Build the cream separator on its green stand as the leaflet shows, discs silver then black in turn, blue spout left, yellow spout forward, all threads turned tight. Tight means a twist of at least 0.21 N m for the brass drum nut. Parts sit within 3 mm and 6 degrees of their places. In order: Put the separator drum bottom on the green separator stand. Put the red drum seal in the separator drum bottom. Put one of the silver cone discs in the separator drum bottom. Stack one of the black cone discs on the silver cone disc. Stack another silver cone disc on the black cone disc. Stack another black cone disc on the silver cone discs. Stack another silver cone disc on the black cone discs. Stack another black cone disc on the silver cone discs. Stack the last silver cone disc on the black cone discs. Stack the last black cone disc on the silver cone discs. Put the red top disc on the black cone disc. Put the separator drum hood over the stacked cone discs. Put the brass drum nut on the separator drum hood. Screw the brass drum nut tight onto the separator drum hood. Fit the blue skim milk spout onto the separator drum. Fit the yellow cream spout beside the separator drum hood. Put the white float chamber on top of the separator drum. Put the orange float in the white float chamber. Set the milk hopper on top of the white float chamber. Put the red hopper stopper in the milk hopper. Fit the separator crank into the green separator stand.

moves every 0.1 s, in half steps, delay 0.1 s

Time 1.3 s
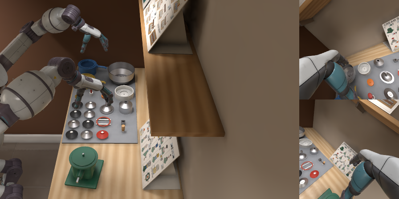C539 R451725512500600500594500533119t521486652i530630654m506630655e361697411 L431739655500600500406500467119t521514652i530370654m506370654e323742701

hold
R500496500 L500496500e506504499
R498486500e494484501 L498484500e518512498
R498472500e492470501 L498472498e524510495
R498460500e490458501 L498462498e525498493
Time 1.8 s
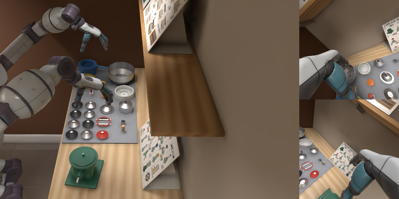C539 R450722512500600500594500533119t521486652i530630654m506630655e361696411 L431737655500600500406500467119t521514652i530370654m506370654e325743701

R498452498e490452503 L498452498e525488491
R498444498e491450505 L500444500502500500500e527482487
R500450498e493454505 L500450500e521480490
R500458500500500498500e492456503 L500458498e515478490
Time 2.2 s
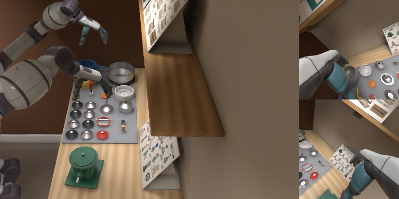C539 R450711512500600500594500533119t521486652i530630654m506630655e359686412 L431726654500600500406500467119t521514652i530370654m506370654e330741699

R500460500e492458501 L502460500500500500500e513476492
R500460500e494458501 L500460500e511474493
R500460500e496458502 L500460500e509474493
R500458500e494456503 L500458500e509472491
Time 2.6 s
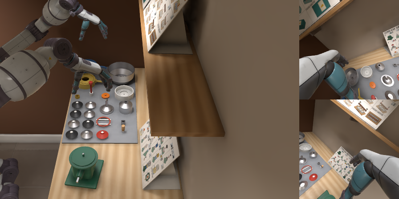C539 R450703512501600500594499533119t521486652i530630654m506630655e357677413 L431717654501600500406501467119t521514652i530370654m506370654e333736697

R500458500e494456503 L500458500e511472491
R500458500e494456503 L500458500e511470491
R500460500e494456503 L500460500e509472491
R500458500e494456503 L500458500e509472491
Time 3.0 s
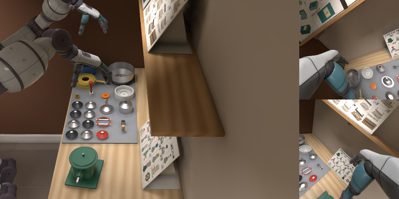C539 R450693511501600500595499533119t521486652i530630654m506630655e356667414 L431708654500600500406501467119t521514652i530370654m506370654e335729695

R500460500e496456502 L500460500e509472491
R500460502e496454502 L502460500e511472489
R502460502e496454502 L502462500e513474488
R502468502e496456502 L502470500e511480489
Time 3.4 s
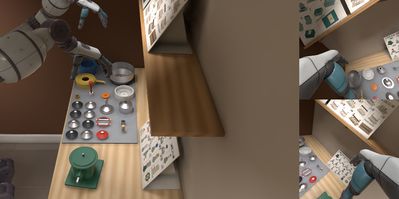C539 R450684512501600500594499533119t521486652i530630654m506630655e355657414 L431699654500600500405500467119t521514652i530370654m506370654e337723693

R504484500500500502500e498464500 L502484502500500502500e509492491
R504498500e502482500 L504498502e513506490
Le507508495
R502502500
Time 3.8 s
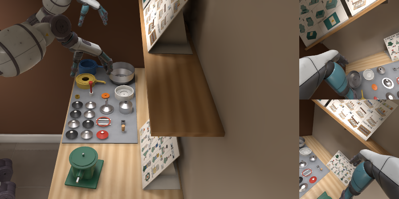C539 R450682512500600500594500533119t521486652i530630654m506630655e355650415 L431696655500600500405500467119t521514652i530370654m506370654e339722691

hold
hold
B500500499
B496497491
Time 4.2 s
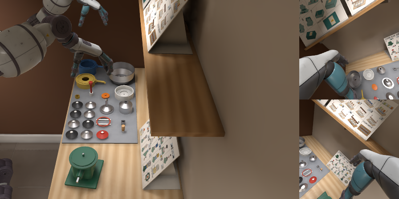C539 R451682512500600500594500533119t521486652i530630654m506630655e355650414 L431696655500600500406500467119t521514652i530370654m506370654e340722690

B488493475
B479488457
B473485443
B470483438
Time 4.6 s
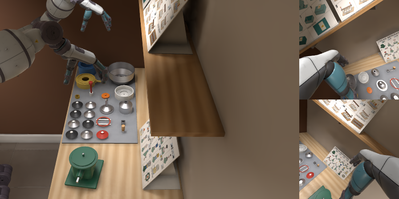C539 R444682493499600499597501524119t521486652i530630654m506630655e344650406 L438697637499600499403499476119t521514652i530370654m506370654e347722682

B471484440
B476486450
L504506514 B484491465
B493496485
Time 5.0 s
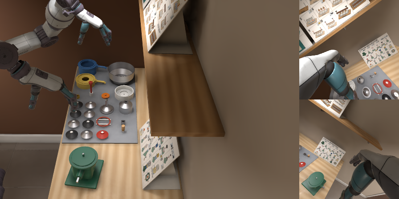C539 R424681452500600501600500508119t521486652i530630654m506630655e310650385 L441695595500600501400500492119t521514652i530370654m506370654e362722657

hold
hold
hold
hold
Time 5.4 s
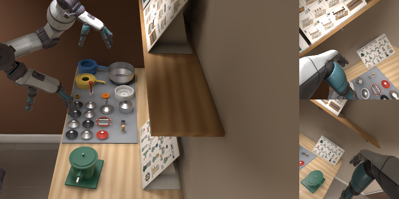C539 R424682452500600500600500507119t521486652i530630654m506630655e305650383 L443697595499600500400499493119t521514652i530370654m506370654e364722653

hold
hold
hold
hold
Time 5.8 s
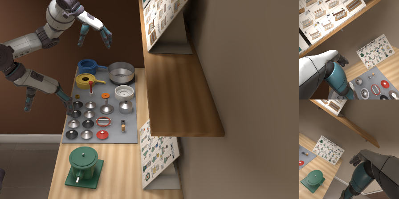C539 R423681451500600500600500506119t521486652i530630654m506630655e305650383 L442696594500600500400500494119t521514652i530370654m506370654e364722653

hold
Le487482512
Le471462525
Le463452530
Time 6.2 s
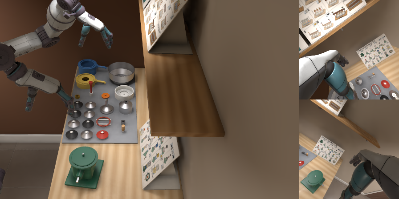C539 R423682452500600500600500506119t521486652i530630654m506630655e305650383 L443697594499600501400499493119t521514652i530370654m506370654e363721654

Le463452528
Le467456526
Re500500500 Le464456522
Le464456520
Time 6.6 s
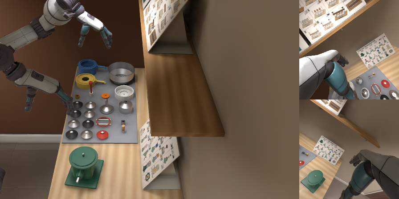C539 R423682452500600500600500506119t521486652i530630654m506630655e305650383 L442696594499600501400499493119t521514652i530370654m506370654e355711660

Le464456518
Le465452514
Le465452512
Le465452510
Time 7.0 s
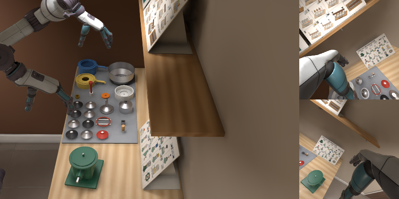C539 R423681451500600500600500506119t521486652i530630654m506630655e305650383 L442696594499600501400499494119t521514652i530370654m506370654e348701663

Le469458508
Le468456506
Le468456504
Le468456502
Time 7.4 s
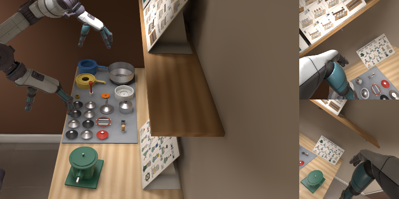C539 R423682452500600500600500506119t521486652i530630654m506630655e305650383 L443696594499600501400499494119t521514652i530370654m506370654e342691665

Le470458499
Le470456497
L500500500e469454495
Le469454493
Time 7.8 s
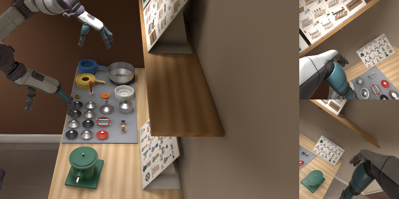C539 R423682451500600500600500506119t521486652i530630654m506630655e305650383 L442696594500600501400500494119t521514652i530370654m506370654e335681664

Le469452489
Le470454487
Le477466491
hold
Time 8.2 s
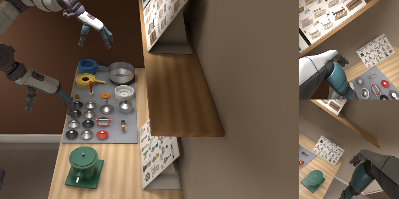C539 R423682451500600500600500506119t521486652i530630654m506630655e305650383 L442696594499600501400500494119t521514652i530370654m506370654e329671662

hold
hold
hold
hold
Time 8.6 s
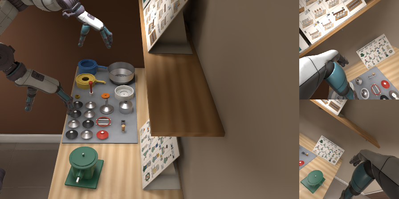C539 R423682452500600500600500506119t521486652i530630654m506630655e305650383 L442696594500600500400500494119t521514652i530370654m506370654e328669662

hold
Li501500500
Li502500500m502500500
Li503500500m503500500
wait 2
Li501500500
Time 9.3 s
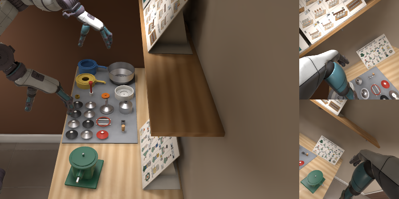C539 R423682452500600500600500506119t521486652i530630654m506630655e305650383 L442696594500600500400500494119t521514652i533371654m509370654e328669662

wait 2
R502522496510502501500 L508514521500502500500t500497501i500506501m500503500e508528515
R503548490520504502500 L519532544500506500500t500494501i500510501m500507500e518562530
R506574485530506503500 L531550565500510500500t500490501i500512500m500510500e523590540
R508584483536506502500 L536558572500512500500t500489501i500511500m500511500e518588536
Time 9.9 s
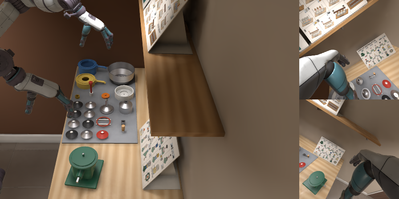C539 R423686451500600507600500505119t521486652i530630654m506630655e305654379 L444699599500600501400500496116t522511653i533377655m509373654e329675665

R508592481538508502500 L529570563498512500500t500489500i500510500m500511500e504570532
R504592479538508500500 L519582544500512500500t500489500i500510500m500511500e489554529
R502590480538508500500 L511594529500512500500t500489500i500511500m500511500e489548525
R502590480538508500500 L506604519500514500500t500489500i500511500m500511500e491550523
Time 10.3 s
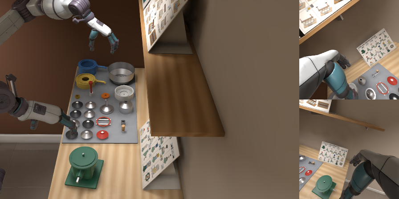C539 R425705448500594534600500500119t521486652i530630654m506630655e304674365 L451714612500600500400500505088t522497653i533390655m509387654e331691672

R504592481540506499500 L506610515500514500500t500489500i500511500m500511500e489552523
R506594483540506499500 L508614513500512500500t500490500i500511500m500511500e492548519
R506594483538508498500 L507612509500512500500t500491500i500511500m500511500e490542517
R504596483538508498500 L503612506498514500500t500491500i500505500m500511500e492542515
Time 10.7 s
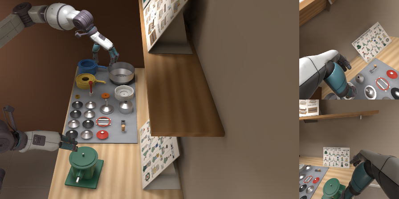C539 R425724446503581559600500494119t521486652i530630654m506630655e301702354 L452737615500600501401499515061t522484653i533404655m509400655e329701677

R502594484538508498500 L500610504498514500500t500491500i500504500m500505500e495544513
R502596484538508498500 L501610506500512500500t500497500m500504500e497542510
R502594486538508496500 L502610504500512498500t500497500e499538508
R504596485538508496500 L502612504500514500500i500502500m500502500e503538506
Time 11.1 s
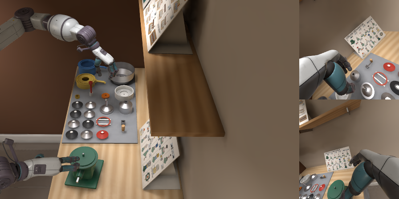C539 R426743443509561579599500488119t521486652i530630654m506630655e296739350 L452761616499600501403499524043t522475653i533411655m509410654e328710679

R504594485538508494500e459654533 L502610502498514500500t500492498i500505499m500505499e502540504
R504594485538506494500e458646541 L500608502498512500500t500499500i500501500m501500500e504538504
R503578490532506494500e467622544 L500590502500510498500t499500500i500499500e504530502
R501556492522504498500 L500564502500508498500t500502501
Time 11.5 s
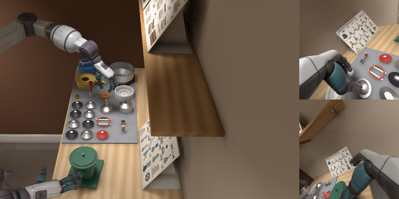C539 R427763440516536592599500483119t521486652i530630654m506630655e288773356 L453785616499600500406499534035t522470653i533415654m509414654e329718680

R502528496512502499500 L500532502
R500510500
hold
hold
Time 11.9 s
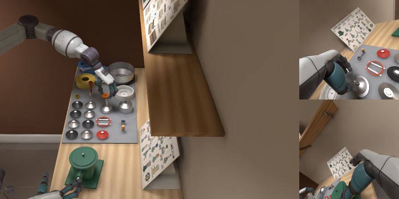C539 R428770440518526595598500481119t521486652i530630654m506630655e285786362 L453794617500600500407500537040t522472653i533412654m510411654e329722680

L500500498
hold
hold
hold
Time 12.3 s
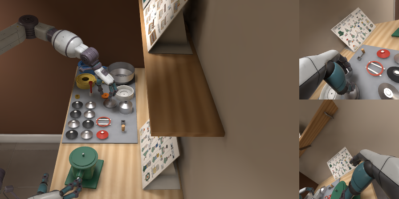C539 R428770440518526595598500481119t521486652i530630654m506630655e285785362 L452794616500600500407500537040t522472653i533412654m510411654e329722680

L504500516
L509502529
L510504533500502502500
L509504529
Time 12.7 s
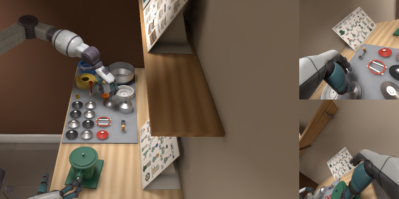C539 R428770440518526595598500481119t521486652i530630654m506630655e285785362 L454794620500600500407500537040t522472653i533412655m510411654e329722680

L506502517500500500500
hold
hold
hold
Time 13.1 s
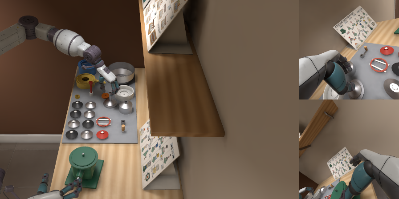C539 R428770440518526595598500481119t521486652i530630654m506630655e285785362 L455794624499600500407499538040t522472653i533412655m510411654e329723681

hold
L500502500
hold
hold
hold
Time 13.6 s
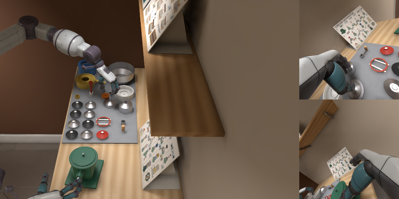C539 R428770440518526595598500481119t521486652i530630654m506630655e285785362 L455794623500600501407499538040t522472653i533412655m510411654e329723681

L504500518
L508500537
L511500543e494500503
L510500537e500496500
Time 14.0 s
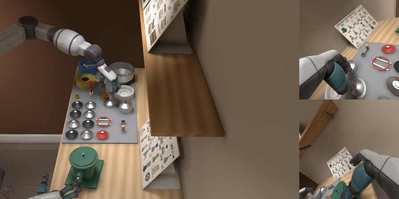C539 R428770439518526595598500481119t521486652i530630654m506630655e285785362 L456794628500600501407499538040t522472653i533412655m510411654e328723681

L506500521
hold
hold
hold
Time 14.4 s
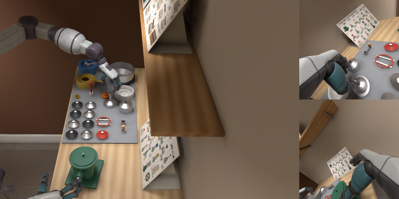C539 R428770440518526595598500481119t521486652i530630654m506630655e285785362 L457794632499600500407499538040t522472653i533412655m510411654e328723681

hold
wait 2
L500518500
L500536500
L500550500
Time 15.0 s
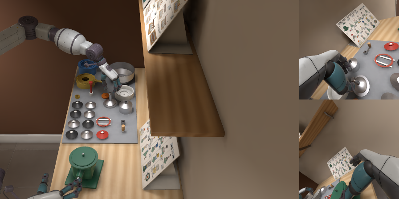C539 R428770439518526595598500481119t521486652i530630654m506630655e285785362 L457797632499600501407499538040t522472653i533412655m510411654e328724681

L500548500
L500540500
L500526500
L500512500
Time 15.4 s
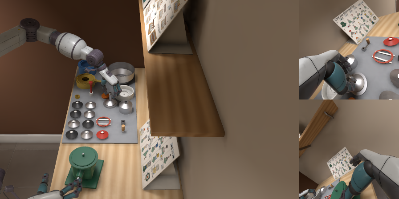C539 R428770440518526595598500481119t521486652i530630654m506630655e285785362 L457806632499600501407499538040t522472653i533412654m510411654e329727681

hold
hold
Lt500495500i500503500m500503500
Lt500494500i500505500m500505500
Lt500494500
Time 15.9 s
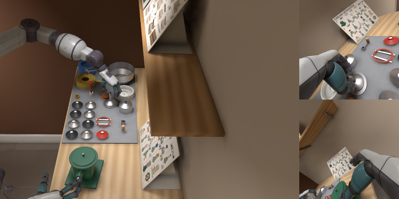C539 R428770440518526595598500481119t521486652i530630654m506630655e285785362 L457807632500600501407499538036t522470654i533414655m510413654e329728681

Lt500495500i500505500m500505500
Lt500496500i500505500m500505500
Lt499496500i500505500m500505500
Lt499495500i500505500m500505500
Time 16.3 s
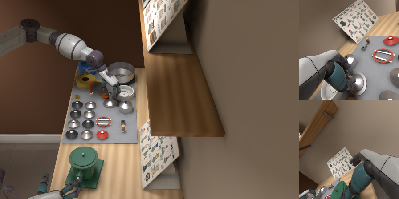C539 R428770440518526595598500481119t521486652i530630654m506630655e285785362 L457807632500600501407499538024t522464654i533420655m510419654e329728681

Lt500495500i500505500m500505500
Lt500495500i500505500m500505500
Lt500495500i500505500m500505500
Lt500500499i500505500m500505500
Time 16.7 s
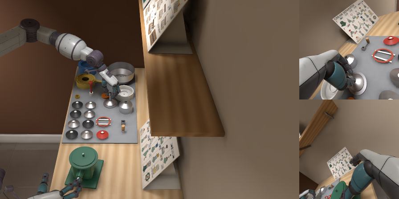C539 R428770440518526595598500481119t521486652i530630654m506630655e285785362 L457807632500600501407499538013t521459654i533426655m509425655e329728681

L500500500t500501499i500505500m500505500
Li500505500m500505500
Li500501500m500505500
Lt500499500i500502499m499501499
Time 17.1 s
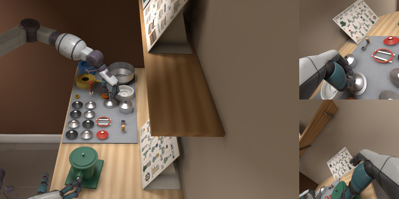C539 R428770440518526595598500481119t521486652i530630654m506630655e285785362 L457807632500600501407499538009t521460653i534431655m510431655e329728681

Lt501489498i499505498m499504498
Lt502482495i498509497m499507496
Lt502482495i498509497
Lt502483494i498511496m499508496
Lt502483494
Lt502482494
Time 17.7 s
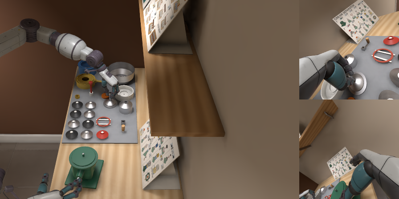C539 R428770440518526595598500481119t521486652i530630654m506630655e285785362 L457807632500600501407499538003t522456653i534432655m508434653e329728681

Li497511496
hold
L500490500e498490500
L500470498m500505498e498484500
L498446484t502481493i497513495m500506497e498478500
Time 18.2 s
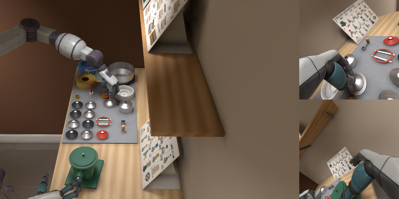C539 R428770440518526595598500481119t521486652i530630654m506630655e285785362 L457806632499600501407499538002t522456652i534431655m508434653e329727681

L494430460t502479492i497514494m500507497e502472498
L490432433t502477491i497515494m500508496
L490444411
L489464401i496515494
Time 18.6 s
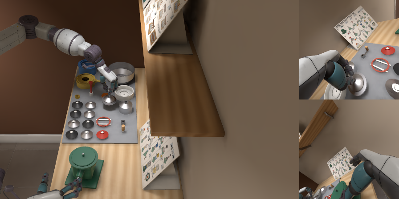C539 R428770440518526595598500481119t521486652i530630654m506630655e285785362 L455792622500600501407500538001t522455652i535432655m509434653e329722680

L489468399t502478492e528478483
L489468399e530474481
L487468399e536472476
L486468397
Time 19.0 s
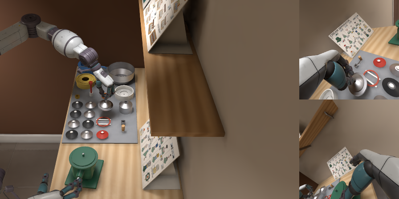C539 R428770440518526595598500481119t521486652i530630654m506630655e285785362 L453786600500600501407500538001t522455652i535432655m509434653e335718677

L488468397
L488470397e545476467
L489470399e544470463
L487468399e548474458
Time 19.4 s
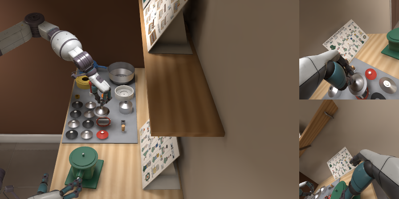C539 R428770440518526595598500481119t521486652i530630654m506630655e285785362 L450779578500600501407500538001t522455652i535432655m509434653e343713670

L484470397e547476456
L486468397e547470452
L489468399e548472448
L488468397i496516493m499508497e550476444
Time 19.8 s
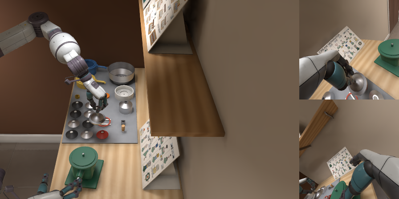C539 R428770440518526595598500481119t521486652i530630654m506630655e285786362 L447773556500600500407499538001t522455652i535432655m509434653e353707661

L488468397e548468440
L487472399
L487468399
L486470397e544470429
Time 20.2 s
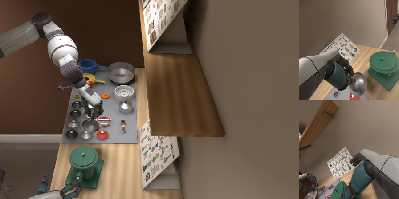C539 R428770440518526595598500481119t521486652i530630654m506630655e285785362 L444766534499600500407499538001t521455652i535433654m508434654e364701648

L488468397
L486468397t503478492i496513496m500510495
L487470399e537472419
L489480401e535476418
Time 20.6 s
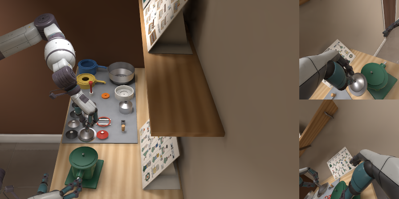C539 R428770440518526595598500481119t521486652i530630654m506630655e285785362 L441760512499600500407499538000t522454652i536432655m509435654e373695632

L487500405e535488418
L489526425e531508436
L495538456e520516466
L498536486e512518485
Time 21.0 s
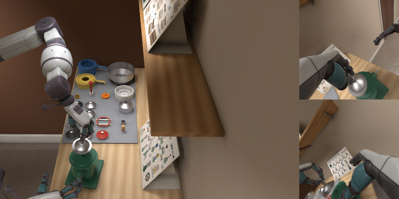C539 R428770439518526595598500481119t521486652i530630654m506630655e285785362 L438762494499600501407499538000t522454652i536432656m509435654e380692615

L500516500e504506496
hold
hold
hold
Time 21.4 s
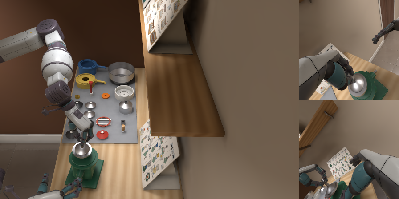C539 R428770440518526595598500481119t521486652i530630654m506630655e285786362 L439766493499600500407499538000t522454652i536432656m509435654e381694614

hold
hold
hold
hold
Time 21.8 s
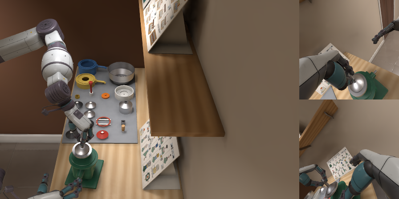C539 R428770440518526595598500481119t521486652i530630654m506630655e285786362 L439766493500600500407499538000t522454652i536432656m509435654e381694614

hold
hold
L498506502495500494500
L497514506491500489500t502477492i495516494m499509496
L495520509489500489500
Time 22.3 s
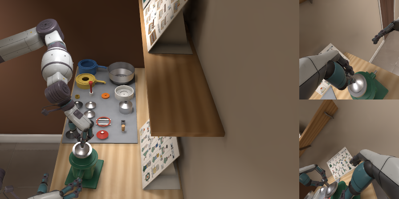C539 R428770439518526595598500481119t521486652i530630654m506630655e285785362 L439766493501600499407501538000t522454652i536431656m509438652e381695615

L497518506489500491500
L498518502
L500518500
L500520498
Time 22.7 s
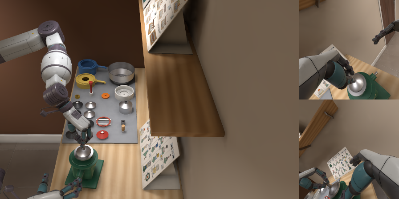C539 R428770440518526595598500481119t521486652i530630654m506630655e285786362 L438770494507599492408510537000t522453652i536431656m508440652e381700620

L500520500
hold
L500502502
Lt502478491i494517493m499505497
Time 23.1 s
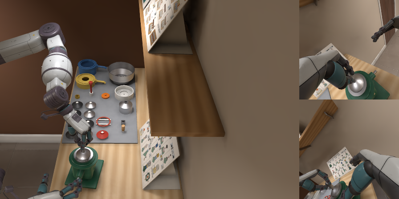C539 R428770439518526595598500481119t521486652i530630654m506630655e285786362 L438774494507599492408509537000t522453652i536431656m508440652e381702620

L500500500
hold
Lt504477491i494519493m500505498
hold
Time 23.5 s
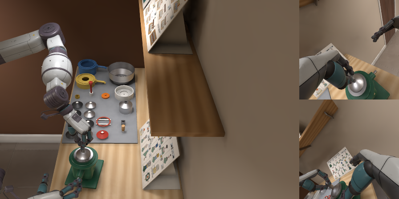C539 R428770439518526595598500481119t521486652i530630654m506630655e285785362 L438774494507599492408510537000t521452652i536431656m508440652e381702620

hold
Lt502488496i497510496m500503498
Lt500499500i500500499m500500499
Lt500501500i500499500m500499500
Lm500499500
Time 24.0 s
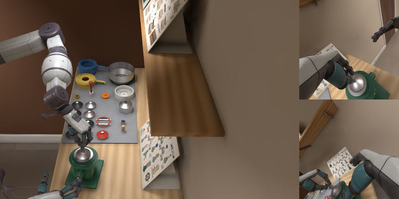C539 R428770440518526595598500481119t521486652i530630654m506630655e285786362 L438774494507599492408510537000t521453652i536431656m508440652e381702620

Li499500500m500498500
L500502500t499501499i499500499
Lt499505500i499497499m500493501e500496498
Lt500510500i498491498m500483502
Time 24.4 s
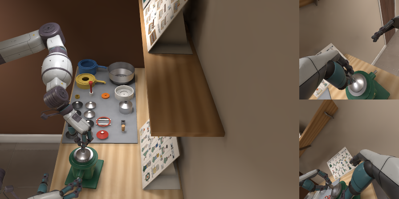C539 R428770440518526595598500481119t521486652i530630654m506630655e285786362 L438774494507599492408510537000t521454652i536427657m508439651e381702620

Lt500512501i498487498m500476503
Lt501513501i497488498m501477502
Li499494500m501489501
Lt500505500m501498500
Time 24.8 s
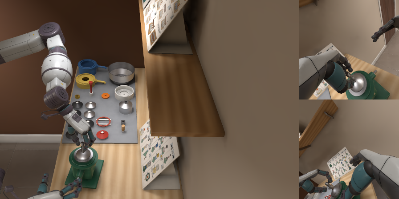C539 R428770440518526595598500481119t521486652i530630654m506630655e285785362 L438774494507599492408509537029t521466653i534415654m508417654e381702619

Lt500501500i500501500
Lt500499500i500501500
L500488500i500501500
L500466500
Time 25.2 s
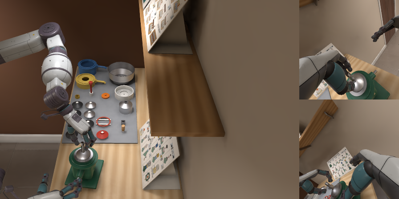C539 R428770440518526595598500481119t521486652i530630654m506630655e285785362 L438774494507599492408510537035t521470653i534414654m509415654e381702619

L500450500e490470503
L498444500m500500501e490466499
L498456500e492474499
L500480500
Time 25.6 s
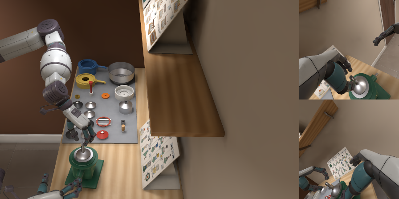C539 R428770440518526595598500481119t521486652i530630654m506630655e285785362 L438765494507599492408510537034t521469653i534415655m509415654e380697620

hold
hold
hold
Lt500501501i500498501m500501499
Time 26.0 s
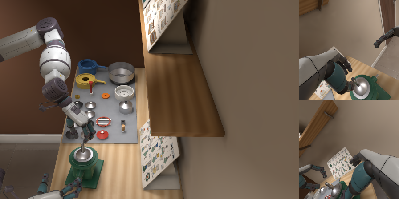C539 R428770440518526595598500481119t521486652i530630654m506630655e285785362 L438762494507599492408510537034t521469653i534415655m509415655e379695620

Lt499510502i498487503m499511493
Lt499526502i494472502m498527472
Lt500536500i493467500m499528454
Lt501534497i492471496m500516452
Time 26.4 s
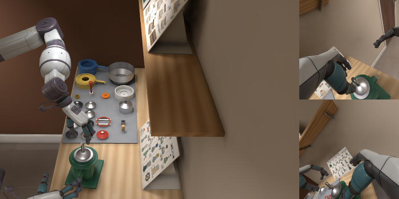C539 R428770440518526595598500481119t521486652i530630654m506630655e285785362 L438762494507599492408510537050t520485656i530395658m508435637e379695620

Lt501521496i493482495m501505466
Lm501501485
Lt500504499m501501494
hold
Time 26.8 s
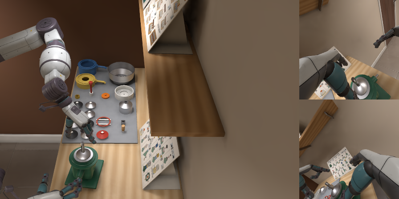C539 R428770440518526595598500481119t521486652i530630654m506630655e285785362 L438762494507599492408510537082t521513652i522375654m508445595e379695620

hold
L503512524500502500500t500491501i499504500
L506526550500506500500t500488501i499505500
L511540575502510502500t500493501i500505500e477528563
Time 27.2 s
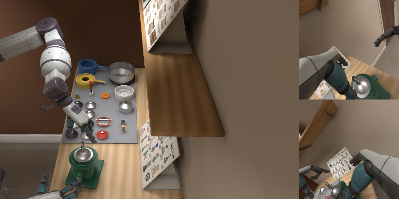C539 R428770439518526595598500481119t521486652i530630654m506630655e285785362 L438764497507599492408509538078t521511652i522379655m509445593e379696621

L514544591502512502500t500497501i500499499e468526572
L513548595502512502500i500496498e463532579
L511552595502512504500i500495498e462538575
L513550593502514504500t500500499i500495498e461534569
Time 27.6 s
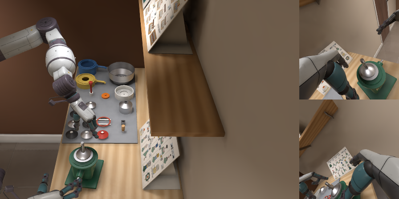C539 R428770440518526595598500481119t521486652i530630654m506630655e285786362 L441774516506600494412508546068t522504654i522386657m509445593e373703636

L513552595502514504500t500497500i500495498e459532565
L513550595502512502500t500498500i500493498e458528559
L513548595502512502500t500490501i500502500m500501497e460526553
L513548595502512502500t500499500i500493498m500501500e459524549
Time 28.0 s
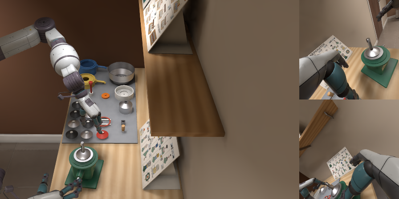C539 R428770440518526595598500481119t521486652i530630654m506630655e285786362 L444785536504600495417506555066t522502654i522386657m509445593e364710650

L511554595502512502500i500494498
L513550595502512502500i500491497
L511556595504512504500t500502499i499494497
L515548593504512502500i499495498e469526532
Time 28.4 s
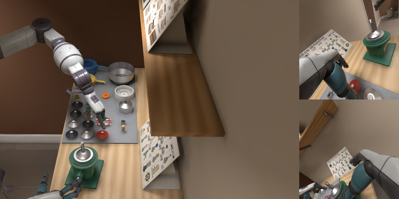C539 R428770440518526595598500481119t521486652i530630654m506630655e285785362 L446796557502600497422503563064t521501654i522386657m509446593e356716661

L515548593502512502500e469526530
L513550593502512502500t500497501i500499500e467532530
L512542591502512500500t500500501i500501499e472530523
L507544576502510502500t500501500
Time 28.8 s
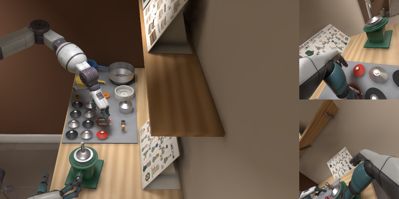C539 R428769439518526595598500481119t521486652i530630654m506630655e285785362 L450806577501600498428502570066t522501654i521381655m509446593e349722668

R500502500 L506530554502508502500
L505514528i500499500
hold
hold
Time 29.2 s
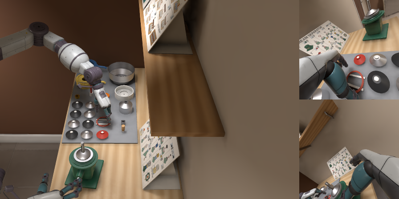C539 R428770440518526595598500481119t521486652i530630654m506630655e285785362 L451812587500600499432500573067t521502653i521382654m509446593e345728671

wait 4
L500500500
hold
hold
L502516502
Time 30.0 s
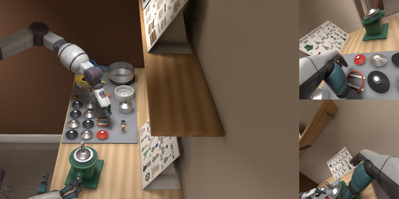C539 R428770440518526595598500481119t521486652i530630654m506630655e285785362 L451812587500600500432500573067t521502653i521382655m509446593e345727670

L504534502
L502542500500502498500
L502540500e507512495
L500532502
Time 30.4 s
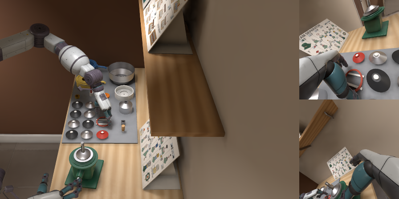C539 R428770440518526595598500481119t521486652i530630654m506630655e285785362 L451818587500600500432500573067t521502653i521382655m509446593e346730670

L500520500
L500510500
hold
hold
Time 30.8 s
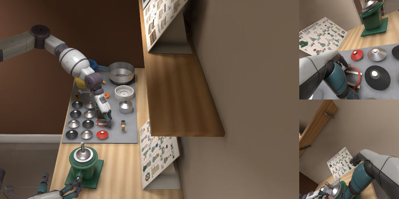C539 R428770440518526595598500481119t521486652i530630654m506630655e285785362 L451823587501600500432501574067t521502653i521382655m509446593e347732669

Lt500498500i500502500
Lt500495500i500505500
Li500505500
Lt500494500i500505500
Lt500494500i500505500
Lt500494500i500505500
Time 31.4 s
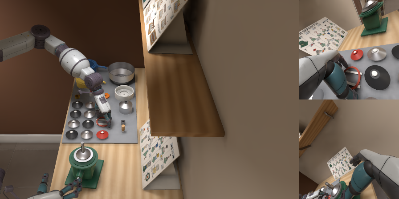C539 R428770440518526595598500481119t521486652i530630654m506630655e285785362 L451823587501600500432501574062t521499653i521387655m509446593e347732669

Lt500498500i500501500
Lt500496500i500503500m500500498
Lm500500497
Lm500500497
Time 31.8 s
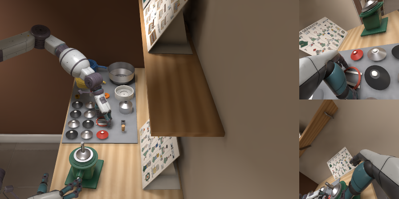C539 R428770440518526595598500481119t521486652i530630654m506630655e285785362 L451822587501600500432500574057t521496653i521391654m509446592e347732669

Lt500496500i500503500m500500497
Lt500495500
hold
L500498500
L500482500i500502500
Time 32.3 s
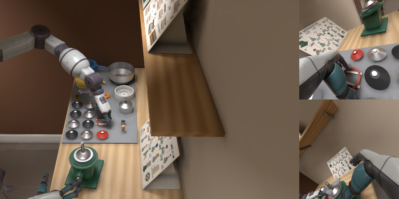C539 R428770440518526595598500481119t521486652i530630654m506630655e285785362 L451822587501600500432501574053t521493653i521394654m509446589e347732669

L500460496500498500500t500498500m500500501
L498436480498496502500i500501500m500500502
L496422460496492502500e507458493
L493426436496490504500t500498500i500502500
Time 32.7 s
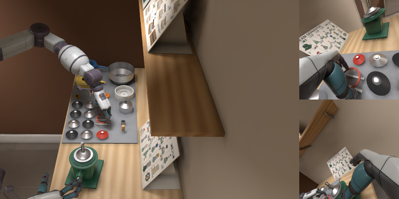C539 R428770440518526595598500481119t521486652i530630654m506630655e285786362 L451813584500600499431501572050t521491653i521395654m509446590e346729670

L493432420496488504500t500500501i500498500
L490442413496488504500t500498500i500502500
L490444411496488504500m500500501e533460468
L490446411494490505500t500498500e532456466
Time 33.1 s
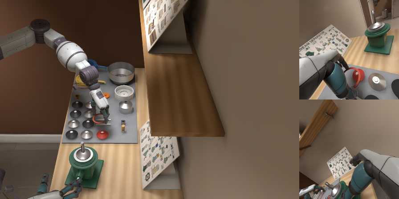C539 R428770439518526595598500481119t521486652i530630654m506630655e285785362 L449799567497600496424500566050t521491653i521394654m509446591e351720666

L490444411494490503500
L488446411494488503500
L488444411496488502500
L490444411494490503500e535462454
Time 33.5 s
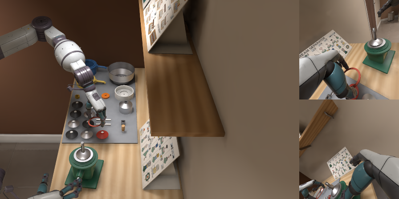C539 R428770440518526595598500481119t521486652i530630654m506630655e285785362 L446787548495600492419501559048t521490653i521396654m509446591e358712658

L490444409494490503500e535458450
L490444411494488503500i500501500e531460452
L488448411494488505500e532466448
L490442411494490503500e532464444
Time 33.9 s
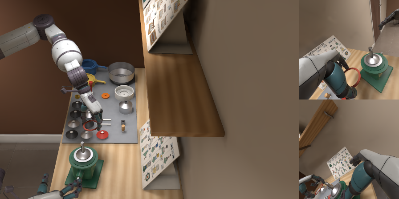C539 R428770439518526595598500481119t521486652i530630654m506630655e285786362 L443775528493599488414501552048t521490653i521396654m509446591e365704648

L488446411494490503500e530462442
L488446411494488503500e527462441
L490450411494488501500e527464437
L490466413496490500500e527472437
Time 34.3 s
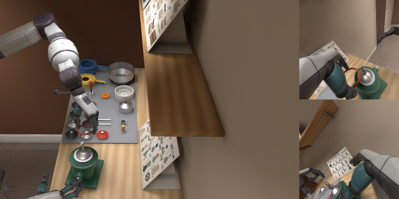C539 R428770440518526595598500481119t521486652i530630654m506630655e285785362 L441763509492598483410500544048t521490653i521396654m509446591e371695635

L489488421496492500500t500502500i500496500e527482439
L492518449496492500500t500499500i500501500
L499534476496494500500t500502500i500497500
L499530494
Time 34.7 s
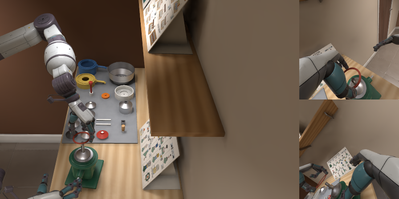C539 R428770439518526595598500481119t521486652i530630654m506630655e285785362 L439762494493598480408501539049t521490653i521395654m509446591e376691623

L500512500498498500500t500502500i500497500m500499502
Li500498500
Lt500501500
hold
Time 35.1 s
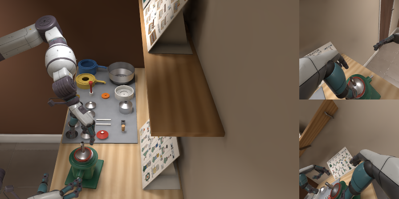C539 R428770440518526595598500481119t521486652i530630654m506630655e285785362 L439765494492597479407501537052t521492653i521392654m509445593e377694623

hold
hold
Lt500498500i500502500
Lt500495500i500506500
hold
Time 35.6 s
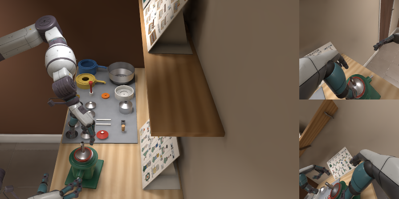C539 R428770440518526595598500481119t521486652i530630654m506630655e285785362 L439765494492597479407501537051t521491653i521393654m509445593e377694623

Lt500499500i500501500
Lt500493500i501507500m500501498
Lt500499500i500501500m500501500
Lt500497500i500504500m500500499
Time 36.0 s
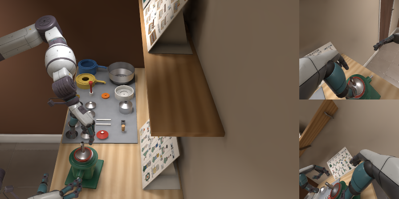C539 R428770440518526595598500481119t521486652i530630654m506630655e285785362 L439765494492597479407501537042t521486653i521399655m509446593e377694623

L500498500502490500500t500502500i500497500m500500501
L498498500502482500500t500501500i500498500
L498496498502476500500
L498498498502474500500e501478478
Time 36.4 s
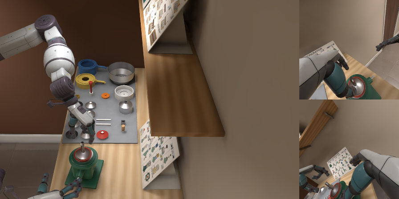C539 R428770440518526595598500481119t521486652i530630654m506630655e285785362 L439765494494598479404501529043t521486653i521398654m509446593e377692622

L500496498504474500500
L500498498504476500500
L498498498502482500500
L498500498502488500500
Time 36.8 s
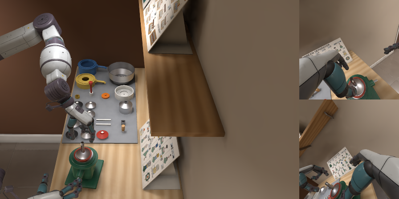C539 R428770439518526595598500481119t521486652i530630654m506630655e285785362 L439764494498598480401500511043t521486653i521398654m509446593e378688617

L500498500502490498500
L500500500502492500500
L500500500502494500500
L500500498500494500500
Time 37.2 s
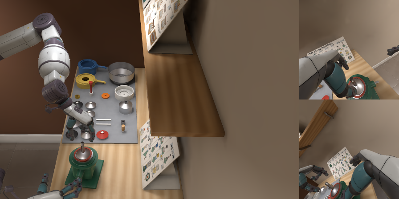C539 R428770440518526595598500481119t521486652i530630654m506630655e285785362 L439764494500598481400500504043t521486653i521398654m509446593e378687615

L500500498500494500500
hold
L500500500502494500500e499488490
L498502500502490500500
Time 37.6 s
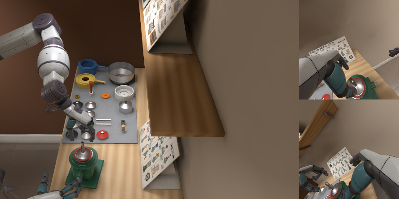C539 R428770440518526595598500481119t521486652i530630654m506630655e285785362 L439764494500598481400501500043t521486653i521398654m509446593e378687613

L498500498500486500500
L498502500502484500500
L500502500502478500500
L500504498502472500500
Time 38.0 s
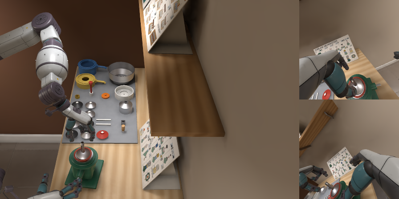C539 R428770440518526595598500481119t521486652i530630654m506630655e285785362 L439764494503598482401501489043t521486653i521398654m509446593e379685610

L500504498504468502500e507482453
L498504498504464502500
L498504498504462500500
L500506498504460502500
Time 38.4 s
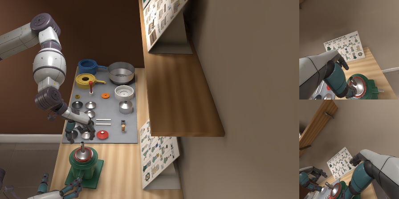C539 R428770440518526595598500481119t521486652i530630654m506630655e285785362 L438765493506599484406500465043t521486653i521398654m509446593e380682602

L500506498504460502500e507488441
L500512498504464502500
L500536500504474502500
L502566500504484502500
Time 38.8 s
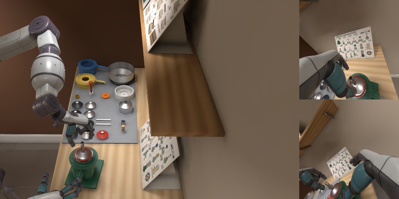C539 R428770439518526595598500481119t521486652i530630654m506630655e285785362 L438767493509599488419500441043t521486653i521398654m509446593e382681591

L502572502502492500500e518534478
L502562502e512526485
L500534502
hold
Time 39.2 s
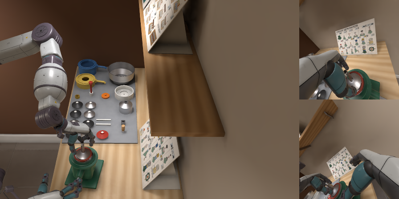C539 R428770440518526595598500481119t521486652i530630654m506630655e285785362 L439781494509599490422501437043t521486653i521398654m509446593e385687587

hold
hold
hold
hold
hold
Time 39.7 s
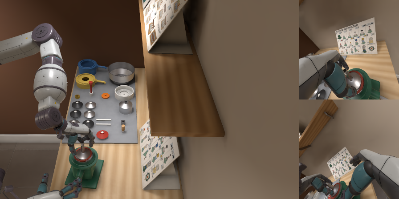C539 R428770440518526595598500481119t521486652i530630654m506630655e285785362 L439781494509599490422501437043t521486653i521398654m509446593e385688587

hold
L500510498
L500520496
L500526496500500502500
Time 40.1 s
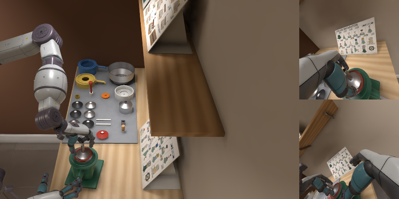C539 R427770440518526595598500481119t521486652i530630654m506630655e285785362 L438783494509599490422501437043t521486653i521398654m509446593e386688586

L500522498
L500514500
L500506500t500502500i500498500
Lt500506500i500494500
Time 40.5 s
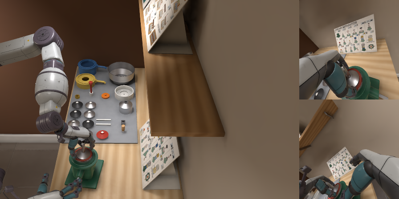C539 R428770440518526595598500481119t521486652i530630654m506630655e285785362 L439786493508599490422500437043t522486653i521398654m509446593e387691586

Lt500511500i500490500
Lt500514500i500487500
Lt500507500i500493500
Li500498500
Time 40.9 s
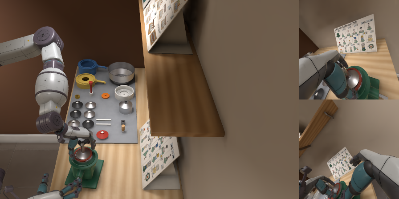C539 R428770439518526595598500481119t521486652i530630654m506630655e285785362 L438787493508599490422500437061t521498654i521386655m509446593e387691586

L500496500t500499500i500502500
L500486500t500499500
L500472500e492478501
L498452500
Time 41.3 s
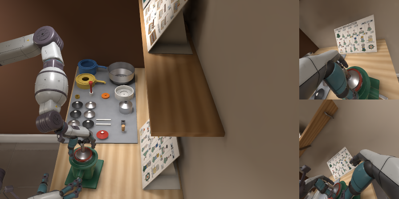C539 R428770440518526595598500481119t521486652i530630654m506630655e285785362 L439785493508599490422500437061t521498653i521386655m509446593e387691586

L498436498
L500426500
L500424500e483462506
L500436500e482462502
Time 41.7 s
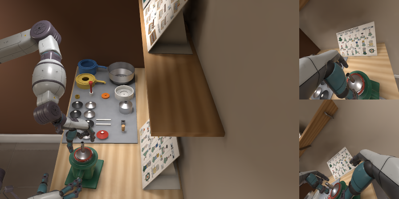C539 R428770440518526595598500481119t521486652i530630654m506630655e285785362 L438771493509599490422500437061t521498653i521387655m509446593e384685587

L500456500
L500476500
hold
hold
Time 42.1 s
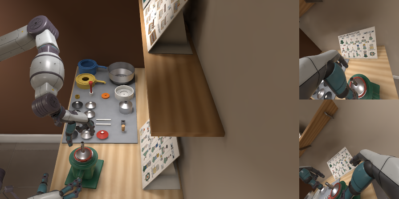C539 R428770439518526595598500481119t521486652i530630654m506630655e285786362 L438763493508599490422500437061t521498653i521387655m509446593e381679588

hold
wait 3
Lt500504500i500496500
Lt500507500i500492500
Lt500510500i500494501
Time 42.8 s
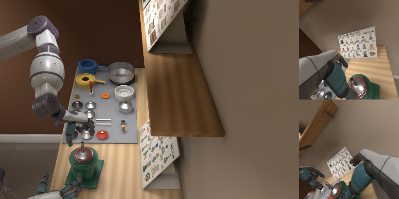C539 R428770440518526595598500481119t521486652i530630654m506630655e285786362 L438763493508599490422500437064t521500653i521384655m509446593e381679588

Li500494500
Li500497500
hold
L500512500
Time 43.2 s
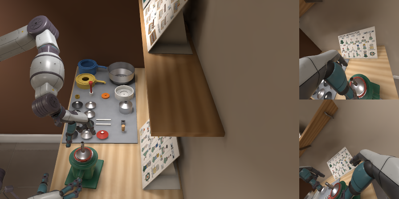C539 R428770440518526595598500481119t521486652i530630654m506630655e285786362 L438763493508599490422500437076t521508653i521377655m509446593e381679588

L500530500500498500500
L502554500
L502574500e517534490
L502574500e515532490
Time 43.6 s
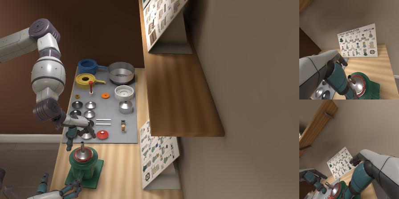C539 R427770440518526595598500481119t521486652i530630654m506630655e285786362 L438771493508599490423500436077t521508653i521376654m509446593e383682587

L500558500e511524491
L500536502e508518497
hold
hold
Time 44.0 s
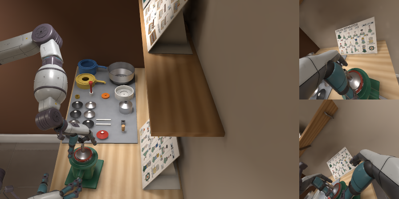C539 R428770439518526595598500481119t521486652i530630654m506630655e285785362 L439782493508599490423500436077t521508653i521376654m509446593e385688586

L500500500
hold
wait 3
L502512502
L507526505
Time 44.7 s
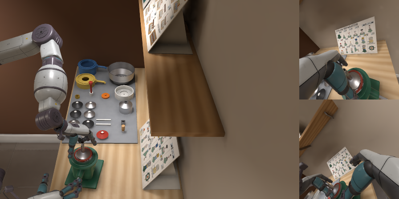C539 R428770440518526595598500481119t521486652i530630654m506630655e285785362 L439782493508599490423500436077t521508653i521376654m509446593e386688586

L507534505
L504530504
L502520504
L504506504
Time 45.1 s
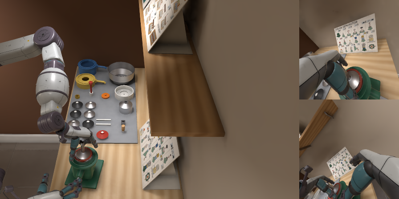C539 R428770440518526595598500481119t521486652i530630654m506630655e285785362 L440788494508599490423500436077t521508653i521376654m509446593e387692586

L505500506
L505500506
L504500504
L504500502
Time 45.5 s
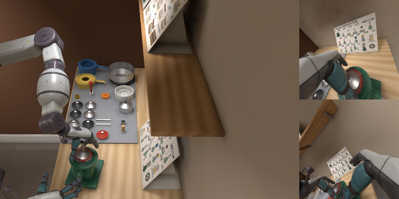C539 R428770440518526595598500481119t521486652i530630654m506630655e285785362 L441789495508599490423500436077t521508653i521376654m509446593e387693586

hold
hold
L496500498
L493498495
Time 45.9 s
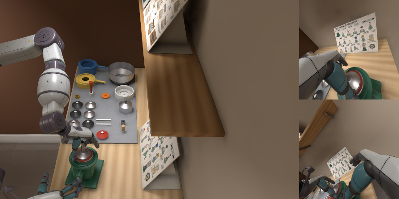C539 R428770440518526595598500481119t521486652i530630654m506630655e285785362 L441789495508599490423500436077t521508653i521376654m509446593e387693587

L493484495e496486496
L498468498e492476499
L500448500e488468501
L500432500e485464508
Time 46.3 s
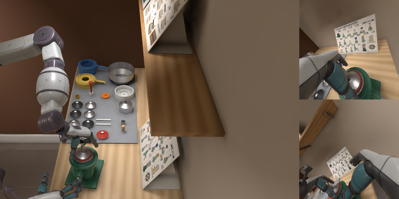C539 R428770439518526595598500481119t521486652i530630654m506630655e285785362 L440785494509599490423500436077t521508653i521376654m509446593e386690586

L500418500e483462510
L498416500e483462508
L498432498e485466506
L500454498e488476503
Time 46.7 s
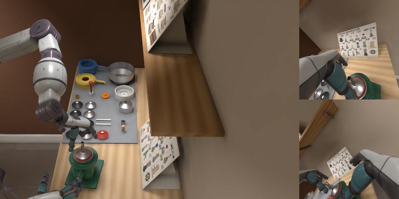C539 R428770440518526595598500481119t521486652i530630654m506630655e285786362 L440769495509599490423500436077t521508653i521376654m509446593e383682588

L502476500
hold
hold
L500500500
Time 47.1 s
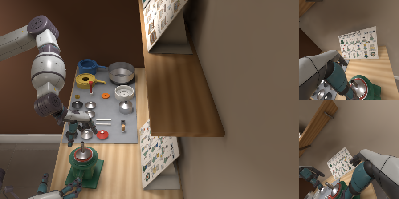C539 R428770439518526595598500481119t521486652i530630654m506630655e285786362 L440763494508599490423500436077t521508653i521376654m509446593e381679589

hold
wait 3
Li502499500m499500505
Lt500502499i506497500m498498524
Lt500504499i508495499m498472550
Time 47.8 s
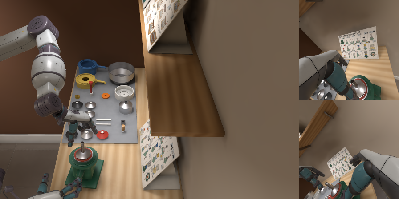C539 R428770440518526595598500481119t521486652i530630654m506630655e285785362 L440763494508599490423500436077t521508653i522376654m508446596e381679589

Lt500505499i508495499m501433554
Lt500504499i507497499m502435536
Lm502452512
Lm501478500
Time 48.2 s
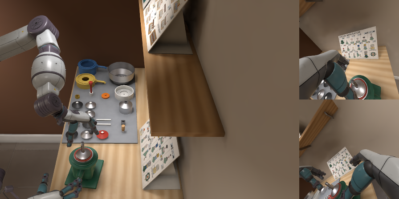C539 R428770440518526595598500481119t521486652i530630654m506630655e285785362 L440763494508599490423500436114t521513652i532374655m509384655e381679589

hold
L500502502t500498500i501498499m500501499
L498512514500510500500t500495501i501501499m500508499
L495524529502520500500t500492501i501504499m500512500
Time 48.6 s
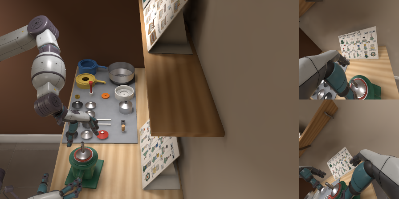C539 R428770439518526595598500481119t521486652i530630654m506630655e285785362 L440763495508599490422500437117t521512652i533377656m509373654e381679589

L493536547502528502500t500491501i500505498m500512500
L492546555502534502500t500490500i500504498m500511500e489518582
L493550561502538502500t500489500i500505499m500505500e486522586
L491548559502538502500t500490500i500505500m500505500e482522587
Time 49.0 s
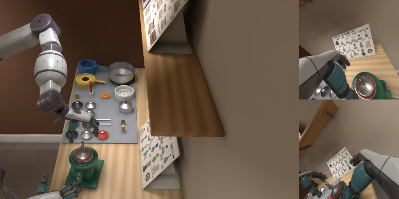C539 R428770440518526595598500481119t521486652i530630654m506630655e285786362 L439772505506599491410501456095t521501653i533384655m509387654e380682601

L491548559502536502500t500495500i500505500m500504500
L492548557502536502500t500496500i500505500
L493550559502538502500t500497500i500501500m500501500
L491550559502538502500t500490500i500504500m500504500e471528580
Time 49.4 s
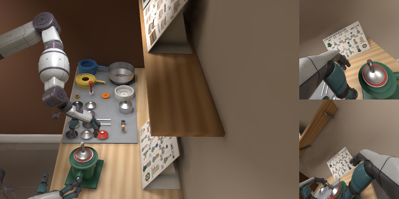C539 R428770439518526595598500481119t521486652i530630654m506630655e285786362 L437782517502600492402501482082t521493653i534390655m509391654e377688619

L491548559502538502500t500499500i500501500m500501500e468524574
L490548557502538500500i500502500e468532572
L491550559502536500500m500498500e466532570
L493550559502536500500
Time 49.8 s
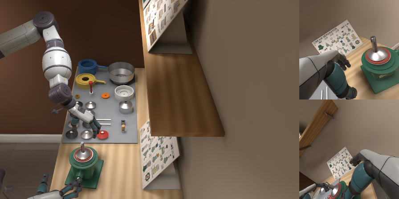C539 R428770439518526595598500481119t521486652i530630654m506630655e285785362 L435793530500600495401501511078t521491653i533392655m509393654e371694635

L493548559504538500500t500501500
L491548559504538500500t500501500
L490548557502536500500
L492548557502536500500e464540554
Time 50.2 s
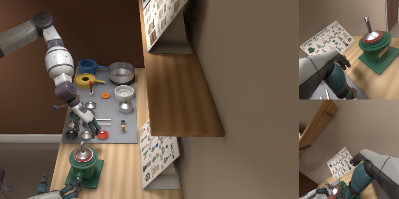C539 R428770440518526595598500481119t521486652i530630654m506630655e285786362 L433803543500600498408500538079t521492653i533392655m509392654e363700648

L493548559502536500500e464546552
L493548559502536498500e465546548
L493540547502530498500e472534535
L494528533502522500500e479528527
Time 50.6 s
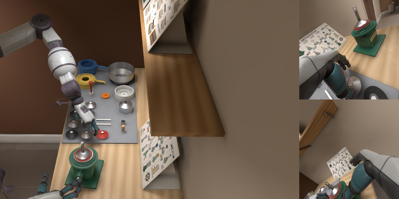C539 R428770440518526595598500481119t521486652i530630654m506630655e285785362 L431813555501600500421501562079t521492653i533392655m509392654e356709659

L498512516
hold
L500498500500500500500
hold
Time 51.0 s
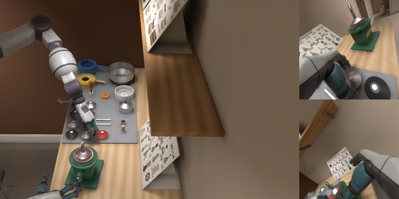C539 R428770439518526595598500481119t521486652i530630654m506630655e285786361 L431816558501600500426500567079t521492653i533392655m509392654e353713662

L500502500
hold
hold
hold
L498514500498500500500
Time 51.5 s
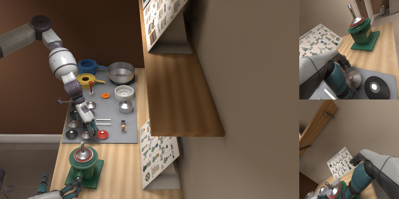C539 R428770440518526595598500481119t521486652i530630654m506630655e285786362 L431816558501600500426500567079t521492653i533392655m509392654e353713662

L498530500
L500532500
L502522500
L500512500
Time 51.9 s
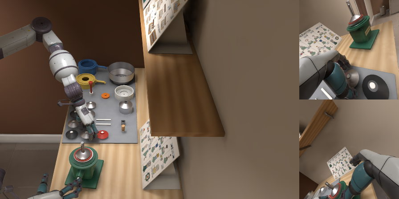C539 R428770440518526595598500481119t521486652i530630654m506630655e285786361 L430821558500600499426501567079t521492653i533392655m509392654e354716662

hold
hold
Lt500496500i500503500m500503500
Lt500494500i500505500m500505500
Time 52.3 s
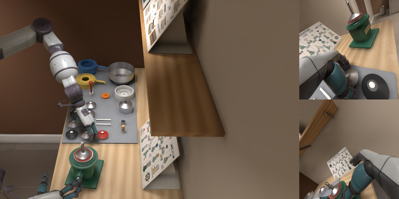C539 R428770440518526595598500481119t521486652i530630654m506630655e285786361 L430822558501600499426501567080t521492653i533392655m509392654e354717662

Li500505500
Lt500495500i500505500m500505500
Lt500500501i501500500m500500501
Lt500498500i500501500m500501500
Lt500498500
L500502500
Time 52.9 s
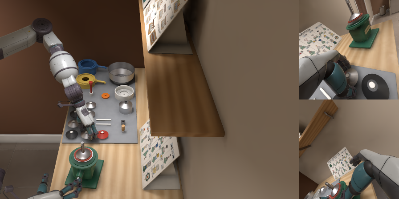C539 R428770440518526595598500481119t521486652i530630654m506630655e285786361 L430822558501600499426501567068t521486654i534398655m509397655e354717662

Lt500498500i500501500m500501500
Lt500498500i500501500
hold
Li500501500m500501500
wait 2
Lt500495500i500503500m500502500
L498502502t500494500
Lt501493500m500502500
L500498500i500503500m500502500
L500482500m500503500
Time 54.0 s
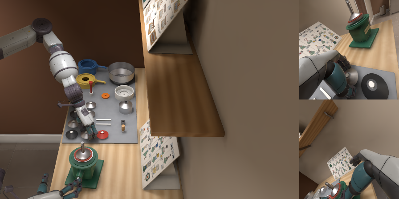C539 R428770440518526595598500481119t521486652i530630654m506630655e285786361 L430822558500600500426501567064t521484653i534399655m509399654e354717662

L500462500e492470501
L500442496t500494499
L500430486500498500500
L502428466500492502500
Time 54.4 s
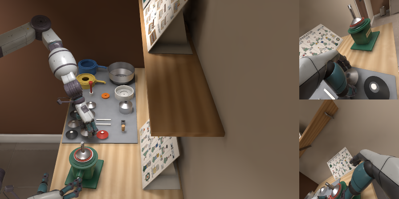C539 R428769440518526595598500481119t521486652i530630654m506630655e285785362 L430814558501600499426501567063t522484653i534400655m509400655e352712663

L510414443500488500500e521456469
L512418424500488500500e535448452
L513424416502488500500
L512426412502488500500
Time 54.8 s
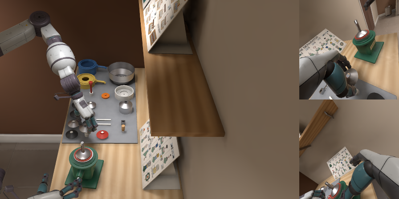C539 R428770440518526595598500481119t521486652i530630654m506630655e285786362 L432798547500600499421501561063t521484653i534400655m509400655e356703657

L510430414500488500500e541460437
L510430414500488500500e539456433
L512428414500488500500e536448425
L512430412500488498500e532452428
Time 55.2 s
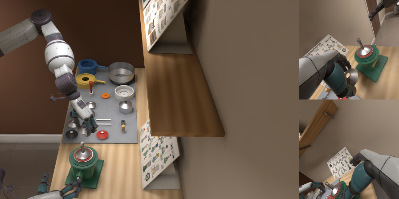C539 R428770440518526595598500481119t521486652i530630654m506630655e285785362 L434782529500600500416500554063t521484653i534400655m509400655e365694644

L512430414500488498500e530456424
L510430414500488500500e527456420
L512432414500488500500e523454419
L511448416500490498500e523464419
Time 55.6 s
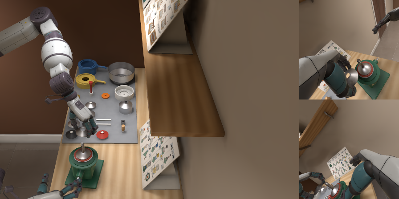C539 R428770440518526595598500481119t521486652i530630654m506630655e285785362 L436767510500600500411500546063t521484653i534400655m509400655e371684627

L509474422500490498500e523478423
L508508447500492498500
L505532473500494498500
L503528494
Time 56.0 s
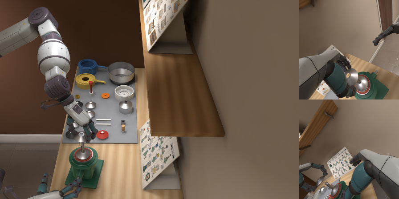C539 R427770439518526595598500481119t521486652i530630654m506630655e285785362 L438761494500600500408500539063t521484653i534400655m509400655e376679611

hold
hold
L498500500500500500500
hold
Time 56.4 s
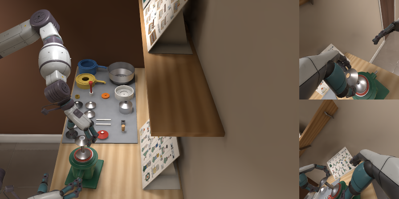C539 R428770440518526595598500481119t521486652i530630654m506630655e285785362 L439765493501600500407501538063t521484653i534400655m509400655e377681610

hold
L500500500
hold
hold
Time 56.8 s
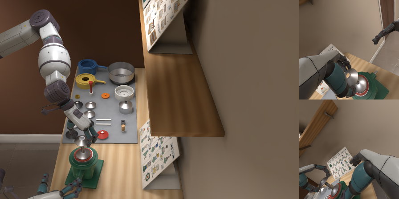C539 R428770440518526595598500481119t521486652i530630654m506630655e285785362 L439765493501600500407501538063t521484653i534400655m509400655e377681610

hold
L500518500
L500536502498500500500
L500540502e506514501
L500530502e506510495
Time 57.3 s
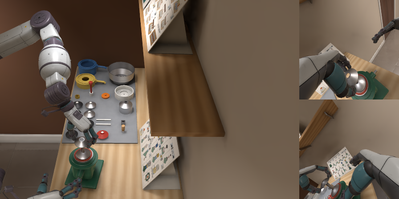C539 R427770439518526595598500481119t521486652i530630654m506630655e285785362 L438768493501600500407501538063t521484653i534400655m509400655e378683610

L500532500e508514497
L500542500e512524497
L500552500e513528494
L500560500e514532496
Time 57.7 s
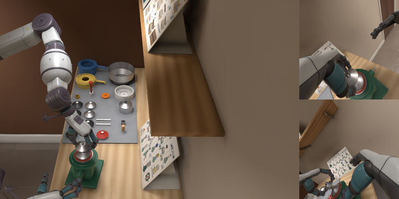C539 R427770440518526595598500481119t521486652i530630654m506630655e285785362 L438776493501600499407501538063t521484653i534400655m509400655e380686610

L502546500e510524499
L500530500e508518497
L500512500e502506502
hold
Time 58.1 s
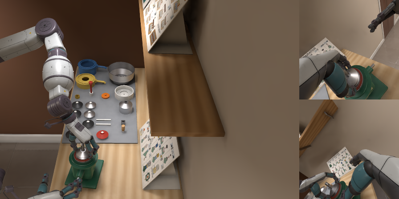C539 R428770440518526595598500481119t521486652i530630654m506630655e285785362 L439786493501600499407501538063t521484653i534400655m509400655e382691609

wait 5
Lt500497500i500502500m500502500
Lt500499500i500501500m500501500
Lt500501500i500499500m500499500
Lt500501500
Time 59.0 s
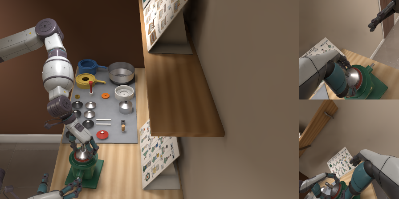C539 R428770440518526595598500481119t521486652i530630654m506630655e285785362 L438787493501600499407501538064t521484653i534399655m509400655e382692609

Lt500501500i500498500m500498500
Lt500501500i500498500m500498500
Lt500505500i500495500m500495500
Li500497500m500496500
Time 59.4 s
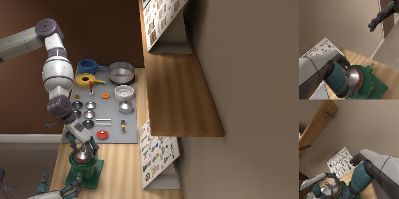C539 R428770440518526595598500481119t521486652i530630654m506630655e285785362 L438787493501600499407501538067t521485653i534398655m509398655e382692609

hold
hold
L500488500t500503500i500497500m500498500
L500464500
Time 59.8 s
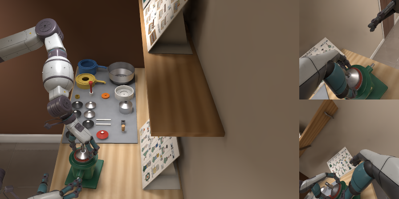C539 R428770440518526595598500481119t521486652i530630654m506630655e285785362 L438787493501600499407501538075t521490653i534395655m509394655e382692609

L497436506e481462512
L492412515e472448517
L482406532e462448539
L470418556e454458560
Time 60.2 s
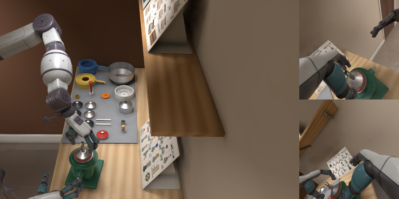C539 R428770439518526595598500481119t521486652i530630654m506630655e285785362 L438774495501600499407501538079t521492653i534392655m509392655e378685611

L465446578e449472580
L458482593e449492586
L455510598e448504592
L455528598
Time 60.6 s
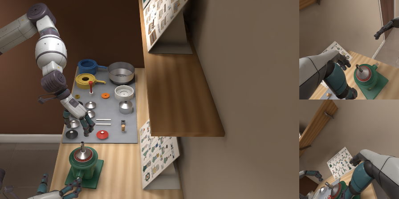C539 R427770439518526595598500481119t521486652i530630654m506630655e285786362 L431762510502600499407502538079t521492653i534392655m509392655e368679627

L454536594
L454544594e447530584
L456548592e445528579
L460554587
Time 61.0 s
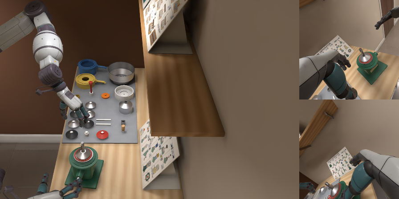C539 R428770439518526595598500481119t521486652i530630654m506630655e285786362 L421769531502600499407502538079t521492653i534392655m509392655e357684647

L463566579
L468580570e464552552
L474590557e474554541
L479598545502500502500e487560532
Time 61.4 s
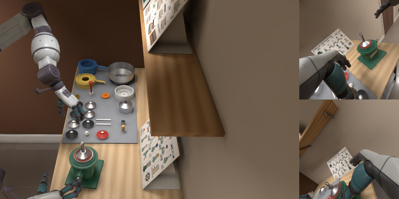C539 R427770440518526595598500481119t521486652i530630654m506630655e285786362 L413783548501600499407502538079t521492653i534392655m509392655e347694662

L484602534e498562520
L489606525e506564513
L494598515e513560507
L497578506e514544498
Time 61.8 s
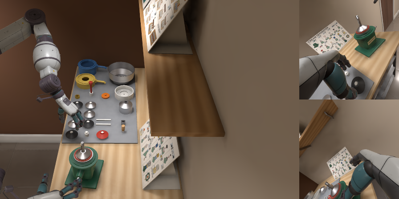C539 R428770440518526595598500481119t521486652i530630654m506630655e285785362 L409804556500600500407501538079t521492653i534392655m509392655e346707667

L498550502e510528499
Le502516502
L500502500
L500498500
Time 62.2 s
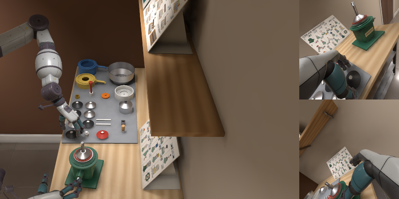C539 R428770440518526595598500481119t521486652i530630654m506630655e285786362 L409816557500600500407500538079t521492653i534392655m509392655e348714667

hold
hold
hold
hold
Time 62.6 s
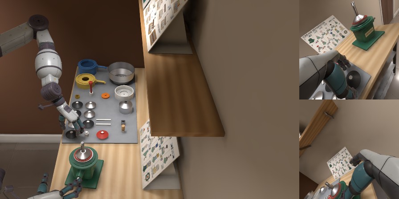C539 R428770440518526595598500481119t521486652i530630654m506630655e285785362 L409816557501600500407501538079t521492653i534392655m509392655e348715667

L500512498
L500526498
L500530500
L502522500
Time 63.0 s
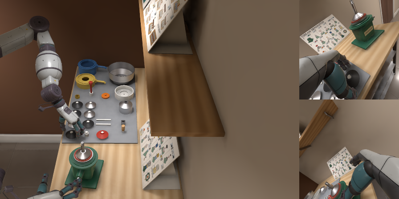C539 R428770439518526595598500481119t521486652i530630654m506630655e285785362 L409819557500600500407500538079t521492653i534392655m509392655e349716667

L502510500
hold
hold
Lt500495500i500503500m500504500
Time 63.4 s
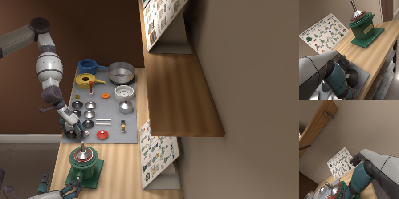C539 R428770440518526595598500481119t521486652i530630654m506630655e285785362 L409821557501600500407501538079t521492653i534392655m509392655e349719667

Lt500494500i500504500m500505500
Lm500505500
Lt500495500i500504500m500505500
Li500505500
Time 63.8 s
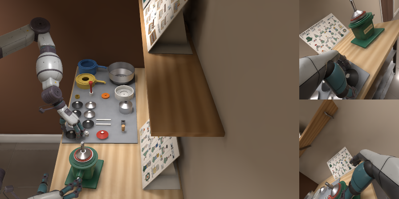C539 R428770440518526595598500481119t521486652i530630654m506630655e285785362 L409821557501600500407501538070t521487653i534395655m509397655e349719667

Lt500501500i499500500m500501500
Lt500498500i500501500m500502499
hold
Li500501500
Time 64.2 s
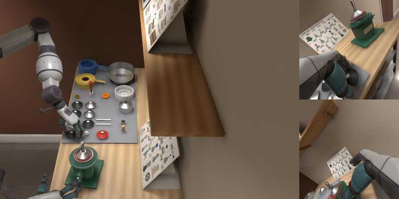C539 R428770440518526595598500481119t521486652i530630654m506630655e285785362 L409821557501600500407501538066t521485653i534398655m509400654e349719667

Lt500498500
Lt500498500
Lm500502500
Li500501500
Lt500495500i500502500m500503500
Lt500494500
L498492500i500503500m500504500
L498474500t500494500e496480498
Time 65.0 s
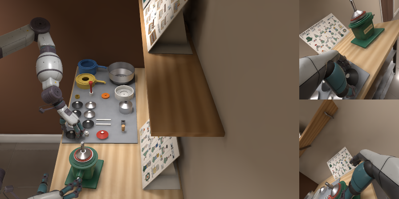C539 R428770440518526595598500481119t521486652i530630654m506630655e285785362 L409821557501600500407501538063t521484653i534399655m509401654e349719667

L500458498i500503499m500504499e496466496
L502444496t500495499i500503499m500504499
L506436483i500503500
L518422464t500501500m500500501e517450474
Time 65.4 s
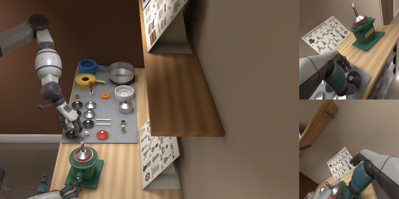C539 R428770440518526595598500481119t521486652i530630654m506630655e285785362 L409813556501600500407501538053t522478653i534403654m509405654e348713667

L526422447t500500501m500500501e533438456
L533428434t500503501i500502500m500499501
L534436426i500501500
L538434425e547452434
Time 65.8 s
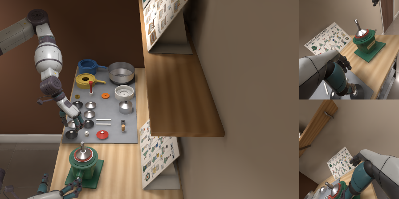C539 R428770440518526595598500481119t521486652i530630654m506630655e285786362 L414798546500600500407501538051t521477653i534405655m509406655e353702659

L536438425e545454433
L536436425500500500500e539456435
L536438425e535456434
L536438425
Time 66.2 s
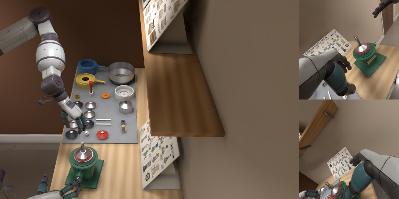C539 R428770440518526595598500481119t521486652i530630654m506630655e285785362 L422784530500600500407500538052t521478653i534406655m509406655e363692645

L536436425
L536436425e527466433
L536436425e524464429
L536438424e524470429
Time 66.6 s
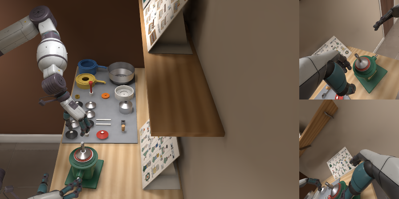C539 R428770440518526595598500481119t521486652i530630654m506630655e285785362 L429770514500600500407500538052t521478653i534406655m509406655e369684630

L536450425e524480431
L534472430e525490435
L526500447
L517526470
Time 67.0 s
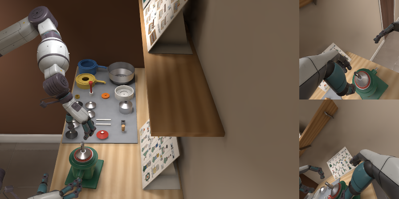C539 R428770439518526595598500481119t521486652i530630654m506630655e285785362 L437760498500600500407499538052t521478653i534406655m509406655e374679615

L507532489
L502516498
hold
hold
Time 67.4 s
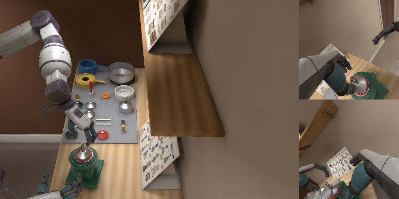C539 R428770440518526595598500481119t521486652i530630654m506630655e285785362 L439765493500600500407500538052t521478653i534406655m509406655e377682610

hold
hold
hold
hold
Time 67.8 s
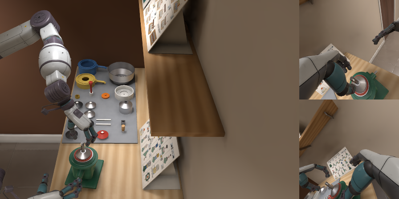C539 R428770439518526595598500481119t521486652i530630654m506630655e285785362 L439765493500600500407500538052t521478653i534406655m509406655e377682610

hold
hold
L497480506t500501500i500499500m500498500
L494462515t500505500i500495500m500495500e483478514
L482470538t500508500i500492500m500492500e476480535
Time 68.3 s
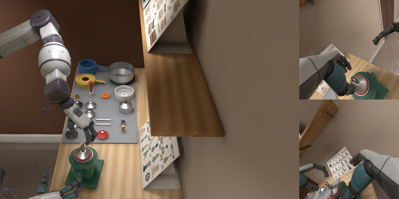C539 R428770439518526595598500481119t521486652i530630654m506630655e285785362 L438762494500600500407500538053t521479653i534405655m509405655e377681611

L471498560t500511500i500490500m500490500e472494557
L466528574t500510500i500491500m500490500e474512569
L465550578i500494500e474522571
L464562576e474526571
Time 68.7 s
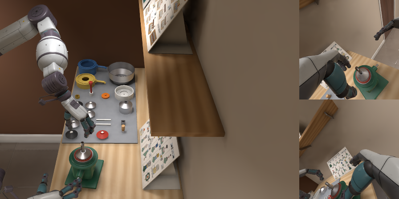C539 R427770440518526595598500481119t521486652i530630654m506630655e285785362 L432763507501600500407501538075t521490654i534394655m509394655e371680622

L464564575
L464562575
L462564577e469536566
L464562576e465532564
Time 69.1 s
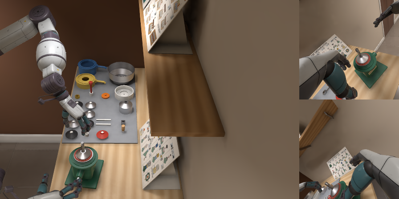C539 R428770439518526595598500481119t521486652i530630654m506630655e285785362 L425777523501600500407501538079t521492654i534392655m509392655e366687638

L464562575
L464562575
L464562575e457546565
L464564573e455542561
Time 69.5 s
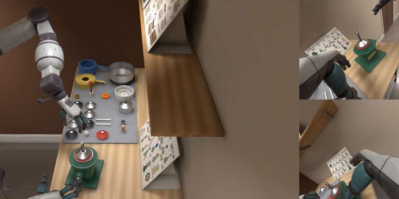C539 R428770439518526595598500481119t521486652i530630654m506630655e285786362 L417790540501600500407501538079t521492654i534392655m509392655e358696652

L466568570e456544555
L471578562e463552548
L479580549e474554537
L485574530e490546519
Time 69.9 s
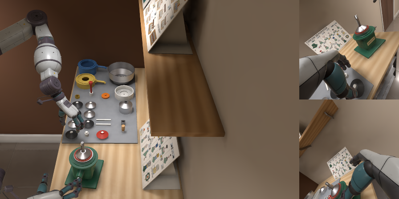C539 R427770440518526595598500481119t521486652i530630654m506630655e285785362 L410805554501600500407501538079t521492654i534392655m509392655e349706664

L493556513e499534508
L498530502e504516502
L500508500
hold
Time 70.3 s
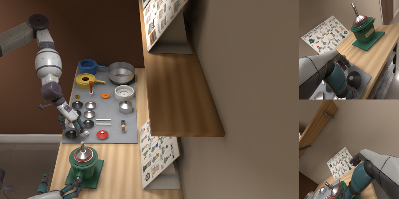C539 R428770440518526595598500481119t521486652i530630654m506630655e285785362 L409816557500600500407500538079t521492654i534392655m509392655e348713667

hold
hold
hold
hold
L502516498
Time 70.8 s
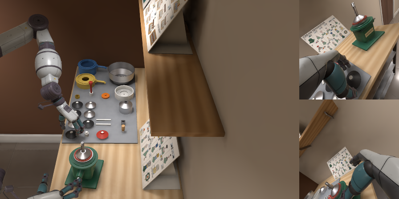C539 R428770440518526595598500481119t521486652i530630654m506630655e285786362 L409816557500600500407500538079t521492654i534392655m509392655e348714667

L502530500
L500534500
L502524500
L500514500
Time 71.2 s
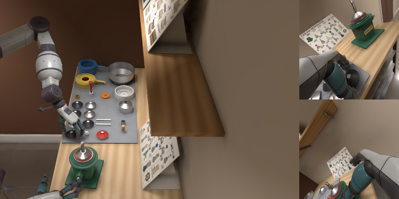C539 R428770439518526595598500481119t521486652i530630654m506630655e285786361 L409820557500600500407500538079t521492654i534392655m509392655e349717666

hold
hold
hold
Lt500496500i500503500m500504500
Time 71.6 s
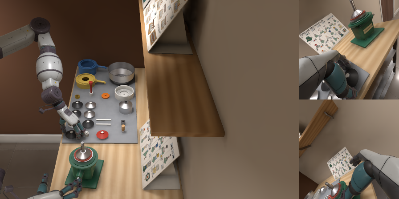C539 R428770440518526595598500481119t521486652i530630654m506630655e285786361 L409822557501600500407501538079t521492654i534392655m509391655e350719666

Lt500495500i500505500m500505500
hold
Lt500496500i500505500m500505500
Lt500497500i500504500m500505500
Lt500497500m500505500
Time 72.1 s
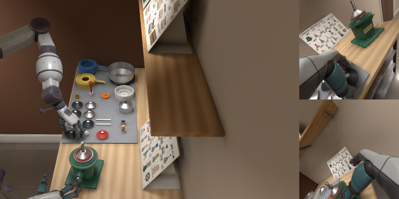C539 R428770439518526595598500481119t521486652i530630654m506630655e285786362 L409822557501600500407501538069t521487654i534398655m509395655e350719667

Lt500499500i500501500m500501500
hold
Lt500498500i500502500
Lm500501500
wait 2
Lt500499500i500501500
Lt500499500i500499500m500499500
Lt500501500
Li500499500
Lt500502500i500499500m500498500
Lt500503500i500498500m500497500
Lt500504500i500498500m500496500
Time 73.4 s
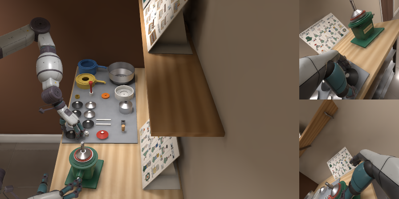C539 R428770440518526595598500481119t521486652i530630654m506630655e285786362 L409822557500600500407500538068t521486654i534398655m509397655e350718666

Lt500505500i500498500
Lt500505500m500499500
Lt500505500
hold
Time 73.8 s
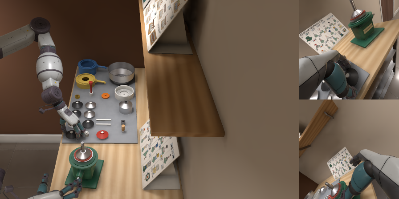C539 R428770440518526595598500481119t521486652i530630654m506630655e285786362 L409822557500600500407500538073t521489654i534396655m509393654e350718666

L500504500t500501500
Lt500498500
Lt500499500i500498500m500501500
Li500501500
Lt500498500
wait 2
L500502500
hold
L502500500
hold
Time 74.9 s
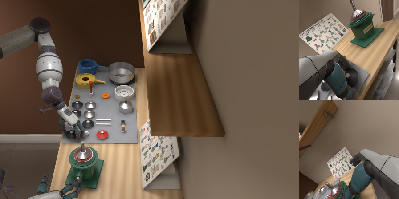C539 R428770440518526595598500481119t521486652i530630654m506630655e285786362 L409822557500600500407500538076t521491653i534396655m509393654e350719666

Li500501500m500502500
Li500501500
Lt500498500
Li500501500
hold
Lt500498500i500501500m500501500
L500500500i500501500
Li500502500
Lt500498500m500501500
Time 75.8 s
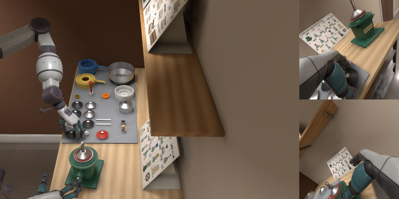C539 R428770440518526595598500481119t521486652i530630654m506630655e285786362 L409822557500600500407500538071t521489653i534398655m509396654e350718666

Lm500501500
Lt500498500i500501500m500502500
Lt500498500i500501500
hold
Lt500496500i500502500m500502500
Lt500494500i500503500m500503500
L500496500i500504500
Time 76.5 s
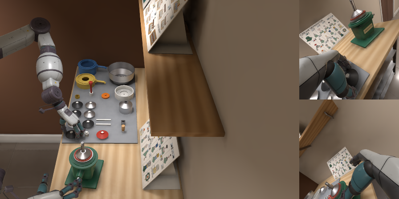C539 R428770440518526595598500481119t521486652i530630654m506630655e285786362 L409822557500600500407500538067t521487653i534400655m509398654e350718666

L500482500t500494500m500503500e496486500
L500464500i499505500e491472505
L502450498m500502499e490466503
Re502502500 L501444492t501494499i499505499e494464499
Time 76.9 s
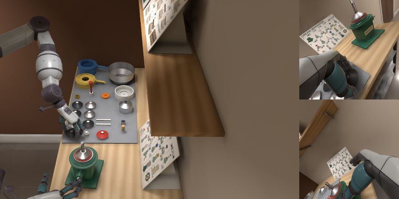C539 R428769440518526595598500481119t521486652i530630654m506630655e285785362 L409818557501600500407501538064t521485654i534401655m509401655e349715667

L513426474e506452485
L521422455e524444467
L529426438e541442449
L534432428e546448444
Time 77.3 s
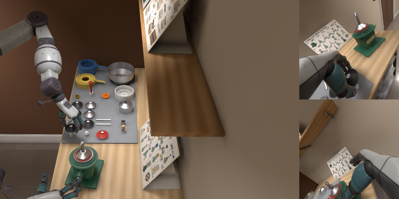C539 R427770440518526595598500481119t521486652i530630654m506630655e285785362 L412803552501600500407501538063t521485653i533402654m509402654e350706664

L536436425e546452440
L536436425e543452437
L536434425e541454433
L538434425e537456433
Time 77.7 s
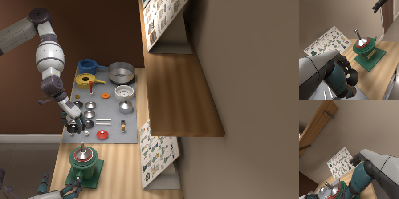C539 R428770440518526595598500481119t521486652i530630654m506630655e285786362 L419789536500600500407500538063t521485653i533401654m509401654e360695650

L538436425e533460436
L536438425e531464434
L536436424e529464432
L536438424e527468433
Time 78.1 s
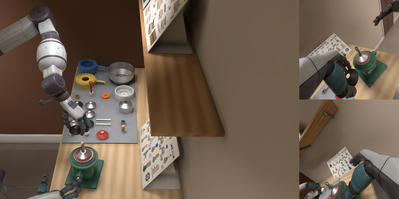C539 R428770440518526595598500481119t521486652i530630654m506630655e285785362 L427775520500600500407500538063t521485653i533401654m509401654e367686635

L538436425e524470431
L536442425e522474431
L534460428e524482431
L531484434e525496439
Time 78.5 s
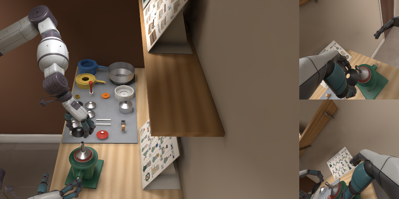C539 R428770440518526595598500481119t521486652i530630654m506630655e285785362 L434762503500600500407500538063t521485653i533401654m509401654e372680620

L523512457e521508457
L512534481e517518476
L506526495
hold
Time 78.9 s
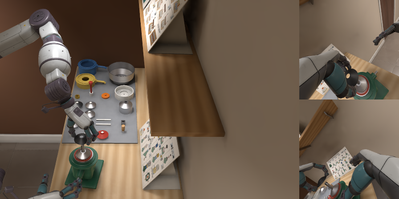C539 R428770439518526595598500481119t521486652i530630654m506630655e285785362 L439763493500600501407499538063t521485653i533401654m509401654e377681610

hold
hold
hold
hold
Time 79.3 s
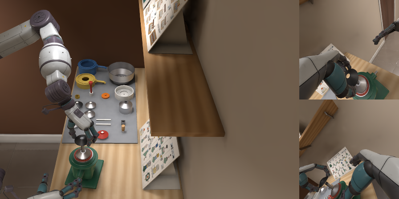C539 R428770440518526595598500481119t521486652i530630654m506630655e285785362 L439764493500600500407500538063t521485653i533401654m509401654e377681610

hold
hold
L500520502498500500500
L500538500496500502500
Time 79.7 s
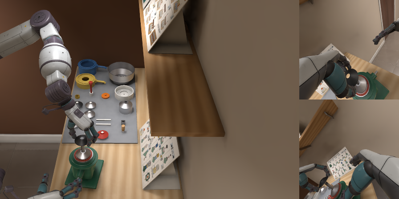C539 R428770440518526595598500481119t521486652i530630654m506630655e285785362 L439765493500600500407500538063t521485653i533401654m509401654e377681610

L500540500
L502530500e504508500
L500532500
L498538500
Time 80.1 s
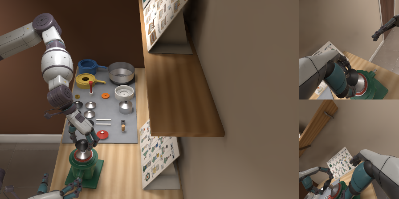C539 R428770440518526595598500481119t521486652i530630654m506630655e285785362 L439773493499600498407500538063t521485653i533401654m509401654e379686611

L500552500
L502558500
L500550500e509520495
L500530500e504510500
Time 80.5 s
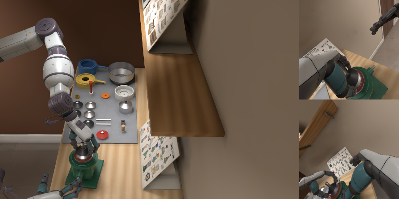C539 R428770440518526595598500481119t521486652i530630654m506630655e285785362 L439784493499600498407500538063t521485653i533401654m509401654e382691610

L498512500
hold
hold
hold
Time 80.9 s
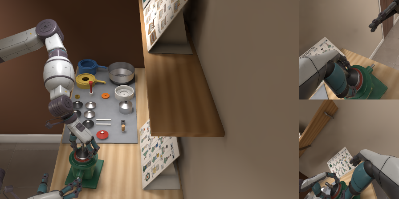C539 R428770440518526595598500481119t521486652i530630654m506630655e285786362 L439786493499600498407500538063t521485653i533402654m509402654e382693609

hold
hold
hold
Lt500497500i500502500
Lt501500500i500501500m500501500
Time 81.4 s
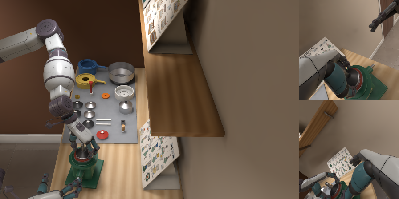C539 R428770440518526595598500481119t521486652i530630654m506630655e285786362 L439786493499600498407500538063t521485653i533401654m509402654e382693609

Lt500501500i500499500m500499500
Lt500501500
Lt500501500i500498500m500498500
Lt500501500m500498500
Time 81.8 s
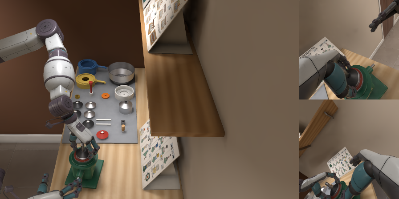C539 R428770440518526595598500481119t521486652i530630654m506630655e285786362 L439786493499600498407500538066t521487653i534400654m509401654e382693609

Lt500504500i500495500m500495500
Lt500503500i500495500m500495500
hold
Lm500498501
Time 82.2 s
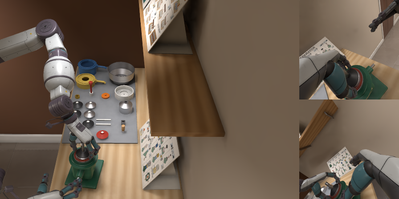C539 R428770440518526595598500481119t521486652i530630654m506630655e285786362 L439786493499600498407500538073t521490653i534395654m509396654e382693609

L500488500t500502500i500498500m500497501
L500466500i500497500m500497500
L497440506500502500500e483466512
L492418515500506500500m500499500e473456527
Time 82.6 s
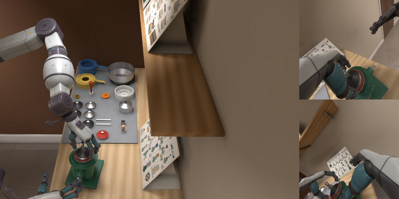C539 R428770439518526595598500481119t521486652i530630654m506630655e285786362 L439782494499600498407500538078t521491653i534393654m509393654e382692610

L486410534500508500500e465458544
L478422557500510500500e457468565
L471442578500510500500e449476582
L466468592500510502500e446492593
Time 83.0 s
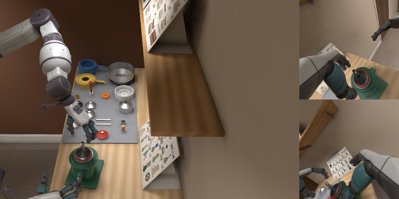C539 R428770439518526595598500481119t521486652i530630654m506630655e285786362 L436764502500600498410501544079t521492653i534392654m509392654e374683619

L463492599500510502500e445508597
L463506599500510502500e443518597
L463518597500510502500e440524595
L463524597500510502500e439528587
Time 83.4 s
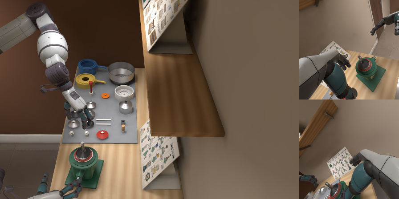C539 R428770440518526595598500481119t521486652i530630654m506630655e285786362 L428763523500600498414501550079t521492653i534392654m509392654e363684640

L463530597502510502500e437534586
L465532597502510502500e433538584
L464534595500510502500e430542578
L464538593500510502500e428542573
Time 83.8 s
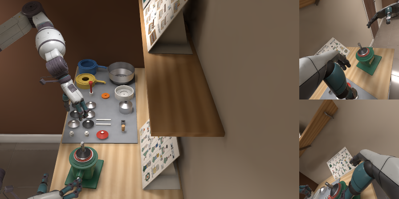C539 R428770439518526595598500481119t521486652i530630654m506630655e285786362 L420769544500600499418501557079t521492653i534392654m509392654e349691659

L466546588500510500500e429542564
L467554584502510500500
L471562578502510502500
L474572571500510502500
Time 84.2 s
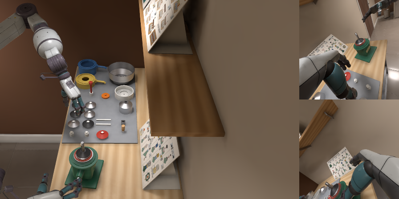C539 R428770440518526595598500481119t521486652i530630654m506630655e285785362 L413779563501600499422501563079t521492653i534392654m509392654e334700674

L477580561500510500500e453550533
L480590553500510500500e464540524
L486594540500510500500
L491600527502510500500
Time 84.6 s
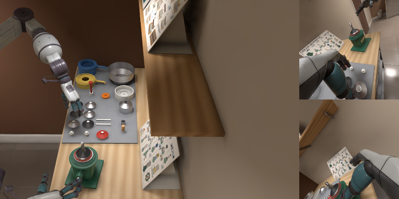C539 R428770440518526595598500481119t521486652i530630654m506630655e285786362 L409797576501600499427501569079t521492653i534392654m509392654e323711682

L494592517502510500500
L497572508500508500500e506540501
L498544502e500534504
L498518502
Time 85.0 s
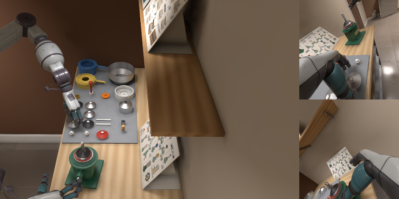C539 R428770440518526595598500481119t521486652i530630654m506630655e285785362 L407815579500600499432501573079t521492653i534392654m509392654e323720683

hold
L500502500
hold
hold
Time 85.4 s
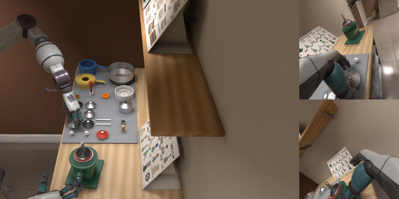C539 R428770440518526595598500481119t521486652i530630654m506630655e285785362 L407816579500600499432501573079t521492653i534392654m509392654e323722683

hold
hold
L500514500
L502528500502500500500
L504532500
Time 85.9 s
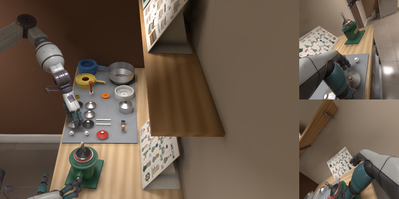C539 R428770440518526595598500481119t521486652i530630654m506630655e285785362 L407817579501600499432501573079t521492653i534392654m509392654e324723683

L502524498
L500512500
hold
hold
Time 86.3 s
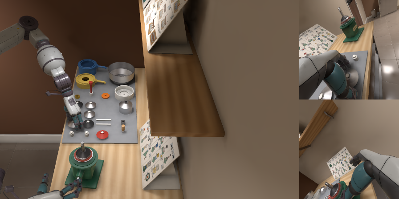C539 R428770440518526595598500481119t521486652i530630654m506630655e285785362 L408822579500600500432500573079t521492653i534392654m509392654e326725682

Lt500497500i500502500m500502500
Lt500494500i500506500m500505500
hold
Lt500495500i500505500m500505500
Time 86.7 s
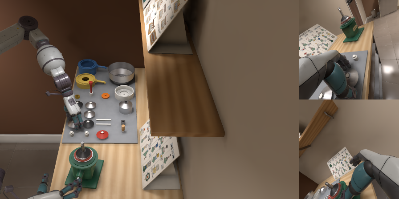C539 R428770440518526595598500481119t521486652i530630654m506630655e285785362 L408822579501600500432500573072t521488653i534396654m509395655e325725682

Lt500499500i500501500m500501500
Lt500498500i500501500m500501500
Lt500498500i500502500m500502500
Li500501500m500502500
Li500501500
Lt500498500i500502500m500501500
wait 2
Lt500495500i500503500m500502499
Lt501494500
Lt501494500i500504500m500503500
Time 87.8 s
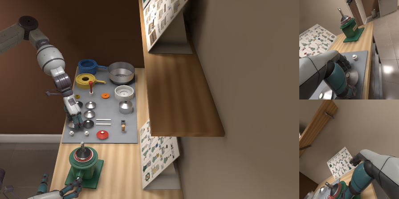C539 R428770440518526595598500481119t521486652i530630654m506630655e285785362 L408822579501600500432500573064t521484653i534399655m509400654e325725682

L500498500t501494500
L500482500
L500464500
L500446496e490476503
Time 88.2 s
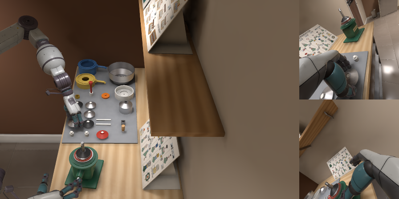C539 R428770440518526595598500481119t521486652i530630654m506630655e285785362 L408819579501600500432500573063t522484653i534400655m509401655e325724682

L503436488500498500500e496472500
L512428464500494500500e517468490
L522426441500490502500e545464475
L530430424500488502500e564462463
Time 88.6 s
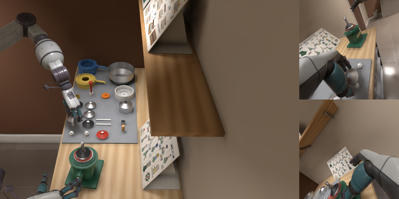C539 R427769440518526595598500481119t521486652i530630654m506630655e285785362 L409805574501600500430501571063t522484653i534400655m509401655e325719682

L533442416500488500500e575462451
L534442412500488498500
L532444412500488500500
L532444412500488500500
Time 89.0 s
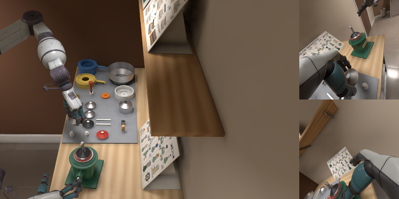C539 R428770439518526595598500481119t521486652i530630654m506630655e285785362 L416792556500600500423500564063t522484653i534400655m509401655e340711672

L534444412500488498500e573460429
L534446412500488498500e568456426
L532446410500488500500e564456424
L532444412500488500500e559458421
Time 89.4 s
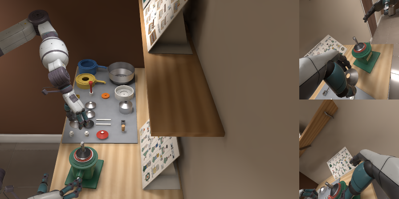C539 R428770440518526595598500481119t521486652i530630654m506630655e285785362 L423780537500600500418500557063t522484653i534400655m509401655e355702658

L532444412500488498500e554460421
L532446412500488498500e551462416
L532444412500488498500e547464414
L532444412500488498500e542466413
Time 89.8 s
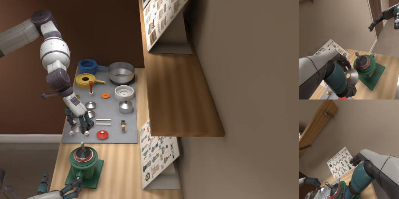C539 R428770440518526595598500481119t521486652i530630654m506630655e285785362 L430768518500600500413500549063t522484653i534400655m509401655e367694640

L532450412500488498500e538466411
L531466414500488498500e536474411
L529486420500490498500e533486418
L520518447500492500500e526502443
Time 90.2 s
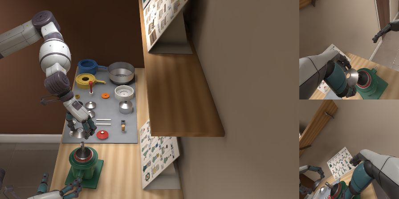C539 R428770440518526595598500481119t521486652i530630654m506630655e285785362 L437760499500600500409500541063t522484653i534400655m509401655e375687621

L511536475500494498500
L505528493498496498500
hold
hold
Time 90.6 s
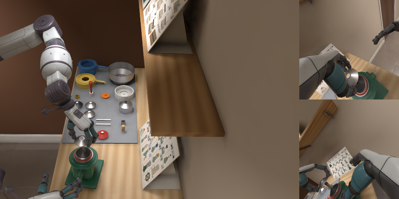C539 R428770440518526595598500481119t521486652i530630654m506630655e285785362 L439765493500600500407500537063t522484653i534400655m509401655e380688612

L498500500
hold
hold
hold
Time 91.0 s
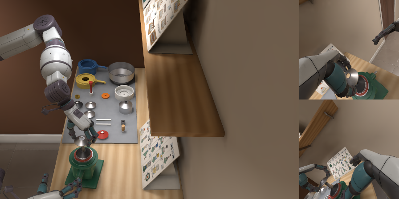C539 R428770439518526595598500481119t521486652i530630654m506630655e285785362 L439765493500600500407500537063t522484653i534400655m509401655e380688612

hold
L500518502502500500500
L502536502
L502538502502500500500
L502528502e504506496
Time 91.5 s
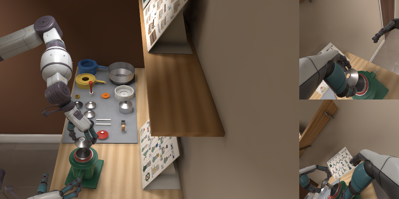C539 R427770440518526595598500481119t521486652i530630654m506630655e285785362 L439768493500600501407500537063t522484653i534400655m509401655e380690612

L498530500
L498536500
L500546500
L500556500e511526493
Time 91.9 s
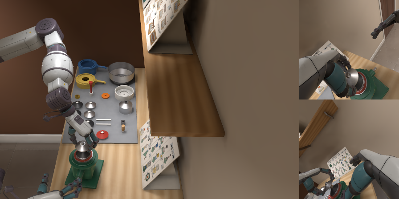C539 R428770439518526595598500481119t521486652i530630654m506630655e285786362 L439775494500600501407500537063t522484653i534400655m509401655e382693611

L500546500
L500528500
L500512500
hold
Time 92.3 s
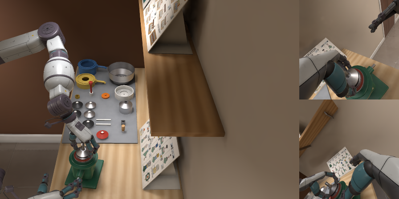C539 R428770440518526595598500481119t521486652i530630654m506630655e285785362 L439785494500600501407500537063t522484653i534400655m509401655e383698611

L500500500
hold
hold
hold
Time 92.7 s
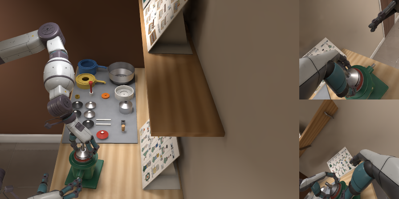C539 R428770440518526595598500481119t521486652i530630654m506630655e285785362 L439785494500600501407500537063t522484653i534400655m509401655e384698611

hold
Lt500497500i499502500m500501500
Lt500501500i500501500m500501500
Li500499500m500499500
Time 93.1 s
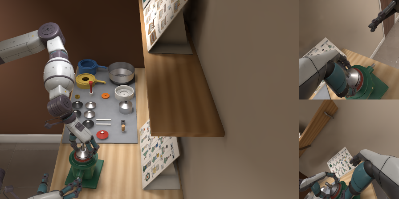C539 R428770440518526595598500481119t521486652i530630654m506630655e285785362 L439785494500600501407500537063t522484653i534400655m509401655e384698611

Lt500501500
Lt500501500i500498500m500498500
Li500498500m500498500
Lt500505500i500495500m500495500
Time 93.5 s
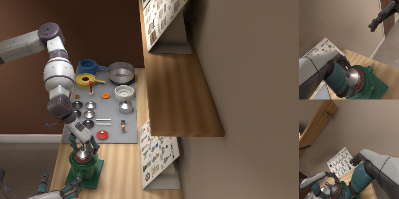C539 R428770440518526595598500481119t521486652i530630654m506630655e285785362 L439785494500600501407500537066t521486653i534399655m509400655e383698611

Lt500504500i500496500m500495500
hold
hold
L500488502t500503500i500498500m500497500
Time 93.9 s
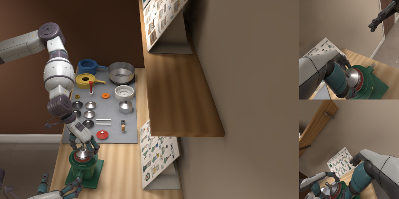C539 R428770440518526595598500481119t521486652i530630654m506630655e285785362 L439785494500600501407500537074t521489653i534394655m509395655e383698611

L498466504
L497458523500502500500
L492470553500506500500e474482551
L491494582500510500500e465496578
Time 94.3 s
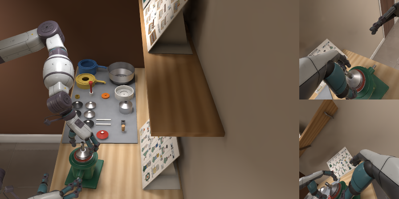C539 R428770439518526595598500481119t521486652i530630654m506630655e285785362 L439780495500600501408500538079t521492653i534393655m509392655e382696613

L489518600498510500500e460514591
L488534606498510502500e455526600
L488536606500512502500e452528594
L488536604500512502500e448528590
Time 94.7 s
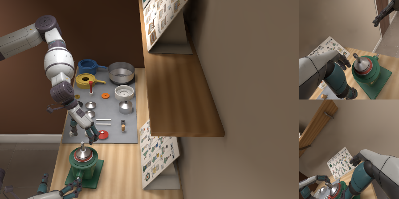C539 R428770440518526595598500481119t521486652i530630654m506630655e285786362 L437782515501600501411501545079t521492653i534392655m509392655e374698632

L486536604500510500500e442526589
L486538604500510500500e439524583
L488534604500512502500e437528580
L488536604500512502500e436526572
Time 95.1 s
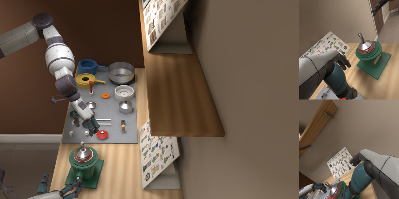C539 R428770439518526595598500481119t521486652i530630654m506630655e285785362 L434790537501600500415501552079t521492653i534392655m509392655e362703651

L486538604500510502500e433524568
L488536604500510502500e431522564
L488536604498510500500e432528558
L487550598498512500500e439534551
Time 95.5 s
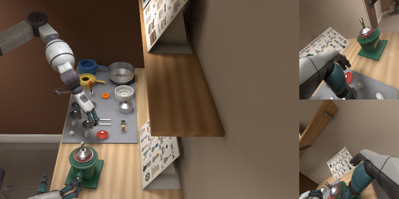C539 R428770439518526595598500481119t521486652i530630654m506630655e285785362 L431797560501600500419500559079t521492653i534392655m509392655e347709666

L490560588500512500500e452530538
L491572565500510502500
L498562536500506502500
L500544514500504502500
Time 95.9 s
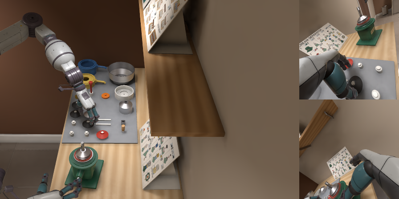C539 R427770440518526595598500481119t521486652i530630654m506630655e285786362 L429810579501600499425501566079t521492653i534392655m509392655e337716675

L500522504
L500504500
hold
hold
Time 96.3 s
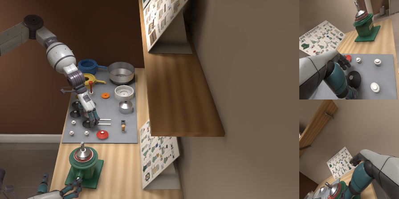C539 R428770439518526595598500481119t521486652i530630654m506630655e285786362 L429816580500600499426500567079t521492653i534392655m509392655e337719676

hold
hold
hold
L500516500502500498500
L500530498
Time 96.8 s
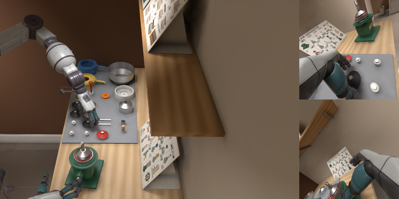C539 R428770440518526595598500481119t521486652i530630654m506630655e285786362 L429816580500600500426500567079t521492653i534392655m509392655e337719676

L500532498e509508495
L502522500e507502495
L500512500
hold
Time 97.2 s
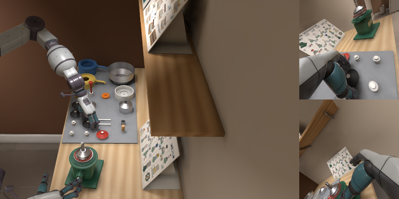C539 R428770440518526595598500481119t521486652i530630654m506630655e285785362 L429822580501600500426500567079t521492653i534392655m509392655e339721675

L500500500
Lt500499500i500502500m500502500
Lt500495500i500505500m500505500
hold
Li500505500m500505500
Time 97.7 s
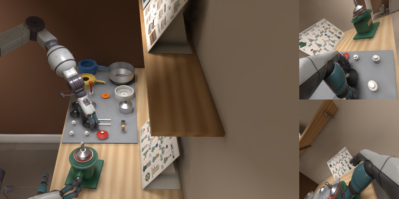C539 R428770440518526595598500481119t521486652i530630654m506630655e285785362 L429822580501600500426501567077t521491653i534394655m509393655e339721675

Lt500496500i500504500m500505500
Lt500496500
Lt500496500
Lt500498500i500501500
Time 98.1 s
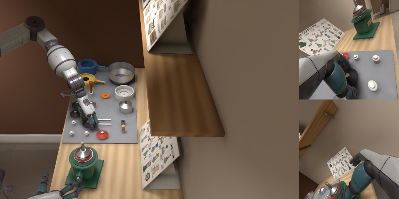C539 R428770440518526595598500481119t521486652i530630654m506630655e285785362 L429822580501600500426500567066t521487653i534400655m509400655e339721675

Li499502500
Lt500498500m500502500
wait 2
Lt500494500i500503500m500502500
Lm500503499
L500490500t500493500
L500474500i500503499m500503499
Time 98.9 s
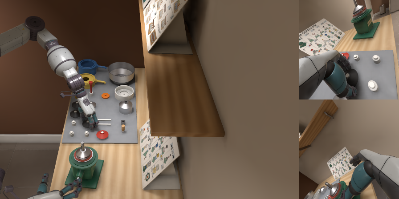C539 R428770440518526595598500481119t521486652i530630654m506630655e285785362 L429822580501600500426500567064t521486653i533401655m509401655e339721675

L500456498
L499444494i500503500
L502432480500496500500e500468496
L507424455500492500500e517462486
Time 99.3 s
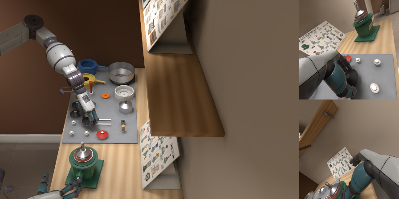C539 R428770440518526595598500481119t521486652i530630654m506630655e285785362 L429814580501600500426501567064t521486654i534402654m509402654e337718676

L508426431500490502500e535462472
L509438416500490502500e546464463
L514438410500492500500e553460454
L510448410500492500500e556464447
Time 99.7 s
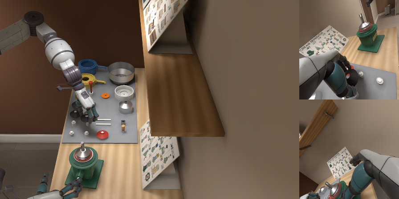C539 R428770440518526595598500481119t521486652i530630654m506630655e285785362 L430798567501600500421501562064t521486654i534402655m509402654e343710670

L512442408500490500500e554460446
L510444408500490500500e554462442
L512444408500490498500e551460438
L512446408500490498500
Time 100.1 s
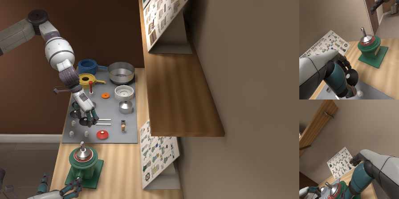C539 R428770440518526595598500481119t521486652i530630654m506630655e285785362 L433786547500600500417500556064t521486654i534402655m509402654e354702658

L512444410500490500500
L510444410500492500500e544460429
L510444410500492498500e542458423
L510444408500490498500e539458419
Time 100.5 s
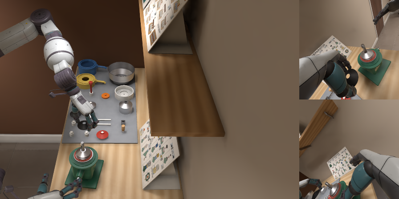C539 R428770440518526595598500481119t521486652i530630654m506630655e285785362 L435775528500600500414500550064t521486654i534402655m509402654e365694644

L512446408500490500500e537462417
L512446408500490500500e533462416
L510458410500490498500e531470416
L510476414500492498500e529478418
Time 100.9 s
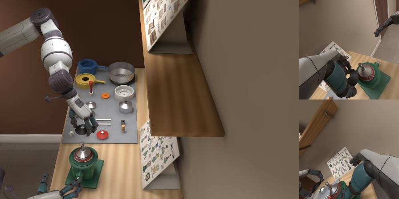C539 R428770440518526595598500481119t521486652i530630654m506630655e285785362 L437763508500600500410500544064t521486654i534402655m509402654e372685626

L508504433500494500500e527494433
L506528461500494500500e520506460
L502534486
L502518500498498498500
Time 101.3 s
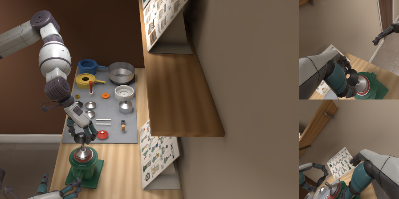C539 R428770439518526595598500481119t521486652i530630654m506630655e285785362 L438763493500600501408499539064t521486654i534402655m509402654e378683611

L500504502
hold
hold
hold
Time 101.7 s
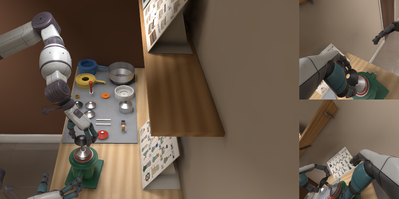C539 R428770440518526595598500481119t521486652i530630654m506630655e285785362 L439765493500600500407500538064t521486654i534402655m509402654e378684611

hold
hold
hold
L502518500498500502500
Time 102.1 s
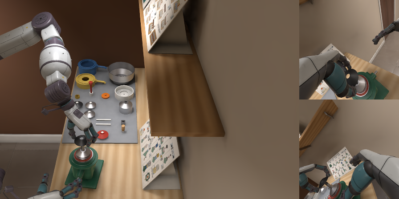C539 R428770440518526595598500481119t521486652i530630654m506630655e285785362 L439765493500600500407500538064t521486654i534402655m509402654e378684611

L504536502496500504500
L504538502
L502526502
L500526500e504506498
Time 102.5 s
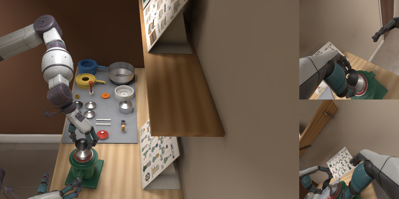C539 R428770440518526595598500481119t521486652i530630654m506630655e285785362 L439771493498600498407499538064t521486654i534402655m509402654e380688612

L498534500
L500544498
L500554500
L502544500
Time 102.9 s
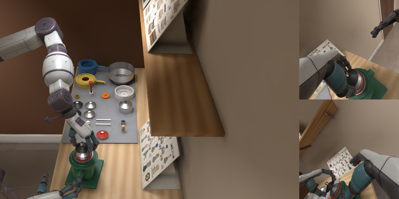C539 R427770439518526595598500481119t521486652i530630654m506630655e285785362 L439779493498600498407499538064t521486654i534402655m509402654e381692611

L500526500e504512500
L498510500e500500500
hold
L500498500
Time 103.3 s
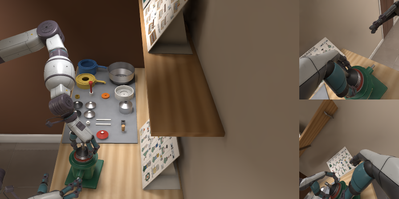C539 R428770440518526595598500481119t521486652i530630654m506630655e285786362 L439784493498600498407499538064t521486654i534402655m509402654e383695611

hold
L502502500
hold
hold
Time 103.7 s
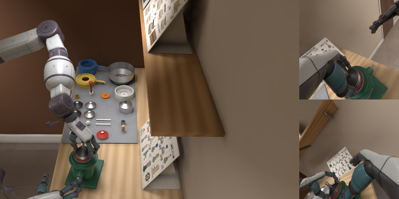C539 R428770440518526595598500481119t521486652i530630654m506630655e285785362 L439784493498600498407499538064t521486654i534402655m509402654e383695611

hold
hold
hold
Lt500496500i500502500m500501500
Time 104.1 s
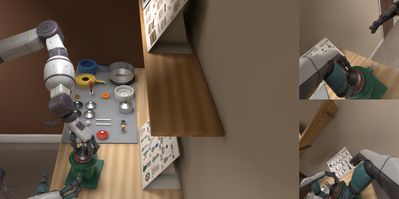C539 R428770440518526595598500481119t521486652i530630654m506630655e285785362 L439784493499600498407499538064t521486654i534402655m509402654e383695611

Lt500499500i500501500m500501500
Lt500501500i500499500m500499500
hold
Lt500501500i500498500m500498500
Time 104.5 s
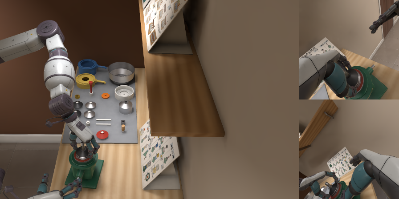C539 R428770440518526595598500481119t521486652i530630654m506630655e285785362 L439784493499600498407499538066t521487654i534401655m509401654e383695611

Lt500501500i500498500
Lt500505500i500495500m500495500
Li500496500m500496500
Lt500502500i500496500m500495500
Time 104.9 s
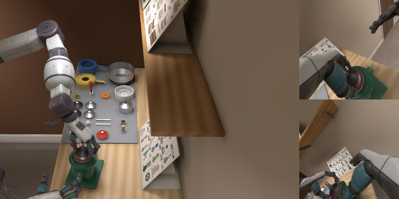C539 R428770440518526595598500481119t521486652i530630654m506630655e285785362 L439784493498600498407499538072t521490654i534397655m509398654e383695611

Lt500499500
L500490500t500501500i500496500m500496500
L498468502
L496456519500502500500
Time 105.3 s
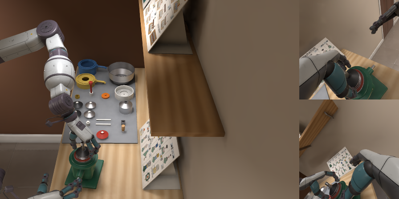C539 R428770440518526595598500481119t521486652i530630654m506630655e285785362 L439783493498600498407499538077t521491654i534393655m509393654e382695611

L493464549500504500500e473480549
L491486580500506500500e466492572
L489510598500508500500e462508587
L490524606500510500500e458518591
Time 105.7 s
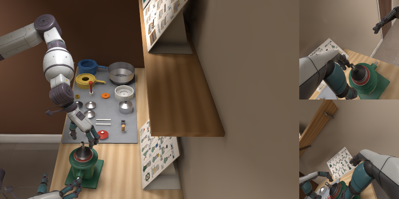C539 R427770439518526595598500481119t521486652i530630654m506630655e285786362 L438777505499600499409500541079t521492654i534392655m509392654e377691620

L490530606500510502500e454522592
L488530604500508502500e451524586
L486530604500508500500e445526587
L486530604500508500500e443524581
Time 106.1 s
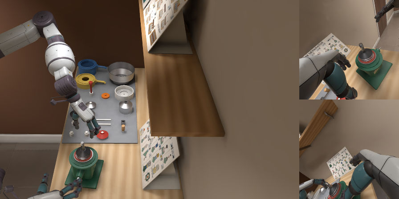C539 R428770439518526595598500481119t521486652i530630654m506630655e285785362 L435784528499600499412500547079t521492654i534392655m509392654e368696640

L488528604500510500500e440522575
L488530604502510502500
L488530604502508502500
L488530604500508500500e433528566
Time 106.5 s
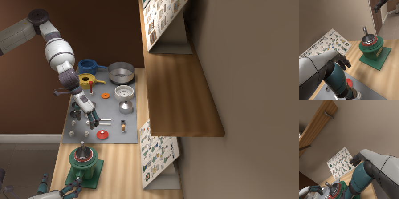C539 R428770440518526595598500481119t521486652i530630654m506630655e285786362 L433790550499600499415500553079t521492654i534392655m509392654e355701658

L488530604500508500500e434524558
L488530604500508500500e434526554
L488530604500510500500e431532552
L490530604500510500500e433526546
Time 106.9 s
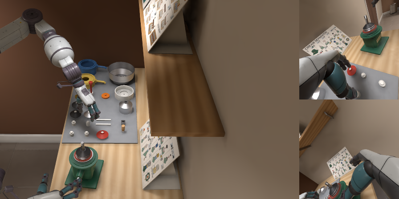C539 R428770439518526595598500481119t521486652i530630654m506630655e285785362 L430796573500600499419501559079t521492654i534392655m509392654e340707671

L488534604502508502500
L489538600502508500500
L490554590500508500500
L492566569500508500500e472530517
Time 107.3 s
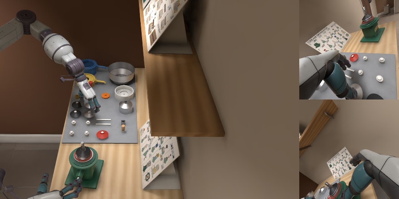C539 R428770439518526595598500481119t521486652i530630654m506630655e285786362 L428804595501600500423501564079t521492654i534392655m509392654e326714681

L496562539502506500500
L502544514502504500500
L498524502
L500504500
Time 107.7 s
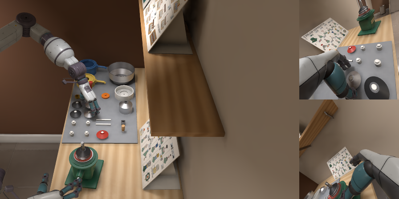C539 R428770440518526595598500481119t521486652i530630654m506630655e285785362 L427816602501600500426500567079t521492654i534392655m509392654e323720683

hold
hold
hold
hold
hold
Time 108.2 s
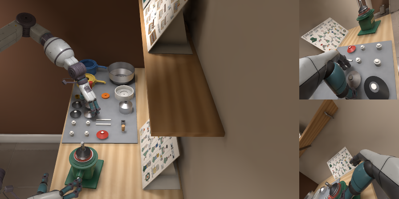C539 R428770440518526595598500481119t521486652i530630654m506630655e285785362 L427816602501600500426500567079t521492654i534392655m509392654e323720683

hold
L500516500e502516500
L500532500e502530502
L502534500
L502524500
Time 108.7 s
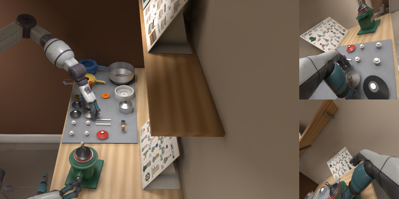C539 R428770439518526595598500481119t521486652i530630654m506630655e285785362 L427819602500600500426500567079t521492654i534392655m509392654e324723683

L502506500
hold
hold
Li500501500m500502500
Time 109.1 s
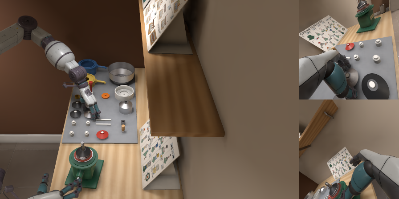C539 R428770440518526595598500481119t521486652i530630654m506630655e285786361 L427822602501600500426500567079t521492654i534392655m509392654e324725683

Lt501497500i500504500m500505500
Lt501495500
Lt500497500i500504500m500505500
Lt500497500i500504500m500504500
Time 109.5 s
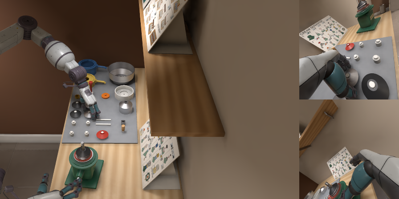C539 R428770440518526595598500481119t521486652i530630654m506630655e285786361 L427822602501600500426500567073t521489654i534395655m509396654e324725683

Lt500497500i500504500
hold
Lt500497500i500502500
Lt500500499
Lt500499500m500502500
Lt500499500i500502500
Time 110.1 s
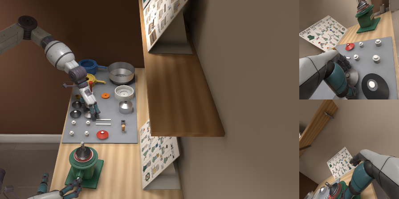C539 R428770440518526595598500481119t521486652i530630654m506630655e285786361 L427822602501600500426500567066t521487653i534400655m509400654e324725683

Lt500498500m500502500
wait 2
Lt500495500i499503500m500503500
Lt500494500
L500490500t500493500i500504500
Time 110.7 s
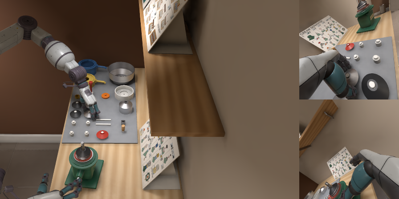C539 R428770440518526595598500481119t521486652i530630654m506630655e285786361 L427822602501600500426500567064t521486653i534401655m509401655e324725683

L500472500i500504499m500504499
L502452496
L501440492498498500500
L503432473500496500500e500472498
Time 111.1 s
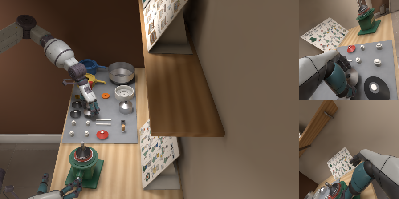C539 R428770440518526595598500481119t521486652i530630654m506630655e285786361 L428815602501600500426500567063t521486653i534402654m509402654e323724683

L506426443500494500500e521462488
L509432416500492502500e542460477
L509446404500492502500e553464470
L513448400500492500500e560464463
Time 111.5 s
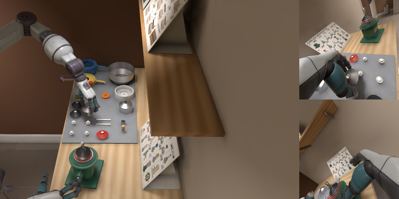C539 R427770440518526595598500481119t521486652i530630654m506630655e285785362 L429800589500600500422500563063t521486653i534402654m509402654e326717681

L511450400500492500500e562462459
L511450400500492500500e563464455
L511450400500492498500e565464448
L511452398500492498500e564464444
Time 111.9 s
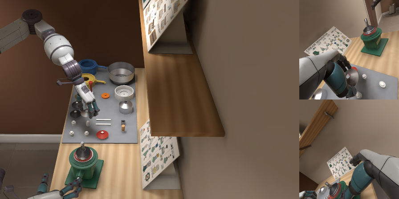C539 R428770440518526595598500481119t521486652i530630654m506630655e285785362 L431790567500600500419500558063t521486653i534402654m509402654e340709672

L513450398500490500500e564462440
L511452400500490500500e563464434
L511448400500492498500e559460431
L509452400500492500500e556458427
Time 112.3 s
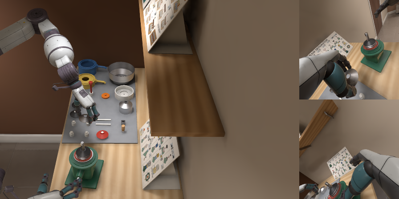C539 R428770440518526595598500481119t521486652i530630654m506630655e285785362 L433779545500600500415500552063t521486653i534402654m509402654e353701659

L511450400500492500500e554458423
L513450400500492498500e551462420
L511452400500492498500e547462416
L511450400500492500500e542460413
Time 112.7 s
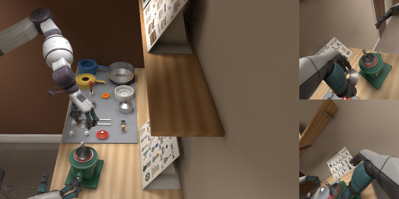C539 R428770440518526595598500481119t521486652i530630654m506630655e285785362 L436768524500600500412500547063t521486653i534402654m509402654e365692643

L511450398500492500500e540462409
L511460400500492498500e538472409
L511480404500492498500e536480409
L509508422500492498500e532494424
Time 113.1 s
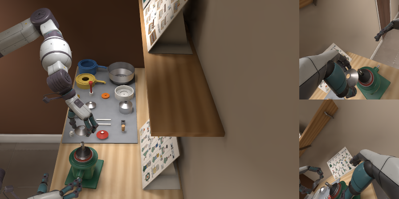C539 R428770440518526595598500481119t521486652i530630654m506630655e285785362 L438759502500600500409500541063t521486653i534402654m509402654e373684623

L507530453498494498500e523506451
L502538484
hold
L498504502
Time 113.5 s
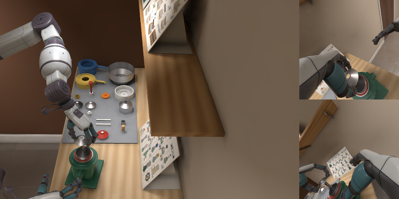C539 R428770439518526595598500481119t521486652i530630654m506630655e285786362 L439765493500600500408500538063t521486653i534402654m509402654e378685612

L498500500
hold
hold
hold
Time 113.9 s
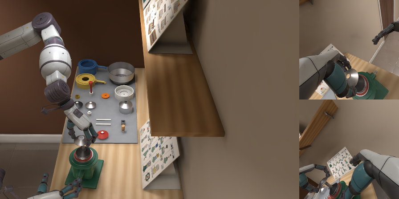C539 R428770439518526595598500481119t521486652i530630654m506630655e285785362 L438765493501600500408501538063t521486653i534402654m509402654e378685612

hold
hold
hold
hold
L504518500502498502500
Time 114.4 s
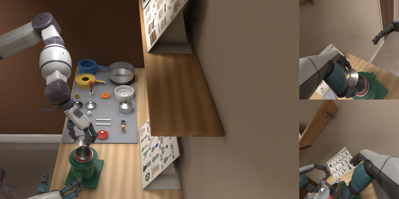C539 R428770440518526595598500481119t521486652i530630654m506630655e285785362 L439765493501600499408501538063t521486653i534402654m509402654e378685612

L506534499504498502500
L504536500504500502500
L502526500
L500526500
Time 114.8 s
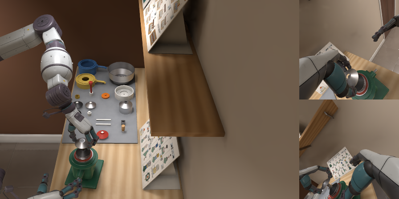C539 R428770439518526595598500481119t521486652i530630654m506630655e285785362 L439770493499600502407499538063t521486653i534402654m509402654e380688610

L500530500e506510495
L500540500e507514495
L500546500e508520499
L500542500t500495499i500504500m500503500
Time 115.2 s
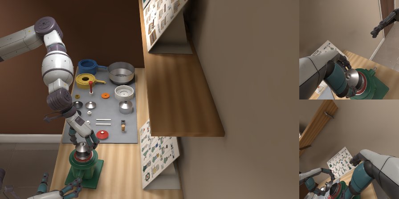C539 R428770440518526595598500481119t521486652i530630654m506630655e285785362 L439777493499600502407499538058t521483653i534403654m509404654e381690609

L500528500t500496499i500504500m500503500
L500510500t500501500i500499501m501499501
Lt501496500i500500501m501500500
L500500500t501494500i500502500
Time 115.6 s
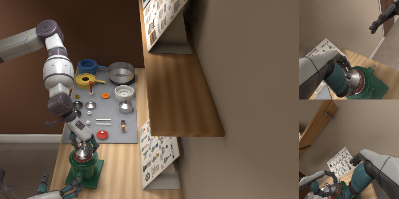C539 R427770440518526595598500481119t521486652i530630654m506630655e285785362 L439782493500600502407499538054t521481653i534405654m509406654e383694609

R502500500
Lt501493500i499504499m499503500
L500500500m499503500
Li499504500
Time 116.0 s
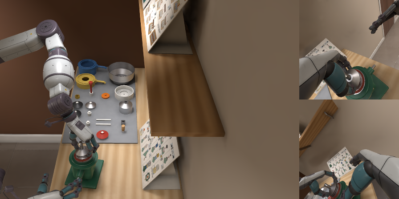C539 R428770440518526595598500481119t521486652i530630654m506630655e285785362 L439782493499600502407499538054t521479653i534405655m509405654e383694609

Lt500497500i500503500m500502500
Lt500499500i500501500m501500500
Lt500501500i500499500m500499500
Lt500501500
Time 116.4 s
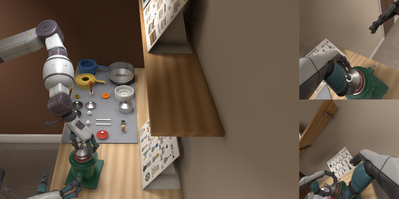C539 R428770440518526595598500481119t521486652i530630654m506630655e285785362 L439782493499600502407499538053t521479653i534404655m509406655e383694609

Lt500502500i500499500m500498500
Li500499500
Lt500505500i500496500m500496500
Lt500509500i500493500m500492500
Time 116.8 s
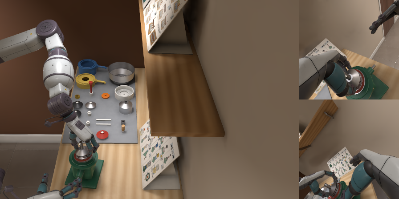C539 R428770440518526595598500481119t521486652i530630654m506630655e285785362 L439782493499600502407499538057t521481653i533403655m509404655e383694609

Lt500509500i500492500m500491500
Lt500506500
Lt500502500
hold
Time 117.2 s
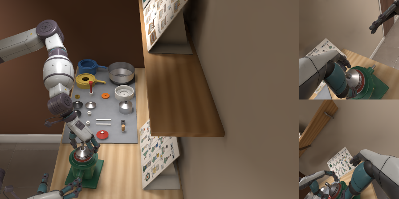C539 R428770440518526595598500481119t521486652i530630654m506630655e285785362 L439782493499600502407499538074t521490653i534395655m509395655e383694609

L500494500t500502500i500498500m500498500
L500472502
L497452510i500498500m500498500
L488450536e476470535
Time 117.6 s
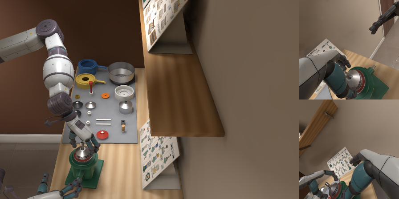C539 R428770440518526595598500481119t521486652i530630654m506630655e285785362 L439780493499600502407499538078t521491653i534393655m509393655e382693610

L477466563e467476560
L472494588e461494583
L469526598e460514593
L471540600e460522589
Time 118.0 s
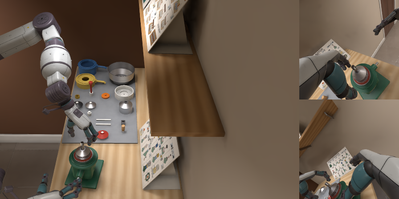C539 R427770439518526595598500481119t521486652i530630654m506630655e285785362 L435773505500600502407499538079t521492653i534392655m509392655e376689622

L471544596e458526587
L471544596500500500500e453530586
L469546596e449528582
L469548598e445530581
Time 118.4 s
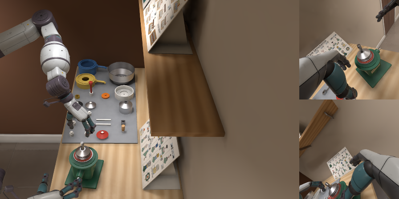C539 R428770439518526595598500481119t521486652i530630654m506630655e285785362 L429782526501600501407500538079t521492653i534392655m509392655e367694641

L469544596e439534583
L469546596498500502500e435538580
L471544596e430532574
L471544598e427534569
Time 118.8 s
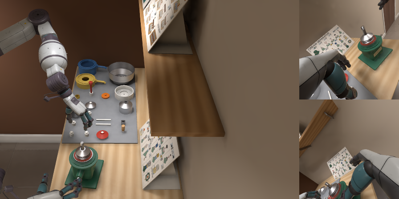C539 R428770440518526595598500481119t521486652i530630654m506630655e285785362 L423791547500600501407500538079t521492653i534392655m509392655e354702659

L469544596e423538567
L471544596500500500500e419536564
L469546596e416536558
Re502500500 L471546596e410556558
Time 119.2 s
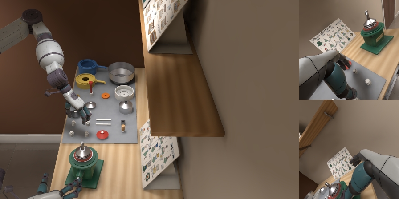C539 R428770439518526595598500481119t521486652i530630654m506630655e285786361 L416801568500600500407500538079t521492653i534392655m509392655e337710674

L471544596500500500500e406560555
L469544596
L470542590
L478534573e425542527
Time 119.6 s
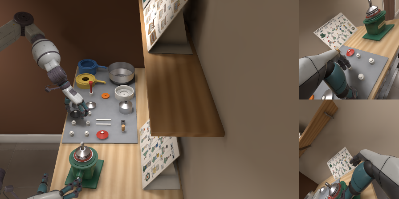C539 R428770440518526595598500481119t521486652i530630654m506630655e285786361 L410811589501600500408501538079t521492653i534392655m509392655e317721686

L484524550e449530516
L493514525
hold
L502498500
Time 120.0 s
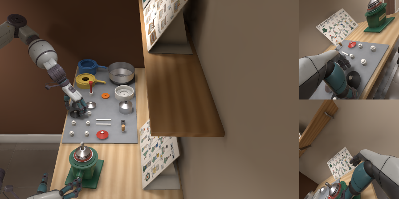C539 R427770440518526595598500481119t521486652i530630654m506630655e285785362 L406816601501600500408501538079t521492653i534392655m509392655e305727690

hold
hold
hold
hold
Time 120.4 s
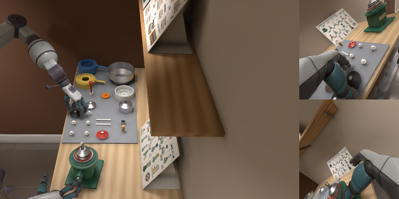C539 R428770440518526595598500481119t521486652i530630654m506630655e285785362 L406816601501600500408500538079t521492653i534392655m509392655e305727690

hold
L500516500
L500530500
L500532500
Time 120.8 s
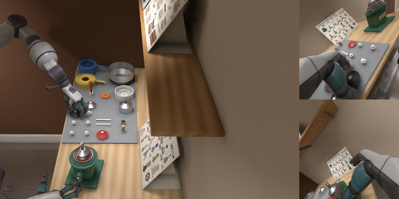C539 R428770439518526595598500481119t521486652i530630654m506630655e285785362 L406818601501600500408500538079t521492653i534392655m509392655e306727690

L500524500
L500512500
hold
Lt500499500i500501500m500502500
Lt500495500i500504500m500505500
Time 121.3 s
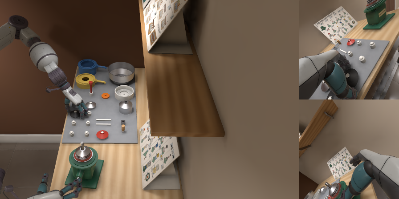C539 R427770440518526595598500481119t521486652i530630654m506630655e285785362 L406822601501600500408501538079t521492653i534392655m509392654e307728689

hold
Li500504500m500505500
Lt501495500i500504500m500505500
Li500504500
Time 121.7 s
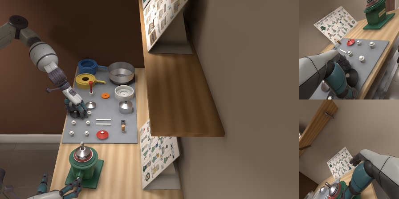C539 R427770440518526595598500481119t521486652i530630654m506630655e285785362 L406822601501600500408500538073t521490653i534396655m509396655e307728689

hold
Lt500495500
hold
Lt500497500i500501500
Li500502500m500502500
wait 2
Lt501494500i500503500m500503500
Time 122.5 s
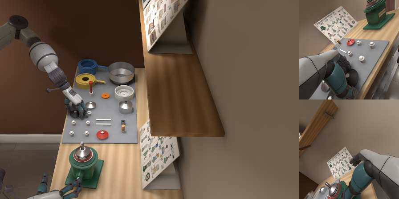C539 R428770440518526595598500481119t521486652i530630654m506630655e285785362 L406822601500600500408500538066t521488653i534400655m509401655e307728689

Lt501493500
L500494500i500504500
L500476500t500493500m500503500
L502456498i500505499m500503499
L502444496
L506436479m500503499e508476497
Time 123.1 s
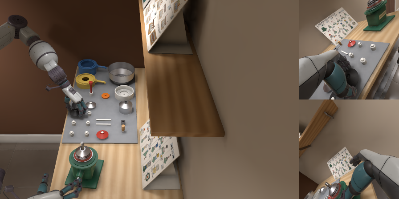C539 R428770440518526595598500481119t521486652i530630654m506630655e285785362 L407817601501600500408501538063t521486653i534402655m509402655e306727690

L513430454e535470488
L522432431e562462479
L527444416
L530450410
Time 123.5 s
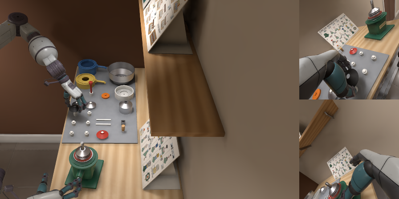C539 R427770440518526595598500481119t521486652i530630654m506630655e285785362 L409803592501600500407501538063t521486653i534402654m509403654e312722688

L528454408
L528454408e589462452
L528454408e586458446
L530454406e582458444
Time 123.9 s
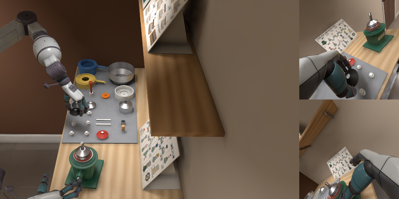C539 R428770440518526595598500481119t521486652i530630654m506630655e285785362 L415793573500600500407500538063t521486653i534402654m509403654e330714679

L528458408e578462441
L530450408e573458437
L528452408e571464434
L526456410e567470432
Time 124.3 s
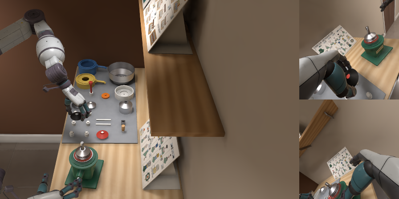C539 R428769440518526595598500481119t521486652i530630654m506630655e285785362 L421783552500600500408500538063t521486653i534402654m509403654e347705665

L528454408e562466429
L528454408e560464423
L530454408e554466425
L530454408e552470422
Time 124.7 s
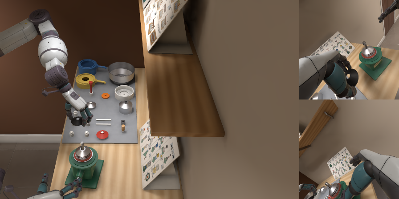C539 R428770440518526595598500481119t521486652i530630654m506630655e285785361 L427773533500600500407500538063t521486653i534402654m509403654e361698650

L528454408e547468418
L528454408e543472419
L528454408t501493500i499503500e539474417
L526470410e537480417
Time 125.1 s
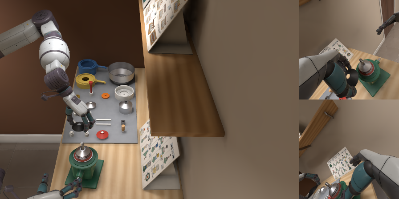C539 R428770440518526595598500481119t521486652i530630654m506630655e285785362 L433763513500600500408500538063t521486653i534402654m509403654e371691632

L527486414e535490420
L522510431e531506436
L514534462e522518463
L505536487e512516485
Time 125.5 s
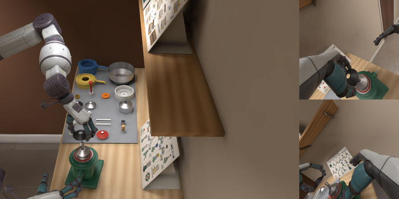C539 R428770439518526595598500481119t521486652i530630654m506630655e285785362 L438760495500600500407500538063t521486654i533402655m509403654e379689615

L500520500
hold
hold
hold
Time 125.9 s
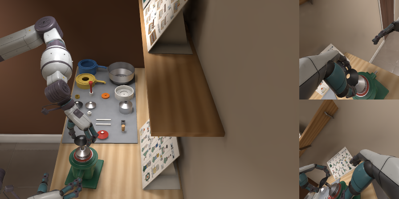C539 R428770440518526595598500481119t521486652i530630654m506630655e285785362 L439765493500600500407500538063t521486654i533402655m509403654e380691613

hold
L502500500
hold
hold
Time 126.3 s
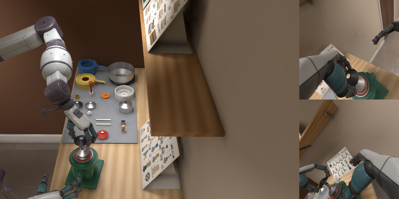C539 R428770439518526595598500481119t521486652i530630654m506630655e285785362 L439765493501600500408501538063t521486654i533402655m509403654e380691613

hold
L502518500500500502500
L504536502500500504500
L504538502
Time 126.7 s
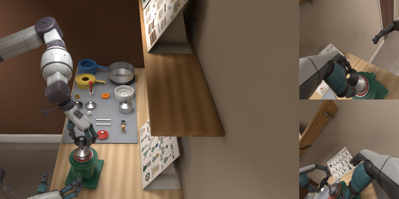C539 R427770440518526595598500481119t521486652i530630654m506630655e285785362 L439767493500600500408500538063t521486654i533402655m509403654e380691613

L502528502
L500524502
L498528500e504508498
L500536500e506512495
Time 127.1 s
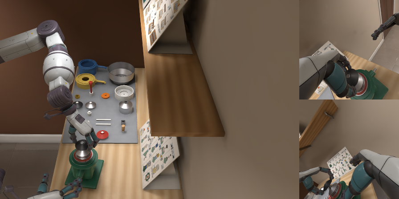C539 R428770440518526595598500481119t521486652i530630654m506630655e285785362 L439773493499600500408499538063t521486654i533402655m509403654e382696613

L500544500e508522497
L500540502e506522501
L502524500e504510498
L500512500
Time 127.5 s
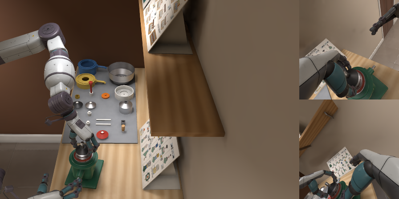C539 R428770440518526595598500481119t521486652i530630654m506630655e285785362 L439781493499600500408499538063t521486654i533402655m509403654e383699612

hold
hold
hold
hold
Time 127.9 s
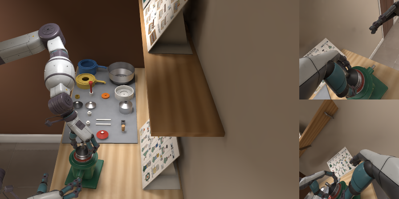C539 R428770440518526595598500481119t521486652i530630654m506630655e285785362 L439782493499600500408499538063t521486654i533402655m509403654e383700612

hold
hold
Lt500497500i500502500m500501500
Lt501500500i500501500m500501500
Lt500501500i500499500m500499500
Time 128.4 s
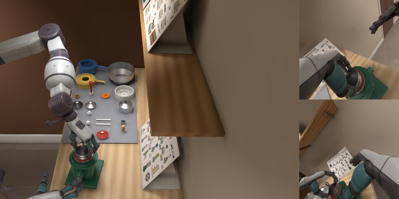C539 R428770440518526595598500481119t521486652i530630654m506630655e285785362 L439782493499600500408499538063t521486654i533402655m509402654e383700612

Lm500499500
Lt500501500i500498500m500498500
Li500498500m500498500
Lt500505500i500495500m500495500
Lt500504500i500495500m500494500
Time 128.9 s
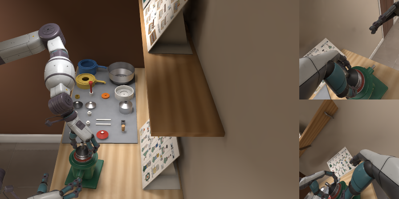C539 R428770440518526595598500481119t521486652i530630654m506630655e285785362 L439782493499600500408499538067t522488654i534400655m509401654e383700612

Lt500502500i500496500
Lt500499500m500497500
L500486502t500501500i500496500m500496500
L498464504i500497500
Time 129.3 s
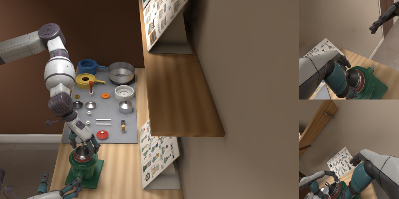C539 R428770440518526595598500481119t521486652i530630654m506630655e285785362 L439782493499600500408499538075t522491654i534395655m509395654e383700612

L497458523
L492474555500502500500e474486553
L490496586500506500500e464496576
L489518602500506500500e458512593
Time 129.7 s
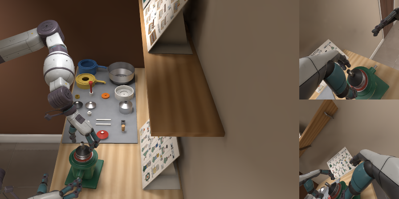C539 R428770439518526595598500481119t521486652i530630654m506630655e285786362 L439776499499600500408499539079t522492654i534392655m509392654e380697618

L488534608498506502500e454524596
L490538608500506502500
L490536606500506500500
L488534604500506500500e443528585
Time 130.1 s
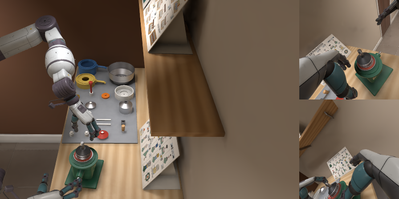C539 R428770440518526595598500481119t521486652i530630654m506630655e285786362 L437781521499600500410499543079t522492654i534392655m509392654e371701638

L488536606500506502500e439522581
L488536606500506502500e436526578
L488536606500506500500e434526572
L488540608500506500500e431528568
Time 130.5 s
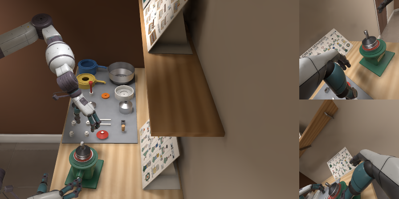C539 R428769439518526595598500481119t521486652i530630654m506630655e285785362 L434788544500600500412500547079t522492654i534392655m509392654e358707656

L488536606500506500500e429526564
L488534606500506500500e428524560
L488536606500506500500e428526554
L490536608500504502500e431526548
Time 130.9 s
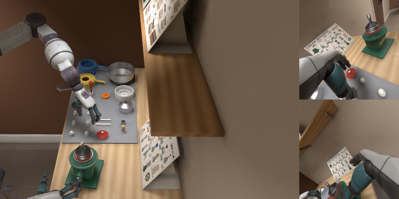C539 R428769440518526595598500481119t521486652i530630654m506630655e285785362 L432797567500600499414500551079t522492654i534392655m509392654e343713671

L490536606500504502500e431524544
L488536606500506500500e430524540
L488536606500506500500e435524533
L488538606502506500500e439522529
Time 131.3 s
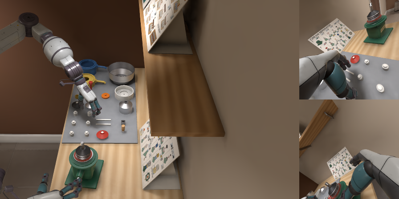C539 R428769440518526595598500481119t521486652i530630654m506630655e285785362 L430804590500600499416501555079t522492654i534392655m509392654e328718681

L488536606502506500500
L490536606500506500500
L491534596500506500500
L492524575
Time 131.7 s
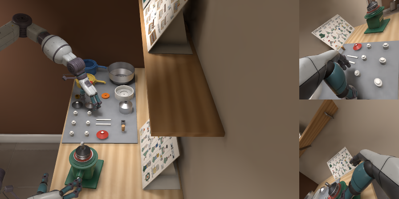C539 R428770440518526595598500481119t521486652i530630654m506630655e285785362 L427812613500600500419501559079t522492654i534392655m509392654e315724687

L495514547500502500500
L498508520
L500502504
hold
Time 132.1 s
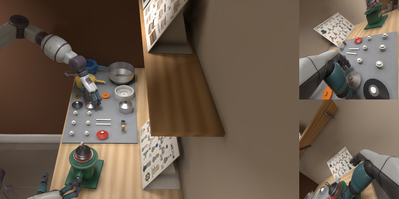C539 R427770440518526595598500481119t521486652i530630654m506630655e285785362 L426816624501600499420501561079t522492654i534392655m509392654e309727689

hold
hold
hold
hold
L500514500502500500500
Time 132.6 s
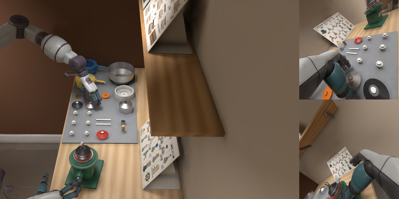C539 R428770440518526595598500481119t521486652i530630654m506630655e285785362 L426816624501600500420501560079t522492654i534392655m509392654e309727689

L500530500e512498497
L500532502
L500522502
L498512500
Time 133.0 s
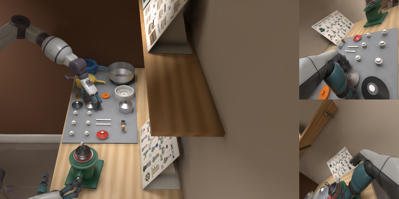C539 R428770440518526595598500481119t521486652i530630654m506630655e285785362 L426821624501600500420500560079t522492654i534392655m509392654e311727688

hold
hold
Li500502500m500502500
Lt500496500i500505500m500505500
hold
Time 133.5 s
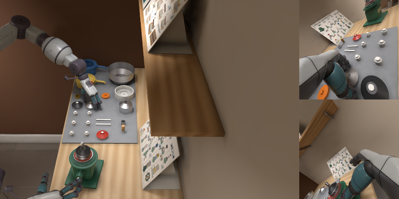C539 R428770440518526595598500481119t521486652i530630654m506630655e285785362 L426822624501600501420500560079t521492654i534393655m509392654e311727688

Li500505500m500505500
Li500504500m500505500
Lt500496500
Lm500502500
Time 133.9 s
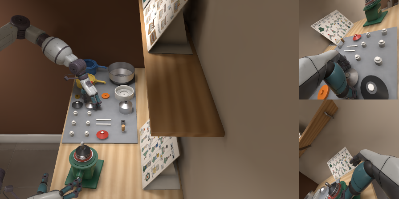C539 R428770440518526595598500481119t521486652i530630654m506630655e285785362 L426822624501600501420500560071t521490654i534399655m509399654e311727688

L502500500500500500500
Lt500496500
Lt500496500
Lt500498500i500502500m500502500
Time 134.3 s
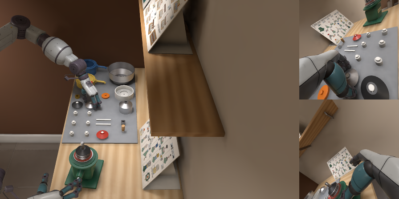C539 R428770440518526595598500481119t521486652i530630654m506630655e285785362 L426822624500600501420500560066t521487654i534400655m509400654e311727688

hold
hold
Lt500498500
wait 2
Lt500495500i500503500m500503500
L502502498t500494500
Li500503500
L500498500m500503499
L500482500t501493499
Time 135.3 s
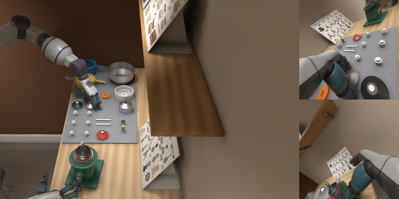C539 R428770440518526595598500481119t521486652i530630654m506630655e285785362 L426822624500600501420500560064t521486654i534402655m509402655e312727688

L500464500i500503499
L501446494
L500436486500498500500
L505430459500496500500e508474497
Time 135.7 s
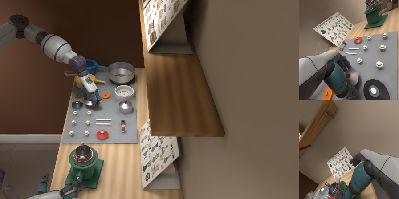C539 R428770440518526595598500481119t521486652i530630654m506630655e285785362 L426814623501600501420500560063t521486653i534402654m509402654e310726688

L506434431500494502500
L510442410
L511452402500496500500
L511460398500494500500e557466473
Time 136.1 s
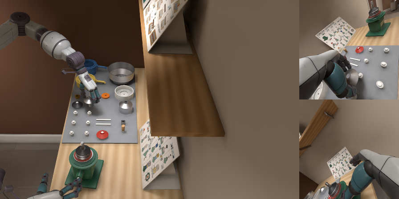C539 R428770440518526595598500481119t521486652i530630654m506630655e285786361 L428800608500600501418500558063t521486653i534402654m509402654e314721687

L511460398500494500500e561464471
L511458400500494500500e563464467
L511460398e561468467
L511458398500496498500e566466458
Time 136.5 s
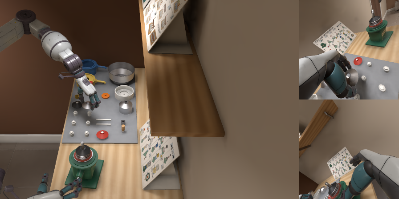C539 R428770440518526595598500481119t521486652i530630654m506630655e285785362 L430792586500600501416499554063t521486653i534402654m509402654e327714680

L511458398498494498500e565466454
L511458400498494500500e565462450
L509462400500494500500
L511456398
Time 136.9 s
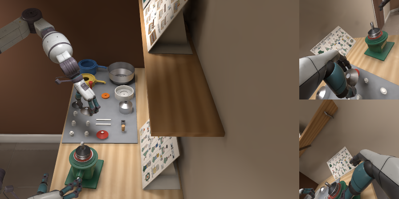C539 R428770440518526595598500481119t521486652i530630654m506630655e285786362 L432783565500600500413500550063t521486653i534402654m509402654e341706671

L511458398500496500500e565466436
L511458398498494500500e563460431
L511458398500494498500e558460429
L511460400500496498500e558466423
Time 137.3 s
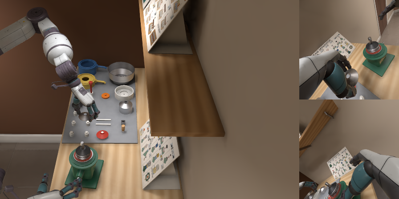C539 R428770440518526595598500481119t521486652i530630654m506630655e285785362 L434773543500600500411500547063t521486653i534402654m509402654e354698657

L511460400500494500500e554466421
L513458398e551466418
L511460398500496498500e547468416
L511458398500494498500e542466413
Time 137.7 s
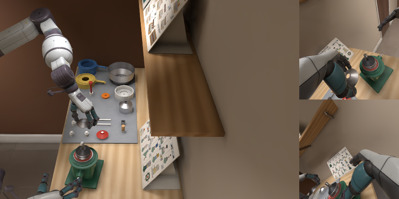C539 R428770440518526595598500481119t521486652i530630654m506630655e285785362 L436765521500600500410500544063t521486653i534402654m509402654e366691640

L509464400500494500500e538470411
L509478402498496498500e536478411
L510502410498496498500
L507524439500496498500
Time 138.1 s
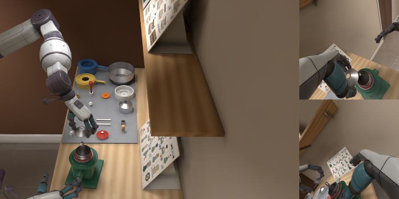C539 R428770439518526595598500481119t521486652i530630654m506630655e285785362 L438759499500600500408500540063t521486653i534402654m509402654e375685621

L503542472500496500500
L501530494
hold
L500498502
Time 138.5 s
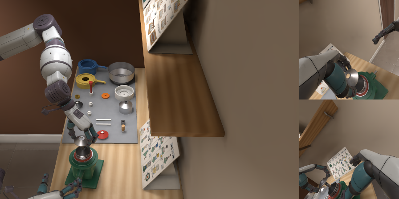C539 R428770440518526595598500481119t521486652i530630654m506630655e285785362 L439765493500600500407500538063t521486653i534402654m509402654e379687612

hold
hold
hold
hold
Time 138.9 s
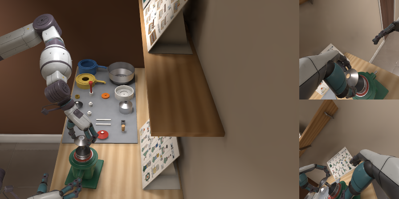C539 R428770439518526595598500481119t521486652i530630654m506630655e285785362 L439765493500600500407500538063t521486653i534402654m509402654e379687612

Lt501494500i499503500m500504499
hold
hold
L500518500502500500500e502500496
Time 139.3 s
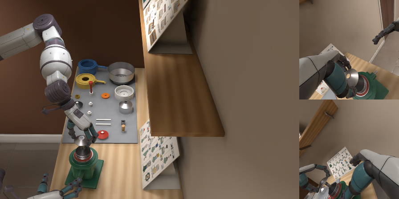C539 R428770440518526595598500481119t521486652i530630654m506630655e285785362 L439765493500600500407500538063t522486653i534402654m509402654e379687612

L502534502502500498500e505508493
L502536500
L500526500
L500524500
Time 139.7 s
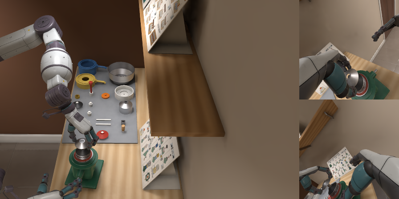C539 R428770439518526595598500481119t521486652i530630654m506630655e285785362 L439771493501600501407501538063t522486653i534402654m509402654e380689611

L500524500
L500534500
L500542500e507516495
L500538500
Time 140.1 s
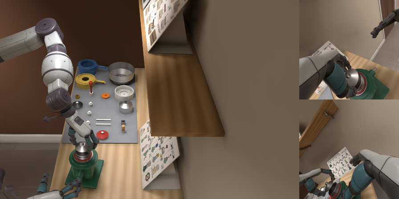C539 R427770440518526595598500481119t521486652i530630654m506630655e285785362 L439777493501600501407501538063t522486653i534402654m509402654e381692611

L500522500
hold
L500502500
hold
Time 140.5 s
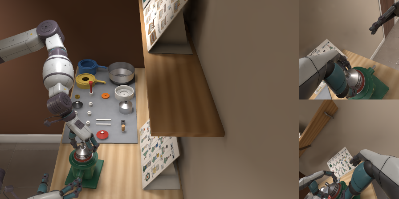C539 R428770440518526595598500481119t521486652i530630654m506630655e285785362 L439781493501600501407501538063t522486653i534402654m509402654e382695611

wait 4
Lt499493500m501503500
Lt500497500i500502500m500501500
Lt501500500i500501500m499500500
Lt500501500i500499500m499500500
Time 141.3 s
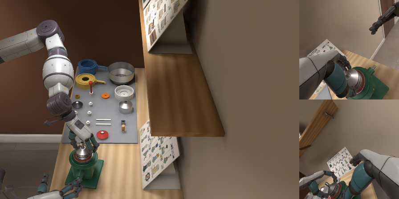C539 R428770440518526595598500481119t521486652i530630654m506630655e285785362 L439781493501600501407501538064t521486653i534402654m509402654e382695611

Lt500501500m500499500
Lt500501500i500498500
Lt500501500i500498500m500498500
Lt500505500i500495500m500495500
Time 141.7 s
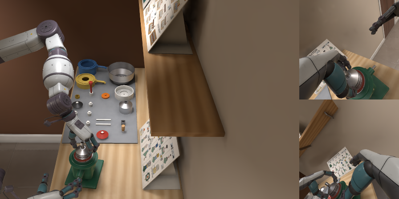C539 R428770440518526595598500481119t521486652i530630654m506630655e285785362 L439781493501600501407501538066t522488653i534401654m509401654e382695611

Lt500503500i500494500m500494500
Lt500501500
hold
L498488502t500501500i500497500m500497500
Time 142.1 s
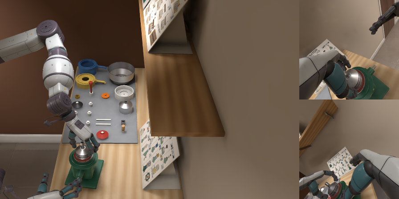C539 R428770440518526595598500481119t521486652i530630654m506630655e285785362 L439781493501600501407501538075t522491653i534395654m509395654e382695611

L498466504m500497500
L494456521
L486466550e473476545
L479488581e464486571
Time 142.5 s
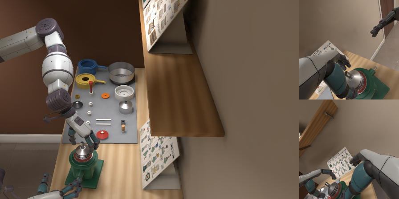C539 R428770439518526595598500481119t521486652i530630654m506630655e285785362 L439776495501600501407501538079t522492653i534392654m509392654e381692613

L473508598e459502585
L472524604e456514592
L471528602e452522594
L473528602e448522590
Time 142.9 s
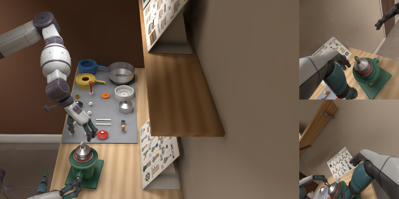C539 R428770440518526595598500481119t521486652i530630654m506630655e285785362 L433776514502600500407502538079t522492653i534392654m509392654e372692631

L471528602e443522587
L471526602e439522583
L471528602e435526582
L473528604e429526581
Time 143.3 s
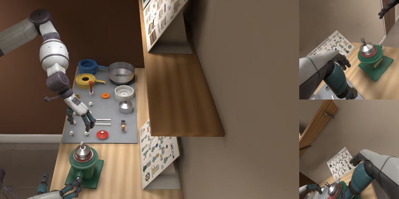C539 R428770439518526595598500481119t521486652i530630654m506630655e285785362 L428782536502600500407502538079t522492653i534392654m509392654e360697650

L472526604e424526575
L471526602e420530573
L471526602e417530568
L471526602500500502500e414530562
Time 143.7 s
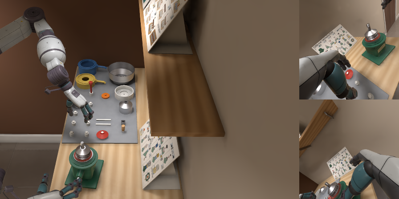C539 R428770440518526595598500481119t521486652i530630654m506630655e285786362 L422788559502600500407501538079t522492653i534392654m509392654e344703668

L473526602e412534558
L471528602e409536553
L471528602e405532549
L473526602e406542543
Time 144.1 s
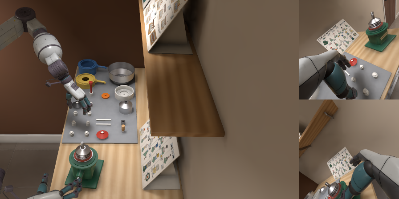C539 R428770440518526595598500481119t521486652i530630654m506630655e285785362 L416794581501600500407501538079t522492653i534392654m509392654e324711681

L473526602e402558541
L471528602
L471532602
L475536595
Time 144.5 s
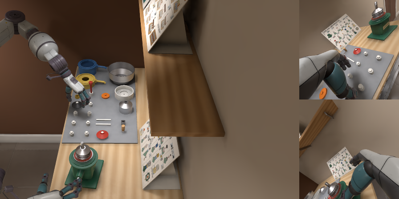C539 R428770440518526595598500481119t521486652i530630654m506630655e285786362 L410800603501600501407501538079t522492653i534392654m509392654e303721690

L477554585
L483564564500498502500
L490562537
L498544514
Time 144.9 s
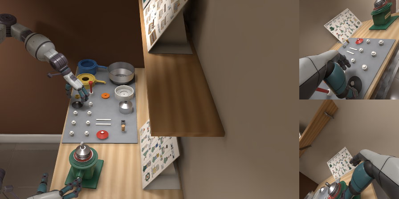C539 R427770440518526595598500481119t521486652i530630654m506630655e285785362 L405810621501600500407500537079t522492653i534392654m509392654e289729693

L498520504
L500504500
hold
hold
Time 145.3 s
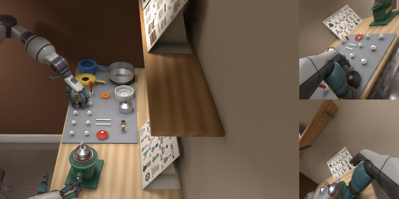C539 R428770440518526595598500481119t521486652i530630654m506630655e285785362 L405816623500600500407500537079t522492653i534392654m509392654e288730693

hold
hold
hold
L502514500500502500500
L502528500
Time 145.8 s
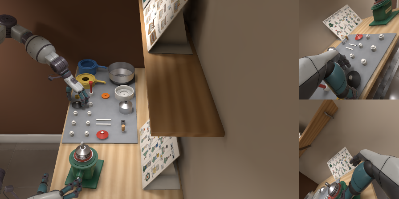C539 R428770440518526595598500481119t521486652i530630654m506630655e285785362 L405816623500600501407500537079t522492653i534392654m509392654e288730693

L502530500
L502522500
L500512500
hold
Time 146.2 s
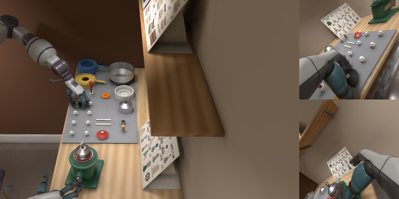C539 R428770440518526595598500481119t521486652i530630654m506630655e285785362 L405822623500600501408500538079t522492653i534392654m509392654e291730693

hold
Lt500498500i500503500m500502500
Lt500495500i500506500m500505500
Lt500495500
Lt500495500i500506500m500505500
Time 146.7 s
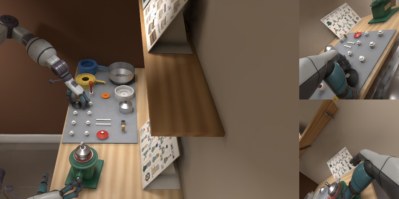C539 R428770440518526595598500481119t521486652i530630654m506630655e285785362 L405822623500600501407500538075t522490653i534395654m509394654e291730693

Lt500496500m500504500
Lt500498500i500501500m500501500
Lt500498500i500501500
Lt500498500m501500500
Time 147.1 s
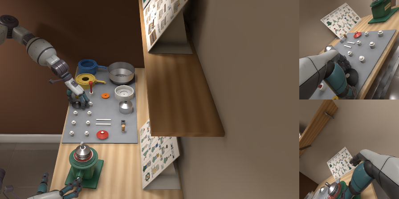C539 R428770440518526595598500481119t521486652i530630654m506630655e285785362 L405822623500600501407500538067t522486653i534399654m509398654e291730693

Lm500501500
Li500502500
Lt500498500
hold
Lt500497500
Lt500496500i500502500m500501500
Lt500494500i500503500m500502500
L498500500
Lt500494500i499504500m500502500
L500498500m500502500
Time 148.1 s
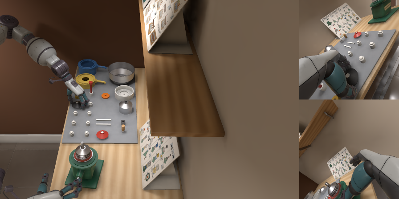C539 R428770440518526595598500481119t521486652i530630654m506630655e285785362 L405822623500600501407500538064t521485653i534400654m509400654e290730693

L500482500
L500462500
L499446494t501494500i500504500
L502436484
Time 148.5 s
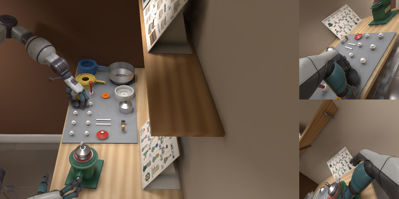C539 R428770440518526595598500481119t521486652i530630654m506630655e285785362 L405817623500600501407500538063t521485653i534400655m509400654e289730693

L511432458
L520434431
L526444410e575468487
L529454402e585462482
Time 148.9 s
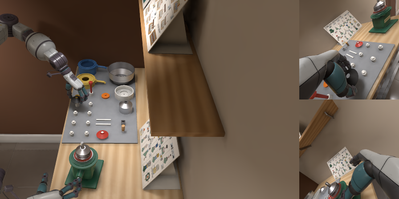C539 R427770440518526595598500481119t521486652i530630654m506630655e285785362 L407802612501600500407500538063t522485654i534400655m509400654e293727692

L529458400e590464476
L527458400e591464472
L525458401e593464465
L527458400e590460462
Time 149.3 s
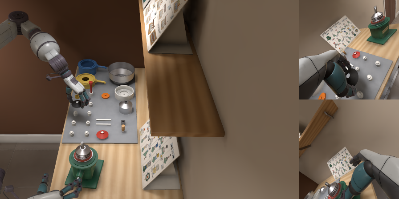C539 R428770440518526595598500481119t521486652i530630654m506630655e285785362 L413793591500600501407500538063t522484654i534400655m509400654e312720687

L527460400e592464455
L529460400e591464449
L527460400e588462444
L525462401e584462440
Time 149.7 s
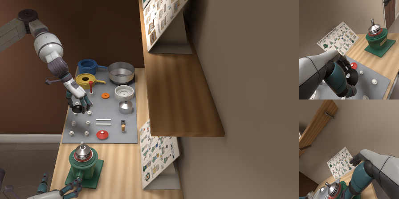C539 R428770440518526595598500481119t521486652i530630654m506630655e285785362 L419784569500600501407500538063t522484654i534400655m509400654e332711677

L527458400e581462434
L529456400e577458431
L527456400e572460427
L527460400e570468424
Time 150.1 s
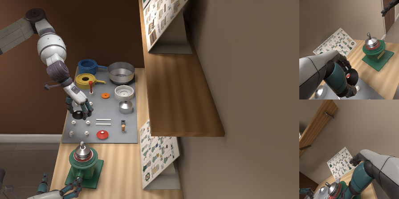C539 R428770440518526595598500481119t521486652i530630654m506630655e285785362 L425776547500600500407500538063t522484654i534400655m509400654e349703663

L527458400e565468420
L527458400e561468417
L527456400e555466415
L527462400e553474414
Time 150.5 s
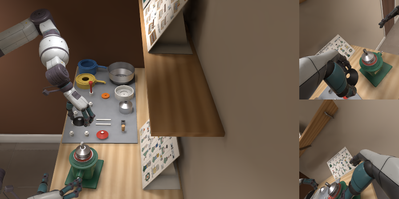C539 R428770440518526595598500481119t521486652i530630654m506630655e285785362 L430767526500600501407500538063t522484654i534400655m509400654e363695646

L527458400e546472412
L527464402e542474411
L527478404e540486413
L524500411e539498417
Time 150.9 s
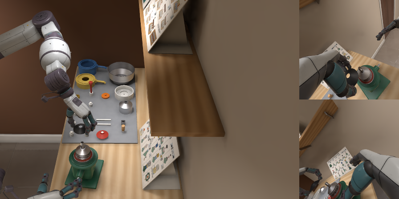C539 R428770440518526595598500481119t521486652i530630654m506630655e285785362 L436759504500600500407499538063t522484654i534400655m509400654e374689626

L517526440e530514444
L509540471e517516474
L503534494e509514491
Le502504500
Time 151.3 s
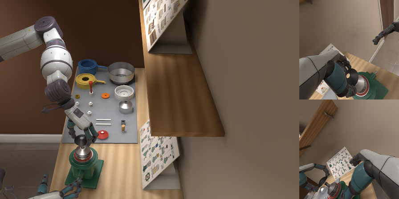C539 R428770439518526595598500481119t521486652i530630654m506630655e285785362 L439764493500600501408499538063t522484654i534400655m509400654e380691613

hold
hold
L500500500
hold
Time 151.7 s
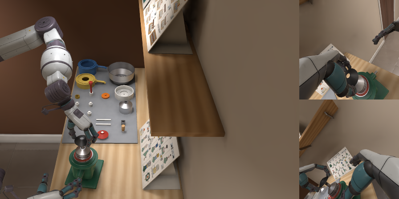C539 R427770440518526595598500481119t521486652i530630654m506630655e285785362 L439765493500600500408500538063t522484654i534400655m509400654e380691613

hold
hold
R500500500 L500518502498500500500
L500534502496500500500
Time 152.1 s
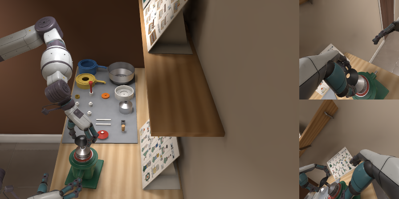C539 R428770440518526595598500481119t521486652i530630654m506630655e285785362 L439765493500600500407500538063t522484654i534400655m509400654e380691613

L500536502
L500524502498500500500
L498522500
L498522500
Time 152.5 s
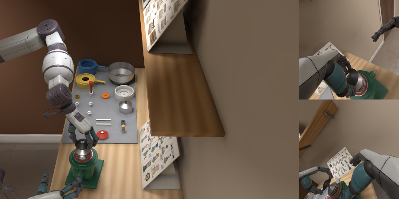C539 R428770440518526595598500481119t521486652i530630654m506630655e285785362 L439772494500600498407501538063t522484654i534400655m509400654e381696614

L500530500e505510493
L502538500e506512495
L500534500
L500522500
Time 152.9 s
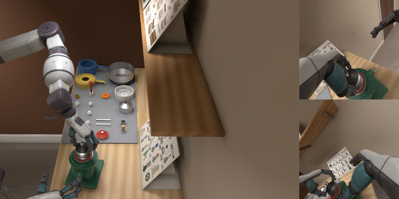C539 R428770439518526595598500481119t521486652i530630654m506630655e285785362 L439778493500600498407501538063t522485654i534400655m509400654e382698614

L500510500
hold
hold
hold
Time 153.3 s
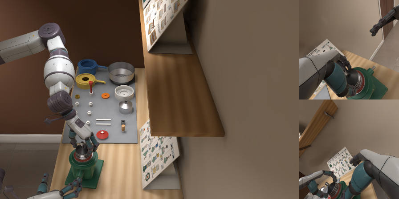C539 R428770440518526595598500481119t521486652i530630654m506630655e285785362 L439780493500600498407501538063t522485654i534400655m509400654e383700614

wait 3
Lt501497500i500502500m500501500
Lt500501500i500501500m500501500
Li500499500m500499500
hold
Lt500501500i500498500m500498500
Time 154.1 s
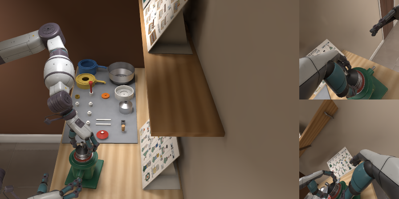C539 R428770440518526595598500481119t521486652i530630654m506630655e285785362 L439780493500600498407501538065t522486654i534400655m509400655e383700614

Li500498500m500498500
Lt500505500i500495500m500495500
Lt500504500
Lt500503500
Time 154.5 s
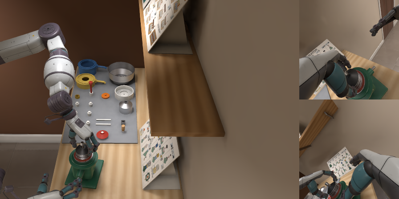C539 R428770440518526595598500481119t521486652i530630654m506630655e285785362 L439780493500600498407501538071t522489654i534396655m509396655e383700614

hold
L500488502t500502500i500497500m500497500
L500468504
L504462518
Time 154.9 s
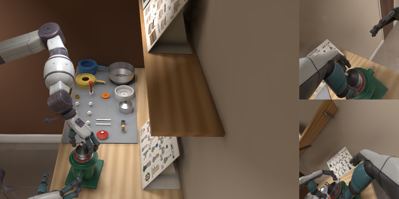C539 R428770439518526595598500481119t521486652i530630654m506630655e285785362 L439779494500600498407501538077t522491654i534393655m509393655e383700614

L509476543e480484536
L514502571
L518526589
L519546596e474532569
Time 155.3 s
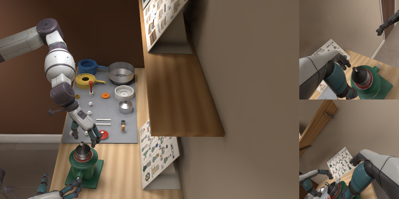C539 R427770439518526595598500481119t521486652i530630654m506630655e285786362 L441775504500600498407501538079t522492654i534392655m509392654e379697621

L519552596e471528566
L519550593
L519550593502500500500
L517550593e470530554
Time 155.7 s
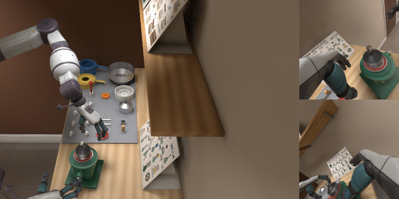C539 R428770440518526595598500481119t521486652i530630654m506630655e285785362 L445786525500600498408501538079t522492654i534392655m509392654e373704636

L519548593e464524556
L519550594e466530552
L519550593e467528546
L518562585
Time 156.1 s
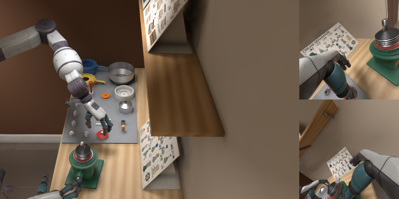C539 R428770440518526595598500481119t521486652i530630654m506630655e285786361 L449797545500600499408500538079t522492654i534392655m509392654e366711649

L516568573
L508582555502498500500
L507564529e499528506
L503544510502500500500e504518500
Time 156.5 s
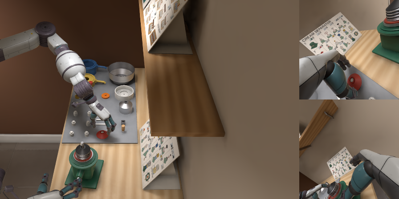C539 R428770440518526595598500481119t521486652i530630654m506630655e285785362 L452812559500600499407501537079t522492654i534392655m509392654e361719656

L500520502e502510500
Le500502500
hold
L498504500
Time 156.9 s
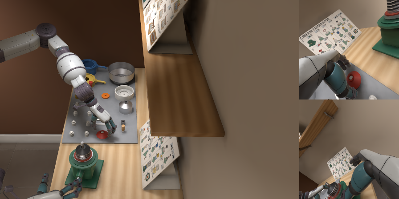C539 R428770439518526595598500481119t521486652i530630654m506630655e285785361 L453816560500600500407500538079t522492654i534392655m509392654e361721656

hold
hold
hold
L500514498
L500530498
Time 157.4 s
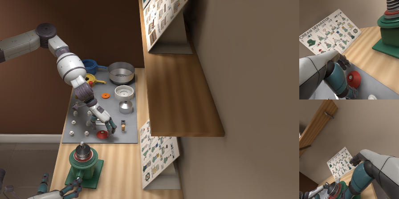C539 R428770440518526595598500481119t521486652i530630654m506630655e285785362 L453816560500600500407500538079t522492654i534392655m509392654e362722656

L500534498
L502522500
L500512500
hold
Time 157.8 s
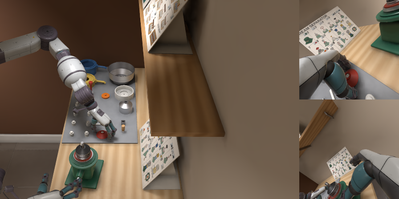C539 R428770440518526595598500481119t521486652i530630654m506630655e285785362 L453822559500600500407500538079t522492654i534392655m509392654e363725655

hold
Li500501500m500502500
Lt500497500i500504500m500505500
hold
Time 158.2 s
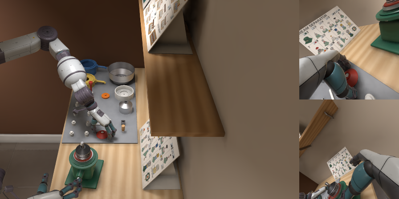C539 R428770440518526595598500481119t521486652i530630654m506630655e285785362 L453822559500600500407500538079t522492654i534392655m509393654e363726655

Li500505500m500505500
Lt500497500i500505500m500504500
Lt500497500i500505500
hold
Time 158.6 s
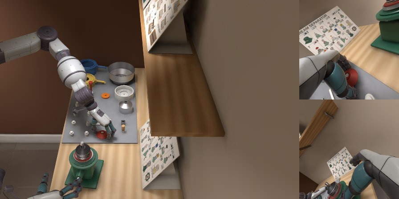C539 R428770440518526595598500481119t521486652i530630654m506630655e285785362 L453822559500600500407500538070t522489654i534398655m509399655e363726655

Lt500497500
Lt500497500
Lt500496500
Lt500499500i499502500m500501500
hold
Lm500502500
Lt500499500i500502500
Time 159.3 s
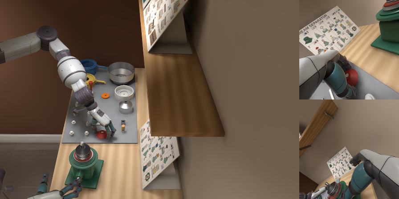C539 R428770440518526595598500481119t521486652i530630654m506630655e285785362 L453822559500600500407500538066t522487654i533401655m509400655e363725655

hold
Lt500498500
hold
Lt500496500i500502500m500502500
Lt500494499i500503499m500503499
L500498500
L500480500t500494499i500504499m500503499e498482500
L500460500t500494500i500504500e494470503
L499442494e493468505
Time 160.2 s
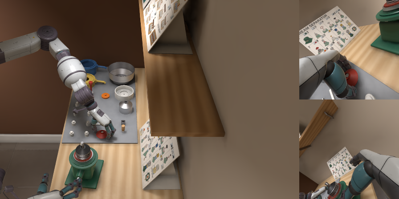C539 R428770440518526595598500481119t521486652i530630654m506630655e285785362 L453821559500600500407500538064t521486653i534402654m509402654e362724655

L494434487e496466500
L494420464e503460492
L489412441e513452476
L483420423e522452465
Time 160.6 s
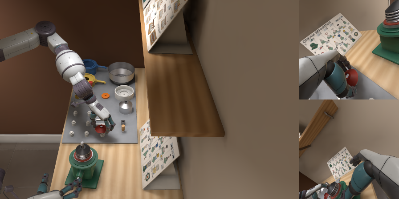C539 R428770440518526595598500481119t521486652i530630654m506630655e285786362 L452806556501600500407501538063t521486653i534402654m509402654e362717655

L484426415e528458459
L482434411e533466452
L484426411e530456446
L482428411e530454442
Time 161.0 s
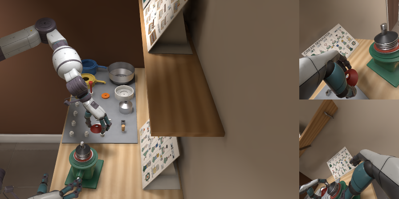C539 R428770439518526595598500481119t521486652i530630654m506630655e285785362 L448790539500600500407500538063t521486653i534402654m509402654e367708646

L480432414e526456445
L482428411e525454439
L484430411e523456439
L482432413e523460435
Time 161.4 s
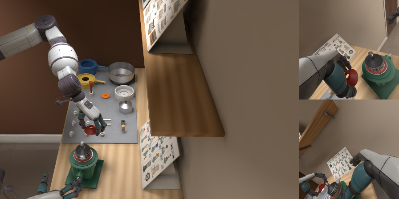C539 R428770440518526595598500481119t521486652i530630654m506630655e285785362 L444774520501600500407500538063t521486653i534402654m509402654e373698634

L484430413e519456433
L482450415e519464433
L483472421e519476437
L490506445
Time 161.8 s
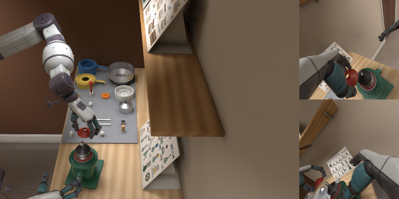C539 R428770440518526595598500481119t521486652i530630654m506630655e285786362 L440761501500600500407500538063t521486653i534402654m509402654e377689620

L495534472
L499530492
hold
hold
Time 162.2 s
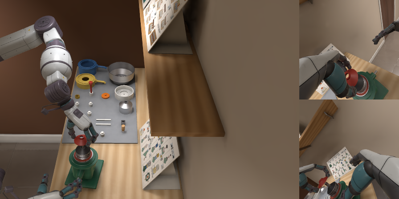C539 R428770439518526595598500481119t521486652i530630654m506630655e285785362 L439765493500600500407500538063t521486653i534402654m509402654e380690613

hold
hold
Lt502494500m500503500
hold
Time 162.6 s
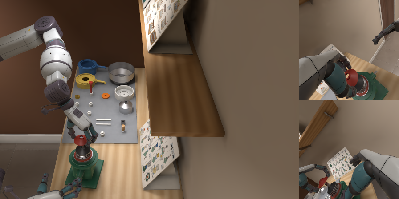C539 R427770439518526595598500481119t521486652i530630654m506630655e285785362 L438764493500600500407500538063t521486653i534402654m509402654e380690613

hold
hold
L500500500
L500504500
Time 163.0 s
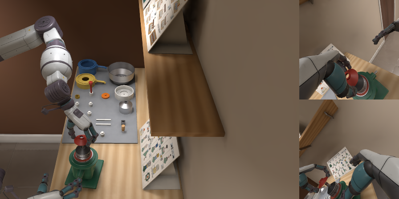C539 R428770440518526595598500481119t521486652i530630654m506630655e285785362 L439765493500600500407500538063t523486653i534402654m509402654e380690613

L502518500
L504532500
L504534500t499493500
L502526500e504508498
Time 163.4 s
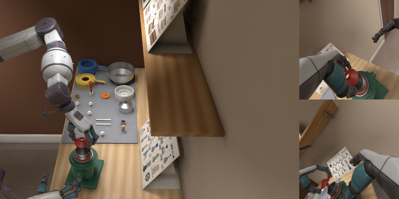C539 R428770440518526595598500481119t521486652i530630654m506630655e285785362 L439769493500600500407500538063t523486653i534402654m509402654e381692613

L500520500498500500500
L500518498
L500526500
L500532500
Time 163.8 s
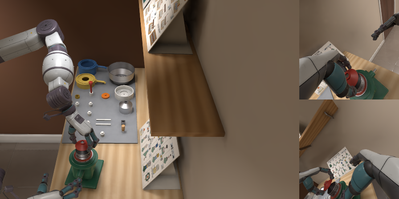C539 R428770440518526595598500481119t521486652i530630654m506630655e285785362 L439774493500600499407500538063t522486654i534402654m509402654e382695613

L500532500
L500522500
hold
hold
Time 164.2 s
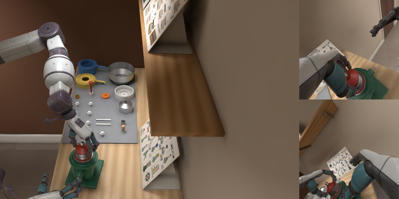C539 R428770440518526595598500481119t521486652i530630654m506630655e285785362 L439779493500600499407500538063t522486654i534402654m509402654e383698613

hold
hold
hold
hold
hold
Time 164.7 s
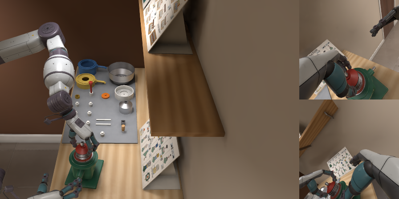C539 R428770440518526595598500481119t521486652i530630654m506630655e285785362 L439779493500600499407500538063t522486654i534402654m509402654e383699613

Lt500497500i500502500m500501500
Lt500501500i500501500m500501500
Li500499500m500499500
hold
Lt500501500i500498500m500498500
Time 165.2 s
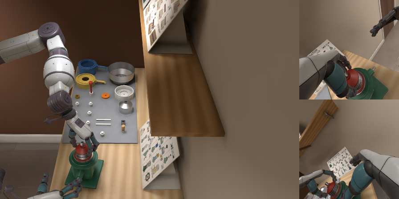C539 R428770440518526595598500481119t521486652i530630654m506630655e285785362 L439779493500600499407500538065t522488654i534402655m509402655e383699613

Li500498500m500498500
Lt500505500i500495500m500495500
Lt500503500i500494500m500494500
Lt500501500
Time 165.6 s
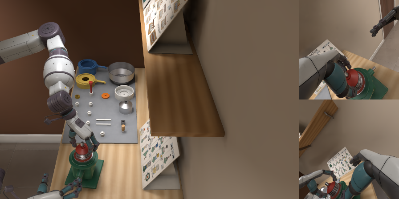C539 R428770440518526595598500481119t521486652i530630654m506630655e285785362 L439779493500600499407500538069t522489654i534399655m509399655e383699613

hold
L500488502t500502500i499496500m500496500e496488500
L500466504t500506500i499493500m500493500e492474499
L506456521t500509500i500491500m500490500
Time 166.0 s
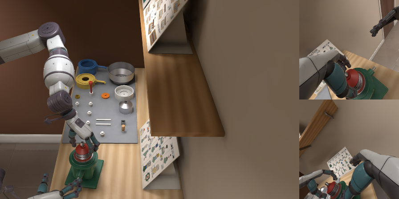C539 R428770440518526595598500481119t521486652i530630654m506630655e285785362 L439779493500600499407500538076t522491654i534394655m509394655e383698613

L518466552t500510500i500491500m500490500
L528490583i500494500e473502563
L534512601e470512572
L536524605e472524570
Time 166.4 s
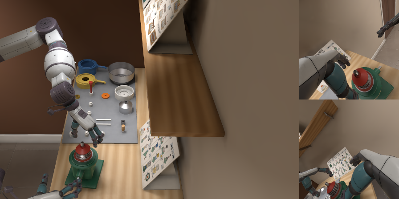C539 R427770439518526595598500481119t521486652i530630654m506630655e285785362 L443772503500600499407500538098t521502654i534383655m509382655e378695621

L536528603e470528570
L534528601e467524566
L532528601
L534528603
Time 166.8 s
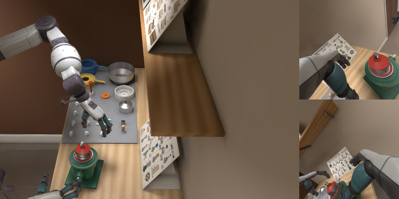C539 R428770440518526595598500481119t521486652i530630654m506630655e285786361 L450778525500600499407500538100t521503654i534382655m509382655e372700636

L536528605e468522552
L536528605
L534528603
L534530603e472526541
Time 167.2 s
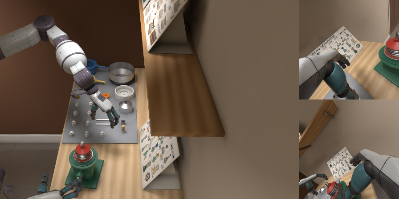C539 R428769440518526595598500481119t521486652i530630654m506630655e285785362 L458784548500600499407500538100t521503654i534382655m509382655e365706648

L536526603502500500500e472518535
L536526603e475522531
L534530603e475528531
L534528603e479526527
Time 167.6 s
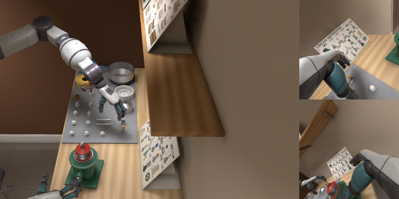C539 R428770439518526595598500481119t521486652i530630654m506630655e285785362 L466790570500600500408500538100t521503654i534382655m509382655e359711656

L534530603e482526522
L536528603e484530520
L536524603e488526515
L534530603e493528511
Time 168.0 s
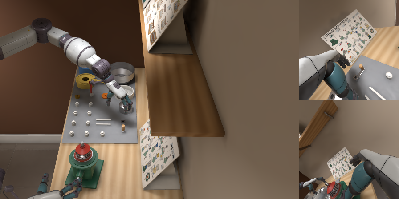C539 R428769440518526595598500481119t521486652i530630654m506630655e285785362 L473796592500600500407500538100t521503654i534382655m509382655e355717662

L536526603e495530509
L531526593e497530506
L524520572e500522502
L515512545
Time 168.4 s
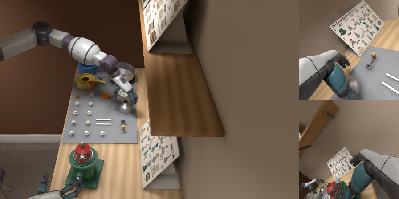C539 R428770440518526595598500481119t521486652i530630654m506630655e285785362 L481802613499600500407499538100t521503654i534382655m509382655e353724664

L506504517
hold
L500498498
hold
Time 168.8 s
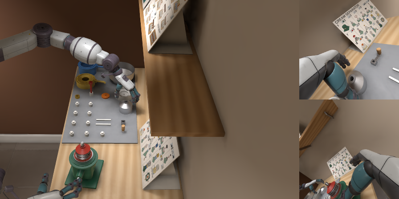C539 R428770440518526595598500481119t521486652i530630654m506630655e285785362 L483804619500600500407500538100t521503654i534382655m509382655e353725664

hold
hold
hold
L500520500
L502544502
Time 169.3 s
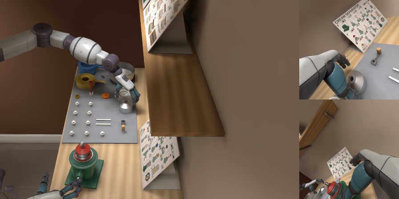C539 R428770440518526595598500481119t521486652i530630654m506630655e285785362 L483804619500600500407500538100t521503654i534382655m509382655e353725664

L502560502502500502500
L502558502
L500546500e504514496
L498530500e502508498
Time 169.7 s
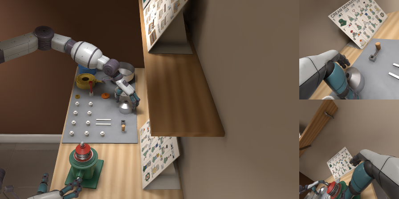C539 R428770440518526595598500481119t521486652i530630654m506630655e285785362 L483814619499600501407499538100t521503654i534382655m509382655e355730662

L500512500e502502498
hold
hold
Li500502500m500502500
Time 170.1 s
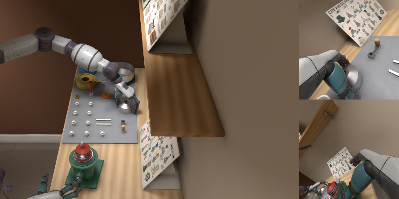C539 R428770440518526595598500481119t521486652i530630654m506630655e285785362 L483818619499600501407499538100t521503654i534382655m509382655e356731662

Lt500496500i500505500m500505500
Lt500493500i500508500m500508500
Lt500490500i500510500m500510500
Lt500490500i500511500m500511500
Lt500490500i500511500m500511500
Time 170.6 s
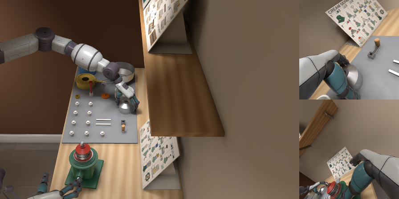C539 R428770440518526595598500481119t521486652i530630654m506630655e285785362 L483818619499600501407499538086t522496654i534390655m509389655e356731662

Lt499500500i500501500m501500500
Lt500493500i500503500m500501499
Lt501485500i499505500m500504499
Lt501482500i499507500m500506499
L500500500t501481499i499510499m500509499
hold
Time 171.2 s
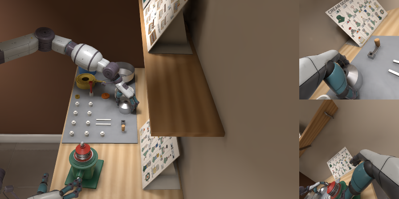C539 R428770440518526595598500481119t521486652i530630654m506630655e285785362 L483819619499600501407499538077t522492653i534394654m509395654e356731662

Li499511500
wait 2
L500480498
L497458494
L491434477
L483424456e493456505
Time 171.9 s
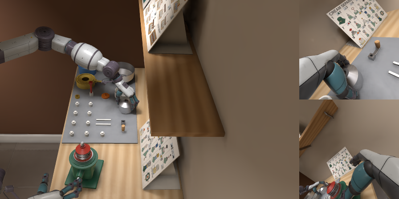C539 R428770440518526595598500481119t521486652i530630654m506630655e285785362 L483815619499600501407499538077t522492653i534394655m509395654e355730663

L476430430e496452500
L472442415e500454496
L469454407
L469456407
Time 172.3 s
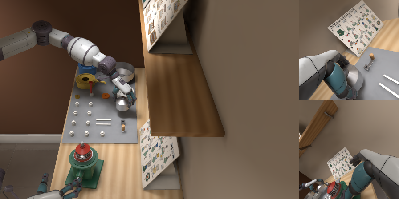C539 R427770440518526595598500481119t521486652i530630654m506630655e285785362 L478800605500600501407499538077t522492653i534394655m509395654e354721663

L469454407e509468487
L468454409e512464483
L467454407e514464480
L469456405e517468476
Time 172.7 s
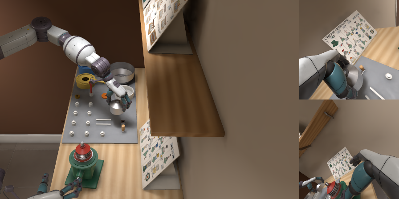C539 R428770440518526595598500481119t521486652i530630654m506630655e285785362 L471791586500600501407499538077t522492653i534394655m509395654e355713660

L469458407e519470474
L469454407e519466472
L467456407e520464467
L467456407e522468465
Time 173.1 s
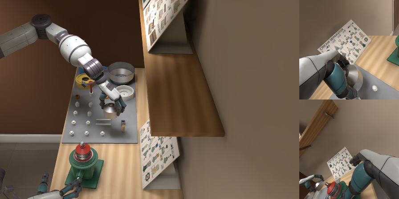C539 R428770440518526595598500481119t521486652i530630654m506630655e285785362 L464781566500600501407499538077t522492653i534394655m509395654e359706655

L469456407e524466461
L469452407498500500500e524466459
L469456407e523466457
L467460407e525468453
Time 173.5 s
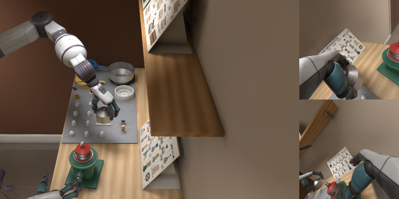C539 R428769440518526595598500481119t521486652i530630654m506630655e285785362 L457771546500600501407500538077t522492653i534394655m509395654e364699647

L469452407e524462447
L467456407e524464445
L467456407e524464441
L469456407e523464437
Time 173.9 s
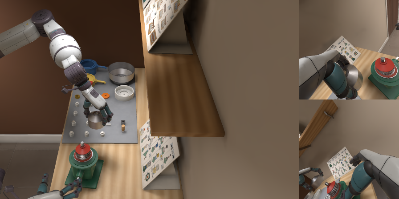C539 R428770440518526595598500481119t521486652i530630654m506630655e285785362 L450763526499600500407499537077t522492653i534394655m509395654e369691636

L469458407e521464435
L469460407e521468433
L470476409e521476433
L473498419e521486437
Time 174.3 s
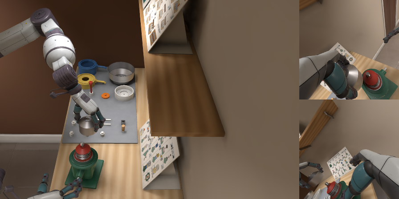C539 R428770440518526595598500481119t521486652i530630654m506630655e285785362 L443754506499600500407499538077t522492653i534394655m509395654e374684622

L482524446
L491536475
L497530494
hold
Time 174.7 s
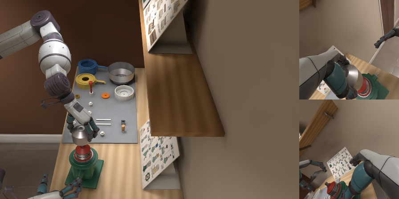C539 R428770439518526595598500481119t521486652i530630654m506630655e285785362 L439757493499600501407499538077t522492653i534394655m509395654e378683612

hold
hold
hold
L500500500
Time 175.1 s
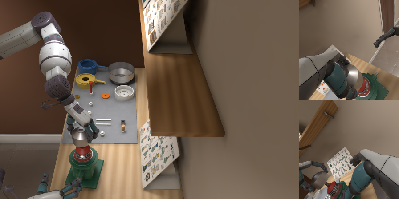C539 R428770440518526595598500481119t521486652i530630654m506630655e285785362 L439758493499600500407499538077t522492653i534394655m509395654e378684612

hold
hold
hold
hold
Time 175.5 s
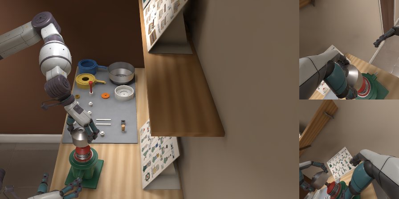C539 R428770440518526595598500481119t521486652i530630654m506630655e285785362 L439758493499600500407499538077t522492653i534394655m509395654e378684612

L500520500t502482499
L502538502e506514501
L502542502498500500500e506516501
L502528502
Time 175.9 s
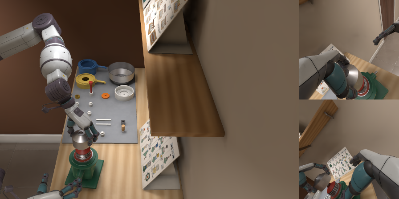C539 R428770439518526595598500481119t521486652i530630654m506630655e285785362 L439764493499600500407499538077t522492653i534394655m509395654e379686612

L498524502
L500522500
L500538500
L500552500
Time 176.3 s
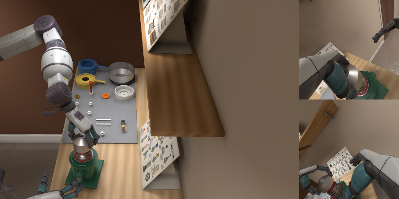C539 R428770440518526595598500481119t521486652i530630654m506630655e285785362 L439769494499600499407500538077t522492653i534394655m509395654e380689612

L500556500e511524493
L500552500e509522495
L500538500e506516499
L500524500
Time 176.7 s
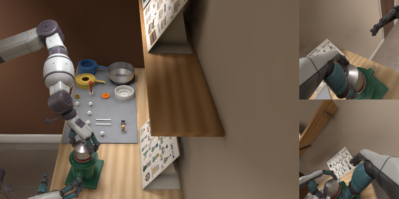C539 R428770440518526595598500481119t521486652i530630654m506630655e285785361 L439781494499600499407499538077t522492653i534394655m509395654e382695612

hold
L498504500
hold
hold
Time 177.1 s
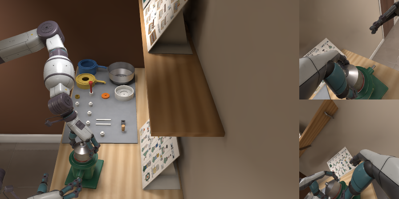C539 R428770440518526595598500481119t521486652i530630654m506630655e285785361 L439783494499600499407500538076t522492653i534394655m509395654e383696611

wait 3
Lt500491500i500505500m500504500
L500502500t500501500i500501500m500501500
Li500499500m500499500
hold
Lt501500500i500499500m500499500
Lt500501500i500499500m500499500
Lt500505500i500495500m500494500
Lt499508500i500491500m500490500
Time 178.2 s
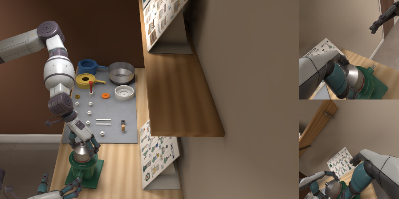C539 R428770440518526595598500481119t521486652i530630654m506630655e285785362 L439783494499600499407500538081t523495653i534392655m509393654e383696611

Lt499506500
Lt499502500i500496500
hold
hold
Rt500503501i500497501m500497500 L500488502
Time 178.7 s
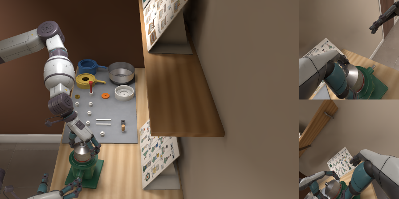C539 R428770440518526595598500481119t521486652i530630654m506630655e285785361 L439783494499600499407500538096t521501653i534384655m509384654e383696611

Ri500498501m500499500 L500464502
Rt500514504i500491503m500495501 L494446519500496500500
Rt500502500i500499500m500498500 L486444550500490500500e470464542
R501502512t500507502i500497501m500497500 L479462579500486500500t500496500i500502500m500504500e461468563
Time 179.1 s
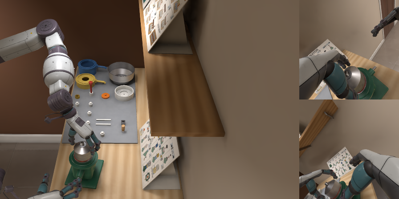C539 R428770439518526595598500481116t521491653i530625655m506628655e285785362 L439777495499600499407500537096t521501653i534384655m509384654e381693613

R506508536t500512502i500494501m500495500 L473494598500484500500t500493500i500506500m500507500e460490575
R511518559t500496500i500504499m500500499 L472520606500484502500t500490500i500509500m500510500e459504581
R517522579m500501500 L474528608500486502500t500489500i500511500m500511500e457512581
R520526588 L474532606502486502500t500488500i500511500m500511500e455514580
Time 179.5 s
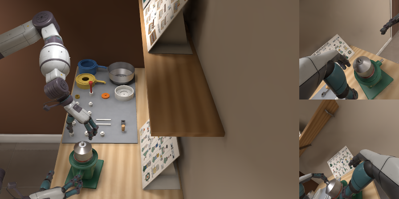C539 R429771446518526595598500481100t521501656i530619657m506623655e288784361 L434774514500600499403500526084t522494653i534389655m509390654e372690629

R519526593t500496499e555504508 L473532604502484500500t500489500i500511500m500511500e454518578
R517528593e554542530 L472532604502484500500t500490500i500511500m500511500e448520576
R519528594 L472530604500484502500t500492500i500505500m500505500e446522573
R518524589500502498500 L472532606500484502500t500498500i500505500m500504500e442524571
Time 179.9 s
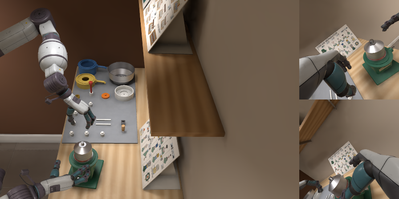C539 R433777466518526595598500481115t521490653i530625655m506626655e300785363 L428780537500600499401500515057t522481653i534403655m509404654e362694647

R515524577 L474532606502484502500t500498500e438528573
R513518565 L473530604502484500500m500502500e434530572
R510516557 L472530604502486500500t500493499i499505499m500504499e429526566
R510516549 L470532604502486502500t500499500i500500499m501500500e427530563
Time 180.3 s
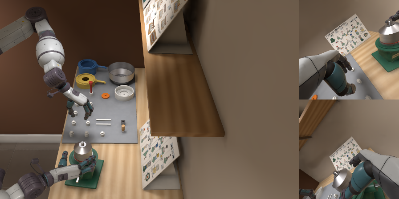C539 R437782483519526595598499481115t521490653i530625655m506626655e309801375 L423787560500600499400500503049t522477653i534408655m509408654e349700663

R509514543 L472530604500484502500i500499500m500499500e422534561
R508508531 L473532604500484500500e420538557
R502504516 L474532606502484500500e417534552
L472532604502484502500e417538548
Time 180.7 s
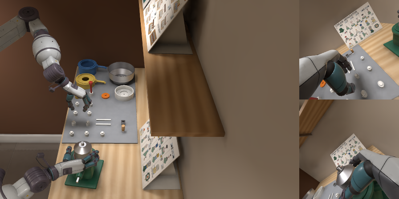C539 R439785492519526595598499481115t521490653i530625655m506626655e313809383 L417794582500600499400500492047t522476653i534408655m509408654e332708677

L471532602500484502500e409552549
L473528602500484500500e408554543
R500506502 L470536606502484500500
L474530606502484500500
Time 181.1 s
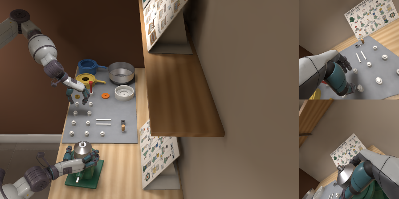C539 R439785492519526595598499481115t521490653i530625655m506626655e313810384 L411801605499600500402499480048t522476653i534408655m509408654e313718687

L472534604500484500500
L473530602500486500500
L472530604502486500500
L476528593502486500500
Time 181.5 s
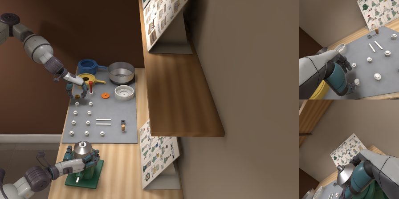C539 R439785492519526595598499481115t521490653i530625655m506626655e313810384 L405807627500600500405499469048t522476653i534408655m509408654e293727692

L480524573500488500500
L487514546502492500500
L494506521
hold
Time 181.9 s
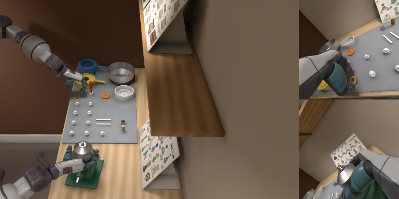C539 R439785493519526595598499481115t521490653i530625655m506626655e313810384 L401812644500600500408500461048t522476653i534408655m509408654e280732694

hold
hold
L500500500
hold
hold
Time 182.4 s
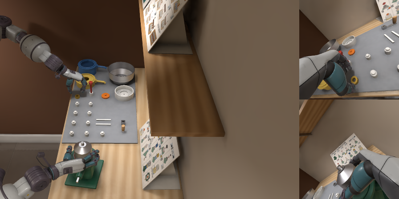C539 R439785492519526595598499481115t521490653i530625655m506626655e313810384 L401812644500600501408500461048t522476653i534408655m509408654e280732694

L502514498
L502530498
L502538498498500502500
L502536500
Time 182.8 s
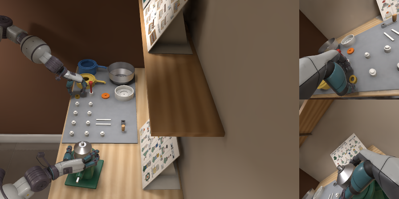C539 R439785492519526595598499481115t521490653i530625655m506626655e313810384 L401816644499600501408500461048t522476653i534408655m509408654e281732694

L500530500
L498520500
L500508500
hold
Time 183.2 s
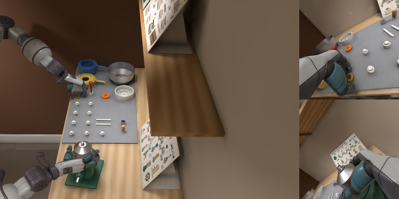C539 R439785492519526595598499481115t521490653i530625655m506626655e313810384 L401822644499600500408499461048t522476653i534408655m509408654e284732694

L500502500
Lt500498500i500502500m500501500
Lt500495500i500505500m500505500
hold
Lt500496500i500506500m500505500
Lt500496500i500506500m500505500
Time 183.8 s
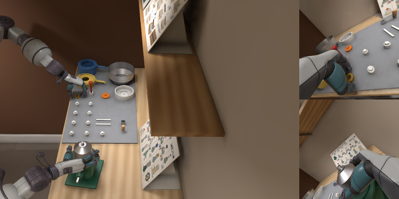C539 R439785492519526595598499481115t521490653i530625655m506626655e313810384 L401822644499600500408499461041t522472653i534410655m509411654e284732694

Lt500496500i500506500m500505500
Lt500496500i500507499m500505500
Lt500496500i500507499m500505500
Lt500496500i500507499m500505500
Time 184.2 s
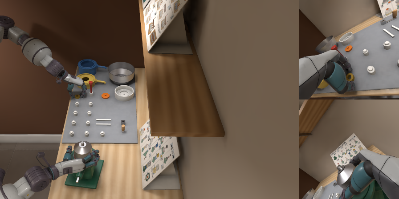C539 R439785492519526595598499481115t521490653i530625655m506626655e313810384 L401822644499600500408499461032t522468653i534415655m509417654e283732694

Lt500496500m500505500
Lt499499500i500504500m500499500
Lt500495499i499501500m500502499
Lt501485496i499505498m500506497
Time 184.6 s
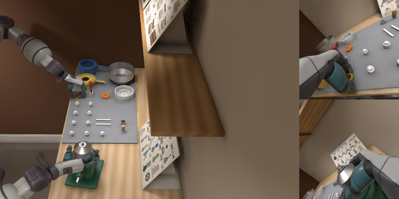C539 R439785492519526595598499481115t521490653i530625655m506626655e313810384 L401822644499600500408499461025t522467654i534421654m509421655e284732694

Lt502476493i498509497m499511496
Lt502474492i498511497m499512496
Lm499512496
Li499512496
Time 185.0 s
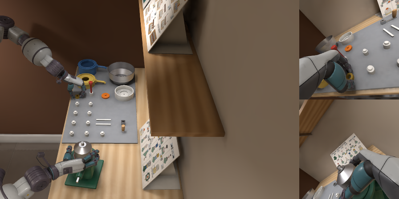C539 R439785492519526595598499481115t521490653i530625655m506626655e313810384 L401822644499600500408499461021t522464653i533422654m508422654e284732694

hold
hold
R500498498t500504500i500499500m500497500 L500480500
R498496496t500507500i500496500m500493500 L501456494
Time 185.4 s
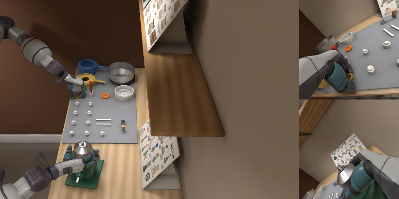C539 R439785492519526595598499481115t521490653i530625655m506626655e313810384 L401822644499600500408499461021t522464653i534423654m508422654e284732694

Rt500510500i500493500m500490500 L507434471500496498500
Rt500504500i500491499m500495500 L514426446500490500500
Rt500505500i500498499m500495500 L521434421502488502500e578468493
Ri500498500 L528448406502486502500e605458484
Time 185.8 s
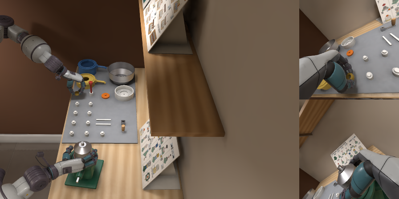C539 R438784492519526595598499481098t522499653i530617655m506617655e313809383 L402810638500600500409500458021t522464653i534423654m508422654e286731693

Rt500504500m500499500 L529458398500486500500e614456477
Rt500509501i500493501m500497500 L528460396500488500500
Rt499500500i500498500m500499500 L527460396502488502500
Rt500504500i500499500m500498500 L527458396500488502500e621456450
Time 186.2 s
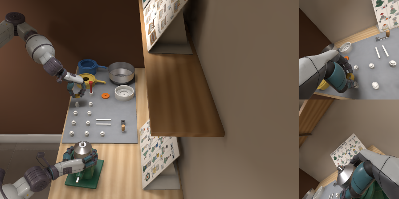C539 R439785492519526595598499481091t522504654i530615655m506615655e313809383 L408800617500600500414500449021t522464653i534423654m508422654e308722689

Rt500496499i500502499m500501500 L528460396500488500500e618456444
L529458398500486500500e614454437
L527460398500486502500e613462429
Rt500498500 L527460398502488502500e606460424
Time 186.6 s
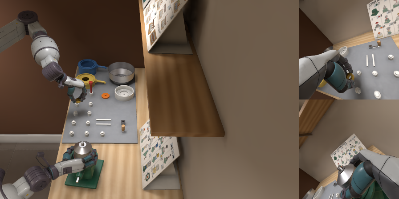C539 R439784492519526595598499481090t521504653i530614655m506614655e313809383 L413791595500600500419500441021t522464653i534423654m508422654e333713677

L527458398500488500500e599462416
L527462398500488500500e593468413
L529456398500488500500e585466412
L527458396500488500500e580464404
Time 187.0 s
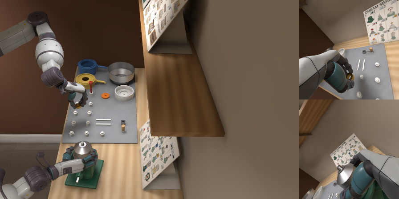C539 R439785492519526595598499481092t521502653i530614654m506615655e313810383 L419783573499600500425500433021t522464653i534423654m508422654e354705659

L527462398500488500500e573470401
L527460398500488500500e565466398
L527458398500488500500e554444389
L527458398500488500500e545436382
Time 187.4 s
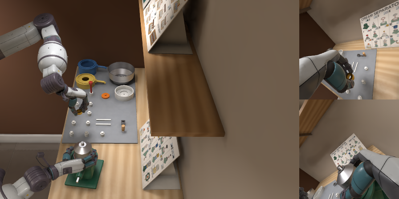C539 R439785492519526595598499481092t521502653i530614654m506615655e313810383 L424774551499600500432499427021t522464653i534423654m508422654e370698638

L525458399500488500500e533430382
L525460399500488500500e529446384
L527456398500488498500e521446381
L527462400500486498500e513448380
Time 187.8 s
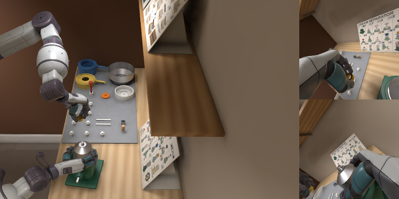C539 R439784492519526595598499481092t521502653i530614654m506615655e313809383 L430765529499600500439500421021t522464653i534423654m508422654e378684613

L527460398500486498500e511462382
L527462398500488500500e516488390
L527478400500490500500e518506393
L524502411500490498500e517518401
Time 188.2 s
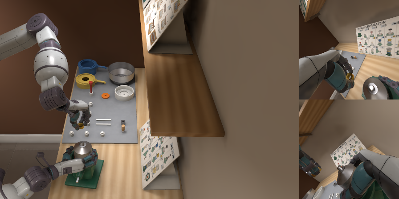C539 R438784492519526595598499481092t521502653i530614654m506615655e313809383 L435757507499600500448500415021t522464653i534423654m508422654e380677588

L517526438500490498500e514524430
L509540471500492498500e512526464
L503530494e507516489
hold
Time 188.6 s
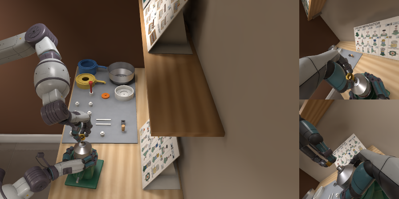C539 R439785492519526595598499481092t521502653i530614654m506615655e313809383 L439761493499600501454500411021t522464653i534423654m508422654e384682572

hold
hold
L500500498
hold
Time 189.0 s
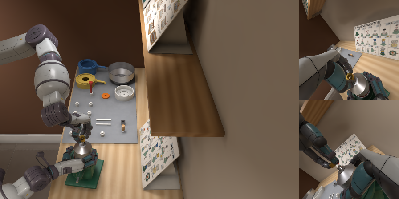C539 R438784492519526595598499481092t521502653i530614654m506615655e313809383 L439762494500600500454500411021t522464653i534423654m508422654e384683572

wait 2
R500500500
hold
L500502500
L500510498500500502500
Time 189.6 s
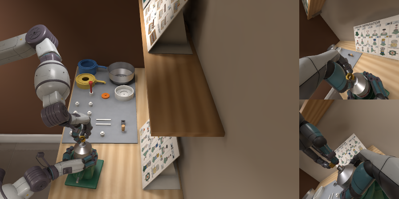C539 R439785492519526595598499481092t521502653i530614654m506615655e313809383 L439762493500600500454500411021t522464653i534423654m508422654e384683572

R500500502 L500518498
L500520498
Rt500502500i500497500m500498500 L500518500
Rt500506500i500494500m500495500 L500516500
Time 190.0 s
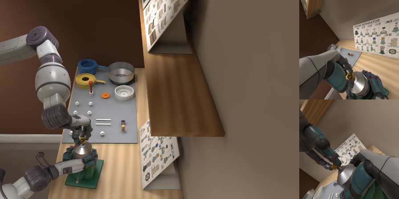C539 R439785492519526595598499481092t521502653i530614654m506615655e313810384 L439765493499600501454500411021t522464653i534423654m508422654e385685571

Rt500509500i500491500m500492500 L500514500
Rt500511500i500489500m500490500
Rt500506500i500499500m500489500 L500502500
Rt500506500i500496500m500499499
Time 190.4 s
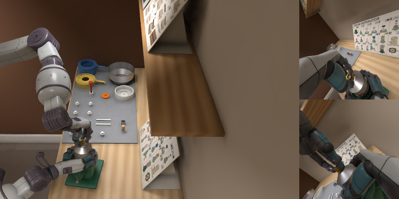C539 R439785492519526595598499481080t522507653i530608654m506608655e313810384 L439768493499600501454500411021t522464653i534423654m508422654e385686571

Rt501520499i500488500m500496499
R500502500t502534497i500479499m500492499
Rt502537496i500477499m500489499
R500504500t502537495i500475497m500487498
hold
Ri499475497
hold
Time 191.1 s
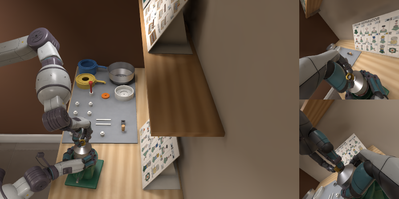C539 R439785492519526595598499481077t522509653i530606654m506607654e313810384 L439768493499600501454500411021t522464653i534423654m508422654e385686571

hold
hold
Lt501476492i497511497m500512495
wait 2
L500500500500546502500t502470489i498514495m500515493e494486537
L500502500498592502500t502469489i498515495m500516493e487476582
L498502502498610500500
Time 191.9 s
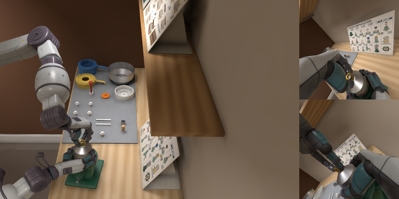C539 R439785492519526595598499481077t523509653i530606654m506607654e313810384 L439768493498600501435500424021t522464653i534422654m509422654e385685574

L498500502496614500500e486502622
L498502500496614502500t502468488e484516629
L498502500496612502500e484530625
L498502502496602500500e484532605
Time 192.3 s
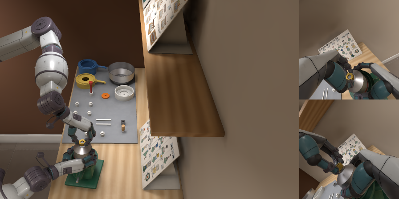C539 R439785492519526595598499481077t522509653i530606654m506607654e313810384 L439768493498600502400498496021t522464653i534423654m510422654e382684597

Rt500537495 L498502502494592501500e483528584
L498502500494584503500
L500502500496574502500e498546551
L502502502496568502500
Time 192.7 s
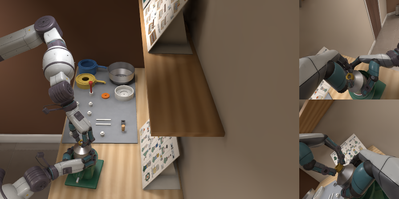C539 R438785492519526595598499481077t522509653i530606654m506607654e313810384 L438768493499600502419498558021t522464653i534423654m510422654e380690614

L500500500496568502500
Re500500498 L500500500496568502500e517596522
L500500500498568502500t503469489e525626507
L500500500498568504500e527636489
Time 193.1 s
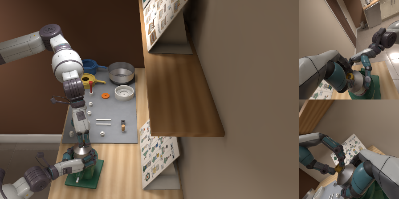C539 R438785492519526595598499480077t522509653i530606654m506607654e313809383 L438768493500600501456499590021t522464653i534423654m510422654e382705620

L500500500498572504500e526614467
L500500500500580502500
L500500498500584502500
L500500498500590502500e529526414
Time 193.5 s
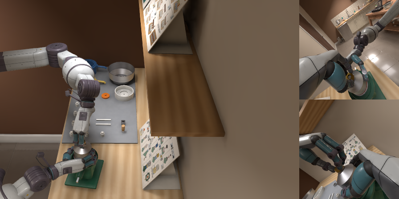C539 R439785492519526595598499481077t521509653i530606654m506607654e313809383 L438768494499600500511500599021t522464653i534423654m510422654e387728615

L502500498500596502500t502473491i498513496m499514494
L500500498502572502500t501488497i499506499m499506498
L500500496502534500500t499500500i499500500m500500501
Lt500501500i500499500m500499500
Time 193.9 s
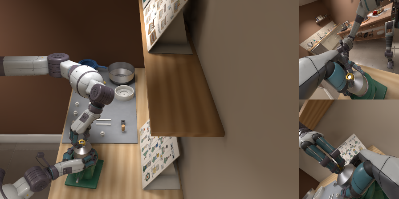C539 R439785492519526595598499481077t522509653i530606654m506607654e313810383 L439768493499600499562502578022t522464653i534422655m509422654e392733598

L500500500502498500500
L502502500502466502500t500500499i500499499m500499499e492490535
L502502498502426502500t500501500i500498500m500498500
L500500502502406500500t500503500i500494500m500494500e471470600
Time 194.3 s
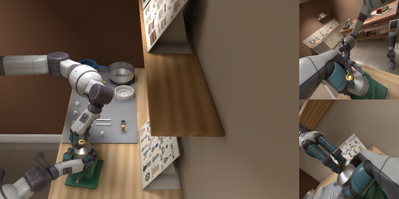C539 R439785492519526595598499481077t522509653i530606654m506607654e313809383 L439769493498600500549501587026t522467653i534420654m509420654e391733599

L498498504500408498500t500503500i500494500m500495500e470452590
L498498502498414498500i500496500m500497500
L500500498498420498500t499500500i500499500e474442555
L500502500498426498500t500499500
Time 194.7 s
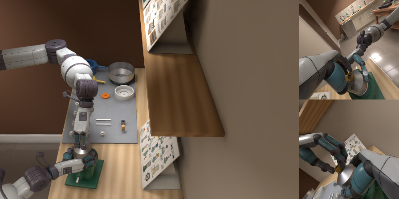C539 R439785492519526595598499481077t521509653i530606654m506607654e313809383 L439768493498600501486499599035t522470653i534415654m509415654e386724616

L500498500498428498500
L500500502498428498500t500499500
L500500500500430498500e498482498
L500500498500430498500e509518487
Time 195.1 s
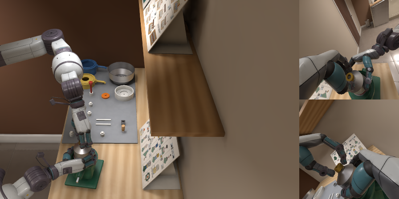C539 R439785492519526595598499481077t522509653i530606654m506607654e313809383 L439768494498600500437499578033t521469653i534415654m509415655e383712621

L500502498500424500500
L502500500502416500500
L500498498504410498500
L500500498504400498500
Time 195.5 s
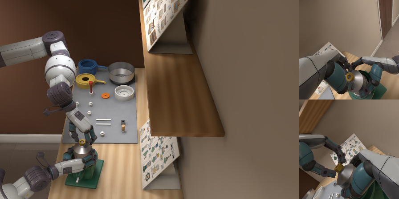C539 R439785492519526595598499481077t522509653i530606654m506607654e313809383 L439768493497600499405498531033t521469653i534415654m509415655e385712617

L502500498504390498500t500498500i500501500m500502500e526472394
L502500498504386500500t500495500i500504500m500505500e525472380
L502500498506386499500t500492500i500508500m500505500e514446374
Re498496500 L500500498506388499500t500496500i500509500m500505500e495408366
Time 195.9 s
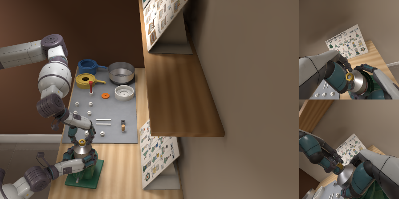C539 R439785492519526595598499481077t522509653i530606654m506607654e313809383 L438769493498600497412497453028t522466653i534417654m509418655e389707597

L502494500506394499500t500501500i500504500m499500500e481392367
L500496502506432499500t501489497i499503499m499507498e484434409
Lt503475492i498508497m499511495
L502498504502496500500t504465487i497513495m499516493
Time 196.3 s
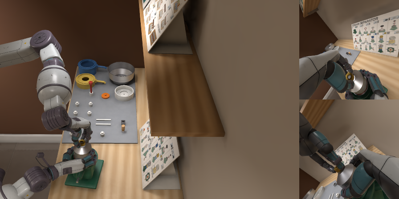C539 R438785492519525595598499481077t522509653i530606654m506607654e313809383 L438769493499600499454499411023t521465653i534421655m509420655e387691574

R500502502498502500500 L502498504500506500500i497514495
L502498500500544500500i497516495m499517493e494484533
L500498500500588500500t503469489m500517493
Rt498537495m501489499 L500498502500610500500
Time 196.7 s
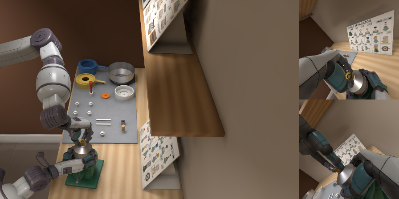C539 R439785492520526595598499480077t523509653i530606654m506607654e313810384 L439769493498600500436499423020t522462652i533421655m508421654e387689576

L500498504498614500500
L500498504496614498500
L500498502496612498500e482536623
L500498500496602500500e481534601
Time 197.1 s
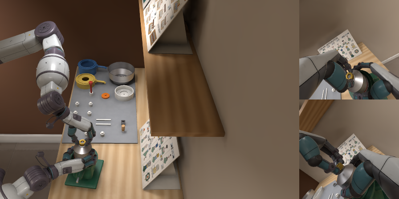C539 R439785492520526594598499480077t522509653i530606654m506607654e313810384 L438769493499600501400499496021t523463653i534421655m509421654e384691599

L502498500496590500500
L502498500494582501500t500468488
L502498502494576501500e492544551
L502498502496572502500
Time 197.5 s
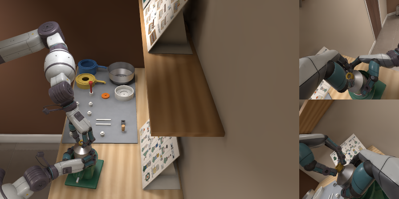C539 R439785492520526594598499480077t522509653i530606654m506607654e313810384 L438769493499600501419499558021t523463653i534421655m509421654e382699616

L502498498496570502500
L502498498496568502500
L502498500498568500500e516586498
L502498498498570500500e522604481
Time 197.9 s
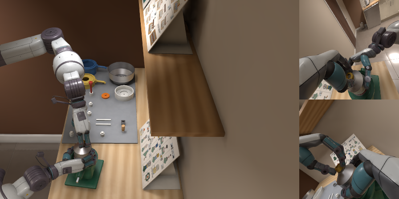C539 R439785492520526594598499480077t521509653i530606654m506607654e313810384 L439769493499600500457499590021t523463653i534421655m509421654e382710621

L500498498498574502500
L500498498498580502500
L500498498498584502500
L500498498500592502500t499469488m499515493e530526410
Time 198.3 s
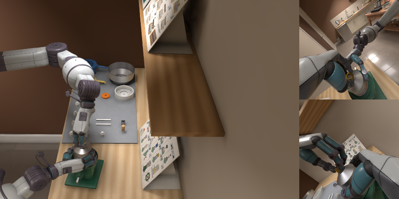C539 R439785492520526594598499480077t521509653i530606654m507607654e313810384 L439769494500600499512501599021t523463653i534421655m509421654e387728615

L500496496500596502500
L499496494500568502500
Rt501537495m500488499 L500496496502530502500
hold
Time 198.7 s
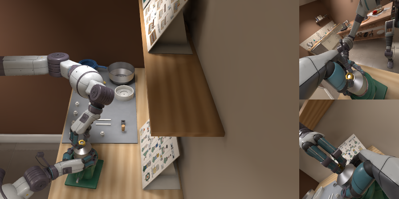C539 R439785492520526595598499480077t521509653i530606654m507607654e313810384 L439769493499600499562502579020t521462653i533421655m508421654e392733598

hold
hold
Lt501473491i498513496m500513495
Lt500489497i499506498m500506498
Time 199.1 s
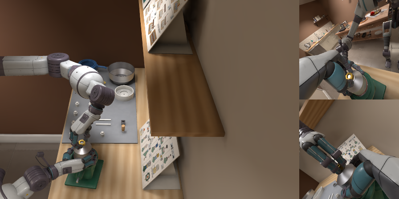C539 R439785492520526594598499480077t521509653i530606654m507607655e313810384 L439769493499600500563501578020t521462653i533421655m508421654e392732596

Lt500501500i500499500m499500500
L500498500500494500500m500499500e497492510
L500498500500456500500i500499500e490490549
L500498500500416500500t500499500i500499500m501499500
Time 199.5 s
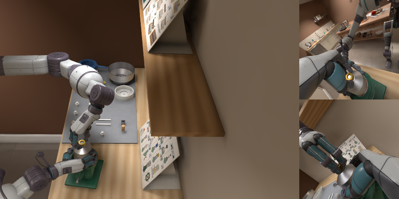C539 R439785492520526595598499480077t521509653i530606654m507607655e313810384 L439769493499600500558500581025t521465653i534420655m507420655e392732597

L500500504498404500500t500501500i500498500m500498500e471468598
L498502502498410500500t501503500i500495500m500495500e468448588
L500500500498416498500t501504500i500496500m500496500
Rt502537495 L500502498498422498500t502503500m501498500
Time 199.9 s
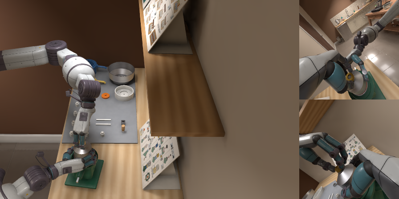C539 R438785492520526594598499480077t521509653i530606654m506607655e313810384 L439769493498600501495499600031t520468653i534416655m508416655e387724614

L500500500498428498500t501501500e478440535
L500502502498430498500
L500500502500430498500t500499500
L500502500500430500500e498478496
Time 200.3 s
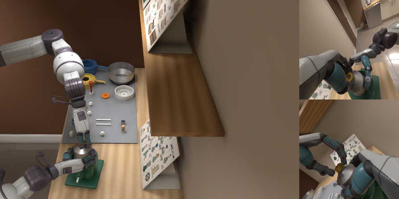C539 R439785492520526594598499480077t521509653i530606654m506607655e313810384 L439769493498600500445499583033t522469653i534415655m509415655e383712621

L502502500500428498500e510520485
L502506500502420498500e521548471
L502500500502408498500
L502500500502398500500
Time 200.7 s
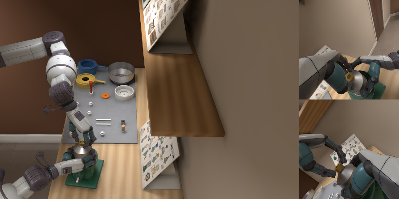C539 R439785492520526594598499480077t522509653i530606654m507607655e313810384 L438769493498600499409498541033t522469653i534415655m509416655e384713618

L502498498504392500500
L502502498506388499500t500497500i500504500m500504500
L502502498506386499500t500493500i500506500m500506500e519452379
Re498502500 L500502498506386499500e501404369
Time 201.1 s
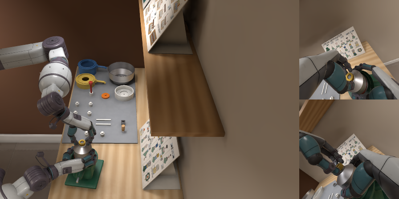C539 R439785492520526594598499480077t522509653i530606654m506607655e313810384 L438769493498600497407497463030t522467653i534417655m509417655e389712601

L500496500506386499500t500499500i500506500m500501500e484380363
L500494500506412499500t500495498i499504499m500504498e479404388
L502496502506456499500t502482495i498509497m500510496e483442436
Lt504469490i498514495m499515494
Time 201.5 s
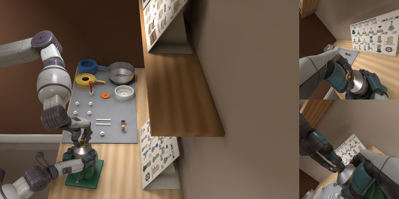C539 R438785492520526595598499480077t522509653i530606654m507607655e313810384 L438769493499600499453498412024t521466653i534421655m509420655e388692576

Lt504466488i498516494m499516493
L502498502500524500500m499516493e496488515
L502498500500568500500i497516494
R500502500 L500498502500602500500i497516495
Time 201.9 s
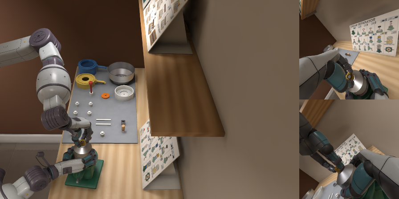C539 R439785492520526594598499480077t523509653i530606654m506607655e313810384 L439769493499600500443499418021t522463653i534422654m509422654e386688574

L500498504498612500500
L500500504496614500500
L500500502496614500500e482528627
L500500500496608498500
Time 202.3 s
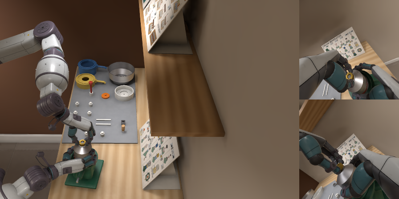C539 R439785492520526594598499480077t523509653i530606654m506607655e313810384 L439769493498600501401498486021t523463653i534422655m509422654e384689596

L500500500496596498500e484540592
L500500502496588500500
L500500500496580500500e491544559
L502500502496574500500t501469489m499515494
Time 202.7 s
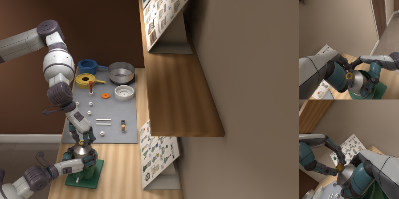C539 R439785492520526594598499480077t522509653i530606654m506607655e313810384 L438769493499600501415499552020t523463653i534421655m509422654e382696615

L500500500496570502500
L502498500496568502500
L502498498496568502500e515588506
L500498498498570502500e521618492
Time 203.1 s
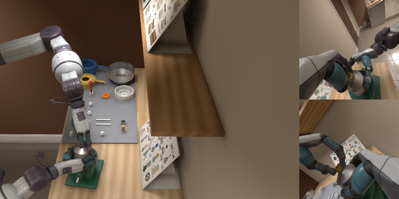C539 R439785492520526594598499480077t522509653i530606654m506607655e313810384 L439769493499600500451499587020t523463653i534421655m508422654e382707621

L500498500498572500500t501470489i498516495m500514494e523620475
L500498500498576500500
L500498498500582502500
L500498496500588502500t500471490i497515495
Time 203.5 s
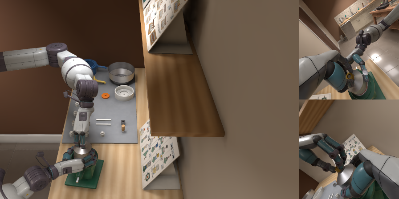C539 R439785492520526594598499480077t522509653i530606654m507607655e313810384 L439769494500600499504501600020t522463653i535422655m508422655e386729617

L500498496500596502500e527518404
L500498498500586502500t500482495i498509497m500509497
L500498496502550502500t500497499i500502499m500502499
Lt501500500i501500500m500499500
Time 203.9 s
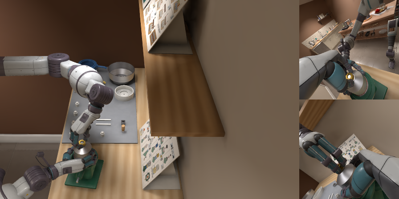C539 R439785492520526594598499480077t522509653i530606654m507607655e313810384 L439769493499600498561502579021t522463653i534422655m508421655e391734599

Lt501500500i500499500
L498498500500484500500t500500499i500499500m500499500
L500500500500442500500i500498500m500499500e485494564
L500502502502410500500t500502499i500496500m500496499
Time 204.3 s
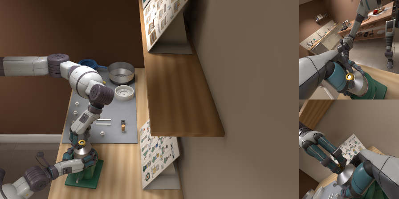C539 R439785492520526595598499480077t522509653i530606654m507607655e313810384 L439769493499600500555501583026t522467653i535420655m508420655e392734597

L498498504500406500500t500503500i499495500m500495500e471462596
L498500502498412500500t500504501m501496500
L500498500498418500500t499502501e471446568
L500502498498424498500t499500500
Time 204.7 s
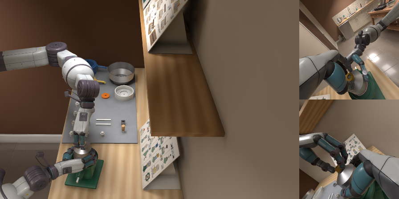C539 R439785492520526594598499480077t522509653i530606654m506607655e313810384 L439769493498600501491499600034t522470653i534415655m509415655e387727615

L500500500498428498500
L498502502498428498500t500499500
L500500502500430498500e493468507
L500500500500430498500e505510491
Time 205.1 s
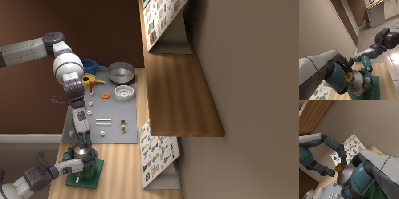C539 R439785492520526594598499480077t522509653i530606654m506607655e313810384 L438769493498600500441499581033t521469653i534415655m509415655e383716621

L502502498500426498500e512524481
L502502500502420498500
L502498500502414498500
L500500498504404500500e522464425
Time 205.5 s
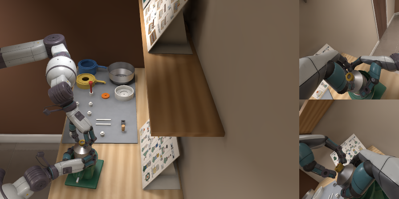C539 R439785492520526594598499480077t522509653i530606654m506607655e313810384 L439769493498600499407499537033t521469653i534415655m509415655e385717618

L502500498504394500500t500499500i500501500m500501500
L502500498504388500500t500496500i500504500m500504500e526474390
L500502498506386499500t500495500i500508500m500506500e518448375
Re500506500 L500498500506386499500t500495500i500506500m500506500e501402367
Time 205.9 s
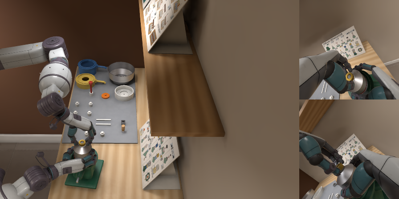C539 R439785492520526594598499480077t522509653i530606654m506607655e313810384 L438769493498600497408497461029t521467653i534417655m509417655e390712600

L500496500506386499500t500499500i500503500m500502500e484382363
L502494500506416499500t501487497i499506498m500506498e479404388
L502496500506460499500t503475492i498511496m499510495e483444440
L502498504t504466487i497516494m499515493
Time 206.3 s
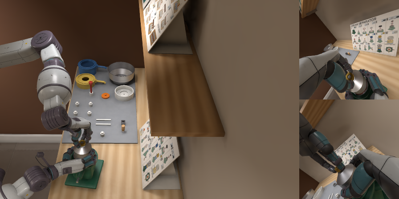C539 R438785492520526595598499480077t522509653i530606654m507607655e313810384 L438769493499600499453499412023t521465653i534421655m509420655e388692576

hold
L502496502500528500500t504471490e494486521
L502498500500574500500t503478493i498513496m500512495
L500498502500604500500t503475492i498515496m500513495
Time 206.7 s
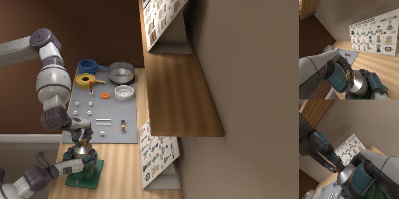C539 R439785492520526594598499480077t523509653i530606654m506606655e313810384 L439769493499600500441499419021t522463653i534421654m509421654e386689574

Rt498537495 L498498504498612500500t503471490i498516495m499514494
L500498504496614500500t502468488i497518494m499515494
L500498502496614500500e482530627
L500498500496606498500
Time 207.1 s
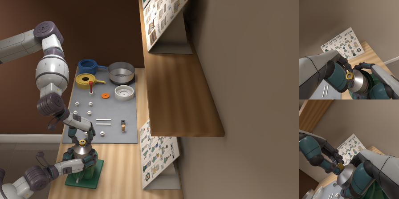C539 R439785492520526594598499480077t522509653i530606654m506607655e313810384 L439769493498600501401498488021t523463653i534421655m508422654e384689596

L500498500496596498500e484540590
L500498500496588500500
L502498500494578503500e492542553
L502498500494572503500
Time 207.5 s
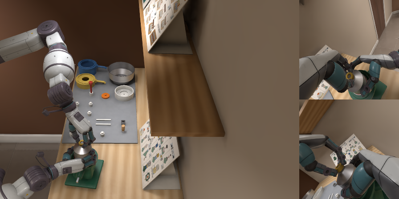C539 R439785492520526594598499480077t522509653i530606654m506607655e313810384 L438769493499600501416499554021t523463653i533421655m508422654e382697615

L500498500496570500500
L500498500496570500500
L502498498498568502500e515592506
L502498498498568502500e523616487
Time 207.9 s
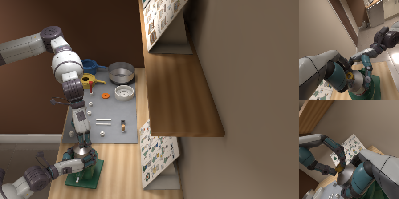C539 R439785492520526594598499480077t521509653i530606654m507607655e313810384 L439769493500600500453500588021t523463653i533421655m508422654e382708621

L500498498498572502500t501469488i498517494e523616471
L500498498498578502500
L500498498500582502500
L500496498500588502500
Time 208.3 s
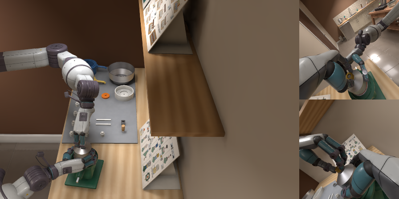C539 R439785492520526594598499480077t521509653i530606654m507607655e313810384 L439769494499600499506501600020t522463653i534421655m508422654e386730616

L500496498500596502500e529514402
L498496496500582502500
L498496496502544500500
hold
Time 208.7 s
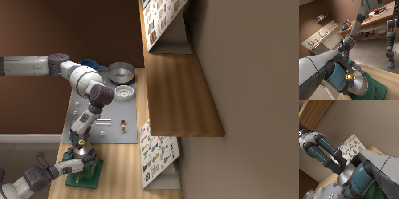C539 R439785492520526594598499480077t521509653i530606654m507607655e313811384 L439769493499600498561502579020t522463653i534421655m508422655e392735599

Lt501470489
L498496500502500502500
Rt502537495i499476498
hold
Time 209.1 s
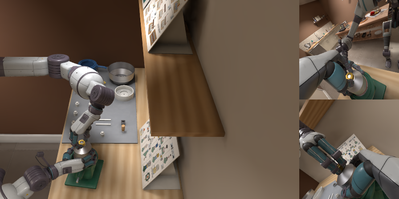C539 R439785492520526594598499480077t521509653i530606654m507607655e313810384 L439769493499600500563501578020t522463653i534421654m508422655e392734596

Lt500483495i498509497m500508497
Lt500498500i500501500m500501500
Lt500501500i500499500m500499500
hold
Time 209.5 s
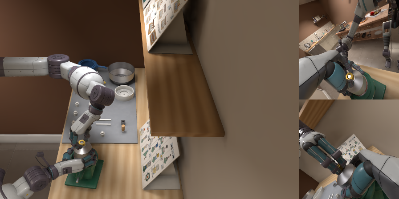C539 R439785492520526594598499480077t521509653i530606654m507607655e313811384 L439769493499600500563501578023t522465653i534421655m508421655e392734596

L500500500500480500500t500499500i500499500m500499500
L502502500500438500500t500499500i500498500m500499500e484494568
L500502502500408500500t501502499i500495500m500495500
L498498504500406500500t501503499i500495500e470460594
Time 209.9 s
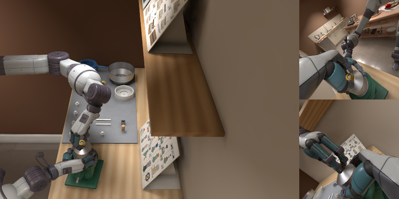C539 R439785492520526595598499480077t522509653i530606654m507607655e313810384 L439769493499600501538500593027t521467654i535419655m508419655e391734602

L498500502498412500500i499497500
L500500500498418498500e475446561
L500504500498424498500
L502500502498428498500t500500501e481440530
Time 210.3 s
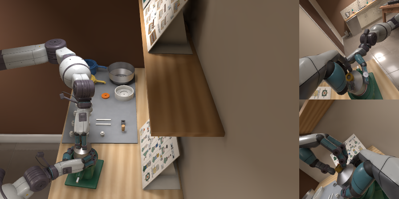C539 R439785492520526594598499480077t522509653i530606654m507607655e313810384 L438769493498600501476499597034t522469653i534415655m508415655e386724618

L502502502498430498500
L500500502500430498500e494476505
L500502500500430498500t500499500e507522491
L502502500502426498500e513522476
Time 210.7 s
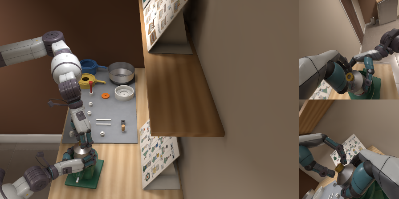C539 R438785492520526594598499480077t522509653i530606654m507607655e313810384 L438769493498600500431499572034t522469654i534415655m509415655e383714621

L502502500502418500500
L502498500502412498500
L500502500504402498500e522464425
L502500500504394498500t500499500i500501500m501502500
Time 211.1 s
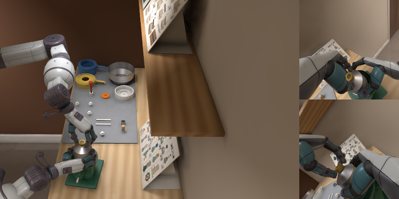C539 R439785492520526594598499480077t522509653i530606654m507607655e313810384 L438769493498600498402498519033t522469653i534415655m508415655e386716614

L504500498504388500500t500495500i500504500m501505500e526474388
L502500498506386499500i500508500m500506500e516446377
Re498500498 L502500500506386499500t500495500i500505500m500506500e499400365
L500498500506388501500t499500500m500501499e484384363
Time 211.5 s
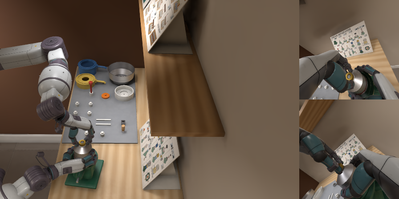C539 R439785492520526594598499480077t522509653i530606655m507607655e313810384 L438769493498600497419497442026t522466654i534420655m509419655e390708593

L500494500506418499500t501491498i499504499m500505498e478408398
Lt502478493i498510496m499510495e483444442
L502498504502492500500t504466487i498516494m499516493
Li498516494
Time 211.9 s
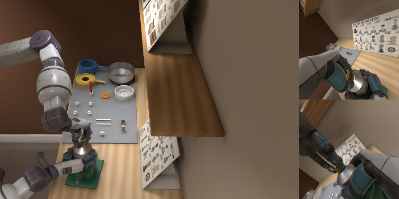C539 R439785492520526595598499480077t522509653i530606655m507607655e313810384 L438769493499600499454499411022t521463653i534420655m509421654e387690573

L502498502500532500500t504468488i498517494m499516493
L502498500502578500500t503473490i497515495m499515494
L500498502500606500500t503476492i497513496m499513495
L500498504498612500500t503473490i497515495m500514494
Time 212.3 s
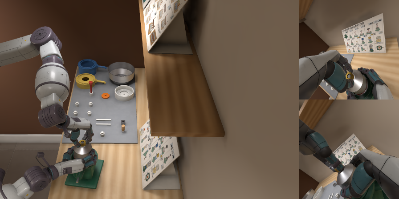C539 R439785492520526595598499480077t523509653i530606655m506607655e313810384 L438769493498600501425499434021t522462653i534421654m508421654e386688579

L502498504496614500500t503469489i497516495m500515494e484516625
L502498502496614500500t502468488i498517495
L500498502496606498500e480534611
L500498502494594499500
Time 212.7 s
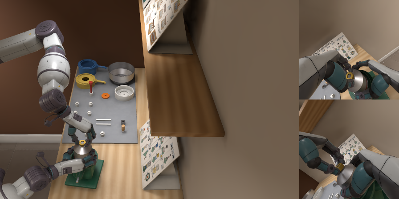C539 R439785492520526594598499480077t523509653i530606655m506607655e313810384 L439769493498600502401498510020t523462653i534421654m509422654e384691603

L500498500494586501500t501469488e486540572
L502498500496578500500
L500498500496572500500
L500498500496570502500
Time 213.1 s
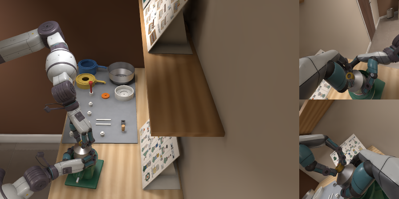C539 R439785492520526594598499480077t522509653i530606655m506607655e313810384 L439769493500600501424499565020t523462653i535421655m509421654e381699618

L502498500496568502500
L502498498496568502500e516592502
L500498498498568502500e521620490
L500498498498572500500e523616471
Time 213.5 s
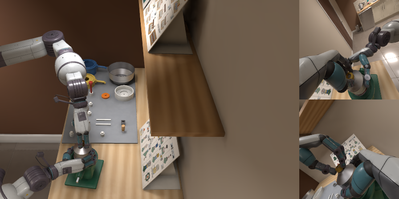C539 R439785492520526594598499480077t522509653i530606655m507607655e313810384 L439769493499600500466500594020t523462653i535421655m509421654e383714621

L500498498500578500500
L500498498500582502500t501470489
L498498496500588502500
L498498496502596502500e529512398
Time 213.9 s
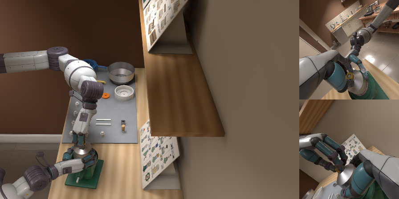C539 R439785492520526594598499480077t522509653i530606655m507607655e313810384 L439770494499600499523501597020t522462653i535421655m509421654e388732612

L498498496502580502500t500485495i498508497m500507497
L498496496502542502500t501500500i500499500m500501500
Lm500499500
L498498502t501500500i500499500
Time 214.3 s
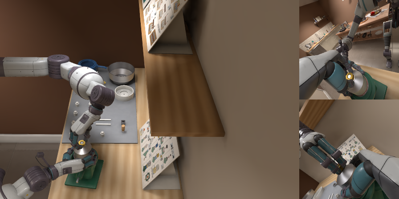C539 R439785492520526595598499480077t522509653i530606655m507607655e313810384 L439769493499600499563502577023t523465653i535421655m509421655e392735597

L500500500502476500500i500499500m500499500e495494525
L500502498502436500500t500499500i500498500m500499500
L500500502502410500500t500503499i500495500m500495499e476482591
L498500504500408500500m500495500e470460594
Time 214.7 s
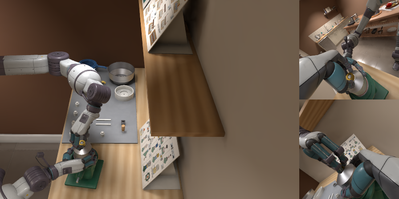C539 R439785492520526595598499480077t522509653i530606655m507607655e313810384 L439769493499600501538500593027t522467653i535419655m509419655e391734602

L498498502498412500500t499503500i499497500
L498502500498418500500m500499500e475448561
L500502500498424498500t499500501
L502500500498428498500
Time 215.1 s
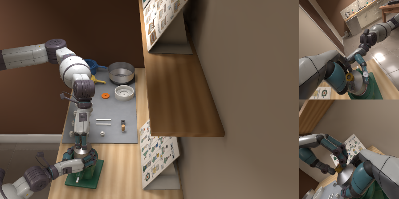C539 R439785492520526594598499480077t522509653i530606655m507607655e313810384 L439769493498600501476499597034t522470653i534415655m509415654e386724618

L500500502498430498500
L500500502500430498500e494474505
L500502500502428498500e505516493
L502502498502426498500e512522481
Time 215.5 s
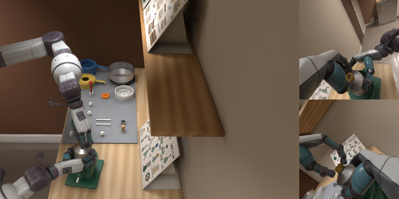C539 R439785492520526594598499480077t522509653i530606655m507607655e313810384 L438769493498600500431499572033t521469654i534415655m509415654e383715622

L502502500502418498500
L502498500502412498500
L500500498502402498500e522464425
L502500498504392500500t500498500i500501500
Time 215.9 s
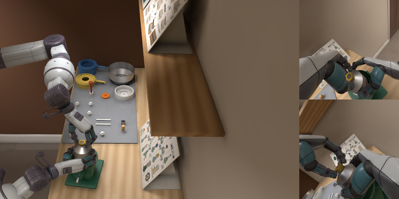C539 R439785492520526594598499480077t522509653i530606655m507607655e313810384 L438769493498600498402498519033t521469654i534415655m509415654e386716614

L502500498506388499500t500495500i500504500m500504500e526472388
L502502498506388499500t500494500i500508500m500507500e516442375
Re500500500 L502498500506386499500t500495500i500505500m500510500e499398369
L500496500506386499500t500499500i500502500m500499500e484384363
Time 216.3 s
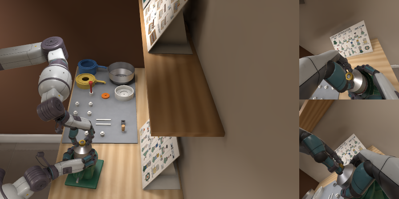C539 R439785492520526594598499480077t522509653i530606655m507607655e313810384 L439770493498600498419497442026t521466654i534420655m509419655e390708593

L500494500506418497500t501490497i499503498m500502498e480410396
Lt503477493i498509497m499507496e484446445
L502498504502492500500t504467488i498516495m499515494
Lt504468488i498517495m499515494
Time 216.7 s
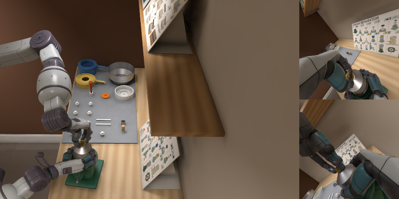C539 R439785492520526595598499480077t522509653i530606655m507607655e313810384 L438770493499600499454499411022t521462653i534420654m509420654e387690574

L502498502502532500500m499516493e495486523
L502498500502578500500m499515494
L500498502500606500500
L501498506498612500500
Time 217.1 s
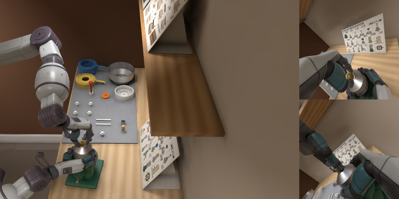C539 R439785492520526595598499480077t523509653i530606655m506607655e313810384 L438770493498600501425499433020t522462653i534421654m508421654e386688579

L502498504496614500500
L502500502496614500500e482530625
L500500500496606500500
L500498500494594501500e482536591
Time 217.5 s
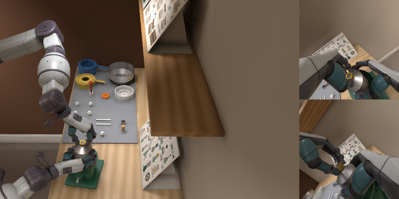C539 R439785492520526594598499480077t523509653i530606655m506607655e313810384 L439770493498600502401498510020t522462653i534421654m508421654e384691603

L502498500494586501500
Rt499537494 L502498500496578500500
L502498500496572500500
L500498500496568500500e501550528
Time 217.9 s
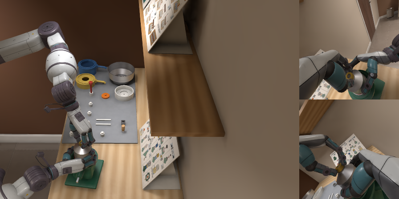C539 R439785492520526594598499480077t523509653i530606655m506607655e313810384 L438770493499600501424498565020t522462653i534421654m508421654e381700617

L500498500496568502500
L502498498496570502500e517598504
L502498498496570502500e523628489
L502498500498572502500t502469488i497517494e523616471
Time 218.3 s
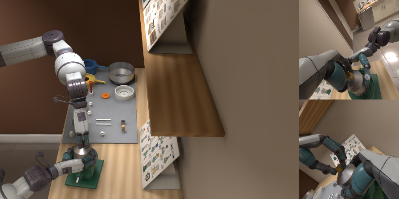C539 R438785492520526594598499480077t522509653i530606655m507607655e313810384 L439770493500600500466500594020t522462653i534421654m508421654e383714621

L500498498498578502500
L500498496498582502500
L500498496500590500500
L500498496500598500500e529510398
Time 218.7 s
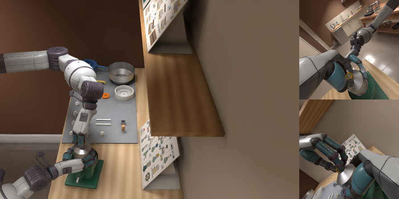C539 R439785492520526594598499480077t521509653i530606655m507607655e313810384 L439770494499600499523501597020t522462653i534421654m508421654e388733612

L498496496500580502500
L498496496502540502500
hold
hold
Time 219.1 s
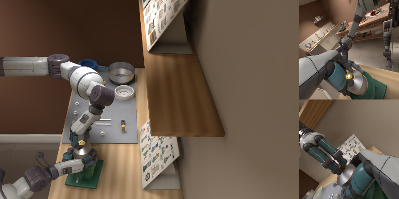C539 R439785492520526595598499480077t521509653i530606655m507607655e313810384 L439770493499600499563501578020t522462653i534421654m508421654e392734597

L498496498500500502500
hold
Lt500484495i498509497m501507497
Lt500501500i500501500m500501500
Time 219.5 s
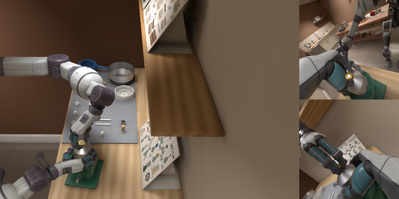C539 R439785492520526594598499480077t521509653i530606655m507607655e313810384 L439770493499600499563501578020t522462653i534421654m508421654e392734596

Li500499500m500499500
hold
L500500500500478500500t500499500i500498500m500499500
L500502500502436500500m500499500e484494570
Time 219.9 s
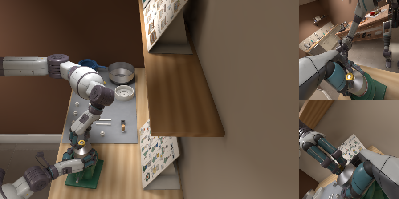C539 R439785492520526594598499480077t521509653i530606655m507607655e313810384 L439769493499600499562501579025t522465653i534420654m508420654e392734596

L500500502500410500500t500502499i500496500m500496500e475476597
L498498504498408500500t501502499e472460592
L500500502498414500500i500498500m500498500
L500502500498418498500
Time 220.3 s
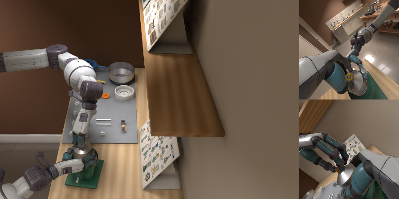C539 R439785492520526594598499480077t521509653i530606655m507607655e313810384 L439769493498600501505499600031t522468653i534416654m508416654e388729612

Rt502537495m499488498 L500504500498424498500e477446547
L500500502498428498500
L500500502500430498500
L500500500500430498500m501499500e496480502
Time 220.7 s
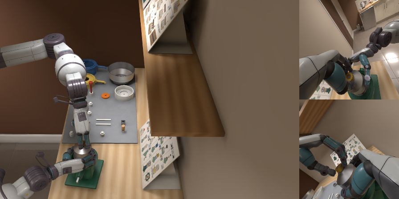C539 R439785492520526594598499480077t522509653i530606655m506607655e313810384 L438769493498600500452499588031t522468653i534416654m508416654e384718621

L502500500500428498500t499501501i499499500e507522491
L502504500500426500500e512524481
L502502500502420500500
L502498500502412498500
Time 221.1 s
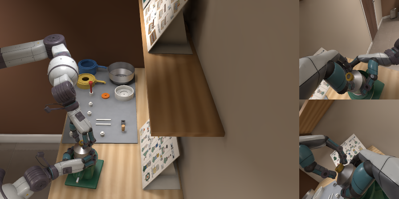C539 R439785492520526594598499480077t522509653i530606655m506607655e313810384 L439769493497600499414498551033t521469653i534415654m509416654e384718620

L500502498504402498500e523466421
L502500500504392500500t500498500
L502500498504388500500t500495500i500504500m500504500e526472388
L502502498506386499500t500494500i500507500m500507500e516442375
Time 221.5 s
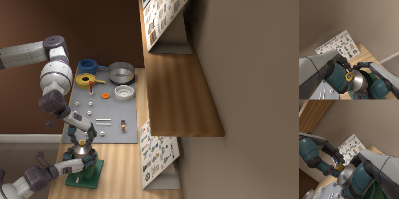C539 R439785492520526594598499480077t522509653i530606655m506607655e313810384 L438769493498600497402497479032t521468653i533415654m509416654e389713605

Re500500502 L500500500508386499500t500495500i500510500e499400365
L500496500506388499500t500499500i500502500m500499500e484382361
L502494500506420499500t501490497i499503498m500502498e480412398
L502496502504464500500t503477493i498508497m500508496e486450445
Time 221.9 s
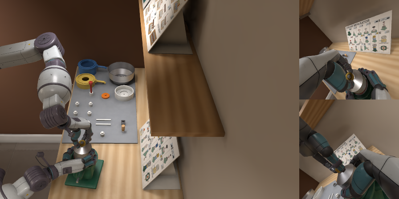C539 R439785492520526595598499480077t522509653i530606655m506607655e313810384 L438770493499600498447498415025t521465654i534420655m509419655e389696580

Lt504467488i498515495m499515494
Lt504468488i498516495m499515494
L502498502502532500500i498517495m499516494e494486521
L502498500500578500500
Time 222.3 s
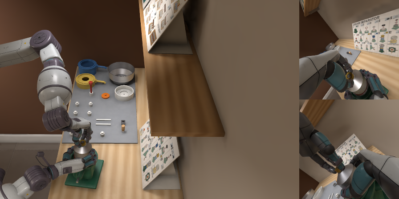C539 R439785492520526594598499480077t522509653i530606655m506607655e313810384 L439770493499600499452499412021t521461653i534420654m508420654e387690573

Rt498537495 L500498502500606500500
L500498504498612500500
L500500504496614500500
L500500502496614500500e482530625
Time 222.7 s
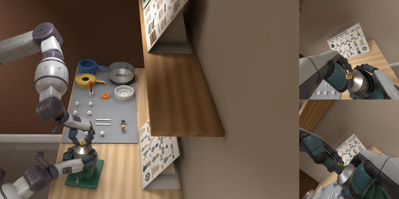C539 R439785492520526594598499480077t523509653i529606655m505607655e313810384 L438770493498600501405498469020t522462653i534421654m508421654e385689590

L500500500496606498500
L500500500494594501500e482538593
L502498500494586501500
L502498500496578500500
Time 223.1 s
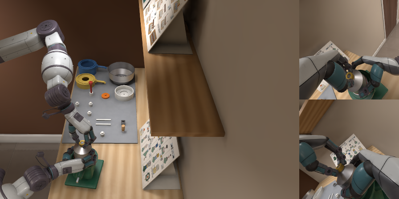C539 R439785492520526594598499480077t522509653i529606655m505607655e313810384 L438770493499600501409498542020t522462653i535421654m508421654e382695612

L502498500496572500500e496546539
L500498500496570502500
L500498500496568502500
L502498498496568502500e517598504
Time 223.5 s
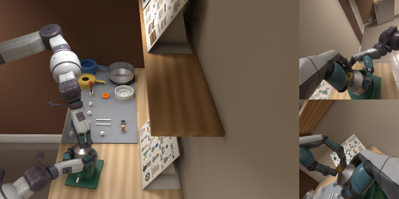C539 R439785492520526594598499480077t522509653i530606655m506607655e313810384 L438770493499600501443499582020t522462653i535421655m508421654e382704620

L502498498498570500500e524624485
L500498498498572502500e523616471
L500498498498578502500
L500498498500582502500
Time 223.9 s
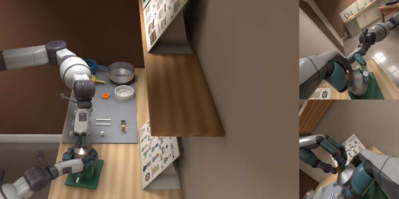C539 R439785492520526594598499480077t521509653i530606655m506607655e313810384 L439770494499600499492500600020t522462653i535421655m508421654e385727618

L500498496500588502500
L500498496500596502500e529510398
L500498496500580502500t501484495i498508497m500507497
L498496496502542500500t499500500i500500501m500501500
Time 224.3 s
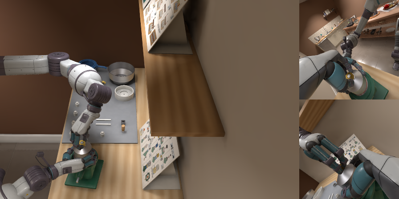C539 R439785492520526594598499480077t521509653i530606655m506607655e313810384 L439770493499600498555502584020t522462653i535421655m508421654e391735603

Lt500501500i500499500m500499500
hold
L500500500502476502500t500499499i500499499m500499499
L500502498502436502500t500499500i500498500m500499500e485494566
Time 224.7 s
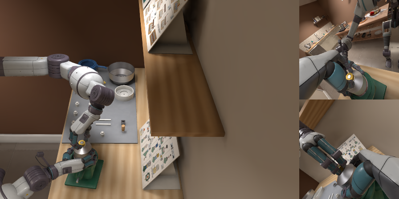C539 R439785492520526594598499480077t521509653i530606655m506607655e313810384 L439769493499600499562501579025t522466653i535420655m508420654e392734596

L500502502502410500500t500502499i500495500m500495500
L498498504500408500500t501502499m500496500e470460594
L498498502498412500500t501502499m500498500
L500500498498418498500e473446563
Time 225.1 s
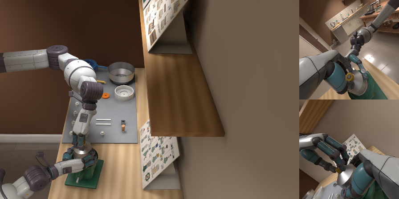C539 R439785492520526594598499480077t521509653i530606655m506607655e313810384 L439769493498600501505499600031t522468652i535415655m508416654e388730612

L500504498498424498500
L502500502498428498500t500501501
L500500502498428498500t499500501i499501500m501499500
L500500500500430498500e494472505
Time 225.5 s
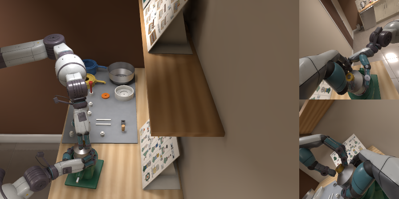C539 R439785492520526595598499480077t521509653i530606655m506607655e313810384 L439770493498600500452499587033t522469653i535415655m508416654e384719621

L500500498500430498500e505516493
L502502500500426498500e512524481
L502502500502418500500
L502500500502412500500
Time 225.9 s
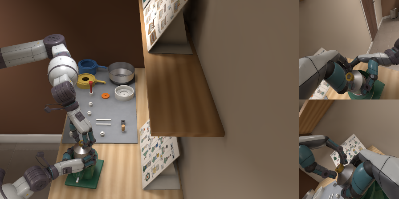C539 R439785492520526594598499480077t521509653i530606655m506607655e313810384 L439770493498600499414499550032t521468653i534416655m509415654e384718620

L500500498504402498500e522464425
L502500498504394498500t500499500
L502498498504388500500t500496500i500504500m500503500e526472388
L502504498506386499500t500495500i500508500m500507500e516444377
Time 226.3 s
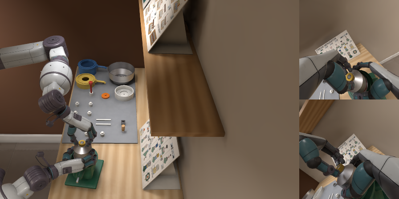C539 R439785492520526594598499480077t521509653i530606655m506607655e313810384 L438770493498600497402497480032t521468653i534416655m509415654e389713605

Re500498500 L502500498506386499500t500495500i500505500m500510501e499398365
L502496500506388499500t500501500i500501500m500501500e484380361
L500496500506418499500t501491498i499503499m499502498e480412398
L502496502t503478493i499509497m499507495e486450443
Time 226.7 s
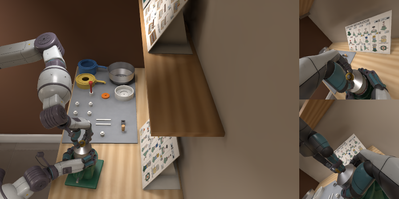C539 R438785492520526595598499480077t521509653i530606655m506607655e313810384 L438770493499600498447498415026t521467654i534420655m509420655e389696580

L504498504502492500500t504466488i498516495m499513494e492474479
Li498516494m499514494
L500496502500532500500i497517494m499515494
L500498500500578500500
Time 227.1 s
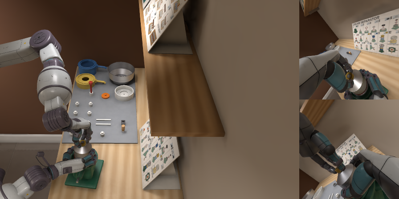C539 R439785492520526594598499480077t522509653i530606655m506607655e313810384 L439770493499600499452499412021t521462652i534421654m508420653e387690573

L500498502500606500500t504469489
L500498504498612500500m500513495
L500498504498614498500e484518625
L500498502496614498500e480524623
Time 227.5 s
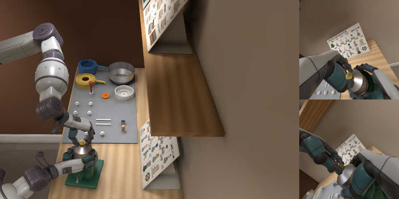C539 R439785492520526594598499480077t522509653i530606655m506607655e313810384 L438770493498600501405498469020t522463653i534421654m508422653e385689591

L500498500496606500500
L502498502496594500500e484538588
L502498502494584501500
L500498500494578501500t501469488
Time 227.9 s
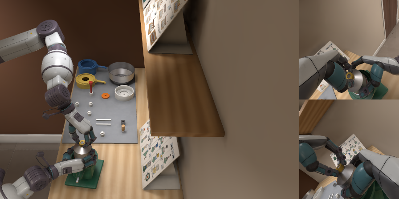C539 R439785492520526594598499480077t521509653i530606655m506607655e313810384 L438770493499600502409498542020t523463653i534421654m508421654e382695612

L502498498496572500500e496546539
L500498498496570502500
L502498498496570502500
L502498498496568502500e517598504
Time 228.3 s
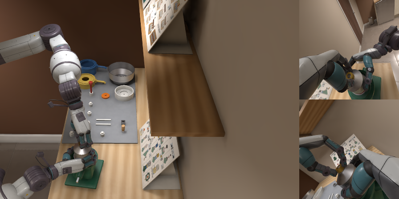C539 R439785492520526594598499480077t521509653i530606655m506607655e313810384 L439770493499600501443499582020t523462653i534420654m508422654e382705620

L500498498498568500500e523622487
L500498500498556502500t500483495i498510497m500507497e518608482
L500498498498530502500t500498500i500501500m500501500
L498498496500510502500t499501500i500499500m500499500
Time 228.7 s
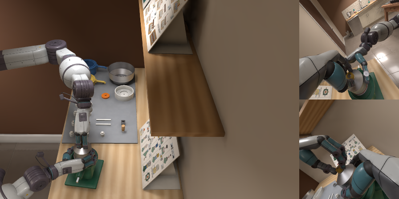C539 R439785492520526594598499480077t521508653i530606655m506606655e313810384 L439770493499600499483501599021t523462653i534420654m508422654e385726619

L498498498m500499500
Lt500499499i500499500m500499500
Lt500499499i500499500m500499500
Lt500502500i500496500m500496500
Rm501489499 Lt500503500i500497500m500495500
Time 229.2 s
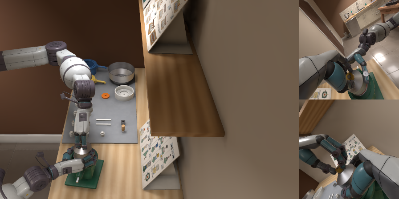C539 R439785492520526595598499480077t521509653i530606655m506607655e313810384 L439770493499600500485500599025t523466653i534419655m508420654e386728618

Lm500497500
Lm500500499
Lm500501500
Lm501500500
L500500500500486500500t499501500m501499501e497482506
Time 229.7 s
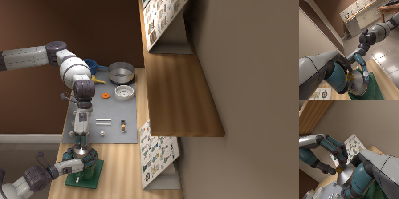C539 R439785492520526594598499480077t521509653i530606655m506607655e313810384 L439770493499600500485500599031t522468653i534416655m508417653e386728618

L500502500500458500500e488456521
L502500500500436500500
L500500502500428500500
L500500500500428498500e494472505
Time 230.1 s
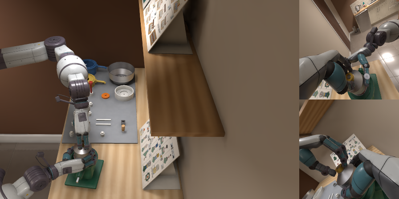C539 R438785492520526595598499480077t521509653i530606655m506607655e313810384 L439770493498600500459499591032t522469653i534416655m509416654e384720621

L500500498500428498500e505520493
L502500498500436498500e512544483
Rt502537495 L502502500502462498500
L502498500502486498500
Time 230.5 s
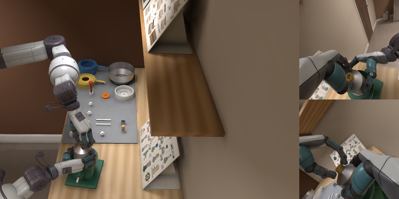C539 R438785492520526594598499480077t521509653i530606655m507607655e313810384 L438770493498600499420499559032t522469653i534416655m509416654e384722620

L500500500502498500500
hold
hold
hold
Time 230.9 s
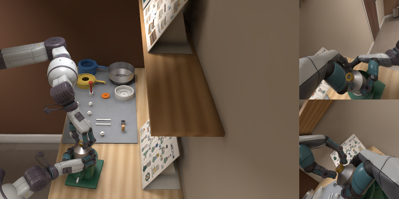C539 R439785492520526594598499480077t521509653i530606655m507607655e313810384 L438770493499600500416499555032t522469653i534416655m509416654e385722619

L502500502i500501500
L502498502t500496500i500504500m500504500
Lt500493500i500505500m500507500
Lt500490500i500505500m501505500
Lt500501500i500505500m500505500
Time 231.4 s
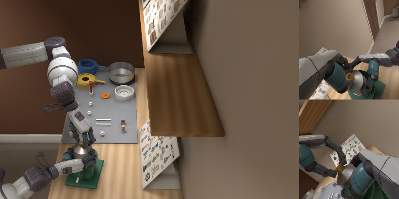C539 R439785492520526594598499480077t522509653i530606655m507607655e313810384 L439769493499600500416499555026t522466653i534419655m509420655e385722619

Lt500495498i499503499m500502499
Lt501482494i498509497m499508496
L500502500500504500500t503468489i497514495m499513494
L500500500500522500500t503467489i498515495m499514494
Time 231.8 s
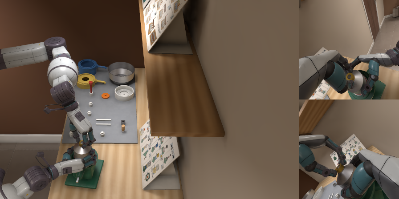C539 R439785492520526594598499480077t522509653i530606655m507607655e313810384 L439769493499600500416499555023t522465653i534421654m508422654e385722619

L500500502498542500500t503468489i498516495m500514494
L502500502498552500500
L502500500498554500500m500515494
L500500498500556500500
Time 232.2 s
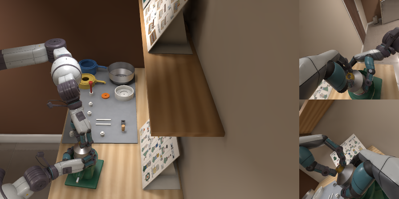C539 R439785492520526594598499480077t522509653i530606655m506607655e313810384 L439770494499600500437500577021t522463653i535422654m509421654e384725621

L500500500500556500500
L502500500498554502500
L502500500498550502500e508522481
L500498498500532502500
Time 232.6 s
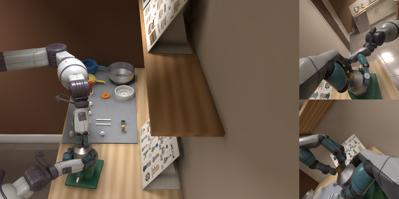C539 R439785492520526594598499480077t522508653i530606655m507607655e313810384 L439770494499600499472500596021t524463653i535421655m508422654e385732620

L500498498500512500500
hold
Lt499470489
L500500500500504502500
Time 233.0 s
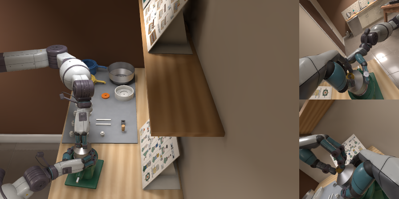C539 R439785492520526594598498479077t522508653i530606655m507607655e313810384 L439770493499600499481500598020t525463653i535421655m508422654e386733618

L500500498500522500500
L500498498500542500500
L498498500500552500500t498470488m500513494
L498498500500552500500e514512460
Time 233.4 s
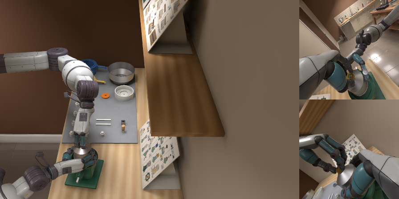C539 R438785492520526594598498479077t521508653i530605655m507607655e312810384 L439770493499600499501501600020t524463653i535421655m508424654e387735615

L498498498500534502500
R502502500500498502500 Lt498470489i497518494
hold
hold
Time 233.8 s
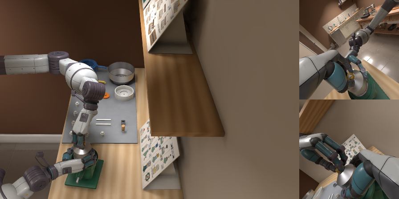C539 R439785492520526594598498480077t521508653i530605655m507607655e312810384 L439770493499600499520501598020t524463653i535421655m508424654e388737610

Rt503538495 L498498500500524500500
L498498500500546500500
R502504500 L500498498500554500500t497470489e516498446
L500498498502552500500
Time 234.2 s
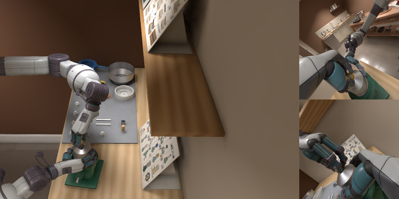C539 R438785492520526594598498479077t521508653i530605655m507606655e312810384 L439770493499600498540502592020t525463653i535421655m508424653e390739605

L498498500502534500500
Lt494470489
hold
Lt492471489i496517494m501511495
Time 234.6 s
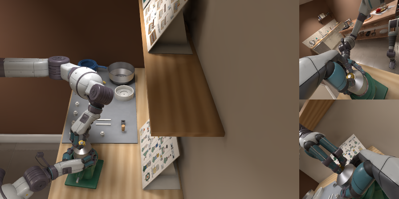C539 R439785492521526594598498479077t522508653i530605655m507606655e313811384 L439770493499600498556502583019t527462653i535421655m507424653e391738598

L498500500502506502500
L498500500502524500500
L498500502502544500500t491471489
L498500500502554500500e511482438
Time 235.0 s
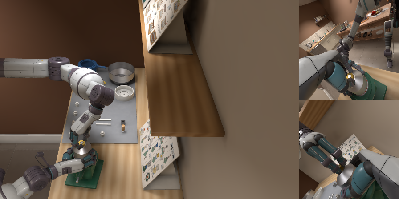C539 R438785492521526594598498479077t522508653i530605655m507606655e312811385 L439770493499600498565502576020t527463653i534421655m507423654e392738596

L498498500502554500500
L498498500504536502500t490470488
R502502500
L498498502504504500500t505474491i497519493m500507497
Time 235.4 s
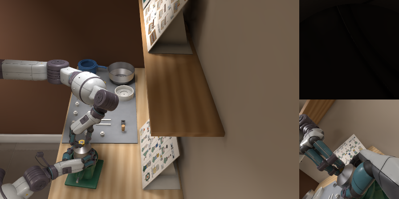C539 R438785492520526594598498479077t521508653i531605655m507606655e312811385 L439770493498600499584502554015t511459651i534421655m508427652e393736585

Lt516477494i497517495m499509497
Lt514488498m499507498
Lt513492499i499509498m500506498
Lt511493499i499508498m500506498
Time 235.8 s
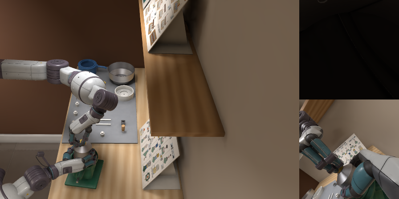C539 R439785493520526594598499480077t523509653i530606655m507606655e313810384 L438768493499600499585502553000t511445647i533430653m508430652e394735584

Lt510500501i500502500m500501500
L505510507502500500500t507512504i500493501m500492502
Lt510522505i501486501m500486502
Lt508524506i501486501
Lt509527506
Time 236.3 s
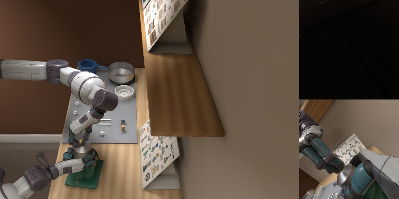C539 R439785493519526594598499480077t523509653i530606655m507606655e313810384 L438768492499600498585502552003t512447647i533424654m509423654e394735584

L503512508502490502500t512522504i500497500
L500510504502452502500t511514502
L500502502502412500500t504502500e483514601
L500500504500394500500t498494500
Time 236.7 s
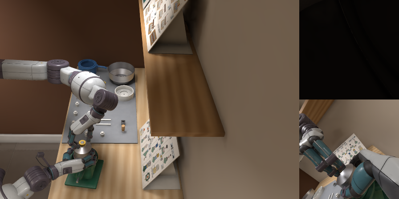C539 R439785492519526595598499480077t523508653i530606655m507606655e313810384 L439770493499600500577501564040t524476654i534415654m509416654e393737589

L500498504498394500500t496492499e471486618
L500502502498404500500e471468602
L500498500498412498500t499497500
L500500500498422498500t499498500
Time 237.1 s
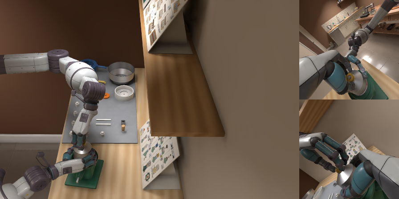C539 R439785492519526595598499480077t523509653i530606655m506607655e313810384 L439770494498600501513499599034t522471653i534415654m509416654e388733611

L500500500496452498500e484474538
L500500500496482498500
hold
L500502500500500500500
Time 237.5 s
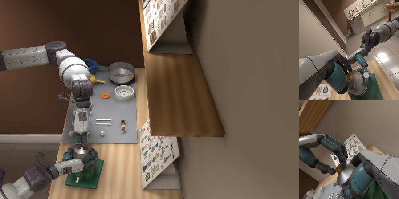C539 R439785492519526595598499480077t522509653i530606655m506607655e313810384 L439769493499600500476500597033t521469653i534415654m509416654e385728619

hold
hold
L502504504t500499500m500501500
L505504506t500495500i500504500m500505500
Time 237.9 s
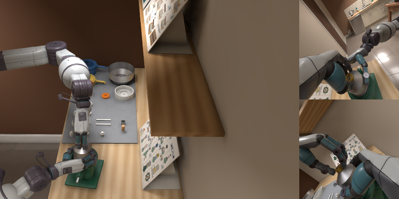C539 R439785492519526595598499480077t522509653i530606655m506607655e313810384 L438769493499600500476500597033t521469653i534415654m509416654e385728619

Lt500492500i500507500m500508500
Lt500496500i500510500m500505500
Lt500501500i500504500m500499500
Lt501493498i499501499m500503498
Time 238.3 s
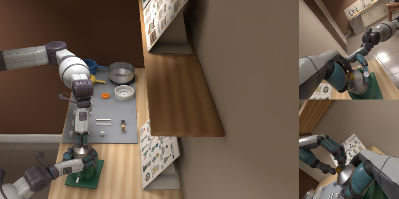C539 R439785492519526595598499480077t522509653i530606655m506607655e313810384 L439770494499600500476500597024t521466654i534421655m509420655e385728620

Rt500538494 Lt502480495i498505498m500509497
L500502500500504500500t502478494i498506498m500510497
L500500500500522500500t502478493i499509497m500511496
L502500500500542500500t502476492i499511497m499513495
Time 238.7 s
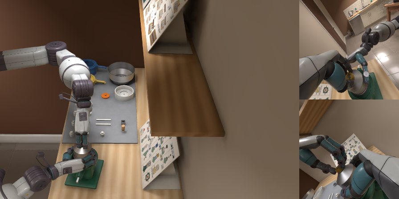C539 R439785492519526595598499480077t522509653i530606655m506607655e313810384 L439770494499600500479500598022t522463653i533420654m509420655e385729620

L502500500500552500500t502475491i498512496m499513494
L500500498500550500500i498513496
L500500498500532502500t498472490i498515495m500513494e509506473
L500500498500512502500t496471489i498517494m500513494
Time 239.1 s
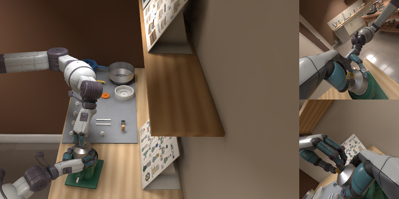C539 R439785492520526595598499480077t522508653i530605655m507607655e313810384 L439770494499600499513501599020t527462652i534419654m508423653e387734613

hold
Lt494471489
L498500500500506500500
L498500500500524500500
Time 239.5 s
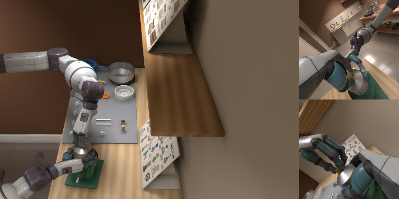C539 R439785492520526594598499479077t521508653i530605655m507607655e313810384 L439770494499600499515501599020t527462653i534419654m508423653e388734612

L498500500500544500500
L500500498502554500500t492471489m500512495
L500498498502552502500e516496444
L498498498502534502500
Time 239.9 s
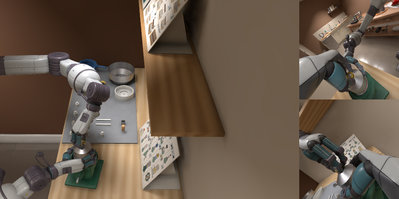C539 R438785492520526594598498479077t521508653i530605655m507607655e312811385 L439770494500600499544501590019t524461652i534418654m507424653e390736605

Rt503538495
L496498502
Lt507473491i497521494m501509497
hold
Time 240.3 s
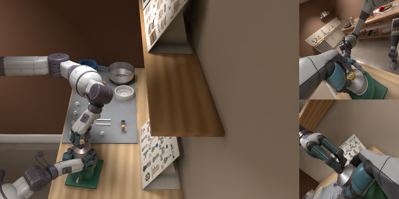C539 R438785492520526594598498480077t520508653i531605655m507607655e313811384 L439770494499600499553501585015t514458651i535418654m507427652e391736601

L498498500502504502500t508473491
L498500502502524500500
Rt505538495i498478497 L496500502502544500500t508475491i496518494m500506497
L496500500502552500500t506477492i496516495m500504498
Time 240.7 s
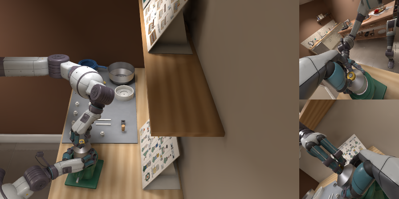C539 R438785493520526594598498480077t519508653i531605655m507606655e313811384 L439770494499600499562502579014t516459652i535419655m508429653e392736598

L498500500502550500500t510482494m500500499e510486443
L498500504502534502500t511485496i497514496m500497501
Rt506538495m499489499 L496500504t510485496i498516495m500496502
Li498518494
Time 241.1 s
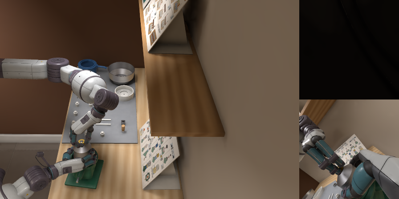C539 R438785493520526594598497480077t520508653i530604654m507606655e313811384 L439770493498600498582503558013t516458652i533418655m508430652e393734587

Li499516495m500503498
Lt507488497i499512497m500503498
Lt503495499i500504499m500501499
Lt500499500i500499500m500497502
L499502506502500500500t501500500
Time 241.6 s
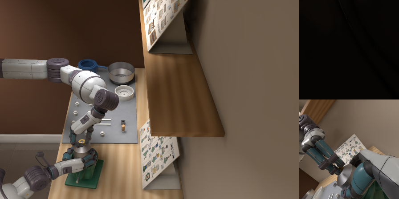C539 R439785493520526594598497480077t521508653i530605654m506606655e313811384 L439770493498600499582502557015t515460652i534419655m508431651e393734587

Rt506539495 Li500498500m500497501
Lt502500499m500498500
L498502502502492500500t502501499i499496500m500496500
L498502502502454500500t505506500i500494500m500489501
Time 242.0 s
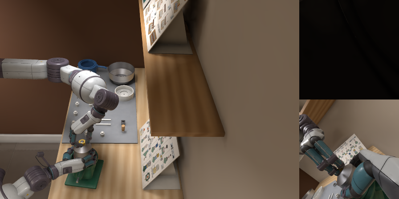C539 R439785492520526594598498480077t522508653i530605654m506606655e313810384 L439770494499600499582502557020t514463652i534417655m508427653e393734587

L498502504502412500500t508507501i500496500m501487501e481508603
L499500506500394500500t509506501i501500500m501488501
Rt501538494 L498498504498394498500t507504501i500502500m501495501e469478616
L500500500498402500500t501500501i500503500m500501501e469460598
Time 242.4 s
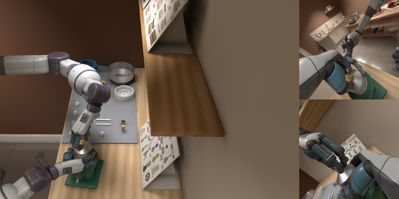C539 R439785492519526595598499480077t525509653i529606654m506606655e313810384 L439770494499600501534499594036t522470653i534413655m509413654e390735603

L500498500498414500500
L500500500496424498500t498498500e476456557
Rt500537495i500475498 L500500500496450498500
L498500500498478498500
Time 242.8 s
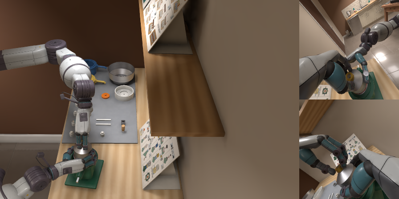C539 R439785492519526595598499480077t524509653i529606654m506606655e313810384 L439770494498600501476499597033t522469653i533415655m509415655e385725619

L500502500
hold
hold
hold
L500498500t500497500i500504500m500503500
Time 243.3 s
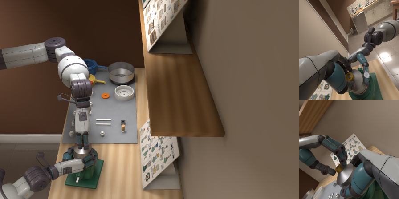C539 R439785492519526595598499480077t523509653i529606654m506607655e313810384 L439770494499600500471500596033t522469653i533415655m509415655e384723621

L502498500500502500500t500494500i500506500m500507500
Rt500537495 Lt500491500m500505500
Lt500496500m500505500
L500500500t500495499i500504499m500503499
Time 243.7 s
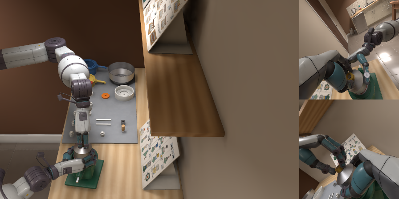C539 R439785492519526595598499480077t523509653i529606654m506607655e313810384 L439769494499600500472500596025t522465654i534419655m509420655e385723620

Lt501483494i499510497m499509496
Lt503470489i498516494m499514493
Rt499537495 L500500500498502500500t503467487i497517494m499515493
L500500500498522500500t503468488i497518494m500515494
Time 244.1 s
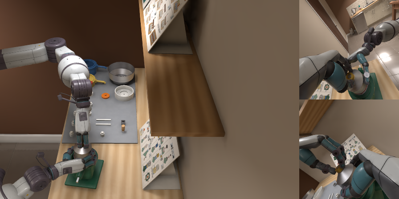C539 R439785492519526595598499480077t523509653i530606654m506607655e313810384 L439770494499600500472500596021t522463653i534420654m508422654e385724620

L500498500500542500500
L502498498500552500500
L500498498500550500500i497519494e514520464
L498498498500532502500
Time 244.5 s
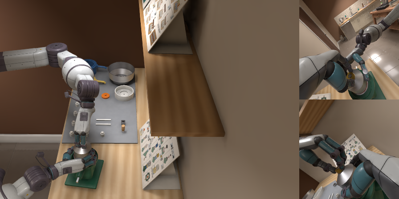C539 R439785492520526595598499480077t521508653i530605654m506607655e313810384 L439770494499600499501501600020t525463653i534420655m509424653e386729617

hold
Lt497469488m499511495
L498500500502502500500
hold
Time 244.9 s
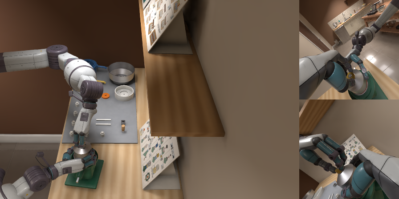C539 R439785492520526594598498480077t521508653i530605654m506607655e313810384 L439770494499600499510501599020t526462653i535420655m508424653e387730614

hold
L500500500500522500500t496470488
L500500500500546500500
L500498500500554502500e518512446
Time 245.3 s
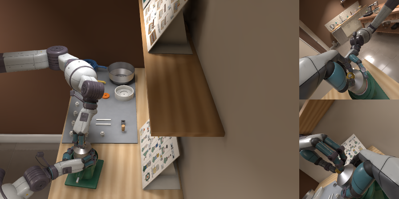C539 R439785492520526594598499479077t521508653i530605654m506606655e313810384 L439770494499600499521501598019t527462652i535419655m507424653e388731612

L500498498502552502500t494470489i496521493
L498498500502534500500
hold
Rt503538495i499477498m500489498
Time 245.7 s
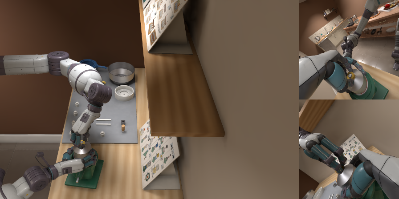C539 R439785492520526594598498479077t520508653i530605655m506606655e313811384 L439770494499600499548502588018t523461652i534418655m507426653e391734603

L498500500502502502500t498472490m501508497
hold
hold
hold
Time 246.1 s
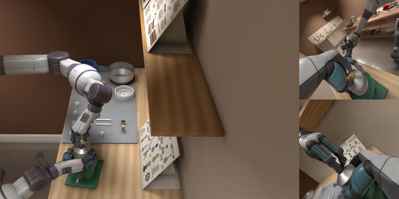C539 R439785492520526594598498479077t521508653i530605655m506606655e312811384 L439770494499600499548501587019t523462652i534418655m507426653e391734602

Lt497479493i498516495m501505497
Lt499493498i499506499m501502499
Lt500501500i500499500m500499500
hold
L498500500i500499500m500498500
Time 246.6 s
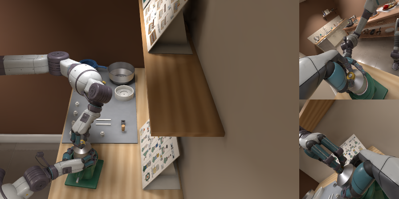C539 R438785492520526594598498480077t521508653i530605655m506606655e313811384 L439770494499600499549501587021t523464653i535418656m507426653e391734602

Lt500499500i500499500
Lt500501500i500497500m500497500
Lt499505499i499494499m500491500
Lt499507500i499496500m501488501
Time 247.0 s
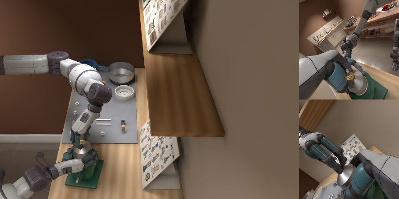C539 R439785492520526595598498480077t521508653i530605655m506606655e313810384 L439769494499600499549501587025t523466653i535416655m507423653e391733602

Lt499507500i499498500m502490501
Lt499503501m502496501
Li500501499
Rt502529497i499482499m500492499 L502496500t500501500i500499499m500499500
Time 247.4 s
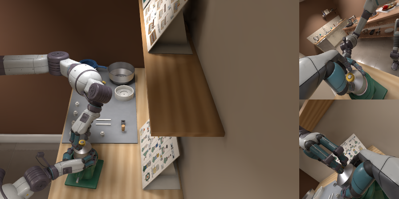C539 R439785492519526595598499480077t522508653i530605655m506606655e313810384 L439769494499600500549501587040t521473653i533412655m509412654e391733602

Rt500510500i500494500m500497500 L502480500t500502500i500497500m500497500
Rt500499500i500501500m500501500 L500460500e500472500
L498448500i500498500
Rt499500500i500501500m500501500 L498450500
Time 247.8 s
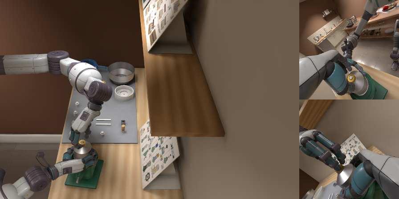C539 R439785492519526595598499480079t523507653i530606655m506607655e313810384 L439765494499600500549501587043t521474653i533410655m509410654e391731602

Rt499500500m500501500 L500470500
Rt499498500i500502500m500503500
Rt499494500i500506500m500507500
Rt499492500i500511500m500509500
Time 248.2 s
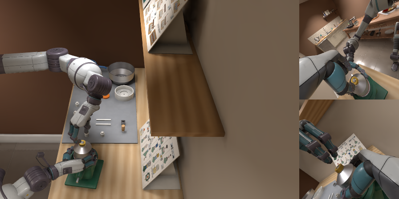C539 R439785492519526595598499480083t522505653i530608655m506609655e313810384 L439758494499600500549501587044t521474653i534410654m509409655e391727601

Rt500491500i500511500m500510499
Rt500492500i500510500m500509499
Ri500505500
hold
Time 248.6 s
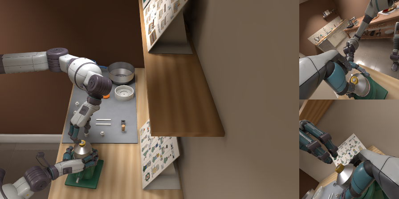C539 R439785492519526595598499480105t521495653i530621655m506620655e313810384 L439758494499600500549501587044t521474653i534410654m509409655e391727601

Le497472506
Le493448511
Le493434507
Le491436505
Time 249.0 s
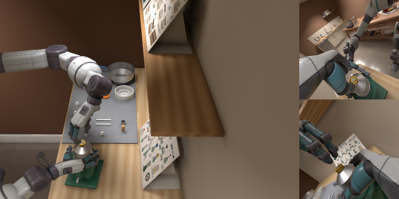C539 R439785492519526595598499480110t521492653i530623655m506623654e313810384 L439759494499600500549501587044t521474653i534410654m509409655e390722602

Le490440503
Le490446501
Le490444497
Le491450495
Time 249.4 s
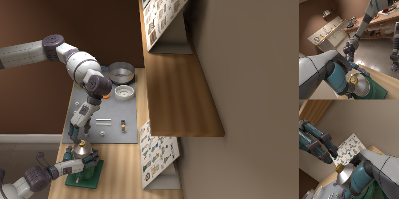C539 R439785492519526595598499480110t521492653i530623655m506623654e313810384 L439759494499600500549501587044t521474653i534410654m509409655e389709602

hold
L500500500
hold
hold
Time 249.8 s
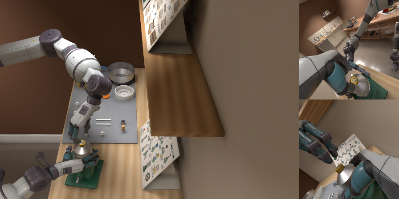C539 R438785492519526595598499480110t521492653i530623655m506623654e313810384 L439758494499600500549501587044t521474653i534410654m509409655e387703602

hold
Lt500501500i500498500
Lt500514501i500482499m500491500
Lt498537499i499461494m500474498
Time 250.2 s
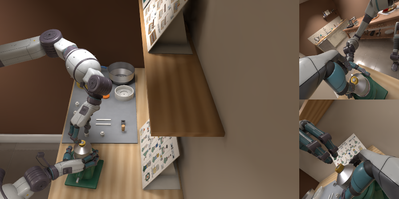C539 R439785492519526595598499480110t521492653i530623655m506623654e313810384 L439758494499600500549501587046t521475653i534408654m509409655e387703602

Lt499554489i497443482m498453490
Lt500554477i496451479m497442478
Lt499535479i497471484
Lt500517486i499486490
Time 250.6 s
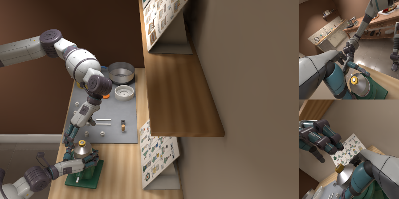C539 R439785492519526595598499480110t521492653i530623655m506623654e313810384 L439758494499600500549501587119t521534641i530349637m507354641e387703602

Lt501506493m499492494
hold
R499498492t500497500i500503500m500503500 L499502510500496500500t501497501i500503503m500502503
R495492472t500494499i500506499m500507500 L494506537500488500500t500494506i500507507m500507507e485490544
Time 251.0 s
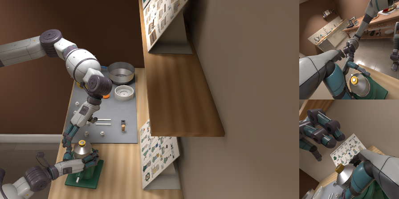C539 R439785492519526595598499480111t521492653i530623655m506623654e313810384 L439759494499600500549501587119t521544631i530341631m506340631e387703602

R489486453 L489512566500480500500t500490510i500510510m500511510e473490578
R485480437i500503499 L484514592500472500500t500488510i500511510m500512510e460494605
R483476421 L482518607500466500500t500492507i500502501m500501500e449492617
R482474409 L482516611498466500500t500493504i500506502m500502500e441494617
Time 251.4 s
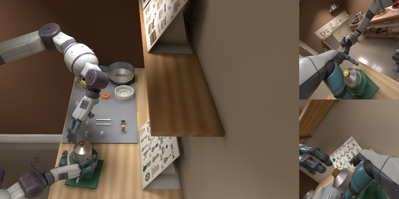C539 R436782481520526595598499480119t521487652i530629654m506630654e308803376 L437762509499600500533500594119t521532641i530352642m506352643e382701616

R481474402 L480520611498466500500t500505497i500503503m500502502e434494612
R483476399 L480524611500466502500t500502498i500503503e431498604
R483472399e445428458 L482518609500466500500t500502499i500502503m500503504e428496597
R483472401e442484484 L482520609500466500500t500498501i500502501m500503502e428498591
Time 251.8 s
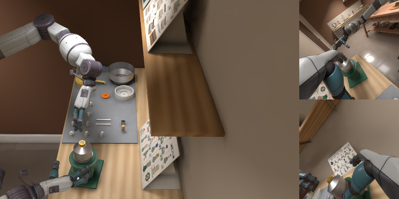C539 R432776459520526594598499480119t521486652i530629654m506630654e297779360 L433765533499600499508501600119t521532641i530355644m506354644e369700641

R482476409e446522504 L482522611500466502500t500496502m500501500e423502583
R486480427e459530511 L484518610502466500500t500490504i500508503m500505501e420502577
R490488451 L482520611502466500500t500500499i500501500m500500501e418506574
R497496476 L482522609500466502500t500500499m500499500e417508568
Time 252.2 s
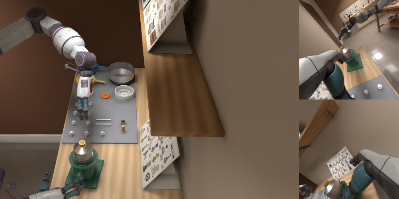C539 R428771442520526594598499480119t521486652i530629654m506630654e286779359 L430770557500600500482500598119t521526644i530360646m506357645e352700660

R499498494 L484520608500466502500t500504499i500496499m500498500e416508562
L484520608502466500500t500501501e416514558
L482520611502466500500t500500501i500499500e414516554
R500502500 L480520611502466500500e413522550
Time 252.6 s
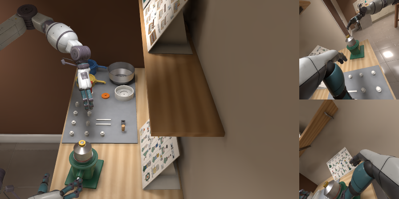C539 R428771440520526595598499480119t521486652i530629654m506630654e285781359 L426775581499600500457500590119t521528644i530356645m506355646e334702674

L482518609502466500500e415538548
L484520608502466500500
L484522610500466500500
L482522609500466500500
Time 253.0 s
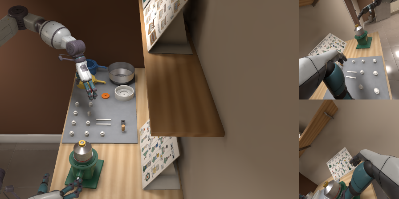C539 R428771440520526595598499480119t521486652i530629654m506630654e285781359 L423779604500600500435500576119t522528644i530356645m506355646e315710685

L482520609502466500500
L482520609502466500500
L484520608502466500500
R500500500 L484520610502466500500
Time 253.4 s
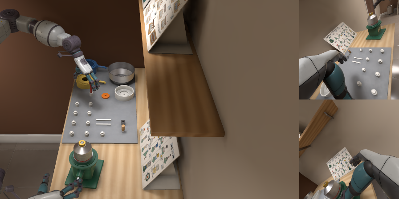C539 R428771440520526595598499480119t521486652i530629654m506630654e285781359 L419783628500600499418500557119t522528644i530356645m506355646e298719691

L482520611502466502500
L482520609502466502500
L484520608502466500500
L484520608502466500500
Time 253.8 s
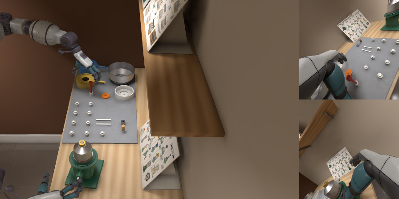C539 R428771440519526595598499480119t521486652i530629654m506630654e285781359 L416788652499600500406499535119t522528644i530356645m506355646e285726693

L482520611502466500500
L484520610502466500500
L484520608502466500500
L484520608502466500500
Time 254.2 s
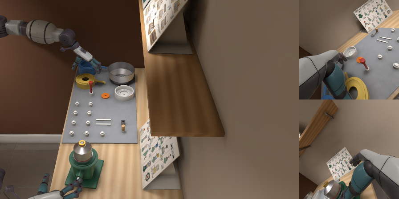C539 R428771440519526595598499480119t521486652i530629654m506630654e285781359 L412792676499600499400499510119t522528644i530356645m506355646e275731694

L482520611502464500500
L484520610502464500500
L484520608502466500500e486510498
L484520608504466500500e490510497
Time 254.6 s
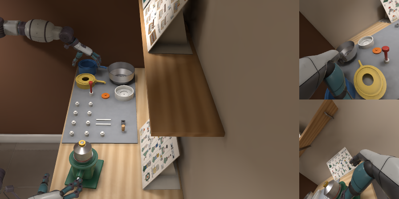C539 R428771440519526595598499480119t521486652i530629654m506630654e285781359 L409796699499600499401499483119t522528644i530356645m506355646e270733694

L485518602504468500500e496506496
L491512582502474500500e502500498
L494510555502484500500
L499504524502492500500
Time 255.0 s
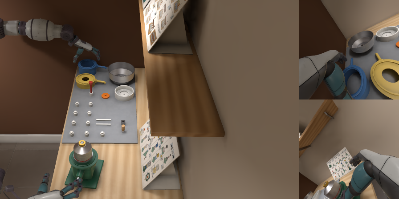C539 R428771440519526595598499480119t521486652i530629654m506630654e285781359 L406800719499600499407499463119t522528644i530356645m506355646e269735694

hold
hold
hold
hold
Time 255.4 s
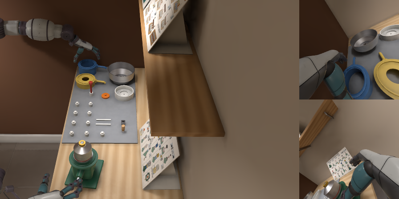C539 R428771440519526595598499480119t521486652i530629654m506630654e285781359 L406800721499600500408499461119t522528644i530356645m506355646e269735694

hold
hold
L500520500502500500500
L502538500502498500500
L502550500
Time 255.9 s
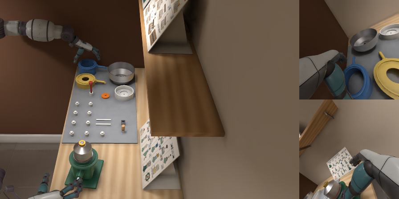C539 R428771440519526595598499480119t521486652i530629654m506630654e285781359 L406803721499600501408500461119t522528644i530356645m506355646e269735694

L502550500
L500542500
L498528500
hold
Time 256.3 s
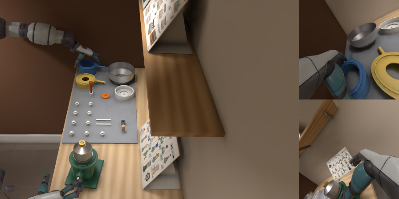C539 R428771440519526595598499480119t521486652i530629654m506630654e285781359 L406812721499600501408500460119t522528644i530356645m506355646e271734694

L500504500
hold
L500500500t500496502i500504503m500504503
Lt500495503i500506504m500505504
Li500506504m500506504
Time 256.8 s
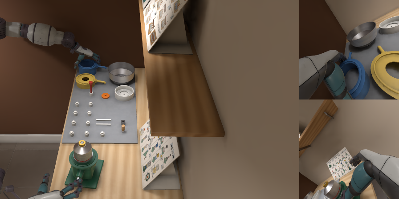C539 R428771440519526595598499480119t521486652i530629654m506630654e285781359 L406813721499600501408500460119t521527644i530357645m506356646e271734694

Li500502501m500506504
Lm500506503
Lm500506503
Lt500497502m500506503
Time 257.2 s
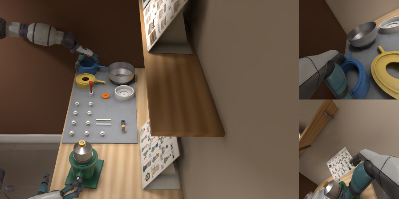C539 R428771440519526595598499480119t521486652i530629654m506630654e285781359 L406813721500600501408500460119t521523647i529361648m506364652e271734694

Lt500496502m500505502
Lt500495503m500505501
Lt500500499m500505501
Lt500501499m500506500
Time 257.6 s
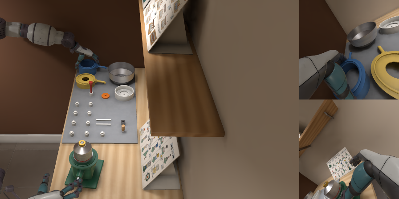C539 R428771440519526595598499480119t521486652i530629654m506630654e285781359 L406813721499600501408500460119t521521648i529360648m506370654e271734694

Lt501498501i500502501m500501500
Lt500492503i500505502m500502500
Lt500486505i500508503m500503501
Lt500482505i500509503m500505501
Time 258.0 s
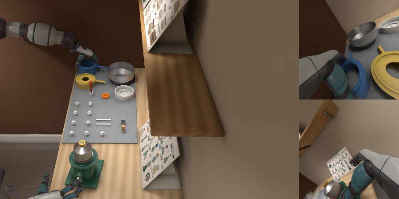C539 R428771440519526595598499480119t521486652i530629654m506630654e285781359 L406813721499600501408500460119t521521648i529362649m506373654e271734694

Lt500485504m500506501
Lt501485504i500508503m500507501
hold
Li500509503
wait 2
L502482500
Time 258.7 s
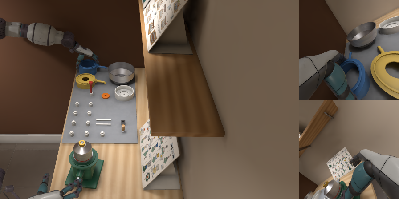C539 R428771440519526595598499480119t521486652i530629654m506630654e285781359 L405813721499600501408500460119t521517650i529363649m506372655e271734694

L502458500502498500500t500488503m500509501
L502426496502492500500
L501402490500488500500
L502390482500484500500
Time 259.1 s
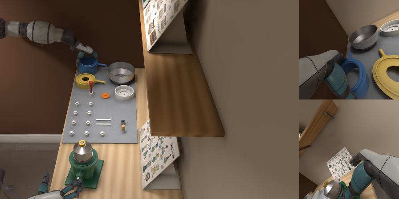C539 R428771440519526595598499480119t521486652i530629654m506630654e285781359 L406805721499600502409500458119t522516650i530363649m505371655e270734694

L503392475500482500500t498489502
L506396465500482500500
L507400455500484500500
L510404443500484502500
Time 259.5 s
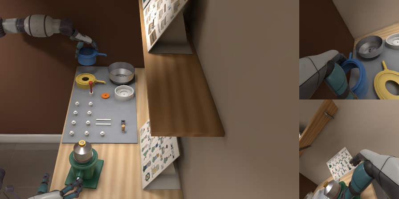C539 R428771440519526595598499480119t521486652i530629654m506630654e285781359 L406782715500600501415501447119t522515651i530362649m505371655e269733694

L510410432500484502500
L511418422500484502500
L513428416500482502500
L514438410500482500500t497492502i500511504m501511501
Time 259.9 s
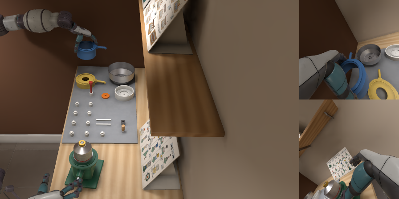C539 R428771440519526595598499480119t521486652i530629654m506630654e285781359 L408764702500600501422501437119t522515651i530362648m505371655e274730694

L515446404500484500500
Re500500500 L517454397498484502500e556460496
L518462395498484502500e560456493
L518466393500484502500e565452489
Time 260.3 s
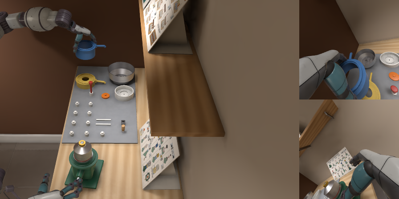C539 R428771440519526595598499480119t521486652i530629654m506630654e285781359 L411752682500600501431501428119t520517650i530363649m506371655e284724693

L516476392500484502500e567454486
L516480392500482500500
L518484391500482502500
L518490391500484502500
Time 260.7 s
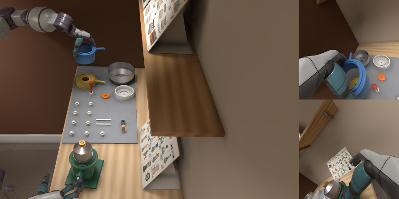C539 R428771440519526595598499480119t521486652i530629654m506630654e285781359 L415747659500600501441501419119t520517650i530364649m506372655e298714690

L518492391500484502500t500489502i499509503m501509500e583454468
L518496391498484502500e582448463
L518498389498484500500
L518502389500484500500t499492502i499511504m501511501
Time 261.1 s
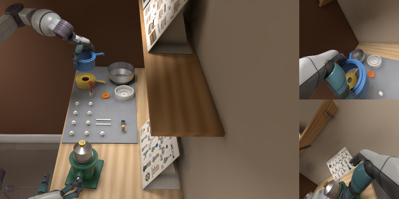C539 R428771440519526595598499480119t521486652i530629654m506630654e285781359 L418745636500600501451501413119t521515650i530363649m506371655e315704683

L518504391500484500500e588460446
L518506393500484502500e583440434
L516504392500484502500e582438426
L516504390500484500500e575432419
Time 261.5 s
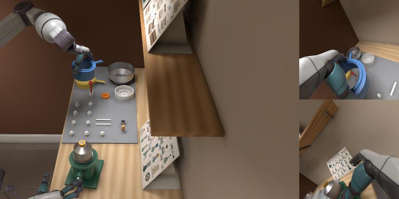C539 R428771440519526595598499480119t521486652i530629654m506630654e285781359 L422746612500600501463501407119t521516650i530363649m506371655e334695671

L518504391500484500500e573436413
L518504393500484500500e568434406
L516504394498484500500e566448404
L516504394498484500500e559448399
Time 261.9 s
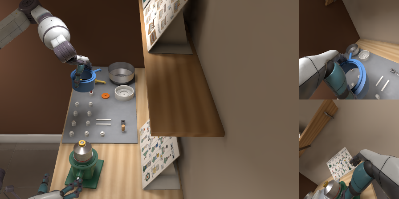C539 R428771440519526595598499480119t521486652i530629654m506630654e285781359 L425748589500600501474501403119t521517650i530363649m506372655e350681653

L516506394500484500500e556452393
L518502391500484500500e556466393
L516506392500484500500e550470390
L518506393500484500500e541468385
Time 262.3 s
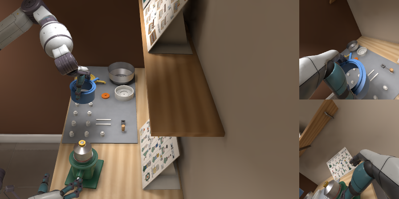C539 R428771440519526595598499480119t521486652i530629654m506630654e285781359 L428749566499600501487501401119t521517650i530363649m506372655e362672630

L518502393500484500500e540480387
L516504392498484500500e540494391
L516508394498484498500e527484382
L518506393500484498500e522488379
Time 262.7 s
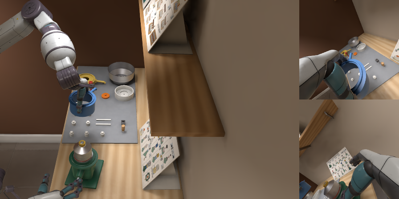C539 R428771440519526595598499480119t521486652i530629654m506630654e285781359 L431751542499600501499501400119t521517650i530363649m506372655e371668605

L516504392500484500500e525506386
L516504392500484500500e528522394
L518506393500484498500
L518508393498484498500e538562409
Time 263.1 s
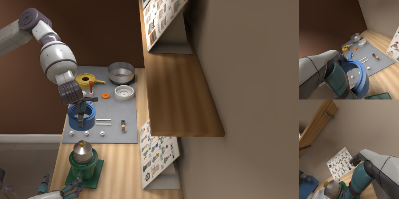C539 R428771440519526595598499480119t521486652i530629654m506630654e285781359 L435752519499600501512501401119t521517650i530363649m506372655e376668580

L516506395498484498500e539578419
L515506416500486500500e520556427
L509504439500490498500e505524435
L504500467e498504464
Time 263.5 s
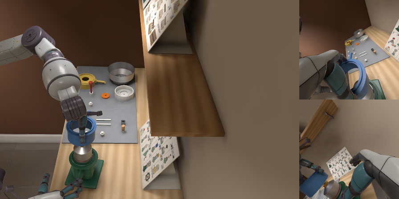C539 R428771440519526595598499480119t521486652i530629654m506630654e285781359 L438753497499600501524501403119t521517650i530363649m506372655e382681561

Le497498492
hold
hold
hold
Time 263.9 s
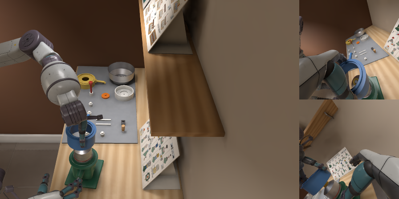C539 R428771440519526595598499480119t521486652i530629654m506630654e285781359 L438754493500600500526500403119t521517650i530363649m506372655e382682556

hold
hold
hold
hold
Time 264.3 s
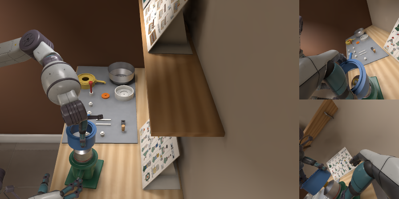C539 R428771440519526595598499480119t521486652i530629654m506630654e285781359 L439754493500600500525500403119t521517650i530363649m506372655e382682557

hold
L498518498502500496500e508514501
L497536494505498493500e512530503
L497538494505500493500e514532498
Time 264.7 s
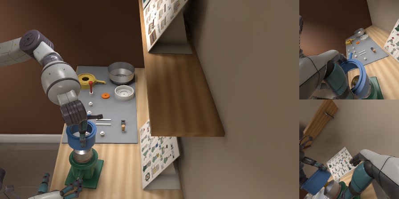C539 R428771440519526595598499480119t521486652i530629654m506630654e285781359 L439755493501600500526500403119t521517650i530363649m506372655e383682557

L500526498t500490502i498511503e508520503
L500522500e509520505
L498520500e509520505
L498536500e513532505
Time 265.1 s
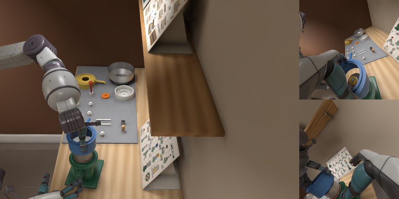C539 R428771440519526595598499480119t521486652i530629654m506630654e285781359 L439762493504600503526502403119t522516650i529364649m506372655e385688557

L500548500e515540506
L502556500e515546508
L502558500e510534501
L500556500e503516494
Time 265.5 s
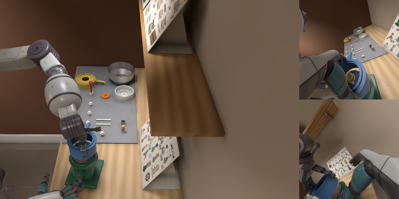C539 R428771440519526595598499480119t521486652i530629654m506630654e285781359 L439771493504600503526501403119t522516650i529363649m506371655e388696559

L498544498e498500486
L498534500500498498500e499500492
L500522500t497492502i499511504m501511501e500502496
L500508502500500500500e500498496
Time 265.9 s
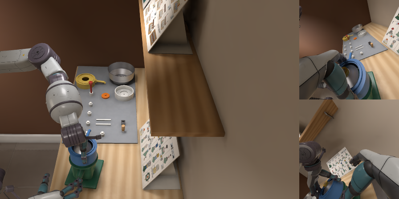C539 R428771440519526595598499480119t521486652i530629654m506630654e285781359 L438782493504600503526501403119t522515650i529363649m506371655e388699557

hold
hold
hold
hold
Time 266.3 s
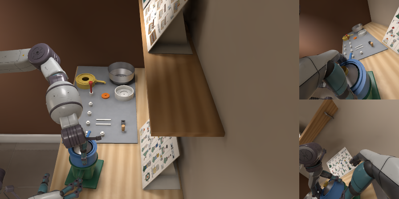C539 R428771440519526595598499480119t521486652i530629654m506630654e285781359 L438783493504600502526501403119t521519650i529363649m506372655e388698557

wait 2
L500502500t499494502i500505502m501504501
Lt500499500i500500501m500501500
Lt500501500i500499500m500499500
Li500500499
Lt500500499m500499499
Lt500500499i500500499m500499499
Lt500504497i500495497m500494497
Lt498508495i500489492m500487492
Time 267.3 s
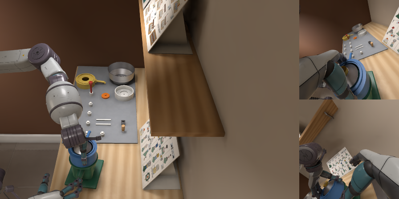C539 R428771440519526595598499480119t521486652i530629654m506630654e285781359 L438783493504600503526501403119t522520649i530362648m506370655e388699557

Lt496507496i500489492m500487492
Li500494496
Lt501501499i500499501
Lt503500499i500502502
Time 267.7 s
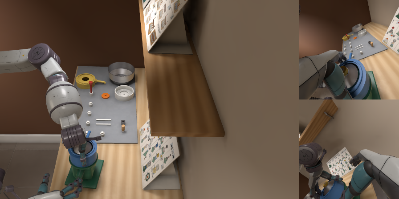C539 R428771440519526595598499480119t521486652i530629654m506630654e285781359 L438783493504600503526501403119t518528644i530351640m505357647e388699557

L500486500i500503502
L500464500i500503502m500499500e501498510
L497438512500502500500i500503502e504498532
L494420533500504500500e497472547
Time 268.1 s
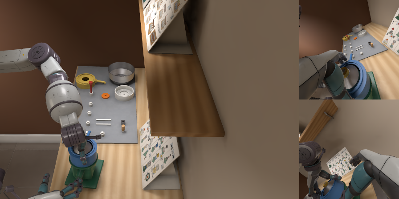C539 R428771440519526595598499480119t521486652i530629654m506630654e285781359 L438780493505600503526501403119t522528643i529354643m505356646e388698557

L489422560500504500500e487442560
L485438584500506502500e472414572
L481470601500506502500e462404573
L482486607498506502500e454402572
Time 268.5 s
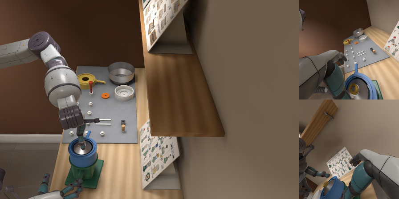C539 R428771440519526595598499480119t521486652i530629654m506630654e285781359 L437765504505600503522501403119t521527643i529356644m505356646e386687570

L480504611e463436581
L482514611500504504500e474470590
L484520610502506502500e478488593
L482520609500506502500e477494595
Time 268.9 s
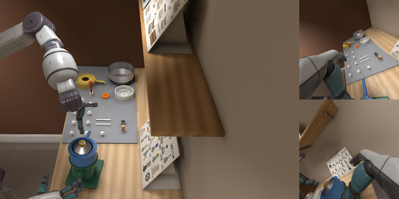C539 R428771440520526595598499480119t521486652i530629654m506630654e285781359 L433765528504600501518501402119t521527643i529356644m505356646e378673588

L480522609500506502500e475498595
L480520607500506502500e470498592
L480520607e468502588
L482522607502504502500e469518596
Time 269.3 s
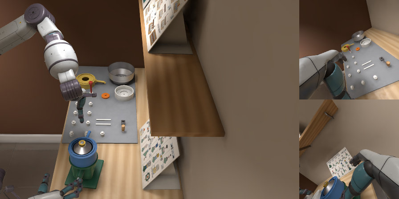C539 R428771440520526595598499480119t521486652i530629654m506630654e285781359 L429769551503600501513500401119t521527643i529356644m505356646e372672609

L482522609502506502500
L482524609500506502500
L482522609500506500500
L480520607500506500500e449512582
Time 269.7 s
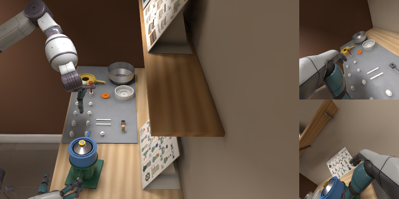C539 R428771440520526595598499480119t521486652i530629654m506630654e285781359 L425774574502600501509501400119t521527643i529356644m505356646e365676630

L480520607500506500500e445518583
L482520607502504500500e443532587
L482522609502504502500e442554593
L482522609500506502500e438558590
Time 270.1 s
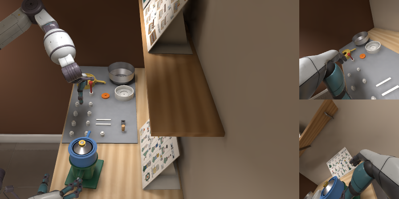C539 R428771440520526595598499480119t521486652i530629654m506630654e285781359 L422778598502600501505500400119t521527643i529356644m505356646e353680649

L482524609500506500500e431554584
L480522607502506500500e429564581
L480522607502506500500
L482522607500504500500
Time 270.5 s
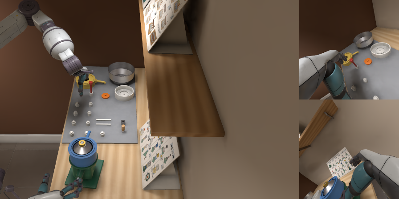C539 R428771440520526595598499480119t521486652i530629654m506630654e285781359 L418783621501600501500501400119t521527643i529356644m505356646e339693668

L482522607500504500500e422558559
L482522607500506500500
L482524609502506500500e423560547
L482522609502506500500e422556541
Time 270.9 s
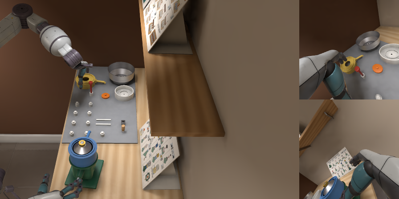C539 R428771440520526595598499480119t521486652i530629654m506630654e285781359 L414788644500600500496500400119t521527643i529356644m505356646e322706681

L480524607500506500500
L482524607500506500500
L483532603e436546523
L484550592502504498500
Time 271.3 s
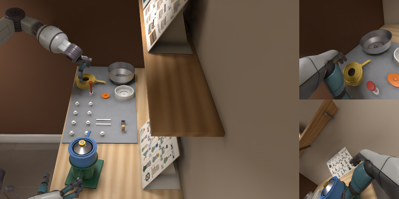C539 R428771440520526595598499480119t521486652i530629654m506630654e285781359 L410793668499600500492500400119t521527643i529356644m505356646e306716689

L488562572502506498500
L495560541
L500542514502502500500
L502520502
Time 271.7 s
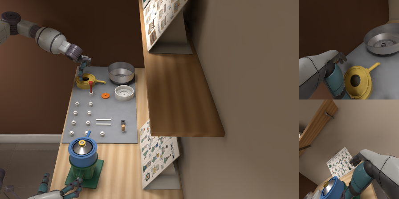C539 R428771440519526595598499480119t521486652i530629654m506630654e285781359 L407804683499600500488500401119t521527643i529356644m505356646e298724691

hold
L500500498
hold
hold
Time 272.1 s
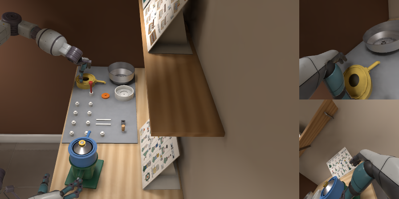C539 R428771440519526595598499480119t521486652i530629654m506630654e285781359 L408807684499600501488501401119t521527643i529356644m505356646e298724691

hold
hold
hold
L504518500498502500500
L506538497e506514499
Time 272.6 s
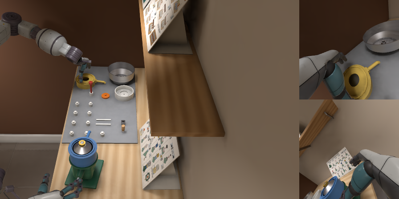C539 R428771440519526595598499480119t521486652i530629654m506630654e285781359 L408807684499600501488501401119t521527643i529356644m505356646e298724691

L504550498
L504550498
L502538500500500498500
L498528500
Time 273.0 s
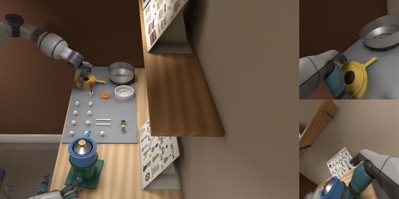C539 R428771440519526595598499480119t521486652i530629654m506630654e285781359 L409816683499600500487500401119t521527643i529356644m505356646e301727691

L498514500
hold
hold
Lt500499501i500501501m500503501
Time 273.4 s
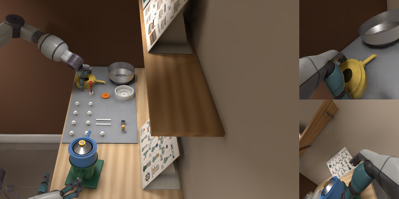C539 R428771440519526595598499480119t521486652i530629654m506630654e285781359 L408820683499600500487500401119t521527643i529356644m505356646e302728691

Lt500496503i500505504m500506504
hold
Lt500496502i500506503m500505503
Lt500498501i500507504m500505503
Lm500505503
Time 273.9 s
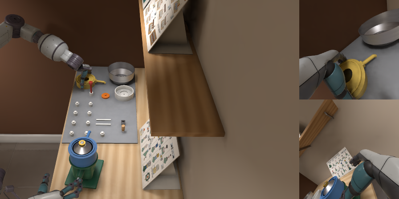C539 R428771440519526595598499480119t521486652i530629654m506630654e285781359 L408820683500600500487500401119t521524646i529361648m505361650e301728691

Lt500499501i501499500m500505503
Lt500497502m500505503
Lt500496503m500505502
Lm500505501
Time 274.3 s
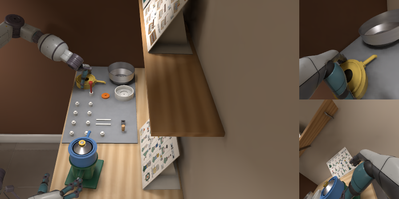C539 R428771440519526595598499480119t521486652i530629654m506630654e285781359 L408820683500600500487500401119t521522647i530362649m506367653e301728691

Lt500500499m500505500
Lm500505500
Lt501494502i500504502m500501500
Lt500489505i499507503m500501501
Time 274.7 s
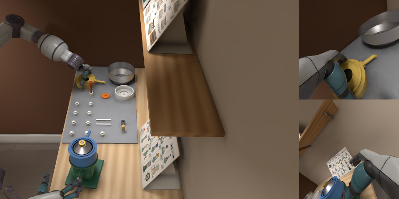C539 R428771440519526595598499480119t521486652i530629654m506630654e285781359 L408820683500600500487500401119t521521648i530361649m506372654e301728691

Lt500483506i499510504m500503501
Lt500483505m500504501
Li500509503
L500502502500500500500i500510503m500505501
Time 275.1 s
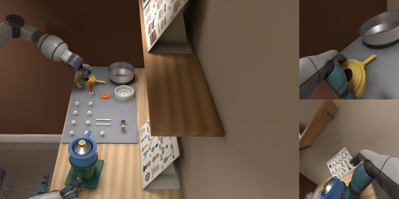C539 R428771440519526595598499480119t521486652i530629654m506630654e285781359 L408819683500600500487500401119t521519649i530362650m505372655e301728691

L500502502
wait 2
L500480502
L500456500500504500500
L501432494500516500500t500488503m501507500
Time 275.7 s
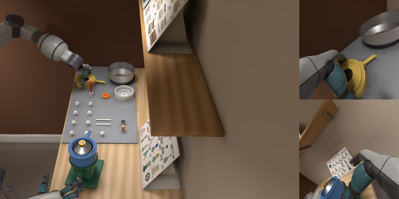C539 R428771440519526595598499480119t521486652i530629654m506630654e285781359 L408818683499600500487500401119t521517650i530364650m505371655e301728691

L502418486500530500500e460490506
L503410477500536500500
L506414467500540500500
L505424455500540500500
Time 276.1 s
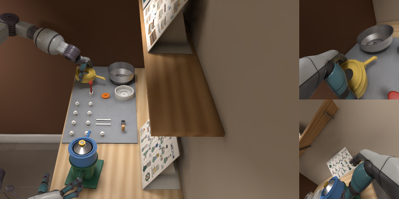C539 R428770440519526595598499480119t521486652i530629654m506630654e285781359 L409801680500600500469500405119t522516650i531364650m505371655e293726692

L510426447500538500500
L511432438498538500500t498489502m501508501
L512440432498540500500
L512448426498540500500
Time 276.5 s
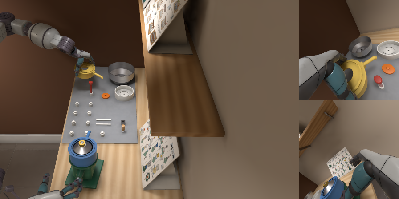C539 R428771440519526595598499480119t521486652i530629654m506630654e285781359 L411786669499600500443500418119t521516650i531364650m505371655e289725693

L513454422498538500500e508484497
L515460418498538498500e511480495
L515466416498538498500
L512472414498540500500t498492502i498511504m502510501
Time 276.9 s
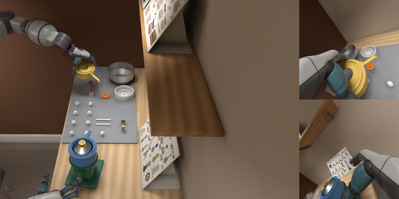C539 R428771440519526595598499480119t521486652i530629654m506630654e285781359 L413776653499600500421500438119t521514651i531363649m505370655e291722692

L514472412500540500500
L516478412498538500500
L516482412498538500500e531476492
L516484412498540500500
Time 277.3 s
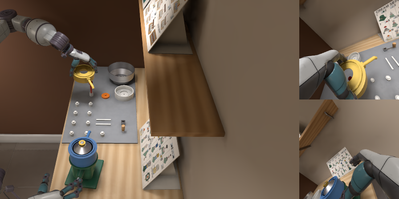C539 R428771440519526595598499480119t521486652i530629654m506630654e285781359 L416770634499600501407500463119t520517650i531364650m505371655e297719691

L516484410498540498500
L516488410498538500500
L516486410498538500500e545474485
L516486410498538500500
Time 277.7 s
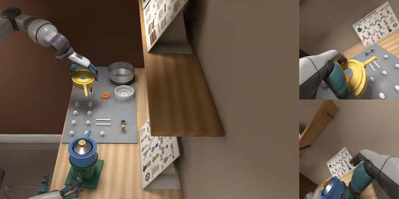C539 R428771440519526595598499480119t521486652i530629654m506630654e285781359 L419767615499600501400500492119t520517650i531364650m505371655e305714689

L516484410498540500500
L516486410496540500500
L516486412496538500500e552476476
L516486412498538500500e553474474
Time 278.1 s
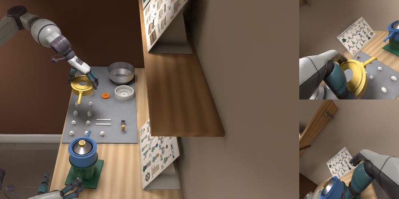C539 R428771440519526595598499480119t521486652i530629654m506630654e285781359 L422764596499600501402499522119t520517650i531364650m505371655e316709684

L516486410498538500500e559478469
L516486410498538500500t500489503i498509503m501508501e561484467
L516486412498538500500e562484463
L516486412498540500500e560486463
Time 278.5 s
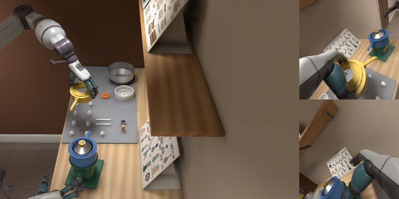C539 R428771440519526595598499480119t521486652i530629654m506630654e285781359 L425761576500600501412499548119t520517650i531364650m505371655e329704677

L516486410498540500500e564490459
L516486410498538500500e565492454
L516486410498538500500e565496452
L516484412498538500500e566496446
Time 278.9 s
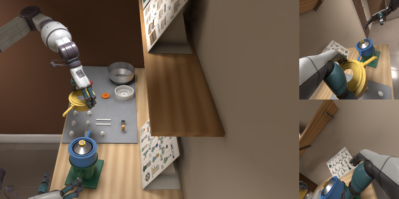C539 R428771440519526595598499480119t521486652i530629654m506630654e285781359 L428758557500600501430499572119t520517650i530364650m505371655e343701668

L516486412498538500500e568502442
L516484412498538500500e567504438
L514486412498538500500e567512436
L514484410498538500500e568512428
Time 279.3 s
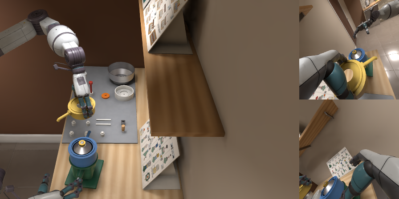C539 R428771440519526595598499480119t521486652i530629654m506630654e285781359 L432755538500600501454499589119t520517650i530364650m505371655e357701655

L514486410500540500500e566512424
L516488410500540500500e563514420
L516484410500538500500t500490503e561514415
L514490412500538500500e558514409
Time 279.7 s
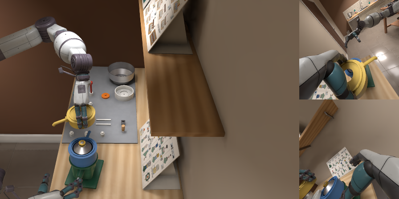C539 R428771440519526595598499480119t521486652i530629654m506630654e285781359 L435751519500600500482500598119t520517650i530364650m505371655e372704638

L514494412500538500500e554516405
L515508416500538500500e549520404
L514530428500536500500e542530413
L509544453500528500500
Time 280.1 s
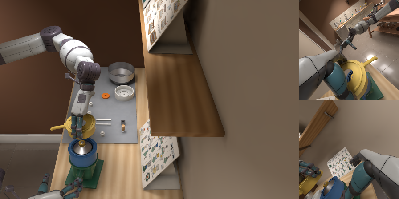C539 R428770440519526595598499480119t521486652i530629654m506630654e285780360 L438751500500600500511500599119t520519650i530365650m505372655e383707618

L505538477498520500500
L500524496498512498500
hold
hold
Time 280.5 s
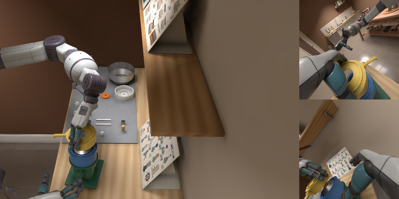C539 R428771440519526595598499480119t521486652i530629654m506630654e285781359 L439759493499600500527500596119t520519650i530365650m505372655e388714609

hold
hold
Lt501488503i498507502m502506501
hold
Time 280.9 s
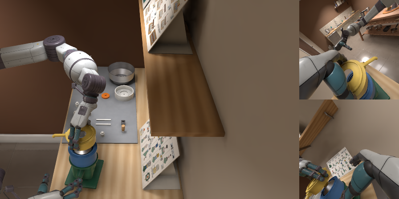C539 R428771440519526595598499480119t521486652i530629654m506630654e285781359 L439759493500600500527500596119t520519650i530365650m505372655e388714609

hold
L500498500
Lt499491502i498509503m501508500
L500500500500500502500
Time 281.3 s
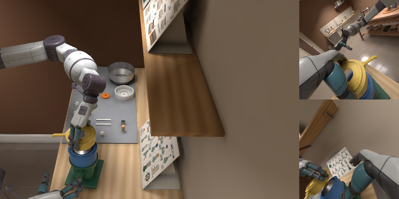C539 R428771440519526595598499480119t521486652i530629654m506630654e285781359 L439759493500600500527500596119t522516650i530364650m506371655e388714609

L502508502501500508500
L504518502501500512500
L504524502501500510500
L502524500t497491502m502509501
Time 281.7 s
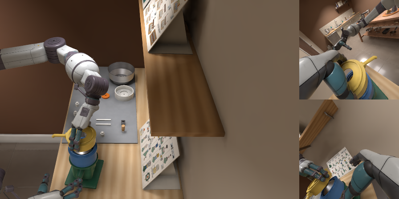C539 R428771440519526595598499480119t521486652i530629654m506630654e285781359 L439761493494600500527501596119t522516650i530364650m505371655e388716608

L498530500e500514504
L498538500e500514504
L500536500e500512502
L502524500
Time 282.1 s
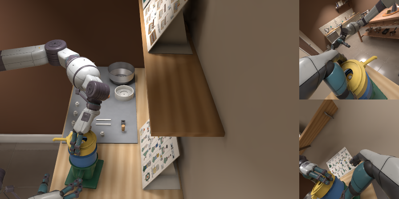C539 R428771440519526595598499480119t521486652i530629654m506630654e285781359 L439769493493600500527501596119t521516650i530364650m505371655e389720608

L500514500
hold
hold
hold
hold
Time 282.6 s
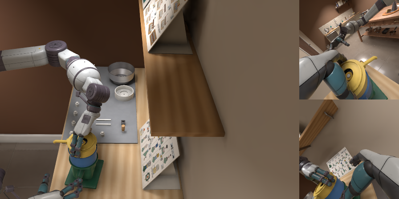C539 R428771440519526595598499480119t521486652i530629654m506630654e285781359 L439771493494600500527502596119t520516650i530364650m505371655e389721608

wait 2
Lt499496501i500505502m501505501
Lt501500500i500501500m500501500
Lt500501500i500499500m500499500
L500500500t500501499i499499499m500499499
Lm500499499
Lt500500499i500499499m500499499
Lt500505497i500495496m500495497
Lt500509495i500492494m500488493
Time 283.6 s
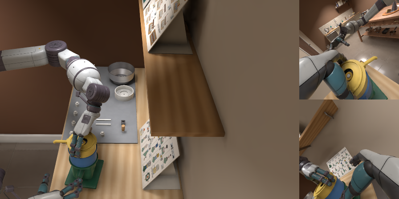C539 R428771440519526595598499480119t521486652i530629654m506630654e285781359 L439771493493600500527502596119t521518649i530362648m505369654e389721608

Lt499509495m501488492
Li500496498
Lt501502499i500500501
Li500502502
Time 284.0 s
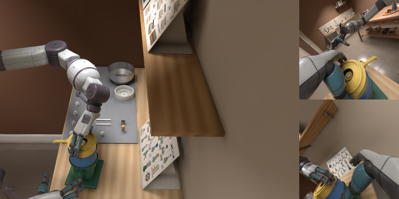C539 R428771440519526595598499480119t521486652i530629654m506630654e285781359 L439771493493600500527501596119t520527644i530354643m506357646e389721608

L500488500t501500500
L500464502500498500500
L504440516500494500500t500498501i500501501m500499500
L509428541500490500500t500495502i500504502m500501501e485458530
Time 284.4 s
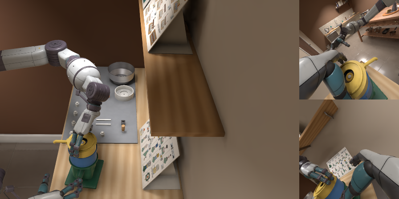C539 R428771440519526595598499480119t521486652i530629654m506630654e285781359 L439768494493600500527502596119t521528644i530356645m506356646e389720608

L514440571500486500500t500499501i500502502e476466555
L519468594500484500500t500498500i500503501m500501500e472486570
L524502606500484500500t500494502i500505502m500503501e468504576
L526514606500484498500t500500499i500501500m499500500e464506576
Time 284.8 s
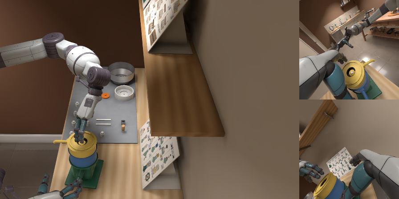C539 R428771440519526595598499480119t521486652i530629654m506630654e285781359 L442757507494600500517501598119t521525645i530358647m506357646e384714618

L524528604500484500500t500502499i500498499m500501501e464512573
L524528604500484500500t500504499e465514566
L524528604500484500500e465518562
L524528604502484498500e464516558
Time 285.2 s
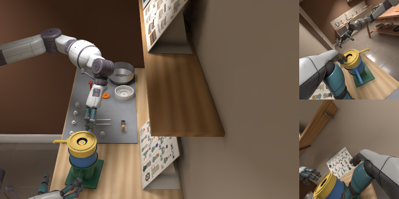C539 R428771440520526595598499480119t521486652i530629654m506630654e285781359 L448761530495600499505502600119t521525645i530359646m506358647e377716634

L524530606502484498500e466518554
L524530604502484500500e462516553
L524530604500484500500e463514548
L524528604502484498500e465512544
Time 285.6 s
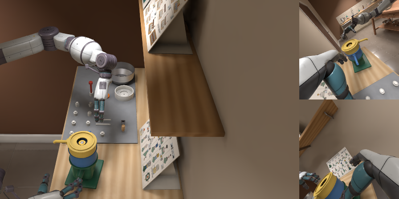C539 R428771440519526595598499480119t521486652i530629654m506630654e285781359 L453768552496600499493501600119t521526645i530358646m506358647e369720646

L524530604502484498500e466514540
L524528604502484500500e468514536
L524528604502484500500e471514531
L524532604502484500500e471516529
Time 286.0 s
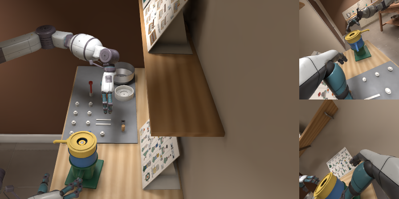C539 R428771440520526595598499480119t521486652i530629654m506630654e285781359 L458773574497600499481501598119t521526645i530358646m506358647e362723655

L524526604502484498500e473512527
L524530604502484498500e478512523
L524530604502484498500e478512521
L524528602502484498500e484512516
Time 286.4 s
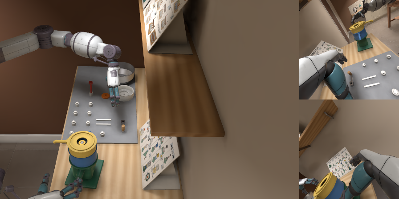C539 R428771440519526595598499480119t521486652i530629654m506630654e285781359 L464780597497600499470500595119t521526645i530358646m506358647e356727661

L524530602502484498500e483514514
L524530604502484500500e493512507
L524530604502484500500e494512505
L524528602502484498500e500512502
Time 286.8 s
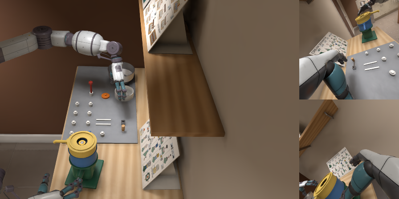C539 R428771440519526595598499480119t521486652i530629654m506630654e285781359 L469787619498600499459500591119t521526645i530358646m506358647e354730664

L524530602502484498500e504514498
L526528602502484498500e507514493
L523544598504484500500e513520487
L522558588504484500500e514526484
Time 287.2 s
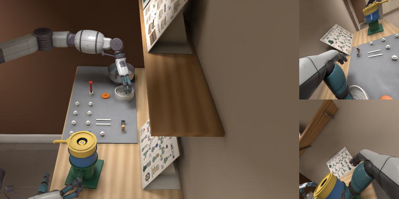C539 R428771440519526595598499480119t521486652i530629654m506630654e285781359 L474793642499600499448500586119t521526645i530358646m506358647e354733663

L518562566504486498500e511526487
L508568537504488498500e504530496
L506542513502492498500e498516500
L500522502
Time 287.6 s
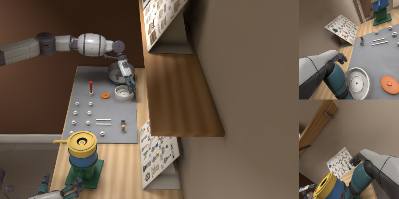C539 R428771440519526595598499480119t521486652i530629654m506630654e285781359 L478806656499600500440500580119t521526645i530358646m506358647e357739660

hold
hold
hold
hold
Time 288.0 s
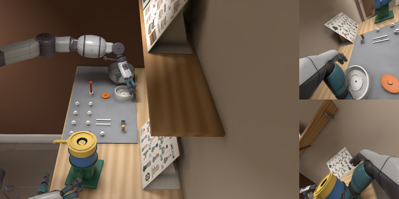C539 R428771440519526595598499480119t521486652i530629654m506630654e285781359 L478808656500600501438499579119t521526645i530358646m506358647e357740660

hold
hold
L500516500
L498532500
L498542500
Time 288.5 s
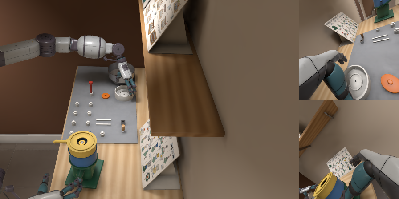C539 R428771440519526595598499480119t521486652i530629654m506630654e285781359 L478810656500600501438499579119t521526645i530358646m506358647e357740660

L500540502
L500532500
L498522500
L500508500
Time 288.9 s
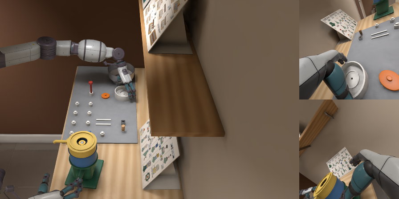C539 R428771440519526595598499480119t521486652i530629654m506630654e285781359 L478818657499600500438499579119t521526645i530358646m506358647e358745659

L500502500
hold
Lt500498501i500501501m500501501
Lt500495503i500504503m500504503
Li500505503
Li500505503m500505503
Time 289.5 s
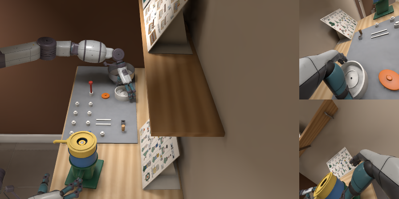C539 R428771440519526595598499480119t521486652i530629654m506630654e285781359 L478819657500600501438499579119t521524646i530359647m506359648e357745659

Lt500497502i500505503m500505503
Li500504503m500505503
Lt500496502i500505503m500505503
Lt500496502i500506503m500505502
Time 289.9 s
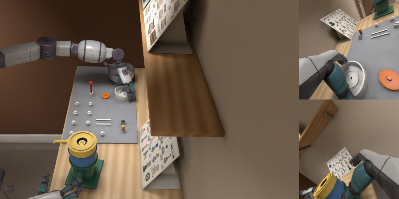C539 R428771440519526595598499480119t521486652i530629654m506630654e285781359 L478819657500600501438499579119t521520649i530365651m506365652e357745659

Lt500496502i500502501m500505501
Lt500496502m500505501
Lt501501499
Lm500506500
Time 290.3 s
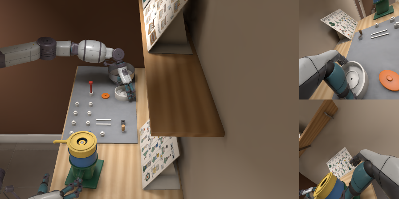C539 R428771440519526595598499480119t521486652i530629654m506630654e285781359 L478819656500600500438499579119t521517650i530367652m506371654e358745659

Lt501497501i500504502m500501500
Lt500492503i500507502m500501500
L498502502502500500500t499491503
Lt499491503m500502501
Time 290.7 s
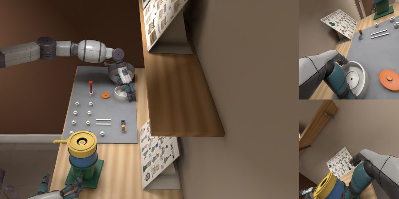C539 R428771440519526595598499480119t521486652i530629654m506630654e285781359 L478819656500600500438500579119t522517650i529369653m506373654e357745659

Lt499491503i500505502m500503501
Lm500504500
L502504500t500489503i500507503
hold
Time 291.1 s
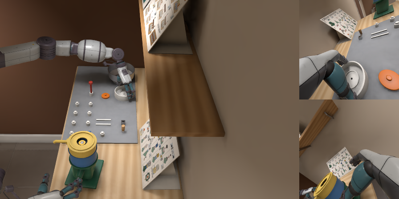C539 R428771440519526595598499480119t521486652i530629654m506630654e285781359 L477818657500600501438499579119t521517651i530368653m506373655e357745660

L500502500
L500482500t500487503m500504501
L499460494
L495434470500496500500t500486503i500509503m500505501e477460525
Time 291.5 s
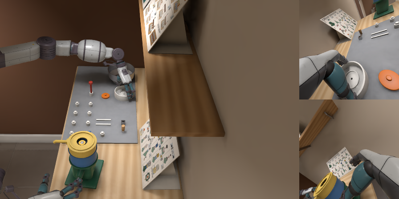C539 R428771440519526595598499480119t521486652i530629654m506630654e285781359 L477817657500600501438499579119t521516651i530369653m506373654e357744660

L485422441500494500500e464452536
L479430418500492500500e458456537
L475446404498490500500e461466533
L476456398498492500500e470470523
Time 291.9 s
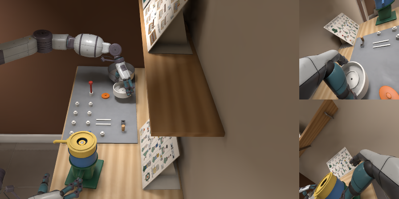C539 R428771440519526595598499480119t521486652i530629654m506630654e285781359 L475803646500600502435498576119t521515651i530369653m506374655e350736666

L476462398498492500500e478470517
L478458396498492500500e485470510
L476458396498492500500e491470505
L476458396498492500500e498470500
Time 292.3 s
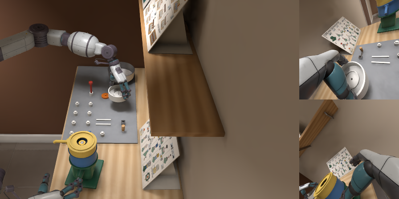C539 R428771440519526595598499480119t521486652i530629654m506630654e285781359 L470794624500600502430498571119t521515651i530369653m506374655e346729670

L476458398498490500500e500470498
L476460398498490500500e507472493
L476458396498492500500e511466489
L476458396498492500500e516466484
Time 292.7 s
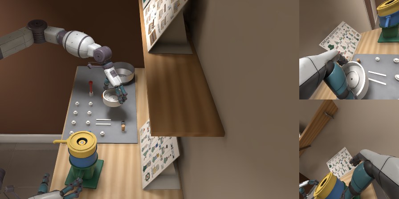C539 R428771440519526595598499480119t521486652i530629654m506630654e285781359 L465785602500600501425499566119t521515651i530369653m506374655e346722670

L476458398500492500500e520462480
L476460398500492500500e522464477
L476456396498492500500i498508503m501504501e525464473
L474462396498492500500e532468466
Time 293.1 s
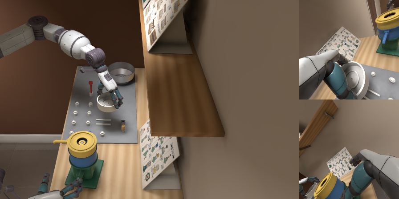C539 R428771440519526595598499480119t521486652i530629654m506630654e285781359 L460776580500600501421500561119t521515651i530369653m506374655e350714666

L478456398500492500500e532460462
L476460398500492500500e533458458
L476458396500492500500
L476456396500492500500
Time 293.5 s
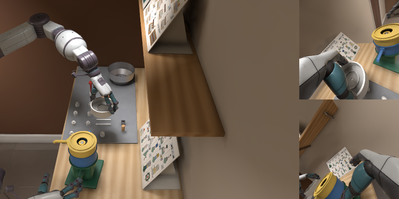C539 R428771440519526595598499480119t521486652i530629654m506630654e285781359 L454768557499600500417499556119t521515651i529369653m506374655e356706658

L476458396500492500500e538460443
L476458398500490500500e535454440
L476458398500490500500e535456436
L476458396500492498500e535458432
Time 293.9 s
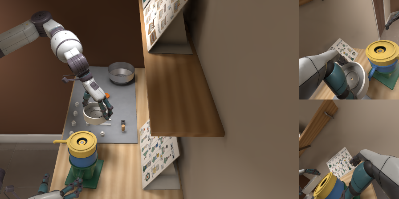C539 R428771440519526595598499480119t521486652i530629654m506630654e285781359 L449759535499600500413499550119t521515651i529369653m506374655e364697646

L476460396500492498500e534458426
L476458396500492500500e531454420
L476464398500492500500e529458418
L479476400500492500500e527468420
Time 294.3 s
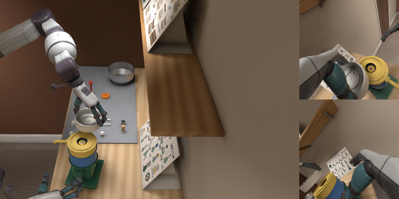C539 R428771440519526595598499480119t521486652i530629654m506630654e285781359 L443750513499600501410499544119t521516651i529369653m506374655e371688630

L479498408500492500500e527480422
L485524437500494498500e522496445
L492538469500496498500e515506470
L497532492498496500500
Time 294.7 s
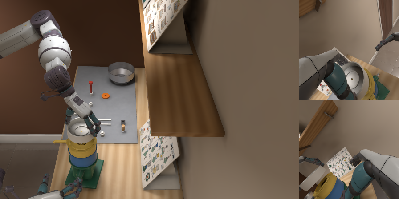C539 R428771440519526595598499480119t521486652i530629654m506630654e285781359 L439749494500600501408499539119t521515651i529369653m506374655e377683614

hold
hold
hold
hold
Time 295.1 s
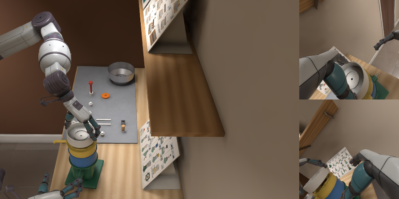C539 R428771440519526595598499480119t521486652i530629654m506630654e285781359 L439753493500600500407500537119t521516651i529369653m506374655e378684613

hold
hold
hold
hold
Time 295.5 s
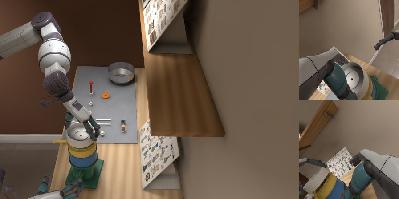C539 R428771440519526595598499480119t521486652i530629654m506630654e285781359 L439753493500600500407500538119t521516651i529369653m506374655e378685613

L504514500
L506528501498500498500
L504530502t501485504m501504500
L502522502498500498500
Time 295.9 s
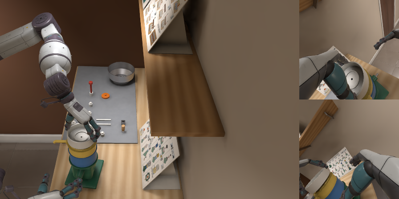C539 R428771440519526595598499480119t521486652i530629654m506630654e285781359 L439756493500600500407500538119t521516651i529369653m506374655e378687613

L500512500
hold
hold
hold
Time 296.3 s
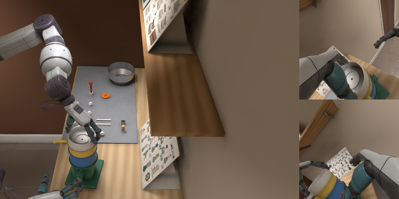C539 R428771440519526595598499480119t521486652i530629654m506630654e285781359 L440759493501600499407501538119t521516651i529370653m506374655e379688614

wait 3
Lt500492502i500503501m500502500
Lt500501500i500499500m500501500
Lm500499500
L500502500i500499500
Lt500499500i500499499m500499500
Lt501500500i500499499m500498500
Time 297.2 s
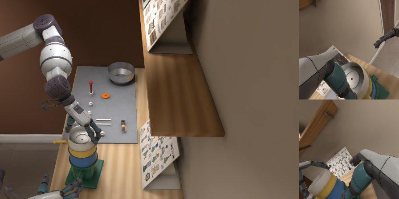C539 R428771440519526595598499480119t521486652i530629654m506630654e285781359 L440759493501600499407501538119t521519650i530368653m506373655e379688614

Lt500503498i500494496m500494498
Lt500506497i500489493m500491496
Lt500509494i500485490m500489494
Lt500506496
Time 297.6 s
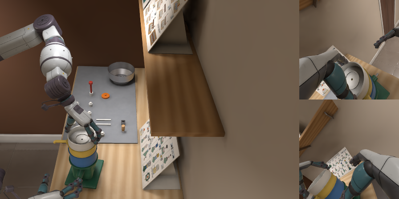C539 R428771440519526595598499480119t521486652i530629654m506630654e285781359 L440759493501600499407501538119t521521649i529365651m506368653e379688614

Lt500501498i500497497
Lt502498501i500503502
Li500505504
Lt500499501
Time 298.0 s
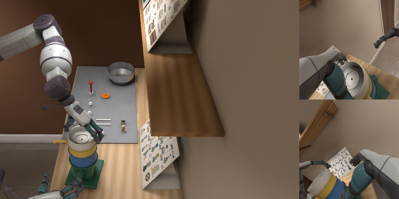C539 R428771440519526595598499480119t521486652i530629654m506630654e285781359 L440759493501600499407501538119t522525645i530357645m506360649e379688614

hold
hold
L500490500
L500474500e494484499
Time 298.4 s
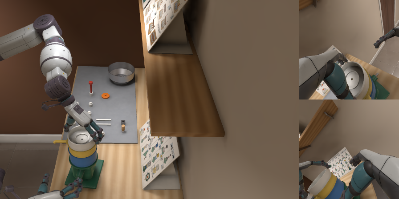C539 R428771440519526595598499480119t521486652i530629654m506630654e285781359 L440759493501600499407501538119t522524646i530360648m506360649e379688614

L500460500e492476497
L498456498e492478497
L498466498e494486499
L500486500e498496500
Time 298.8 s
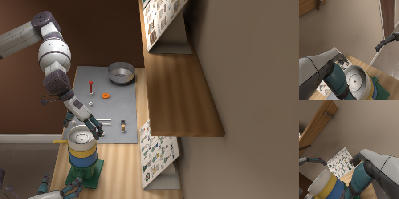C539 R428771440519526595598499480119t521486652i530629654m506630654e285781359 L439751493501600499407501538119t522524646i530360648m506360649e377684614

Le498496500
hold
hold
Lt500499500i500501500m500501500
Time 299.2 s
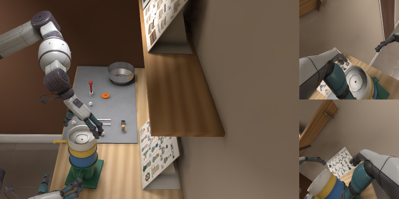C539 R428771440519526595598499480119t521486652i530629654m506630654e285781359 L440750493501600499407501538119t522524646i530360648m506360649e377684614

Lt500497501i498503502m500520502
Lt500494504i495506504m500556490
Lt500490505i493509504m502575463
Li494509503m503562449
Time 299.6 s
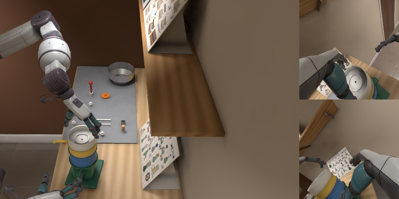C539 R428771440519526595598499480119t521486652i530629654m506630654e285781359 L440750493501600499407501538119t521521649i526363650m505399646e377684614

hold
hold
Lm500503492
Lm500501493
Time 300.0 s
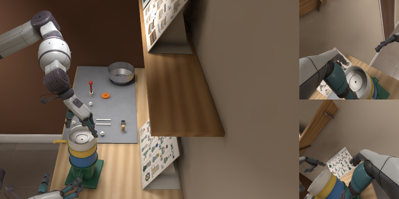C539 R428771440519526595598499480119t521486652i530629654m506630654e285781359 L440750493501600499407501538085t522513652i522371652m509445599e377684614

hold
L501498512t500491501i500511502
L502492538t500488501i500515502
L502486570t500486501i500516502
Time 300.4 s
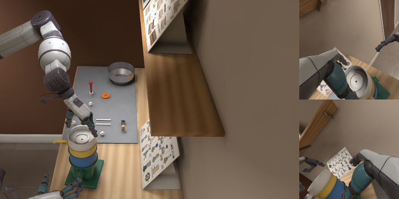C539 R428771440519526595598499480119t521486652i530629654m506630654e285781359 L440750495501600499407501538077t522509652i522376654m509446593e377684614

L503480596t500488501i500512501e463502579
L504478610t500488500i500511500e455502584
L505476612t500489499i500511494e451506584
L504480610t500489494i501511489e451514582
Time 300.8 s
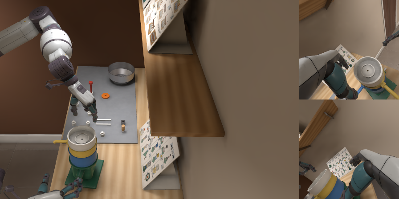C539 R428771440519526595598499480119t521486652i530629654m506630654e285781359 L441745516501600499407502538053t522493653i522394655m509446593e370684630

L504478608t501489487i502510484e448514578
L504478608502500502500t502489482i503509486e448510570
L504478610i502509491e447516568
L504476610500500502500t501493492i502509497e447518564
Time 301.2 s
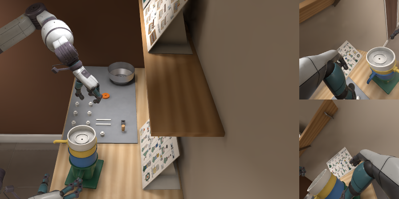C539 R428771440520526595598499480119t521486652i530629654m506630654e285781359 L442741539501600499407501538030t524478638i524408637m509446593e359687647

L504478610500500502500t500492497i501506499e446516558
L504478610t500490499i501505500e446516554
L504478608i500504500e449520550
L506478608t501500500i500501500e451520546
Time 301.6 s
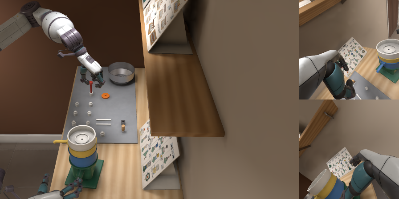C539 R428771440519526595598499480119t521486652i530629654m506630654e285781359 L443736563501600499407501538017t524469633i526416635m509446593e347691661

L506480610t500500499i500503499m500500499e452520542
L506480610t500503500i500501500m500500501e454518537
L504482610t500498500e457518533
L504490610t500498500i500502500m500500501e457518531
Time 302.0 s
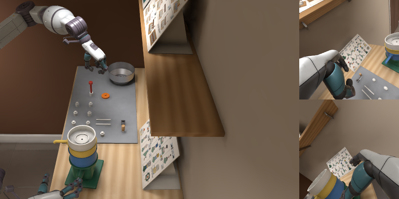C539 R428771440519526595598499480119t521486652i530629654m506630654e285781359 L445732586500600499407501538016t524469633i526419635m509446593e336696671

L505498612500500502500t500492498i501507497m500500496
L505508612t500499500i500499500m500500499
L506520610t500500501e463528526
L506534606t500502501m500500502e468524522
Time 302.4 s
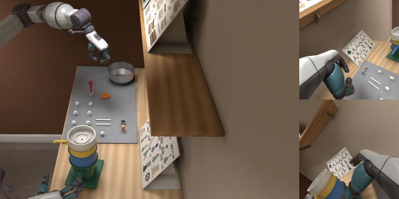C539 R428771440519526595598499480119t521486652i530629654m506630654e285781359 L446732610500600499407500538010t524464632i526421634m509446591e327701677

L505546600
L504562592
L503576582
L504586572502500500500e478530515
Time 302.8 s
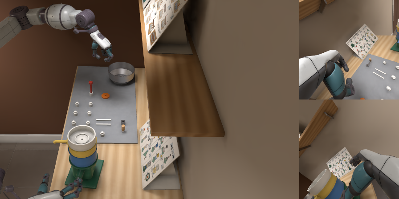C539 R428771440519526595598499480119t521486652i530629654m506630654e285781359 L447743631499600499407500538013t524465633i526418635m509446593e320708682

L503592562
L502598550
L501604544
L502606536e493528509
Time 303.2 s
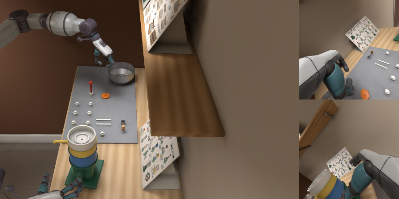C539 R428771440519526595598499480119t521486652i530629654m506630654e285781359 L448764644499600500408499538013t524465633i526418635m509446593e316716685

L501608530e494522505
L500610522
L500614516500500502500
L501612512
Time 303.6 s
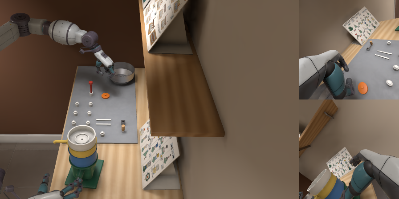C539 R428771440519526595598499480119t521486652i530629654m506630654e285781359 L448787650499600500408499538013t524465633i526418635m509446593e315722686

L501612510e512526497
L501602506
L500580502
L498556500
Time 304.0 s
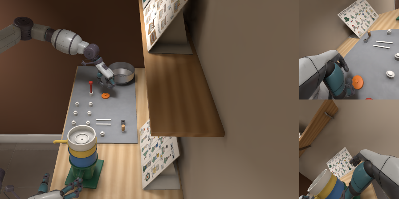C539 R428771440519526595598499480119t521486652i530629654m506630654e285780360 L448810652498600500408498538013t524465633i526418635m509446593e317728686

L500522500
hold
hold
hold
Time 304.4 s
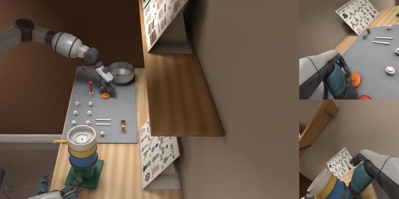C539 R428771440519526595598499480119t521486652i530629654m506630654e285780360 L448815652498600500408498538013t524465633i526418635m509446593e318731685

hold
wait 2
L500514498502498500500
L500530498
L500536498
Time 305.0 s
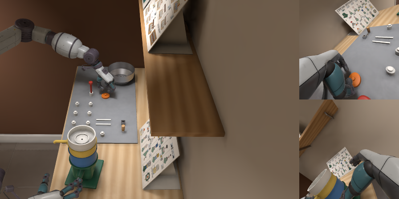C539 R428771440519526595598499480119t521486652i530629654m506630654e285780360 L448816652498600501407498537013t524465633i526418635m509446593e318731685

L500534500
L500526500500500498500
L500520500e504500500
hold
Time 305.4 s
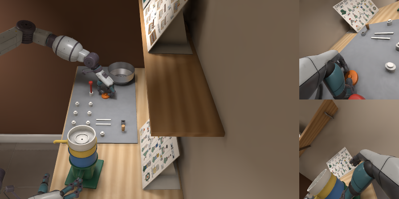C539 R428771440519526595598499480119t521486652i530629654m506630654e285780360 L448823651499600500407499537013t524465633i526418635m509446593e319733685

L500502500
hold
Lt500498500i500502500
Lt500495500i501505500
hold
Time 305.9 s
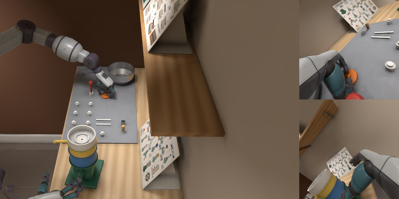C539 R428771440519526595598499480119t521486652i530629654m506630654e285781359 L448824652499600501407499537013t524465633i526418635m509446593e320733685

Li501505500
Li500505500
Li500505500
Lt500498500i500505500
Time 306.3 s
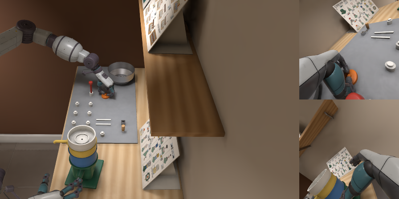C539 R428771440519526595598499480119t521486652i530629654m506630654e285781359 L448824652499600501407499537005t524461633i527424635m509446593e320733685

Lt500497500i501505500
Lt500496500i501505500
Lt500496500i501505500
Lt500499499i500501499
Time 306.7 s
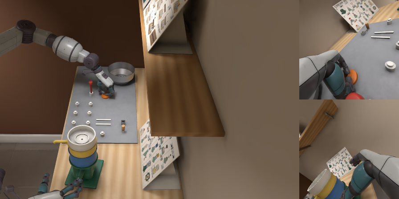C539 R428771440519526595598499480119t521486652i530629654m506630654e285781359 L448824652499600501407499537000t524459633i527430636m509446593e320733685

Lt500497498i500502498m500500498
Lm500501496
Lt500496499i500504499
Li501504499m500500496
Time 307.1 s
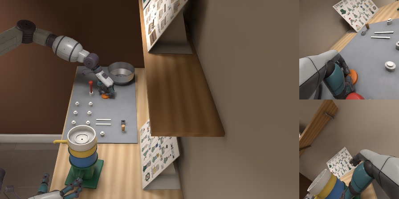C539 R428771440519526595598499480119t521486652i530629654m506630654e285781359 L448824652499600501407499537000t524458633i527430635m509446590e320733685

Li501505498m500500496
Lt501495498m500500496
L500500500
L500482500t501494497i501506497m500500496
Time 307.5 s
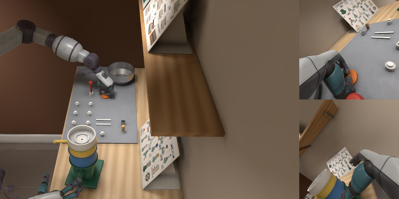C539 R428771440519526595598499480119t521486652i530629654m506630654e285781359 L448824651499600501407499537000t524458633i527431636m509446585e320733685

L500460496
L499436476m500500496
L499424452
L498428428m500499498e506472497
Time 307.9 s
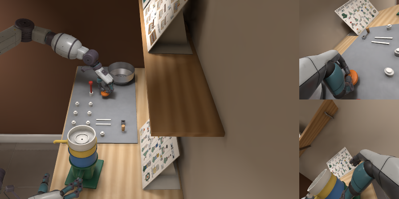C539 R428771440519526595598499480119t521486652i530629654m506630654e285781359 L447814648499600500407499537000t524458633i527431636m509446581e318731686

L496442410e511472495
L497450402e519476492
L497454400m500499499e523476489
L497454400
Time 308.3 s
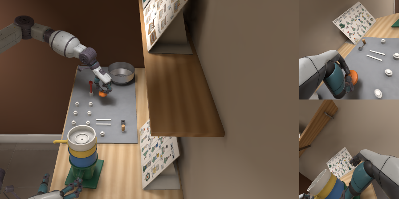C539 R428771440519526595598499480119t521486652i530629654m506630654e285781359 L447801629499600501407499537000t524458633i527431636m509445580e320725685

L497452400
L495458400
L497454400e542472477
L497454400e543470475
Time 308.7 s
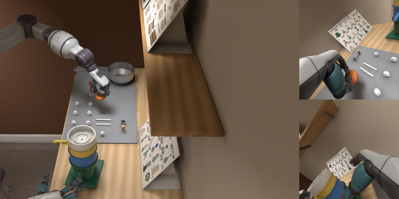C539 R428771440519526595598499480119t521486652i530629654m506630654e285781359 L445792608499600501407499537000t524458633i527431636m509444579e327721681

L497452400e543470473
L495454400e547472471
L497452400e550468464
L495458400e550468462
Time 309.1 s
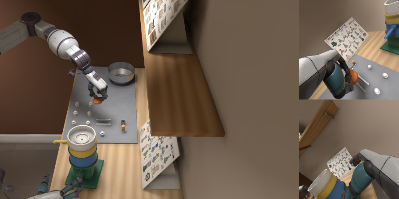C539 R428771440519526595598499480119t521486652i530629654m506630654e285781359 L444781586499600500407499537000t524458633i527431636m509444579e336714675

L497454400e552468458
L497454400e555468452
L495456400e553466450
L497452400e550464448
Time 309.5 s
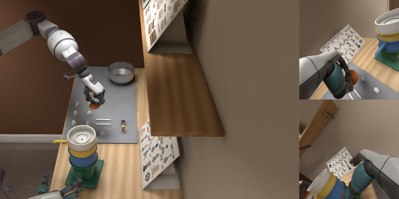C539 R428771440519526595598499480119t521486652i530629654m506630654e285781359 L443772564499600500407499537000t524458633i527431636m509444579e347708666

L495454400e550464444
L495454400e550464440
L497454400e549462434
L497454400e547464432
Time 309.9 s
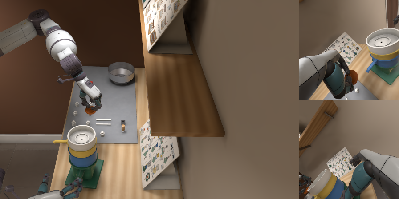C539 R428771440519526595598499480119t521486652i530629654m506630654e285781359 L442762543499600500407499537000t524458633i527431636m509444579e358700654

L497454400e544464429
L497454402e542464425
L495454400498502500500e538466425
L495454400e535466422
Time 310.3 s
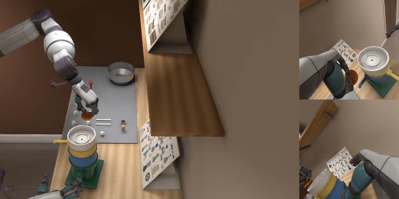C539 R428771440519526595598499480119t521486652i530629654m506630654e285781359 L441752521499600500407499537000t524458633i527431636m509444579e367692638

L497458400e533466418
L497474402
L496496412
L497524442
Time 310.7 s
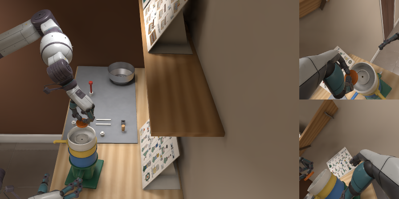C539 R428771440519526595598499480119t521486652i530629654m506630654e285781359 L440745500498600500408498538000t524458633i527431636m509444579e375685621

L501538472e515510474
L501530492
hold
hold
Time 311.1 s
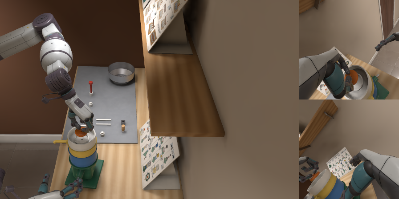C539 R428771440519526595598499480119t521486652i530629654m506630654e285781359 L440751494498600500407499538000t524458633i527431636m509444579e378687614

L498500500
hold
hold
hold
hold
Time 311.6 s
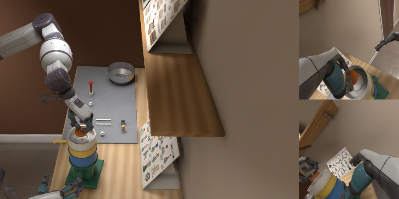C539 R428771440519526595598499480119t521486652i530629654m506630654e285781359 L440751494499600499408499538000t524458633i527431636m509444579e378687614

hold
hold
L500508502496500498500
L501516506492500497500
L501522506492500497500
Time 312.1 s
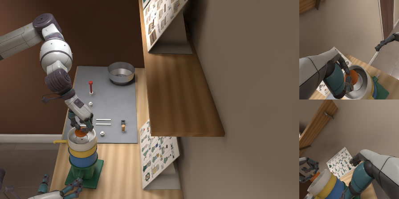C539 R428771440519526595598499480119t521486652i530629654m506630654e285781359 L440752494499600498408500538000t524458633i527431636m509444579e378687615

L500522504
L500528500
L500534498
L500532498e504510500
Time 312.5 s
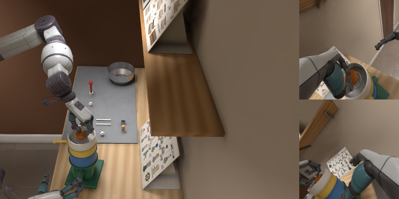C539 R428771440519526595598499480119t521486652i530629654m506630654e285781359 L440757495500600495408502538000t524458633i527431636m509444579e379691618

L500524500
hold
hold
L500500500
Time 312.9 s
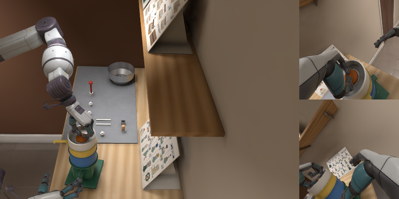C539 R428771440519526595598499480119t521486652i530629654m506630654e285781359 L440761495500600495408502538000t524458633i527431636m509444579e379693618

hold
hold
hold
hold
Lt501497499i501503498
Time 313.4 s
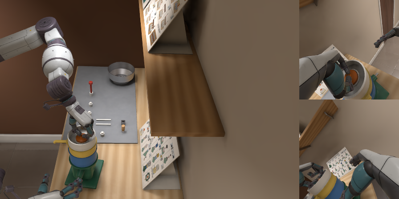C539 R428771440519526595598499480119t521486652i530629654m506630654e285781359 L440762495500600495408502538000t524458633i527431636m509444579e379693618

Lt501500500i500501500
Lt500501500i500499500
hold
Lt500502500i500498500
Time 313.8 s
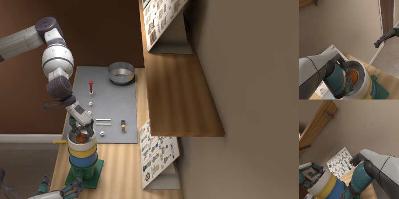C539 R428771440519526595598499480119t521486652i530629654m506630654e285781359 L440762495500600495408502538000t525458633i527431636m509444579e379693618

Lt499504500i499494500m500501505
Lt500505500i499492500m500502509
Lt500503500m500502509
Lt500500499m500500508
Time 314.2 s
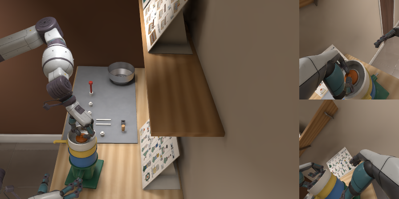C539 R428771440519526595598499480119t521486652i530629654m506630654e285781359 L440761495500600495408502538006t524462633i526424636m509446585e379693618

Lt500499500m500499505
L500488500m500499504
L500466500
L500450500
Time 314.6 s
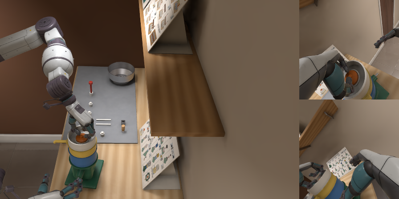C539 R428771440519526595598499480119t521486652i530629654m506630654e285781359 L440760495500600495408502538007t524462633i526422636m509446592e379693618

L498446500e490470497
L500458500
L500478500
L500498500
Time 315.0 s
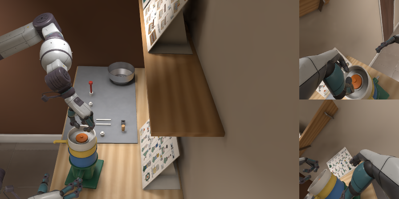C539 R428771440519526595598499480119t521486652i530629654m506630654e285781359 L440750495501600495408503538007t524462633i526422636m509446593e377688618

hold
hold
Lt500501501i500499502m500500501
Lt500508509i499488512m499499514
Lt500527519i500469519m498488538
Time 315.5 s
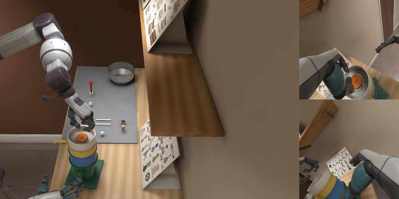C539 R428771440519526595598499480119t521486652i530629654m506630654e285781359 L440750495500600495408502538007t524462633i526421636m509446593e377688618

Lt498543518i503456515m499453556
Lt500542509i507463505m501428546
Lt499526501i507480499m502437523
Lt499510498i505493498m502469503
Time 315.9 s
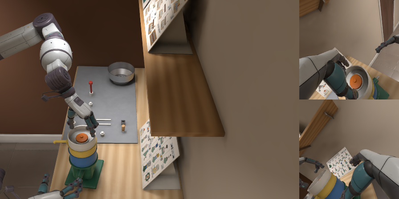C539 R428771440519526595598499480119t521486652i530629654m506630654e285781359 L440750495500600495408502538089t523502654i528378655m507406651e377688618

Lt498504499m501488499
hold
hold
L501504528500496498500t500492501i501500499m500506500
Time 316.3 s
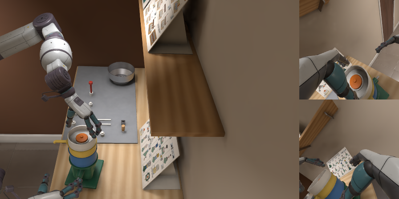C539 R428771440519526595598499480119t521486652i530629654m506630654e285781359 L440750495500600495408502538119t522513652i533375655m509371654e377688618

L501506558498494496500t500488501i501503499m500511500
L502510588497492494500t500486501i501506499m500513500e466510574
L502510604497490492500t499488500i500506498m500511500e457510583
L500510611499490492500t499489500i500507499m500511500e452516588
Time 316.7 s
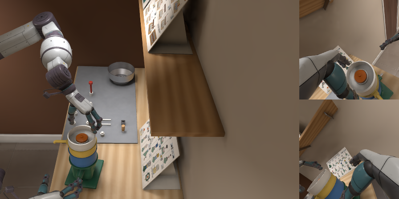C539 R428771440519526595598499480119t521486652i530629654m506630654e285781359 L441751505503600494406505534101t522502653i534380656m509380654e373690627

L500514609499490494500t500489500i500508500m500511500e449518584
L500516609499490494500t500489500i500510500m500511500e445520583
L502512608499490492500t500488500i500511500m500511500e443522579
L502514610499488492500t500490500i500511500m500511500e442528575
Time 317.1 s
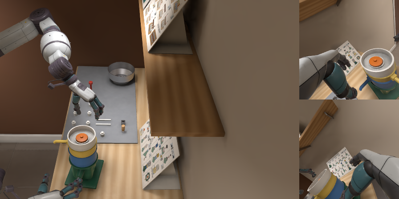C539 R428771440520526595598499480119t521486652i530629654m506630654e285781359 L441754529510599493404511527076t521489653i534390655m509394654e363693646

L500512609499488492500t500491500i500511500m500511500e439524569
L500512609501490492500t500492500i500511500m500511500e435524568
L502512608501490494500t500492500i500511500m500511500e435528564
L502516608501490494500t500491500i500511500m500510500e434532560
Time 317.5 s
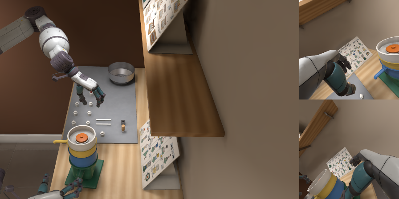C539 R428771440520526595598499480119t521486652i530629654m506630654e285781359 L442756552517598493404518519051t521477653i534404655m509407654e349699662

L502512608499490492500t500492500i500505500m500504500e432534556
L500512609499488492500t500498500i500505500m500503500e429530552
L500514609501488492500t500501500i500501500m500499500e433532546
L500514609501490492500t501496499i500504499m500504499e429530544
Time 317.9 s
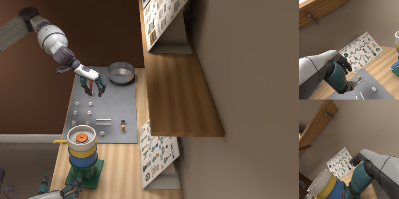C539 R428771440520526595598499480119t521486652i530629654m506630654e285781359 L443759576523597494403523511033t521469653i534414655m509415654e334706675

L502512608501490492500t500499500i500501500m500501500
L502514608501488492500t500497500i500501500
L502514608501488492500t501491498i499504499m500503499
L502512608501490492500t500499500i499500500m500500501e433526528
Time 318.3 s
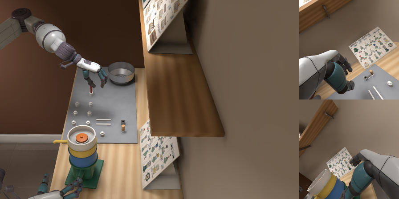C539 R428771440520526595598499480119t521486652i530629654m506630654e285781359 L444762599529596497404529504030t521468653i534416654m509417654e320713684

L500514609501490492500t500502500i500500501e436524523
L500512609501490492500t499505501m500498501e438526521
L502514608501488492500i501500500e442526519
L502514608501488492500e447522514
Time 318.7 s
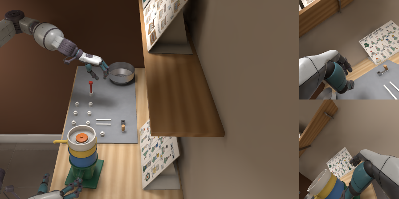C539 R428771440519526595598499480119t521486652i530629654m506630654e285781359 L444765623535594500406535497029t522466653i533416655m509418655e306719689

L502514608503490492500
L502512606503490492500
L500514609503488492500
L500514609501488492500
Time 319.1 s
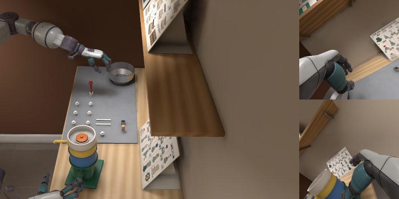C539 R428771440519526595598499480119t521486652i530629654m506630654e285781359 L445767647540592504409540490030t521467653i534417654m509417655e295724692

L502514606501490492500
L502520606503490492500
L502526604503488492500
L501538600503488492500
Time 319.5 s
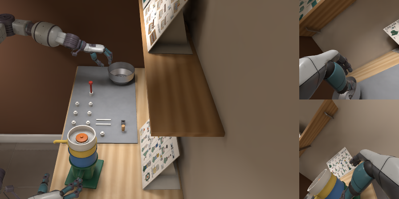C539 R428771440519526595598499480119t521486652i530629654m506630654e285781359 L446771670545589508412545484030t521467653i534417654m509417655e288728693

L501550595503488492500
L501570578505490491500
L503584560505490491500e508508501
L502580534503492494500e512506499
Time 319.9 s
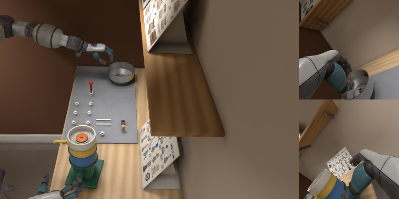C539 R428771440519526595598499480119t521486652i530629654m506630654e285781359 L447781690549586514417551478030t521467653i534417654m509417655e285731693

L502558514501494494500e514506498
L498534502502496498500
hold
L500500498
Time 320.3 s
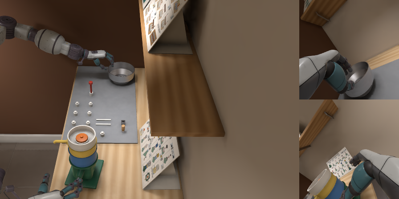C539 R428771440519526595598499480119t521486652i530629654m506630654e285781359 L447794695551584517420554475030t521467653i534417654m509417655e288732693

hold
hold
hold
hold
L500522500
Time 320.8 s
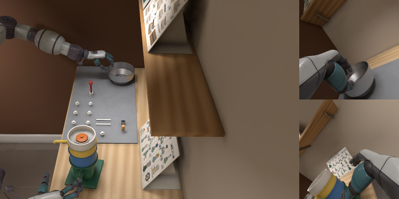C539 R428771440519526595598499480119t521486652i530629654m506630654e285781359 L447794695551584517420554475030t521467653i534417654m509417655e288732693

L500546500
L500562502
L500560502
L500548500
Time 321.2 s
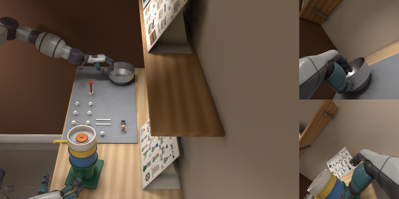C539 R428771440519526595598499480119t521486652i530629654m506630654e285781359 L447804695551584517420554475030t521467653i534417654m509417655e290733693

L500532500
L500516500
L500506500500498500500
hold
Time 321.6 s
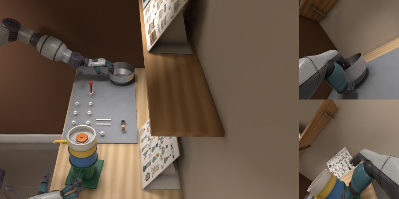C539 R428771440519526595598499480119t521486652i530629654m506630654e285781359 L447810695551584517420554475030t521467653i534417654m509417655e292735692

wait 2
Lt500497500i500503500m500504500
Lt500495500i500504500m500505500
Li500504500m500505500
Lt500496500i500504500m500505500
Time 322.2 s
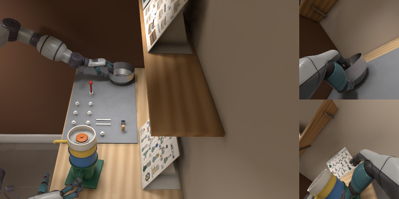C539 R428771440519526595598499480119t521486652i530629654m506630654e285781359 L447810695551584518420554474023t521464653i534420654m509421655e292735692

Lt500496500i500504500m500505500
Li500504500m500505500
Lt500496500i500505500m500505500
Lt500496500i500505500m500505500
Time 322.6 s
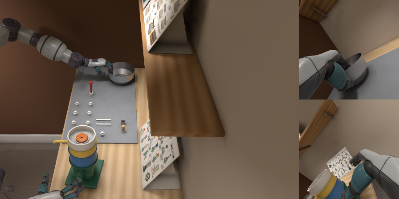C539 R428771440519526595598499480119t521486652i530629654m506630654e285781359 L447810695551584518420554474014t522460653i534424654m509427655e292735692

Lt500496500i500505500m500505500
Lt500496500i500505500m500506500
Lt500496500i500505500m500501499
Lt500498500i500503500m500500499
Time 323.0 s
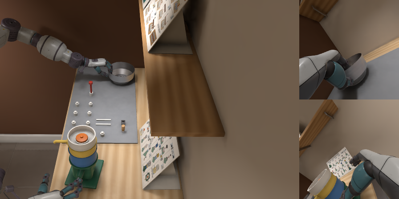C539 R428771440519526595598499480119t521486652i530629654m506630654e285781359 L447810695551584518420554474004t522456653i534430655m509432656e292735692

Lt500492497i499504498m500505497
Lt502482493i498508496m499510495
Lt502482493m499511495
Lt502484494m499509496
Lt502485495
Lm499509496
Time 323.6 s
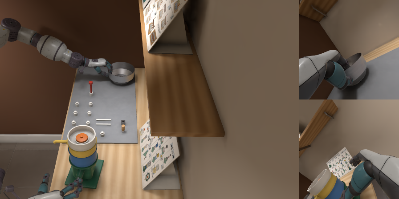C539 R428771440519526595598499480119t521486652i530629654m506630654e285781359 L447810695551584518420554474001t522453652i534432654m509432654e293735692

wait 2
L498478498
L497454494500502498500
L495432472500508498500t502483494i498507498m499509496
L490422445502514498500t502480493i498508497m498511495
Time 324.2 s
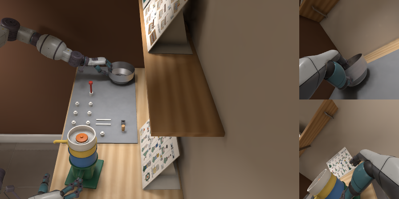C539 R428771440519526595598499480119t521486652i530629654m506630654e285781359 L447806695551584517420554475001t522454653i534432654m509432654e291734693

L487428421502516498500t503478492i498510497m498512495
L487444407500518498500t503477491i498510496m499512494
L489456401500518498500
L489458399500518496500t503476491
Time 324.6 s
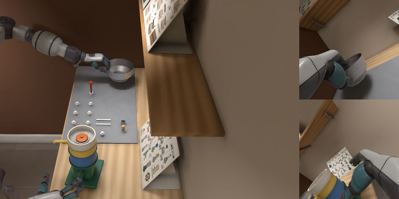C539 R428771440519526595598499480119t521486652i530629654m506630654e285781359 L444792679553584512417554484000t521454653i533433654m509433655e285733693

L487460399500518496500e494492503
L485460399500518498500e498490502
L487456399500518498500e502492500
L487458399498518498500e508496499
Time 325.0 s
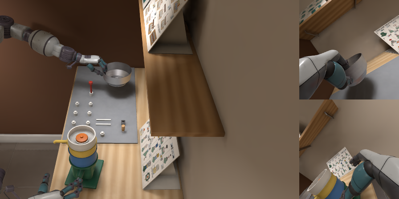C539 R428771440519526595598499480119t521486652i530629654m506630654e285781359 L442784657555583505417555495000t522454653i533433653m510433655e284731694

L487458399498518498500e512494499
L487460399500518498500e514490500
L487458399500520496500
L487458399500520496500
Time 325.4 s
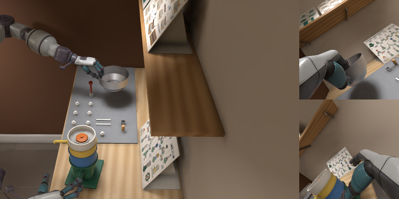C539 R428771440519526595598499480119t521486652i530629654m506630654e285781359 L439775635555583498417555505000t522454653i533433654m510433655e287730693

L487460401498518498500
L487460399498518498500
L489458399500518498500e538480496
L487458401500518498500e540476494
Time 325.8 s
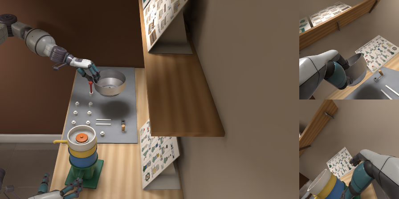C539 R428771440519526595598499480119t521486652i530629654m506630654e285781359 L436767613555583490419556516000t522454653i533433654m510434654e293727692

L487456399498518496500i498508497e541478491
L487458399498518496500e543480489
L487458399498518498500e551478486
L489458401500518498500e555476484
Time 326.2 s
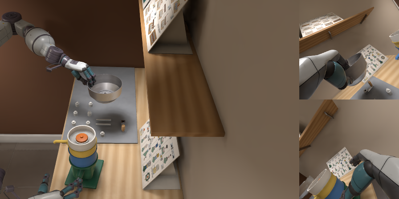C539 R428771440519526595598499480119t521486652i530629654m506630654e285781359 L433758591554582483422557526000t522454653i533433654m510434654e302722690

L487460401500518496500e552468482
L487458401498518496500
L487458401498518498500
L487458399498518498500
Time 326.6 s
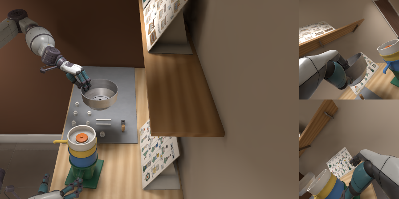C539 R428771440519526595598499480119t521486652i530629654m506630654e285781359 L430750569552582476426557536000t522454653i533433654m510434654e315715686

L487458399498518496500e563468467
L489458399498518496500e561464467
L489458401498518498500e562464461
L487460401498518498500e562466457
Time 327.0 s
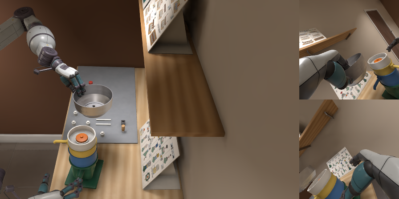C539 R428771440519526595598499480119t521486652i530629654m506630654e285781359 L427741547549582469432558545000t522454653i533433654m510434654e328707678

L487460399498518496500e561464453
L489460399498518496500
L489478403498518498500i499508497m497512493
L488500413498516498500
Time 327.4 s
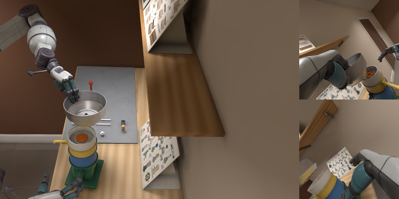C539 R428771440519526595598499480119t521486652i530629654m506630654e285781359 L424733525544581462439558553000t522454653i533433654m510434654e342699667

L493524440496514498500e543520473
L497538472496510498500e525534491
L497530494e512534501
L498510502498502496500e502518504
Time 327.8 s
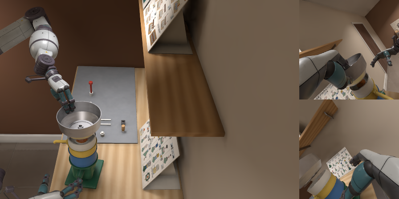C539 R428771440519526595598499480119t521486652i530629654m506630654e285781359 L422737511540581458444558559000t521454653i533433654m508433654e352700660

L498498502e498510504
Le498504502
hold
L500496500498500498500
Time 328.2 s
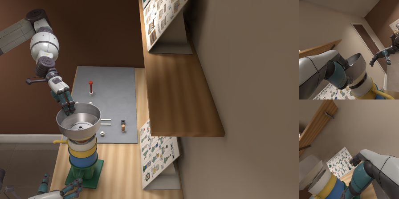C539 R428771440519526595598499480119t521486652i530629654m506630654e285781359 L422738511541581457445559559000t521454653i533433654m508434654e352702661

hold
hold
hold
hold
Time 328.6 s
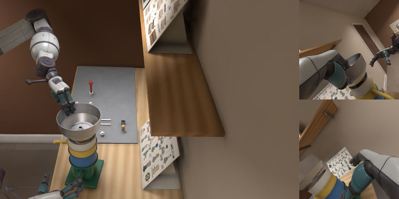C539 R428771440519526595598499480119t521486652i530629654m506630654e285781359 L422738511541580457445559559000t521454653i533433654m508434654e352702661

L502508496498500498500
L504516496
L504518498m500511494
L502514500
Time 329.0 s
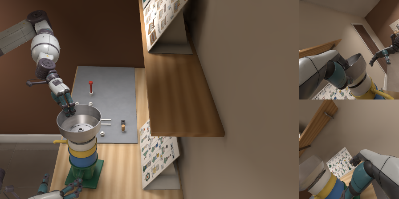C539 R428771440519526595598499480119t521486652i530629654m506630654e285781359 L422741510541580456445560559000t521454653i533433654m508434654e353704660

L496508502
L494502503
L494498505
hold
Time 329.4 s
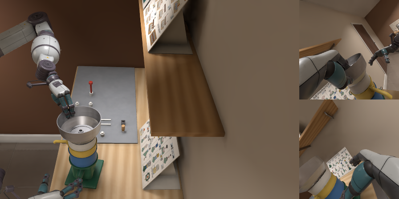C539 R428771440519526595598499480119t521486652i530629654m506630654e285781359 L422742511541580456445560559000t522453653i533433654m510434654e353706661

L500500500502500500500
L502498498502500502500
L502496496504500504500
L504496498504500504500
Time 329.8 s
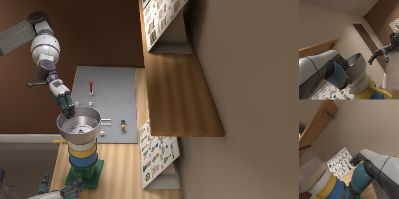C539 R428771440519526595598499480119t521486652i530629654m506630654e285781359 L422743511540581458445558560000t522453653i533433654m510433654e353705660

L504496496502500504500
L504498498502500502500
L502498498
L500498500500500500500
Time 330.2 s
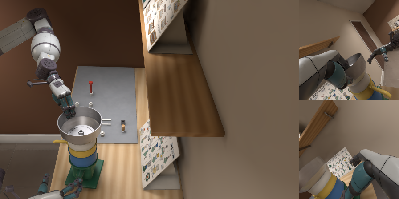C539 R428771440519526595598499480119t521486652i530629654m506630654e285781359 L423742510538584460443555562000t522453653i533433654m510433654e354700658

hold
hold
Lt502477491i499507498m498512494
hold
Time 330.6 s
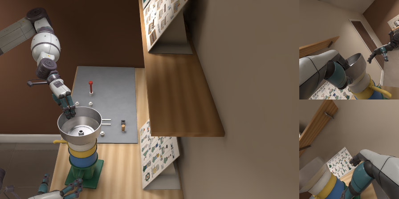C539 R428771440519526595598499480119t521486652i530629654m506630654e285781359 L423742510537584461443554562000t522453653i533433654m510433654e354699658

hold
L500500500500500500500t501488496i499504498m498506497
Lt500499500i500500499m500501500
Lt500501500i500499500m500499500
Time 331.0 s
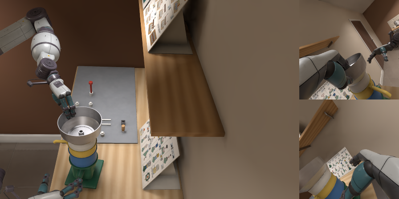C539 R428771440519526595598499480119t521486652i530629654m506630654e285781359 L423742510537584461443554562001t522453653i533432654m509433654e354699658

hold
Lt500501500i500499500m500499499
Lt500501500
Lt500505500i500495500m500495500
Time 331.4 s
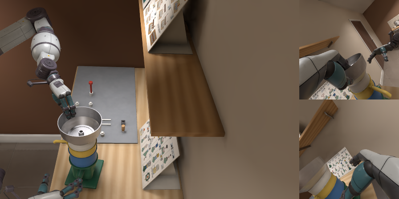C539 R428771440519526595598499480119t521486652i530629654m506630654e285781359 L423742510537584461443554562004t522455653i534430654m510431655e354699658

Lt500510500i500490500m500488500
Li500492500m499489500
Lt500504500m499494500
hold
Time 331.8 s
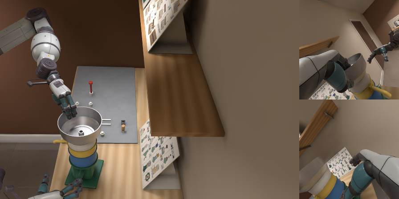C539 R428771440519526595598499480119t521486652i530629654m506630654e285781359 L423742510537584461443554562023t522464653i534422654m510420654e354699658

hold
L500488500t500503500i500495500m500497500
L500466502t500507500i500492500m500493500e488466497
L500450516502498502500t500509500i500490500m500491500
L497448543505496506500
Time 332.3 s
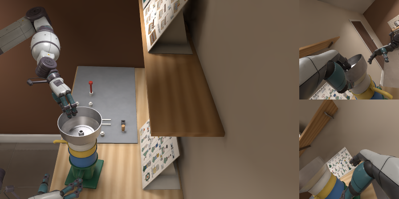C539 R428771440519526595598499480119t521486652i530629654m506630654e285781359 L423739510537584460443554562028t522466653i534417654m509417654e353696657

L498468571507492507500
L498500591507492507500e432478542
L499528599507492509500e435498546
L501538600507490509500e441526551
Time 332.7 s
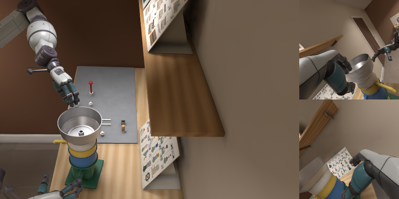C539 R428771440519526595598499480119t521486652i530629654m506630654e285781359 L423733524535587466438549561041t522473653i534411654m509411655e341687664

L501542599509490509500e447538548
L501542597509492509500e447538544
L499542597509492509500e448546542
L499542597509490511500e448550542
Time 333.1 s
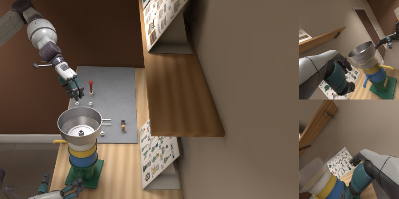C539 R428771440520526595598499480119t521486652i530629654m506630654e285781359 L423742545532591473431542559041t522473653i534411654m509411655e329694674

L501542599507490511500e448538534
L501542597507492511500e447530530
L501540597507492509500e449530526
L501540597509490509500e450528524
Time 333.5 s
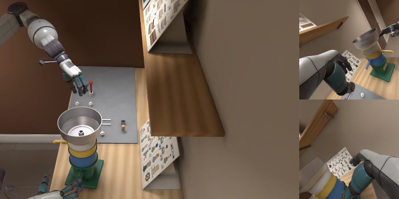C539 R428771440519526595598499480119t521486652i530629654m506630654e285781359 L423751567527594480425534557041t522473653i534411654m509411655e317704683

L501544597507490509500e452530522
L501540597507492511500e456530519
L501542599507492511500e458530517
L501544599507490511500e460538517
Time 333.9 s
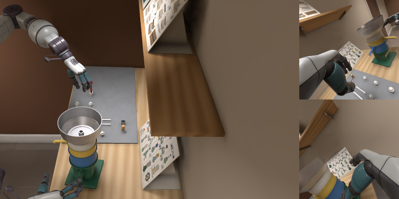C539 R428771440520526595598499480119t521486652i530629654m506630654e285781359 L423760588521597486419526553041t522473653i534411654m509411655e306711688

L501542597507490509500
L501542599507492509500
L501542599507492511500
L501542597507490511500
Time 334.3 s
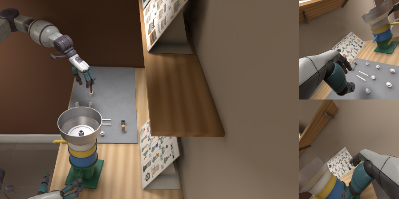C539 R428771440519526595598499480119t521486652i530629654m506630654e285781359 L423770610515599492414517549041t522473653i534411654m509411655e298718691

L501542597507490509500
L501542599505490509500
L501542599505492511500
L501542599505492511500e490506499
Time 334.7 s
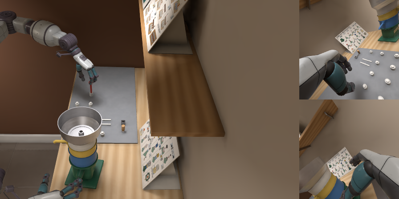C539 R428771440519526595598499480119t521486652i530629654m506630654e285781359 L423779631508600496410509543041t522473653i534411654m509411655e292723692

L502538586505492509500e492502499
L502528568505492507500e496502498
L501518542e498502500
L500506518502498502500
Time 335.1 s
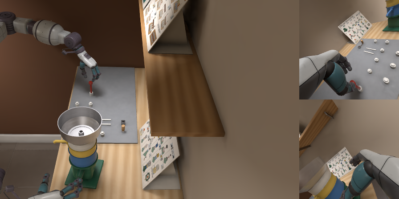C539 R428771440519526595598499480119t521486652i530629654m506630654e285781359 L423787649500600499408501538041t522473653i534411654m509411655e291724693

hold
hold
hold
hold
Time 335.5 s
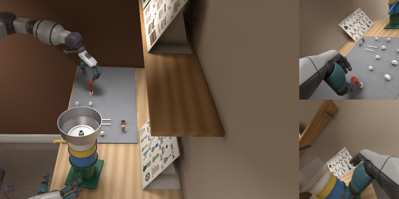C539 R428771440519526595598499480119t521486652i530629654m506630654e285781359 L423788652500600500407500537041t522473653i534411654m509411655e291724693

hold
hold
L502514500
L502530500502500500500
L502540500
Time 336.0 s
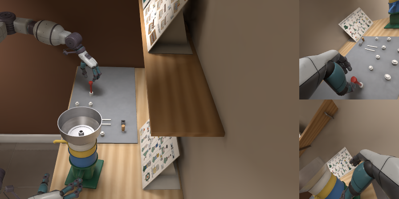C539 R428771440519526595598499480119t521486652i530629654m506630654e285781359 L423790652500600500407500537041t522473653i534411654m509411655e291724693

L502538500
L500530500
L498520500
L500508500
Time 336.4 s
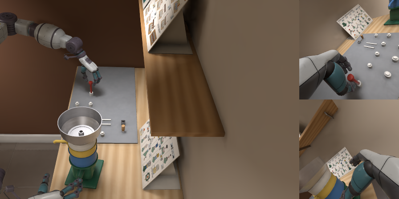C539 R428771440519526595598499480119t521486652i530629654m506630654e285781359 L423797652500600501407499537041t522473653i534411654m509411655e292725692

hold
hold
L500502500t500498500m500502500
Lt500495500i500503500m500505500
Lm500505500
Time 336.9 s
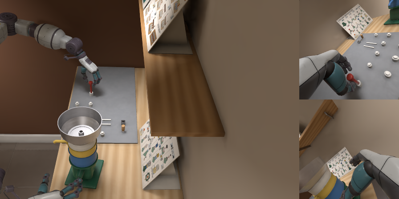C539 R428771440519526595598499480119t521486652i530629654m506630654e285781359 L423798652500600501407499537040t522472653i534411654m509412654e292725692

Li500503501m500505500
Lt500497501i500503501m500505500
Li500504500m500505500
Lt500497500i500506500m500505500
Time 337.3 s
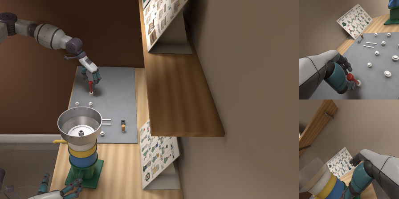C539 R428771440519526595598499480119t521486652i530629654m506630654e285781359 L423798652500600501407499537030t522467653i534415655m509418655e292725692

Lt500495500i500506500m500505500
Lt500494500i500505500m500505500
Li500506500m500505500
Lt499498500i500506500m500502500
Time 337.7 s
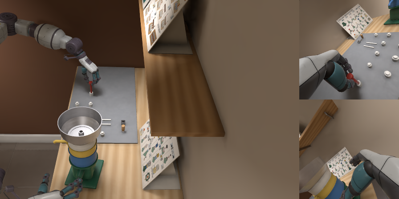C539 R428771440519526595598499480119t521486652i530629654m506630654e285781359 L423798652500600501407499537019t522463654i534421655m509424655e292725692

Lt499500500i500506500m500500499
Lt500492498i499502499m500503499
Lt502482495i499505498m499508497
Lt503478493i498507497m499509496
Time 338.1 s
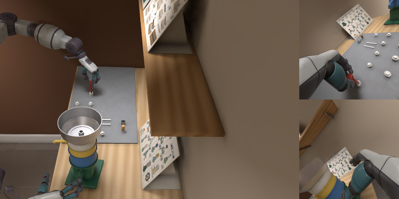C539 R428771440519526595598499480119t521486652i530629654m506630654e285781359 L423798652500600501407499537017t521462654i534424655m509425655e292725692

Lt502480494m499509496
Li498510497m500510496
Lt502481494
Lt502480494
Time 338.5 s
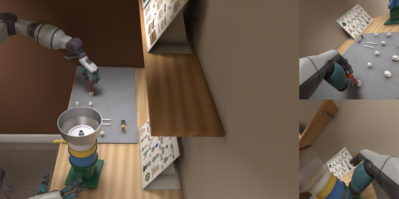C539 R428771440519526595598499480119t521486652i530629654m506630654e285781359 L423798652500600501407499537015t522460653i533424655m509425654e292726692

hold
Lt502479493i499511496m499511496
L500496500t502478493
L500480500
L500464500t502477492m499511495
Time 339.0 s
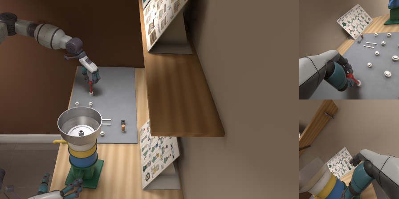C539 R428771440519526595598499480119t521486652i530629654m506630654e285781359 L423797652500600501407499537014t522460653i534425655m509426655e292725692

L500452498
L500446498t502476492i497511496m499512495
L499428492i497512496e500486498
L500412486t502476492e504478496
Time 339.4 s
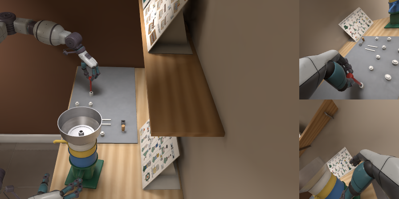C539 R428771440519526595598499480119t521486652i530629654m506630654e285781359 L423787651500600501407500537014t522460653i534424655m508426654e291725693

L503402472t502474491i498513495
L505404457
L508406443
L509414435
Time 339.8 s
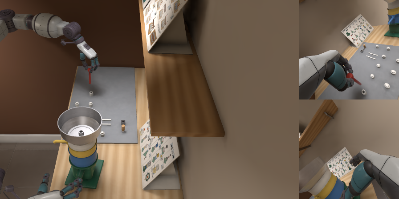C539 R428771440519526595598499480119t521486652i530629654m506630654e285781359 L424766644500600501407500537014t522460653i534424654m508426654e293720692

L508424425e537458488
L509430418
L508436413e545466485
L510442408e552472482
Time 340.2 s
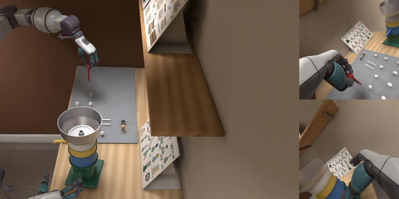C539 R428771440519526595598499480119t521486652i530629654m506630654e285781359 L426750628500600501407500537014t522459653i534424654m508426654e300712690

L512448406e554462478
L511452404
L511456400
L511458400
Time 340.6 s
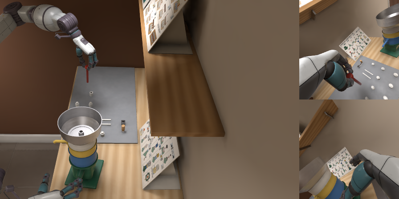C539 R428771440519526595598499480119t521486652i530629654m506630654e285781359 L428739608500600501407499537014t522459653i534424654m508426654e311704685

L511456400498502500500e554450464
L511456402e552446460
L511456402e555450455
L511458400e561464455
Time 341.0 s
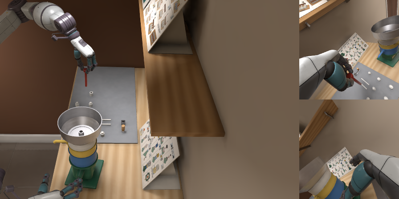C539 R428771440519526595598499480119t521486652i530629654m506630654e285781359 L430729586499600501408499538014t522459653i534424654m508426654e323694677

L511458400e567476452
L511458402e562468447
L511458402e556458441
L509456400e551452436
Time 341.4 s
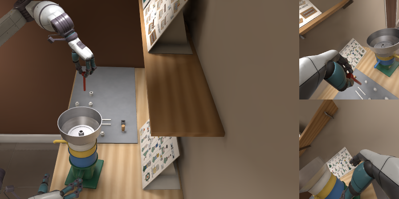C539 R428771440519526595598499480119t521486652i530629654m506630654e285781359 L432720565499600501407499538014t522459653i534424654m508426654e337686666

L509456398e551454432
L511456400e548456430
L511458402e546456426
L511458402e542456423
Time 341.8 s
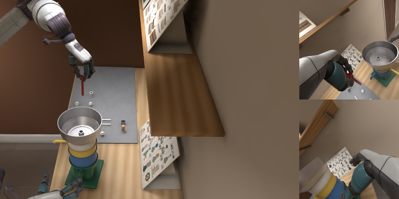C539 R428771440519526595598499480119t521486652i530629654m506630654e285781359 L434711543499600501408499538014t522459653i534424654m508426654e348676651

L511460400e539458419
L511462398e539462417
L510468396e537466415
L512478396e536472413
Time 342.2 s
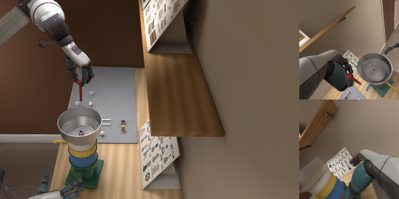C539 R428771440519526595598499480119t521486652i530629654m506630654e285781359 L436702521499600500408499538014t522459653i534424654m508426654e356667634

L512498396e536482413
L511518400e533490422
L511552418e533506440
L507574441t502475491i497514495m500512494e530516460
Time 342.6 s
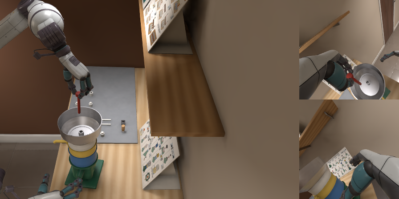C539 R428771440519526595598499480119t521486652i530629654m506630654e285781359 L438704499499600501408499538014t522459653i534424654m508426654e364663615

L505576469e522520481
L501560492
L500532500
hold
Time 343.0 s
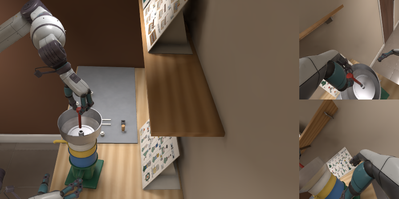C539 R428771440519526595598499480119t521486652i530629654m506630654e285781359 L439718493499600501408499538014t522460653i534424654m509426654e369666610

hold
hold
L500500500500498500500
hold
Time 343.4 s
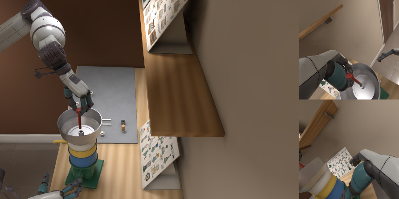C539 R428771440519526595598499480119t521486652i530629654m506630654e285781359 L439718493500600500408500538014t522460653i534424654m509426654e369667610

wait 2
L500500500
hold
L500502500
L502508504
L505516506
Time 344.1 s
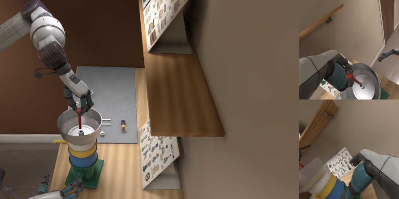C539 R428771440519526595598499480119t521486652i530629654m506630654e285781359 L439718493500600500407500537014t522460653i534424654m509426654e369667610

L505520506
L504520504
L502520502
L500520500
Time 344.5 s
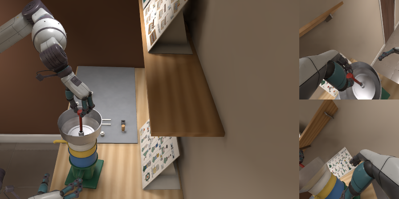C539 R428771440519526595598499480119t521486652i530629654m506630654e285781359 L440722494500600500407500537014t522460653i534424654m509426654e370669611

L496520498502500498500
L494520499502500496500e496494500
L494518497503500494500
L494516497503500494500
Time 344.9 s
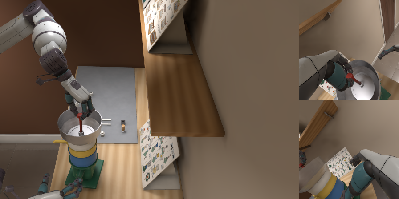C539 R428771440519526595598499480119t521486652i530629654m506630654e285781359 L439727494501600501407500537014t522460653i534424654m509426654e370670611

L496512498
hold
hold
hold
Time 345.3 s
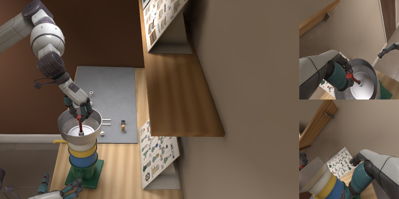C539 R428771440519526595598499480119t521486652i530629654m506630654e285781359 L439729494504600502407503538014t522460653i534424654m509426654e370669611

hold
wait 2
Lt501487497i498507498m500506498
Lt501500500i500501500m500501500
Lt500501500i500499500m500499500
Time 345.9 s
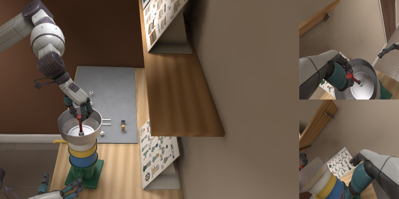C539 R428771440519526595598499480119t521486652i530629654m506630654e285781359 L439729494504600502407503538014t522460653i534424654m509426655e370669611

hold
Lt499500500i500499500m500499500
Li500499500m500499500
Lt500504500i500495500m500494500
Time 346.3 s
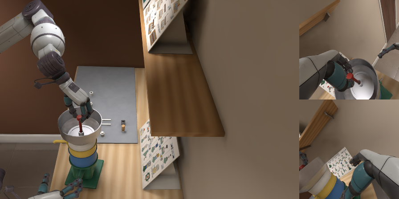C539 R428771440519526595598499480119t521486652i530629654m506630654e285781359 L439729494504600502407503537018t522462654i534422655m509425655e370669611

Lt500508499i499490499m500488499
Lt500509499i499490499m500488499
Lt499505500i499496500m500494500
hold
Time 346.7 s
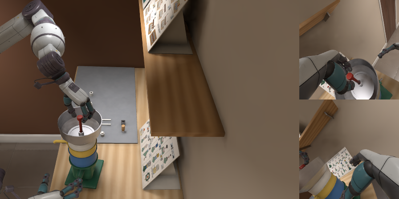C539 R428771440519526595598499480119t521486652i530629654m506630654e285781359 L439729494504600502407503538036t522470653i534412654m509413654e370669611

hold
L500488500
L500466500
L497450512
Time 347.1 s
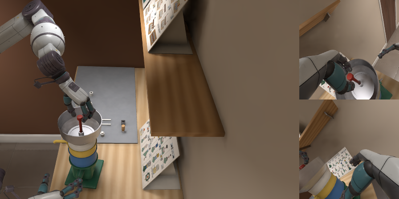C539 R428771440519526595598499480119t521486652i530629654m506630654e285781359 L439727494504600502407503537036t521471653i533414654m509413654e370669611

L492448537e475482529
L487466566e468492556
L484494590e467510580
L484520605e466524590
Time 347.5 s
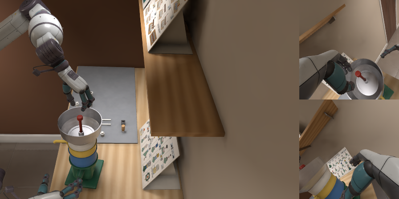C539 R428771440519526595598499480119t521486652i530629654m506630654e285781359 L437718503504600502407503537036t521470653i533414654m509413654e365666617

L484530606e462528593
L484532605500500504500e460534591
L483530603e456534588
L483530603e451536584
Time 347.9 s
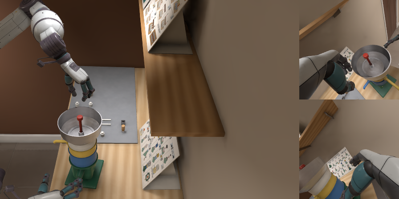C539 R428771440520526595598499480119t521486652i530629654m506630654e285781359 L433725526503600502407502538036t521470653i533414654m509413654e357672637

L481528603500500502500e449540582
L481530603e446542579
L483530603498500502500e442540575
L483532603e440544571
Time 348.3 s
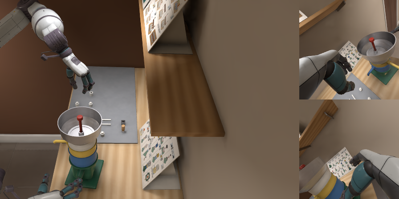C539 R428771440520526595598499480119t521486652i530629654m506630654e285781359 L430731548503600502407502538036t521470653i533414654m509413654e347681655

L483530603500500502500e437546567
L483532603e437546562
L483528603500500502500e434546558
L484530605500500504500e434548554
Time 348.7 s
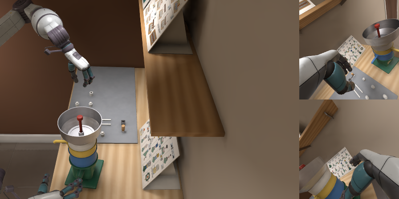C539 R428771440520526595598499480119t521486652i530629654m506630654e285781359 L426737571502600501407502538036t521470653i533414654m509413654e333691670

L482532605e435550548
L483530603500500502500e433548544
L483528601e430546540
L483530603e430546536
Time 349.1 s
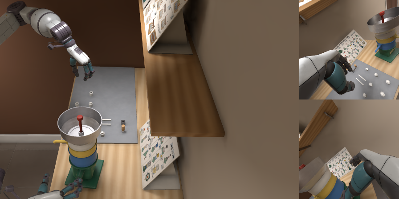C539 R428771440520526595598499480119t521486652i530629654m506630654e285781359 L423744593501600501407501538036t521470653i533414654m509413654e318701682

L481530603500500502500e435546530
L484526592e444538522
L488522572
L493512545
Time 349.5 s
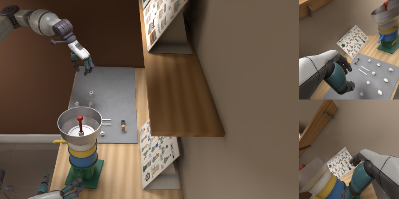C539 R428771440520526595598499480119t521486652i530629654m506630654e285781359 L419750614500600500407500538036t521470653i533414654m509413654e304711688

L498506518
hold
hold
hold
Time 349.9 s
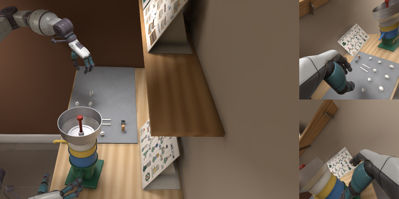C539 R428771440519526595598499480119t521486652i530629654m506630654e285781359 L419751618500600500407500538036t521470653i533414654m509413654e300714690

B497502500
B487507500
B474515499
B462522499
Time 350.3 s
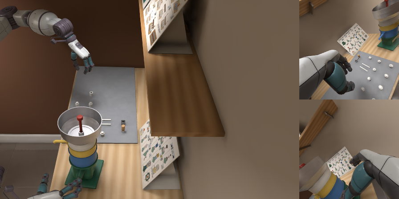C539 R426772441519526595598500480119t521486652i530629654m506630654e283781360 L417752619499600501407499538036t521470653i533414654m509413654e299713691

B453527498
B449528499
B451528499
B458524499
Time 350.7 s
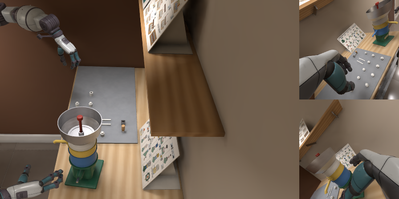C539 R403770451520526594598499480119t521486652i530629654m506630654e263781370 L394751629500600500407500538036t521470653i533414654m509413654e280713700

B468519498
B480511499
hold
hold
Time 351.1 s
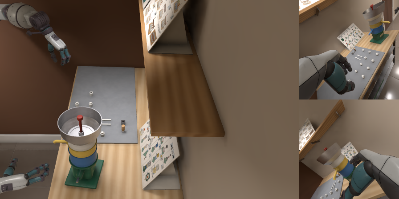C539 R389770457520526594598499479119t521486652i530629654m506630654e247781377 L382751635501600500408500538036t521470653i533414654m509413654e265714707

hold
hold
hold
hold
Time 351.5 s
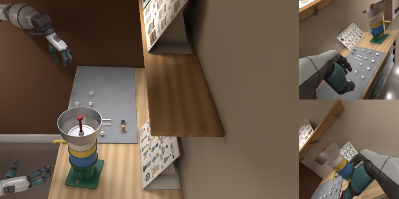C539 R392771456520526594598499479119t521486652i530629654m506630654e247781377 L384751634500600501408499538036t521470653i533414654m509413654e266713707

hold
hold
hold
hold
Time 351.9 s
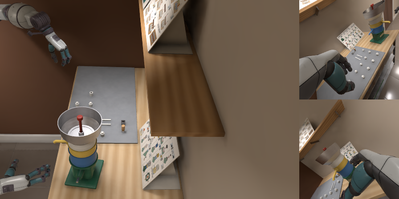C539 R391771457520526594598499479119t521486652i530629654m506630654e247781377 L383751634500600501408500538036t521470653i533414654m509413654e265714707

R498524500492498501500t500506501i500497501m500497500
R498554502484498504500t500510501i500494501m500494500
R501580512478496504500t500512501i500491501m500491500
R503594524474494505500t500511500i500490500m500489500
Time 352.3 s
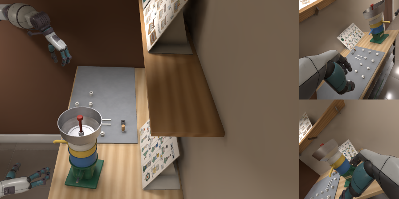C539 R391779457518533592598499481110t521494653i530623656m506626654e247780376 L383751634500600501408500538036t521470653i533414654m509413654e265713707

R501592544470494505500t500511500m500489500
R497582563470494505500t500511500i500495499m500489500
R493564579470494503500t500511500i500493499m500489500e548490501
R492550591470496503500t500512500i500491500m500489500e549542523
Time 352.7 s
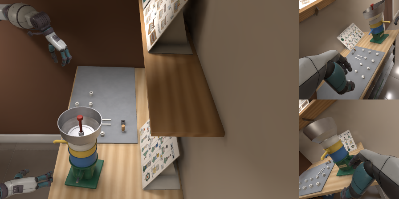C539 R390798467512552584599500486085t521508653i530614655m506612654e254772374 L383751634500600501408500538036t521470653i533414654m509413654e265713707

R493534599470496503500t500511500i500489500m500489500e557570538
R494522605470494503500t500510500i500489500m500489500
R496514611468494502500t500509500i500489500m500488500
R499504615468494502500i500489500m500490500
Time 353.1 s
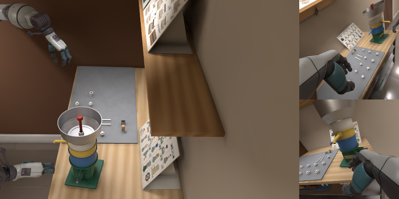C539 R389806489507569572600500490059t521520653i530601655m506598654e266785381 L383751634500600501408500538036t521470653i533414654m509413654e265714707

R505500614470494501500t500501500i500495500m500495500
R515498613470494501500t500501500i500495500m500497500
R527496612470494501500i500498500m500499500
R536494609470494501500t501509498i500493499m500496499
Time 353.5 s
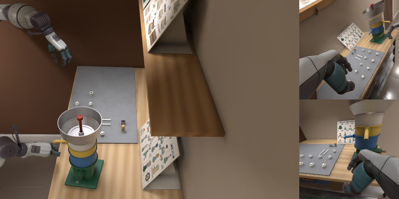C539 R391807512503584555600499494047t521524653i530593655m506591654e288800398 L383751634500600501408500538036t521470653i533414654m509413654e266714707

R546492603470494499500t500501500i500498500m500500501
R556490600470494499500t500504500i500496500m500499500
R565490593470494499500t500497501i500502500m500502500e618476614
R572488588470494499500i500501500m500501500e611462610
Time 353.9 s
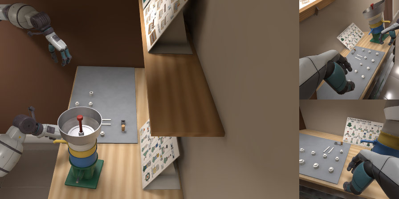C539 R402806534501594535600500499041t521528653i530588655m506589655e315804422 L383751634500600501408499538036t521470653i533414654m509413654e266714707

R579486580470494499500
R583488575470494497500
R588486570470494497500
R590486566472496497500
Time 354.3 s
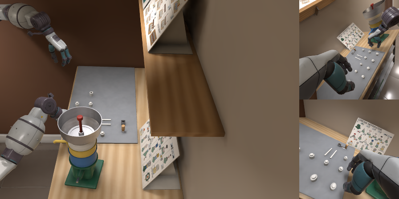C539 R419804549499599513600500504044t522526653i530590654m506591655e338794445 L383751634500600501408500538036t521470653i533414654m509413654e265713707

R593486560479496496500e559442592
R595486556490498497500e546446583
R596486551496500496500e535454581
R596488551e529456581
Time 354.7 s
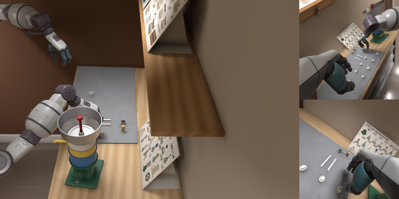C539 R440800562499600499600501506044t522526653i530590654m506591655e351782466 L383751634500600501408500538036t521470653i533414654m509413654e265714707

R596494551e524456584
R597496553e520452588
R597502553
R596510551
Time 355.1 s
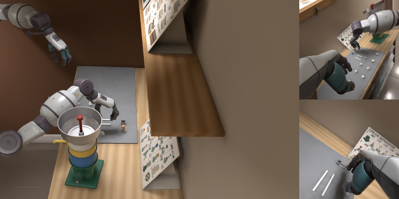C539 R460798573499600498600501506044t522526653i530590654m506591655e358770486 L383751634500600501408500538036t521470653i533414654m509413654e265713707

R584516545
R567524537e501446580
R556530530504500496500e499442579
R545536521e492450575
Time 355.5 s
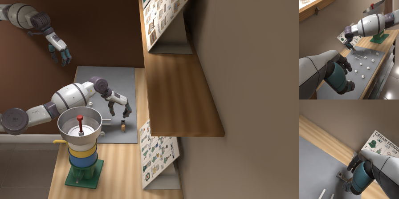C539 R476802582499600498600501506044t522526653i530590654m506591655e359757508 L383751634500600501408500538036t521470653i533414654m509413654e265714707

R532546515e486466570
R519540506e489488544
Re497502512
hold
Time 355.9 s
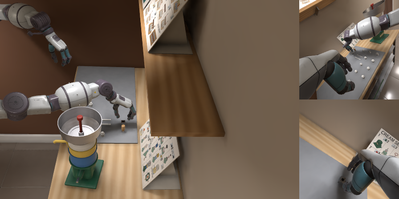C539 R482808585500600499600500506044t522526653i530590654m506591655e357748524 L383751634500600501408500538036t521470653i533414654m509413654e265713707

hold
hold
hold
R500502502
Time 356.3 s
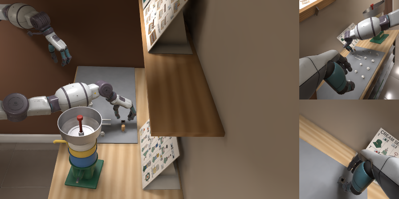C539 R482809585500600500600500506044t522526653i530590654m506591655e357748524 L383751634500600501408500538036t521470653i533414654m509413654e265713707

hold
hold
R498520500500496500500
R498540502500494500500
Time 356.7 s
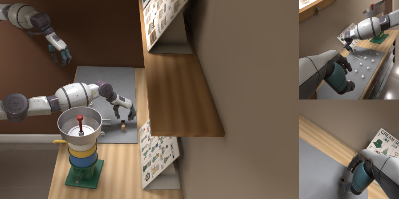C539 R482809585501600500600499507044t522526653i530590654m506591655e357748524 L383751634500600501408500538036t521470653i533414654m509413654e265713707

R498554502e494506519
R498550502500498500500e491502527
R500540498e489504529
R498528500e491504525
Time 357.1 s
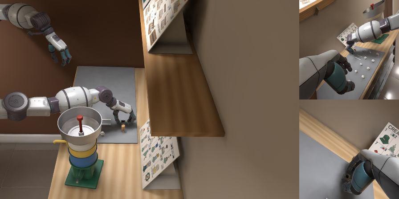C539 R482820585500600500600500509044t522526653i530590654m506591655e355750527 L383751634500600501408500538036t521470653i533414654m509413654e265713707

R500514498e496502515
Re499500506
Rt499499500
hold
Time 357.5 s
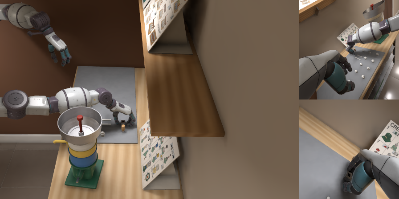C539 R481822585500600500600500509043t522527653i530590654m506591655e354750531 L383751634500600501408500538036t521470653i533414654m509413654e265713707

hold
Rt499503500i500497500m500496500
Rt499504500i500495500m500495500
Rm500495500
Rt499505500i500495500m500495500
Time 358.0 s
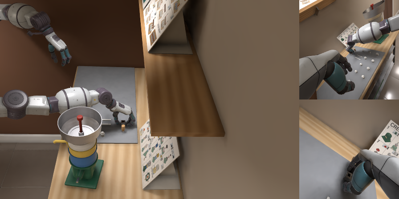C539 R481822585500600500600500509041t522527653i530588655m506588655e354750531 L383751634500600501408500538036t521470653i533414654m509413654e265713707

Ri500495500m500495500
Rt499505500i500495500m500495500
Rt499506500i500495500m500495500
Rt499507500i500495500m500495500
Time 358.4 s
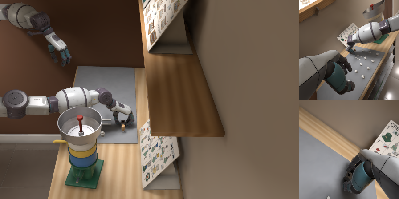C539 R481822585500600500600500509033t522528654i530581655m506582655e354750531 L383751634500600501408500538036t521470653i533414654m509413654e265713707

Rt500508499i500495500m500495500
Rt500509499i500501500m500495500
Rt500510499m500495500
Rm500495500
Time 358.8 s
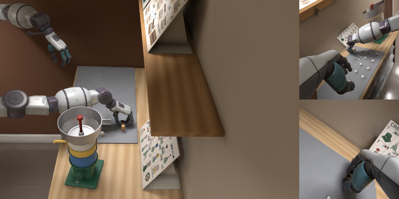C539 R481821585500600500600500509026t522530654i530577655m506576655e354750531 L383751634500600501408500538036t521470653i533414654m509413654e265713707

Rt500509499m500494500
Rt499509499m500494500
Rt499509499m500499499
Rt500510497i500496499m500497498
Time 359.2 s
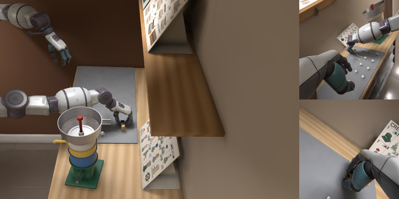C539 R481821585500600500600500509021t522534654i530580655m506570655e354750531 L383751634500600501408500538036t521470653i533414654m509413654e265713707

Rt500510497
Rt500512497i500494499m500495499
Rm500495498
Rt500512497i500496499
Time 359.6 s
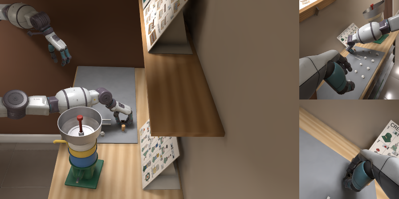C539 R481821585500600500600500509017t522536654i530576654m506570655e354750531 L383751634500600501408500538036t521470653i533414654m509413654e265713707

Rt501513497i500496499
R502496500t501514497e507502487
R502474500t501515496i500495498m501495498e516500466
R498456498502500500500e527506433
R487442493504500502500t500514496i499491497m501494498e530510406
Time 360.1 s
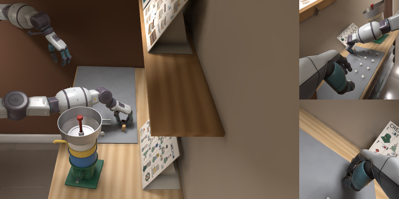C539 R482820585500600500600500509015t522538653i530578655m505569654e355750528 L383751634500600501408500538036t521470653i533414654m509413654e265713707

R479438490508500501500e527510404
R473440489510502501500t500515496i499489497m500493497e522506407
R454450485510502503500
R437464481512502503500t501517495i500488496
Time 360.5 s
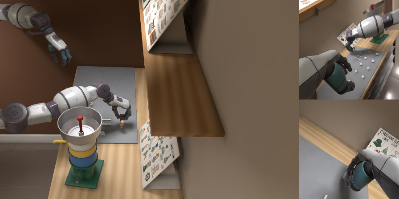C539 R478807584501600504600499509014t522539653i529578654m506569655e360752507 L383751634500600501408500538036t521470653i533414654m509413654e265713707

R425468476514502502500
R408478470517502504500t501519495i500487496m501493497
R393492466519502506500e484544377
R389500464519502506500t501521494i500486496m500492496e477546382
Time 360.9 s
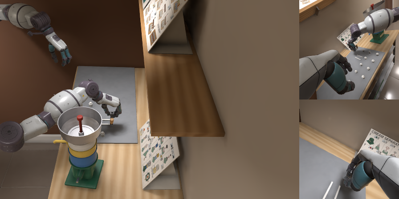C539 R462800580501599514600498507014t522539653i529578654m506569655e361760482 L383751634500600500408500538036t521470653i533414654m509413654e265714707

R389500466519502504500e472546394
R388506468519502504500t501522493i500484495e467548403
R390504468517502504500e464542413
R390504468517502506500t501524492i500483494m501491495e458542416
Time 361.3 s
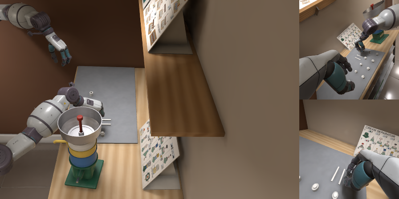C539 R438800574501596528600498504014t522539653i530578655m505569655e354770458 L383751634500600500408500538036t521470653i533414654m509413654e265714707

R390502468519502504500e455540421
R389506466519502504500t501525491i500482493m501490495e451540421
R391504462519502504500t501526491i499481493e447536421
R392506456517502504500t502527490m501489495e443534420
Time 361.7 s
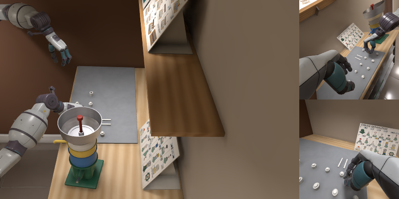C539 R415800568501591540600498501014t522539653i530578654m505569655e344779440 L383751634500600500408500538036t521470653i533414654m509413654e265713707

R396504449517502504500t502528490i499481493e436530417
R401506441518502502500t502529489i500480492m501489494e427524410
R408504430518502502500e418514401
R416504419518502502500t502531489i500479492m501488494e408504396
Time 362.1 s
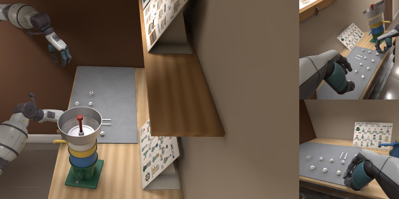C539 R393801558502585552600498499013t522539653i529578654m506569655e330785422 L383751634500600500408500538036t521470653i533414654m509413654e265714707

R427504410518502502500e399490391
R439504402518502502500e390472386
R452504395518502502500e382454386
R463504389518502502500e377434389
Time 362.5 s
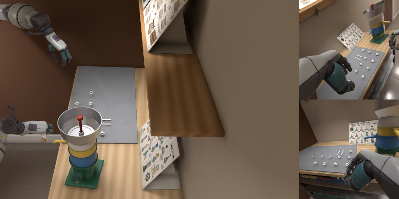C539 R377801540503578563600499496013t522539653i530577654m506569655e309784400 L383751634500600500408500538036t521470653i533414654m509413654e265714707

R475504386518502500500e378416397
R487502385518504500500e385402410
R495502384518504500500
R503504383518502500500
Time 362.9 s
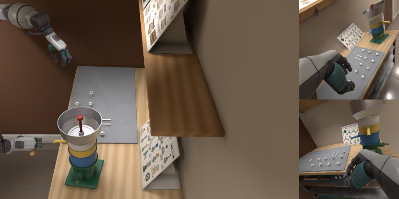C539 R370802516505569572600499494013t522539653i530577654m506569655e283767378 L383751634500600500408500538036t521470653i533414654m509413654e265714707

R507504384518502500500
R509504384518504500500
R507502403516502498500
R506500443510502499500
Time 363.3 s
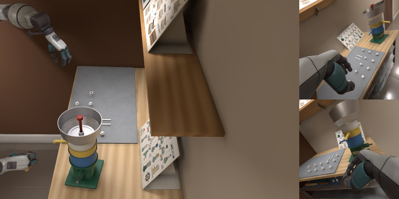C539 R371802492508558581600499491013t522539653i530577654m506569655e265745368 L383751634500600500408500538036t521470653i533414654m509413654e265714707

R503502475
R503502490
R501500490502500502500
R501500488
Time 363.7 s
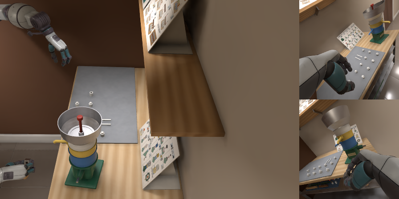C539 R372802483509555583600499490013t522539653i530577654m506569655e261738367 L383751634500600501408500538036t521470653i533414654m509413654e265714707

R500500486502500500500
R502500486
R502500486502500500500
R501500488502500500500
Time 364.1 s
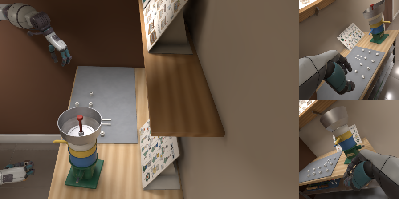C539 R372802480508553584600499490013t522539653i530577654m506569655e260736367 L383751634500600501408500538036t521470653i533414654m509413654e265714707

R501502488502500500500
R501500488502500500500
R500500486502500500500
R502500484502502500500
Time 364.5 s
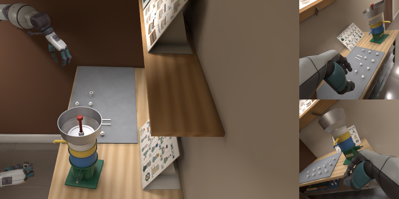C539 R372802478509552585600499490013t522539653i530577654m506569655e259734367 L383751634500600501408500538036t521470653i533414654m509413654e265714707

R502500484502502500500
R502500484502500500500
R503500488e506478501 Le500502500
R507502471506500501500i499478492m501487493e510468501
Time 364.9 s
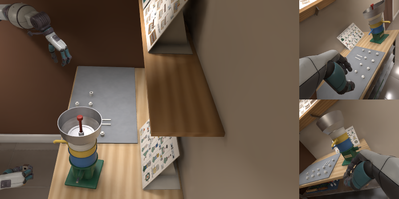C539 R373802474510550586599499489013t522539653i530577654m506569655e258732367 L383751634500600501408500538036t521470653i533414654m509413654e265714707

R519506433512500501500e515446504 Le500498500
R537508397518502498500e519444504
R559502379522502498500e523468503
R564512388522500498500e512524499
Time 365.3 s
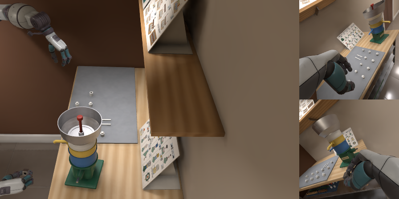C539 R376802466512546588599499488013t522539653i530577654m507569655e259726367 L383751634500600501408500538036t521470653i533414654m509413654e265713707

R559514419518500500500e496574498
R547508456510502501500e479594496
R540500477508504497500e484596504
R537506476508504497500e493582507
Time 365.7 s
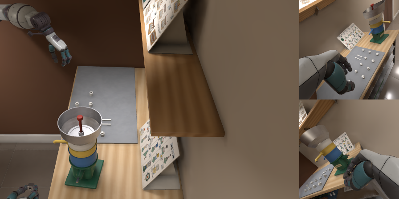C539 R387803449512535593599499488013t522539653i530577654m507569655e259737367 L383751634500600501408500538036t521470653i533414654m509413654e265714707

R544504483508504499500e505570509
R553508488508504499500
R557512491508502499500
R558510493508502499500
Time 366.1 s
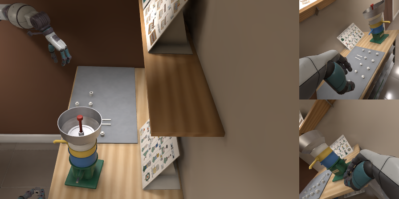C539 R396805445514529595599499485013t522539653i530577654m507569655e260753369 L383751634500600501408500538036t521470653i533414654m509413654e265713707

R566508499510504497500
R583512507514504496500
R596514515516504498500
R605516524516506498500
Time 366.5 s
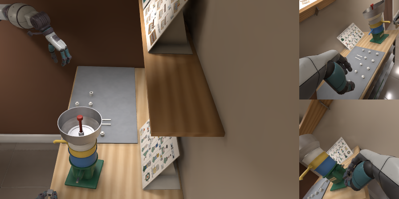C539 R411807444515521596599499484013t522539653i530577654m507569655e270769375 L383751634500600501408500538036t521470653i533414654m509413654e265713707

R600514529514506496500
R580512527510504497500e572540546
R554506518e553508526
R525500505
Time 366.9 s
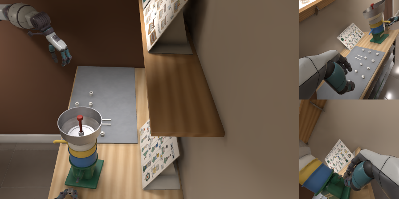C539 R432809450517511598599499483013t522539653i530577654m507569655e287782386 L383751634500600501408500538036t521470653i533414654m509413654e265713707

R504500500
R498500498
hold
hold
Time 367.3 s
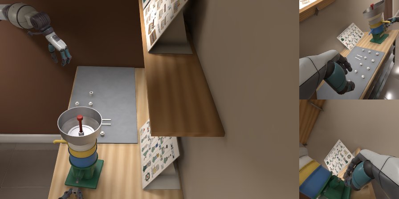C539 R435810451518511598598499482013t522539653i530577654m507569655e290782387 L383751634500600501408500538036t521470653i533414654m509413654e265713707

hold
hold
hold
R498492516496502498500
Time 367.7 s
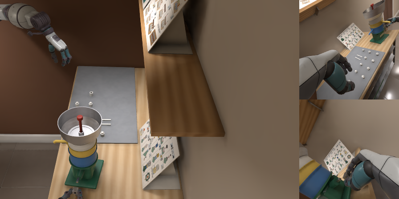C539 R435810451519511598598499481013t522539653i530577654m507569655e290782387 L383751634500600501408500538036t521470653i533414654m509413654e265714707

R496486533494504499500
R496486535494502499500
R499492524496502498500
R502496518e506490497
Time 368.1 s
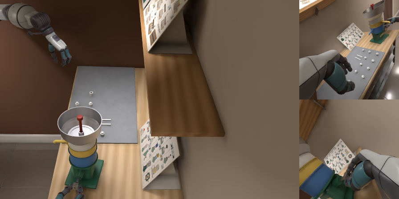C539 R434808456520514597598497480013t522539653i530577654m507569655e289780386 L383751634500600501408500538036t521470653i533414654m509413654e265713707

R502500516
R501498510
hold
hold
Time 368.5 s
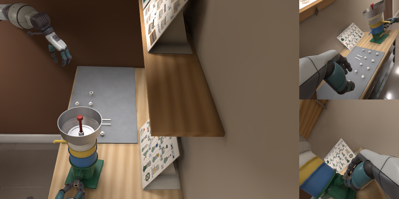C539 R435807459521515597598497479013t522539653i530577654m507569655e290779386 L383751634500600501408500538036t521470653i533414654m509413654e265714707

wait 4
R502500514
R501500528
R501500530
R502500520
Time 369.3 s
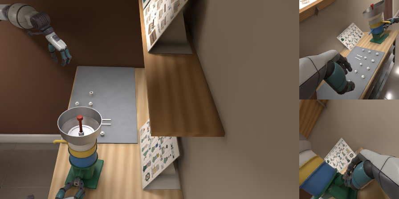C539 R435807462521515597598497479013t522540653i530577654m507569655e291780387 L383751634500600501408500538036t521470653i533414654m509413654e265714707

R501498510
hold
hold
hold
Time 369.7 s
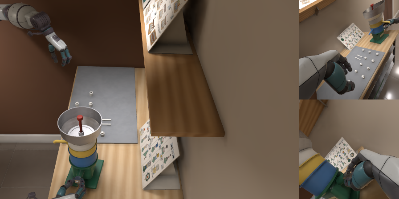C539 R435807464521515597598497479013t522539653i530577654m507569655e291780387 L383751634500600501408500538036t521470653i533414654m509413654e265714707

hold
Rt503530489i500478491m500486492
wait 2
Rt502528490i499479492m500487493
R498500500t501521493i499485494m500491495
Rt500507498i499495498m500497498
Rt500499500i500501500m500501500
hold
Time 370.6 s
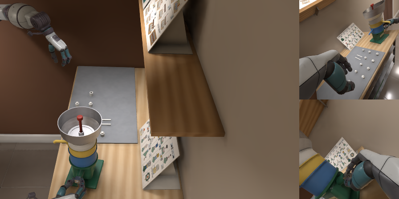C539 R435807464521515597598497479014t522539653i531578654m507569655e291780387 L383751634500600501408500538036t521470653i533414654m509413654e265714707

Rt500499500m500501500
Rt500499500i500500499m500501500
Rt500497500i500502500m500503500
Rt500494500i500507500m500509500
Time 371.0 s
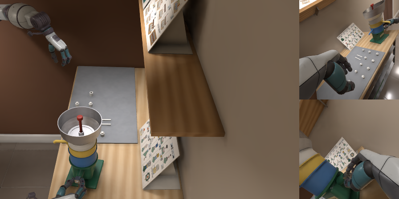C539 R435807464521515597598497479018t522537654i531580654m507571655e291780387 L383751634500600501408500538036t521470653i533414654m509413654e265714707

Rt500492500i499511500m500513499
Rt499492500i499511500m499517499
Rt499495499i499506500
Ri500501500m499505500
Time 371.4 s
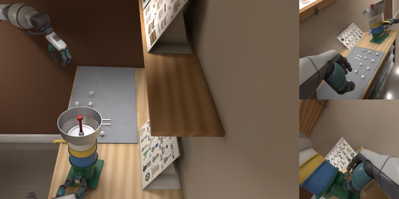C539 R435807464521515597598497479037t522529654i530590654m507583654e291780387 L383751634500600501408500538036t521470653i533414654m509413654e265714707

R500500498
R498496484t500497500i500502500m500502500
R498494466t500495500i500503500m500504500
R496490444i500502500
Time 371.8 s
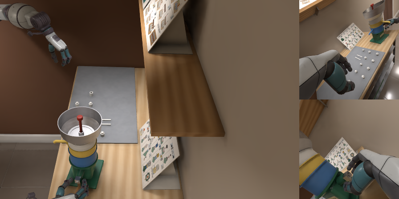C539 R435807463521515597598497479043t521527653i530591654m506589654e291780387 L383751634500600501408500538036t521470653i533414654m509413654e265714707

R490486427
R481476418
R473470421
R469462423
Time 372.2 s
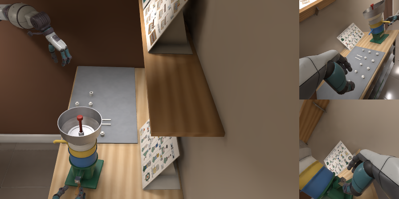C539 R433804449521515597598497479050t521523653i530594654m506593654e287775382 L383751634500600501408500538036t521470653i533414654m509413654e265714707

R468462427
R471468443
R480478462
R492488481
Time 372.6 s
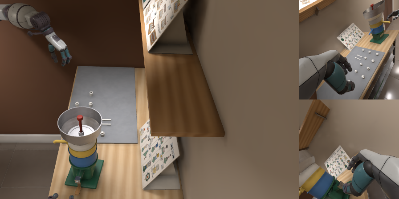C539 R426796434521515597598497479050t521522653i530594654m506593654e279766376 L383751634500600501408500538036t521470653i533414654m509413654e265714707

R497498494
hold
hold
hold
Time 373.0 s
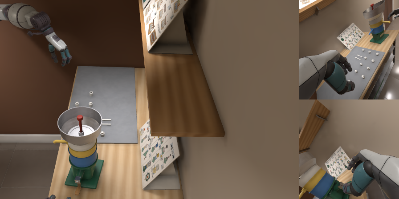C539 R425795431521515597598497479050t521522653i530594654m506593654e278764376 L383751634500600501408500538036t521470653i533414654m509413654e265714707

hold
hold
hold
hold
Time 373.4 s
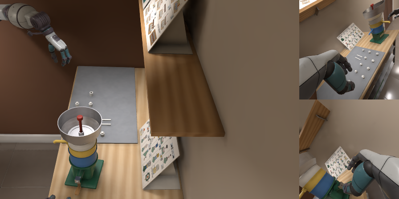C539 R424795431521515597598497479050t521522653i530594654m506593654e278764376 L383751634500600501408500538036t521470653i533414654m509413654e265714707

hold
hold
hold
hold
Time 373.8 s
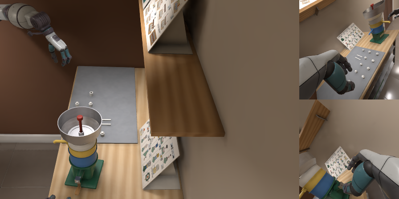C539 R425795431521515597598497479050t521522653i530594654m506593654e278764376 L383751634500600501408500538036t521470653i533414654m509413654e265714707

done
